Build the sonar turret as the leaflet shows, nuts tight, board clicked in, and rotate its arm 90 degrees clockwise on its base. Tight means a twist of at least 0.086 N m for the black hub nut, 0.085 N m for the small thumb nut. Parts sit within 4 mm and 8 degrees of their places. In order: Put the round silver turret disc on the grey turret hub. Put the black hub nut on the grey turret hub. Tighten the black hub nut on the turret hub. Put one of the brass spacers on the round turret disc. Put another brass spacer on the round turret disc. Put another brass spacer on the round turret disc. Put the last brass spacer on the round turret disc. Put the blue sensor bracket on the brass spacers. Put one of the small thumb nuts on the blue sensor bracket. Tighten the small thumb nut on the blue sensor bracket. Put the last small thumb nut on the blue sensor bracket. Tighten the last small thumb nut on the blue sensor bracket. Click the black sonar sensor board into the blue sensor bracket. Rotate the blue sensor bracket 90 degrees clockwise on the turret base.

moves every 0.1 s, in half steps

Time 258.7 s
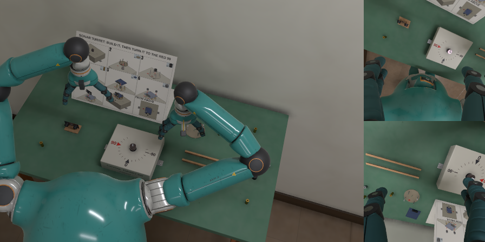C556 R516802441500600500400500497126t500425646i512574647m488574647e570775400 L437776455500600500600500504126t500575645i512426647m488426647e371750446

hold
R500494500 L499492498
R499476498502500499500e498472490 L500476496502500499500e504488500
R500458496e496444478 L502458493e507470495
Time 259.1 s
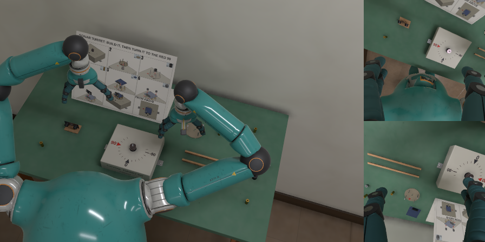C556 R516798440500600500400500497126t500425646i512574647m488574647e570772399 L437771455500600501600500504126t500575645i512426647m488426647e371749445

R500448496503500501500e493424464 L500446496503500501500e506454487
R499448498e488412455 L499448498e506454487
R500454500500500500500e479400448 L500454500e503454486
R500466500e471394445 L499466503e500462487
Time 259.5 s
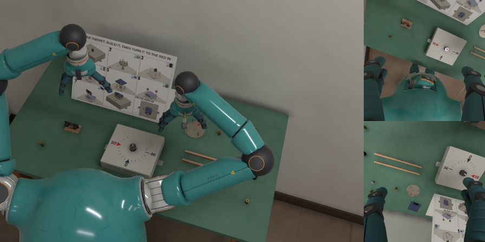C556 R516788440499600501400500497126t500425646i512574647m488574647e567753389 L437760454499600501600501504126t500575645i512426647m488426647e372739442

R499480503498500501500e465394447 L498482507497500499500e497470491
R500498506496500500500e468426467 L499500509
Re486472490 L500508506498500501500
hold
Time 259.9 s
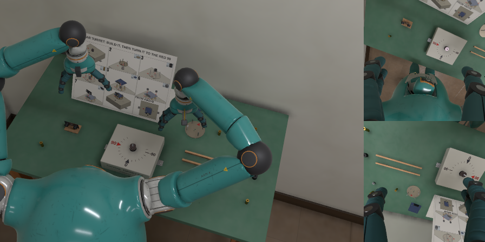C556 R516787441500600498400500497126t500425646i512574647m488574647e561737383 L437760455499600499600501504126t500575645i512426647m488426647e372736442

hold
hold
B500499498
B499495489
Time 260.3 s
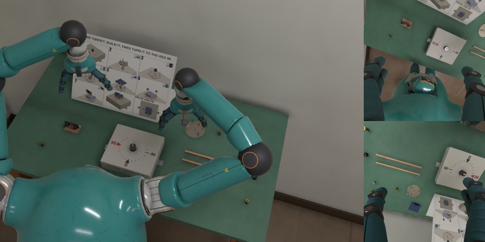C556 R516786440500600499400500498126t500425646i512574647m488574647e561737382 L437760455500600500600500503126t500575645i512426647m488426647e372735441

L501500502 B497488474
B495480458
B494474445
B493471437
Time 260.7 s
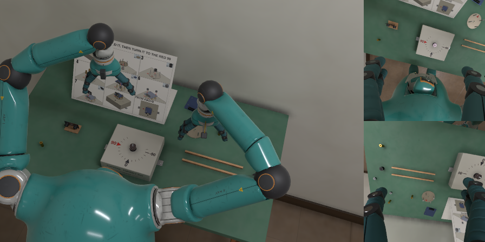C556 R536787426500600499401500512126t500425646i512574647m488574647e570737366 L460760452499600500599500489126t500575645i512426647m488426647e390735447

B492470434
B493471438
B494475446
B495482459
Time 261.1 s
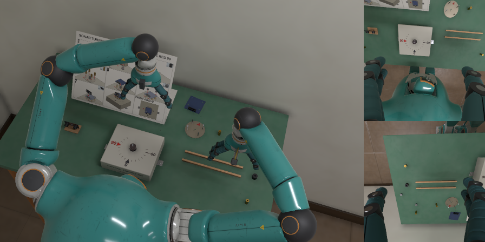C556 R558787405499600500404499529126t500425646i512574647m488574647e581737338 L489760444499600500596501472126t500575645i512426647m488426647e419735451

B497489475
hold
hold
hold
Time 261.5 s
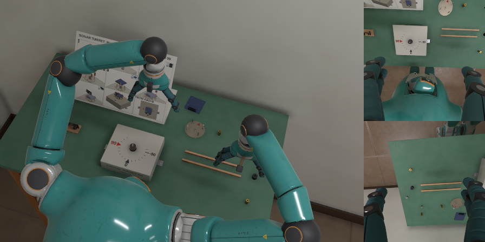C556 R560786401499600499405500532126t500425646i512574647m488574647e583737331 L492760442499600500595501469126t500575645i512426647m488426647e426735451

hold
hold
hold
hold
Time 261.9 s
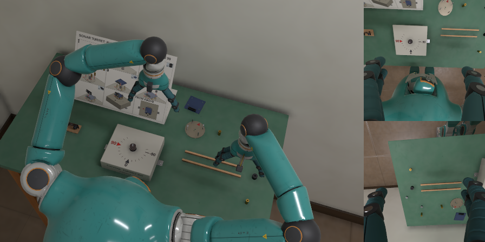C556 R561786401499600499405500532126t500425646i512574647m488574647e583737331 L492760442499600500595501469126t500575645i512426647m488426647e426735452

hold
E504500
E524503
E554506
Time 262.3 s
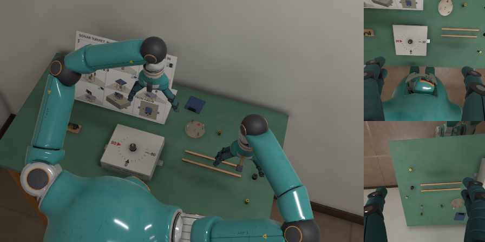C556 R561786401499600499405500532126t500425646i512574647m488574647e583737331 L492760442499600500595501469126t500575645i512426647m488426647e426735452

E581509
E590510
E576509
E547506
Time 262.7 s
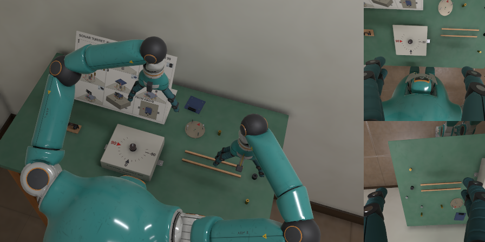C556 R561786401499600499405500532126t500425646i512574647m488574647e583737331 L492760442499600500595501469126t500575645i512426647m488426647e426735452

hold
hold
hold
hold
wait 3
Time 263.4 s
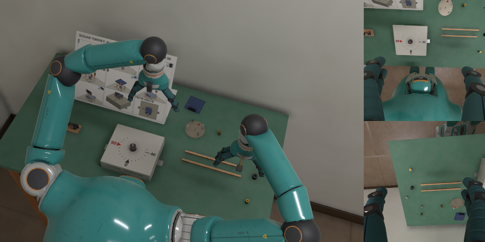C556 R561786401499600499405500532126t500425646i512574647m488574647e583737331 L492760442499600500595501469126t500575645i512426647m488426647e426735452

R504500501
R511502501502502499500
R519502501502506501500e510514491
R527504501502506501500e512518491
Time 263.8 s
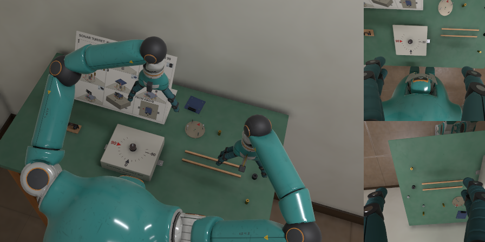C556 R564787401499600501406499535126t500425646i512574647m488574647e584739330 L492760442499600500595501469126t500575645i512426647m488426647e426735452

R535506501504508501500e516524490
R540510502504508501500e520530491
R543514505505508503500e521534494
R541520508503508503500e523536500
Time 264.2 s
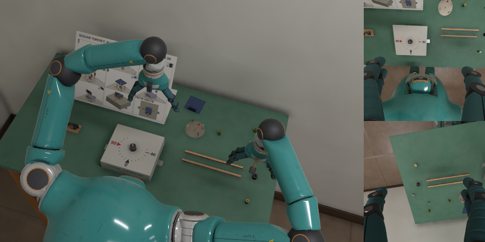C556 R573790402497600504409495540126t500425646i512574647m488574647e588745328 L492760442499600500595500469126t500575645i512426647m488426647e426735452

R537522509501508502500e524538506
R536524511e524536512
R531526517499504498500e523534519
R525526518498502499500e520532522
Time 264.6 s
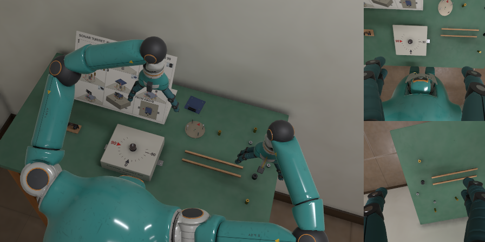C556 R580795405497600504410495544126t500425646i512574647m488574647e593753331 L492760442500600500595500469126t500575645i512426647m488426647e426735451

R521526517498500499500e517528525
R517522518497500497500
R513514517497500495500
R509516512
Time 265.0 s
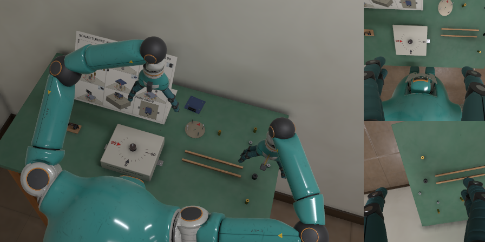C556 R584800409499600501410498544126t500425646i512574647m488574647e597758336 L492760442499600500595501469126t500575645i512426647m488426647e426735452

R507510511497498497500
R504506507
hold
hold
R500500500
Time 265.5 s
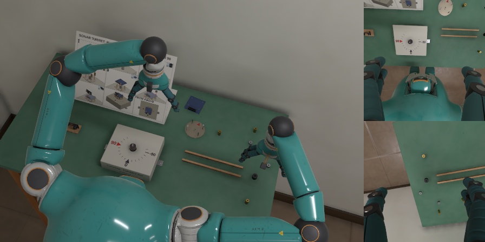C556 R584801410500600500410500543126t500425646i512574647m488574647e598760339 L492760442499600500595501469126t500575645i512426647m488426647e426735452

hold
hold
R483508523500496500500t500508500i500492500m500492500 L477516508500496500500t500492500i500509500m500509500e468496504
R463514549500490500500t500512500i500488500m500488500 L453534518500492500500t500488500i500512500m500512500e431488504
R446520570500484500500t500511500i500489500m500489500 L431550528499488498500t500489500i500511500m500511500e399486500
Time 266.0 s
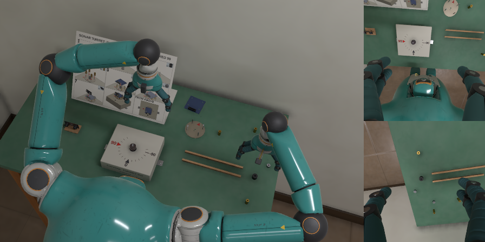C556 R579803417500600500407500538112t500435646i512564647m488564647e600763346 L485765445499600500596501473112t500566646i512436647m488436647e419734452

R437524583500482500500t500508499i500490499m500490499 L415560532499484498500t500491500i500511500m500511500e391502504
R434526588500480500500t500507500i500489500m500489500e495540617 L409562532500484500500t500493500i500511500m500511500e397522508
R434526588502480499500t500506500i500489500m500489500e483522608 L411562532498484501500t500494500i500511500m500511500e403534507
R434526588502480499500t500506500i500495500m500495500e474508600 L413564531498484501500t500494500i500511500m500511500
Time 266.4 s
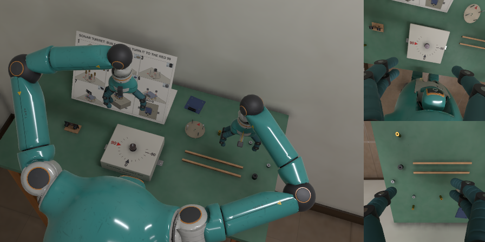C556 R565809437500600500403500524091t500443646i512551647m488551647e599772371 L465779452500600500599500485091t500557646i512449647m488449647e395738453

R432526588500480500500t500507500i500496500m500496500e466508600 L414564533500484500500t500494500i500511500m500511500
R432526588500480500500t500502500i500499500m500499500e459512597 L412562533500484500500t500493500i500511500m500511500
R434528588502480501500t500506501i500491500m500491500e453500589 L412564533500484500500t500492500i500511500m500511500
R434524588502480501500t500501500i500498500m500498500e449498582 L411562532500484500500t500491500i500512500m500512500
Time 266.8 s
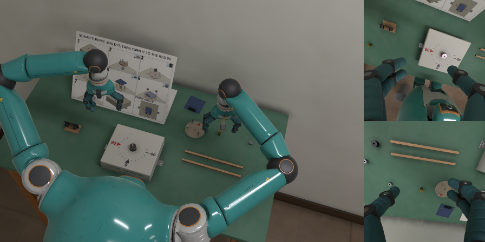C556 R550814457500600500400500508080t500449646i512546647m488546647e590773392 L446793460500600500600500498069t500548646i512462647m488462647e375747451

R435528585502480499500t500503500i500498500m500498500 L411564532500484500500t500491500i500512500m500512500
R439542582502480499500i500502500m500502500 L411564532501484502500t500491500i500512500m500512500
R443554575502478501500i500502500m500502500 L414562533501484502500t500490500i500513500m500513500
R456576559502476499500 L414562533500484500500t500488500i500513500m500513500
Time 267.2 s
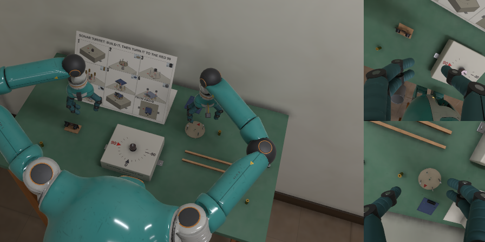C556 R537825474500600500400500492080t500450646i512547647m488547647e577777410 L426807467500600500599500510042t500536646i512477647m488477647e358755443

R469590541502478499500 L417560530500486500500t500488499i500506499m500506499
R483584521502482501500 L430550525500488500500t500487499i500506499m500506499
R494564508502486501500 L449536518500490500500t500487500
R501534502 L473518509t500497499
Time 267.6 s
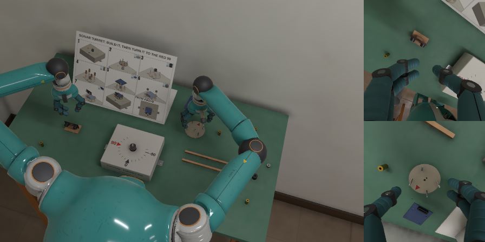C556 R534841478500600500402500479080t500450646i512548647m488548647e572786414 L413817472501600499598500519020t500521646i512484646m488484646e348759434

Lt500488495i500512496m500512496
R500500500 Lt500497500i500499500m500499500
R500500500 Lt500488497i500506498m500506498
R500504500 Lt500502502i500495502m500495502
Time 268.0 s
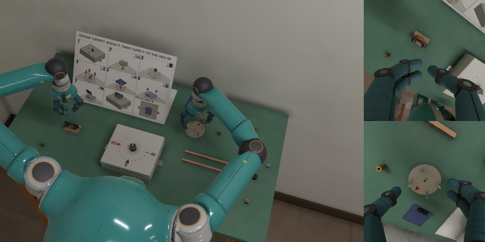C556 R534842478500600501402500479080t500450646i512548647m488548647e572787414 L412817472500600499598500518006t500512643i512489645m488489645e348759434

R501518502 L500500500t500498499i500502500m500502500
R501532502 Lt500504503i500496502m500496502
R502536501 Lt500502502
R502534501
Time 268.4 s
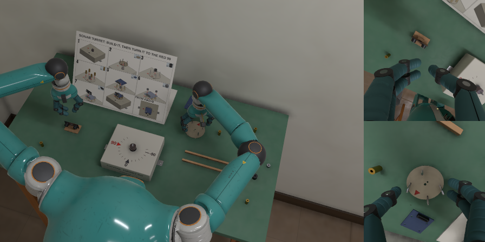C556 R534848479500600500402500480080t500450646i512548647m488548647e572790414 L412817472500600499598500518013t500516646i512486647m488486647e348760434

R500530500
R500526500
R500516500
hold
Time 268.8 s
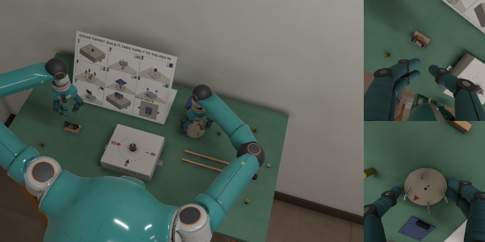C556 R534853479500600501402500480080t500450646i512548647m488548647e572792414 L412817472500600500598500518014t500516646i512486647m488486647e348760434

hold
Rt500504500i500496500m500496500
Rt500512500i500489500m500489500
Ri500488500m500488500
Rt500508500i500488500m500488500
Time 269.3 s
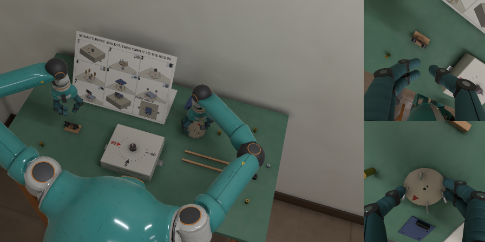C556 R534853479500600501402500480064t500458646i512538647m488541647e572792414 L412817472500600500598500518014t500516646i512486647m488486647e348759434

Rt500500499i500501499m500499499
Rt500502499i500502499m500498499
hold
Rt500505500i500498500m500495500
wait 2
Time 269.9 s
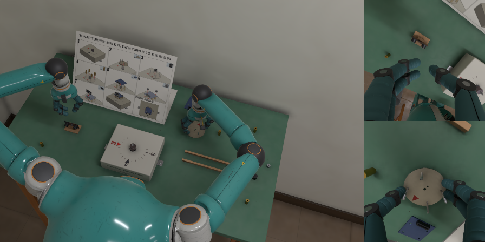C556 R534853479500600501402500480063t500459646i512536646m488541647e572792414 L412817472500600500598500518014t500516646i512486647m488486647e348760434

hold
R500486500
R500468500500496500500m500494499
R498448501500470500500
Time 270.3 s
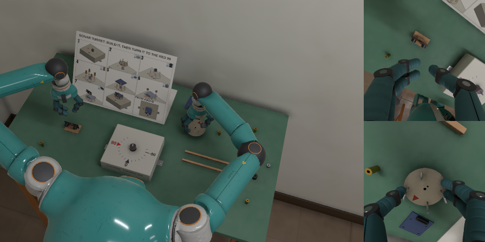C556 R534848479500600501403500475062t500459646i512536646m488541647e572791414 L412817472500600500598500518014t500516646i512486647m488486647e348760434

R498434499499442498500
R493422496499418498500
R485420489500402500500
R471430483500394500500
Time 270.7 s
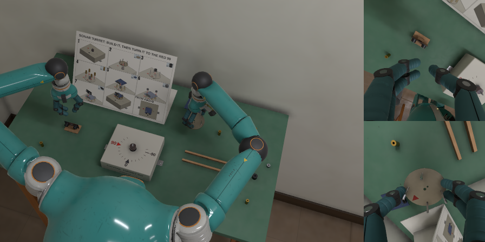C556 R531831477500600501438500421062t500459646i512536646m488541646e572782414 L412817472500600500598500518014t500516646i512486647m488486647e348759434

R457444478500394500500
R442460470500394500500
R432474462499394498500
R420486455500394500500
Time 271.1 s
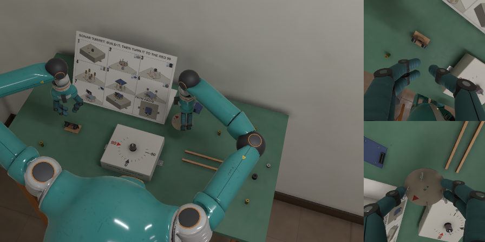C556 R518823470500600500515500401062t500459646i512536646m488541646e570778416 L412817472500600499598500518014t500516646i512486647m488486647e348760434

R413496450500396500500
R410500449500396500500
R408498450500396500500
R406498450500398500500
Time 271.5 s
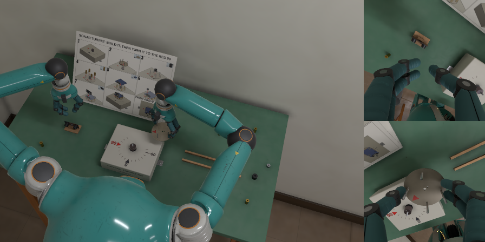C556 R498823459500600500582500442062t500459646i512536646m488541646e563779421 L412817472500600499598500518014t500516646i512486647m488486647e348760434

R406500448500400500500
R403504447498402501500
R406506448498404501500
R427512459501402502500
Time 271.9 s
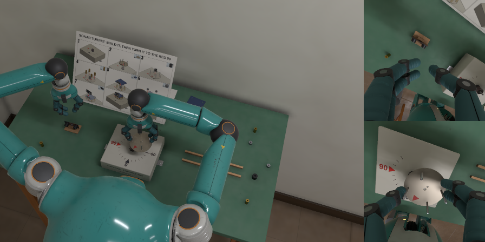C556 R477824448501600499599500514062t500459646i512536646m488541646e549780427 L412817472500600499598500518014t500516646i512486647m488486647e348759434

R454516473501406502500
R480512487500442500500
R495504495500480500500
R500500500
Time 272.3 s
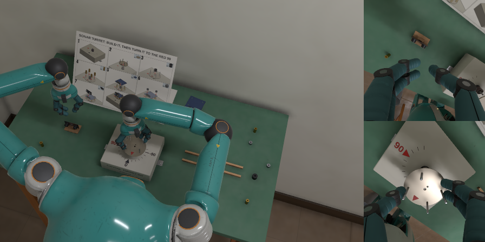C556 R473826445501600500588500548062t500459646i512536646m488541646e544781429 L412817472500600500598500518014t500516646i512486647m488486647e348760434

hold
R499500504
R493504514
R488508524
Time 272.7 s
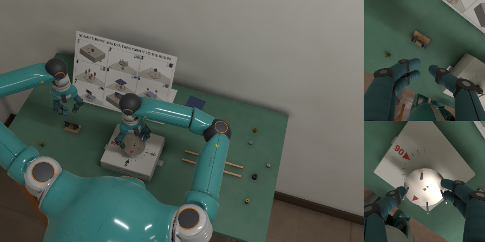C556 R472827447500600499588500548062t500459646i512536646m488541646e544781429 L412817472500600500598500518014t500516646i512486647m488486647e348759434

R490514523498500501500
R492516519
R496512509
hold
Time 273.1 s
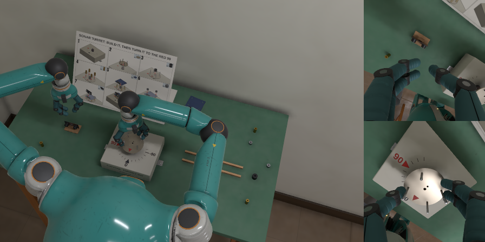C556 R470830451500600498588501548062t500459646i512536646m488541646e541783430 L412817472500600499598500518014t500516646i512486647m488486647e348760434

hold
hold
hold
R500498500502500499500
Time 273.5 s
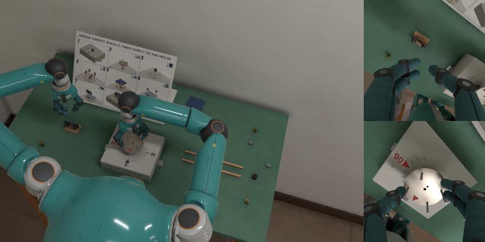C556 R470830450500600499588500548062t500459646i512536646m488541646e541783430 L412817472500600500598500518014t500516646i512486647m488486647e348759434

R500498500504500499500
hold
hold
R500504500
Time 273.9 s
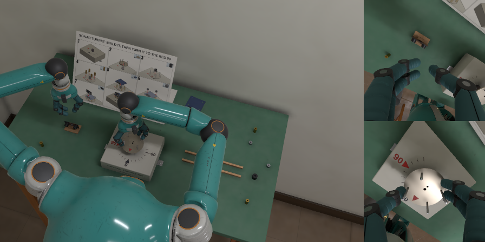C556 R470830450501600500588499548062t500459646i512536646m488541646e541783430 L412817472500600500598500518014t500516646i512486647m488486647e348759434

R499508498
R499510498
R500510500
R500510500
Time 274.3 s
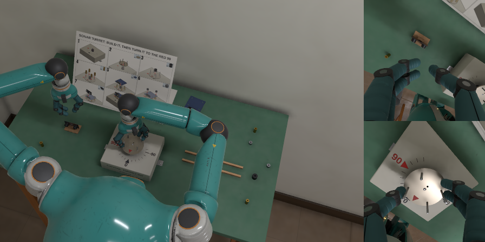C556 R470832450501600500588499548062t500459646i512536646m488541646e541784430 L412817472500600500598500518014t500516646i512486647m488486647e348760434

R500510500
R500510500
R500508500
R500508500
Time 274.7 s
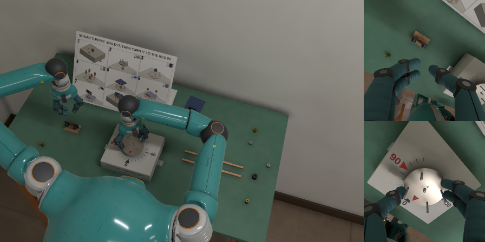C556 R470834450501600500588499548062t500459646i512536646m488541646e542785429 L412817472500600500598500518014t500516646i512486647m488486647e348760434

R500508500
R500500500
hold
hold
hold
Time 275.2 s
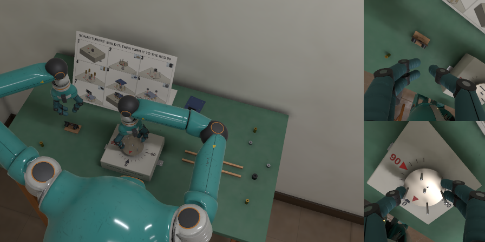C556 R470834450501600500588499548062t500459646i512536646m488541646e542785430 L412817472500600499598500518014t500516646i512486647m488486647e348760434

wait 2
Rt500504499m500495500
Rt500502500m500498500
Rt500499500m500501500
Rt500498500i500502500m500501500
Rt500497500i500504500m500503500
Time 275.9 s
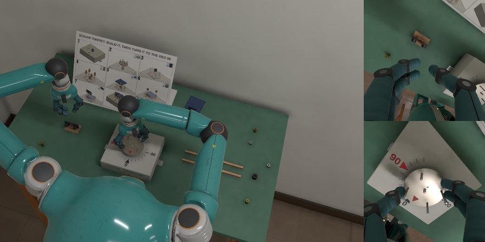C556 R470834450501600500588499548064t500458646i512536646m488542646e542785430 L412817472500600500598500518014t500516646i512486647m488486647e348759434

Rt500496500i500505500m500504500
Rt500495500i500509500m500505500
Rm500502500
Rm500501500
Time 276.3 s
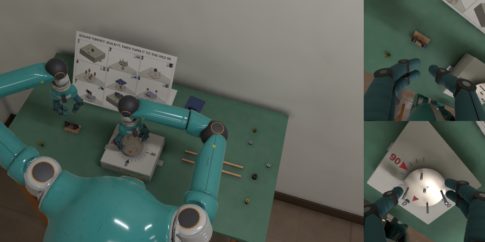C556 R470834450501600500588499548075t500453646i512544646m488546646e542785429 L412817472500600500598500518014t500516646i512486647m488486647e348759434

hold
hold
Ri500501500
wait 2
R500470500
R506442498t500504499i500495500m500495500
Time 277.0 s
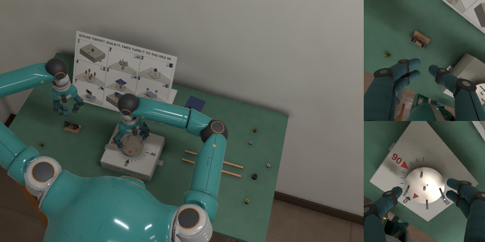C556 R471830450500600500588499548077t500452646i512546646m488546646e541784430 L412817472500600499598500518014t500516646i512486647m488486647e348760434

R531438494500506500500t500512499i500488500m500488500e530452490
R565452487500510500500t500511500i500488500m500488500e562450478
R594472482500510500500t500512500i500488500m500488500e590470464
R614490476498510501500t500511500i500488500m500488500
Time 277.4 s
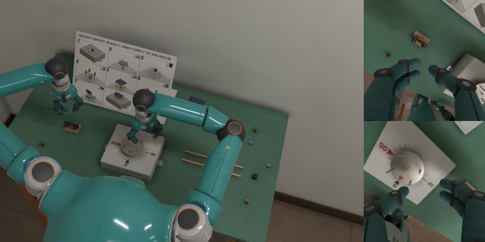C556 R487821447500600501591499542050t500466645i512532646m488533646e554775425 L412817472501600500598500518014t500516646i512486647m488486647e348759434

R622498476498510501500t500512500i500488500m500488500
R622500476499510498500t500502500i500499500m500499500
R620500477499510498500t500504500i500498500m500497500
R620500477499510498500t500503500i500497500m500497500
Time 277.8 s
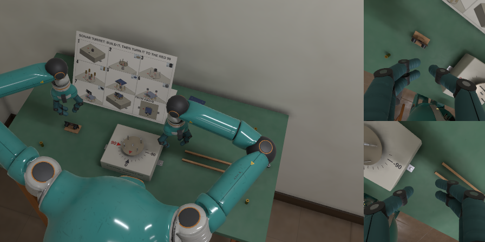C556 R514821442500600501594500535036t500473645i512526646m488526646e577776410 L412817472501600499598500518014t500516646i512486647m488486647e348759434

R620500477499510498500t500505500m500495500
R620500477499512498500t500501500i500500501m500499500
R622500476498512499500t500504499i500498499m500497499e562486399
R621500474498510499500t500501500i500498500m500498500
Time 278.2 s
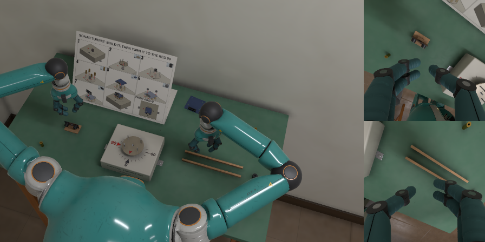C556 R541821436500600500596500527028t500478645i512523646m488522646e593775388 L412817472501600499598500518014t500516646i512486647m488486647e348760434

R620502477499510498500t500503500m500498500
R618500477499512498500t500502500i500498500m500498500
R620500477499512498500t500499500i500501500m500501500
R620504477499510498500t500499500i500499500m500500501
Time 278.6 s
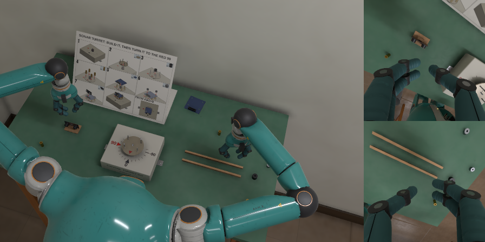C556 R567821430501600500598499518026t500479645i512522646m488521646e600772366 L412817472501600500598500518014t500516646i512486647m488486647e348760434

R616518478499512498500
R608538480500514500500i500499500
R583572485502514499500
R553596488501512498500
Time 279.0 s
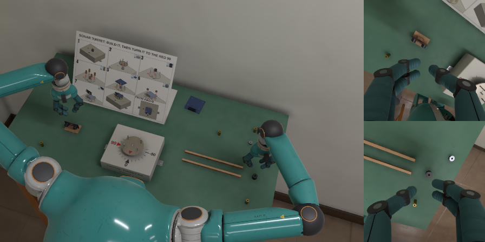C556 R588833426500600500600500508026t500478645i512521646m488521647e601771353 L412817472500600500598500518014t500516646i512486647m488486647e348760434

R525592493499510498500
R506572498499508498500
R500540500
hold
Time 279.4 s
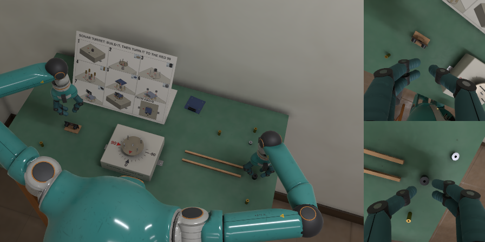C556 R590846426502600500600498504026t500478645i512521646m488521647e602775353 L412817472500600500598500518014t500516646i512486647m488486647e348760434

R498500501
hold
hold
hold
R499514504
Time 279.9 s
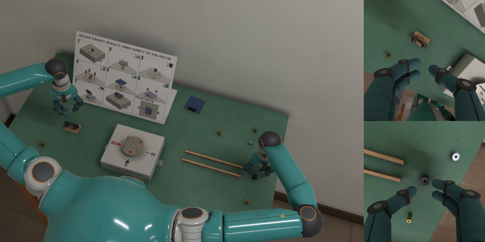C556 R590846426502600500600498504026t500478645i512521646m488521647e602775353 L412817472500600500598500518014t500516646i512486647m488486647e348760434

R500528506
R499530502
R498526501
R500524500
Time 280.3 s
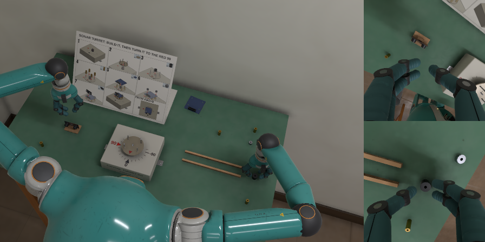C556 R590851426502600500600498504026t500478645i512521646m488521647e602778355 L412817472500600499598500518014t500516646i512486647m488486647e348760434

R500520500
R500512500
hold
hold
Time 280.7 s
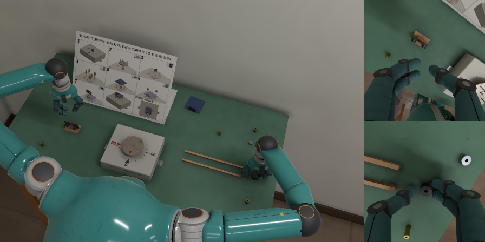C556 R590855426502600500600498504026t500478645i512521646m488521647e602779355 L412817472500600500598500518014t500516646i512486647m488486647e348760434

Rt500503500i500496500m500494499
Rt500504500
Ri500495500m500494499
Rt500504500i500495500m500495500
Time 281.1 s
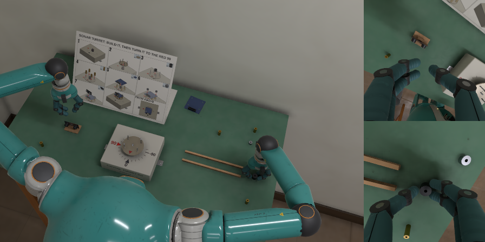C556 R590855426502600500600498504017t500482645i512516646m488515646e602779355 L412817472500600500598500518014t500516646i512486647m488486647e348760434

Rt500504500i500495500m500496500
Rt500504500i500495500m500496500
Rt500499500i500495500m500499500
Rt500502499i500499499m500498499
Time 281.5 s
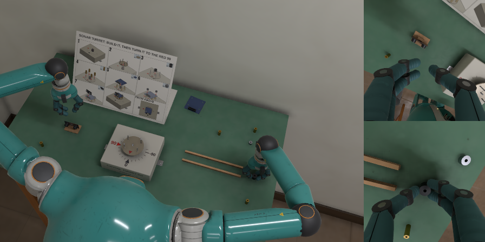C556 R590854426502600500600498504013t500483646i512512647m488513647e602779355 L412817472500600500598500518014t500516646i512486647m488486647e348760434

R500500500501500502500t500506498i500497498m500496498
hold
hold
R500486500t500505498i500497499m500496499
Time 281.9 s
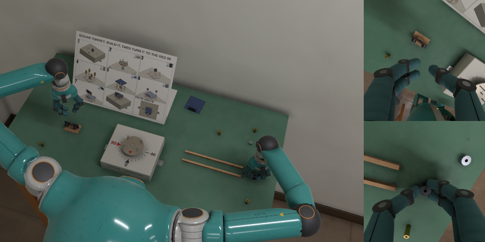C556 R590854426501600500600499504010t500485645i512512646m488512646e602779355 L412817472500600499598500518014t500516646i512486647m488486647e348760434

R500470500t500505498m500495499
R500452500500494500500
R500436500499486498500i500496499m500495498
R492412502500478500500t500506498
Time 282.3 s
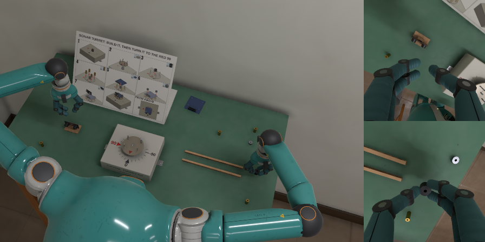C556 R590842427502600500599498511010t500485645i512512646m488512646e602775353 L412817472500600500598500518014t500516646i512486647m488486647e348760434

R480396503500472500500
R454404508500468500500m500495498e496476516
R427424513498466501500t500507497i500495498m500494497e496486534
R405454517498466501500
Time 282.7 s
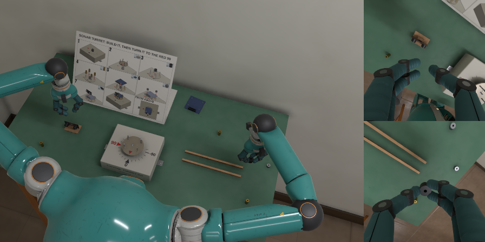C556 R577823429501600501594499535010t500485645i512512646m488512646e601770356 L412817472500600499598500518014t500516646i512486647m488486647e348759433

R391482518498470501500m500494498
R388492521500472500500
R386498522500474500500
R385500520501474502500
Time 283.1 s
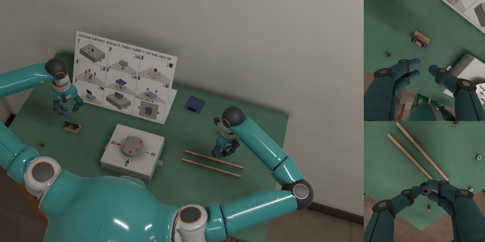C556 R552821433501600501584498554010t500486645i512512646m488512646e599774373 L412817472500600500598500518014t500516646i512486647m488486647e348759434

R385500520501474502500e465512594
R385502520499474502500e457510596
R385500520499474502500e447510597
R385500520501474502500
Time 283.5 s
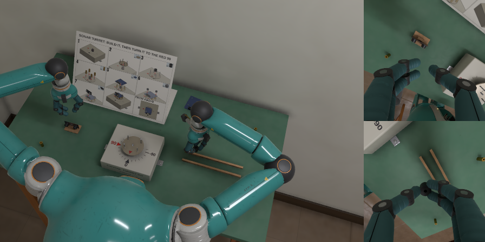C556 R527821438501600500571499570010t500486645i512512646m488512646e589777395 L412817472500600500598500518014t500516646i512486647m488486647e348759434

R386500522501472502500
R385500520500472500500
R385498520500474500500
R385500520501474502500e412476566
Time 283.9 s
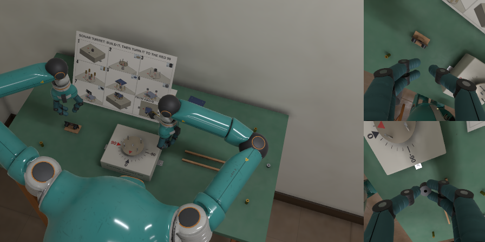C556 R501821443501600500555499584010t500486645i512512646m488512646e572778414 L412817472500600499598500518014t500516646i512486647m488486647e348759434

R385502520501474502500e411468556
R387502519501476502500e404482550
R391504518501478502500
R413512515501478502500
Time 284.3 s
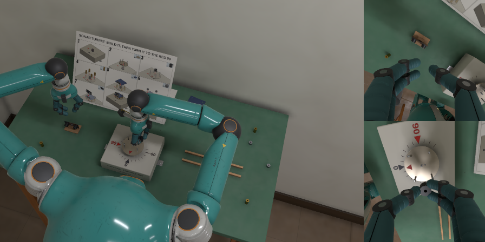C556 R477822447501600500539500592010t500486645i512512646m488512646e550774426 L412817472500600500598500518014t500516646i512486647m488486647e348759433

R441520511501478502500
R470512506502486501500
R490504503
hold
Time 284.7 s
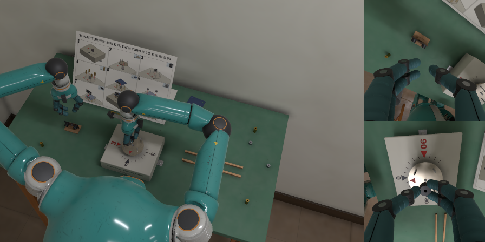C556 R471824448500600501531499595010t500486645i512512646m488512646e543775429 L412817472500600500598500518014t500516646i512486647m488486647e348759434

hold
R502514499504500499500
R501526498509498496500
R501530498
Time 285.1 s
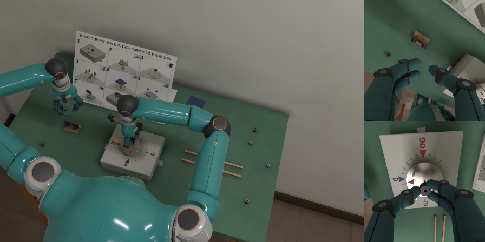C556 R471828448502600505530495595010t500486645i512512646m488512646e543776429 L412817472500600499598500518014t500516646i512486647m488486647e348759434

R500524500502500499500
R500516500
hold
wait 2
R501500502
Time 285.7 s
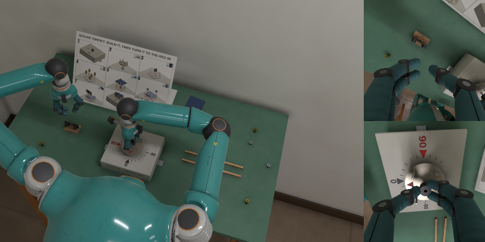C556 R471831448502600505530495595010t500486645i512512646m488512646e543778429 L412817472500600500598500518014t500516646i512486647m488486647e348759434

R501502502
R501504502
hold
R500502500
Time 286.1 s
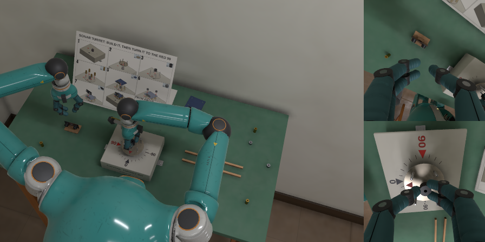C556 R471831448502600505530495595010t500486645i512512646m488512646e543778429 L412817472500600500598500518014t500516646i512486647m488486647e348759434

R500506500
R500508500
R500508500
R500508500
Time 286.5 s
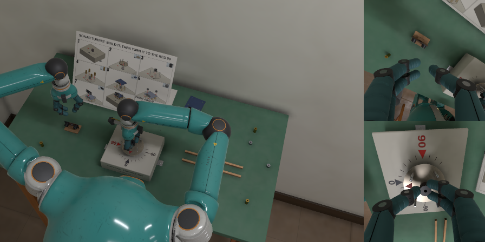C556 R471833449502600505530495595010t500486645i512512646m488512646e543779429 L412817472500600500598500518014t500516646i512486647m488486647e348759434

R500510500
R499510498
R499510498
R500508500
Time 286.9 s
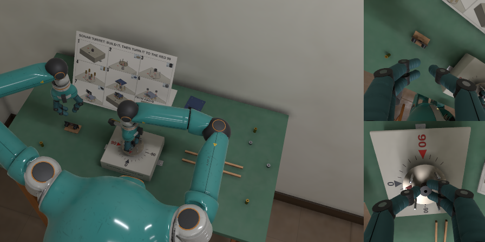C556 R471834448502600505530494595009t500486644i512512646m488512646e543780429 L412817472500600500598500518014t500516646i512486647m488486647e348759434

R500498500
hold
Rt500506498m500493497
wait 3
Rt500504499i500497499m500496499
Rt500501500i500499500m500499500
Rt500499500i500501500m500501500
Rt500497500i500503500m500503500
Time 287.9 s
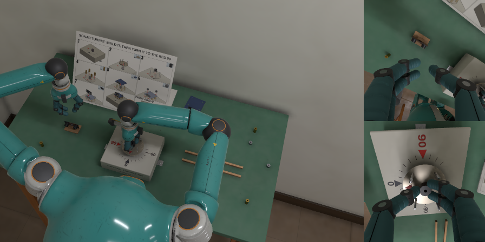C556 R471834448502600505530495595011t500485645i512513646m488513647e543780429 L412817472500600500598500518014t500516646i512486647m488486647e348759434

Rt500496500i500504500m500504500
Rt500493500i500509500m500509500
Rt500485500i500517500m500517500
Rt500484500i500518500m500518500
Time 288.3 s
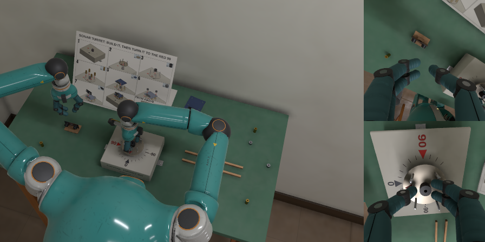C556 R471834448502600505530495595029t500476645i512522646m488522647e543780429 L412817472500600500598500518014t500516646i512486647m488486647e348759434

hold
Rt500494500
hold
hold
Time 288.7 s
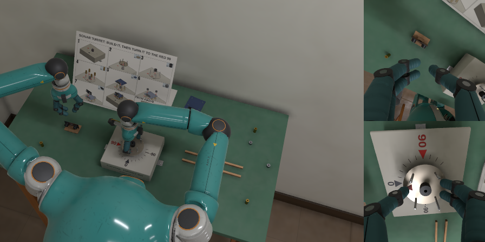C556 R471834448502600505530495595053t500465645i512535646m488534647e543780429 L412817472500600500598500518014t500516646i512486647m488486647e348759434

R507502504496500501500
R521504511490500503500
R528504522490498503500
R526502535
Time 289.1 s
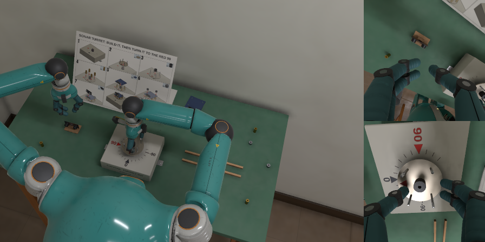C556 R475835451501600500530500595054t500464645i512535646m488535647e546781428 L412817472500600500598500518014t500516646i512486647m488486647e348759434

R506500538
R470500528
R451500509
R458500488502502501500t500508500
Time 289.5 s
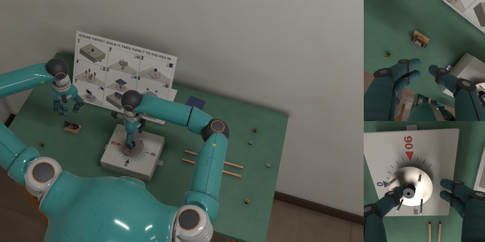C556 R471835456500600499529501596059t500459646i512535646m488535647e541781430 L413817472500600500598500518014t500516646i512486647m488486647e348759434

R492500471t500507500
R533498469t500502500
R549498489
R534500520t500499500
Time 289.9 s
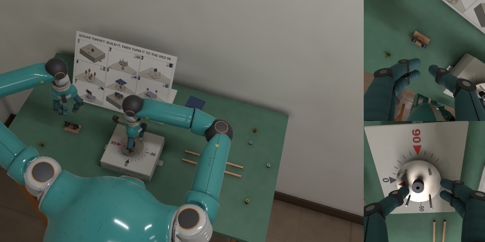C556 R475835451500600500530500596053t500465646i512535646m488535647e546781428 L413817472500600500598500518014t500516646i512486647m488486647e348759434

R503502534
R466502529
R451500511
R460498488t500507499
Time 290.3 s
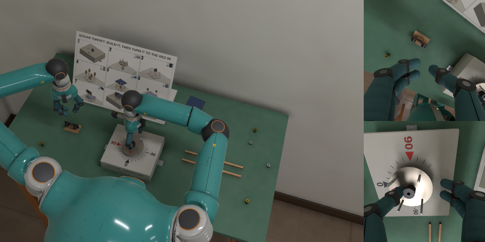C556 R471835456500600499529501596059t500459646i512535646m488535647e541782430 L413817472500600500598500518014t500516646i512486647m488486647e348759434

R492500471t500507499
R531500469t500502500
R547500490
R534500520
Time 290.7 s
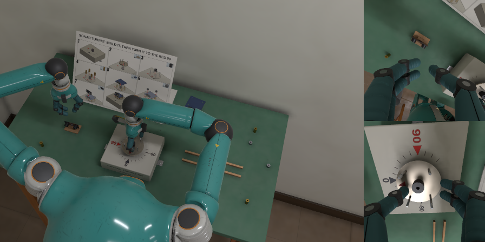C556 R475835451500600500530500596054t500464645i512535646m488535647e546782428 L413817472500600500598500518014t500516646i512486647m488486647e348759434

R503500534
R466500529
R451500511
R460500488
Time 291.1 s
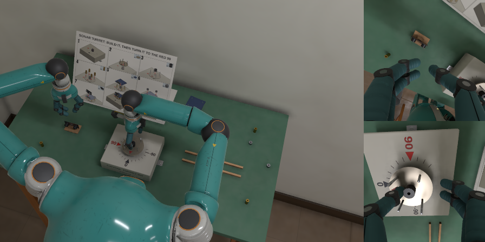C556 R471835456500600499529501596059t500459646i512535646m488535647e541782430 L413817472500600500598500518014t500516646i512486647m488486647e348759434

R492500471t500507499
R532500471t500502500
R547500490
R534500520t500499500
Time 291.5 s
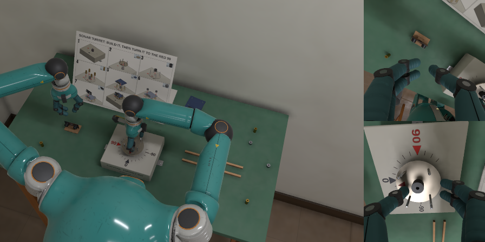C556 R475835451500600500530500596053t500465645i512535646m488535647e546782428 L413817472500600500598500518014t500516646i512486647m488486647e348759434

R503500534
R466500529
R451500511
R462500487t500508500
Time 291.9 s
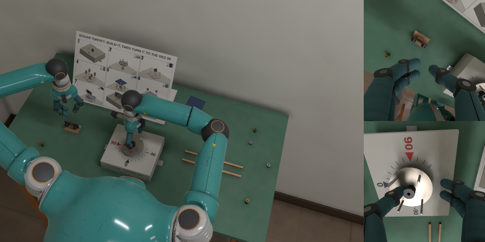C556 R472835456500600499529501596061t500457646i512535646m488535647e541782430 L413817472500600500598500518014t500516646i512486647m488486647e348759434

R494500469t500507500
R531500469t500502500
R547500490
R534500520t500499500
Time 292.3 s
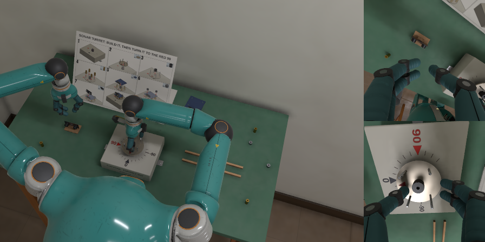C556 R475835451500600500530500596053t500465646i512535646m488535647e546782428 L413817472500600500598500518014t500516646i512486647m488486647e348759434

R503500536
R467500531
R451500509
R459500486t500508499
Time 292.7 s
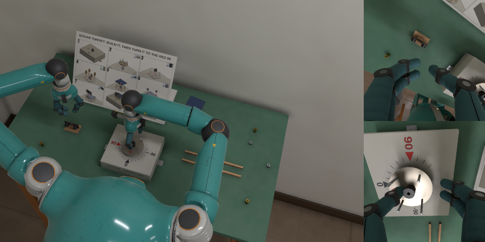C556 R471835456500600499529501596059t500459646i512535646m488535647e541782430 L413817472500600500598500518014t500516646i512486647m488486647e348759434

R492500471t500507499
R532500471t500502500
R549500489
R534500520t500499500
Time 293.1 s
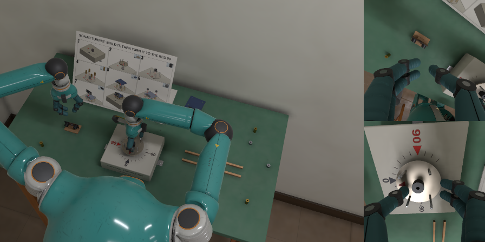C556 R475835451500600500530500596053t500465645i512535646m488535647e546782428 L413817472500600500598500518014t500516646i512486647m488486647e348759434

R503500536
R466500529
R451500509
R460500488t500508500
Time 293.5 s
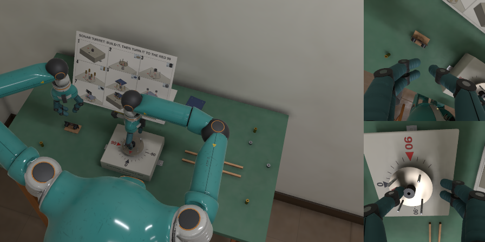C556 R471835456500600499529501596059t500459646i512535646m488535647e541782430 L413817472500600500598500518014t500516646i512486647m488486647e348759434

R492500471t500507500
R531500469t500502500
R549500489
R534500520t500499500
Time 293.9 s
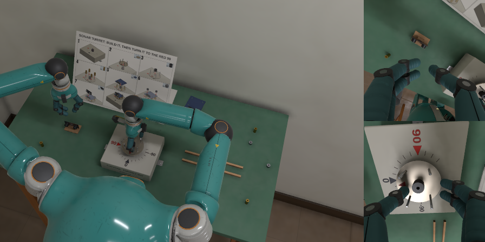C556 R475835451500600500530500596053t500465645i512535646m488535647e546782428 L413817472500600500598500518014t500516646i512486647m488486647e348759434

R503500536
R467500531
R451500509
R459500486t500508499
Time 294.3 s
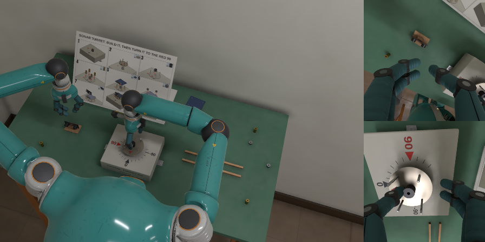C556 R473835456500600499529501596061t500457646i512535646m488535647e541782430 L413817472500600500598500518014t500516646i512486647m488486647e348759434

R492500471t500507499
R532500471t500502500
R547500490
R534500520t500499500
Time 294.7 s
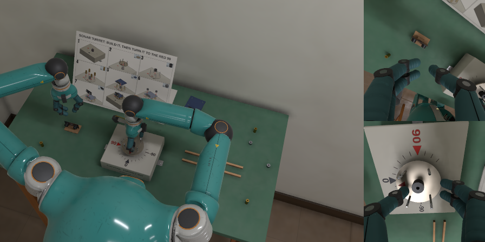C556 R475835451500600500530500596053t500465645i512535646m488535647e546782428 L413817472500600500598500518014t500516646i512486647m488486647e348759434

R503500536t500499500
R466500529
R451500509
R462500487t500508500
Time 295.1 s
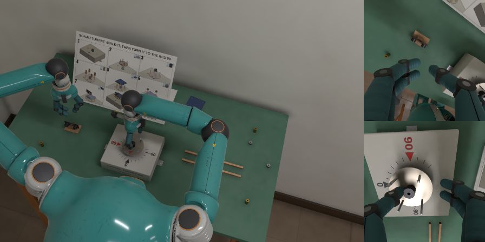C556 R471835456500600499529501596059t500459646i512535646m488535647e541782430 L413817472500600500598500518014t500516646i512486647m488486647e348759434

R492500471t500507500
R531498469t500502500
R549500489
R534500520t500499500
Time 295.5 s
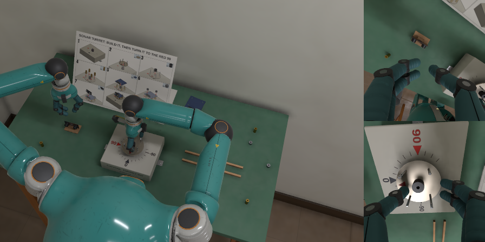C556 R474835451500600500530500596053t500465646i512535646m488535647e546782428 L412817472500600500598500518014t500516646i512486647m488485647e348759434

R503500536
R466500529
R451500509
R460500488t500508499
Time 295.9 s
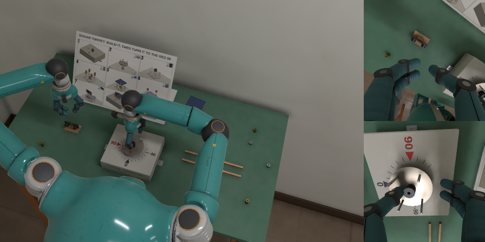C556 R471835456500600499529501596059t500459646i512535646m488535647e541782430 L413817472500600500598500518014t500516646i512486647m488485647e348759434

R492500471t500507499
R531500469t500502500
R547500490
R534500520t500499500
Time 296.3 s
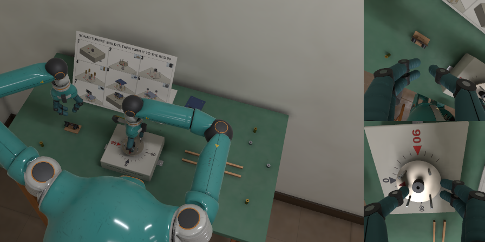C556 R475835451500600500530500596053t500465645i512535646m488535647e546782428 L413817472500600500598500518014t500516646i512486647m488486647e348759434

R503502536
R466500529
R453500518
R469500514t500508500
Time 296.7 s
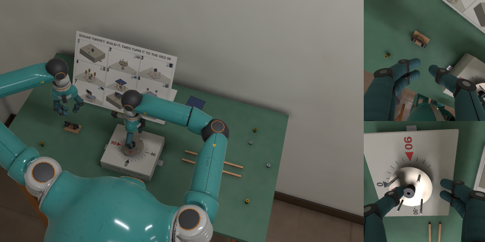C556 R471835456500600499529501596060t500458646i512535646m488535647e541782430 L413817472500600500598500518014t500516646i512486647m488486647e348759434

Rt500508500
R501500502t500507500
hold
R498500492t500506499
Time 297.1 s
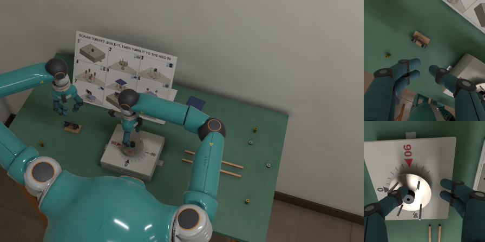C556 R470835457500600499530501596055t500463646i512535646m488535647e539782430 L412817472500600500598500518014t500516646i512486647m488486647e348759434

R493500475
R505500466t500504499
R534500471t500499500
R545500490t500497500
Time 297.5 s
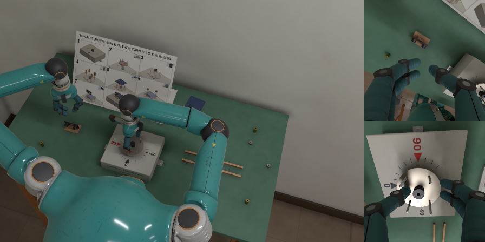C556 R472835451500600500530500596051t500468645i512535646m488535647e544782429 L412817472501600500598500518014t500516646i512486647m488485647e348759434

R534500520
R503500534
R466500529
R451500509
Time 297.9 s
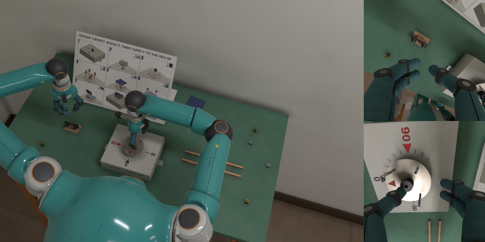C556 R474835455501600498529501596061t500458645i512535646m488535647e543782429 L413817472500600500598500518014t500516646i512486647m488485647e348759434

R458500488t500507500
R492500471t500507500
R532500471t500502500
R547500490
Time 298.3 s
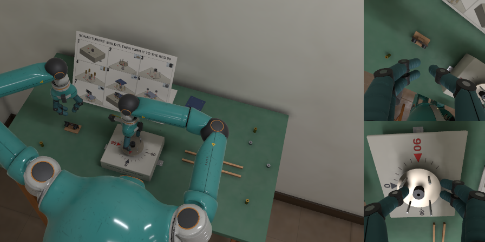C556 R472835451500600500529500596053t500465645i512535646m488535647e543782429 L412817472500600499598500518014t500516646i512486647m488485647e348759434

R534500520t500499500
R503500536
R466500529
R451500509
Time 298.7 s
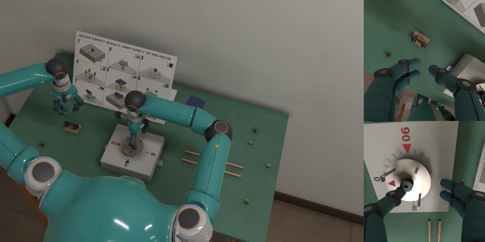C556 R474835455501600498529501596061t500457646i512535646m488535647e543782429 L413817472500600500598500518014t500516646i512486647m488485647e348759434

R460500488t500508500
R492500471t500507500
R531500469t500502500
R547500490
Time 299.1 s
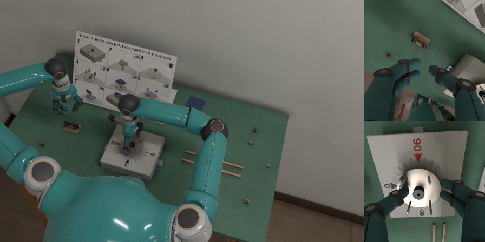C556 R472835451500600500529500596053t500465646i512535646m488535647e543782429 L412817472500600499598500518014t500516646i512486647m488485647e348759434

R534500520t500499500
R503500536
R466500529
R451500509
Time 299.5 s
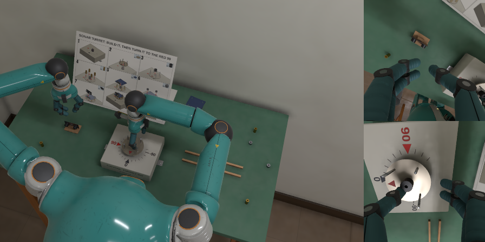C556 R474835455501600498529501596061t500457646i512535646m488535647e543782429 L413817472500600500598500518014t500516646i512486647m488485647e348759434

R460498488t500508499
R492500471t500507499
R531500469t500502500
R549500489
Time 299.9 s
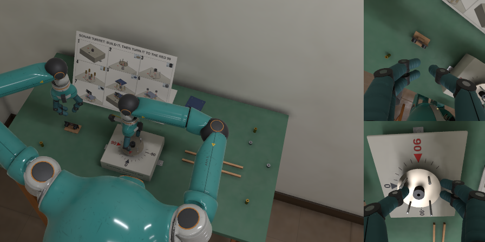C556 R472835451500600500529500596053t500465645i512535646m488535647e543782429 L412817472500600499598500518014t500516646i512486647m488485647e348759434

R534500520t500499500
R503500536
R466500529
R451500509
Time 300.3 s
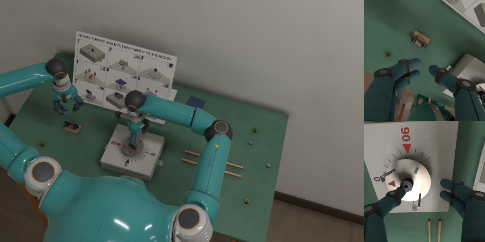C556 R474835455501600498529501596061t500457646i512535646m488535647e543782429 L413817472500600500598500518014t500516646i512486647m488485647e348759434

R460500488t500508500
R492500471t500507500
R532500471t500502500
R547500490
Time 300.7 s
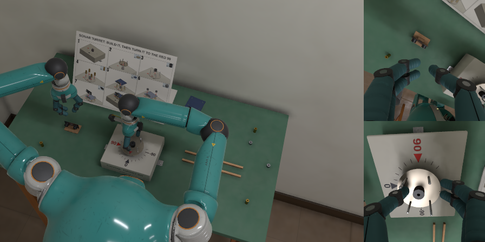C556 R472835451500600500529500596053t500465646i512535646m488535647e543782429 L412817472500600499598500518014t500516646i512486647m488485647e348759434

R534500518t500499500
R512500532
R494500524
R485500512
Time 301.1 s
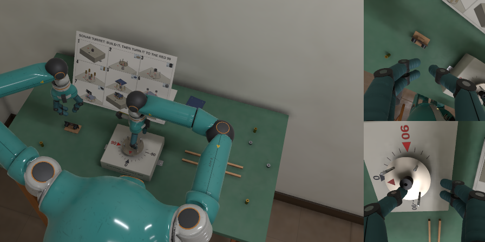C556 R477835455501600499529501596057t500461646i512535646m488535647e546782428 L412817472500600500598500518014t500516646i512486647m488485647e348759434

R478500510
R476500510t500506499
Rt500509499
Rt500511499
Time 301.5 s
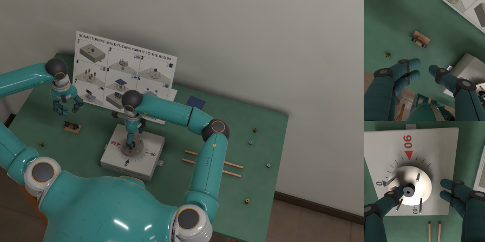C556 R473835456500600499529501596062t500457646i512535646m488535647e542782429 L412817472500600500598500518014t500516646i512486647m488485647e348759434

Rt500513499
Rt500514499
R496500509t500515498
R487500512t500516498
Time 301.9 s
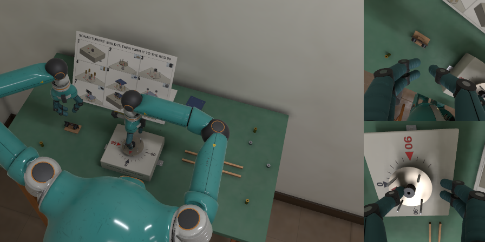C556 R472835456500600499529501596060t500458646i512535646m488535647e542782429 L412817472500600500598500518014t500516646i512486647m488486647e348759434

R481500505t500517498
R483500484t500516498
R500500469
R529498470
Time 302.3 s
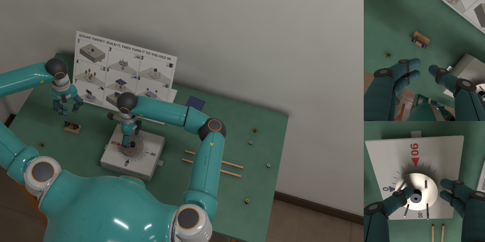C556 R470835453500600500530500596044t500474644i512535646m488535647e541782430 L412817472500600499598500518014t500516646i512486647m488485647e348759434

R546500486t500499500
R538500517t500497500
R517500533t500494501
R496500526t500493501
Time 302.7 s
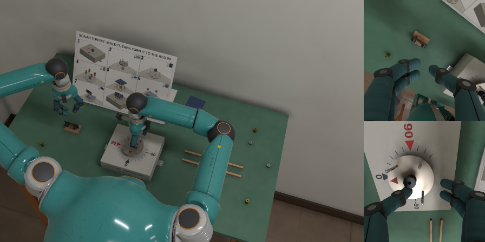C556 R477835454500600499530501596049t500469645i512535646m488535647e547782428 L413817472500600500598500518014t500516646i512486647m488486647e348759434

R483500513t500495501
R473500509t500497501
R471500510
Rt500505500
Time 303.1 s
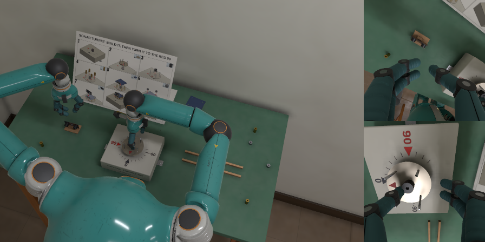C556 R474835455500600499529501596062t500456646i512535646m488535647e543782429 L413817472500600500598500518014t500516646i512486647m488486647e348759434

Rt500509499
Rt500510499
Rt500512499
R496500507t500513499
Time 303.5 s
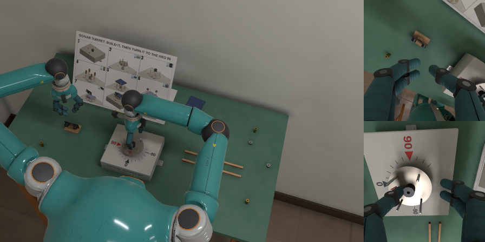C556 R473835456500600499529501596062t500457646i512535646m488535647e542782429 L412817472500600500598500518014t500516646i512486647m488485647e348759434

R486500510t500514498
R481500505t500515498
R483500484t500515498
R498500468t500511498
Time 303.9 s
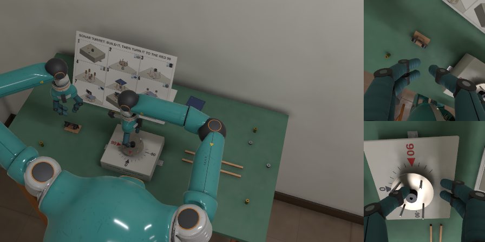C556 R469835455500600499530501596050t500469645i512535646m488535647e540782430 L412817472500600499598500518014t500516646i512486647m488485647e348759434

R527500470t500505499
R545500488t500495501
R537500515t500492502
R514500531t500492501
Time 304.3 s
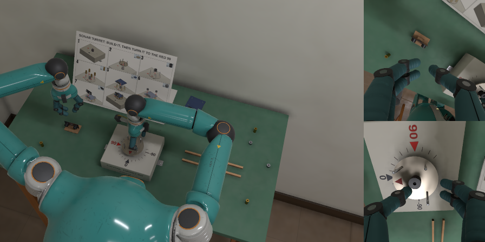C556 R476835452500600500530500596050t500468645i512535646m488535647e547782428 L413817472500600500598500518014t500516646i512486647m488485647e348759434

R494500526
R483500513t500499500
R477500508
R476500510t500505500
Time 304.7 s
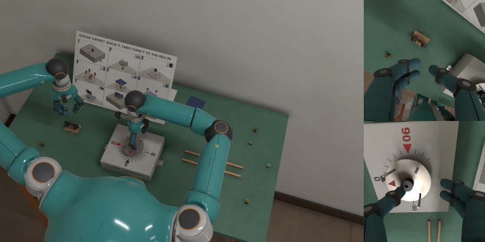C556 R475835455500600499529501596060t500458646i512535646m488535647e544782429 L413817472500600500598500518014t500516646i512486647m488486647e348759434

R484500510t500508500
Rt500510499
Rt500512499
Rt500513499
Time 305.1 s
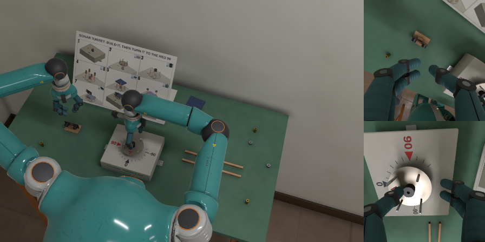C556 R473835456500600499529501596062t500457646i512535646m488535647e542782429 L412817472500600500598500518014t500516646i512486647m488486647e348759434

R498500507t500515499
R488500509t500516498
R481500507t500516498
R482500488t500516498
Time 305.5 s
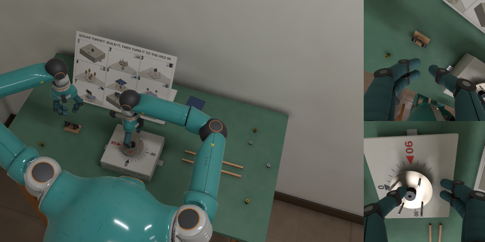C556 R470835456500600499529501596055t500463646i512535646m488535647e540782430 L412817472500600500598500518014t500516646i512485647m488485647e348759434

R496500470
R525500469
R545500484t500501499
R539500515t500498500
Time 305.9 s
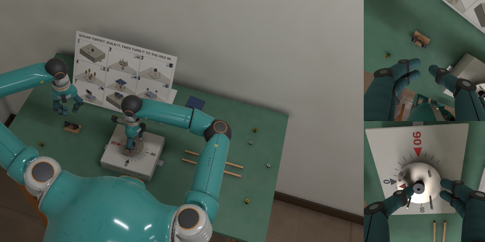C556 R474835451500600500530500596044t500474644i512535646m488535647e546782428 L412817472500600500598500518014t500516646i512486647m488485647e348759434

R519500532t500495501
R496500526t500492501
R483500515t500494501
R473500509t500496500
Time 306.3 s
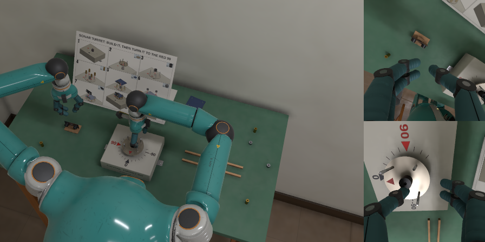C556 R477835455501600499529501596054t500464645i512535646m488535647e545782428 L413817472500600500598500518014t500516646i512486647m488485647e348759434

R471500510t500499500
R475500509
Rt500506500
R487500507t500509500
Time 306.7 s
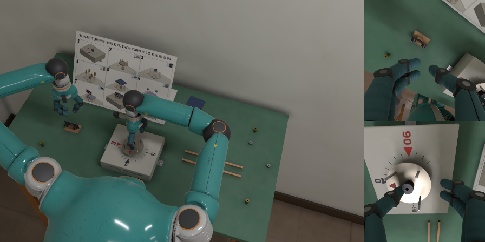C556 R474835456501600499528501596062t500456646i512535646m488535647e543782429 L413817472500600500598500518014t500516646i512485647m488485647e348759434

Rt500511500
R486500508t500512499
R478500510t500513499
R473500507t500515499
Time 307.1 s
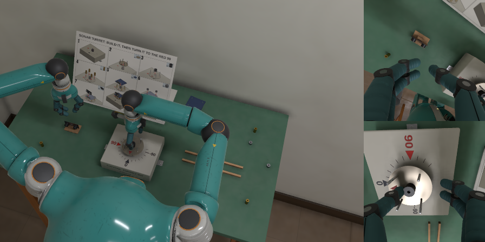C556 R472835456500600499528501596060t500458646i512535646m488535647e542782429 L413817472500600500598500518014t500516646i512486647m488485647e348759434

R478500495t500516498
R491500480t500514498
R504498468
R508498469
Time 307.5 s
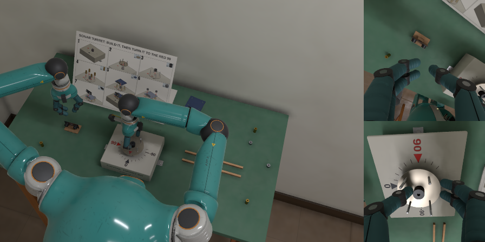C556 R471835451500600500529500596045t500473644i512535646m488535647e541782430 L412817472500600500598500518014t500516646i512486647m488486647e348759434

R504500482t500497500
Rt500492501
Rt500492501
Rt500494501
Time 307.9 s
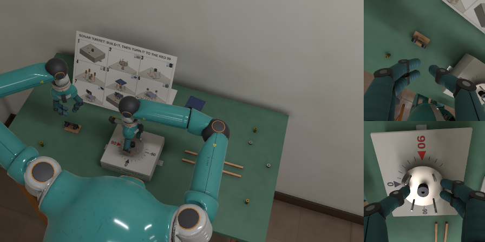C556 R471835450500600500530500596052t500466645i512535646m488535647e543782429 L412817472500600499598500518014t500516646i512486647m488486647e348759434

R501500498500498500500t500506500i500494500m500494500
R500498494502490499500t500512500i500488500m500488500
R500498492504482499500t500512500i500488500m500488500
R500498494502480499500t500501500i500499500m500499500
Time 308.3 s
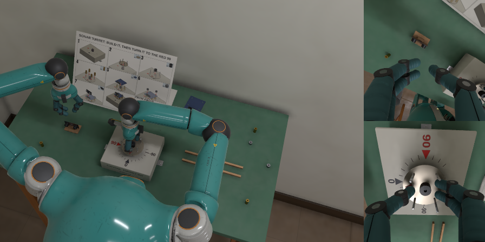C556 R471835448501600501521499598032t500476645i512525646m488525647e543782429 L412817472500600500598500518014t500516646i512486647m488485647e348759434

R499500498500484500500t500511497i500492498m500491498
R500500500500492500500t500503500i500495500m500495500
Rt500510497i500492498m500491498
Rt500497502i500501501m500501501
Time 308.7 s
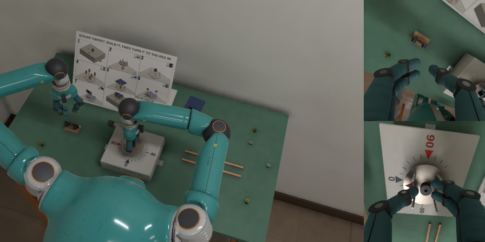C556 R471834448501600501515499599019t500483643i512519645m488518645e543782429 L412817472500600500598500518014t500516646i512486647m488485647e348759434

Rt500502502i500497501m500497501
Rt500501502
Rt500504500i500496500m500495500
Rt500506500i500495500m500495500
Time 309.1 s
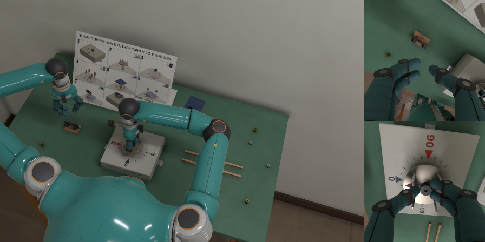C556 R471834448501600501516499599016t500484646i512517647m488516647e543782429 L412817472500600500598500518014t500516646i512486647m488485647e348759434

Ri500495500m500495500
Rt500500499i500495500m500499500
Rt500506497i500496498m500495498
Rt500520490i500487494m500485493
Rt500531482i500478489m500476488
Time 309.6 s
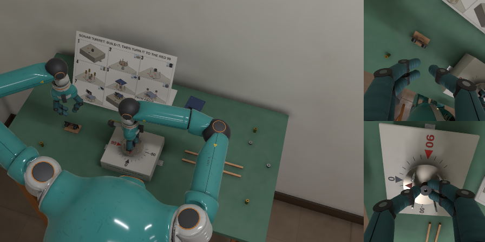C556 R471835448501600501516499599010t500486645i512513646m488514646e543782429 L412817472500600499598500518014t500516646i512486647m488486647e348759434

R500500500t500534479i500475487m500473486
Rt500532480i500476488
hold
R499498502500506500500
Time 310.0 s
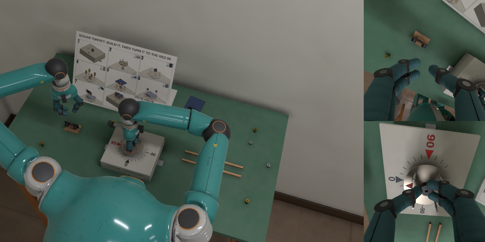C556 R471835448501600501516499599008t500488644i512512646m488513646e543782429 L412817472500600500598500518014t500516646i512486647m488485647e348759434

R499498502500512500500
R499498502500514500500
R499498502500514500500
R499498502500514500500
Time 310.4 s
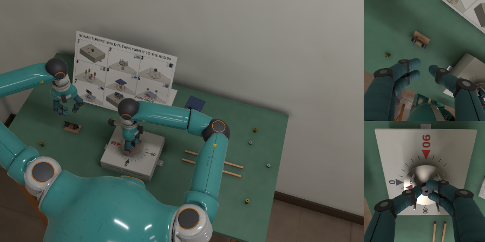C556 R471835448501600501526499596007t500488644i512511645m488513646e543782429 L412817472500600500598500518014t500516646i512486647m488486647e348759434

R499498502500514500500
R499498502500514500500
R499498502500514500500
R499498502500514500500
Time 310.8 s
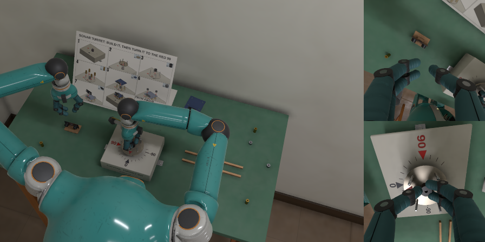C556 R471835448501600501536499593007t500488644i512510645m488513646e542782429 L412817472500600500598500518014t500516646i512486647m488485647e348759434

R499498502500514500500
R499498502501514502500
R499498502501512502500
R499498502500508500500
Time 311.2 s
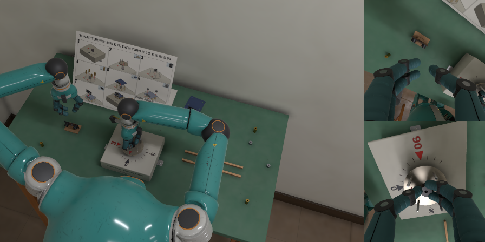C556 R471835449501600501544499590006t500488644i512509645m488513646e542782429 L412817472500600500598500518014t500516646i512486647m488485647e348759434

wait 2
Rt500522488i500487493m500482492
Rt500505498i500497499m500495499
Rt500499500i500501500m500501500
Rt500498500i500502500m500502500
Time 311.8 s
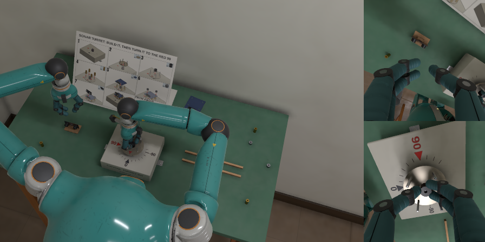C556 R470835449501600501545499589011t500486645i512511646m488516647e542782429 L412817472500600500598500518014t500516646i512486647m488485647e348759434

Rt500498500i500503500m500503500
Rt500496500i500506500m500504500
Rt500493500i500509501m500506500
Ri500507501m500504500
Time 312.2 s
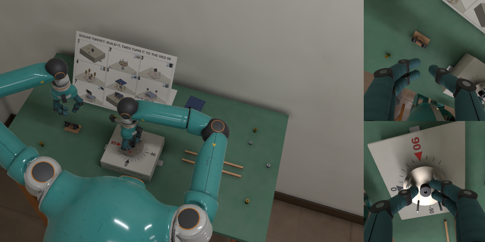C556 R470834449501600501545499589022t500480645i512518646m488521647e542782429 L412817472500600499598500518014t500516646i512486647m488485647e348759434

Rt500497500m500502500
hold
R501500498500498500500i500501500
R503500497500488500500
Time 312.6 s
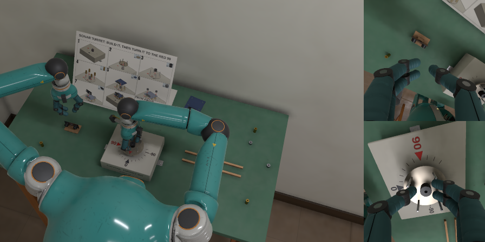C556 R471834449501600501543499590026t500478645i512520646m488522647e542782429 L412817472500600499598500518014t500516646i512486647m488485647e348759434

R504500499500480500500
R502500499500478500500
R502500499500480500500
hold
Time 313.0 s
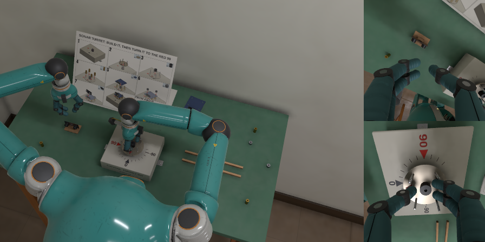C556 R471834448501600501529499596026t500478645i512521646m488522647e543782429 L412817472500600499598500518014t500516646i512486647m488485647e348759434

hold
R500472500
R504444501t500503500i500496500m500495500
R526440506500508500500t500504500
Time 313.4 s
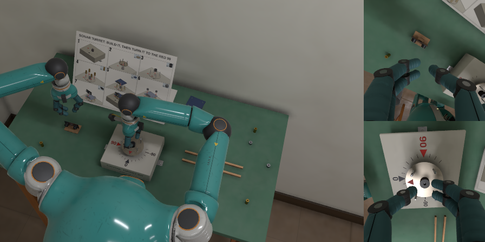C556 R472827449501600501530499595023t500480645i512519646m488519647e543778429 L412817472500600500598500518014t500516646i512486647m488485647e348759434

R555450513500518500500t500504500i500496500m500495500
R584468521500520500500m500497499
R606488526500518500500t500511496i500491497m500491497
R615500528500518500500t500503499i500498499m500497499
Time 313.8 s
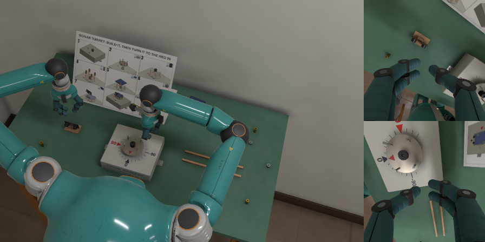C556 R492821453500600501544499590008t500487643i512513645m488512645e557775423 L412817472500600499598500518014t500516646i512486647m488485647e348759434

R615500528499520498500t500509497i500493498m500492498
R613500528499520498500t500496503i500503502m500503502
R613500528501520498500
R615500528501522498500
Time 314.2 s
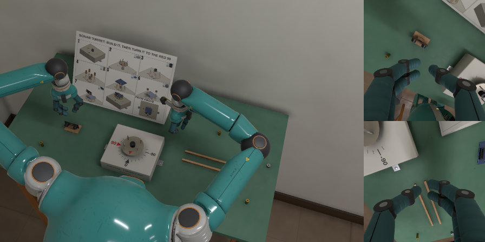C556 R517821459501600502557498582011t500485646i512514646m488513647e572776413 L412817472501600500598500518014t500516646i512486647m488486647e348759433

R615500528500522500500
R615502528500522500500t500499500m500501500
R615500528499522498500e535492462
R612500526499520498500
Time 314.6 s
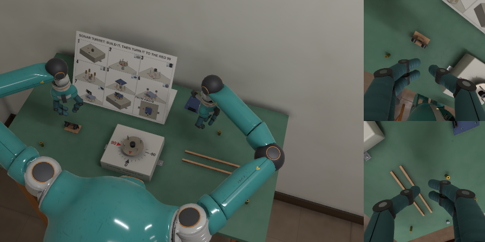C556 R543821465501600501570499571014t500484646i512515647m488515647e582776404 L412817472500600499598500518014t500516646i512486647m488485647e348759434

R612500526501520498500
R615500528501522498500
R615500528501522498500
R615502528499522498500
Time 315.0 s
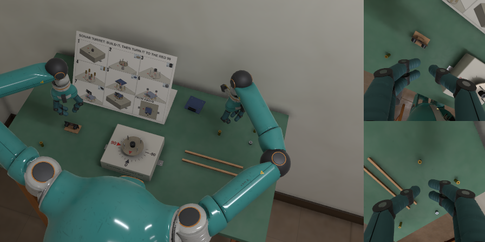C556 R568821471502600501581498559014t500484646i512515647m488515647e586775399 L412817472500600500598500518014t500516646i512486647m488486647e348759434

R613506528500522500500
R608520527502524499500
R600540526501526498500
R577570519501526498500
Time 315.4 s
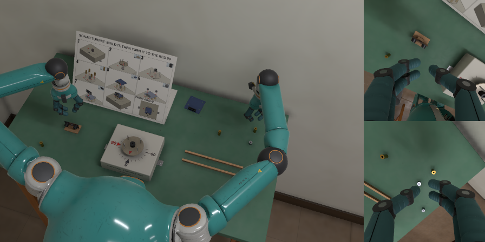C556 R591827476502600501591498542014t500484646i512515647m488515647e585777401 L412817472500600500598500518014t500516646i512486647m488486647e348759434

R549592514501524498500
R525588508501520498500
R505568503501514498500
R498538501
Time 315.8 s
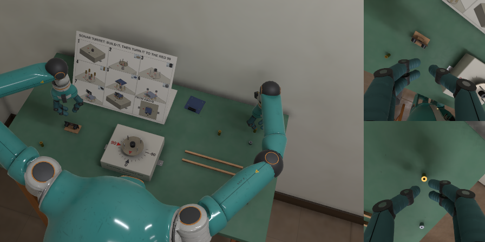C556 R596844477503600500595497530014t500484646i512515647m488515647e584786403 L412817472500600500598500518014t500516646i512486647m488485647e348759434

R498512501500502500500
R500500500
hold
R498502501
R496510507
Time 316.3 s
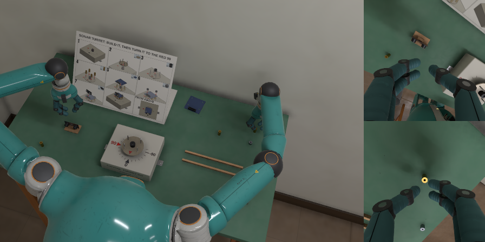C556 R596845477503600501596497529014t500484646i512515647m488515647e584786403 L412817472500600500598500518014t500516646i512486647m488485647e348759434

R493520514
R495524512
R497524505
R500524500
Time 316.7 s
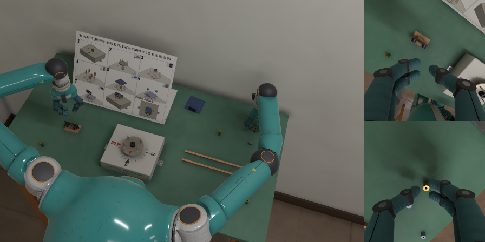C556 R595850480503600500596497529014t500484646i512515647m488515647e581789405 L412817472500600499598500518014t500516646i512486647m488485647e348759434

R499520498
R500512500
hold
hold
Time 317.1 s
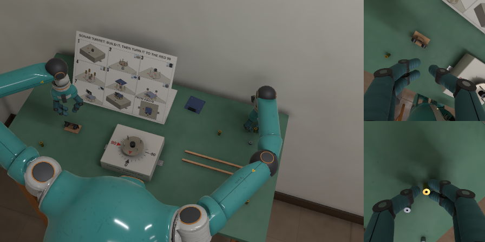C556 R595853479503600500596497529014t500484646i512515647m488515647e581790405 L412817472500600500598500518014t500516646i512486647m488486647e348759434

Rt500505500i500496500m500495500
Rt500506500i500495500
Rt500506500i500495500m500495500
Rt500506500i500495500m500494500
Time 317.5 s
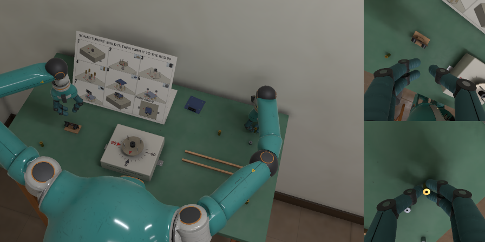C556 R595853479503600500596497529004t500490646i512510647m488510647e581790405 L412817472500600500598500518014t500516646i512486647m488485647e348759434

Rt500506500i500495500m500494500
Rt500502499i500499499m500498499
Rt500504497i500497498m500497498
Rt500506496i500496497m500496497
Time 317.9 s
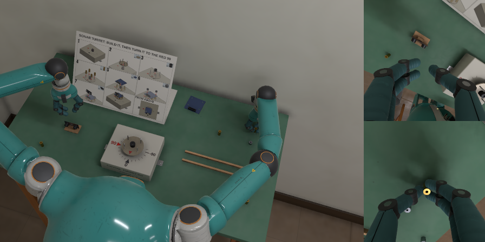C556 R595853479503600500596497529001t500491646i512509647m488509647e581790405 L412817472500600499598500518014t500516646i512486647m488485647e348759434

hold
R500498500t500506498i500495499m500495498
R500484500t500504498i500496499m500497499
R500466500500498500500t500503499i500497499m500498500
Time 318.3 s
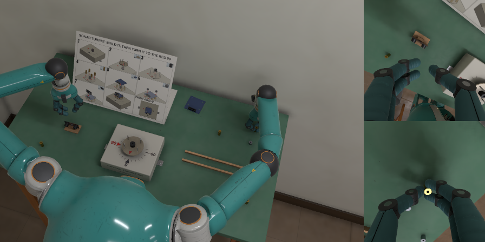C556 R595850479503600500595497530000t500493645i512509647m488507646e581790405 L412817472500600499598500518014t500516646i512485647m488485647e348760434

R498444501500490500500
R498424499500480500500
R491400498500470500500
R476390494500462500500
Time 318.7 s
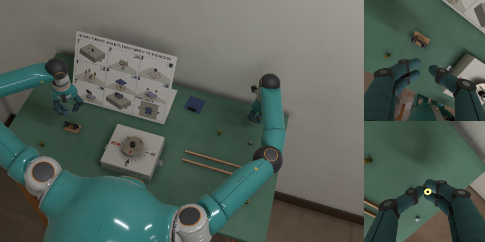C556 R594832479503600501589497546000t500492645i512509647m488507646e582782405 L412817472500600500598500518014t500516646i512486647m488485647e348759434

R443404486500456500500
R411428478500454500500
R393460472498458501500
R383484471498462501500t500504499i500496499m500498499
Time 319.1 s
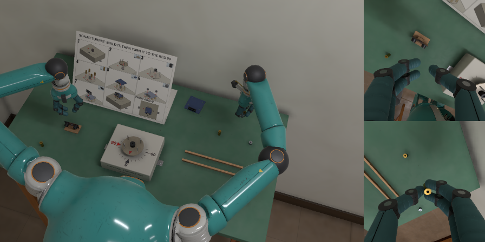C556 R574818474503600502569497573000t500492645i512509647m488507646e585774401 L412817472500600499598500518014t500516646i512486647m488485647e348759434

R378498470498462501500t500505498i500495498
R378502468500464500500m500497499
R376502468499466502500t500505498
R376500470499466502500e477496524
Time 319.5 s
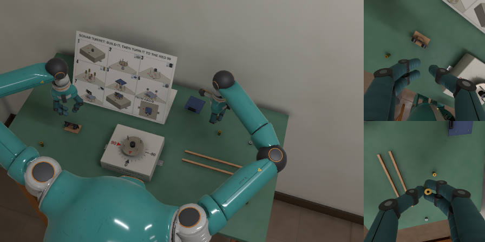C556 R547818467502600503546497589000t500493645i512509647m488506646e584775402 L412817472500600499598500518014t500516646i512486647m488485647e348759434

R378500470499464502500m500498499
R378500470499464502500t500504498
R378502470499464502500t500503499i500496499m500499500
R378498470500464500500
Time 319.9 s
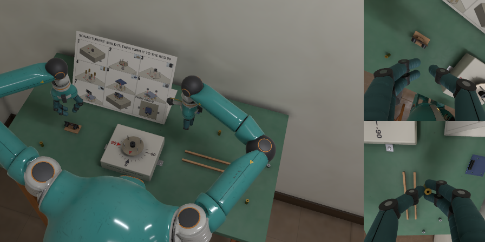C556 R520818461501600503520497598000t500493645i512509647m488506646e576774410 L412817472500600499598500518014t500516646i512486647m488485647e348759434

R378500470500466500500
R378500470501466502500m500499499
R380502469499468502500
R385504470498470501500
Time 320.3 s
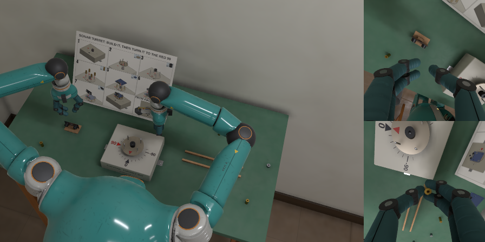C556 R493819454501600503494498600000t500493645i512509647m488506646e561774421 L412817472500600499598500518014t500516646i512486647m488485647e348759434

R405514475500470500500
R431518483501470502500
R466514490501480502500
hold
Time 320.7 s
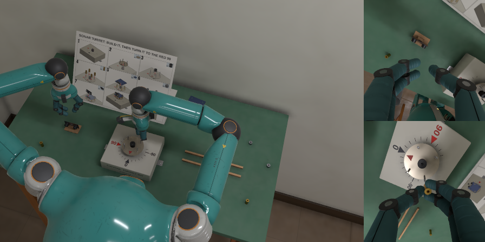C556 R480822451500600503477497597000t500493645i512509647m488506646e550776426 L412817472500600499598500518014t500516646i512486647m488485647e348759434

R500500500
hold
R500500500501500502500
R499508496504500509500
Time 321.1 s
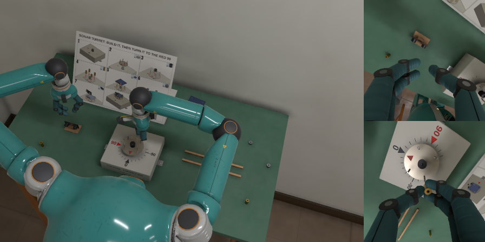C556 R480822451500600503477497597000t500493645i512509647m488506646e551776426 L412817472500600500598500518014t500516646i512486647m488485647e348759434

R498514492506500517500
R500510492505500513500
hold
hold
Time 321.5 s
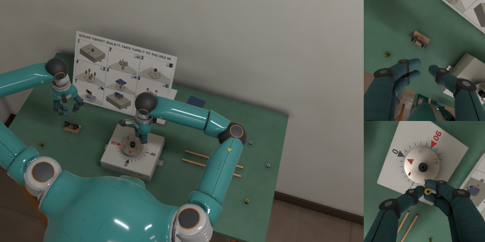C556 R480824450491599507477491597000t500493645i512509647m488506646e555779424 L412817472500600500598500518014t500516646i512486647m488485647e348759433

hold
hold
R500502500
R498502501499500498500
hold
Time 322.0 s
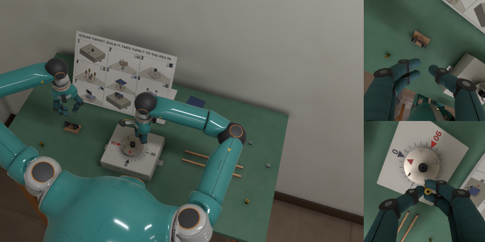C556 R479824450492599507477491597000t500493645i512509647m488506646e555779425 L412817472500600500598500518014t500516646i512486647m488485647e348759434

R500500500
R502504501
R501508502
R500510500
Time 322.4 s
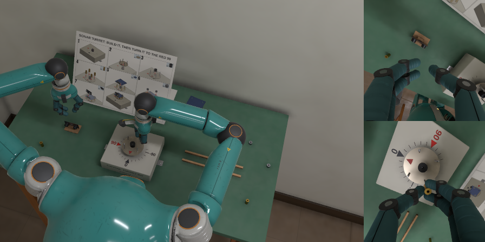C556 R480825450492599507477492597000t500493645i512509647m488506646e555780425 L412817472500600500598500518014t500516646i512486647m488485647e348759434

R499510498
R500510500
R500510500
R500510500
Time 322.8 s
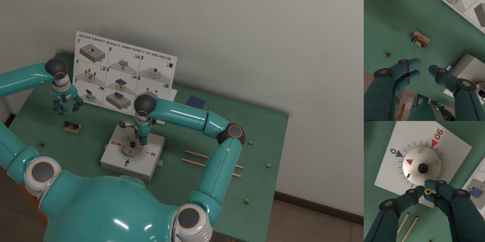C556 R479827450492599507477492597000t500493645i512509647m488506646e555781425 L412817472500600500598500518014t500516646i512486647m488485647e348759434

R500510500
R500510500
R500510500
R500510500
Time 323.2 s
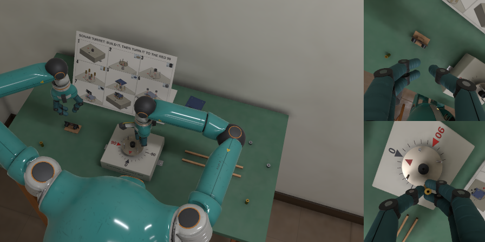C556 R480829450492599507477492597000t500493645i512509647m488506646e555782425 L412817472500600500598500518014t500516646i512486647m488486647e348759434

R500510500
R500510500
R500510500
R500510500
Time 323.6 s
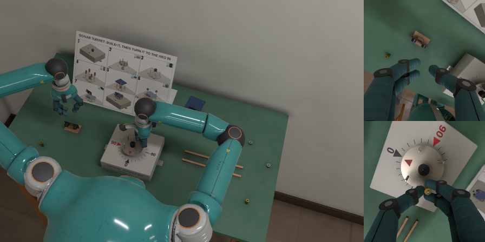C556 R479832450492599507477492597000t500493645i512509647m488506646e555783425 L412817472500600500598500518014t500516646i512486647m488485647e348759434

R500510500
R500510500
R500510500
R500508500
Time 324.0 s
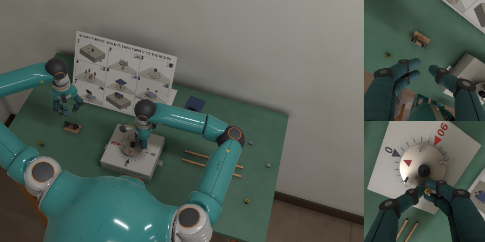C556 R479834450492599507477492597000t500493645i512509647m488506646e555785424 L412817472500600500598500518014t500516646i512485647m488485647e348759434

R500508500
R500500500t500504498
Rm500499500
hold
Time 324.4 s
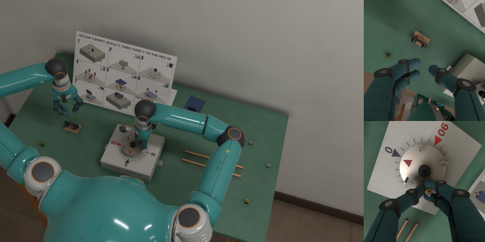C556 R479834450492599507477492597000t500493645i512508647m488506646e555785424 L412817472500600499598500518014t500516646i512486647m488485647e348759434

hold
hold
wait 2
Rt500499499i500500499m500502500
Rt500494501i500504500m500507501
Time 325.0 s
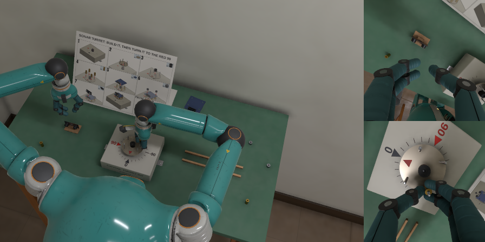C556 R479834450492599507477492597000t500492645i512509647m488506646e555785424 L412817472500600500598500518014t500516646i512486647m488485647e348759434

Rt500491501i500506500m500509501
Ri500506500m500509501
Ri500505500m500507501
Ri500502500m500503500
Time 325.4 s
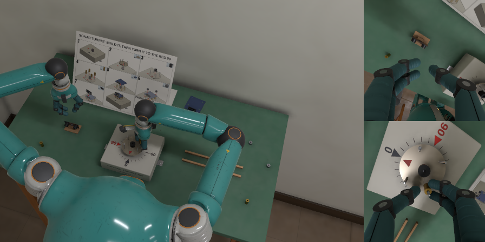C556 R479834450492599507477492597015t500484646i512516647m488516647e555785424 L412817472500600500598500518014t500516646i512486647m488485647e348759434

Rm500501500
Rm500499500
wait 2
R500470500
R504440501500506500500
R527440507500536500500
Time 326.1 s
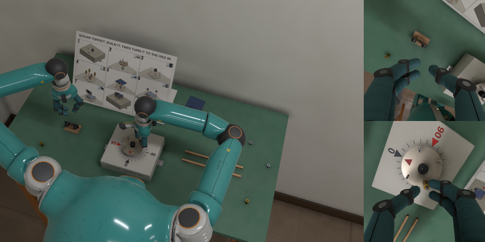C556 R480827450492599507479491597014t500484646i512516647m488515647e555781424 L412817472500600500598500518014t500516646i512486647m488485647e348759434

R552456515498566499500
R583476526498572499500
R607490536498568499500
R618498539498572499500
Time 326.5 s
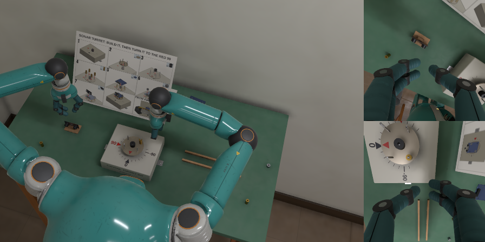C556 R497821456497600509529493595014t500484646i512516647m488515647e565777419 L412817472500600499598500518014t500516646i512486647m488485647e348759433

R620500539498580499500
R620500539498584499500
R618502539498586499500
R618502539498586499500
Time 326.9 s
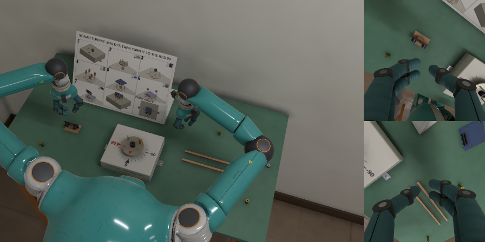C556 R524821464503600507580494559014t500484646i512516647m488515647e576776410 L412817472500600500598500518014t500516646i512486647m488485647e348759433

R618502539498586501500
R613516537496592501500
R604536535496600501500
R582568528498604501500
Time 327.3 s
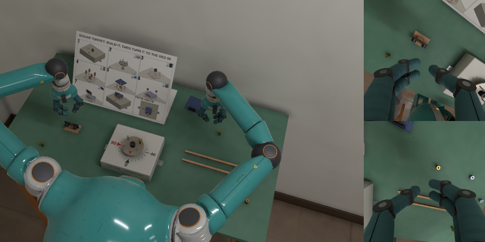C556 R549825472504600501600496492014t500484646i512516647m488515647e581778406 L412817472500600500598500518014t500516646i512486647m488485647e348759433

R556590518500600500500
R527590509501580502500
R509572504501558502500e500528500
R500540500500530500500
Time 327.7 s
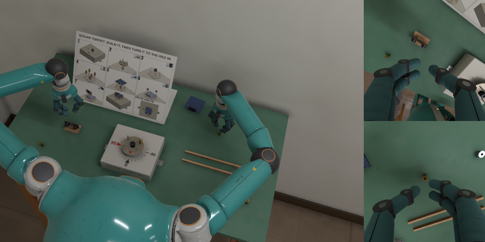C556 R557843474503600498576496435014t500484646i512516647m488515647e581786406 L412817472500600500598500518014t500516646i512486647m488485647e348759434

hold
R498502501
R500500500
R500502500500500500500
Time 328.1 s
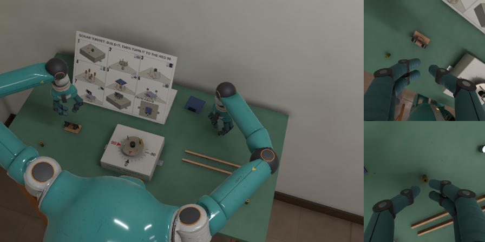C556 R557845474503600498574496432014t500484646i512516647m488515647e581786406 L412817472500600500598500518014t500516646i512486647m488485647e348759433

R505510505
R509522510
R506526509
R501524504
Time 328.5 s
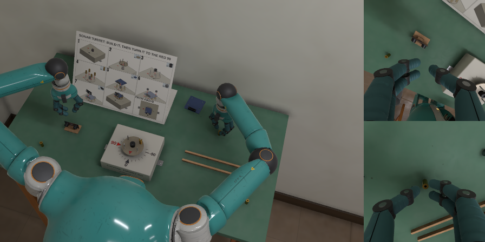C556 R558849476503600497573496432014t500484646i512516647m488515647e580788406 L412817472500600499598500518014t500516646i512486647m488485647e348759434

R500522500
R500520500
R500512500
hold
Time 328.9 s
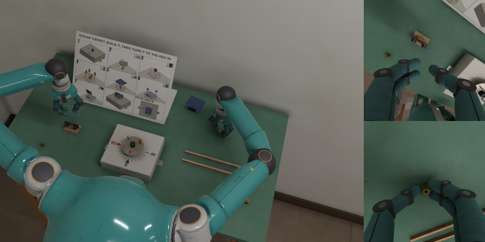C556 R558853476503600497574496432014t500484646i512516647m488515647e580790406 L412817472500600499598500518014t500516646i512486647m488485647e348759434

hold
R500500500t500505500i500496500m500496500
Rt500506500i500495500m500495500
Rt500506500i500495500m500495500
Rt500506500i500495500m500494500
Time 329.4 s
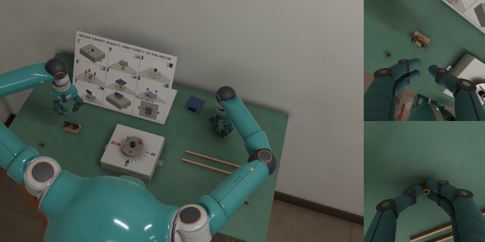C556 R558853476503600498574496432005t500489646i512511647m488511647e580790406 L412817472500600500598500518014t500516646i512486647m488485647e348759434

Rt500506500i500495500m500494500
Rt500501500i500495500m500499500
Rt500503498i500498499m500497498
Rt500507496i500497498m500494497
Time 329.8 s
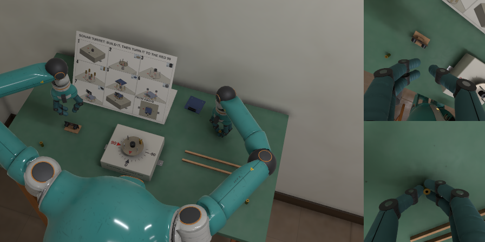C556 R558852476503600498574496432001t500491647i512508647m488510647e580790406 L412817472500600500598500518014t500516646i512485647m488485647e348759433

Rt500508496m500493497
Rt500507497
Ri500497499m500494498
R500498500
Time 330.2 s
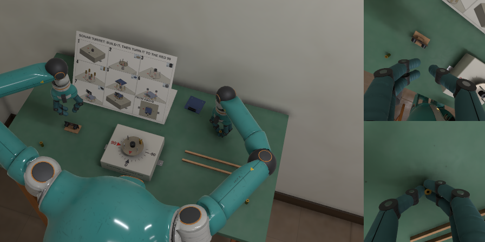C556 R558853476503600498574496432000t500493645i512507646m488509647e580790406 L412817472500600500598500518014t500516646i512486647m488485647e348759434

R500484500
R500468500
R500444500500492500500
R499424498500484500500
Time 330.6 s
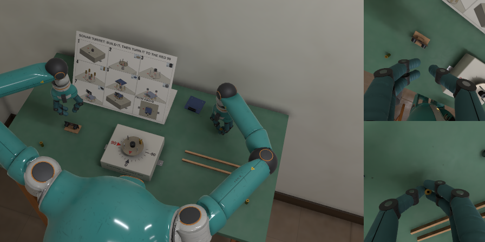C556 R558846476503600498575496434000t500493645i512507646m488510647e580787406 L412817472500600499598500518014t500516646i512486647m488485647e348759434

R491402496500476500500
R477392492500470500500
R449402478500466500500
R421426465500464500500
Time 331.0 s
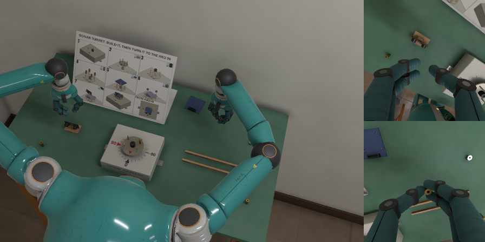C556 R552824473503600499588497452000t500493645i512507646m488510647e580777406 L412817472500600500598500518014t500516646i512486647m488486647e348759433

R400460456500464500500
R390484452498468501500
R385496449498472501500
R385498449498472501500
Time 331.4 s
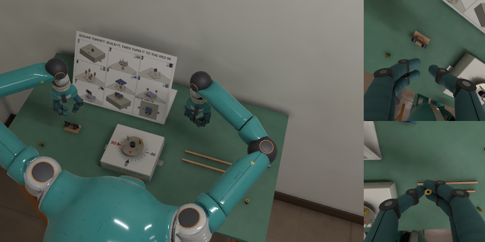C556 R528818463504600500597496475000t500493645i512507646m488510647e576774410 L412817472500600499598500518014t500516646i512486647m488485647e348759434

R385500449498472501500
R385500449500472500500e453488535
R385500449501472502500e447470533
R387500449499472502500e439472535
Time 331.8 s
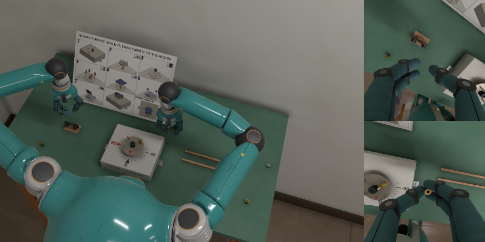C556 R503818452504600501600496497000t500493645i512507646m488510647e566771417 L412817472500600500598500518014t500516646i512486647m488485647e348759434

R388502451499476502500
R390506452498478501500
R411512461500476500500
R437518471501474502500
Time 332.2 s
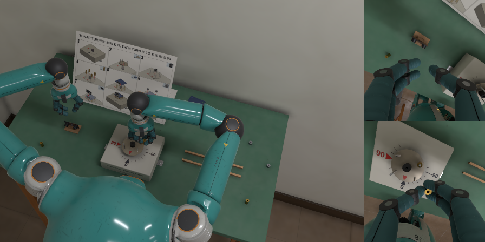C556 R480820442504600501599495516000t500493645i512507646m488510647e550769425 L412817472500600499598500518014t500516646i512486647m488485647e348759434

R467512486501484502500
R491504496
hold
hold
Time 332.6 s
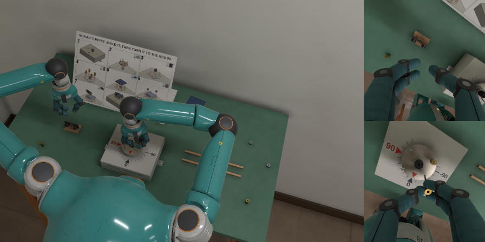C556 R475821440504600502597496523000t500493645i512507646m488510647e547770427 L412817472500600500598500518014t500516646i512486647m488485647e348759434

R497508505495500489500
R492516510493500479500
R492518508496500485500
R497516503
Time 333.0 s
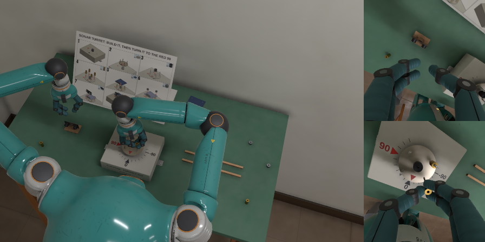C556 R474824442514599498596487523000t500493645i512507646m488510647e540770429 L412817472500600499598500518014t500516646i512485647m488485647e348759434

hold
R502504499
hold
hold
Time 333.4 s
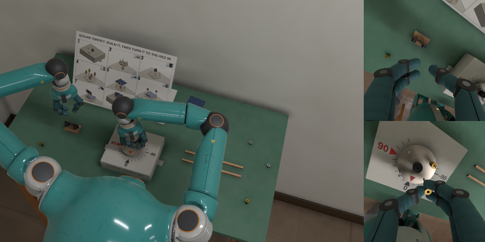C556 R475825442514599498596487523000t500493645i512507646m488510647e540771429 L412817472500600500598500518014t500516646i512485647m488485647e348759434

hold
hold
R500500500
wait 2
R500504500
R500510500
R500512500
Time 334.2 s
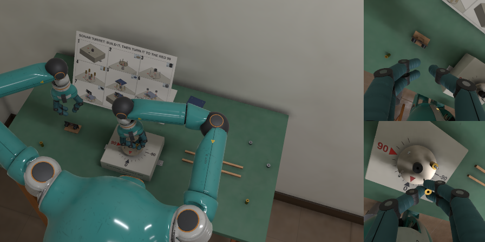C556 R475826442514599498596487523000t500493645i512507646m488510647e540772429 L412817472500600500598500518014t500516646i512486647m488485647e348759433

R498510501
R498510501
R500510500
R500510500
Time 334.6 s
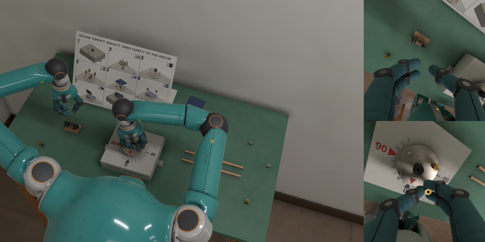C556 R474829442514599498596487523000t500493645i512507646m488510647e540773429 L412817472500600500598500518014t500516646i512486647m488485647e348759433

R500510500
R500510500
R499510498
R500510500
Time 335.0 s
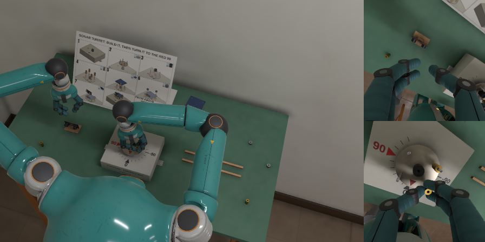C556 R474831442514599498596487523000t500493645i512507646m488510647e540774429 L412817472500600500598500518014t500516646i512486647m488485647e348759433

R500510500
R500510500
R500510500
R500510500
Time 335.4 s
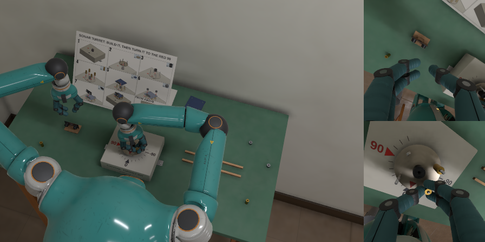C556 R474833442514599498596487523000t500493645i512507646m488510647e540775429 L412817472500600500598500518014t500516646i512486647m488485647e348759433

R500510500
R500500500
hold
hold
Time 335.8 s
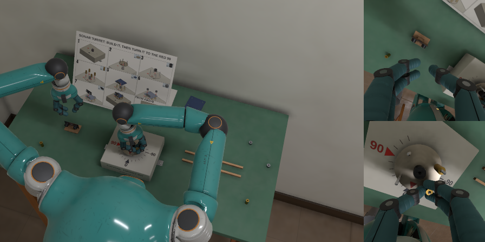C556 R474834442514599498596487523000t500495645i512506646m488507647e540776429 L412817472500600499598500518014t500516646i512486647m488485647e348759434

hold
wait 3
Rt500500499i500501500m500499499
Rt500494500i500505500m500504499
Rt500490501i500508501m500507500
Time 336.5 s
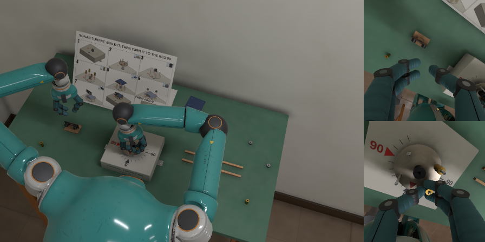C556 R474834442514599498596487523000t500493644i512507646m488508646e540776429 L412817472500600500598500518014t500516646i512486647m488485647e348759433

Rt500490501i500508501m500508500
Rt500494501i500509501m500508501
Ri500508501m500507501
Ri500507501m500506501
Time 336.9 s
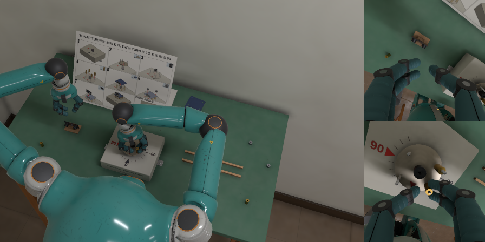C556 R474834442514599498596487523015t500484646i512515646m488515646e540776429 L412817472500600500598500518014t500516646i512485647m488485647e348759433

R502500499i500501501m500501501
Ri500498500m500499500
Rm500498500
hold
hold
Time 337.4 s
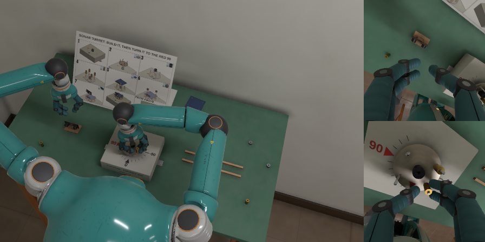C556 R475834442514599498596487523015t500484646i512516647m488516647e540776429 L412817472500600500598500518014t500516646i512486647m488485647e348759433

R500472500 L474504486500494500500
R504444499500506500500 L442508470500488500500
R520440497500532500500 L418510455501484502500
R543454491499558502500 L406518448499480502500
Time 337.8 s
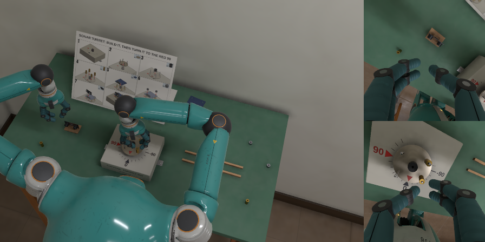C556 R478823441513599496599487507015t500484646i512516647m488515647e542771428 L398819465500600500596500528014t500516646i512485647m488485647e341759422

R577470486501566504500 L408538450499476502500
R604484479501566504500 L418560455499474502500
R614492476501568504500 L442582468499474502500
R614496478503572503500 L464596481499476502500
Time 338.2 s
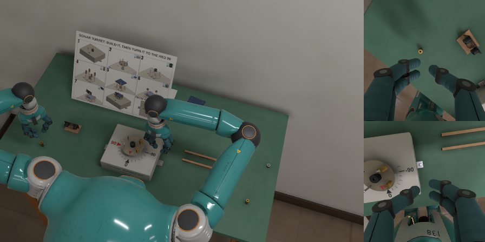C556 R497820437507600493592491462015t500484646i512516647m488515647e564769418 L384831457499600499590502544014t500516646i512485647m488485647e334759404

R614496478502576501500 L481588492499482502500
R616496476502578501500e597486404 L496566499499488502500
R616494476502578501500e588484394 L500536500501494502500
R614494476502578501500e574486390
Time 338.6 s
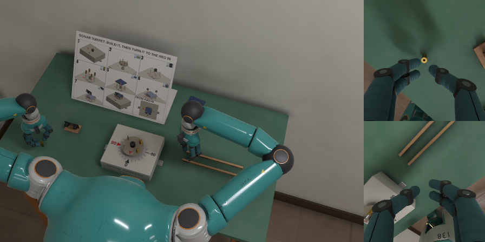C556 R525818431500600494549495413015t500484646i512516647m488515647e586767397 L381846456498600498585503553014t500516646i512485647m488485647e335759407

R613494475504580499500
R613496475504580499500
R614496476503578497500
R608496480503574497500
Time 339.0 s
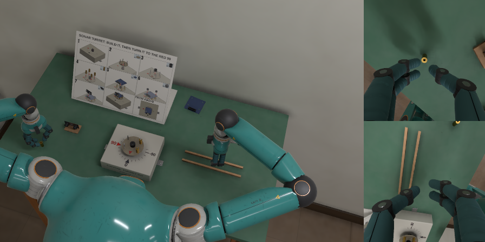C556 R550818425498600498490498401015t500484646i512516647m488515647e597764371 L381846456498600498585503553014t500516646i512485647m488485647e335759407

R591496483503562497500
R567496487501546498500
R535498493501524498500
R510500497499508498500
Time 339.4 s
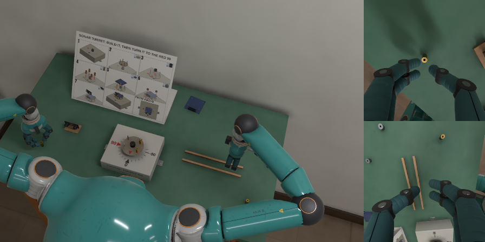C556 R563817423499600500462500408015t500484646i512516647m488515647e599763358 L381846456497600498585503553014t500516646i512485647m488485647e335759407

hold
hold
L500512506
L497524511
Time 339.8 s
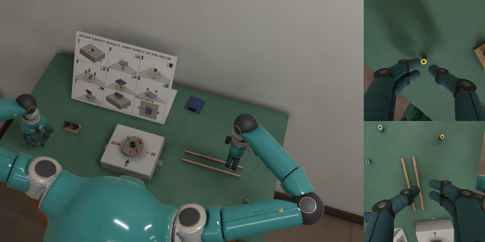C556 R562817423499600500461499408015t500484646i512516647m488515647e599763358 L381848457497600498585503553014t500516646i512485647m488485647e335759408

L496528509
L499524504
R500500500 L500522500
L500520500
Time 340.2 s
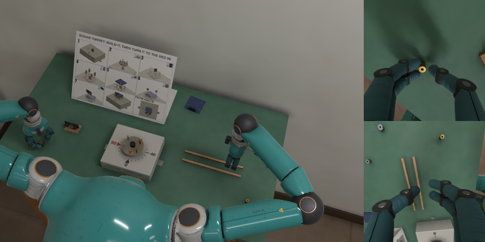C556 R562817423500600500462499408015t500484646i512516647m488515647e599763358 L381853458498600498585503553014t500516646i512485647m488485647e336760411

L500512500
L500504500500498500500
hold
Lt500495500i500504500m500504500
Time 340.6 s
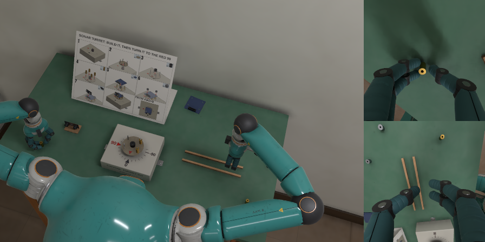C556 R562817423499600500462499408015t500484646i512516647m488515647e599763358 L381854457498600498584503553013t500516646i512485647m488485647e336760412

Lt500494500i500505500m500505500
Lt500494500i500505500m500505500
Lt500494500i500506500m500506500
Lt500494500i500506500m500506500
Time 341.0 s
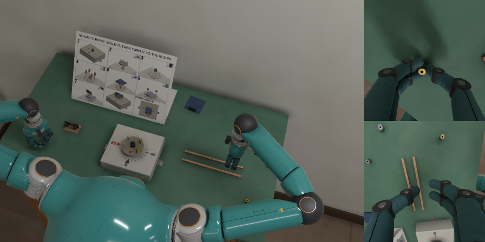C556 R562817423499600500462499408015t500484646i512516647m488515647e599763358 L381854458498600498584503553002t500510646i512491647m488491647e336760412

Lt500498499i500501499m500501499
Lt500496497i500502498m500503498
Lt500494496i500503498m500505497
hold
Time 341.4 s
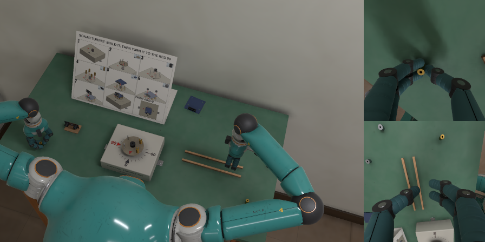C556 R562817423499600500462499408015t500484646i512516647m488515647e599763358 L381854458498600498584503553000t500508645i512492646m488491647e336760412

Lt500496499m500504499
hold
hold
hold
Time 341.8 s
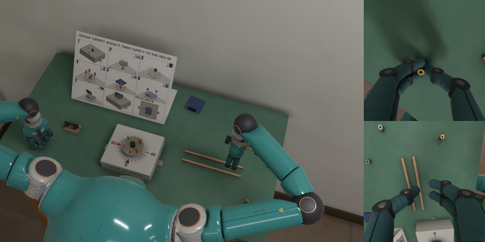C556 R562817423499600500462499408015t500484646i512516647m488515647e599763358 L381854458498600498584503553000t500508646i512493646m488491647e336760412

L500484500
L500468500500502500500
L502448499500508500500e491500473
L502428499500518500500
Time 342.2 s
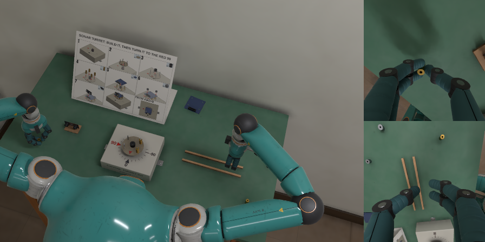C556 R562817423499600500462499408015t500484646i512516647m488515647e599763358 L381845458497600498587503549000t500508646i512493646m488491647e335760408

L508406500500526500500
L519394501498534501500t500496498
L549402506498540501500t500495498m500505498
L579422510500542500500t500494498i500504499m500506498
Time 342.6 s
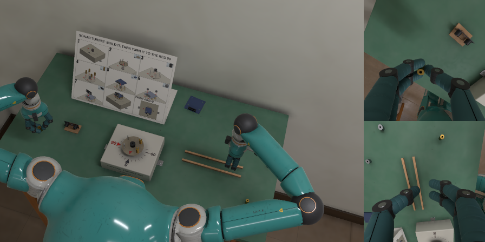C556 R562817423500600500462499408015t500484646i512516647m488515647e599763358 L389824458497600499597503525000t500508645i512493646m488491647e335759406

L602452512500540500500
L617480511498538501500
L621494505498534501500t500496498i500502499m500505498
L622498499499532498500t500497498m500504498e569498606
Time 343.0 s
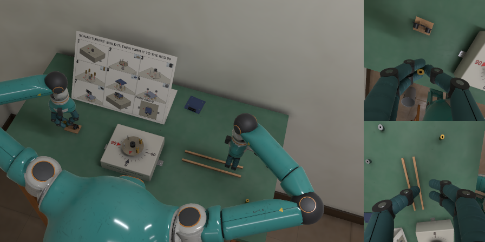C556 R562817423500600500462499408015t500484646i512516647m488515647e599763358 L414819460496600500600504496000t500507646i512494646m488491647e345759429

L619500489499534498500e579490595
L619500479500534500500
L618500469500532500500
L615500464499530498500
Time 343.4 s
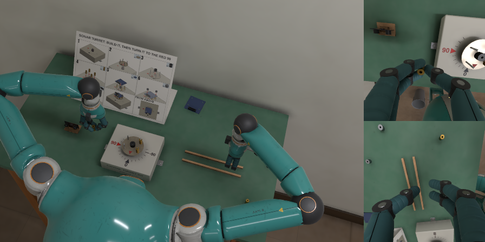C556 R562817423500600500462499408015t500484646i512516647m488515647e599763358 L440819454496600500596504471000t500508645i512494646m488491647e365758450

L613502458499528498500
L609506457499526498500e613494551
L588514465499528498500
L561518474499528498500t500495498m500505498
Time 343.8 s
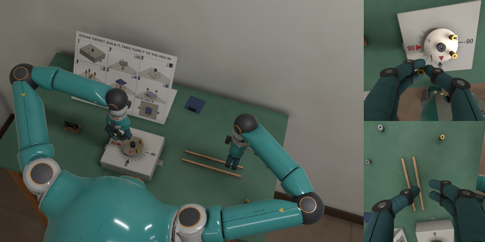C556 R562817423500600500462499408015t500484646i512516647m488515647e599763358 L462822445496600501587504452000t500508645i512494646m488491647e388757461

L529514486499518498500
hold
L498500501500500500500
Lt500496498m500504498
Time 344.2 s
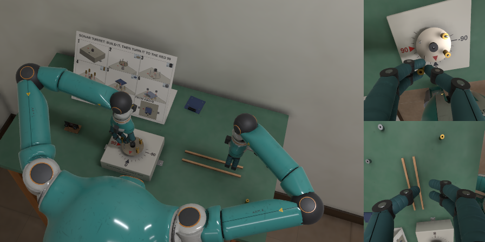C556 R562817423500600500462499408015t500484646i512516647m488515647e599763358 L464823444497600501585503447000t500508645i512494646m488491647e393758463

L502500499
L504504499501500504500t500496499
L504508499503500510500
L506510498503500512500
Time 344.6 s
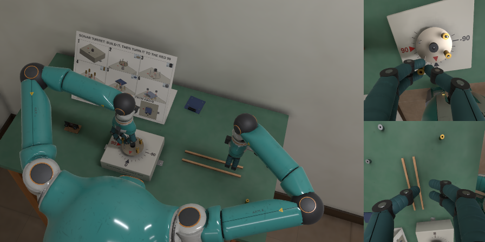C556 R562817423500600500462499408015t500484646i512516647m488515647e599763358 L464824444492600502585508447000t500508646i512494646m488491647e396758463

L506508498
L502508499501500502500
L500508500
L500510500
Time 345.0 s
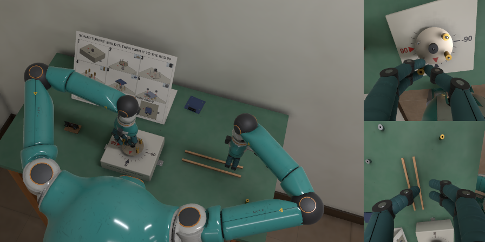C556 R562817423500600500462499408015t500484646i512516647m488515647e599763358 L465825444490599503584510447000t500508646i512494646m488491647e399759464

L500510500
L500510500
L500510500
L500510500
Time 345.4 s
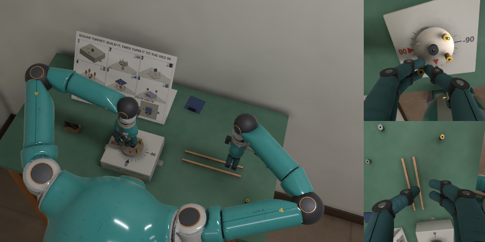C556 R562817423499600500462499408015t500484646i512516647m488515647e599763358 L465828444490599503584510447000t500508646i512494646m488491647e399760464

L500510500
L500510500
L500510500
L500510500
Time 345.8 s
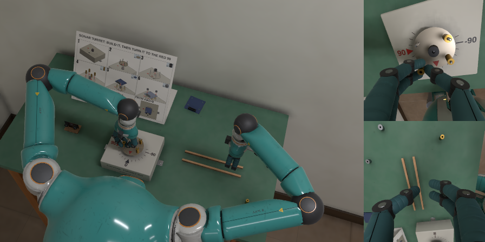C556 R562817423499600500462499408015t500484646i512516647m488515647e599763358 L465830444490599503584510447000t500508646i512494646m488491647e399762465

L500510500
L500510500
L500510500
L500508500
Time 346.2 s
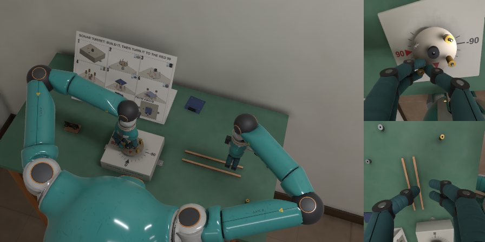C556 R562817423499600500462499408015t500484646i512516647m488515647e599763358 L465832444490600503584510447000t500508646i512494646m488491647e400763465

L500508500
L500510500
L500510500
L500510500
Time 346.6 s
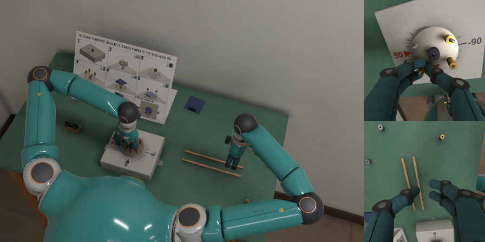C556 R562817423499600500462499408015t500484646i512516647m488515647e599763358 L465835444490599503584510447000t500508646i512494646m488491647e400764465

L500510500
L500510500
L500500500t500496498
Lm500505499
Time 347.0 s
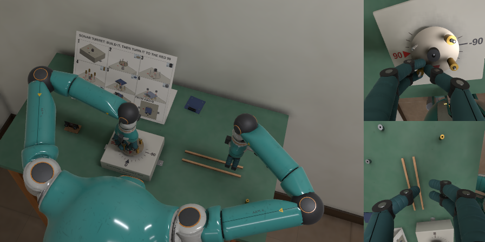C556 R562817423499600500462499408015t500484646i512516647m488515647e599763358 L465835444490600503584510447000t500507645i512494646m488491647e400765466

hold
hold
hold
hold
hold
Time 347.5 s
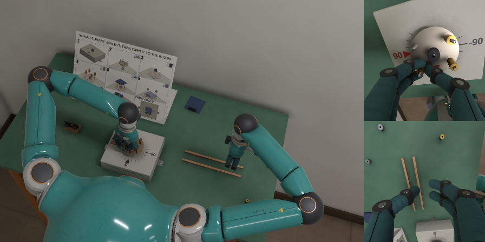C556 R562817423499600500462499408015t500484646i512516647m488515647e599763358 L465835444490600503584510447000t500507645i512494646m488491647e400765466

Lt500500499i500499500m500502499
Lt500505500i500494501m500497499
Lt500508500i500491501m500494499
Lt500508501i500491501
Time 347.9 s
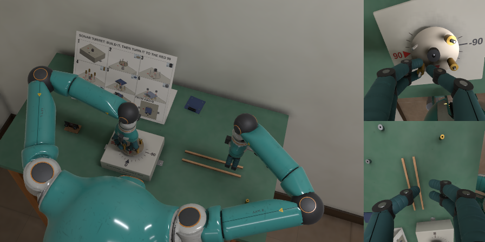C556 R562817423499600500462499408015t500484646i512516647m488515647e599763358 L465835444490600503584510447008t500513645i512488647m488487646e400765466

Lt500505500i500493500m500495500
Li500498500m500498500
hold
Li500501500
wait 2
R517504477500478500500 L500470500
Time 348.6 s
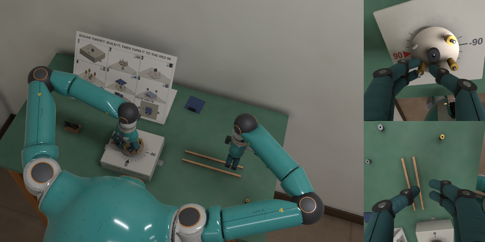C556 R562817423499600500462499408015t500484646i512516647m488515647e599763358 L465835444490600503584510447015t500516645i512485647m488484646e400765466

R535508452498452501500 L496440501498502501500
R548514430498430501500 L476432512499516498500
R556524421498414499500 L453444527499528496500
R551540427499406498500 L425462546497532497500
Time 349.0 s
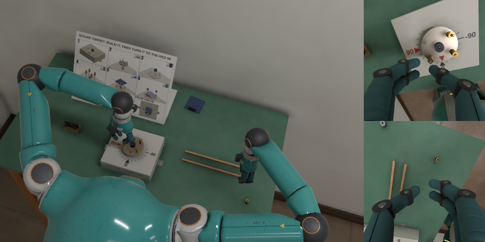C556 R572821409500600498510498401015t500484646i512516647m488515647e598760340 L460822447492600503578508438015t500516645i512485647m488484646e391759462

R542556439498402499500 L404480560498530499500
R530574457498402499500 L397492566497532497500e385504447
R520586472499406498500 L397494566497534497500
R509578485499424498500 L397494564497536497500
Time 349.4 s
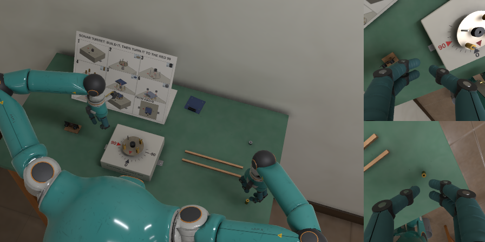C556 R579836399502600498574497433015t500484646i512516647m488515647e595758330 L438819461496600502561504421015t500516645i512485647m488484646e366760452

R503560495499446498500 L397494566497538497500
R500534500500470500500 L397494566498538499500
L401494563498536499500
L417494553499530498500
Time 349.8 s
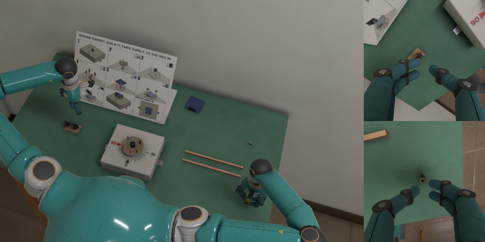C556 R580845398503600499589497454015t500484646i512516647m488515647e596760331 L416818476499600500537500407015t500516645i512485647m488484646e351762439

L438496539499524498500
L468498521500514500500
R500500500 L491498506
hold
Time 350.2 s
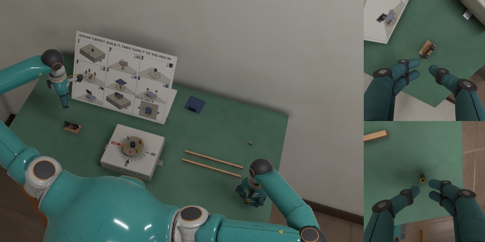C556 R580845398503600499589497454015t500484646i512516647m488515647e596760331 L408817481500600500527500404015t500516645i512485647m488484646e348762436

hold
R498510509
R496522518
R497526513
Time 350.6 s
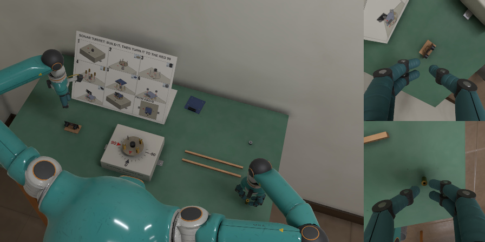C556 R579847400503600499589497454015t500484646i512516647m488515647e597761334 L407817481500600500527500404015t500516645i512485647m488484646e348762436

R500524506
R501524502
R499522498
R500512500
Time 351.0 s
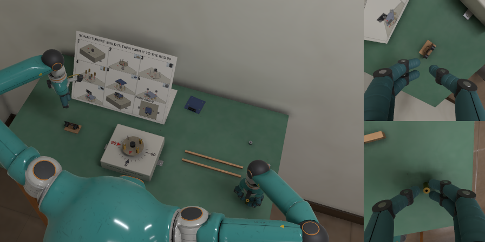C556 R579852400503600498589497454015t500484646i512516647m488515647e598763336 L408817481500600500527500404015t500516645i512485647m488484646e348762436

R500504500
hold
Rt500505500i500496500m500496500
Ri500495500m500495500
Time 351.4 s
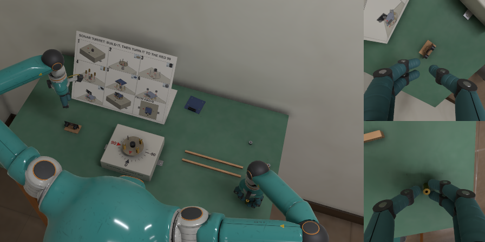C556 R579853400503600499589497454011t500486646i512514647m488514647e598763336 L408817481500600500527500404015t500516645i512485647m488484646e348762436

Rt500505500i500495500m500495500
Rt500505500i500495500m500495500
Rt500505500i500495500m500495500
Rt500501500i500495500m500495500
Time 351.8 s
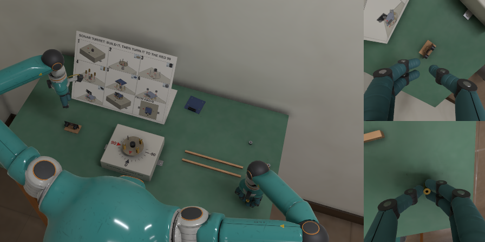C556 R579853400503600499589497454001t500491646i512509647m488509647e598763336 L408817481500600500527500404015t500516645i512485647m488484646e348762436

Rt500502499i500499499m500499499
Rt500505497i500497498m500497498
Rt500507497i500496498m500496498
hold
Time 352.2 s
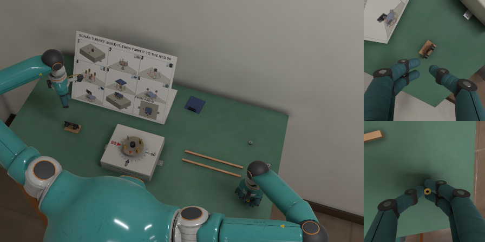C556 R579853400503600499589497454000t500492645i512509647m488508646e598763336 L408817481500600500527500404015t500516645i512485647m488484646e348762436

hold
R500486500
R500468500
R500446500499494498500
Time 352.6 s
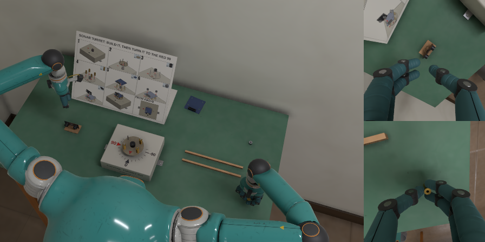C556 R579848400503600499589497454000t500492645i512509647m488507646e598762335 L408817481500600500527500404015t500516645i512485647m488484646e348762436

R499428502499486498500
R495408505500478500500
R488394509500472500500
R463400524500468500500
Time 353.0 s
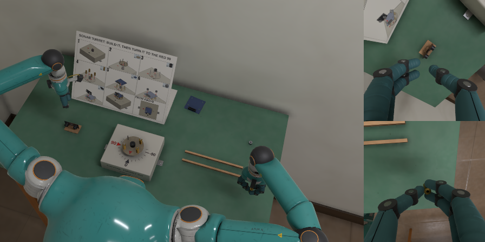C556 R577827402504600500596496471000t500492645i512509647m488507646e596758331 L408817481500600500527500404015t500516645i512485647m488484646e348762436

R436422541498464501500
R415454555498464501500e521518598
R402484561498464501500e515518622
R396496560500466500500e503516631
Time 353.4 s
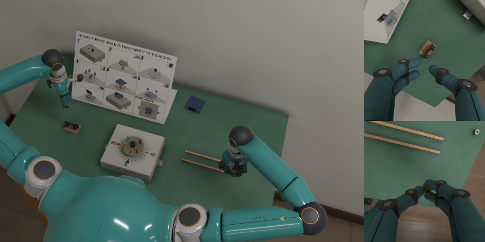C556 R558818414504600500600496499000t500492645i512509647m488507646e599761350 L408817481500600500527500404015t500516645i512485647m488484646e348762436

R392502555501468502500e492518634
R389500552501472502500e475514635
R389500550501476502500e460508632
R389500550501478502500
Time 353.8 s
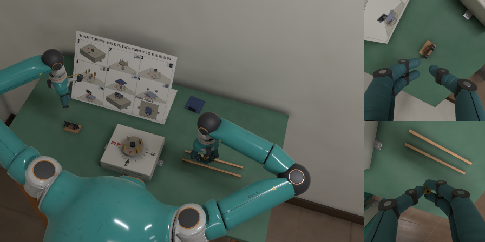C556 R533818426504600501598496519000t500492645i512509647m488507646e594764380 L408817481500600500527500404015t500516645i512485647m488484646e348762436

R390502547501478502500
R390500547501476502500
R388500546501476502500
R387500544502476501500e410496590
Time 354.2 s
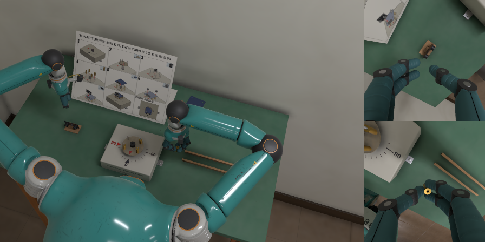C556 R509818437503600501593497537000t500492645i512509647m488507646e579766406 L408817481500600500527500404015t500516645i512485647m488484646e348762436

R387500544502474499500
R388498546501472502500
R388500546501474502500
R390502545502476501500
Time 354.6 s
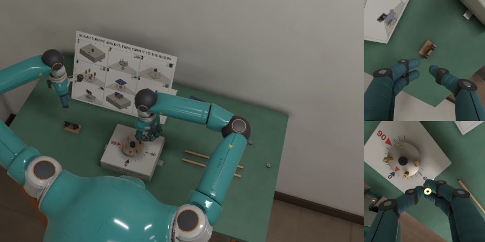C556 R484818447503600502584497555000t500492645i512509647m488507646e556766422 L408817481500600500527500404015t500516645i512485647m488484646e348762436

R394506544502478501500
R414514535501476502500
R438520524501476502500
R471512514502486501500
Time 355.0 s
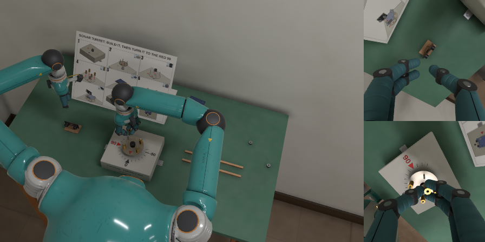C556 R467821454502600502573497568000t500492645i512509647m488507646e537768429 L407817481500600500527500404015t500516645i512485647m488484646e348762436

R493502504
hold
hold
R496514501507498496500
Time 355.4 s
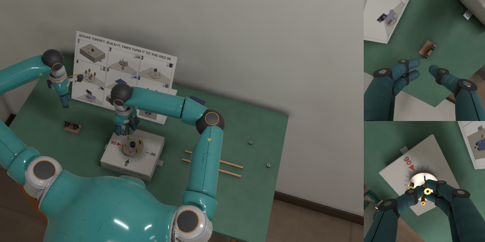C556 R467822454502600504573496568000t500492645i512509647m488507646e536768429 L408817481500600500527500404015t500516645i512485647m488484646e348762436

R492526500513498493500
R491518498509500494500
hold
L500500500
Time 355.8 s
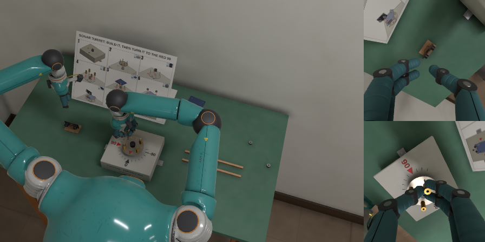C556 R465825454506599509572489568000t500492645i512509647m488507646e534768430 L408817481500600500527500404015t500516645i512485647m488484646e348762436

hold
hold
R500502500
hold
R502502501498500499500
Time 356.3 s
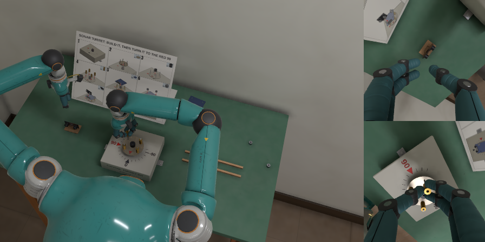C556 R466825454506599508572490568000t500492645i512509647m488507646e534769430 L408817481500600500527500404015t500516645i512485647m488484646e348762436

hold
R500504500500500500500
R499508498
R500510500
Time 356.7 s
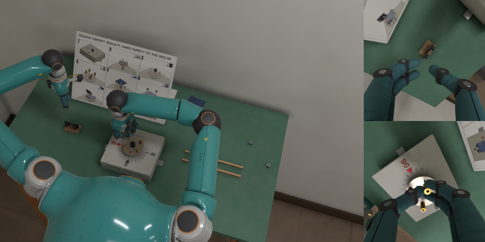C556 R466826454507599508572490568000t500492645i512509647m488507646e534769430 L408817481500600500527500404015t500516645i512485647m488484646e348762436

R500510500
R500512500
R500512500
R500510500
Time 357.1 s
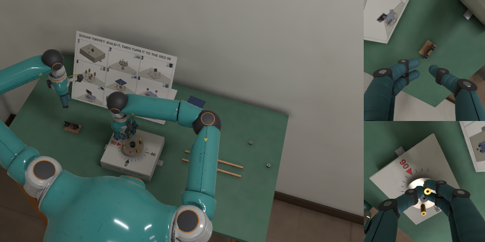C556 R466829454507599508572490568000t500492645i512509647m488507646e534771430 L408817481500600500527500404015t500516645i512485647m488484646e348762436

R500510500
R500510500
R500510500
R500510500
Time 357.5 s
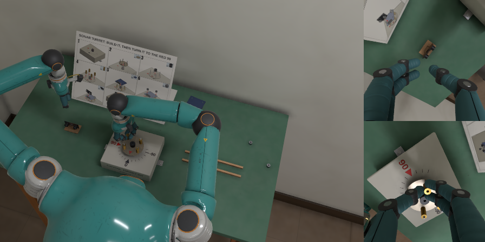C556 R466831454507599508572490568000t500492645i512509647m488507646e534772430 L408817481500600500527500404015t500516645i512485647m488484646e348762436

R500510500
R500510500
R500510500
R500510500
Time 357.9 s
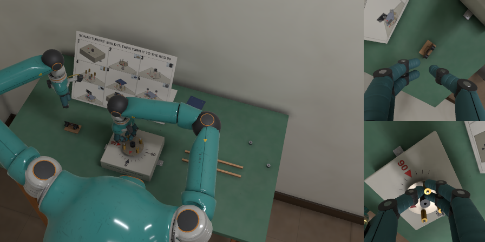C556 R466833454507599508572490568000t500492645i512509647m488507646e534773430 L408817481500600500527500404015t500516645i512485647m488484646e348762436

R500510500
R500500500
hold
hold
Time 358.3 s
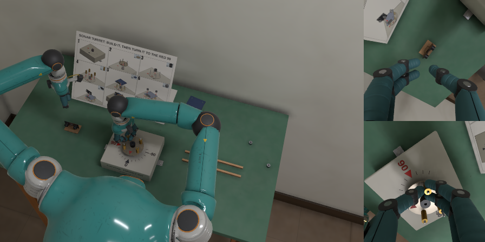C556 R466834454507599508572490568000t500493645i512509647m488507646e534773430 L408817481500600500527500404015t500516645i512485647m488484646e348762436

hold
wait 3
Rt500503499i500497499m500499499
Rt500497500i500501499m500503500
Rt500493500i500505499m500507500
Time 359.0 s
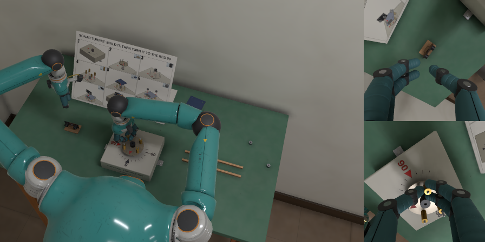C556 R466834454507599508572490568001t500491645i512509646m488509646e534773430 L408817481500600500527500404015t500516645i512485647m488484646e348762436

Rt500492501i500506500m500507501
Ri500506501m500507501
Rt500497500m500503500
Ri500501500
hold
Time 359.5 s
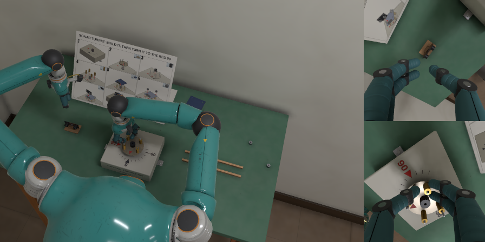C556 R466834455507599508572490568015t500484645i512515647m488515647e534773430 L408817481500600500527500404015t500516645i512485647m488484646e348762436

hold
R500470500
R500440500
R500432500
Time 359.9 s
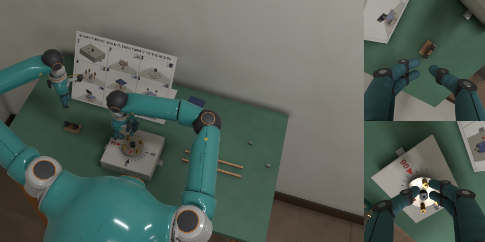C556 R466825454507599508572490568015t500484645i512515647m488515646e534770430 L408817481500600500527500404015t500516645i512485647m488484646e348762436

R500442500
R500466500
R500490500
hold
hold
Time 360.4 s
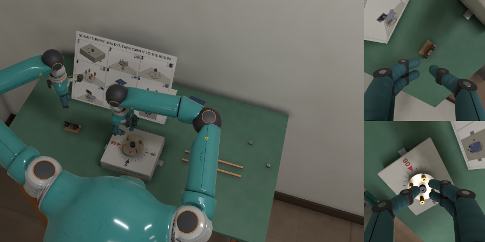C556 R466819454507599508572490568015t500484645i512515647m488515646e534765429 L408817481500600500527500404015t500516645i512485647m488484646e348762436

hold
Rt500492503i500509503m500508503
Rt500473506i500527505m500527505
Rt500456504i500542503m500546503
Rt500452497i500548497m500548497
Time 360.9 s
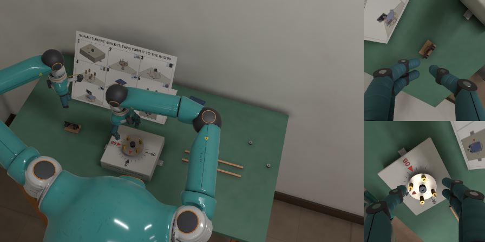C556 R466819454507599508572490568082t500450652i512547652m488549652e534765429 L408817481500600500527500404015t500516645i512485647m488484646e348762436

Ri500535495m500534495
Rt500482494
Rm500506498
Rt500497499
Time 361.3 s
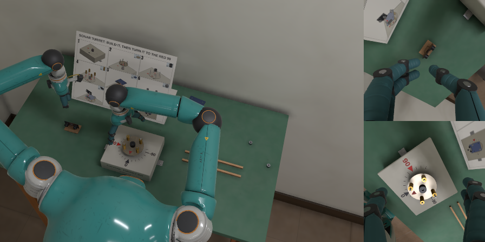C556 R466819454507599508572490568126t500425645i512574647m488574647e534766429 L408817481500600500527500404015t500516645i512485647m488484646e348762436

Rt500499500
R504500501500504500500t500506501i500496500m500496500
R532500510498522501500t500513501i500488500m500488500
R562502525499544502500t500512500
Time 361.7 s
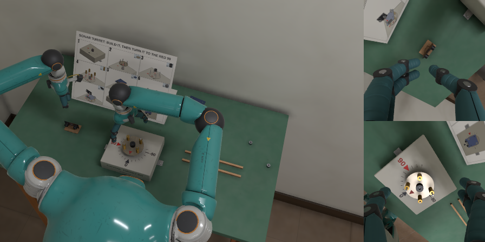C556 R470819456507600507580490559114t500434646i512565648m488565648e536766429 L407817481500600500527500404015t500516645i512485647m488484646e348762436

R592504536499564502500t500509499i500490499m500490499
R608506540497576503500t500506499i500490499m500490499
R614506542497582505500t500505500i500490500m500490500
R614506547499582504500t500506500i500489500m500489500
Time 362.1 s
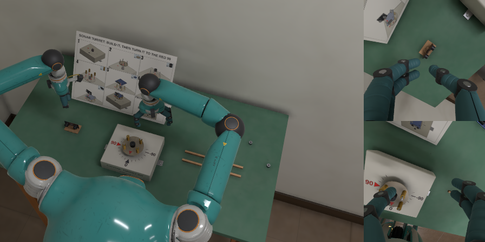C556 R494820465506600501600494505094t500442646i512553647m488553647e551767424 L408817481500600500527500404015t500516645i512485647m488484646e348762435

R608506557499584504500t500507500i500488498m500488498
R601504569501586504500t500508500i500489495m500489495
R586502585501584504500t500508500i500487488m500488488
R574502594503584503500t500508498i500488486m500488486
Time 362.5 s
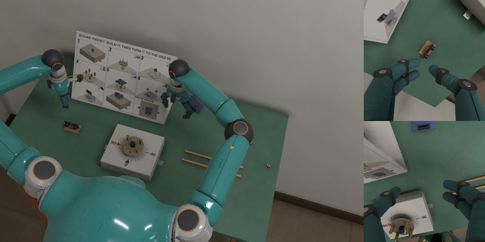C556 R515821481502600499582498443068t500451646i512536638m488536638e559769421 L408817481500600500527500404015t500516645i512485647m488484646e348762435

R562508595502582501500t500508495i500489490m500489490
R555512593504580501500t500509491i500490495m500490495
R547536585504586501500t500510488i500491498m500490498
R540564574506598500500t500512488i500494499m500494499
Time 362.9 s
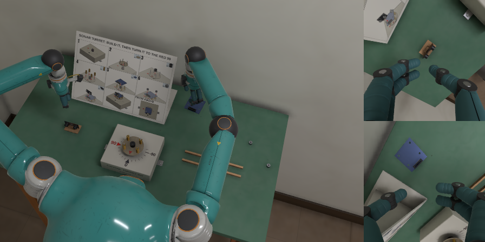C556 R527827500499600500529500404043t500464635i512524631m488524631e547773427 L408817481500600500527500404015t500516645i512485647m488484646e348762436

R528594551508600500500t500509493i500495500m500495500
R513610528508592498500t500507497i500495500m500495500
R503604512506576498500t500505500
R497582503504558499500t500505500
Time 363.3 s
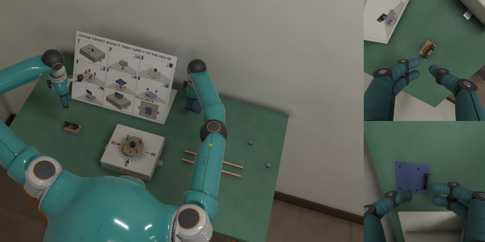C556 R531848506502600504465504406028t500474630i512519631m488519631e541784429 L408817481500600500527500404015t500516645i512485647m488484646e348762436

R496550501504534499500t500507500
R498520501502512499500
Rt500502500
Rt500501499i500498499m500498499
Rt500499500i500500501m500499500
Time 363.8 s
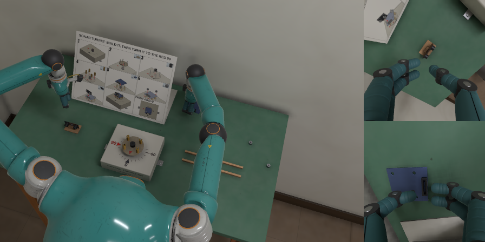C556 R530853505502600505456505410022t500479629i512518630m488517630e541788429 L408817481500600500527500404015t500516645i512485647m488484646e348762436

R502506499t500502499i500498499m500498499
R504516501t500502500i500501500m500501500
R504522501
R500520500m500501501
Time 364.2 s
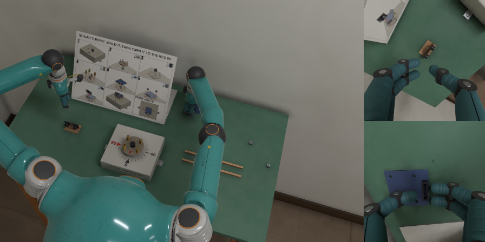C556 R531856506502600505456505410020t500481629i512518630m488518630e540789429 L408817481500600500527500404015t500516645i512485647m488484646e348762436

R499512498
R500506500
hold
R498500501
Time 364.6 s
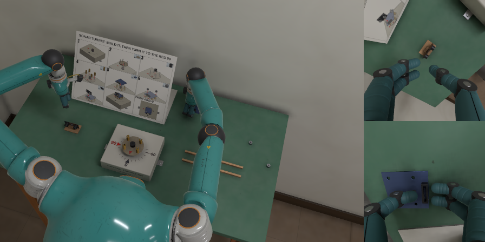C556 R531857506502600505457505410021t500481629i512518630m488518631e540790429 L408817481500600500527500404015t500516645i512485647m488484646e348762436

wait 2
R500500500
R500504500
R500508500
R500510500
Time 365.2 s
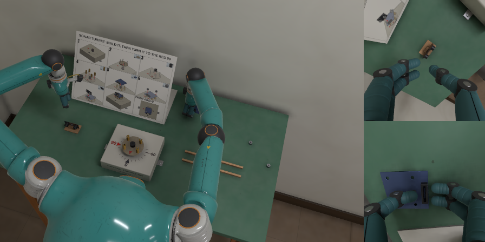C556 R531858506502600505457505410021t500481629i512518630m488518631e540791429 L408817481500600500527500404015t500516645i512485647m488484646e348762436

R500508500
R500506500
R500500500
Rt500500501
hold
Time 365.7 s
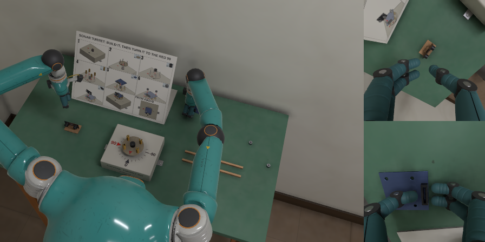C556 R531859506502600505457505410020t500481629i512518630m488518631e539791429 L408817481500600500527500404015t500516645i512485647m488484646e348762436

hold
Rt500499502
hold
Rt500501501i500499500m500498500
Rt500504500i500495500m500495500
Rm500495500
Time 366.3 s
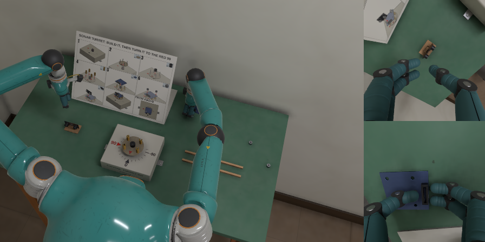C556 R531859506502600505457505410015t500484629i512516630m488515631e539791429 L408817481500600500527500404015t500516645i512485647m488484646e348762436

Rt500504500i500495500m500495500
Rt500503500i500495500m500495500
Rt500503500i500495500m500497499
Rt500503500i500501500m500500499
R502502499t500500499i500499500m500498499
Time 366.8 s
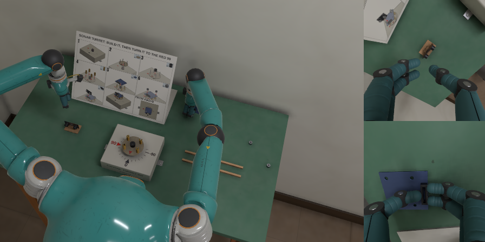C556 R531859506502600505457505410008t500487629i512512631m488512631e539791429 L408817481500600500527500404015t500516645i512485647m488484646e348762436

Rt500501498i500497498m500496498
Rt500503497i500494497m500494497
R500502500t500504498
Rt500505498m500495498
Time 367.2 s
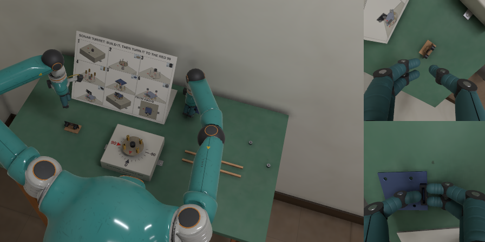C556 R531859505502600505456505410007t500487628i512511630m488511630e540791429 L408817481500600500527500404015t500516645i512485647m488484646e348762436

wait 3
R500504500
hold
R500502500
hold
hold
R500488500
R500472500
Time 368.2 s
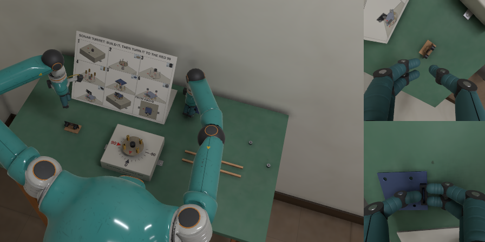C556 R531858505502600504456505410007t500487628i512511630m488511631e540791429 L408817481500600500527500404015t500516645i512485647m488484646e348762436

R501450502
R500434500
R497410497500496500500
R489394490500494500500
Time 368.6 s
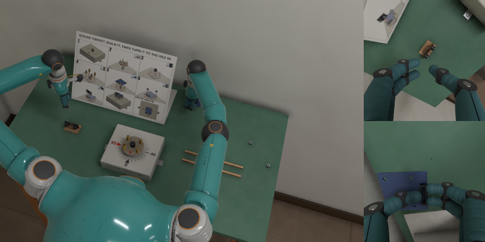C556 R531843505502600505458505410006t500487628i512511630m488511631e543783429 L408817481500600500527500404015t500516645i512485647m488484646e348762436

R473398474500496500500
R453416454500494500500
R436444436500494500500
R424470423498496501500
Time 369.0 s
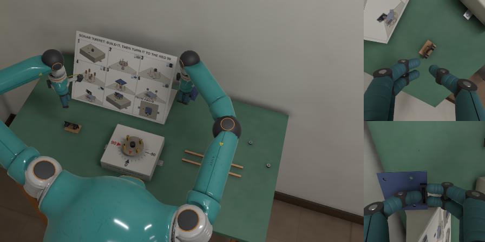C556 R521825496503600506462506408006t500487628i512511630m488511631e551771425 L408817481500600500527500404015t500516645i512485647m488484646e348762435

R419490418498496501500
R415496419499496502500
R415500419499496502500
R414500417499494502500i500495497m500494497
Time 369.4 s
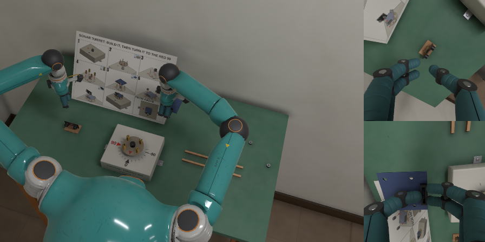C556 R505824480502600506464506407006t500487628i512511630m488511631e555768423 L408817481500600500527500404015t500516645i512485647m488484646e348762436

R414500417
R417500418498496501500
R417500418498494501500
R417500418
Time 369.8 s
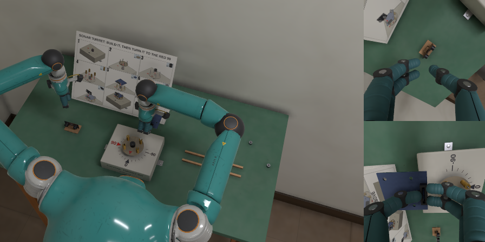C556 R484824460502600506468506405006t500487628i512511630m488510631e550767425 L408817481500600500527500404015t500516645i512485647m488484646e348762436

R417502418498496501500
R420506422498496501500
R434514437499496502500
R455520456499496502500
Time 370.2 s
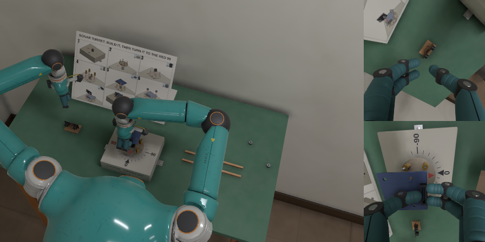C556 R466825444501600505471506405006t500487628i512511630m488510631e540766428 L407817481500600500527500404015t500516645i512485647m488484646e348762436

R480514478
R495504495
hold
hold
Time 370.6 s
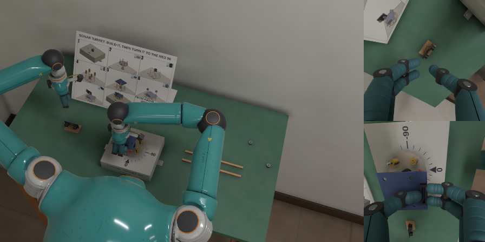C556 R464827441501600505471505404006t500487628i512511630m488510631e537766429 L408817481500600500527500404015t500516645i512485647m488484646e348762436

R512500497499498502500
R525504493497496503500
R525510491497498503500
R517514495499498502500
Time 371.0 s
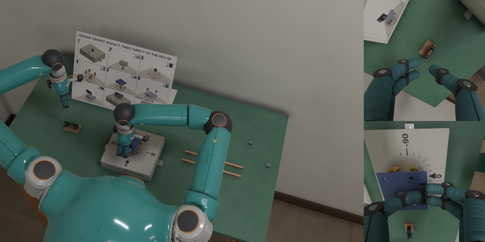C556 R468828440499600503473503404006t500487628i512511630m488510631e542768428 L408817481500600500527500404015t500516645i512485647m488484646e348762436

R510510497
hold
hold
hold
R500502500498500501500
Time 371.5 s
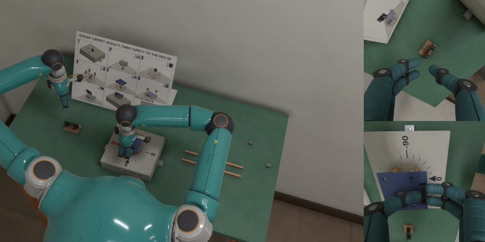C556 R469829440499600503474502404006t500487628i512511630m488510631e544769427 L408817481500600500527500404015t500516645i512485647m488484646e348762436

R500502500498498499500
hold
R500500500500500500500
R500504500
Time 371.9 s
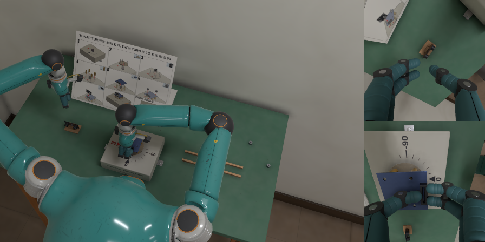C556 R469830439499600502474501403006t500487628i512511630m488510631e544769428 L407817481500600500527500404015t500516645i512485647m488484646e348762436

R501508502
R500510500
R500510500
R500510500
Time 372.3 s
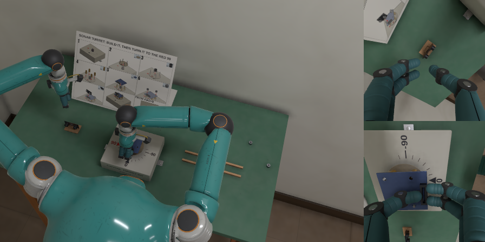C556 R469832440499600502474501403006t500487628i512511630m488510631e544770428 L408817481500600500527500404015t500516645i512485647m488484646e348762436

R500510500e500498500
R500512500
R500510500
R500500500
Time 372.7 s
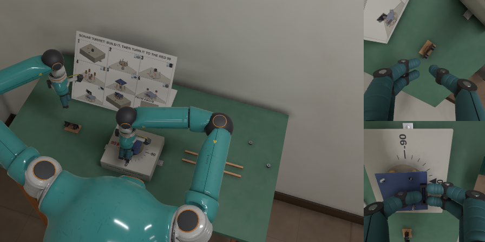C556 R469834440499600502474502403006t500488628i512511630m488510631e544770428 L408817481500600500527500404015t500516645i512485647m488484646e348762436

Rt500504500
hold
L500500500
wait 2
Rt500503499i500496498
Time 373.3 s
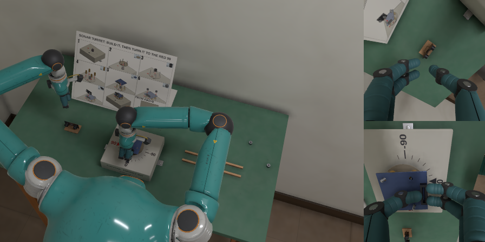C556 R469833440499600502474502403006t500488628i512511630m488510631e544770428 L408817481500600500527500404015t500516645i512485647m488484646e348762436

Rt500501500i500498499m500498499
Rt500499500i500501500m500501500
Rt500498500i500502500m500502500
Rt500497500i500504500m500503500
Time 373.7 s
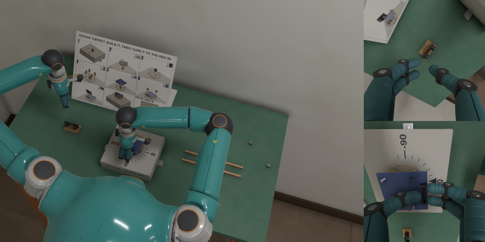C556 R469833440499600502474502403009t500486628i512512630m488512631e544770428 L408817481500600500527500404015t500516645i512485647m488484646e348762436

Rt500496500i500504500m500504500
Rm500503500
Rt500497501
R500500500
Rt500498501
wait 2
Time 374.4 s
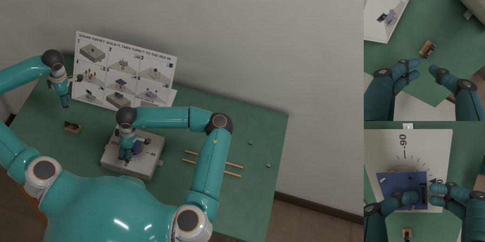C556 R469833440499600502474502403016t500483628i512516630m488515631e543770428 L408817481500600500527500404015t500516645i512485647m488484646e348762436

R500472500
R506446500500496500500t500498501
R533444500500480500500t500500501i500501500m500502500
R566456499498462499500
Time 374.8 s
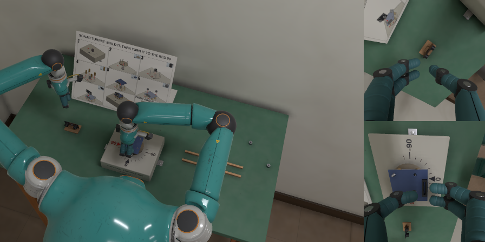C556 R472825440499600502481502402018t500481629i512516630m488516631e547766426 L407817481500600500527500404015t500516645i512485647m488484646e348762436

R593474500498460499500
R612490500498464501500
R617498498498464501500
R618500500499460498500
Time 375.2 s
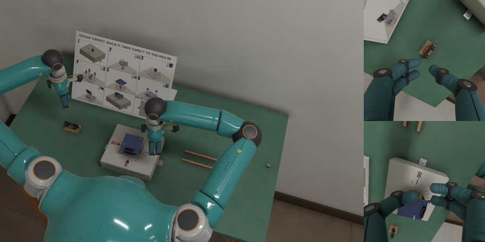C556 R495821439498600500510500401018t500482629i512517630m488517631e567767416 L408817481500600500527500404015t500516645i512485647m488484646e348762436

R616502501499458496500
R618502500497458497500
R617500498498456499500
R617500498499456498500
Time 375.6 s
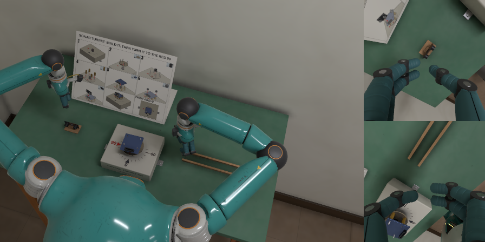C556 R521821439499600498542499409018t500482629i512517630m488517631e585770400 L408817481500600500527500404015t500516645i512485647m488484646e348762436

R615500499499458496500e551498425
R616500501499458496500e542492425
R618500500499456496500
R618500500499456496500
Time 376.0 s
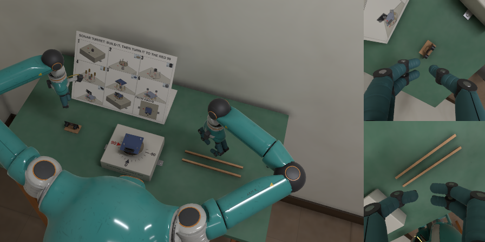C556 R547821438501600497568497427018t500482629i512517630m488517631e595770383 L408817481500600500527500404015t500516645i512485647m488484646e348762435

R615502499499456498500
R615500499499456498500
R618500500499456496500
R618500500501456496500
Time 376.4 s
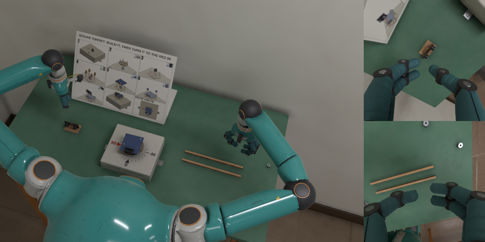C556 R573821438503600497588496453018t500482629i512517630m488517631e599770370 L408817481500600500527500404015t500516645i512485647m488484646e348762435

R615506499501456496500
R614516499499452496500
R601542498499446498500
R582570499501444498500
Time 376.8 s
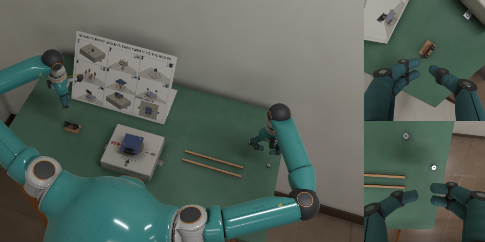C556 R598826437505600499599495488018t500482629i512517630m488517631e601771363 L408817481500600500527500404015t500516645i512485647m488484646e348762435

R551594499501446496500e505522488
R525604500501452496500e504526499
R506592500501462498500e503526497
R500570500502474499500e502518499
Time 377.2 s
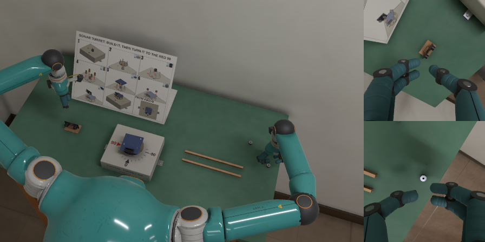C556 R606846437507600501597493523018t500482629i512517630m488517631e601777362 L408817481500600500527500404015t500516645i512485647m488484646e348762436

R498538499502486499500
R498510501
hold
hold
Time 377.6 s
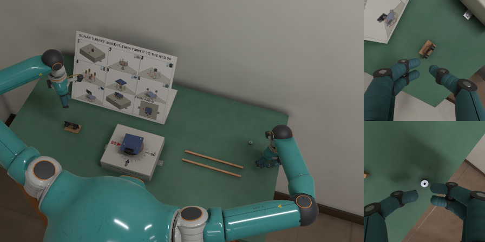C556 R605851437507600503595493529018t500482629i512517630m488517631e602778362 L408817481500600500527500404015t500516645i512485647m488484646e348762436

R498518507
R497534511
R498536507
R501528502
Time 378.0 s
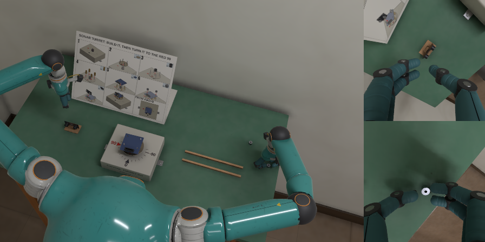C556 R605857439507600502595493529018t500482629i512517630m488517631e601781364 L408817482500600500527500404015t500516645i512485647m488484646e348762436

R500518500
hold
hold
Rt500505500i500496500m500495499
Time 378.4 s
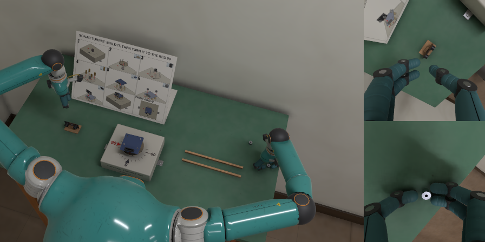C556 R605859439507600503595493529018t500482629i512517630m488517631e601782365 L408817481500600500527500404015t500516645i512485647m488484646e348762436

Ri500495500m500494499
Rt500505500
Rt500504500i500495500m500495500
Ri500495500m500495500
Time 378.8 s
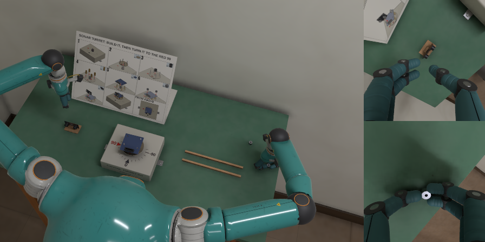C556 R605859439507600503595493529006t500488630i512511631m488511631e601782365 L408817481500600500527500404015t500516645i512485647m488484646e348762436

Rt500501500i500495500m500495500
Rt500498500i500495500m500501500
Rt500501499i500499499m500499499
Rt500504497i500498498m500498498
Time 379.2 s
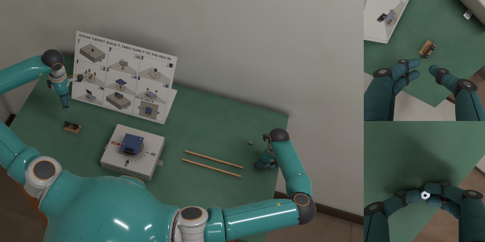C556 R605859439507600503595493529005t500487630i512509631m488509631e601782365 L408817481500600500527500404015t500516645i512485647m488484646e348762436

Rt500504498i500499498m500498499
Rt500502499i500499499
R500498500t500502499
R500486500
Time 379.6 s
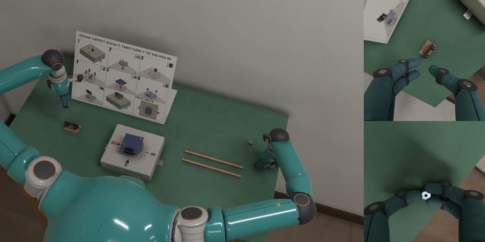C556 R605859439507600502595493529004t500488629i512509630m488509630e601782365 L408817481500600500527500404015t500516645i512485647m488484646e348762436

R500470500500498500500i500498499m500498499
R500450500500492500500
R498432501500482500500t500503499
R494408502499472498500
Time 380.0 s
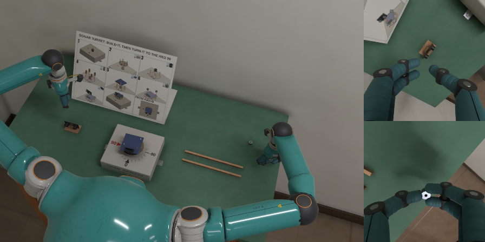C556 R605846439507600503592493538003t500488629i512509630m488509630e601778363 L408817481500600500527500404015t500516645i512485647m488484646e348762436

R482394503498466499500
R454400506498460501500m500498499
R426422509500458500500i500497499m500497499
R404452511500460500500t500503498
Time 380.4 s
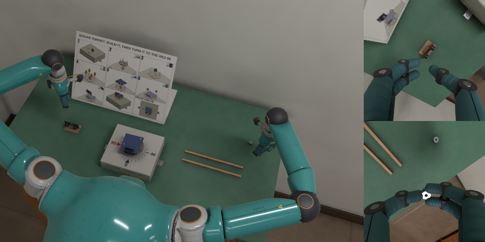C556 R592826440506600505576492564003t500489629i512509631m488508630e601772363 L408817481500600500527500404015t500516645i512485647m488484646e348762436

R387478511499462502500
R383494512499464502500t500504498e492498539
R381500512500466500500i500496498
R381500512500468500500
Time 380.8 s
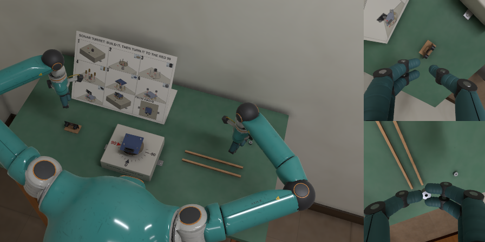C556 R566825443504600506556492583002t500489629i512509631m488508630e599772372 L408817481500600500527500404015t500516645i512485647m488484646e348762436

R381500512501468502500
R383500512501468502500
R383500512501466502500
R381500512499466502500
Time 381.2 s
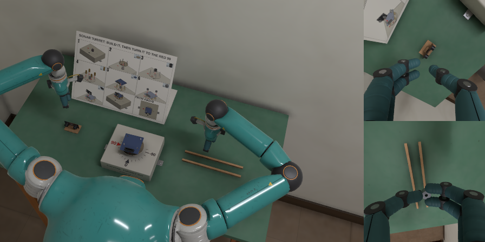C556 R540824446502600507533492594002t500489629i512509631m488508630e593775387 L408817481500600500527500404015t500516645i512485647m488484646e348762436

R381500512498468501500e449504583
R381500512500468500500e443500581
R383500512501466502500e435502577
R383500512501466502500
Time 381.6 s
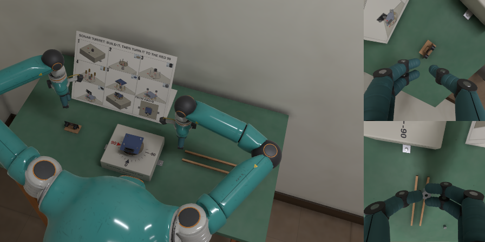C556 R514824449500600507508493599002t500489629i512509631m488508630e580775406 L408817481500600500527500404015t500516645i512485647m488484646e348762436

R383500512501468502500
R383504512501472502500
R388506513501474502500
R409512509500472500500
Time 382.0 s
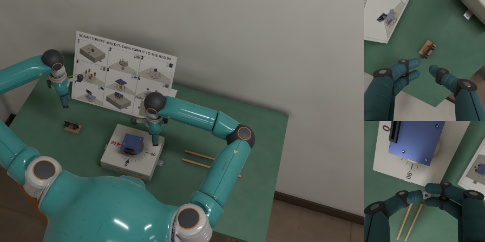C556 R489826452499600507486493599002t500489629i512509631m488508630e562777421 L407817481500600500527500404015t500516645i512485647m488484646e348762436

R436518507502470499500
R468512502502482501500t500502499i500497499
R492504500501494502500
hold
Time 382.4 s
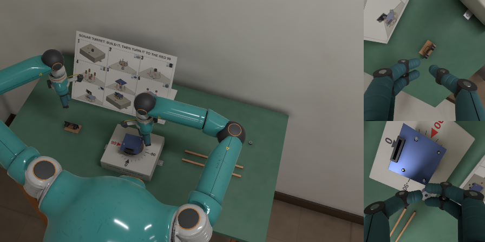C556 R483828452498600507475493596003t500489629i512509631m488508630e554778425 L408817481500600500527500404015t500516645i512485647m488484646e348762436

hold
R500500500
R496502499501500502500
R491504498501500504500
R491504496502500506500
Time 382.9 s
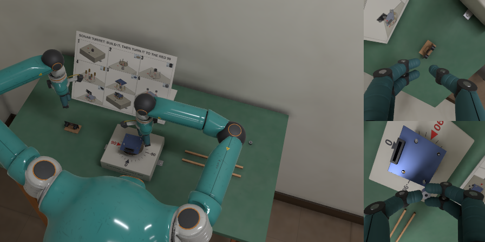C556 R482828452496600507475492596003t500489629i512509631m488507630e555779425 L408817481500600500527500404015t500516645i512485647m488484646e348762436

R491504496
R491504498501500504500
R489504499502500506500t500503498i500497498
R493504498
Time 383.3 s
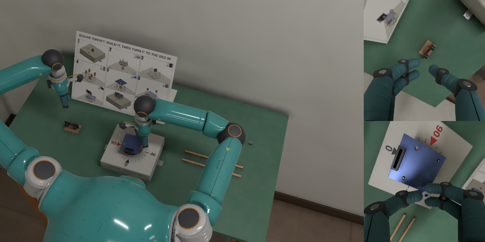C556 R479829452493599508475490596003t500489629i512509631m488507630e555780425 L408817481500600500527500404015t500516645i512485647m488484646e348762436

R498504499
R498508501
R498510501
R500510500
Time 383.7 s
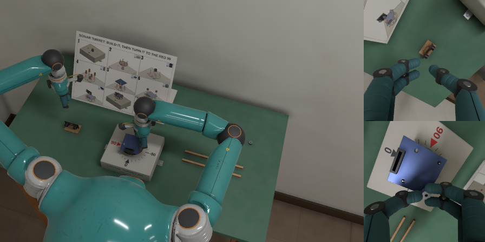C556 R479831452492599509475490596002t500489629i512509630m488507630e555781425 L408817481500600500527500404015t500516645i512485647m488484646e348762436

R502510499
R500498500
hold
hold
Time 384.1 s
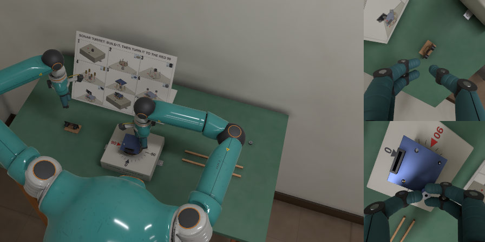C556 R479830452492599509475490596002t500489629i512509630m488507630e555781425 L408817481500600500527500404015t500516645i512485647m488484646e348762436

hold
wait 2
R500502500
R501506502
R501508502
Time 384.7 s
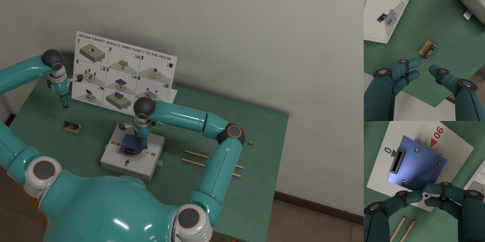C556 R479831452492599509475490596002t500489629i512509630m488507630e555781425 L408817481500600500527500404015t500516645i512485647m488484646e348762436

R500510500
R500508500
R501508502
R500500500
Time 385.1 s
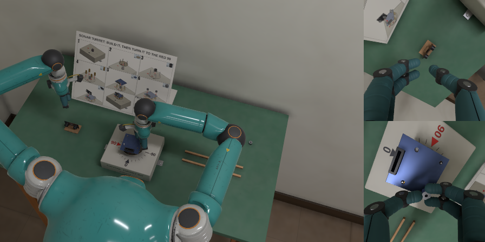C556 R479832452492599509475490596002t500489628i512509630m488507630e555782424 L408817481500600500527500404015t500516645i512485647m488484646e348762436

hold
hold
hold
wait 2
R498500501500548500500
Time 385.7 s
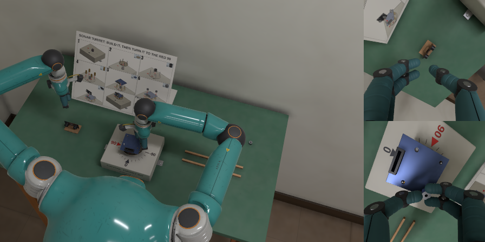C556 R479832452492599509475490596002t500489629i512509630m488507630e555782425 L408817481500600500527500404015t500516645i512485647m488484646e348762436

R498500501500596500500
R496500501500612500500
R496500501498614501500
R497500503498616501500
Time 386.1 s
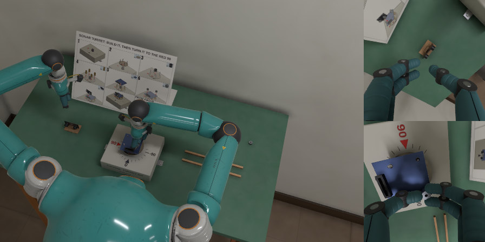C556 R479832452501599512551490585002t500489629i512509630m488507630e551780426 L408817481500600500527500404015t500516645i512485647m488484646e348762436

R499502502500616500500
R499502502500614500500
R499502502498614501500
R499502502498616501500
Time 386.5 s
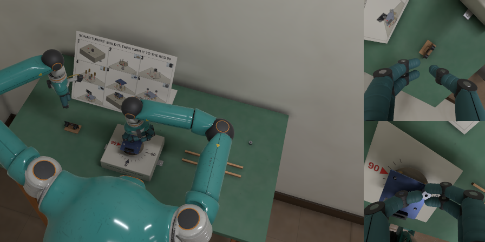C556 R479832452510599506598489515002t500489629i512509630m488507630e545780428 L408817481500600500527500404015t500516645i512485647m488484646e348762436

R499502502500616500500e483490505
R499502504500614500500e488472501
R501502504500614500500
R501500502500614500500
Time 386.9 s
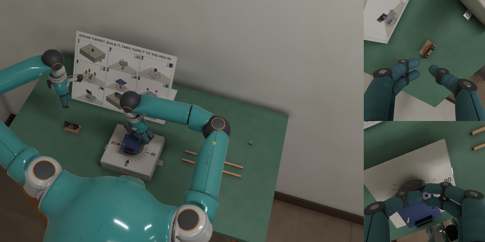C556 R479832452512599497575489434002t500489628i512509630m488508630e542776429 L408817481500600500527500404015t500516645i512485647m488484646e348762436

R502502501498616501500
R502502501498616501500
R502500501500614500500
R502500501500614500500
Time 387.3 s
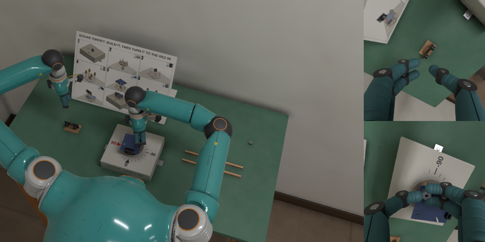C556 R479832452505599489497489401002t500489628i512509630m488508630e544777428 L408817481500600500527500404015t500516645i512485647m488484646e348762436

R502500499500614500500e523492492
R502500499500614500500
R502500499498614501500t500503499
R500500500498616501500t500501499i500499499m500500499
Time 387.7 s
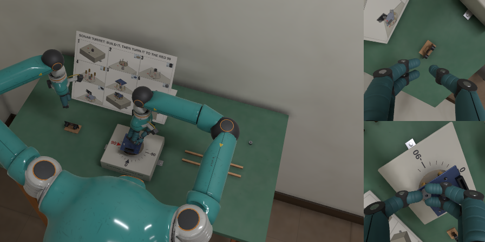C556 R479832452495599489422489438002t500489629i512509630m488508630e550775426 L408817481500600500527500404015t500516645i512485647m488484646e348762435

R499500498498608501500t500498500i500503500m500504500
R500500500500566500500t500496501i500505500m500506501
R500498500t500496501i500505501m500506501
R497492495506504492500i500505501m500505501
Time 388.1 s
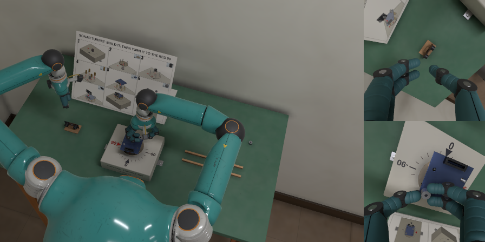C556 R479832452490599494402490485010t500486629i512513630m488513631e553774425 L408817481500600500527500404015t500516645i512485647m488484646e348762435

R497490488513502486500i500502500m500502500
R497494488510500491500
R499498496
hold
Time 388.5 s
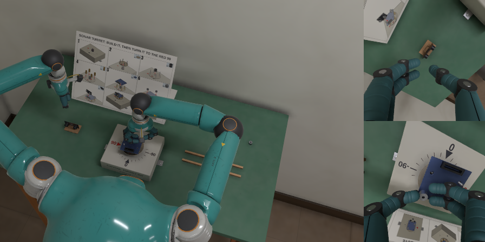C556 R479831450497600500401497485014t500484629i512515631m488515631e551771425 L407817481500600500527500404015t500516645i512485647m488484646e348762435

hold
R502500501502452499500t500501500i500499500
R507500502502404499500
R507500502499390498500
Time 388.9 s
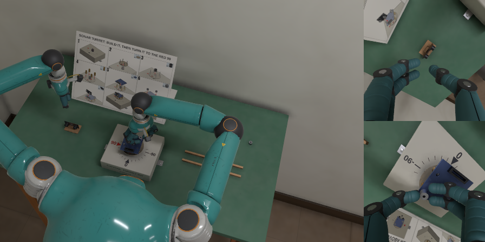C556 R480830451497600499413497452013t500485630i512514631m488514631e552772425 L408817481500600500527500404015t500516645i512485647m488484646e348762436

R505500505499388498500
R503500505502388499500
R502500506502388501500
R501500504502388499500
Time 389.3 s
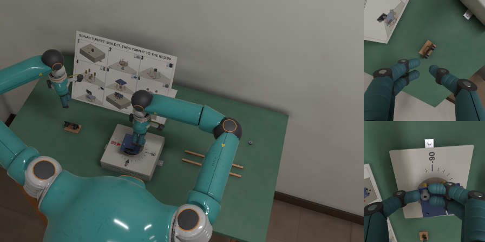C556 R480830452499600497479497402012t500485629i512514631m488514631e551774426 L408817481500600500527500404015t500516645i512485647m488484646e348762436

R501502504502388499500
R500500506500388500500
R498500507499388498500
R495500505502386499500
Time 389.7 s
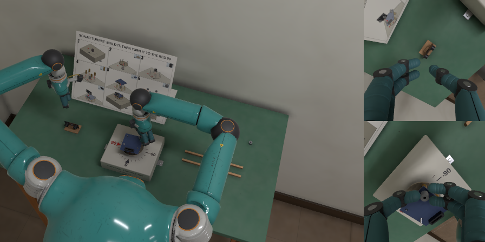C556 R480830453502600497560497420012t500485629i512514630m488514631e549776427 L408817481500600500527500404015t500516645i512485647m488484646e348762436

R495500503502386499500
R497500503502388499500
R497500503500388500500
R494500502500388500500
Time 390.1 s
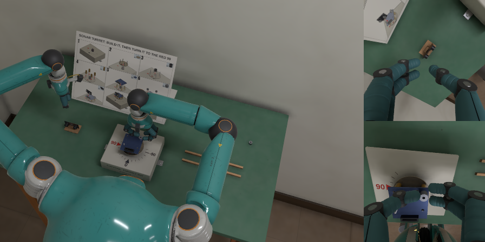C556 R480830454503600499600497493012t500485629i512514630m488514631e547777427 L408817481500600500527500404015t500516645i512485647m488484646e348762436

R494500500502388499500
R495500497502388499500
R495500497500388500500
R497500495500388500500
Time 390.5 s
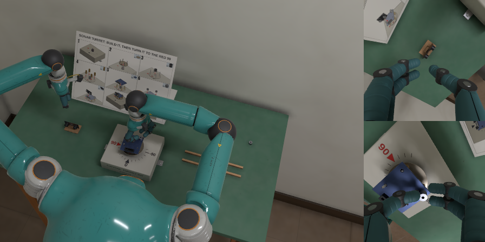C556 R478830454503600502570497571012t500485630i512514630m488514631e547778427 L408817481500600500527500404015t500516645i512485647m488484646e348762436

R497500495500388500500
R499500496502388499500
R498500494502388499500i500496500m500496500
R500500494500388500500i500495500m500495500
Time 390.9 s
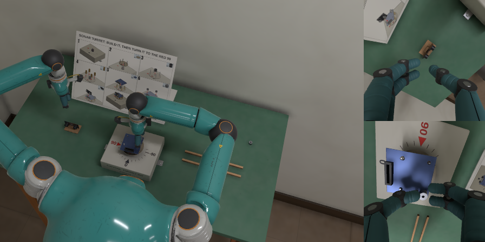C556 R478830452501600503493497600012t500485630i512513631m488514631e548779427 L408817481500600500527500404015t500516645i512485647m488484646e348762436

R501500496500388500500i500495500m500495500
R503500495500388500500i500495500m500495500
R503500497500402500500i500495500m500495500
R500502500500482500500t500501499i500500499m500499499
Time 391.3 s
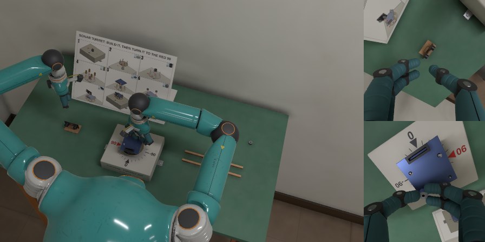C556 R478830451498600502423497563006t500485630i512507631m488509631e550780426 L408817481500600500527500404015t500516645i512485647m488484646e348762436

R499502502500568500500t500504498i500499499m500497498
R497500503498608501500t500507496i500497497m500495496
R497500505498614501500t500508496i500496497m500494496
R498500507500614500500t500509496i500496498m500492496
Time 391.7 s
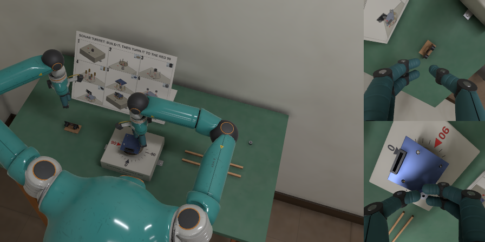C556 R478830452500600502478498598004t500486629i512504628m488510631e549780427 L408817481500600500527500404015t500516645i512485647m488484646e348762436

R498500507500614500500
R500500508500614500500e494488502
R500500508500614500500
R502502508500614500500
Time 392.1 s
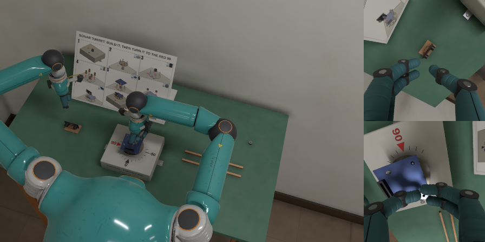C556 R478830453503600502561497579003t500486630i512502627m488510631e547778427 L408817481500600500527500404015t500516645i512485647m488484646e348762436

R504502507501614502500
R504502507501614502500
R506502507500614500500
R506502507498616501500
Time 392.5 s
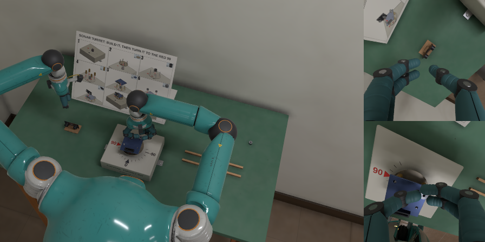C556 R479830453503600500600497505003t500487630i512502627m488510631e547777427 L408817481500600500527500404015t500516645i512485647m488484646e348762436

R507502504498616501500
R507502502500614500500
R507502502500614500500
R506502500500616500500e509488496
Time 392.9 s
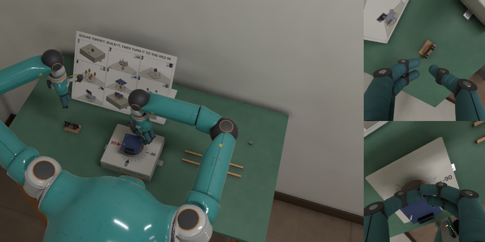C556 R480830453501600498568497427002t500487630i512502627m488511632e549777427 L407817481500600500527500404015t500516645i512485647m488484646e348762436

R506502498499614498500
R506502498498614501500
R505502497498616501500
R503500495498614501500
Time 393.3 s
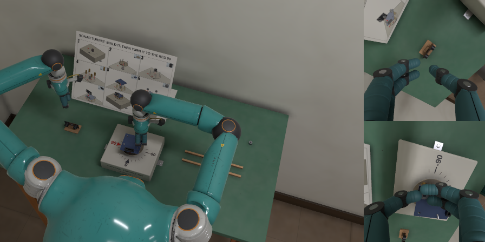C556 R480830452499600497488497401002t500487630i512502627m488511632e550774426 L407817481500600500527500404015t500516645i512485647m488484646e348762436

R501500496500614500500
R501502496499614498500
R499502496498614501500t500505497m500492496
R497500497498614501500t500502499m500497499e501482498
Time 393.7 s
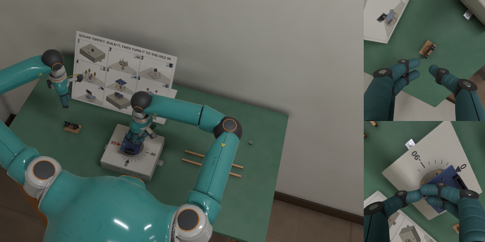C556 R479830451497600499416497445002t500487630i512502627m488511632e551772425 L407817481500600500527500404015t500516645i512485647m488484646e348762436

R497500497498606501500t500499500i500501500m500501500
R498502499500566500500t500498500i500502500m500502500
R499502498500524500500t500496500i500504500m500504500
R500500500t500496500i500504500m500504500
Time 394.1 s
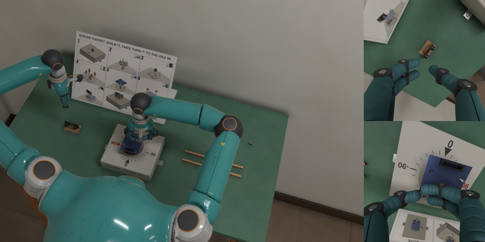C556 R479831451497600500400497493005t500486630i512503627m488512632e551770425 L408817481500600500527500404015t500516645i512485647m488484646e348762436

Rt500498500
Rt500501500i500506502m500501500
Rt500501500i500507502m500499499
R500500500500474500500t500501500i500506503
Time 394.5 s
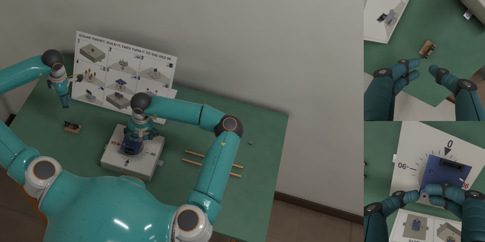C556 R479830451497600500400497494012t500484630i512510629m488515632e551770425 L408817481500600500527500404015t500516645i512485647m488484646e348762436

R502500501500428500500
R504502501500396500500i500502501
R505502503502386499500
R505500503502386499500
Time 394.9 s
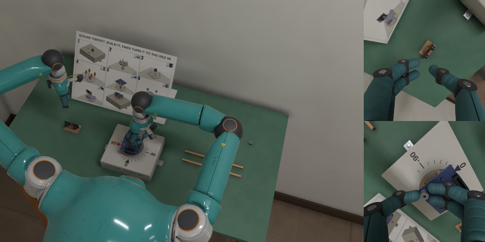C556 R480831451497600498427497432013t500484630i512513630m488514631e551772425 L408817481500600500527500404015t500516645i512485647m488484646e348762436

R503500505502386499500
R502500506502386499500
R502500506502386499500
R502500506500386500500
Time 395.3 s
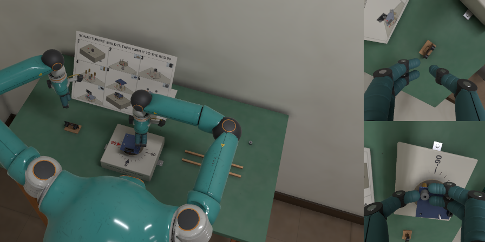C556 R480830452500600497505497400013t500484630i512514630m488514631e550775426 L408817481500600500527500404015t500516645i512485647m488484646e348762436

R500500506500386500500
R497500505502386499500
R495500503502386499500
R495500503502386499500
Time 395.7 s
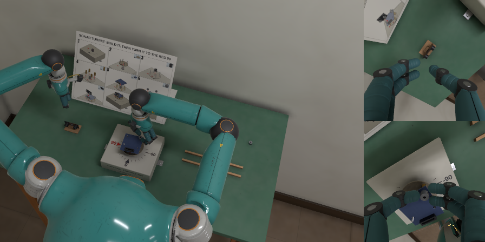C556 R480830453502600498580497439013t500484630i512514630m488514631e548776427 L408817481500600500527500404015t500516645i512485647m488484646e348762436

R495500503502386499500
R496500501502386499500
R496500501502386499500
R494500500500386500500
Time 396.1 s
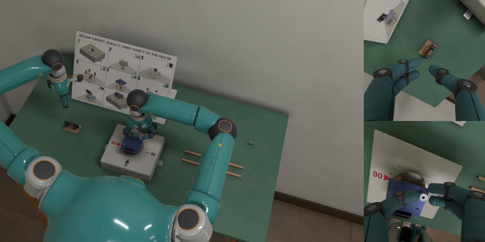C556 R479830454503600501598497522013t500484630i512514630m488514631e547777427 L408817481500600500527500404015t500516645i512485647m488484646e348762436

R493500498500386500500
R495500497502386499500
R497500495502386499500
R497500495500386500500
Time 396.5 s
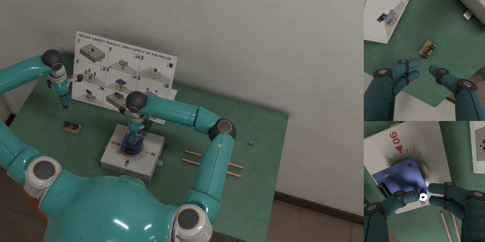C556 R478830453502600503546497589013t500484630i512514630m488514631e547779427 L408817481500600500527500404015t500516645i512485647m488484646e348762436

R498500494500386500500
R498500494502386499500t500506500i500495500m500495500
R501500496502386499500
R503500495500386500500t500500499i500495500m500495499
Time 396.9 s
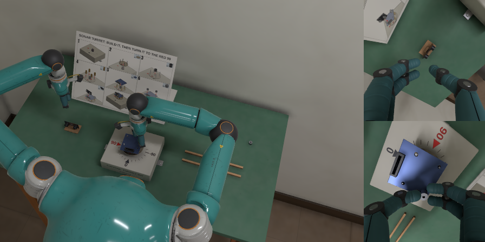C556 R477830452499600503462497592007t500487631i512511630m488511631e549780427 L408817481500600500527500404015t500516645i512485647m488484646e348762436

R506502498500388500500t500499499i500495500m500494500
Ri500495500m500499499
R501502502500530500500t500502499i500500499m500499499
R497500503500594500500t500505497i500499498m500497497
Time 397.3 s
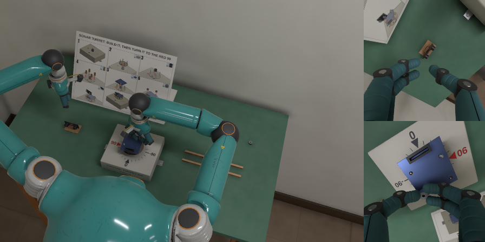C556 R478831452498600502432497573005t500486630i512506630m488510631e550781427 L408817481500600500527500404015t500516645i512485647m488484646e348762436

R497500505500612500500t500508496i500498497m500495497
R498500507498614501500t500508496i500496498m500493497
R500500508498614501500t500508496m500493496
R500500508500614500500m500492496
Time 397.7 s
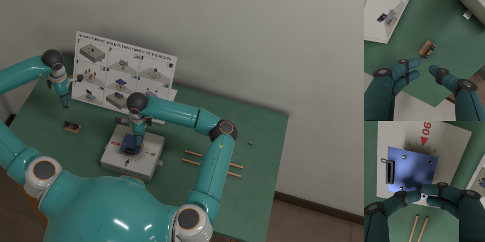C556 R478830452501600503511497599003t500486630i512503628m488510631e548779427 L408817481500600500527500404015t500516645i512485647m488484646e348762436

R502500508500614500500e494488502
R502500508500614500500e496488501
R504500507498614501500e498492501
R504500507500614500500
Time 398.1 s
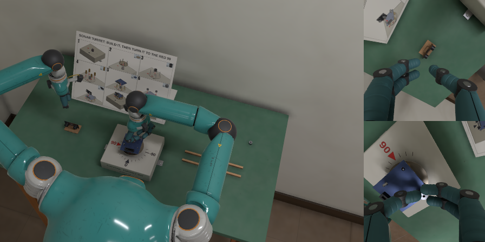C556 R478830453503600501583497556003t500487630i512503627m488510631e547777427 L408817481500600500527500404015t500516645i512485647m488484646e348762436

R505500505500614500500
R505500505500614500500
R507502504500614500500t500509495i500499500m500491495
R507500502500616500500
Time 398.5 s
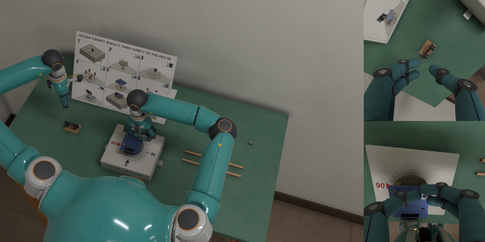C556 R479830453503600499596497473003t500487630i512502627m488511631e548777427 L408817481500600500527500404015t500516645i512485647m488484646e348762436

R506500500500616500500
R506502500498614501500
R506502498498614501500
R505500497500614500500
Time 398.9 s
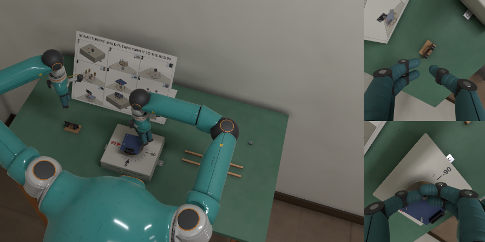C556 R480830453501600497541497409002t500488630i512502627m488512631e549776427 L407817481500600500527500404015t500516645i512485647m488484646e348762436

R503500495500614500500
R503500495498614501500
R501500496498614501500e505486497
R498500494500614500500
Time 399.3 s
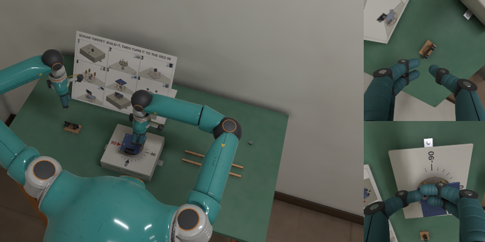C556 R480830452498600497457497410002t500488630i512502627m488512632e551774426 L408817481500600500527500404015t500516645i512485647m488484646e348762436

R497500495500614500500t500507496m500489494
R495500497498614501500t500504498m500494497
R495500497498614501500t500501500m500499500
R496500499498588501500t500498500i500502500m500502500
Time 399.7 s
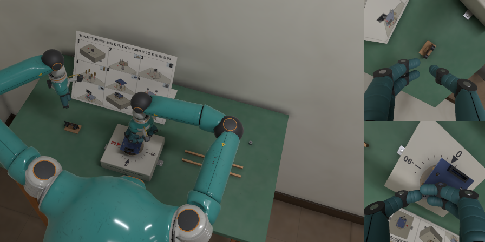C556 R479830451497600500403497475002t500488630i512502627m488511632e551771425 L408817481500600500527500404015t500516645i512485647m488484646e348762436

R498502499500542500500t500497500i500503500m500503500
R498502499500512500500t500496500i500505500m500505500
Rt500496500m500503500
Rt500499500i500506501m500501500
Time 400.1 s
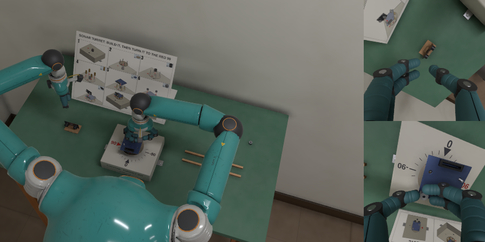C556 R479831451497600500400497494009t500484630i512505627m488515632e551771425 L408817481500600500527500404015t500516645i512485647m488484646e348762436

R502500501500472500500i500506502m500499499
R504500501500426500500t500501499i500506502
R505500503500396500500i500504502
R505500503502388499500
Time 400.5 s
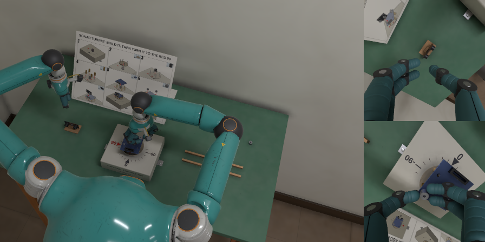C556 R479831451497600498414497449013t500484629i512512629m488515631e551772425 L408817481500600500527500404015t500516645i512485647m488484646e348762436

R505500503502386499500t500501500i500502501
R503500505502386499500
R502500506500386500500
R502502506500386500500
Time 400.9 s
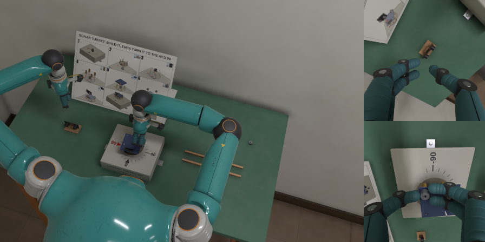C556 R480830452499600497483497401012t500485629i512514630m488515631e550775426 L408817481500600500527500404015t500516645i512485647m488484646e348762436

R500502506502386499500
R500500506502386499500
R497498505502386499500
R497500503502386499500
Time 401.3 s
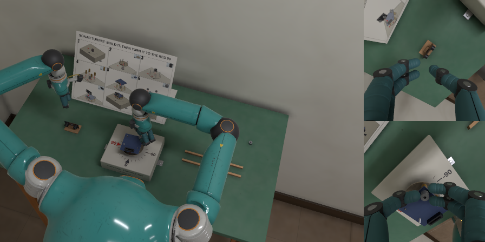C556 R480831453502600498565497424012t500485629i512514630m488515631e549777427 L408817481500600500527500404015t500516645i512485647m488484646e348762436

R497500503500386500500
R495500503500386500500
R494500502502386499500
R494500500502386499500
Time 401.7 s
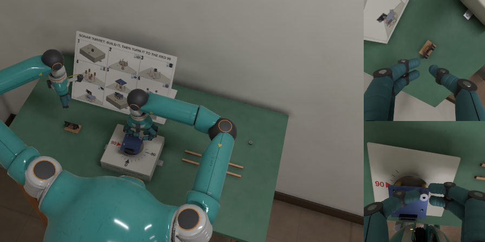C556 R479831454503600499599497489012t500485629i512514630m488515631e547778427 L408817481500600500527500404015t500516645i512485647m488484646e348762436

R494500500502386499500
R495500497500386500500
R495500497500386500500
R497500497502386499500
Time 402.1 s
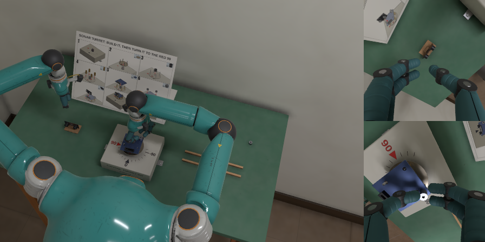C556 R478831453502600502564497577012t500485629i512514630m488515631e547779428 L408817481500600500527500404015t500516645i512485647m488484646e348762436

R497500495502386499500
R498500494500386500500
R500500494500386500500i500495500m500495500
R500500494500386500500
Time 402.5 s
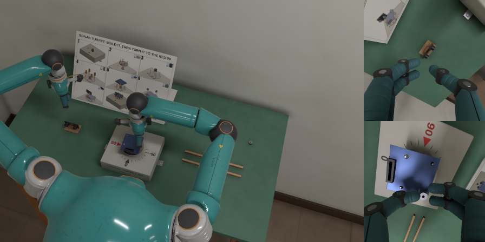C556 R478831452500600503483497598012t500485630i512513630m488514631e548780427 L408817481500600500527500404015t500516645i512485647m488484646e348762436

R501500496502386499500i500495500m500495500
R503500495502386499500i500495500m500495500
R503500497500438500500i500495500m500495500
R501500502498530501500t500501500i500501500m500499499
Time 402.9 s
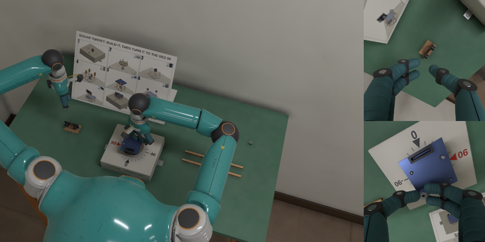C556 R478830451498600502422497563006t500485630i512507630m488509632e550781427 L408817481500600500527500404015t500516645i512485647m488484646e348762436

R497502505498592501500t500503498i500500499m500497497
R497502505500612500500t500506497i500498498m500495496
R499500504500614500500t500507496i500496497m500493496e492486502
R500500506498614501500t500507496i500496498
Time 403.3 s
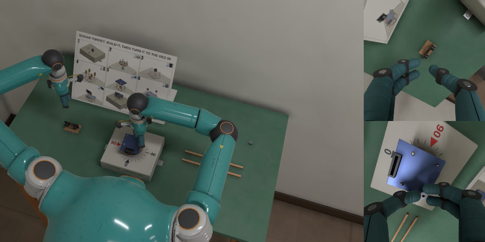C556 R478831452500600503488497599005t500486629i512505629m488510631e548779427 L408817481500600500527500404015t500516645i512485647m488484646e348762436

R500500506498614501500t500508496i500497499m500491496
R500500506500614500500
R502500508500614500500i500498500
R504502507500614500500
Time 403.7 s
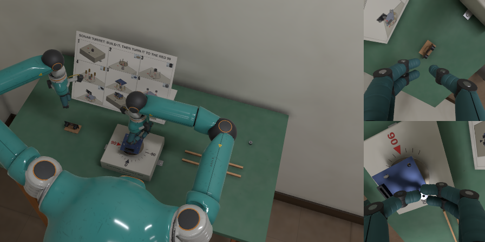C556 R478830453502600502568497573003t500486629i512502628m488510632e547778427 L408817481500600500527500404015t500516645i512485647m488484646e348762436

R503502505500614500500
R503502505500614500500
R505502505499614502500
R505502503499614502500
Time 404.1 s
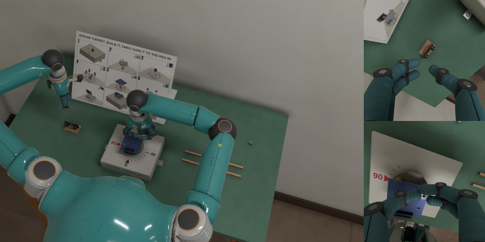C556 R479830453503600499600497495002t500487629i512501628m488510632e548777427 L408817481500600500527500404015t500516645i512485647m488484646e348762436

R505502503500616500500
R506502500499616498500
R506502500500614500500e507488496
R506502498500614500500
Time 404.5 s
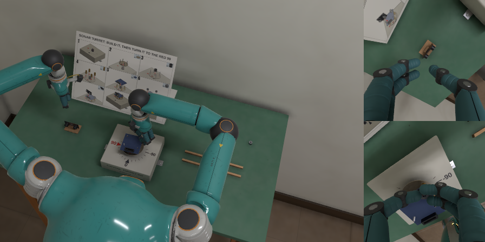C556 R480830453501600497560497420002t500487629i512501628m488511632e549776427 L407817481500600500527500404015t500516645i512485647m488484646e348762436

R503502497498614501500
R503502497498614501500
R501502498500614500500
R501502496500616500500
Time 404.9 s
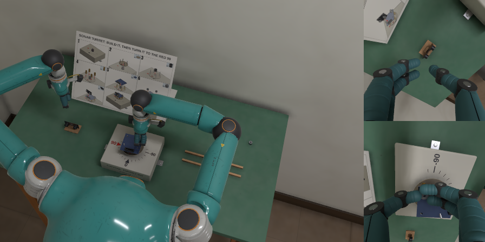C556 R480830452499600497478497402002t500487629i512501628m488511632e550774426 L408817481500600500527500404015t500516645i512485647m488484646e348762436

R499502496498616501500
R497502497498614501500
R497502497498614501500t500504498m500494497
R496502499498614501500t500500501m500499500
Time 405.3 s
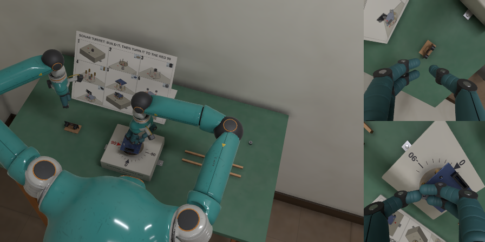C556 R479830451497600499411497454002t500487629i512501628m488511632e551772425 L408817481500600500527500404015t500516645i512485647m488484646e348762436

R496502499499588498500t500498500i500502500m500501500
R498502499500542500500t500497500i500503500m500503500
Rt500495500i500505500m500505500
hold
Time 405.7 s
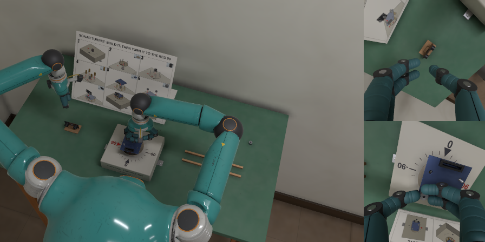C556 R479831451497600500400497493008t500484630i512504628m488513632e551771425 L408817481500600500527500404015t500516645i512485647m488484646e348762436

Rt500499500i500508502m500502500
R502498501500474500500t500502500i500507502m500500499
R504500501500428500500i500506502m500499499
R504502501502396499500m500499499
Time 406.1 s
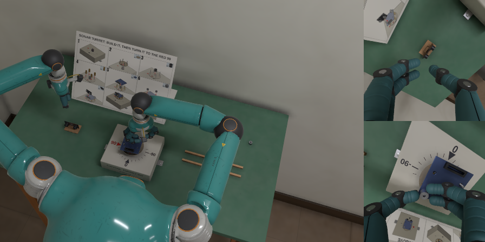C556 R479831451497600499405497468012t500484630i512512629m488515632e551772425 L408817481500600500527500404015t500516645i512485647m488484646e348762436

R505500503502388499500i500502501
R505500505502386499500
R503500503500386500500
R501500504501386498500
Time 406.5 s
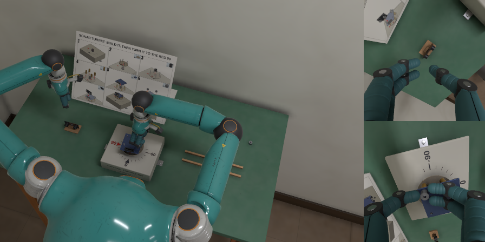C556 R480831451498600497463497407012t500485630i512513630m488515631e551775426 L408817481500600500527500404015t500516645i512485647m488484646e348762436

R502500506502386499500
R500500506500386500500
R500500506502386499500
R497500505502386499500
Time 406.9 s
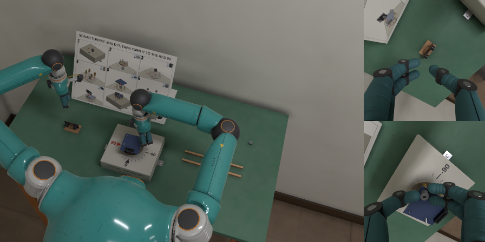C556 R480831453501600497547497412012t500485630i512513630m488515631e549776427 L408817481500600500527500404015t500516645i512485647m488484646e348762436

R497500503502386499500
R495500503502386499500
R495502503500386500500
R495500503500386500500
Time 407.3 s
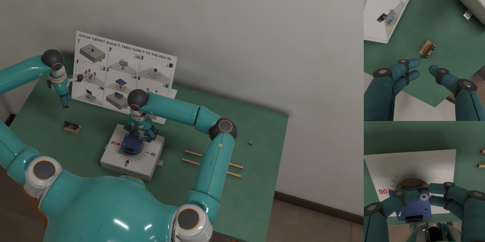C556 R480831454503600499598497479012t500485630i512513630m488515631e548778427 L408817481500600500527500404015t500516645i512485647m488484646e348762436

R494500502502386499500
R493500498502386499500
R495500497502386499500
R495500497502386499500
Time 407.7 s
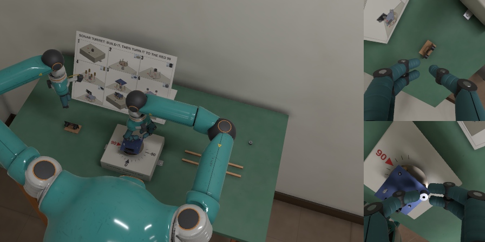C556 R478831454503600502579497562012t500485630i512513630m488515631e547779428 L408817481500600500527500404015t500516645i512485647m488484646e348762436

R497500497500386500500
R497500495500386500500
R498500494500386500500
R500500494502386499500t500505500i500495501m500494500
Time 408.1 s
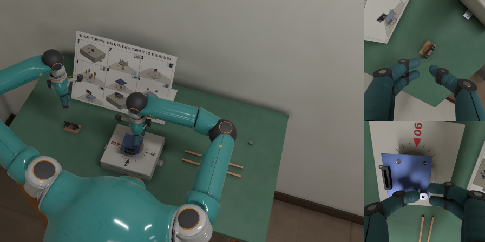C556 R478831453501600503515497599012t500485630i512513630m488515631e548780427 L408817481500600500527500404015t500516645i512485647m488484646e348762436

R500500494502388499500
R501500496500388500500t500500499i500495500m500494500
R503500497500386500500t500499499i500494499m500499499
R504502499500438500500t500502498i500499499m500498498
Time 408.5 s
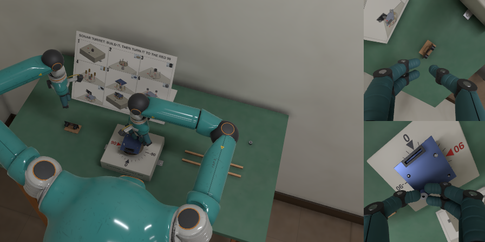C556 R478831451498600502426497568006t500485630i512507631m488510632e550781427 L408817481500600500527500404015t500516645i512485647m488484646e348762436

R501502502500530500500t500506497i500498498m500496497
R497500505500592500500t500508496i500497497m500494496
R495500505500612500500t500506497i500498498m500494497
R498500507498614501500t500507497i500498499e490488503
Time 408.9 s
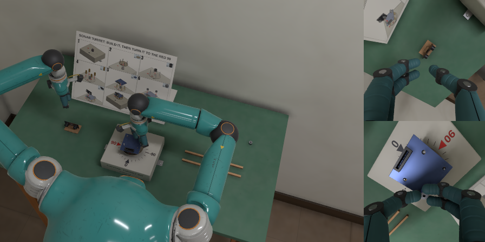C556 R478831452500600503468497595004t500487629i512505628m488511631e549780427 L408817481500600500527500404015t500516645i512485647m488484646e348762436

R498500507498614501500t500508496m500493496
R500500508500614500500
R500500508500614500500i500499500m500492496
R502500508500616500500
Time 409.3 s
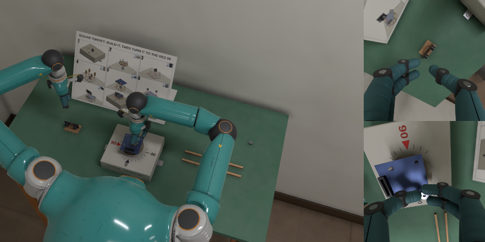C556 R478831453502600502551497586003t500487630i512504628m488511631e547778427 L408817481500600500527500404015t500516645i512485647m488484646e348762436

R502500508500616500500
R504500507500614500500
R506500507500614500500
R507500504500614500500
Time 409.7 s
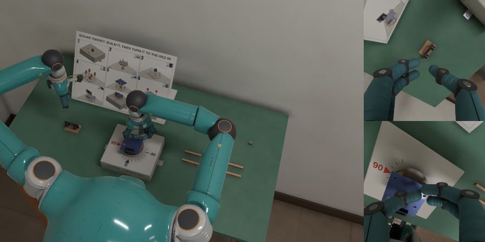C556 R479831453503600500599497517003t500487630i512503628m488511631e547778427 L408817481500600500527500404015t500516645i512485647m488484646e348762436

R507500504500614500500
R507500502500616500500
R506500500500616500500
R508500500498614501500t500509495i500498499m500490495e509488496
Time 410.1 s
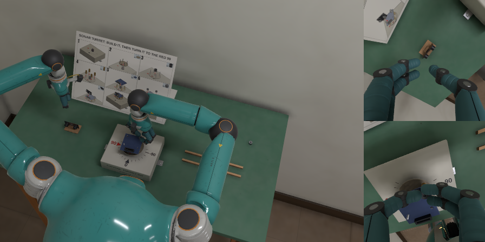C556 R480831453502600498576497435003t500487630i512503628m488511631e548777427 L407817481500600500527500404015t500516645i512485647m488484646e348762436

R506500498498614501500
R505500497500616500500
R505502495500616500500
R503502495498614501500
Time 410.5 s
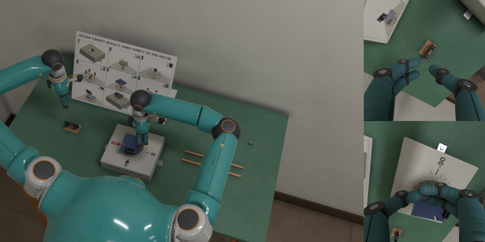C556 R480831452499600498499498400002t500488630i512501627m488511632e550775426 L407817481500600500527500404015t500516645i512485647m488484646e348762436

R500500494498614501500
R500500494498614499500
R498502494498614499500
R497502495498614501500t500504497m500494497
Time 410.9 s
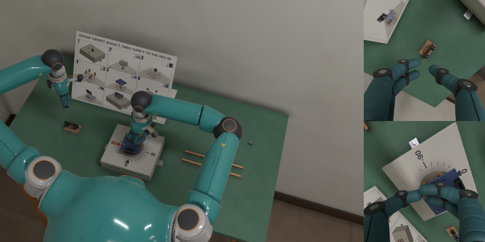C556 R480831451498600498423497436002t500488630i512501627m488511632e551773425 L408817482500600500527500404015t500516645i512485647m488484646e348762436

R495502495498614501500t500499500m500499500
R495500497500588500500t500498500i500502500m500502500
R498500499500542500500t500497500i500503500m500503500
Rt500496500i500505500m500505500
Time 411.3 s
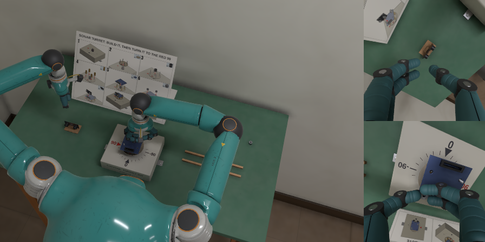C556 R479831451497600500400497492005t500486630i512503627m488512632e551771425 L408817481500600500527500404015t500516645i512485647m488484646e348762436

Ri500506501m500503500
R500500500t500499499i500508502m500501499
R502500499500474500500t500501500i500507503
R504500501500430500500m500499499
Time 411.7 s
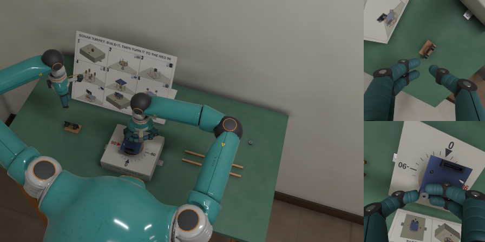C556 R479831451497600500401497485012t500484630i512511629m488515631e551772425 L408817481500600500527500404015t500516645i512485647m488484646e348762436

R505500503502400499500t500501500i500503502
R505500503502390499500
R505500503500390500500
R503500503500390500500i500501500
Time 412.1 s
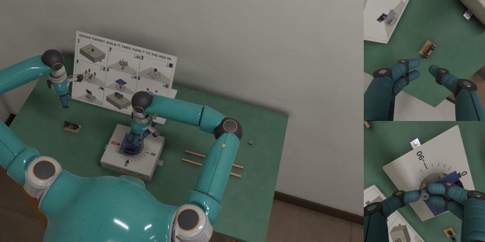C556 R480831451498600498442497419013t500484630i512513631m488514631e551774425 L408817481500600500527500404015t500516645i512485647m488484646e348762436

R502502506502390499500
R502502506502390499500
R500500506502388499500
R500498506502388499500
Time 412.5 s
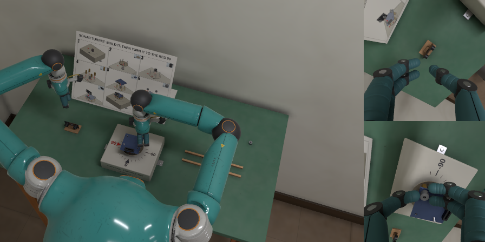C556 R481831452500600497522497403013t500484630i512514631m488514631e550776426 L408817481500600500527500404015t500516645i512485647m488484646e348762436

R497500505500390500500
R497502505500390500500
R497500503502390499500
R497500503502390499500
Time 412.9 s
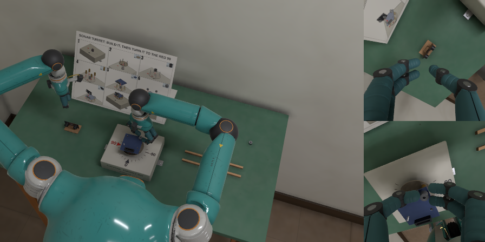C556 R480831453502600498587497451013t500484630i512514631m488514631e548777427 L408817481500600500527500404015t500516645i512485647m488484646e348762436

R494500502502390499500
R494500502502390499500
R494500500500388500500
R493500498500388500500
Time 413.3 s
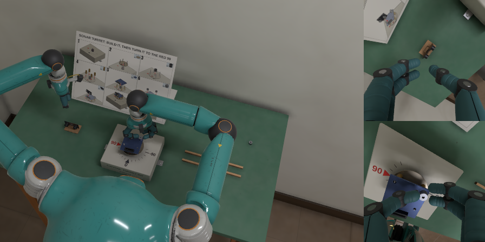C556 R479831454503600500594497533013t500484630i512514631m488514631e547778427 L408817481500600500527500404015t500516645i512485647m488484646e348762436

R495500497502390499500
R497500497502390499500
R497500497500416500500t500505500i500495500m500495500
R498500499500460500500
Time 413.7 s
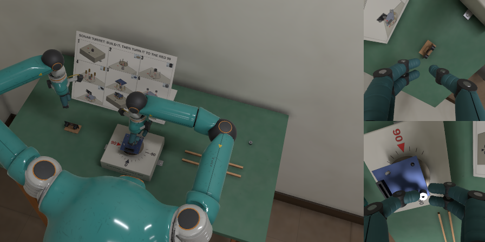C556 R478831453502600502545497589011t500485630i512513631m488513631e547779427 L408817481500600500527500404015t500516645i512485647m488484646e348762436

R500500500t500500499i500495500m500495500
Rt500499499i500495500
Ri500495500m500500499
Rt500504498i500499499m500498498
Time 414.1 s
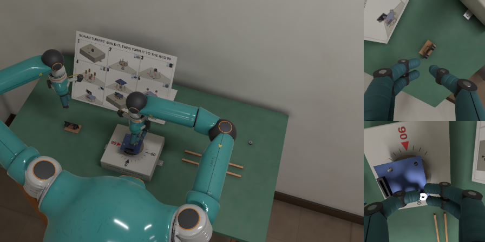C556 R478831453502600503541497591006t500485630i512507631m488510631e548779427 L408817481500600500527500404015t500516645i512485647m488484646e348762436

R500500500500500500500t500510495i500496496m500493496
Rt500512493i500494495m500490495
R502500501500522500500t500509495i500496498m500492496
R503500503500564500500t500510494i500498499m500490495
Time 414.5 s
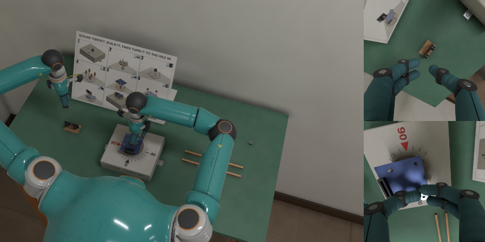C556 R478831453502600503547497588003t500486630i512502627m488511631e547779427 L408817481500600500527500404015t500516645i512485647m488484646e348762436

R505500505498594501500t500511492i500498499m500489493
R505500505498602501500t500513491i500497498m500487492
R505500505500602500500t500514490i500496498m500486492
R507500502500602500500t500515489m500485491e502488499
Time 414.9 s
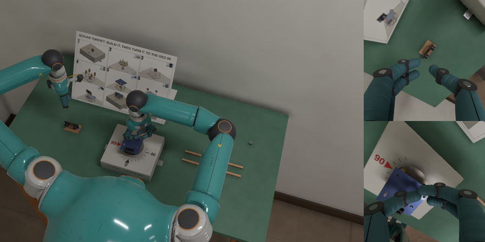C556 R479831453503600501594497534001t500487630i512499625m488511631e547779427 L408817481500600500527500404015t500516645i512485647m488484646e348762436

R507500502500578500500t500517489i500496499m500483491
R502500501500538500500
R502500501m500482490
R502502501t500517488i500496498m500481489
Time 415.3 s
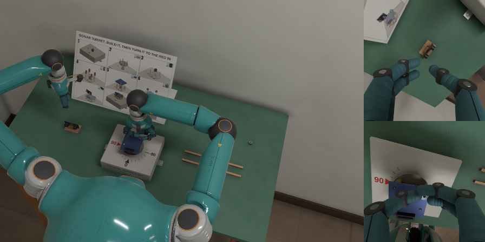C556 R479830453503600500600497498000t500488631i512498626m488511632e547777427 L407817481500600500527500404015t500516645i512485647m488484646e348762436

hold
R502502501500512500500
R504502501500538500500
R506502500498556501500
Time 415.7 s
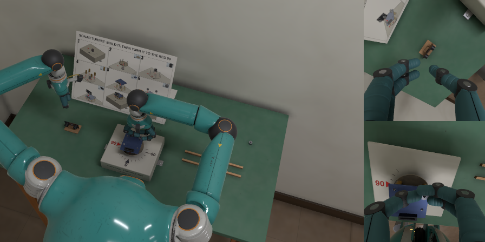C556 R479830453503600499599497485000t500488631i512497626m488511632e548777427 L407817481500600500527500404015t500516645i512485647m488484646e348762436

R506502500498560501500
R504502501500562500500
R504502499500562500500
R503502497500562500500
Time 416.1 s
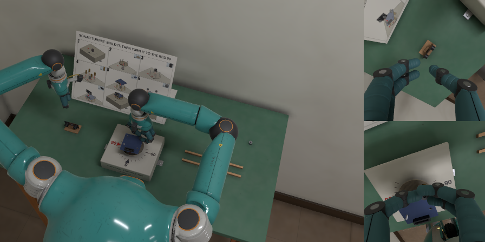C556 R480830453502600498585497447000t500488631i512497626m488512632e548777427 L408817481500600500527500404015t500516645i512485647m488484646e348762436

R503502497500562500500
R503502497500562500500
R503502497498560501500
R501502498498560501500
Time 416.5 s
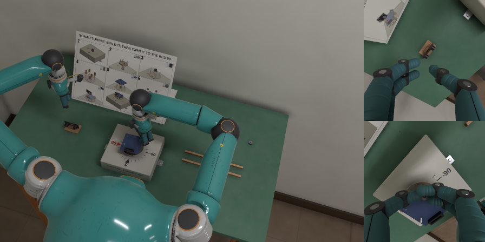C556 R481830453501600497547497412000t500488630i512497626m488512632e550776426 L408817481500600500527500404015t500516645i512485647m488484646e348762436

R501502498500562500500
R501502498500554500500m500479488
R501500502500478500500
hold
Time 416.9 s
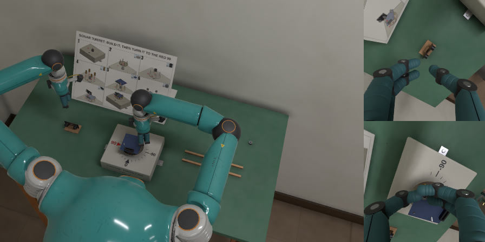C556 R481830452500600497528497404000t500488631i512497626m488511632e550776426 L408817481500600500527500404015t500516645i512485647m488484646e348762436

hold
hold
hold
R499502498500524500500
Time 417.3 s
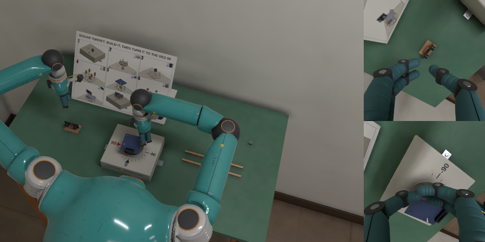C556 R481830452500600497531497405000t500488631i512497626m488511632e550776426 L408817481500600500527500404015t500516645i512485647m488484646e348762436

R501504496500546500500
R499504496500534500500
hold
hold
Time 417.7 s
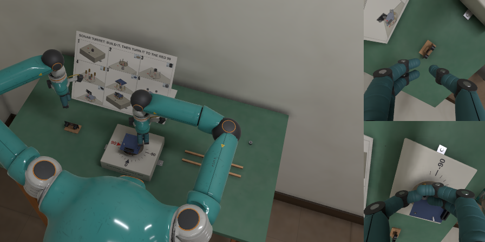C556 R481830452500600497512497401000t500488631i512497626m488511632e550776426 L408817481500600500527500404015t500516645i512485647m488484646e348762436

R500500500
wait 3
R500502500500498500500t500515490m500482490
R500504500t500506496i500499499m500492496
R500504500500498500500t500499500i500501500m500500501
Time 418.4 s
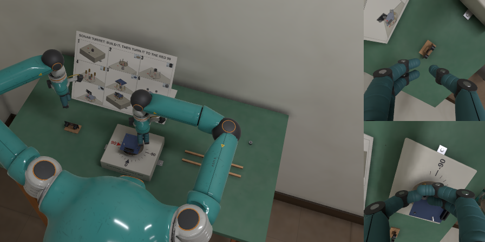C556 R481830452500600497514497401000t500488631i512498626m488511632e550776426 L408817481500600500527500404015t500516645i512485647m488484646e348762436

R500504500500496500500t500498500i500502500m500502500
R500504500499496498500t500497500i500503500m500504500
R500502500499496498500t500496500i500504500m500505500
Rt500494499i500513502m500506499
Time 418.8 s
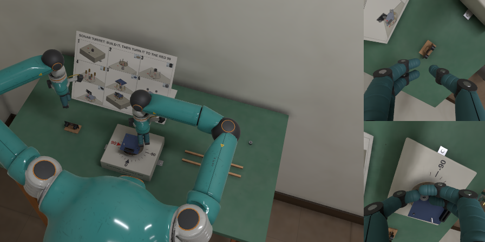C556 R481831452501600497517497402007t500484631i512501626m488515632e550776426 L408817481500600500527500404015t500516645i512485647m488484646e348762436

Rt500498499i500513503m500502499
R500500500t500500499i500511503m500500499
Ri500506502m500498499
R500496500t500499500i500505502m500500499
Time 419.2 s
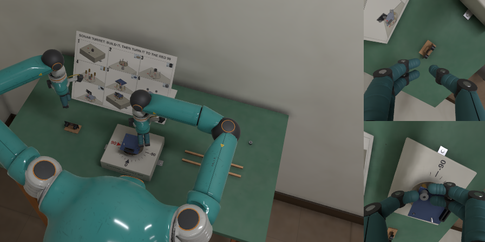C556 R481831452501600497517497402015t500483630i512514629m488516631e550776426 L408817481500600500527500404015t500516645i512485647m488484646e348762436

R502470501500498500500t500499500
R513446503500494500500
R553454507500484500500
R596476510500478500500
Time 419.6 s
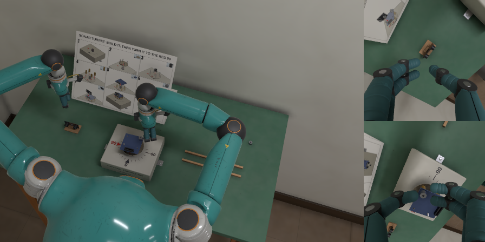C556 R489822453501600497525497403017t500482630i512516631m488517630e554772424 L407817481500600500527500404015t500516645i512485647m488484646e348762436

R621490514500478500500
R624498515498480499500
R622500516498478499500
R621500514499478498500
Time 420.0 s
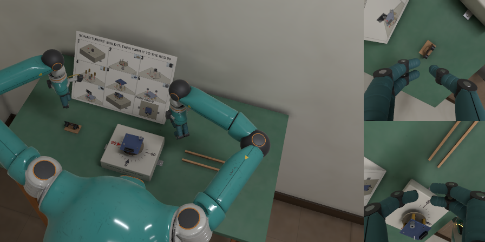C556 R516821456501600496541496409018t500482630i512517631m488517630e572773414 L408817481500600500527500404015t500516645i512485647m488484646e348762436

R624500515499478498500
R624500515499476498500
R621502514499476498500
R621502514499478498500
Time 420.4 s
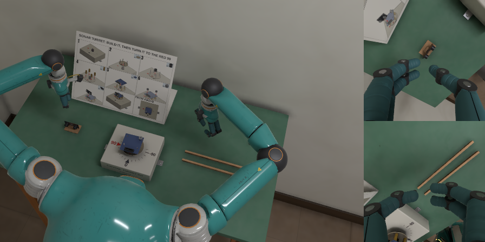C556 R543821459502600496556495417018t500482630i512517631m488517630e584774402 L408817481500600500527500404015t500516645i512485647m488484646e348762435

R622500516499476498500
R622500516499476498500
R622504516499476498500
R619512514499476496500
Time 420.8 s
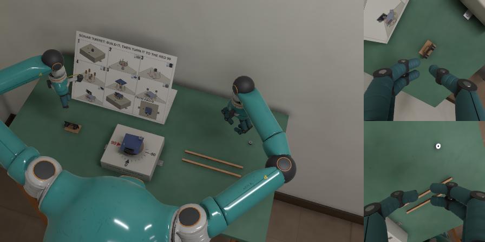C556 R571822462503600496570495429018t500482630i512517631m488517630e589774394 L408817481500600500527500404015t500516645i512485647m488484646e348762435

R609536513499472496500
R594566511499470498500
R562594507499470498500e508532492
R530610505501472498500
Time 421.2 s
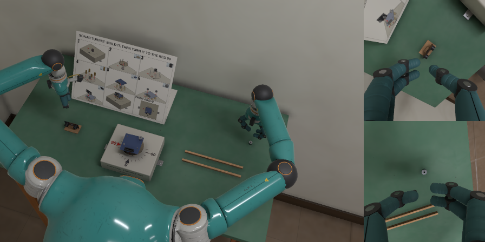C556 R588838463505600495584493446018t500482630i512517631m488517630e591780392 L408817481500600500527500404015t500516645i512485647m488484646e348762436

R509598502501478498500
R500572500501486498500
R498540499
R498514499500498500500
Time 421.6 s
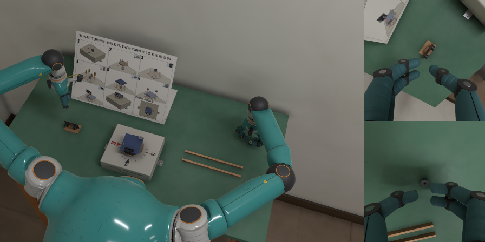C556 R589851463507600497588493453018t500482630i512517631m488517630e592786391 L408817481500600500527500404015t500516645i512485647m488484646e348762436

hold
hold
R504516507
R507530513
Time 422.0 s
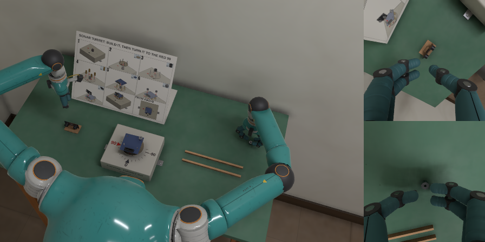C556 R589854465506600496588493454018t500482630i512517631m488517630e591787392 L408817481500600500527500404015t500516645i512485647m488484646e348762436

R506536507
R502530501
R500518500
hold
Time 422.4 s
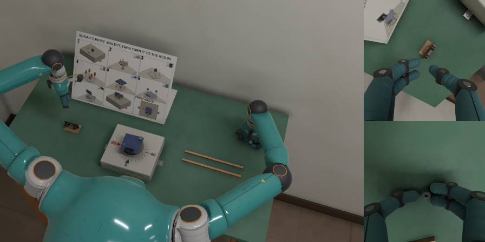C556 R590859465507600497588493454018t500482630i512517631m488517630e590790393 L408817481500600500527500404015t500516645i512485647m488484646e348762436

hold
Rt500505500i500496500m500496500
Rt500506500i500495500m500495500
Ri500495500m500495500
Rt500504500i500495500m500495500
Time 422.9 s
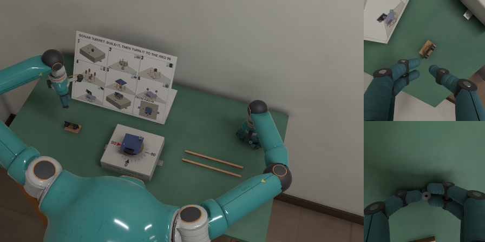C556 R590859465507600497588493453007t500488630i512512631m488512630e590790393 L408817481500600500527500404015t500516645i512485647m488484646e348762436

Rt500503500i500495500m500495500
Rt500498500i500495500m500495500
Rt500500499i500499499m500499499
Rt500502497i500499498m500499498
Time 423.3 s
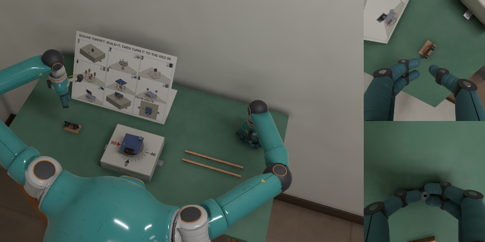C556 R590859465507600497588493453005t500487630i512509631m488509631e590790393 L408817481500600500527500404015t500516645i512485647m488484646e348762436

Rt500505497
Ri500498499m500498499
Rt500503499
Rm500497499
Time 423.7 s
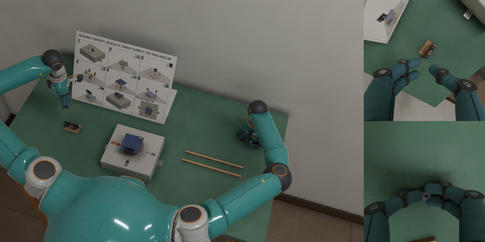C556 R590859465507600497588493453004t500489628i512509630m488510630e590790393 L408817481500600500527500404015t500516645i512485647m488484646e348762436

hold
R500498500t500503499
R500486500
R500468500500498500500
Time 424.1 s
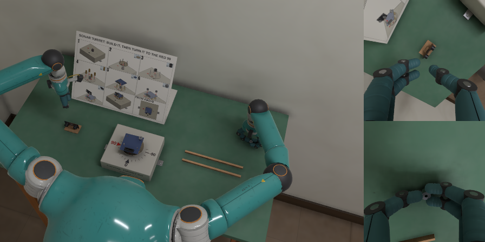C556 R590857465507600497588493454004t500489629i512509630m488510630e591790393 L408817481500600500527500404015t500516645i512485647m488484646e348762436

R500448500500492500500
R498430501500486500500
R491408498500476500500
R480394495500468500500
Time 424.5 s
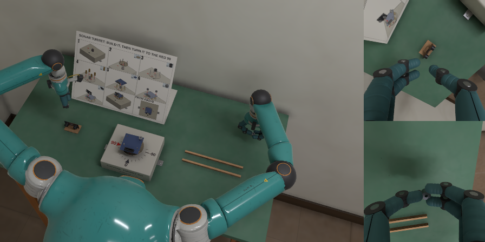C556 R588839465507600498594493467003t500489629i512509630m488510630e591783392 L408817481500600500527500404015t500516645i512485647m488484646e348762436

R450402490500464500500
R422424485498464501500
R398456481498466501500
R385480480500468500500
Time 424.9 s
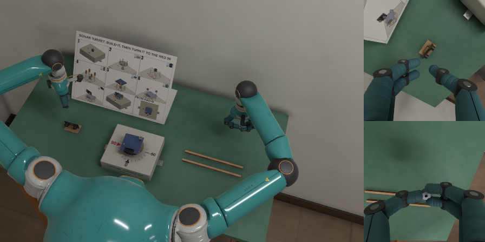C556 R570825462508600500599492493003t500489629i512509630m488510630e591776391 L408817481500600500527500404015t500516645i512485647m488484646e348762436

R383496479498470501500
R380500478499472502500e480494528
R380500478501472502500
R383500479500472500500
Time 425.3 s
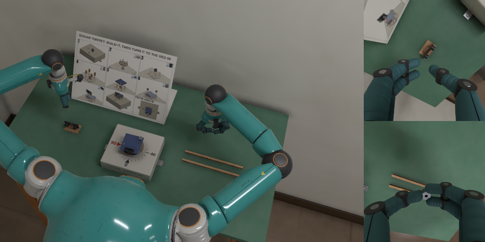C556 R543825457508600502598492515003t500489629i512509630m488510630e587775397 L408817481500600500527500404015t500516645i512485647m488484646e348762436

R382502477498472501500
R382500477499472502500
R381498479499470502500
R381500479501470502500
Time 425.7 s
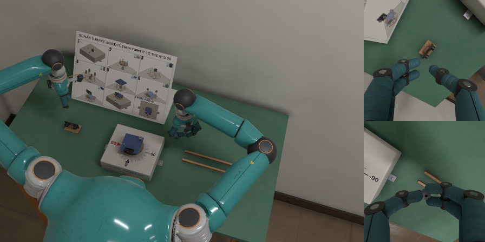C556 R517825452507600503593493537003t500489629i512509630m488510630e577775409 L408817481500600500527500404015t500516645i512485647m488484646e348762436

R382500477500472500500i500497499m500496498
R382500477500472500500
R383500479501472502500
R383500479499472502500
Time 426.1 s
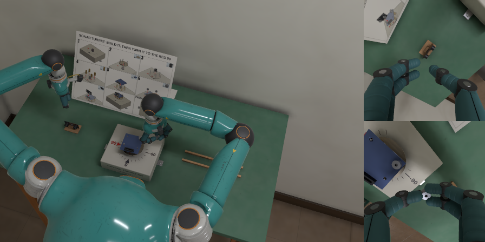C556 R491825448506600504582492556003t500489629i512508630m488509630e560776421 L408817481500600500527500404015t500516645i512485647m488484646e348762436

R382502477498474501500
R387504478500478500500
R409512483501476502500
R435520488501474502500
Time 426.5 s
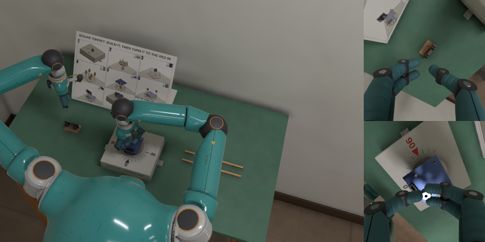C556 R468827444506600505570493571003t500489629i512508630m488510630e540776429 L407817481500600500527500404015t500516645i512485647m488484646e348762436

R467514494501484502500
hold
R500500500
hold
hold
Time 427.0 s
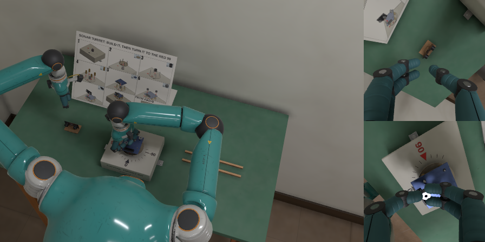C556 R466828443505600505567493574003t500489629i512508630m488510630e537777430 L408817481500600500527500404015t500516645i512485647m488484646e348762436

R497502503
R493502506501500498500
R492504508501500496500
R492504508501500496500
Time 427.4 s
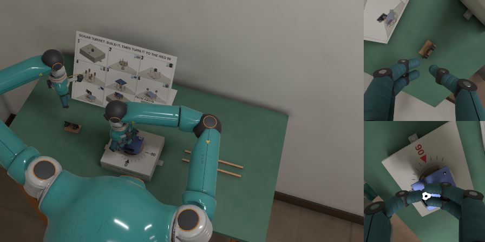C556 R464829444506600506567492574003t500489629i512508630m488510630e535777430 L408817481500600500527500404015t500516645i512485647m488484646e348762436

R494504508501500496500
R495504505
R498506501
R500508500
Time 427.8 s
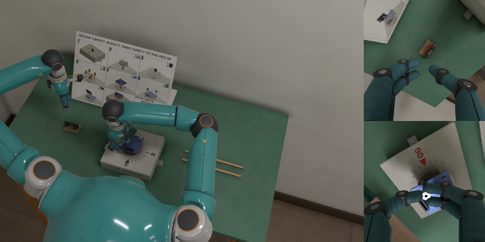C556 R463830445509599506567490574003t500489629i512508630m488510630e532777431 L408817481500600500527500404015t500516645i512485647m488484646e348762436

R500510500
R500510500
R500510500
R500510500
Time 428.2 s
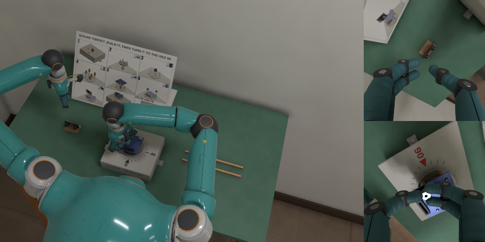C556 R463832446508599506567490574003t500489629i512508630m488509630e533778431 L408817481500600500527500404015t500516645i512485647m488484646e348762436

R500510500
R500500500
hold
hold
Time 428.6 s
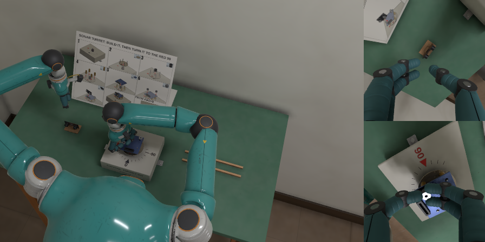C556 R463832446508599506567490574003t500489629i512508630m488509630e533778431 L408817481500600500527500404015t500516645i512485647m488484646e348762436

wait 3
Rt500501500i500499500m500498499
Rt500501500i500499500m500499500
Rt500499500i500501500m500501500
Rt500497500i500503500m500503500
Rt500496500i500504500m500504500
hold
Rt500499500i500503500
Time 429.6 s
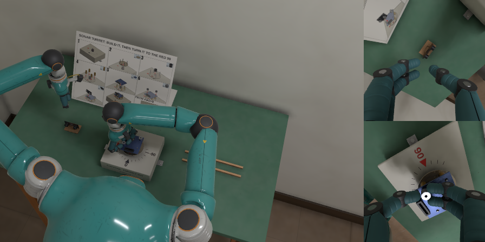C556 R463832446508599506567490574011t500485629i512512631m488513630e533778431 L408817481500600500527500404015t500516645i512485647m488484646e348762436

Rm500502500
R500498500
Ri500501500
R499494504494500500500t500499500
R496492509480500501500
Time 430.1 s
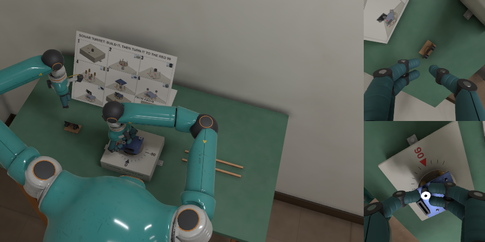C556 R463831446508600504567491574012t500485629i512514631m488514630e532778431 L408817481500600500527500404015t500516645i512485647m488484646e348762436

R495492512476500504500
R496496507486500504500
hold
hold
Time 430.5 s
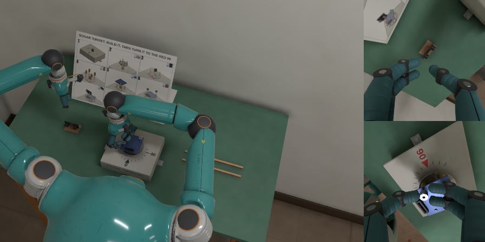C556 R463830447506600493567501574013t500484629i512514631m488514630e531779431 L408817481500600500527500404015t500516645i512485647m488484646e348762436

R499500498499460502500t500501500
R499500496497420505500
R498500494496406507500
R498500494496406509500
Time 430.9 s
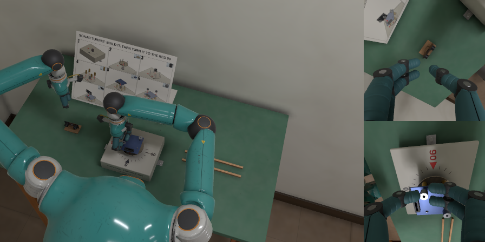C556 R462830446506600493525505597012t500485629i512514631m488514630e531780431 L408817481500600500527500404015t500516645i512485647m488484646e348762436

R499500496496406509500
R501500496496406507500t500504500i500496500m500496500
R501500496496404507500i500495500m500495500
R501498496496404509500t500504500i500495500m500495500
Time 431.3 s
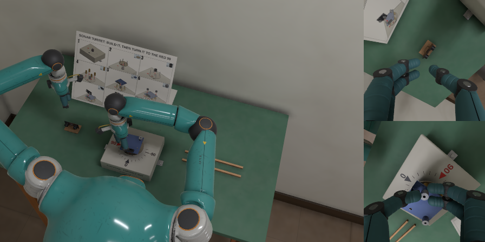C556 R462830445504600493454508588008t500487629i512512631m488512631e532781431 L408817481500600500527500404015t500516645i512485647m488484646e348762436

R503500497496406509500t500499500i500495500m500499500
R504500499496420507500i500495500m500500499
R503502503500494500500t500501499i500500499m500499499
R499502502502572493500t500504498i500499498m500497499e498470499
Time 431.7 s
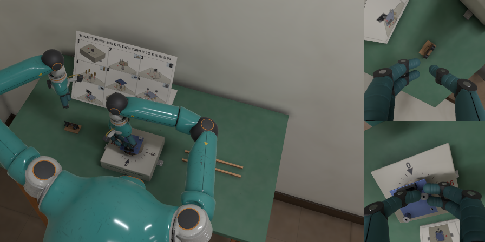C556 R463830445503600493421507561005t500487629i512507631m488511630e533782431 L408817481500600500527500404015t500516645i512485647m488484646e348762436

R497500503504606491500i500499498m500496499
R497500505504612491500t500504498
R500502506504614491500t500504498m500495498
R500502506505614488500t500505498i500499500
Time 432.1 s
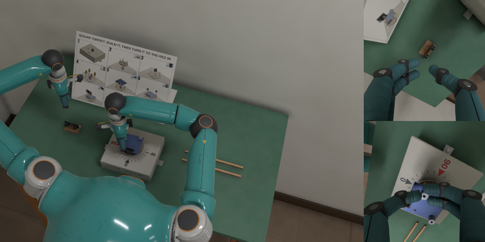C556 R462830446505600493492507599005t500487629i512506629m488511631e532777431 L408817481500600500527500404015t500516645i512485647m488484646e348762436

R502502506505614488500t500505497i500498499m500494497
R503502505506614490500t500506497m500493496e498484501
R505502505506614490500t500506497i500498499
R505502505504614491500t500507497m500492496
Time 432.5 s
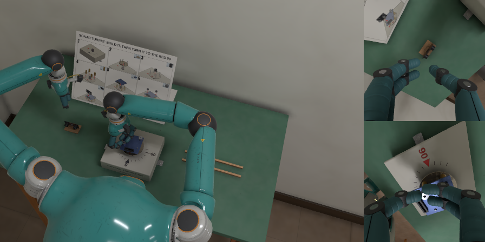C556 R463830447507599493571500570003t500488629i512504628m488512631e531774431 L408817481500600500527500404015t500516645i512485647m488484646e348762436

R507502504504612491500i500498499m500491495
R509502502505612488500
R508502500505614488500
R510502497505614488500e505476495
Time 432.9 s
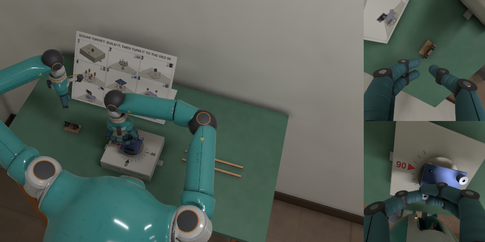C556 R464830447507599491599492491002t500489629i512503627m488512632e531771431 L407817481500600500527500404015t500516645i512485647m488484646e348762436

R509500496505614488500e505476495
R509502494503612489500e507482496
R506502492504612491500
R506502492505614488500
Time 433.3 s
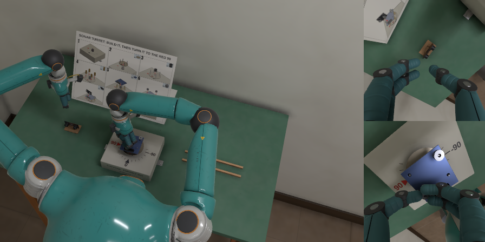C556 R465830447506599489557487419002t500488629i512503627m488512632e532766430 L408817482500600500527500404015t500516645i512485647m488484646e348762436

R504502491503614489500m500490493
R501502489503612489500
R501502489503612489500
R499502490504612491500
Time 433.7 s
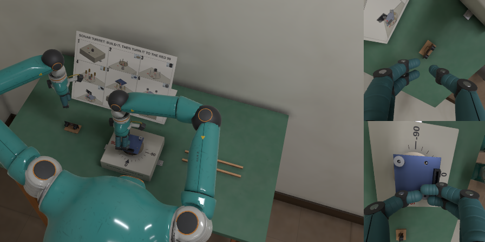C556 R465830446504599488474490404002t500488629i512503627m488512631e533762428 L408817482500600500527500404015t500516645i512485647m488484646e348762436

R497502490505612488500
R496502491503614489500t500505497m500492495
R494502493504614491500t500502499m500497499
R494502493504604491500t500499500i500501500m500501500
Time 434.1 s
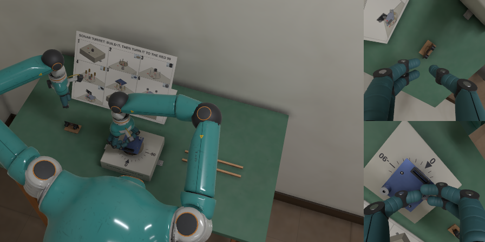C556 R464830445502599490409498458002t500488630i512503627m488512631e532756427 L408817481500600500527500404015t500516645i512485647m488484646e348762436

R497502495502564493500t500498500i500502500m500503501
R497502497499522498500t500497499i500504500m500504500
R500500500500504500500i500504500m500504500
Rt500499500i500507502m500501500
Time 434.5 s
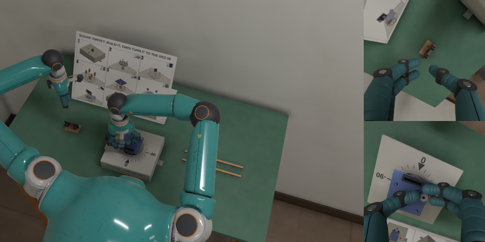C556 R464830444502600490401501486008t500485629i512506627m488515631e531753426 L408817481500600500527500404015t500516645i512485647m488484646e348762436

Ri500507503
R501500502500492500500m500499500
R503500503499452504500i500504501
R503500505496410509500i500502501
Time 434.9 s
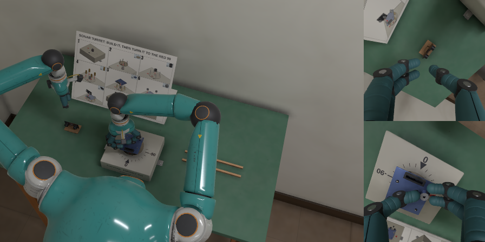C556 R464830444503600491404500470012t500485629i512512630m488515631e531755426 L407817481500600500527500404015t500516645i512485647m488484646e348762436

R505500505494392510500
R505502505494388510500
R503502505494390510500
R502500506496390509500e499518504
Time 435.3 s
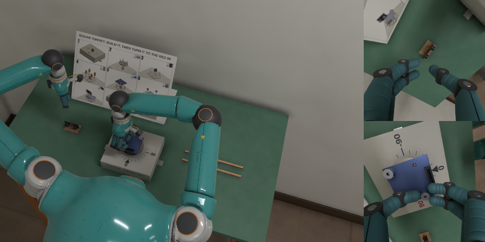C556 R465830445504599488458491410012t500485629i512514631m488515631e533762428 L408817481500600500527500404015t500516645i512485647m488484646e348762436

R502500506497388511500
R502500506495388512500
R499502504494388510500
R498500507496388509500
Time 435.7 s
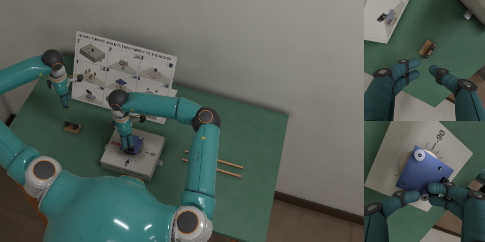C556 R465830447506599488541487410012t500485630i512514631m488515631e533766429 L408817481500600500527500404015t500516645i512485647m488484646e348762436

R495500505496388509500
R497502503496388509500
R497502503494390510500
R494500502494390510500
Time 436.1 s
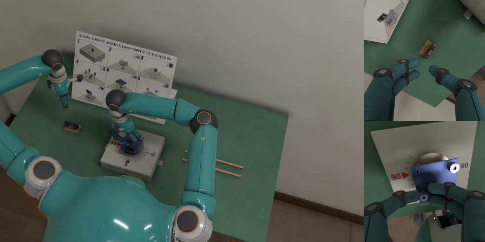C556 R465830448508599490595490472012t500485630i512514631m488515631e531770430 L408817481500600500527500404015t500516645i512485647m488484646e348762436

R492500502495388512500
R494500500495388512500
R496500499496388509500
R495500497496388509500
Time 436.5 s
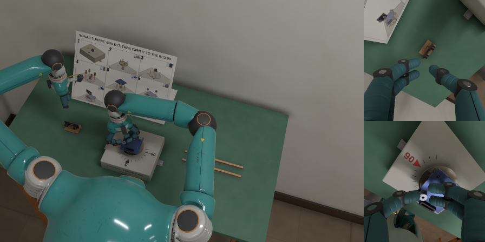C556 R463830448507599492584498554012t500485630i512514631m488515631e531774431 L408817481500600500527500404015t500516645i512485647m488484646e348762436

R495500495494390510500
R497500495494390510500
R498500494495388512500
R499500496495388512500t500505500i500496500m500495500
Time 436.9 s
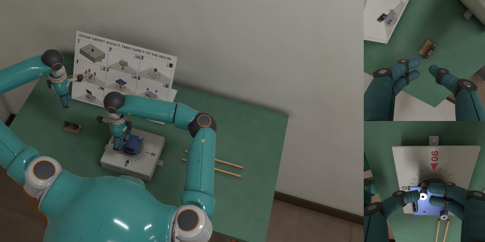C556 R462830447506600493515506599013t500485630i512514631m488515631e531777431 L408817481500600500527500404015t500516645i512485647m488484646e348762436

R501500496496388509500t500503500i500495500
R503500495496388509500t500501499i500495500m500494499
R503500497496390509500i500495500m500494499
R504500499496404509500i500495500m500499500
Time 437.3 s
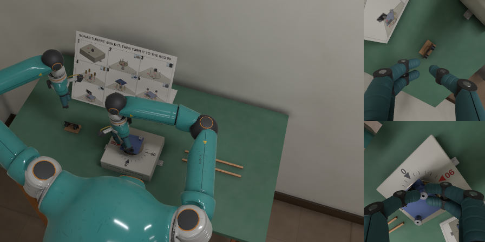C556 R463830445504600493435507576007t500485630i512508631m488509631e533779431 L408817481500600500527500404015t500516645i512485647m488484646e348762436

R502500499499484502500t500503498i500499499m500499499
R499500502502568493500t500506497i500499498m500497498
R497500505503606489500t500507496i500498497m500495496
R495500505504614491500t500506497m500495497
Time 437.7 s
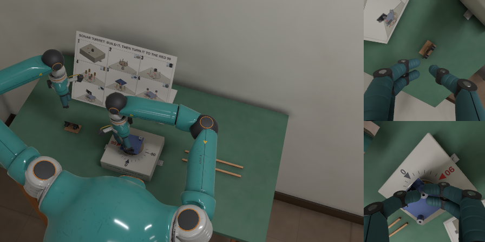C556 R463830446505600493459508591005t500486629i512505629m488510631e532778431 L408817481500600500527500404015t500516645i512485647m488484646e348762436

R496500507506614490500t500507497
R498500507506614490500t500507496m500494496e494480500
R498502509506614490500t500508496i500499500
R500502508506614490500t500508496i500498500m500492496
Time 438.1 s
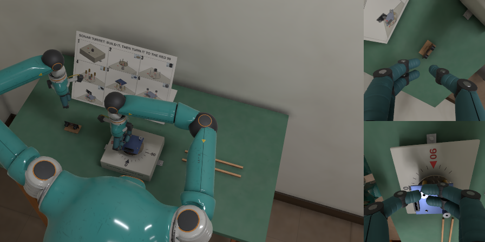C556 R463830447506600493543504590003t500487629i512504628m488510631e531775431 L408817481500600500527500404015t500516645i512485647m488484646e348762436

R502500508506614490500m500491495
R504502507505614488500
R506502507505616488500
R508502506506616490500
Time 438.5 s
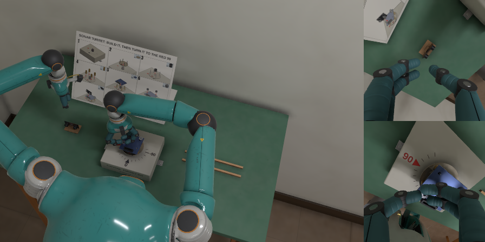C556 R463830447508599491597495525002t500487629i512502628m488511632e531772431 L407817481500600500527500404015t500516645i512485647m488484646e348762436

R509502504506614490500
R511500503505614488500
R511500501503614489500e505478497
R512502499505614488500
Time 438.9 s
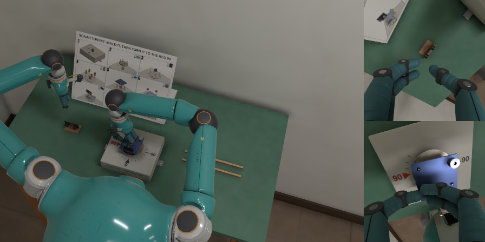C556 R464830447506599489581489443002t500487629i512502628m488511632e532769430 L407817481500600500527500404015t500516645i512485647m488484646e348762436

R512502497505616488500
R511500495503614489500
R509502494503614489500t500507497m500490493
R509502494503614487500
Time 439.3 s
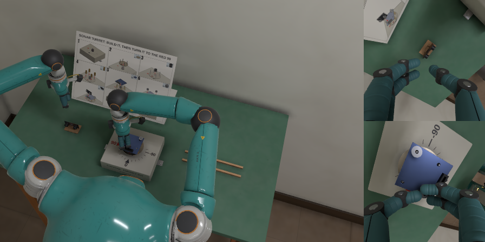C556 R464830447504599489508488401002t500487629i512502628m488511632e533765429 L407817482500600500527500404015t500516645i512485647m488484646e348762436

R506502492503614489500
R506502490505614488500
R504502491503614489500e497466490
R502502491503614489500t500505498m500492495
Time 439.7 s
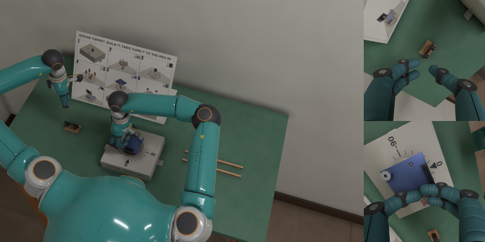C556 R464830446503599490429495430002t500488630i512502628m488511632e532759427 L407817482500600500527500404015t500516645i512485647m488484646e348762436

R500502494503614489500t500502499m500497499
R498502494504606491500t500499500i500501500m500501500
R498502494502566493500t500497499i500502500m500502500
R501502496499524498500t500496499i500504500m500504500
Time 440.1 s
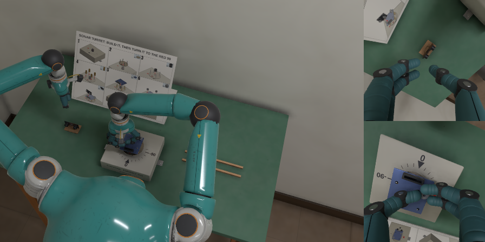C556 R464830445503600491400502493004t500487630i512503628m488512632e530753426 L408817481500600500527500404015t500516645i512485647m488484646e348762436

Rt500497500i500504500m500504500
R500500500500500500500
R500500500500492500500i500506501
R502500501497452505500t500501500i500506502m500500499
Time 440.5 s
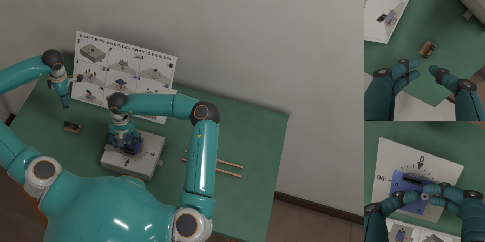C556 R464830445503600491400502493011t500484629i512508628m488515632e530753426 L408817481500600500527500404015t500516645i512485647m488484646e348762436

R503500503496408509500i500506502m500499499
R505500505495390512500
R505500503495388512500i500502501
R503500503497388511500
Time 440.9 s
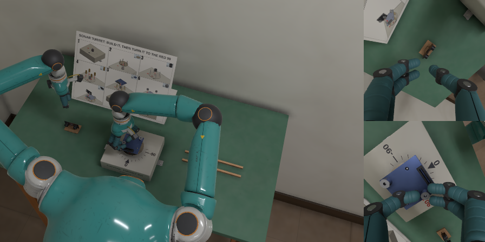C556 R465830445502599488433493426012t500485629i512513630m488515631e533759428 L408817481500600500527500404015t500516645i512485647m488484646e348762436

R503500503497386511500i500501501
R502502506496386509500
R502502508496388509500
R500500506497388511500
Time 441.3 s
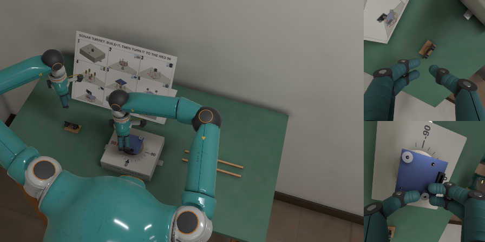C556 R465830446505599488514487402013t500485629i512514631m488515631e533765429 L408817481500600500527500404015t500516645i512485647m488484646e348762436

R497500505497386511500
R497502505496386509500
R495500505494388510500
R495500503494388510500
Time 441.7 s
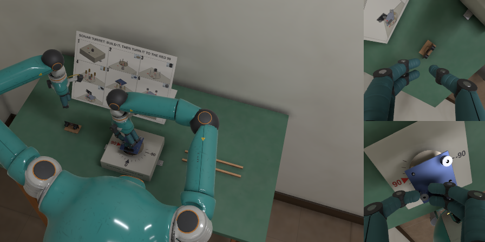C556 R465830448507599489584488447013t500485629i512514631m488515631e532770430 L408817481500600500527500404015t500516645i512485647m488484646e348762436

R494500502497386511500
R494502502497386511500
R496502499497388511500
R496500499497388511500
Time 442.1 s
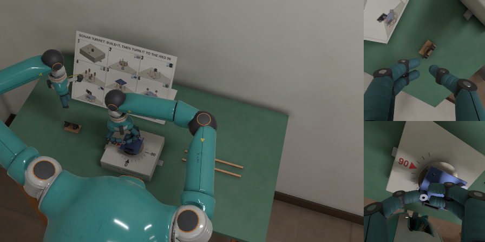C556 R464830448507599491595496530013t500485629i512514631m488515631e531773431 L408817481500600500527500404015t500516645i512485647m488484646e348762436

R495498497496386509500
R495500497496386509500
R497500495495388512500
R498500494495388512500
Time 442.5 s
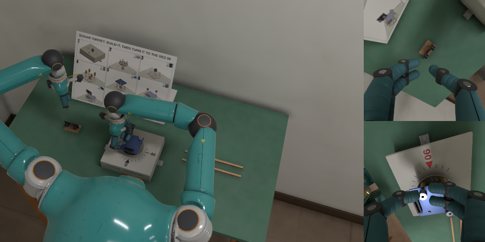C556 R462830447505600493539505592013t500485629i512514631m488515631e531776431 L407817481500600500527500404015t500516645i512485647m488484646e348762436

R499500496496386509500i500496500m500496500
R498500494496386509500i500495500m500495500
R500498494497388511500i500495500m500495500
R503500495495388512500i500495500m500495500
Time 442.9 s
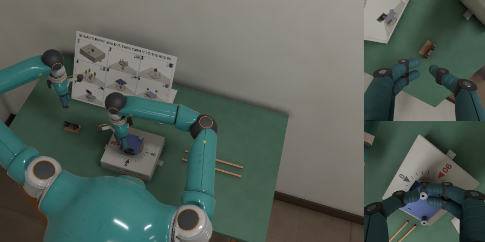C556 R462830446503600493455507589009t500485629i512510631m488510631e533779431 L407817481500600500527500404015t500516645i512485647m488484646e348762436

R503500497496402507500i500495500m500495500
R500500500500482500500t500501499i500500499m500499499
R499500502502568493500t500503498i500499498m500498497
R499500502504606491500t500506497i500498498m500496497
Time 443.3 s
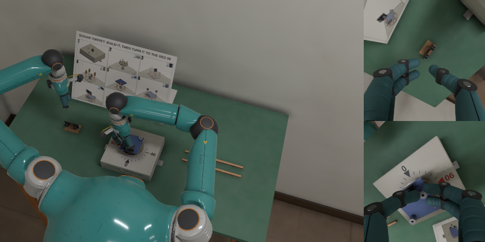C556 R463830446504600493442508581006t500485629i512507630m488509631e533779431 L408817481500600500527500404015t500516645i512485647m488484646e348762436

R497500505504614491500t500507496i500496497m500494496
R498502507504614491500m500494497
R498502507505614488500t500508496i500497499m500493497
R500502508505614488500e494480500
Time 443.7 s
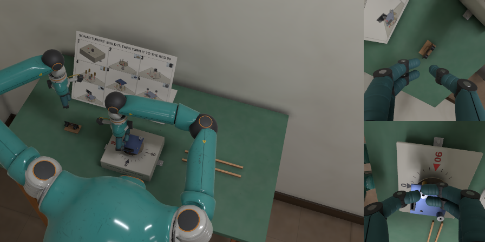C556 R463830447506600493524506597003t500486629i512503627m488509631e531777431 L408817481500600500527500404015t500516645i512485647m488484646e348762436

R500502508504614491500
R502502508506614490500m500492496
R504502507505612488500
R506502507503614489500
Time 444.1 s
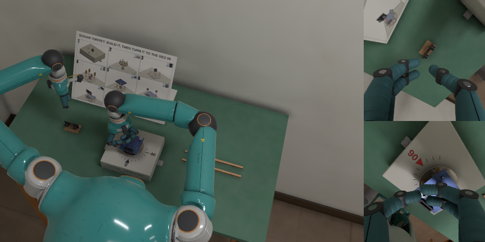C556 R463830447507599491589497545002t500487629i512502627m488510632e531773431 L408817481500600500527500404015t500516645i512485647m488484646e348762436

R508502506506614490500
R507502504505614488500
R509502504505614488500
R509502502503614489500
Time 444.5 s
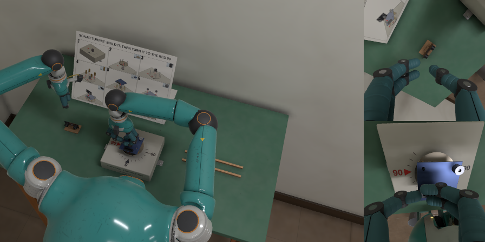C556 R464830447507599489591490461002t500487628i512502627m488510632e531771430 L407817481500600500527500404015t500516645i512485647m488484646e348762436

R510502499503614489500e507478496
R510502497505614488500
R510502497505614488500
R507502496503614489500
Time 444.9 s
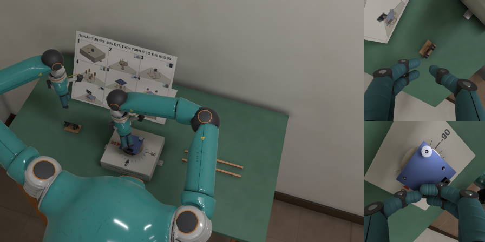C556 R464830447505599489528488405002t500487628i512502627m488510632e533766429 L407817481500600500527500404015t500516645i512485647m488484646e348762436

R507502494503614489500
R507502494503614489500
R504502493503614489500
R502502493503614487500
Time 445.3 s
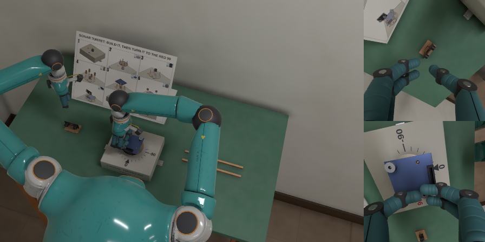C556 R464830446502599489445492417002t500487629i512502627m488510632e533761428 L407817482500600500527500404015t500516645i512485647m488484646e348762436

R502502493503612487500t500505498m500493496
R500502494503612489500t500502499m500497499
R500502494504606491500t500499499i500501500m500501500e491466490
R500502494500566494500t500498499i500502500m500502500
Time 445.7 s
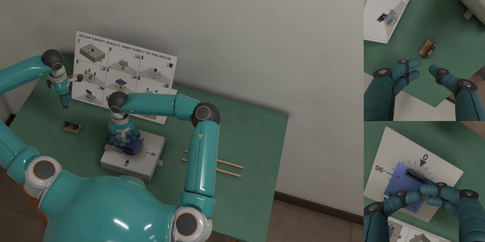C556 R464830445502600491401500486003t500487629i512502627m488511632e531755426 L408817482500600500527500404015t500516645i512485647m488484646e348762436

R501502496499524498500t500496500i500504500m500503500
Rt500497500i500504500m500503500
Rt500499500
R500500500500490500500i500506501m500502500
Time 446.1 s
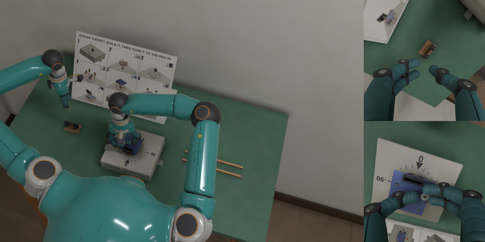C556 R464830445502600491400501497010t500484629i512506627m488514632e531754426 L408817481500600500527500404015t500516645i512485647m488484646e348762436

R502500501499450504500i500506502m500500499
R503500503496410509500t500501501i500506502
R505500505494392510500i500504502
R505502505496388509500
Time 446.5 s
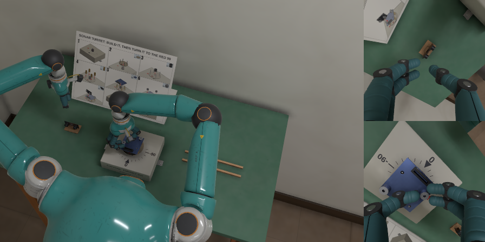C556 R464830445502599489418496443012t500484629i512512629m488514631e532758427 L408817481500600500527500404015t500516645i512485647m488484646e348762436

R503502503497386511500
R503500503497386511500
R502500506497386511500
R500500508496386509500
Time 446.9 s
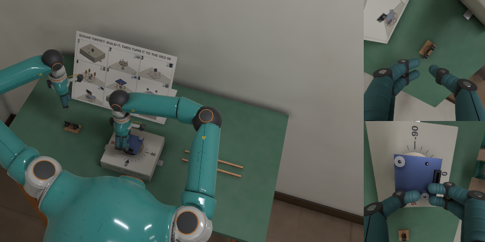C556 R465830446504599488491489401012t500485630i512513630m488514631e533765429 L408817481500600500527500404015t500516645i512485647m488484646e348762436

R500500506496388509500
R497500505495388512500
R497502505495386512500
R497502505496386509500
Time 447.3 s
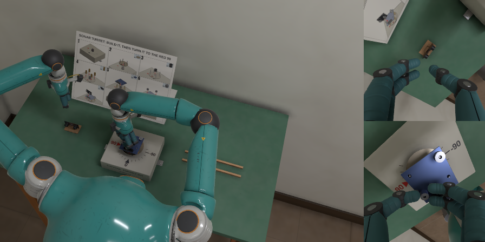C556 R465830448506599488570488430012t500485630i512513630m488514631e532770430 L408817481500600500527500404015t500516645i512485647m488484646e348762436

R497502503496386509500
R494500502497386511500
R494500502497388511500
R494500500497388511500
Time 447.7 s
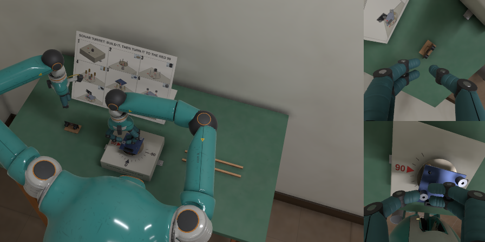C556 R464830448507599491599494509012t500485630i512513630m488514631e531773431 L408817481500600500527500404015t500516645i512485647m488484646e348762436

R494500500497386511500
R495500497494386510500
R497500497494386510500
R497500495497388511500
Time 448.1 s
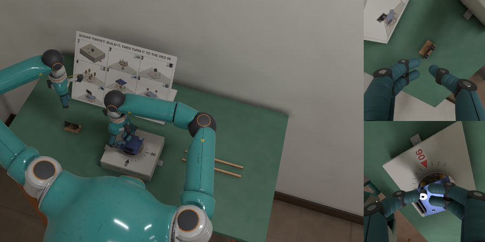C556 R463830448506599492558503582013t500484630i512513630m488514631e531776431 L408817481500600500527500404015t500516645i512485647m488484646e348762436

R497500495497388511500
R498500494496386509500t500505500i500496501m500495500
R500500494496386509500t500506500
R501498496495386512500t500500499i500495500m500495500
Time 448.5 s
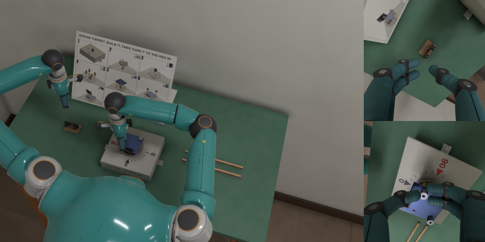C556 R462830446504600493475508597008t500487631i512511631m488511631e532778431 L408817481500600500527500404015t500516645i512485647m488484646e348762436

R504500499495386512500t500499499i500494500
R504500499496402509500i500495500m500500499
R500500500500484500500t500503499i500499499m500498499
R499500502502568493500t500507497i500498498m500495498
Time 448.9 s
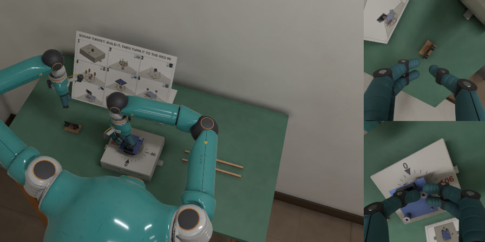C556 R463830446503600492428507569005t500486630i512506631m488510631e533780431 L408817482500600500527500404015t500516645i512485647m488484646e348762436

R497500505504606491500t500509495i500497496m500493496
R497500505504614491500t500509495i500496497
R498502507505614488500t500510495m500492496
R498502509505614488500
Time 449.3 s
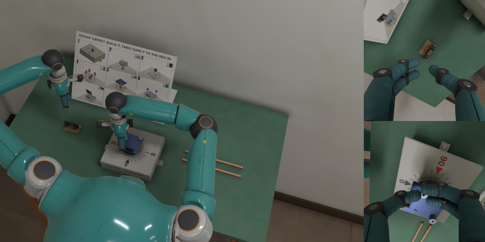C556 R463830447505600493503507600003t500486630i512503627m488510631e532778431 L408817481500600500527500404015t500516645i512485647m488484646e348762436

R500502508506614490500i500499500e494482500
R502502508504614491500m500491495e498482499
R502502508503614489500
R504502507505614488500
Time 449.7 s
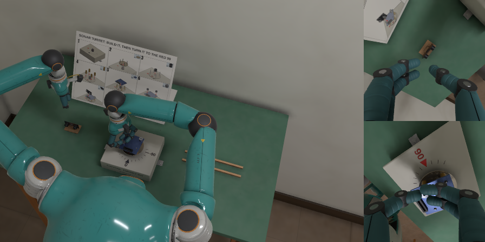C556 R463830447507599492578500562002t500487630i512502627m488511632e531774431 L408817481500600500527500404015t500516645i512485647m488484646e348762436

R506502507505614488500
R508502506506614490500
R509502504505614488500
R511502503503614489500
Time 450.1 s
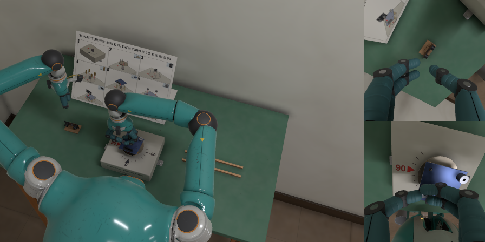C556 R463830448507599490598492481002t500488630i512502627m488511632e531772430 L407817481500600500527500404015t500516645i512485647m488484646e348762436

R511502501503614489500
R512502499505614488500
R512502497503614489500t500507496m500489493e507476496
R509502496503614489500
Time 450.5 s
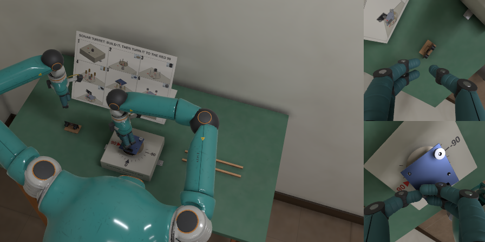C556 R464830447505599489548488413002t500488630i512502627m488511633e532768430 L407817482500600500527500404015t500516645i512485647m488484646e348762436

R509502494503614487500
R508502492503614487500
R506502492503612489500
R504502491503612489500
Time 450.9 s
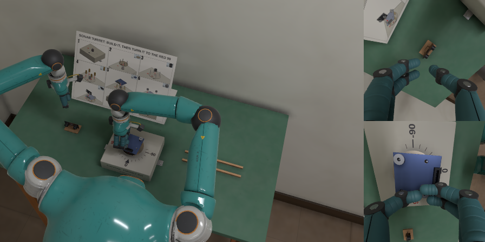C556 R464830447503599489464491407002t500488630i512502627m488511632e533763429 L407817482500600500527500404015t500516645i512485647m488484646e348762436

R502502491503614489500
R500502492503614489500t500505497m500492495
R500502492501614489500t500502499m500497499
R498502494501606489500t500499500i500501500m500501500
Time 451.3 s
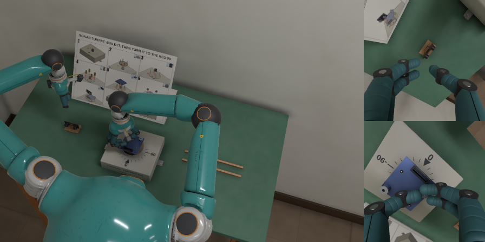C556 R464830446502600490405498467002t500487630i512502627m488511632e532757427 L408817482500600500527500404015t500516645i512485647m488484646e348762436

R498502494500566494500t500498499i500502500m500503500
R501502496501522498500t500496500i500504500m500504500
Rt500496500i500505500m500505500
R501500502500500500500t500498500
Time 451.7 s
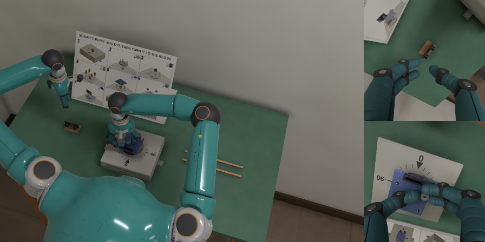C556 R464830445502600491400502496009t500484630i512505627m488515632e531755426 L408817481500600500527500404015t500516645i512485647m488484646e348762436

R500500500498492501500i500506502m500501500
R500500500497452505500t500501499i500506502m500499499
R503500503497410511500t500501500i500506502
R505500505497390511500i500504502
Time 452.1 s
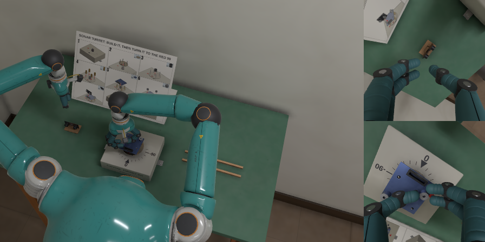C556 R464830445501599489408497462012t500484629i512512629m488515631e532758427 L408817481500600500527500404015t500516645i512485647m488484646e348762436

R505500505497386511500m500499499
R503502503497386511500
R503502503497386511500
R502500506497386511500
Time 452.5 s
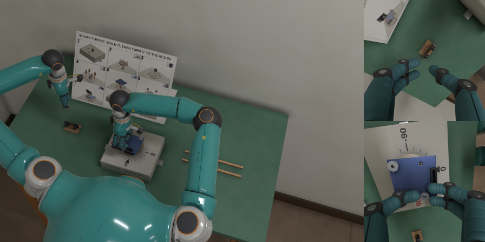C556 R465830446503599488470489405013t500484630i512514630m488515630e534764429 L408817481500600500527500404015t500516645i512485647m488484646e348762436

R502500506497386511500
R500500506497388511500
R498502507496388509500
R497500505497386511500
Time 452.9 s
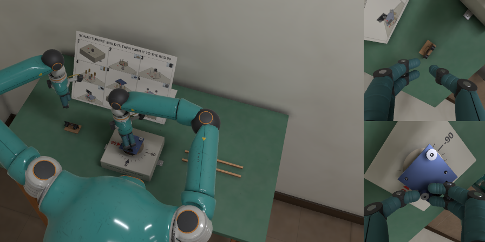C556 R465830447504599488544487411013t500484630i512514630m488515630e532769430 L408817481500600500527500404015t500516645i512485647m488484646e348762436

R497500503497386511500
R495500503499386511500
R495502503497386511500
R494502502497386511500
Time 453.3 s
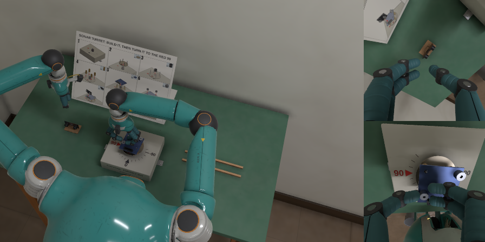C556 R464830448506599490599492488013t500484630i512514630m488515630e531773431 L408817481500600500527500404015t500516645i512485647m488484646e348762436

R494500500497386511500
R495500497497386511500
R495500497497386511500
R495500497497388511500
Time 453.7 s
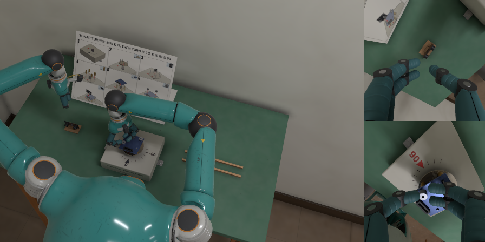C556 R463831448506599492573501568013t500484630i512514630m488515630e531776431 L408817481500600500527500404015t500516645i512485647m488484646e348762436

R495498497497388511500
R497500495497386511500
R498500494497386511500t500501500i500496500m500496500
R500500494497386511500i500495500m500495500
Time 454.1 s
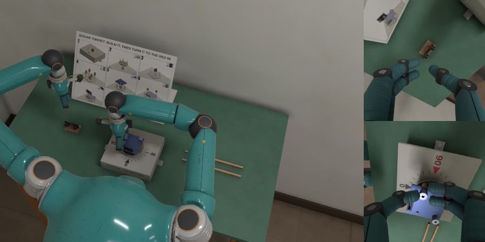C556 R462830447504600493496507600012t500485630i512513630m488514630e532779431 L408817481500600500527500404015t500516645i512485647m488484646e348762436

R503500495497386511500i500495500m500495500
R503500495497386511500i500495500m500495500
R503498497498402509500i500495500m500495500
R499500498500482500500i500500499m500500499
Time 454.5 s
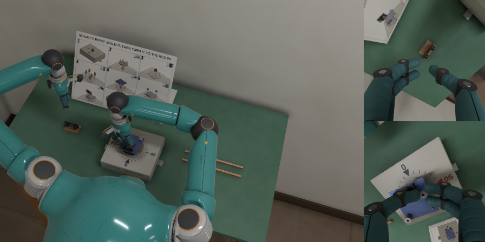C556 R463830446502600492424506564006t500485630i512507631m488509631e533781431 L408817482500600500527500404015t500516645i512485647m488484646e348762436

R496500501502568493500t500503498i500500499m500498498
R497500503502606491500t500506496i500498498m500496497
R497500505503614489500t500508495i500496497m500494496
R498500507503614489500i500496498m500494497e492480500
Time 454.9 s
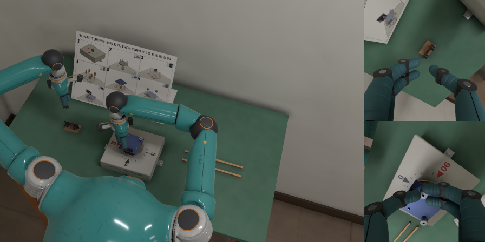C556 R462830447504600493480508598005t500486630i512505628m488509631e532779431 L408817481500600500527500404015t500516645i512485647m488484646e348762436

R500500506503614489500t500509496i500497499m500493497
R500500506504614491500
R500502508504614491500t500509495i500498500m500492496
R502502508503614489500i500499500m500491495
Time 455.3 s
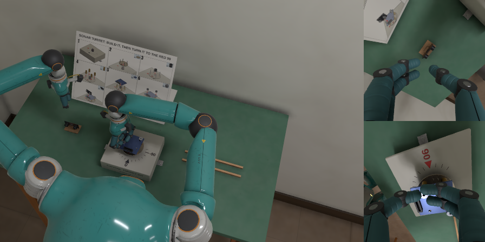C556 R463830447505600492562503578002t500487630i512502627m488510631e531776431 L408817481500600500527500404015t500516645i512485647m488484646e348762436

R504502507503614489500
R506502507505614488500
R506502507505614488500
R507502504503614489500
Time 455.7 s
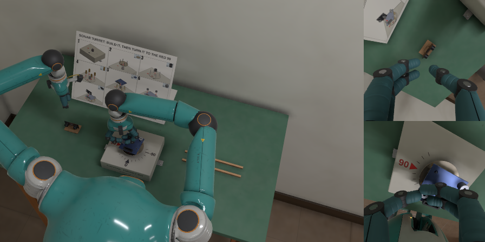C556 R463830448506599490600494504002t500487629i512501627m488511632e531773431 L407817481500600500527500404015t500516645i512485647m488484646e348762436

R509502502503614489500
R509502502503614489500
R508500500503614489500t500507497m500489494e505478497
R508500498503614487500e505476495
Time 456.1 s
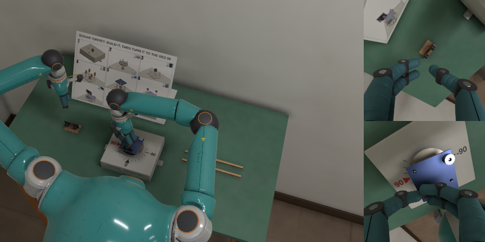C556 R464830447505599489567488426002t500488629i512501627m488511632e532770430 L407817481500600500527500404015t500516645i512485647m488484646e348762436

R507500496503614487500e505478495
R507502494503614489500e507480496
R505502495503614489500e507480496
R504502493501612489500
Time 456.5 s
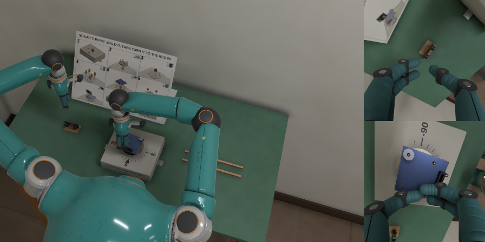C556 R464830447503599488486489402002t500488630i512501627m488511632e533765429 L407817481500600500527500404015t500516645i512485647m488484646e348762436

R502502493503612489500
R500502494503614487500
R498502494501614487500t500505497m500492495
R498502494501614489500t500502499m500497499
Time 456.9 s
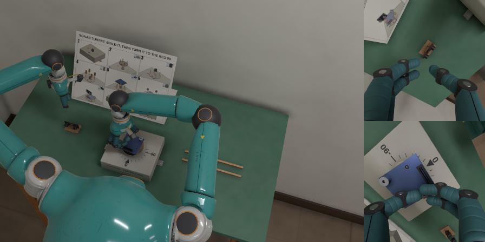C556 R464830446502599489415496447002t500487630i512501627m488511632e533760428 L408817481500600500527500404015t500516645i512485647m488484646e348762436

R497502495503606489500t500499500i500501500m500501500
R499502496502566493500t500498499i500502500m500502500
R499502498t500496499i500504500m500504500
Rt500496500i500505500m500505500
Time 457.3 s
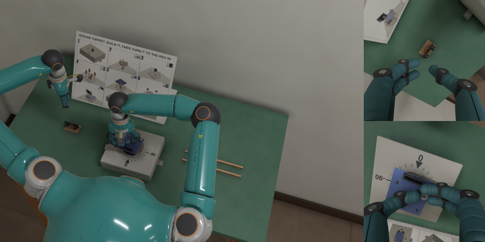C556 R463830445501600490400501495006t500485629i512503627m488512632e532756427 L408817481500600500527500404015t500516645i512485647m488484646e348762436

R501500502500500500500t500499500i500508501
R500500500500492500500i500508502m500501499
R502500501499454504500i500506502m500499499
R505500503496412509500t500501500i500504502
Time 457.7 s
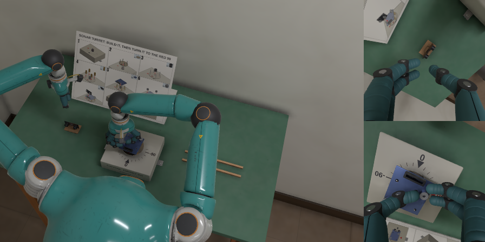C556 R464830445501600490402499480012t500484629i512512629m488515631e532757427 L408817481500600500527500404015t500516645i512485647m488484646e348762436

R505500505497392511500
R505500503497388511500
R505500503496388509500
R503502503496390509500
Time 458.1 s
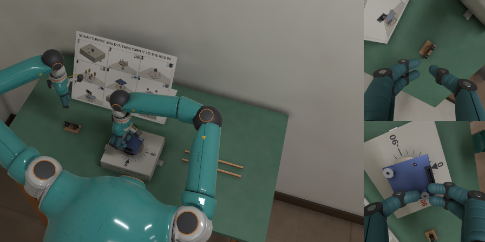C556 R465830446502599488450491414012t500485629i512513630m488515631e534763429 L408817481500600500527500404015t500516645i512485647m488484646e348762436

R502502506497390511500
R502500506497388511500
R500500506497388511500
R497502505497388511500
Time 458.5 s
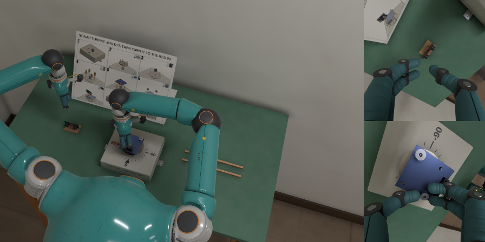C556 R465830447504599488532487406012t500485629i512513630m488515631e533769430 L408817481500600500527500404015t500516645i512485647m488484646e348762436

R497500505497388511500
R497500505497390511500
R497500503497390511500
R495502503499388511500e494506502
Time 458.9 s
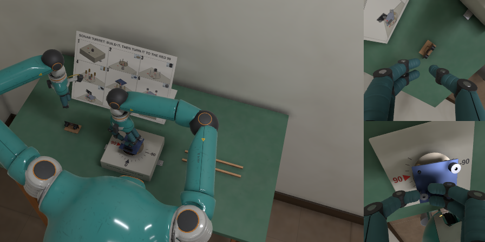C556 R464830448506599489592490462012t500485629i512513630m488515631e532773431 L408817481500600500527500404015t500516645i512485647m488484646e348762436

R494500502499388511500
R494500500497390511500
R496500499497390511500
R496500499497388511500
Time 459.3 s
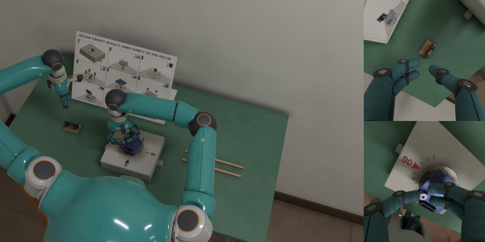C556 R463831449506599491590499545012t500485629i512513630m488515631e531775431 L408817481500600500527500404015t500516645i512485647m488484646e348762436

R495500497496388509500
R495500495496396509500t500501500i500496500m500495499
R497500497498436507500t500501500m500494500
R500500500501478502500i500495501
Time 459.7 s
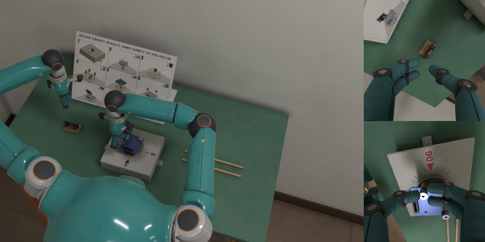C556 R462831448505600492539505592009t500485630i512511630m488511631e531777431 L408817481500600500527500404015t500516645i512485647m488484646e348762436

Ri500495500m500495500
Ri500495500m500494500
Rt500503498i500498499m500497498
Rt500510494i500495496m500493495
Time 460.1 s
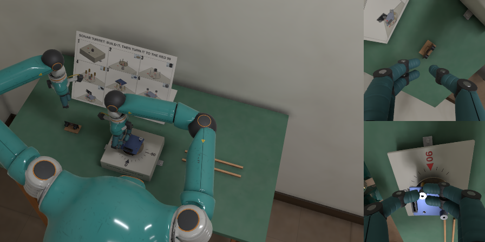C556 R462830448505600493538505592006t500484630i512506630m488508632e531777431 L408817481500600500527500404015t500516645i512485647m488484646e348762436

Rt500515490i500492494m500489492
R500502500500508500500t500517489i500491494m500487491
R503502503501546496500t500517489i500493496m500484490
R505502505502586491500i500496499m500483490
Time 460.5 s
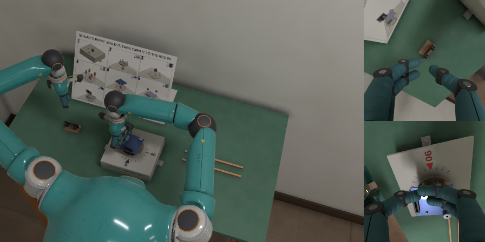C556 R462830448505600492551504586001t500487630i512498625m488511632e531776431 L408817481500600500527500404015t500516645i512485647m488484646e348762436

R506502507504602491500m500482490
R507502504504606491500t500516489
R507502504503608489500
R507502504501602489500
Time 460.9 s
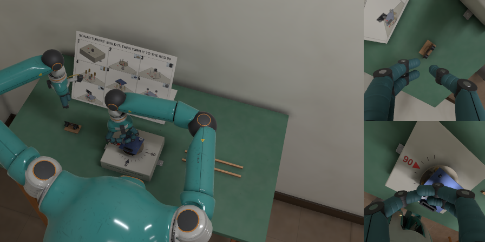C556 R463830448506599491597496524000t500487630i512497625m488511633e531774431 L408817481500600500527500404015t500516645i512485647m488484646e348762436

R507502502502564493500
hold
Rm500481488
R502502501500502500500
hold
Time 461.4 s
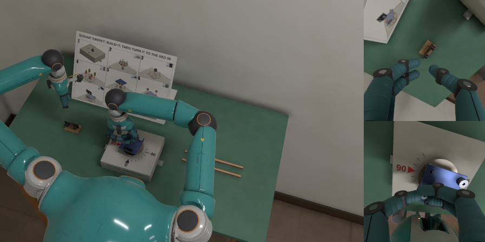C556 R463830448506599490600493497000t500487630i512497625m488511633e531773431 L407817481500600500527500404015t500516645i512485647m488484646e348762436

R502502501500506500500
R504502501501526498500
R506502500501550496500
R506502500500560494500
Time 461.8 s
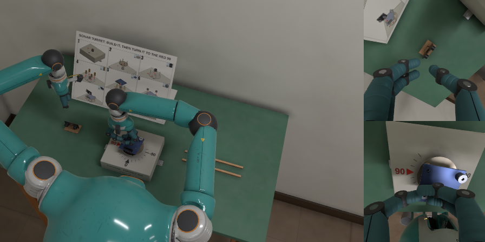C556 R464830448506599490597492478000t500488630i512497625m488511633e532773431 L407817481500600500527500404015t500516645i512485647m488484646e348762436

R506502500502562493500
R506502498502564493500t500515491m500480487
R506502498500564494500
R506502498500564494500e503486497
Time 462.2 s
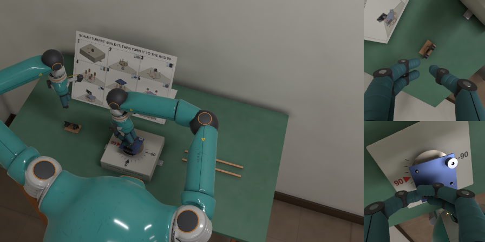C556 R464830448505599488576489436000t500488630i512497625m488511633e532771430 L407817481500600500527500404015t500516645i512485647m488484646e348762436

R506502498502564493500
R508502498502562493500
R508502498502562493500
R506502498500564494500t500516490i500496498m500479485
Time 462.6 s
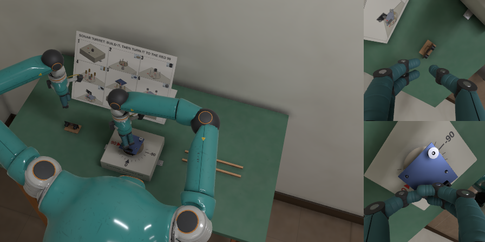C556 R464830447504599488539488409000t500488630i512498626m488511633e533768430 L407817481500600500527500404015t500516645i512485647m488484646e348762436

R505502497500564494500
R505502497502562493500
R503502497502560493500
R500500500500492500500
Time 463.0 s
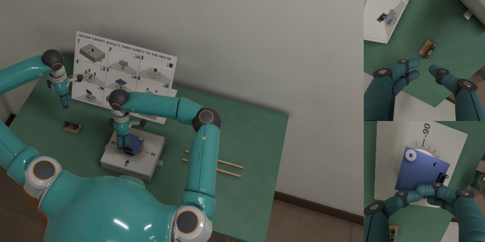C556 R465830447503599489494489401000t500488631i512497626m488512633e533766429 L408817481500600500527500404015t500516645i512485647m488484646e348762436

hold
R500500500499488502500
R500500500
hold
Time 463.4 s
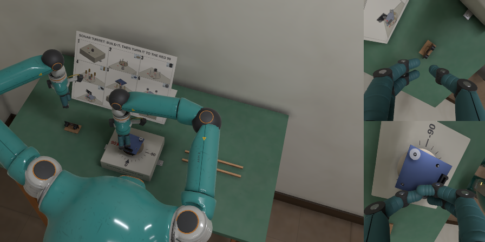C556 R465830447503599488509488401000t500488631i512497626m488512633e533767429 L408817481500600500527500404015t500516645i512485647m488484646e348762436

R500500500500504500500
R499502498501524496500
R501504496500542494500
R501504496499534496500
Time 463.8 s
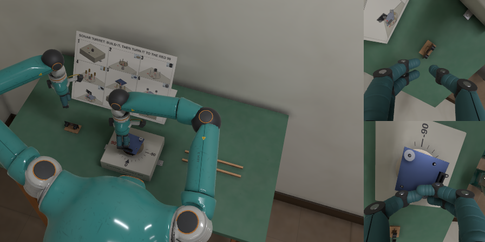C556 R465830447504599488492489401000t500488631i512497626m488511633e533766429 L408817481500600500527500404015t500516645i512485647m488484646e348762436

R503504497499514498500
hold
hold
R503504497499526496500t500515490m500478484
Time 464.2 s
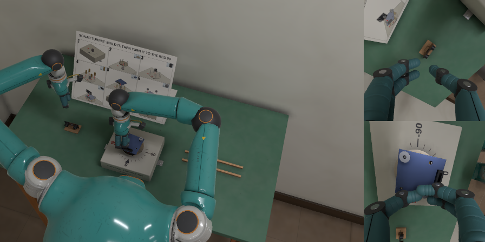C556 R464830447503599488486489402000t500488631i512497626m488511633e533766429 L407817481500600500527500404015t500516645i512485647m488484646e348762436

R503504495500546494500
R503504495501534496500
hold
hold
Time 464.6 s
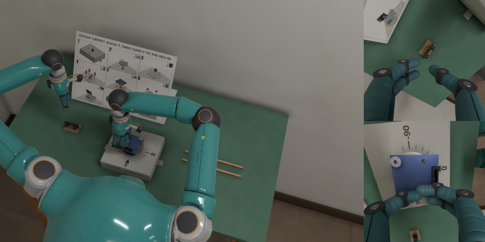C556 R464830447503599488464490407000t500488631i512497626m488511633e533764429 L407817482500600500527500404015t500516645i512485647m488484646e348762436

R502500499500500500500
hold
hold
hold
R500500500
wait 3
Rt500515492i500496498m500479486
R503502497t500507496i500498499m500489493
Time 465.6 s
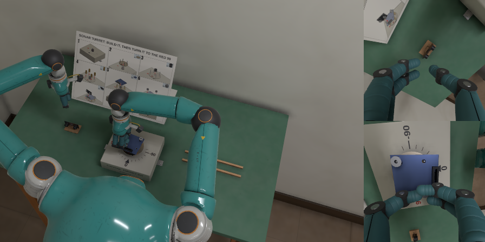C556 R464830447503599488464490407000t500488631i512497626m488511633e533764429 L408817481500600500527500404015t500516645i512485647m488484646e348762436

R505504497498498501500t500499500i500500499m500499500
Rt500498500i500502500m500502500
R504504499500496500500t500497500i500503500m500504500
R502502499500496500500t500496500i500504500m500505500
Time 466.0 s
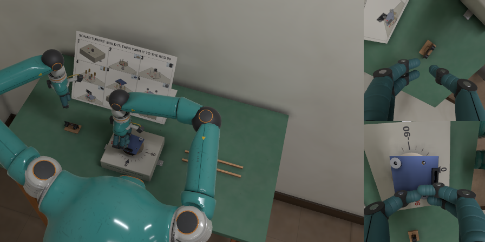C556 R465830446503599488466490407002t500486631i512499626m488512633e533765429 L408817481500600500527500404015t500516645i512485647m488484646e348762436

R500500500500496500500t500495499i500512502m500506499
Rt500498499i500513503m500502498
Rt500500499i500511503
Ri500507503m500499499
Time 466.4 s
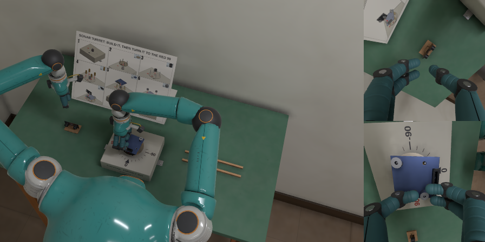C556 R465830446503599488468490406014t500483630i512511629m488516631e533765429 L408817481500600500527500404015t500516645i512485647m488484646e348762436

hold
hold
Lt500508503i500492503m500492503
Lt500527506i500473505m500473505
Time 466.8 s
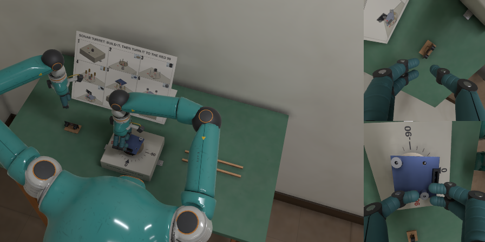C556 R465830446503599488468490406015t500483630i512515631m488516631e533765429 L408817481500600500527500404024t500521647i512480648m488480648e348762436

Lt500544504i500458503m500456503
Lt500548497i500452497m500456498
Li500465495m500466495
Lt500518495
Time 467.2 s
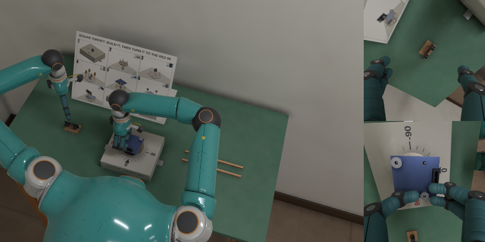C556 R465830446503599488468490406015t500483630i512515631m488516631e533765429 L408817481500600500527500404124t500571647i512430648m488431648e348762436

hold
hold
R502472499500502500500 L500530492502526499500t500496500i500504500m500503500
R510448497500506500500 L500564485504554501500t500487500i500512500m500511500
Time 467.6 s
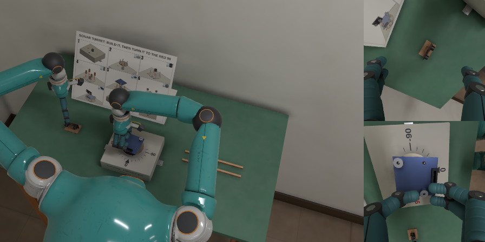C556 R465826446503599488466490406015t500483630i512515631m488516631e533764429 L408822480500600501513501401126t500573646i512429647m488429647e348762435

R547452490502516499500 L499592488504558501500m500511500
R586470480504524501500 L500606494502554501500t500490499i500509499m500510499
R607484474502524501500 L503594497502546499500t500493499i500510499m500510499
R611492473502522499500 L501568498502534499500t500494500i500510500m500511500
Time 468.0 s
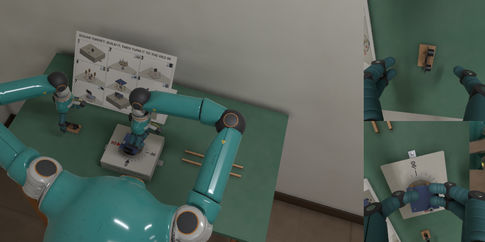C556 R484820442501600490452492413015t500483630i512515631m488516631e550758422 L408842479501600503475503403098t500559646i512444647m488444647e347767436

R611494473502522499500 L498538499502518499500t500494500i500511500m500512500
R611496473502524499500 Lt500494500i500512498m500512498
R611496473502524499500 Lt500493500i500511495m500511494
R611496473503526497500 Lt500492500i500512488m500513487
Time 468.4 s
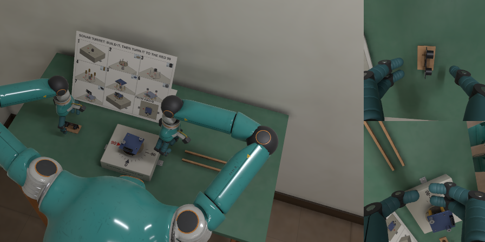C556 R508819436499600493436494423015t500483630i512515631m488516631e573758408 L408845479501600503470504405075t500552646i512459643m488459643e346769436

R611496475503526497500e578494411 Lt500491498i500512486m500512486
R611496475502524499500e572494403 Lt500491495i500511490m500511491
R611496473502524499500 Lt500491491i500511495m500510496
R609498474503524497500 Lt500490488i500510498m500509499
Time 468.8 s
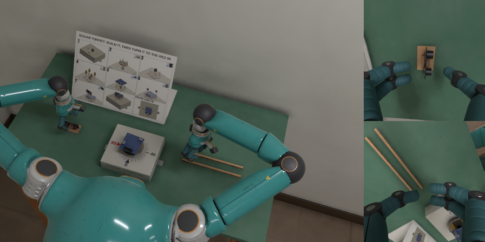C556 R533819429498600496423496437015t500483630i512515631m488516631e590757386 L408845479501600503470504405049t500539639i512473631m488474631e346769436

R609494474503524497500 Lt500489489i500512499m500513499
R611496473501526498500 Lt500491493i500511500m500508500
R611496475503526497500 Lt500493497i500505500m500505500
R606496477503524495500 Lt500494499i500504500m500504500
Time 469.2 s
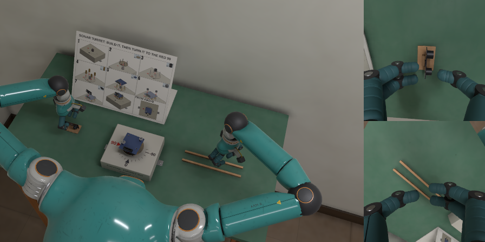C556 R558818423499600499412499453015t500483630i512515631m488516631e598759363 L408845479501600503470504405027t500528630i512484631m488483631e346769436

R588498479501520496500 Lt500495500
R564498485501514498500 Lt500492500
R535498491
R510498497499502498500 Lt500494500
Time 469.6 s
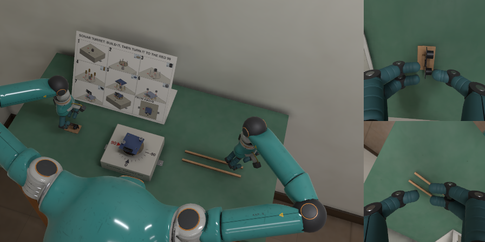C556 R569817420500600500408500460015t500483630i512515631m488516631e599759352 L408845479501600503470504405017t500520630i512486631m488486631e346769436

Lt500495500
Lt500499499i500501499m500501499
L502502499t500498500i500499500m500499500
L499518498i500499500
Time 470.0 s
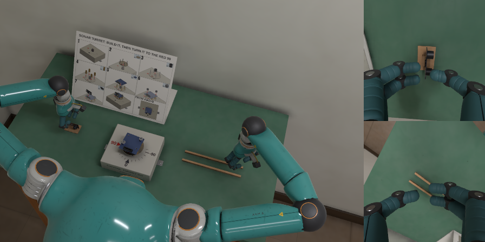C556 R569817420501600500408500461015t500483630i512515631m488516631e599759352 L408846479501600504470504405014t500517629i512486630m488486630e346769436

L499534498500498500500m500499500
L499538498t500499500
L498532501
L498518501
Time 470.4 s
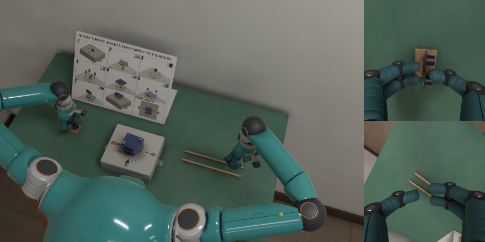C556 R569817420501600500408500461015t500483630i512515631m488516631e599759352 L407853478501600503471503404013t500516630i512485630m488485630e347771437

L500506500
hold
Lt500496500i500504500m500504500
Lt500495500i500505500m500505500
Li500505500m500505500
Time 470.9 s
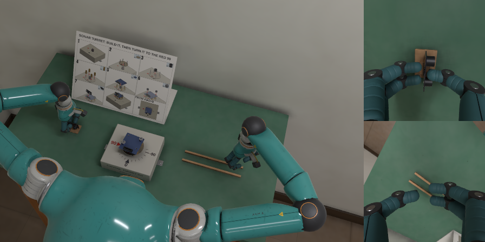C556 R569817420501600500408500461015t500483630i512515631m488516631e599759352 L407853478501600503471504404006t500512630i512489631m488489631e347772437

Lt500496500i500505500m500505500
Lt500496500i500505500m500505500
Lt500496500i500505500m500505500
Lt500501500i500501500m500501500
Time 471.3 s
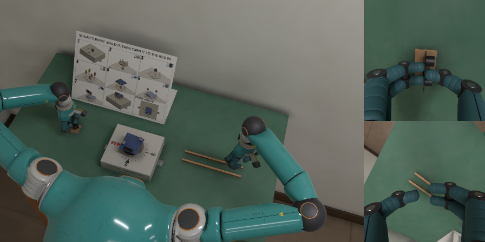C556 R569817420501600500408500461015t500483630i512515631m488516631e599759352 L408853478501600504471504404000t500509630i512493631m488493631e347772437

Lt500497497i500503498m500503498
Lt500492494i500506496m500506496
Lt500489492i500508495m500508495
Lt500491493
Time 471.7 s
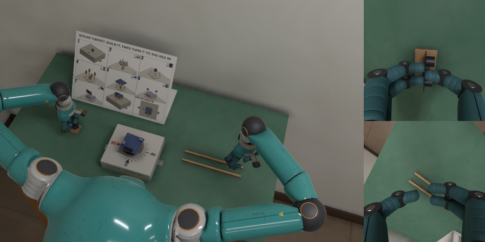C556 R569817420501600500408500461015t500483630i512515631m488516631e599759352 L407853478501600503471504404000t500508629i512494630m488494630e347772437

L500498500t500490494i500508496m500508496
L500486500
L500470500
L500450500i500508495m500508495e499478490
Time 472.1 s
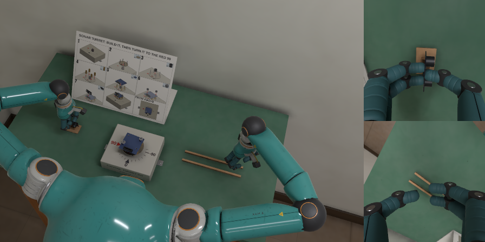C556 R569817420501600500408500461015t500483630i512515631m488516631e599759352 L407850479501600504471504404000t500508629i512494630m488494630e347770437

L501430498500502500500e496474486
L509408494e499474488
L517396487498504501500e505474495
L543402474500504500500
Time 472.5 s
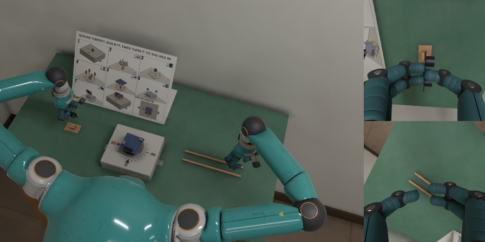C556 R569817420501600500408500461015t500483630i512515631m488516631e599759352 L410828477501600504469504405000t500507629i512494630m488494630e346764434

L567426458500504500500
L587456446498504501500
L598482439498504501500
L601496436500504500500e564498564
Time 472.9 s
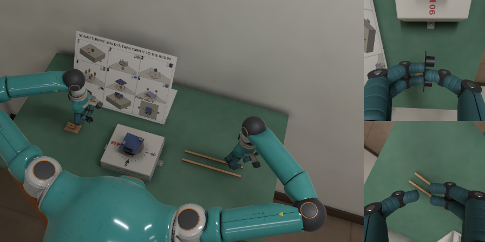C556 R569817420501600500408500461015t500483630i512515631m488516631e599759352 L430820464501600504466504406000t500507629i512494630m488494630e354763443

L602498438500504500500e577494565
L601500436
L601500436499504498500
L601504436
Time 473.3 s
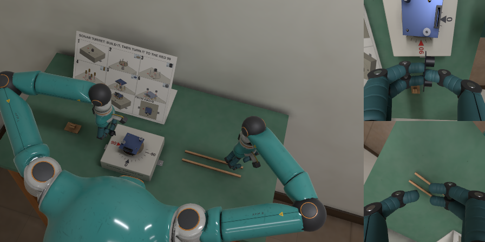C556 R569817420501600500408500461015t500483630i512515631m488516631e599759352 L452820449501600504463504407000t500507629i512494630m488494630e374763457

L596506440499502498500e614494542
L578514451500502500500e597498530
L555518465500504500500e569504519
L528514482e534506510
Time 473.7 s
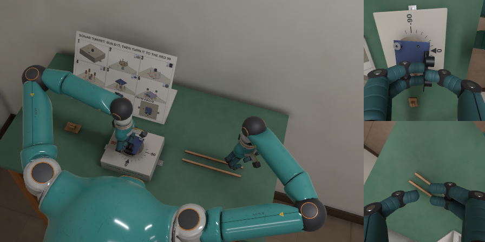C556 R569817420501600500408500461015t500483630i512515631m488516631e599759352 L467823439500600504461504408000t500507629i512494630m488494630e396763464

R500500500 Le507502502
hold
L498500501499500498500
hold
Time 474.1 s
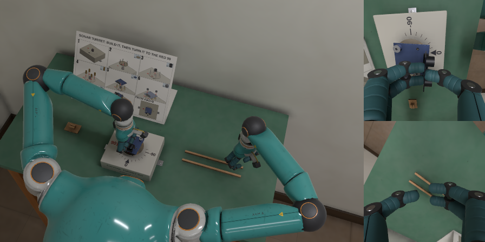C556 R569817420501600500408500461015t500483630i512515631m488516631e599759352 L468823439501600504461504408000t500507629i512494630m488494630e397763465

hold
L500504500499500502500
L500510500
L500512500499498502500
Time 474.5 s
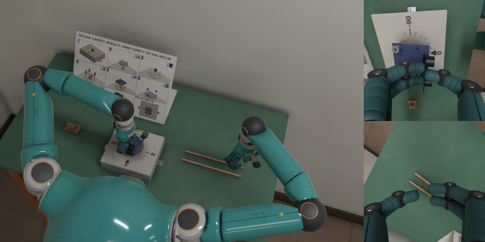C556 R569817420501600500408500461015t500483630i512515631m488516631e599759352 L468824439500600503462503408000t500507629i512494630m488494630e397764465

L498510501499498502500
L498508501
L500508500
L502508499
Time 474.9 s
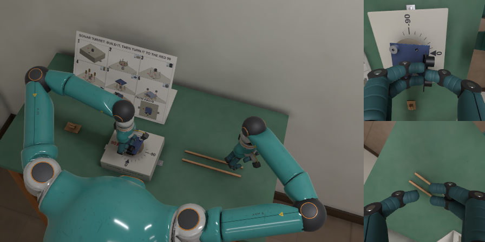C556 R569817420501600500408500461015t500483630i512515631m488516631e599759352 L467826439499600503462502407000t500507629i512494630m488494630e398765465

L500508500
L500510500
L500510500
L500508500
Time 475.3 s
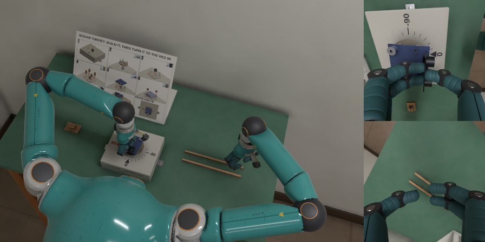C556 R569817420501600500408500461015t500483630i512515631m488516631e599759352 L467828439499600503462502407000t500508629i512494630m488494630e398766466

L500510500
L500514500
L500500500
hold
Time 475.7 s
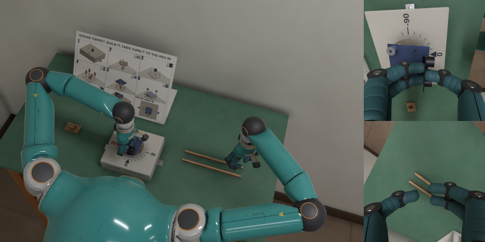C556 R569817420501600499408500461015t500483630i512515631m488516631e599759352 L467828439499600503462502407000t500507629i512494629m488494630e398766466

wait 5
L500498500
L500496500
hold
L500500500
hold
hold
Lt500491494m500509494
hold
hold
Lt500492495i500507496m500508495
Lt500497498i500503498m500503498
Lt500501500i500499500m500499500
Lt500502500i500498500m500498500
Lt500503500i500497500m500497500
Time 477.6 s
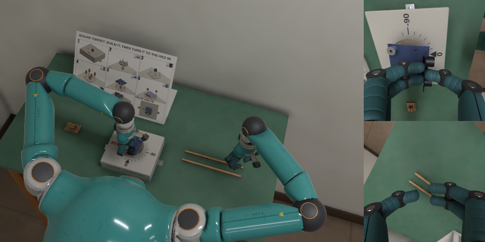C556 R569817420501600500408500461015t500483630i512515631m488516631e599759352 L467828439499600503462502407000t500509629i512492630m488492630e398766466

Lt500504500i500496500m500496500
Lt500506500i500494500m500494500
hold
hold
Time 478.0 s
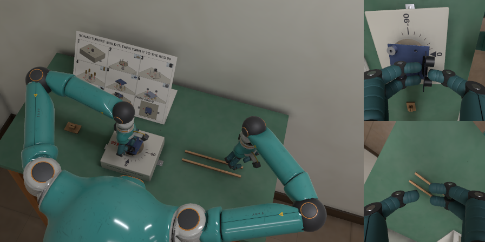C556 R569817420501600500408500461015t500483630i512515631m488516631e599759352 L467828439499600503462502407011t500515629i512487630m488487630e398766466

hold
Lt500502500i500498500m500498500
L500488500t500510501i500490500m500490500
L500474500t500518502i500482502m500482502
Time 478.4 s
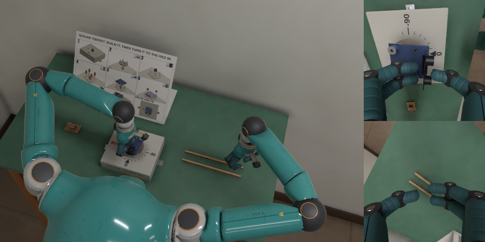C556 R569817420501600500408500461015t500483630i512515631m488516631e599759352 L467826439499600503462502407024t500521630i512481630m488480630e398765465

L501468502500482500500t500519507i500476513m500476513
L502468501500458500500t500525515i500474516m500474516
L503472505499430498500t500521513i500481511m500481511
L504478509499408498500i500489504m500489504e498474492
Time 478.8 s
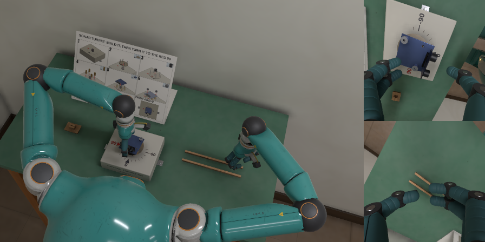C556 R569817420501600500408500461015t500483630i512515631m488516631e599759352 L468819440499600502502502400081t500549644i512452646m488452646e398761464

L506486515499398498500i500496501m500496501e500474492
L509492520499396498500e500480494
L510500524499394498500e503484495
L510504524499396498500
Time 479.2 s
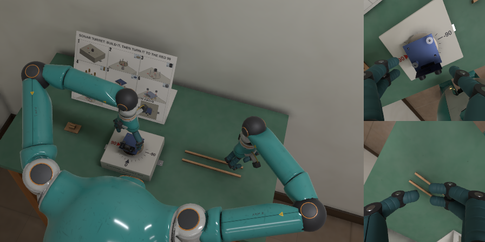C556 R569817420501600500408500461015t500483630i512515631m488516631e599759352 L470818445499600501573501432086t500552645i512449646m488449646e398756463

L507510519500418500500
L506514515502448499500
L505520511502474499500
L503522505500490500500
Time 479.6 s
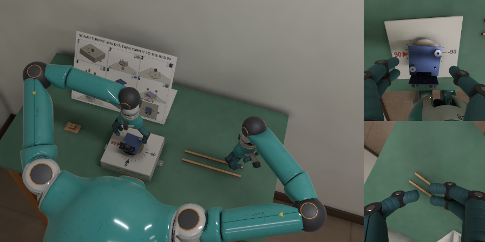C556 R569817420501600500408500461015t500483630i512515631m488516631e599759352 L471822448498600501592502461086t500552645i512449646m488449646e399757463

L501524502
L500524500
L500524500
L500522500
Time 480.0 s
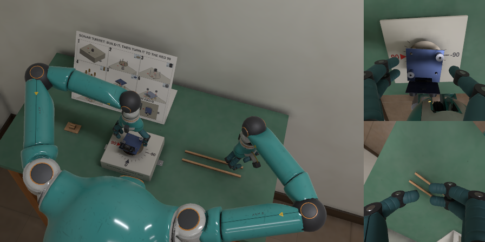C556 R569817420501600500408500461015t500483630i512515631m488516631e599759352 L471827448498600500592502461086t500552645i512449646m488449646e399760464

L500522500
L500524500
L500524500
L500522500t500495500i500503500m500503500
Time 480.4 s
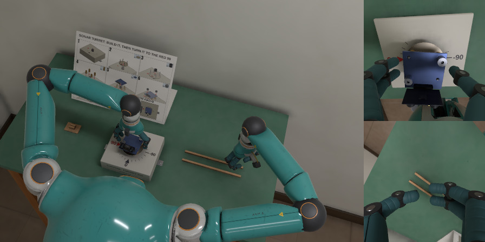C556 R569817420501600500408500461015t500483630i512515631m488516631e599759352 L471832448498600500592502461086t500552645i512449646m488449646e400762465

L500514500t500488494i500512494m500511494
Lt500487491i500513492m500512493
hold
Lt500494497i500503501m500503501
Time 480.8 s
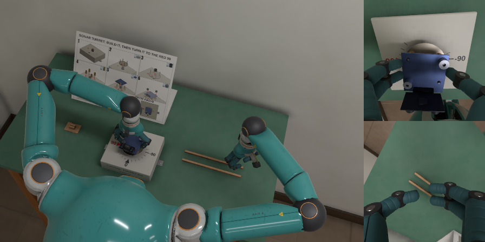C556 R569817421501600500408500461015t500483630i512515631m488516631e599759352 L471834448498600500592502461068t500543638i512458640m488458641e400764465

Lt500489501i500508503m500508502
L500498500t500482500i500514502m500514501
Lt500480498i500517499m500517499
hold
Lt500480496m500516498
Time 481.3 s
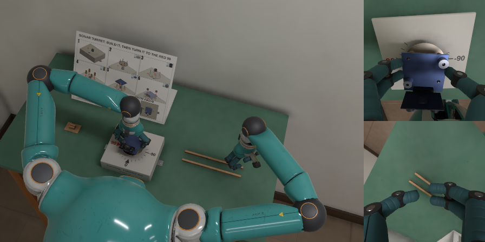C556 R569817420501600500408500461015t500483630i512515631m488516631e599759352 L471833448499600501592501461066t500542641i512458643m488459643e400763465

hold
hold
L500502500500524500500e502498499
L500502500500548500500
L500502500500556500500
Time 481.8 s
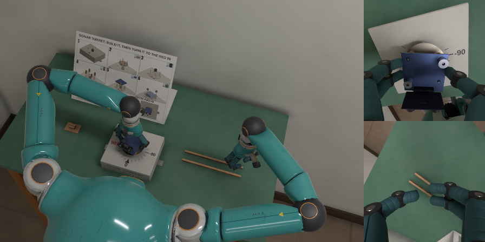C556 R569817420501600500408500461015t500483630i512515631m488516631e599760352 L471833448499600501581501442066t500542641i512458643m488459643e400763465

L500502500500558500500
L500502500500558500500
L500502500500558500500e504502499
L500502500501558502500
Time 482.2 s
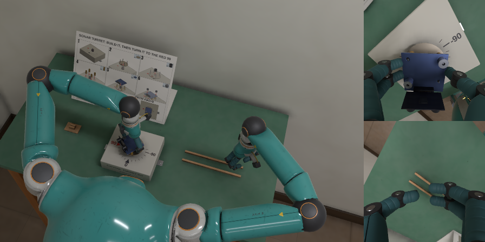C556 R569817420501600500408500461015t500483630i512515631m488516631e599759352 L471833448499600501550501413066t500542641i512458643m488459643e399765466

L502502499501558502500
L502502499500558500500
L500502500500558500500
L500502500500558500500
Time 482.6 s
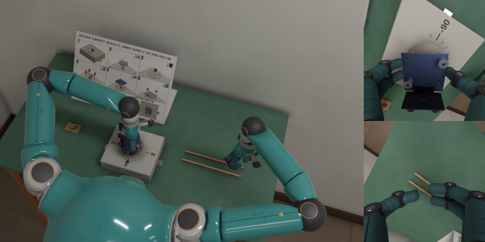C556 R569817420501600500408500461015t500483630i512515631m488516631e599759352 L471833448500600502509502400066t500542641i512458643m488459643e399766466

L502502499500556500500
L502502499500556500500e500500500
L502502499500554500500
L502502499500534500500
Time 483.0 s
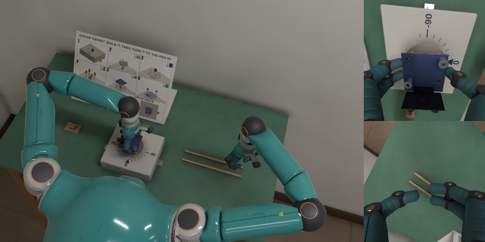C556 R569817420501600500408500461015t500483630i512515631m488516631e599759352 L471833448501600501471501404066t500542641i512458643m488459643e399767466

L502502499500514500500
hold
hold
L500500500500500500500
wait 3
Lt500483497i500514498m500513498
Lt500493499i500506499m500506499
Lt500500501i500500501m500500501
Lt500502503i500498503m500498503
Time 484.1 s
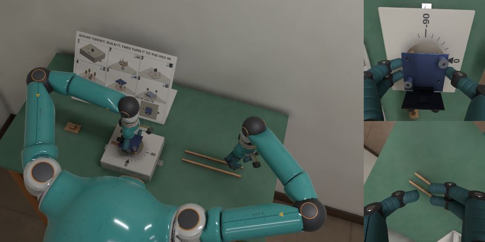C556 R569817420501600500408500461015t500483630i512515631m488516631e599759352 L471833448501600501469501405068t500543641i512457643m488458643e398767466

Lt500503503i500497503m500497503
Lt500503502i500497502m500496502
Lt500506502i500495501m500494501
hold
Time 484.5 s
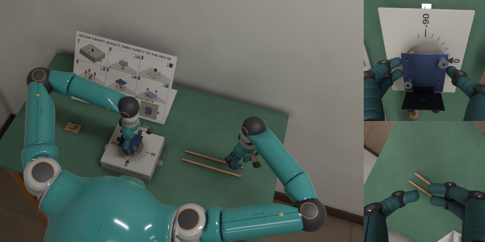C556 R569817420501600500408500461015t500483630i512515631m488516631e599759352 L471833448501600501468501405078t500548644i512453646m488453647e398767466

hold
hold
L500498500i500499500
L500482500
L502458499
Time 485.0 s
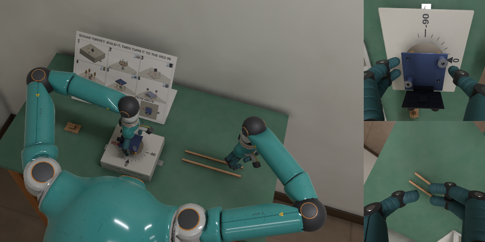C556 R569817420501600500408500461015t500483630i512515631m488516631e599759352 L471832448501600501468501405083t500551645i512450647m488450647e398766466

L502444499
L500440500
L496432501
L488426503
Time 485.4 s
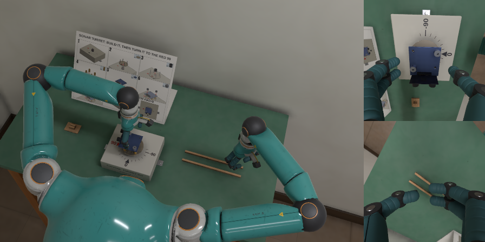C556 R569817420501600500408500461015t500483630i512515631m488516631e599759352 L471818448501600501468502405083t500551645i512450647m488450647e397760464

L458436513e451468480
L422452525e416478470
L398472531e397494463
L393492532
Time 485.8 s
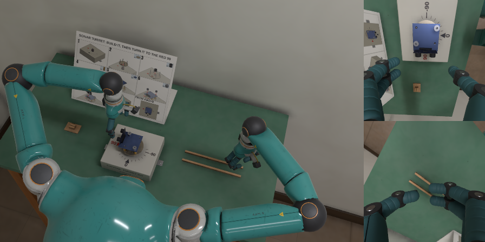C556 R569817420501600500408500461015t500483630i512515631m488516631e599759352 L459807452501600502468502405084t500551645i512450647m488450647e381755458

L408500528
L431500522
L462500512
L486500504
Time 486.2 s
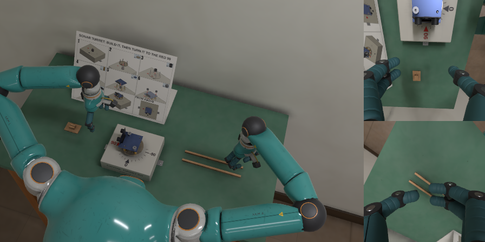C556 R569817420501600500408500461015t500483630i512515631m488516631e599759352 L441807458501600501468502405084t500551645i512450647m488450647e366757450

hold
hold
hold
hold
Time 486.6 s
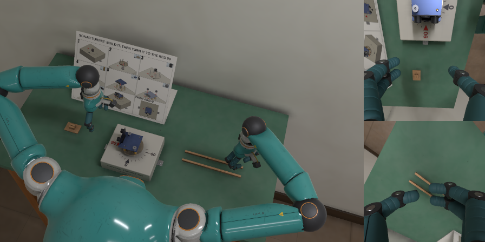C556 R569817420501600500408500461015t500483630i512515631m488516631e599759352 L440807458500600502468502405084t500551645i512450647m488450647e366757450

hold
hold
hold
hold
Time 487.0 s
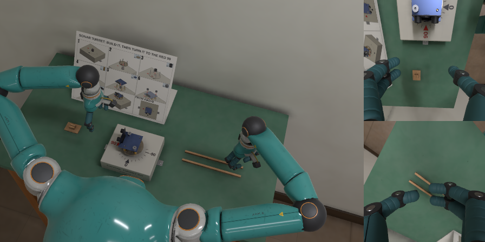C556 R569817420501600500408500461015t500483630i512515631m488516631e599759352 L440807458500600502468502405084t500551645i512450647m488450647e366757450

done
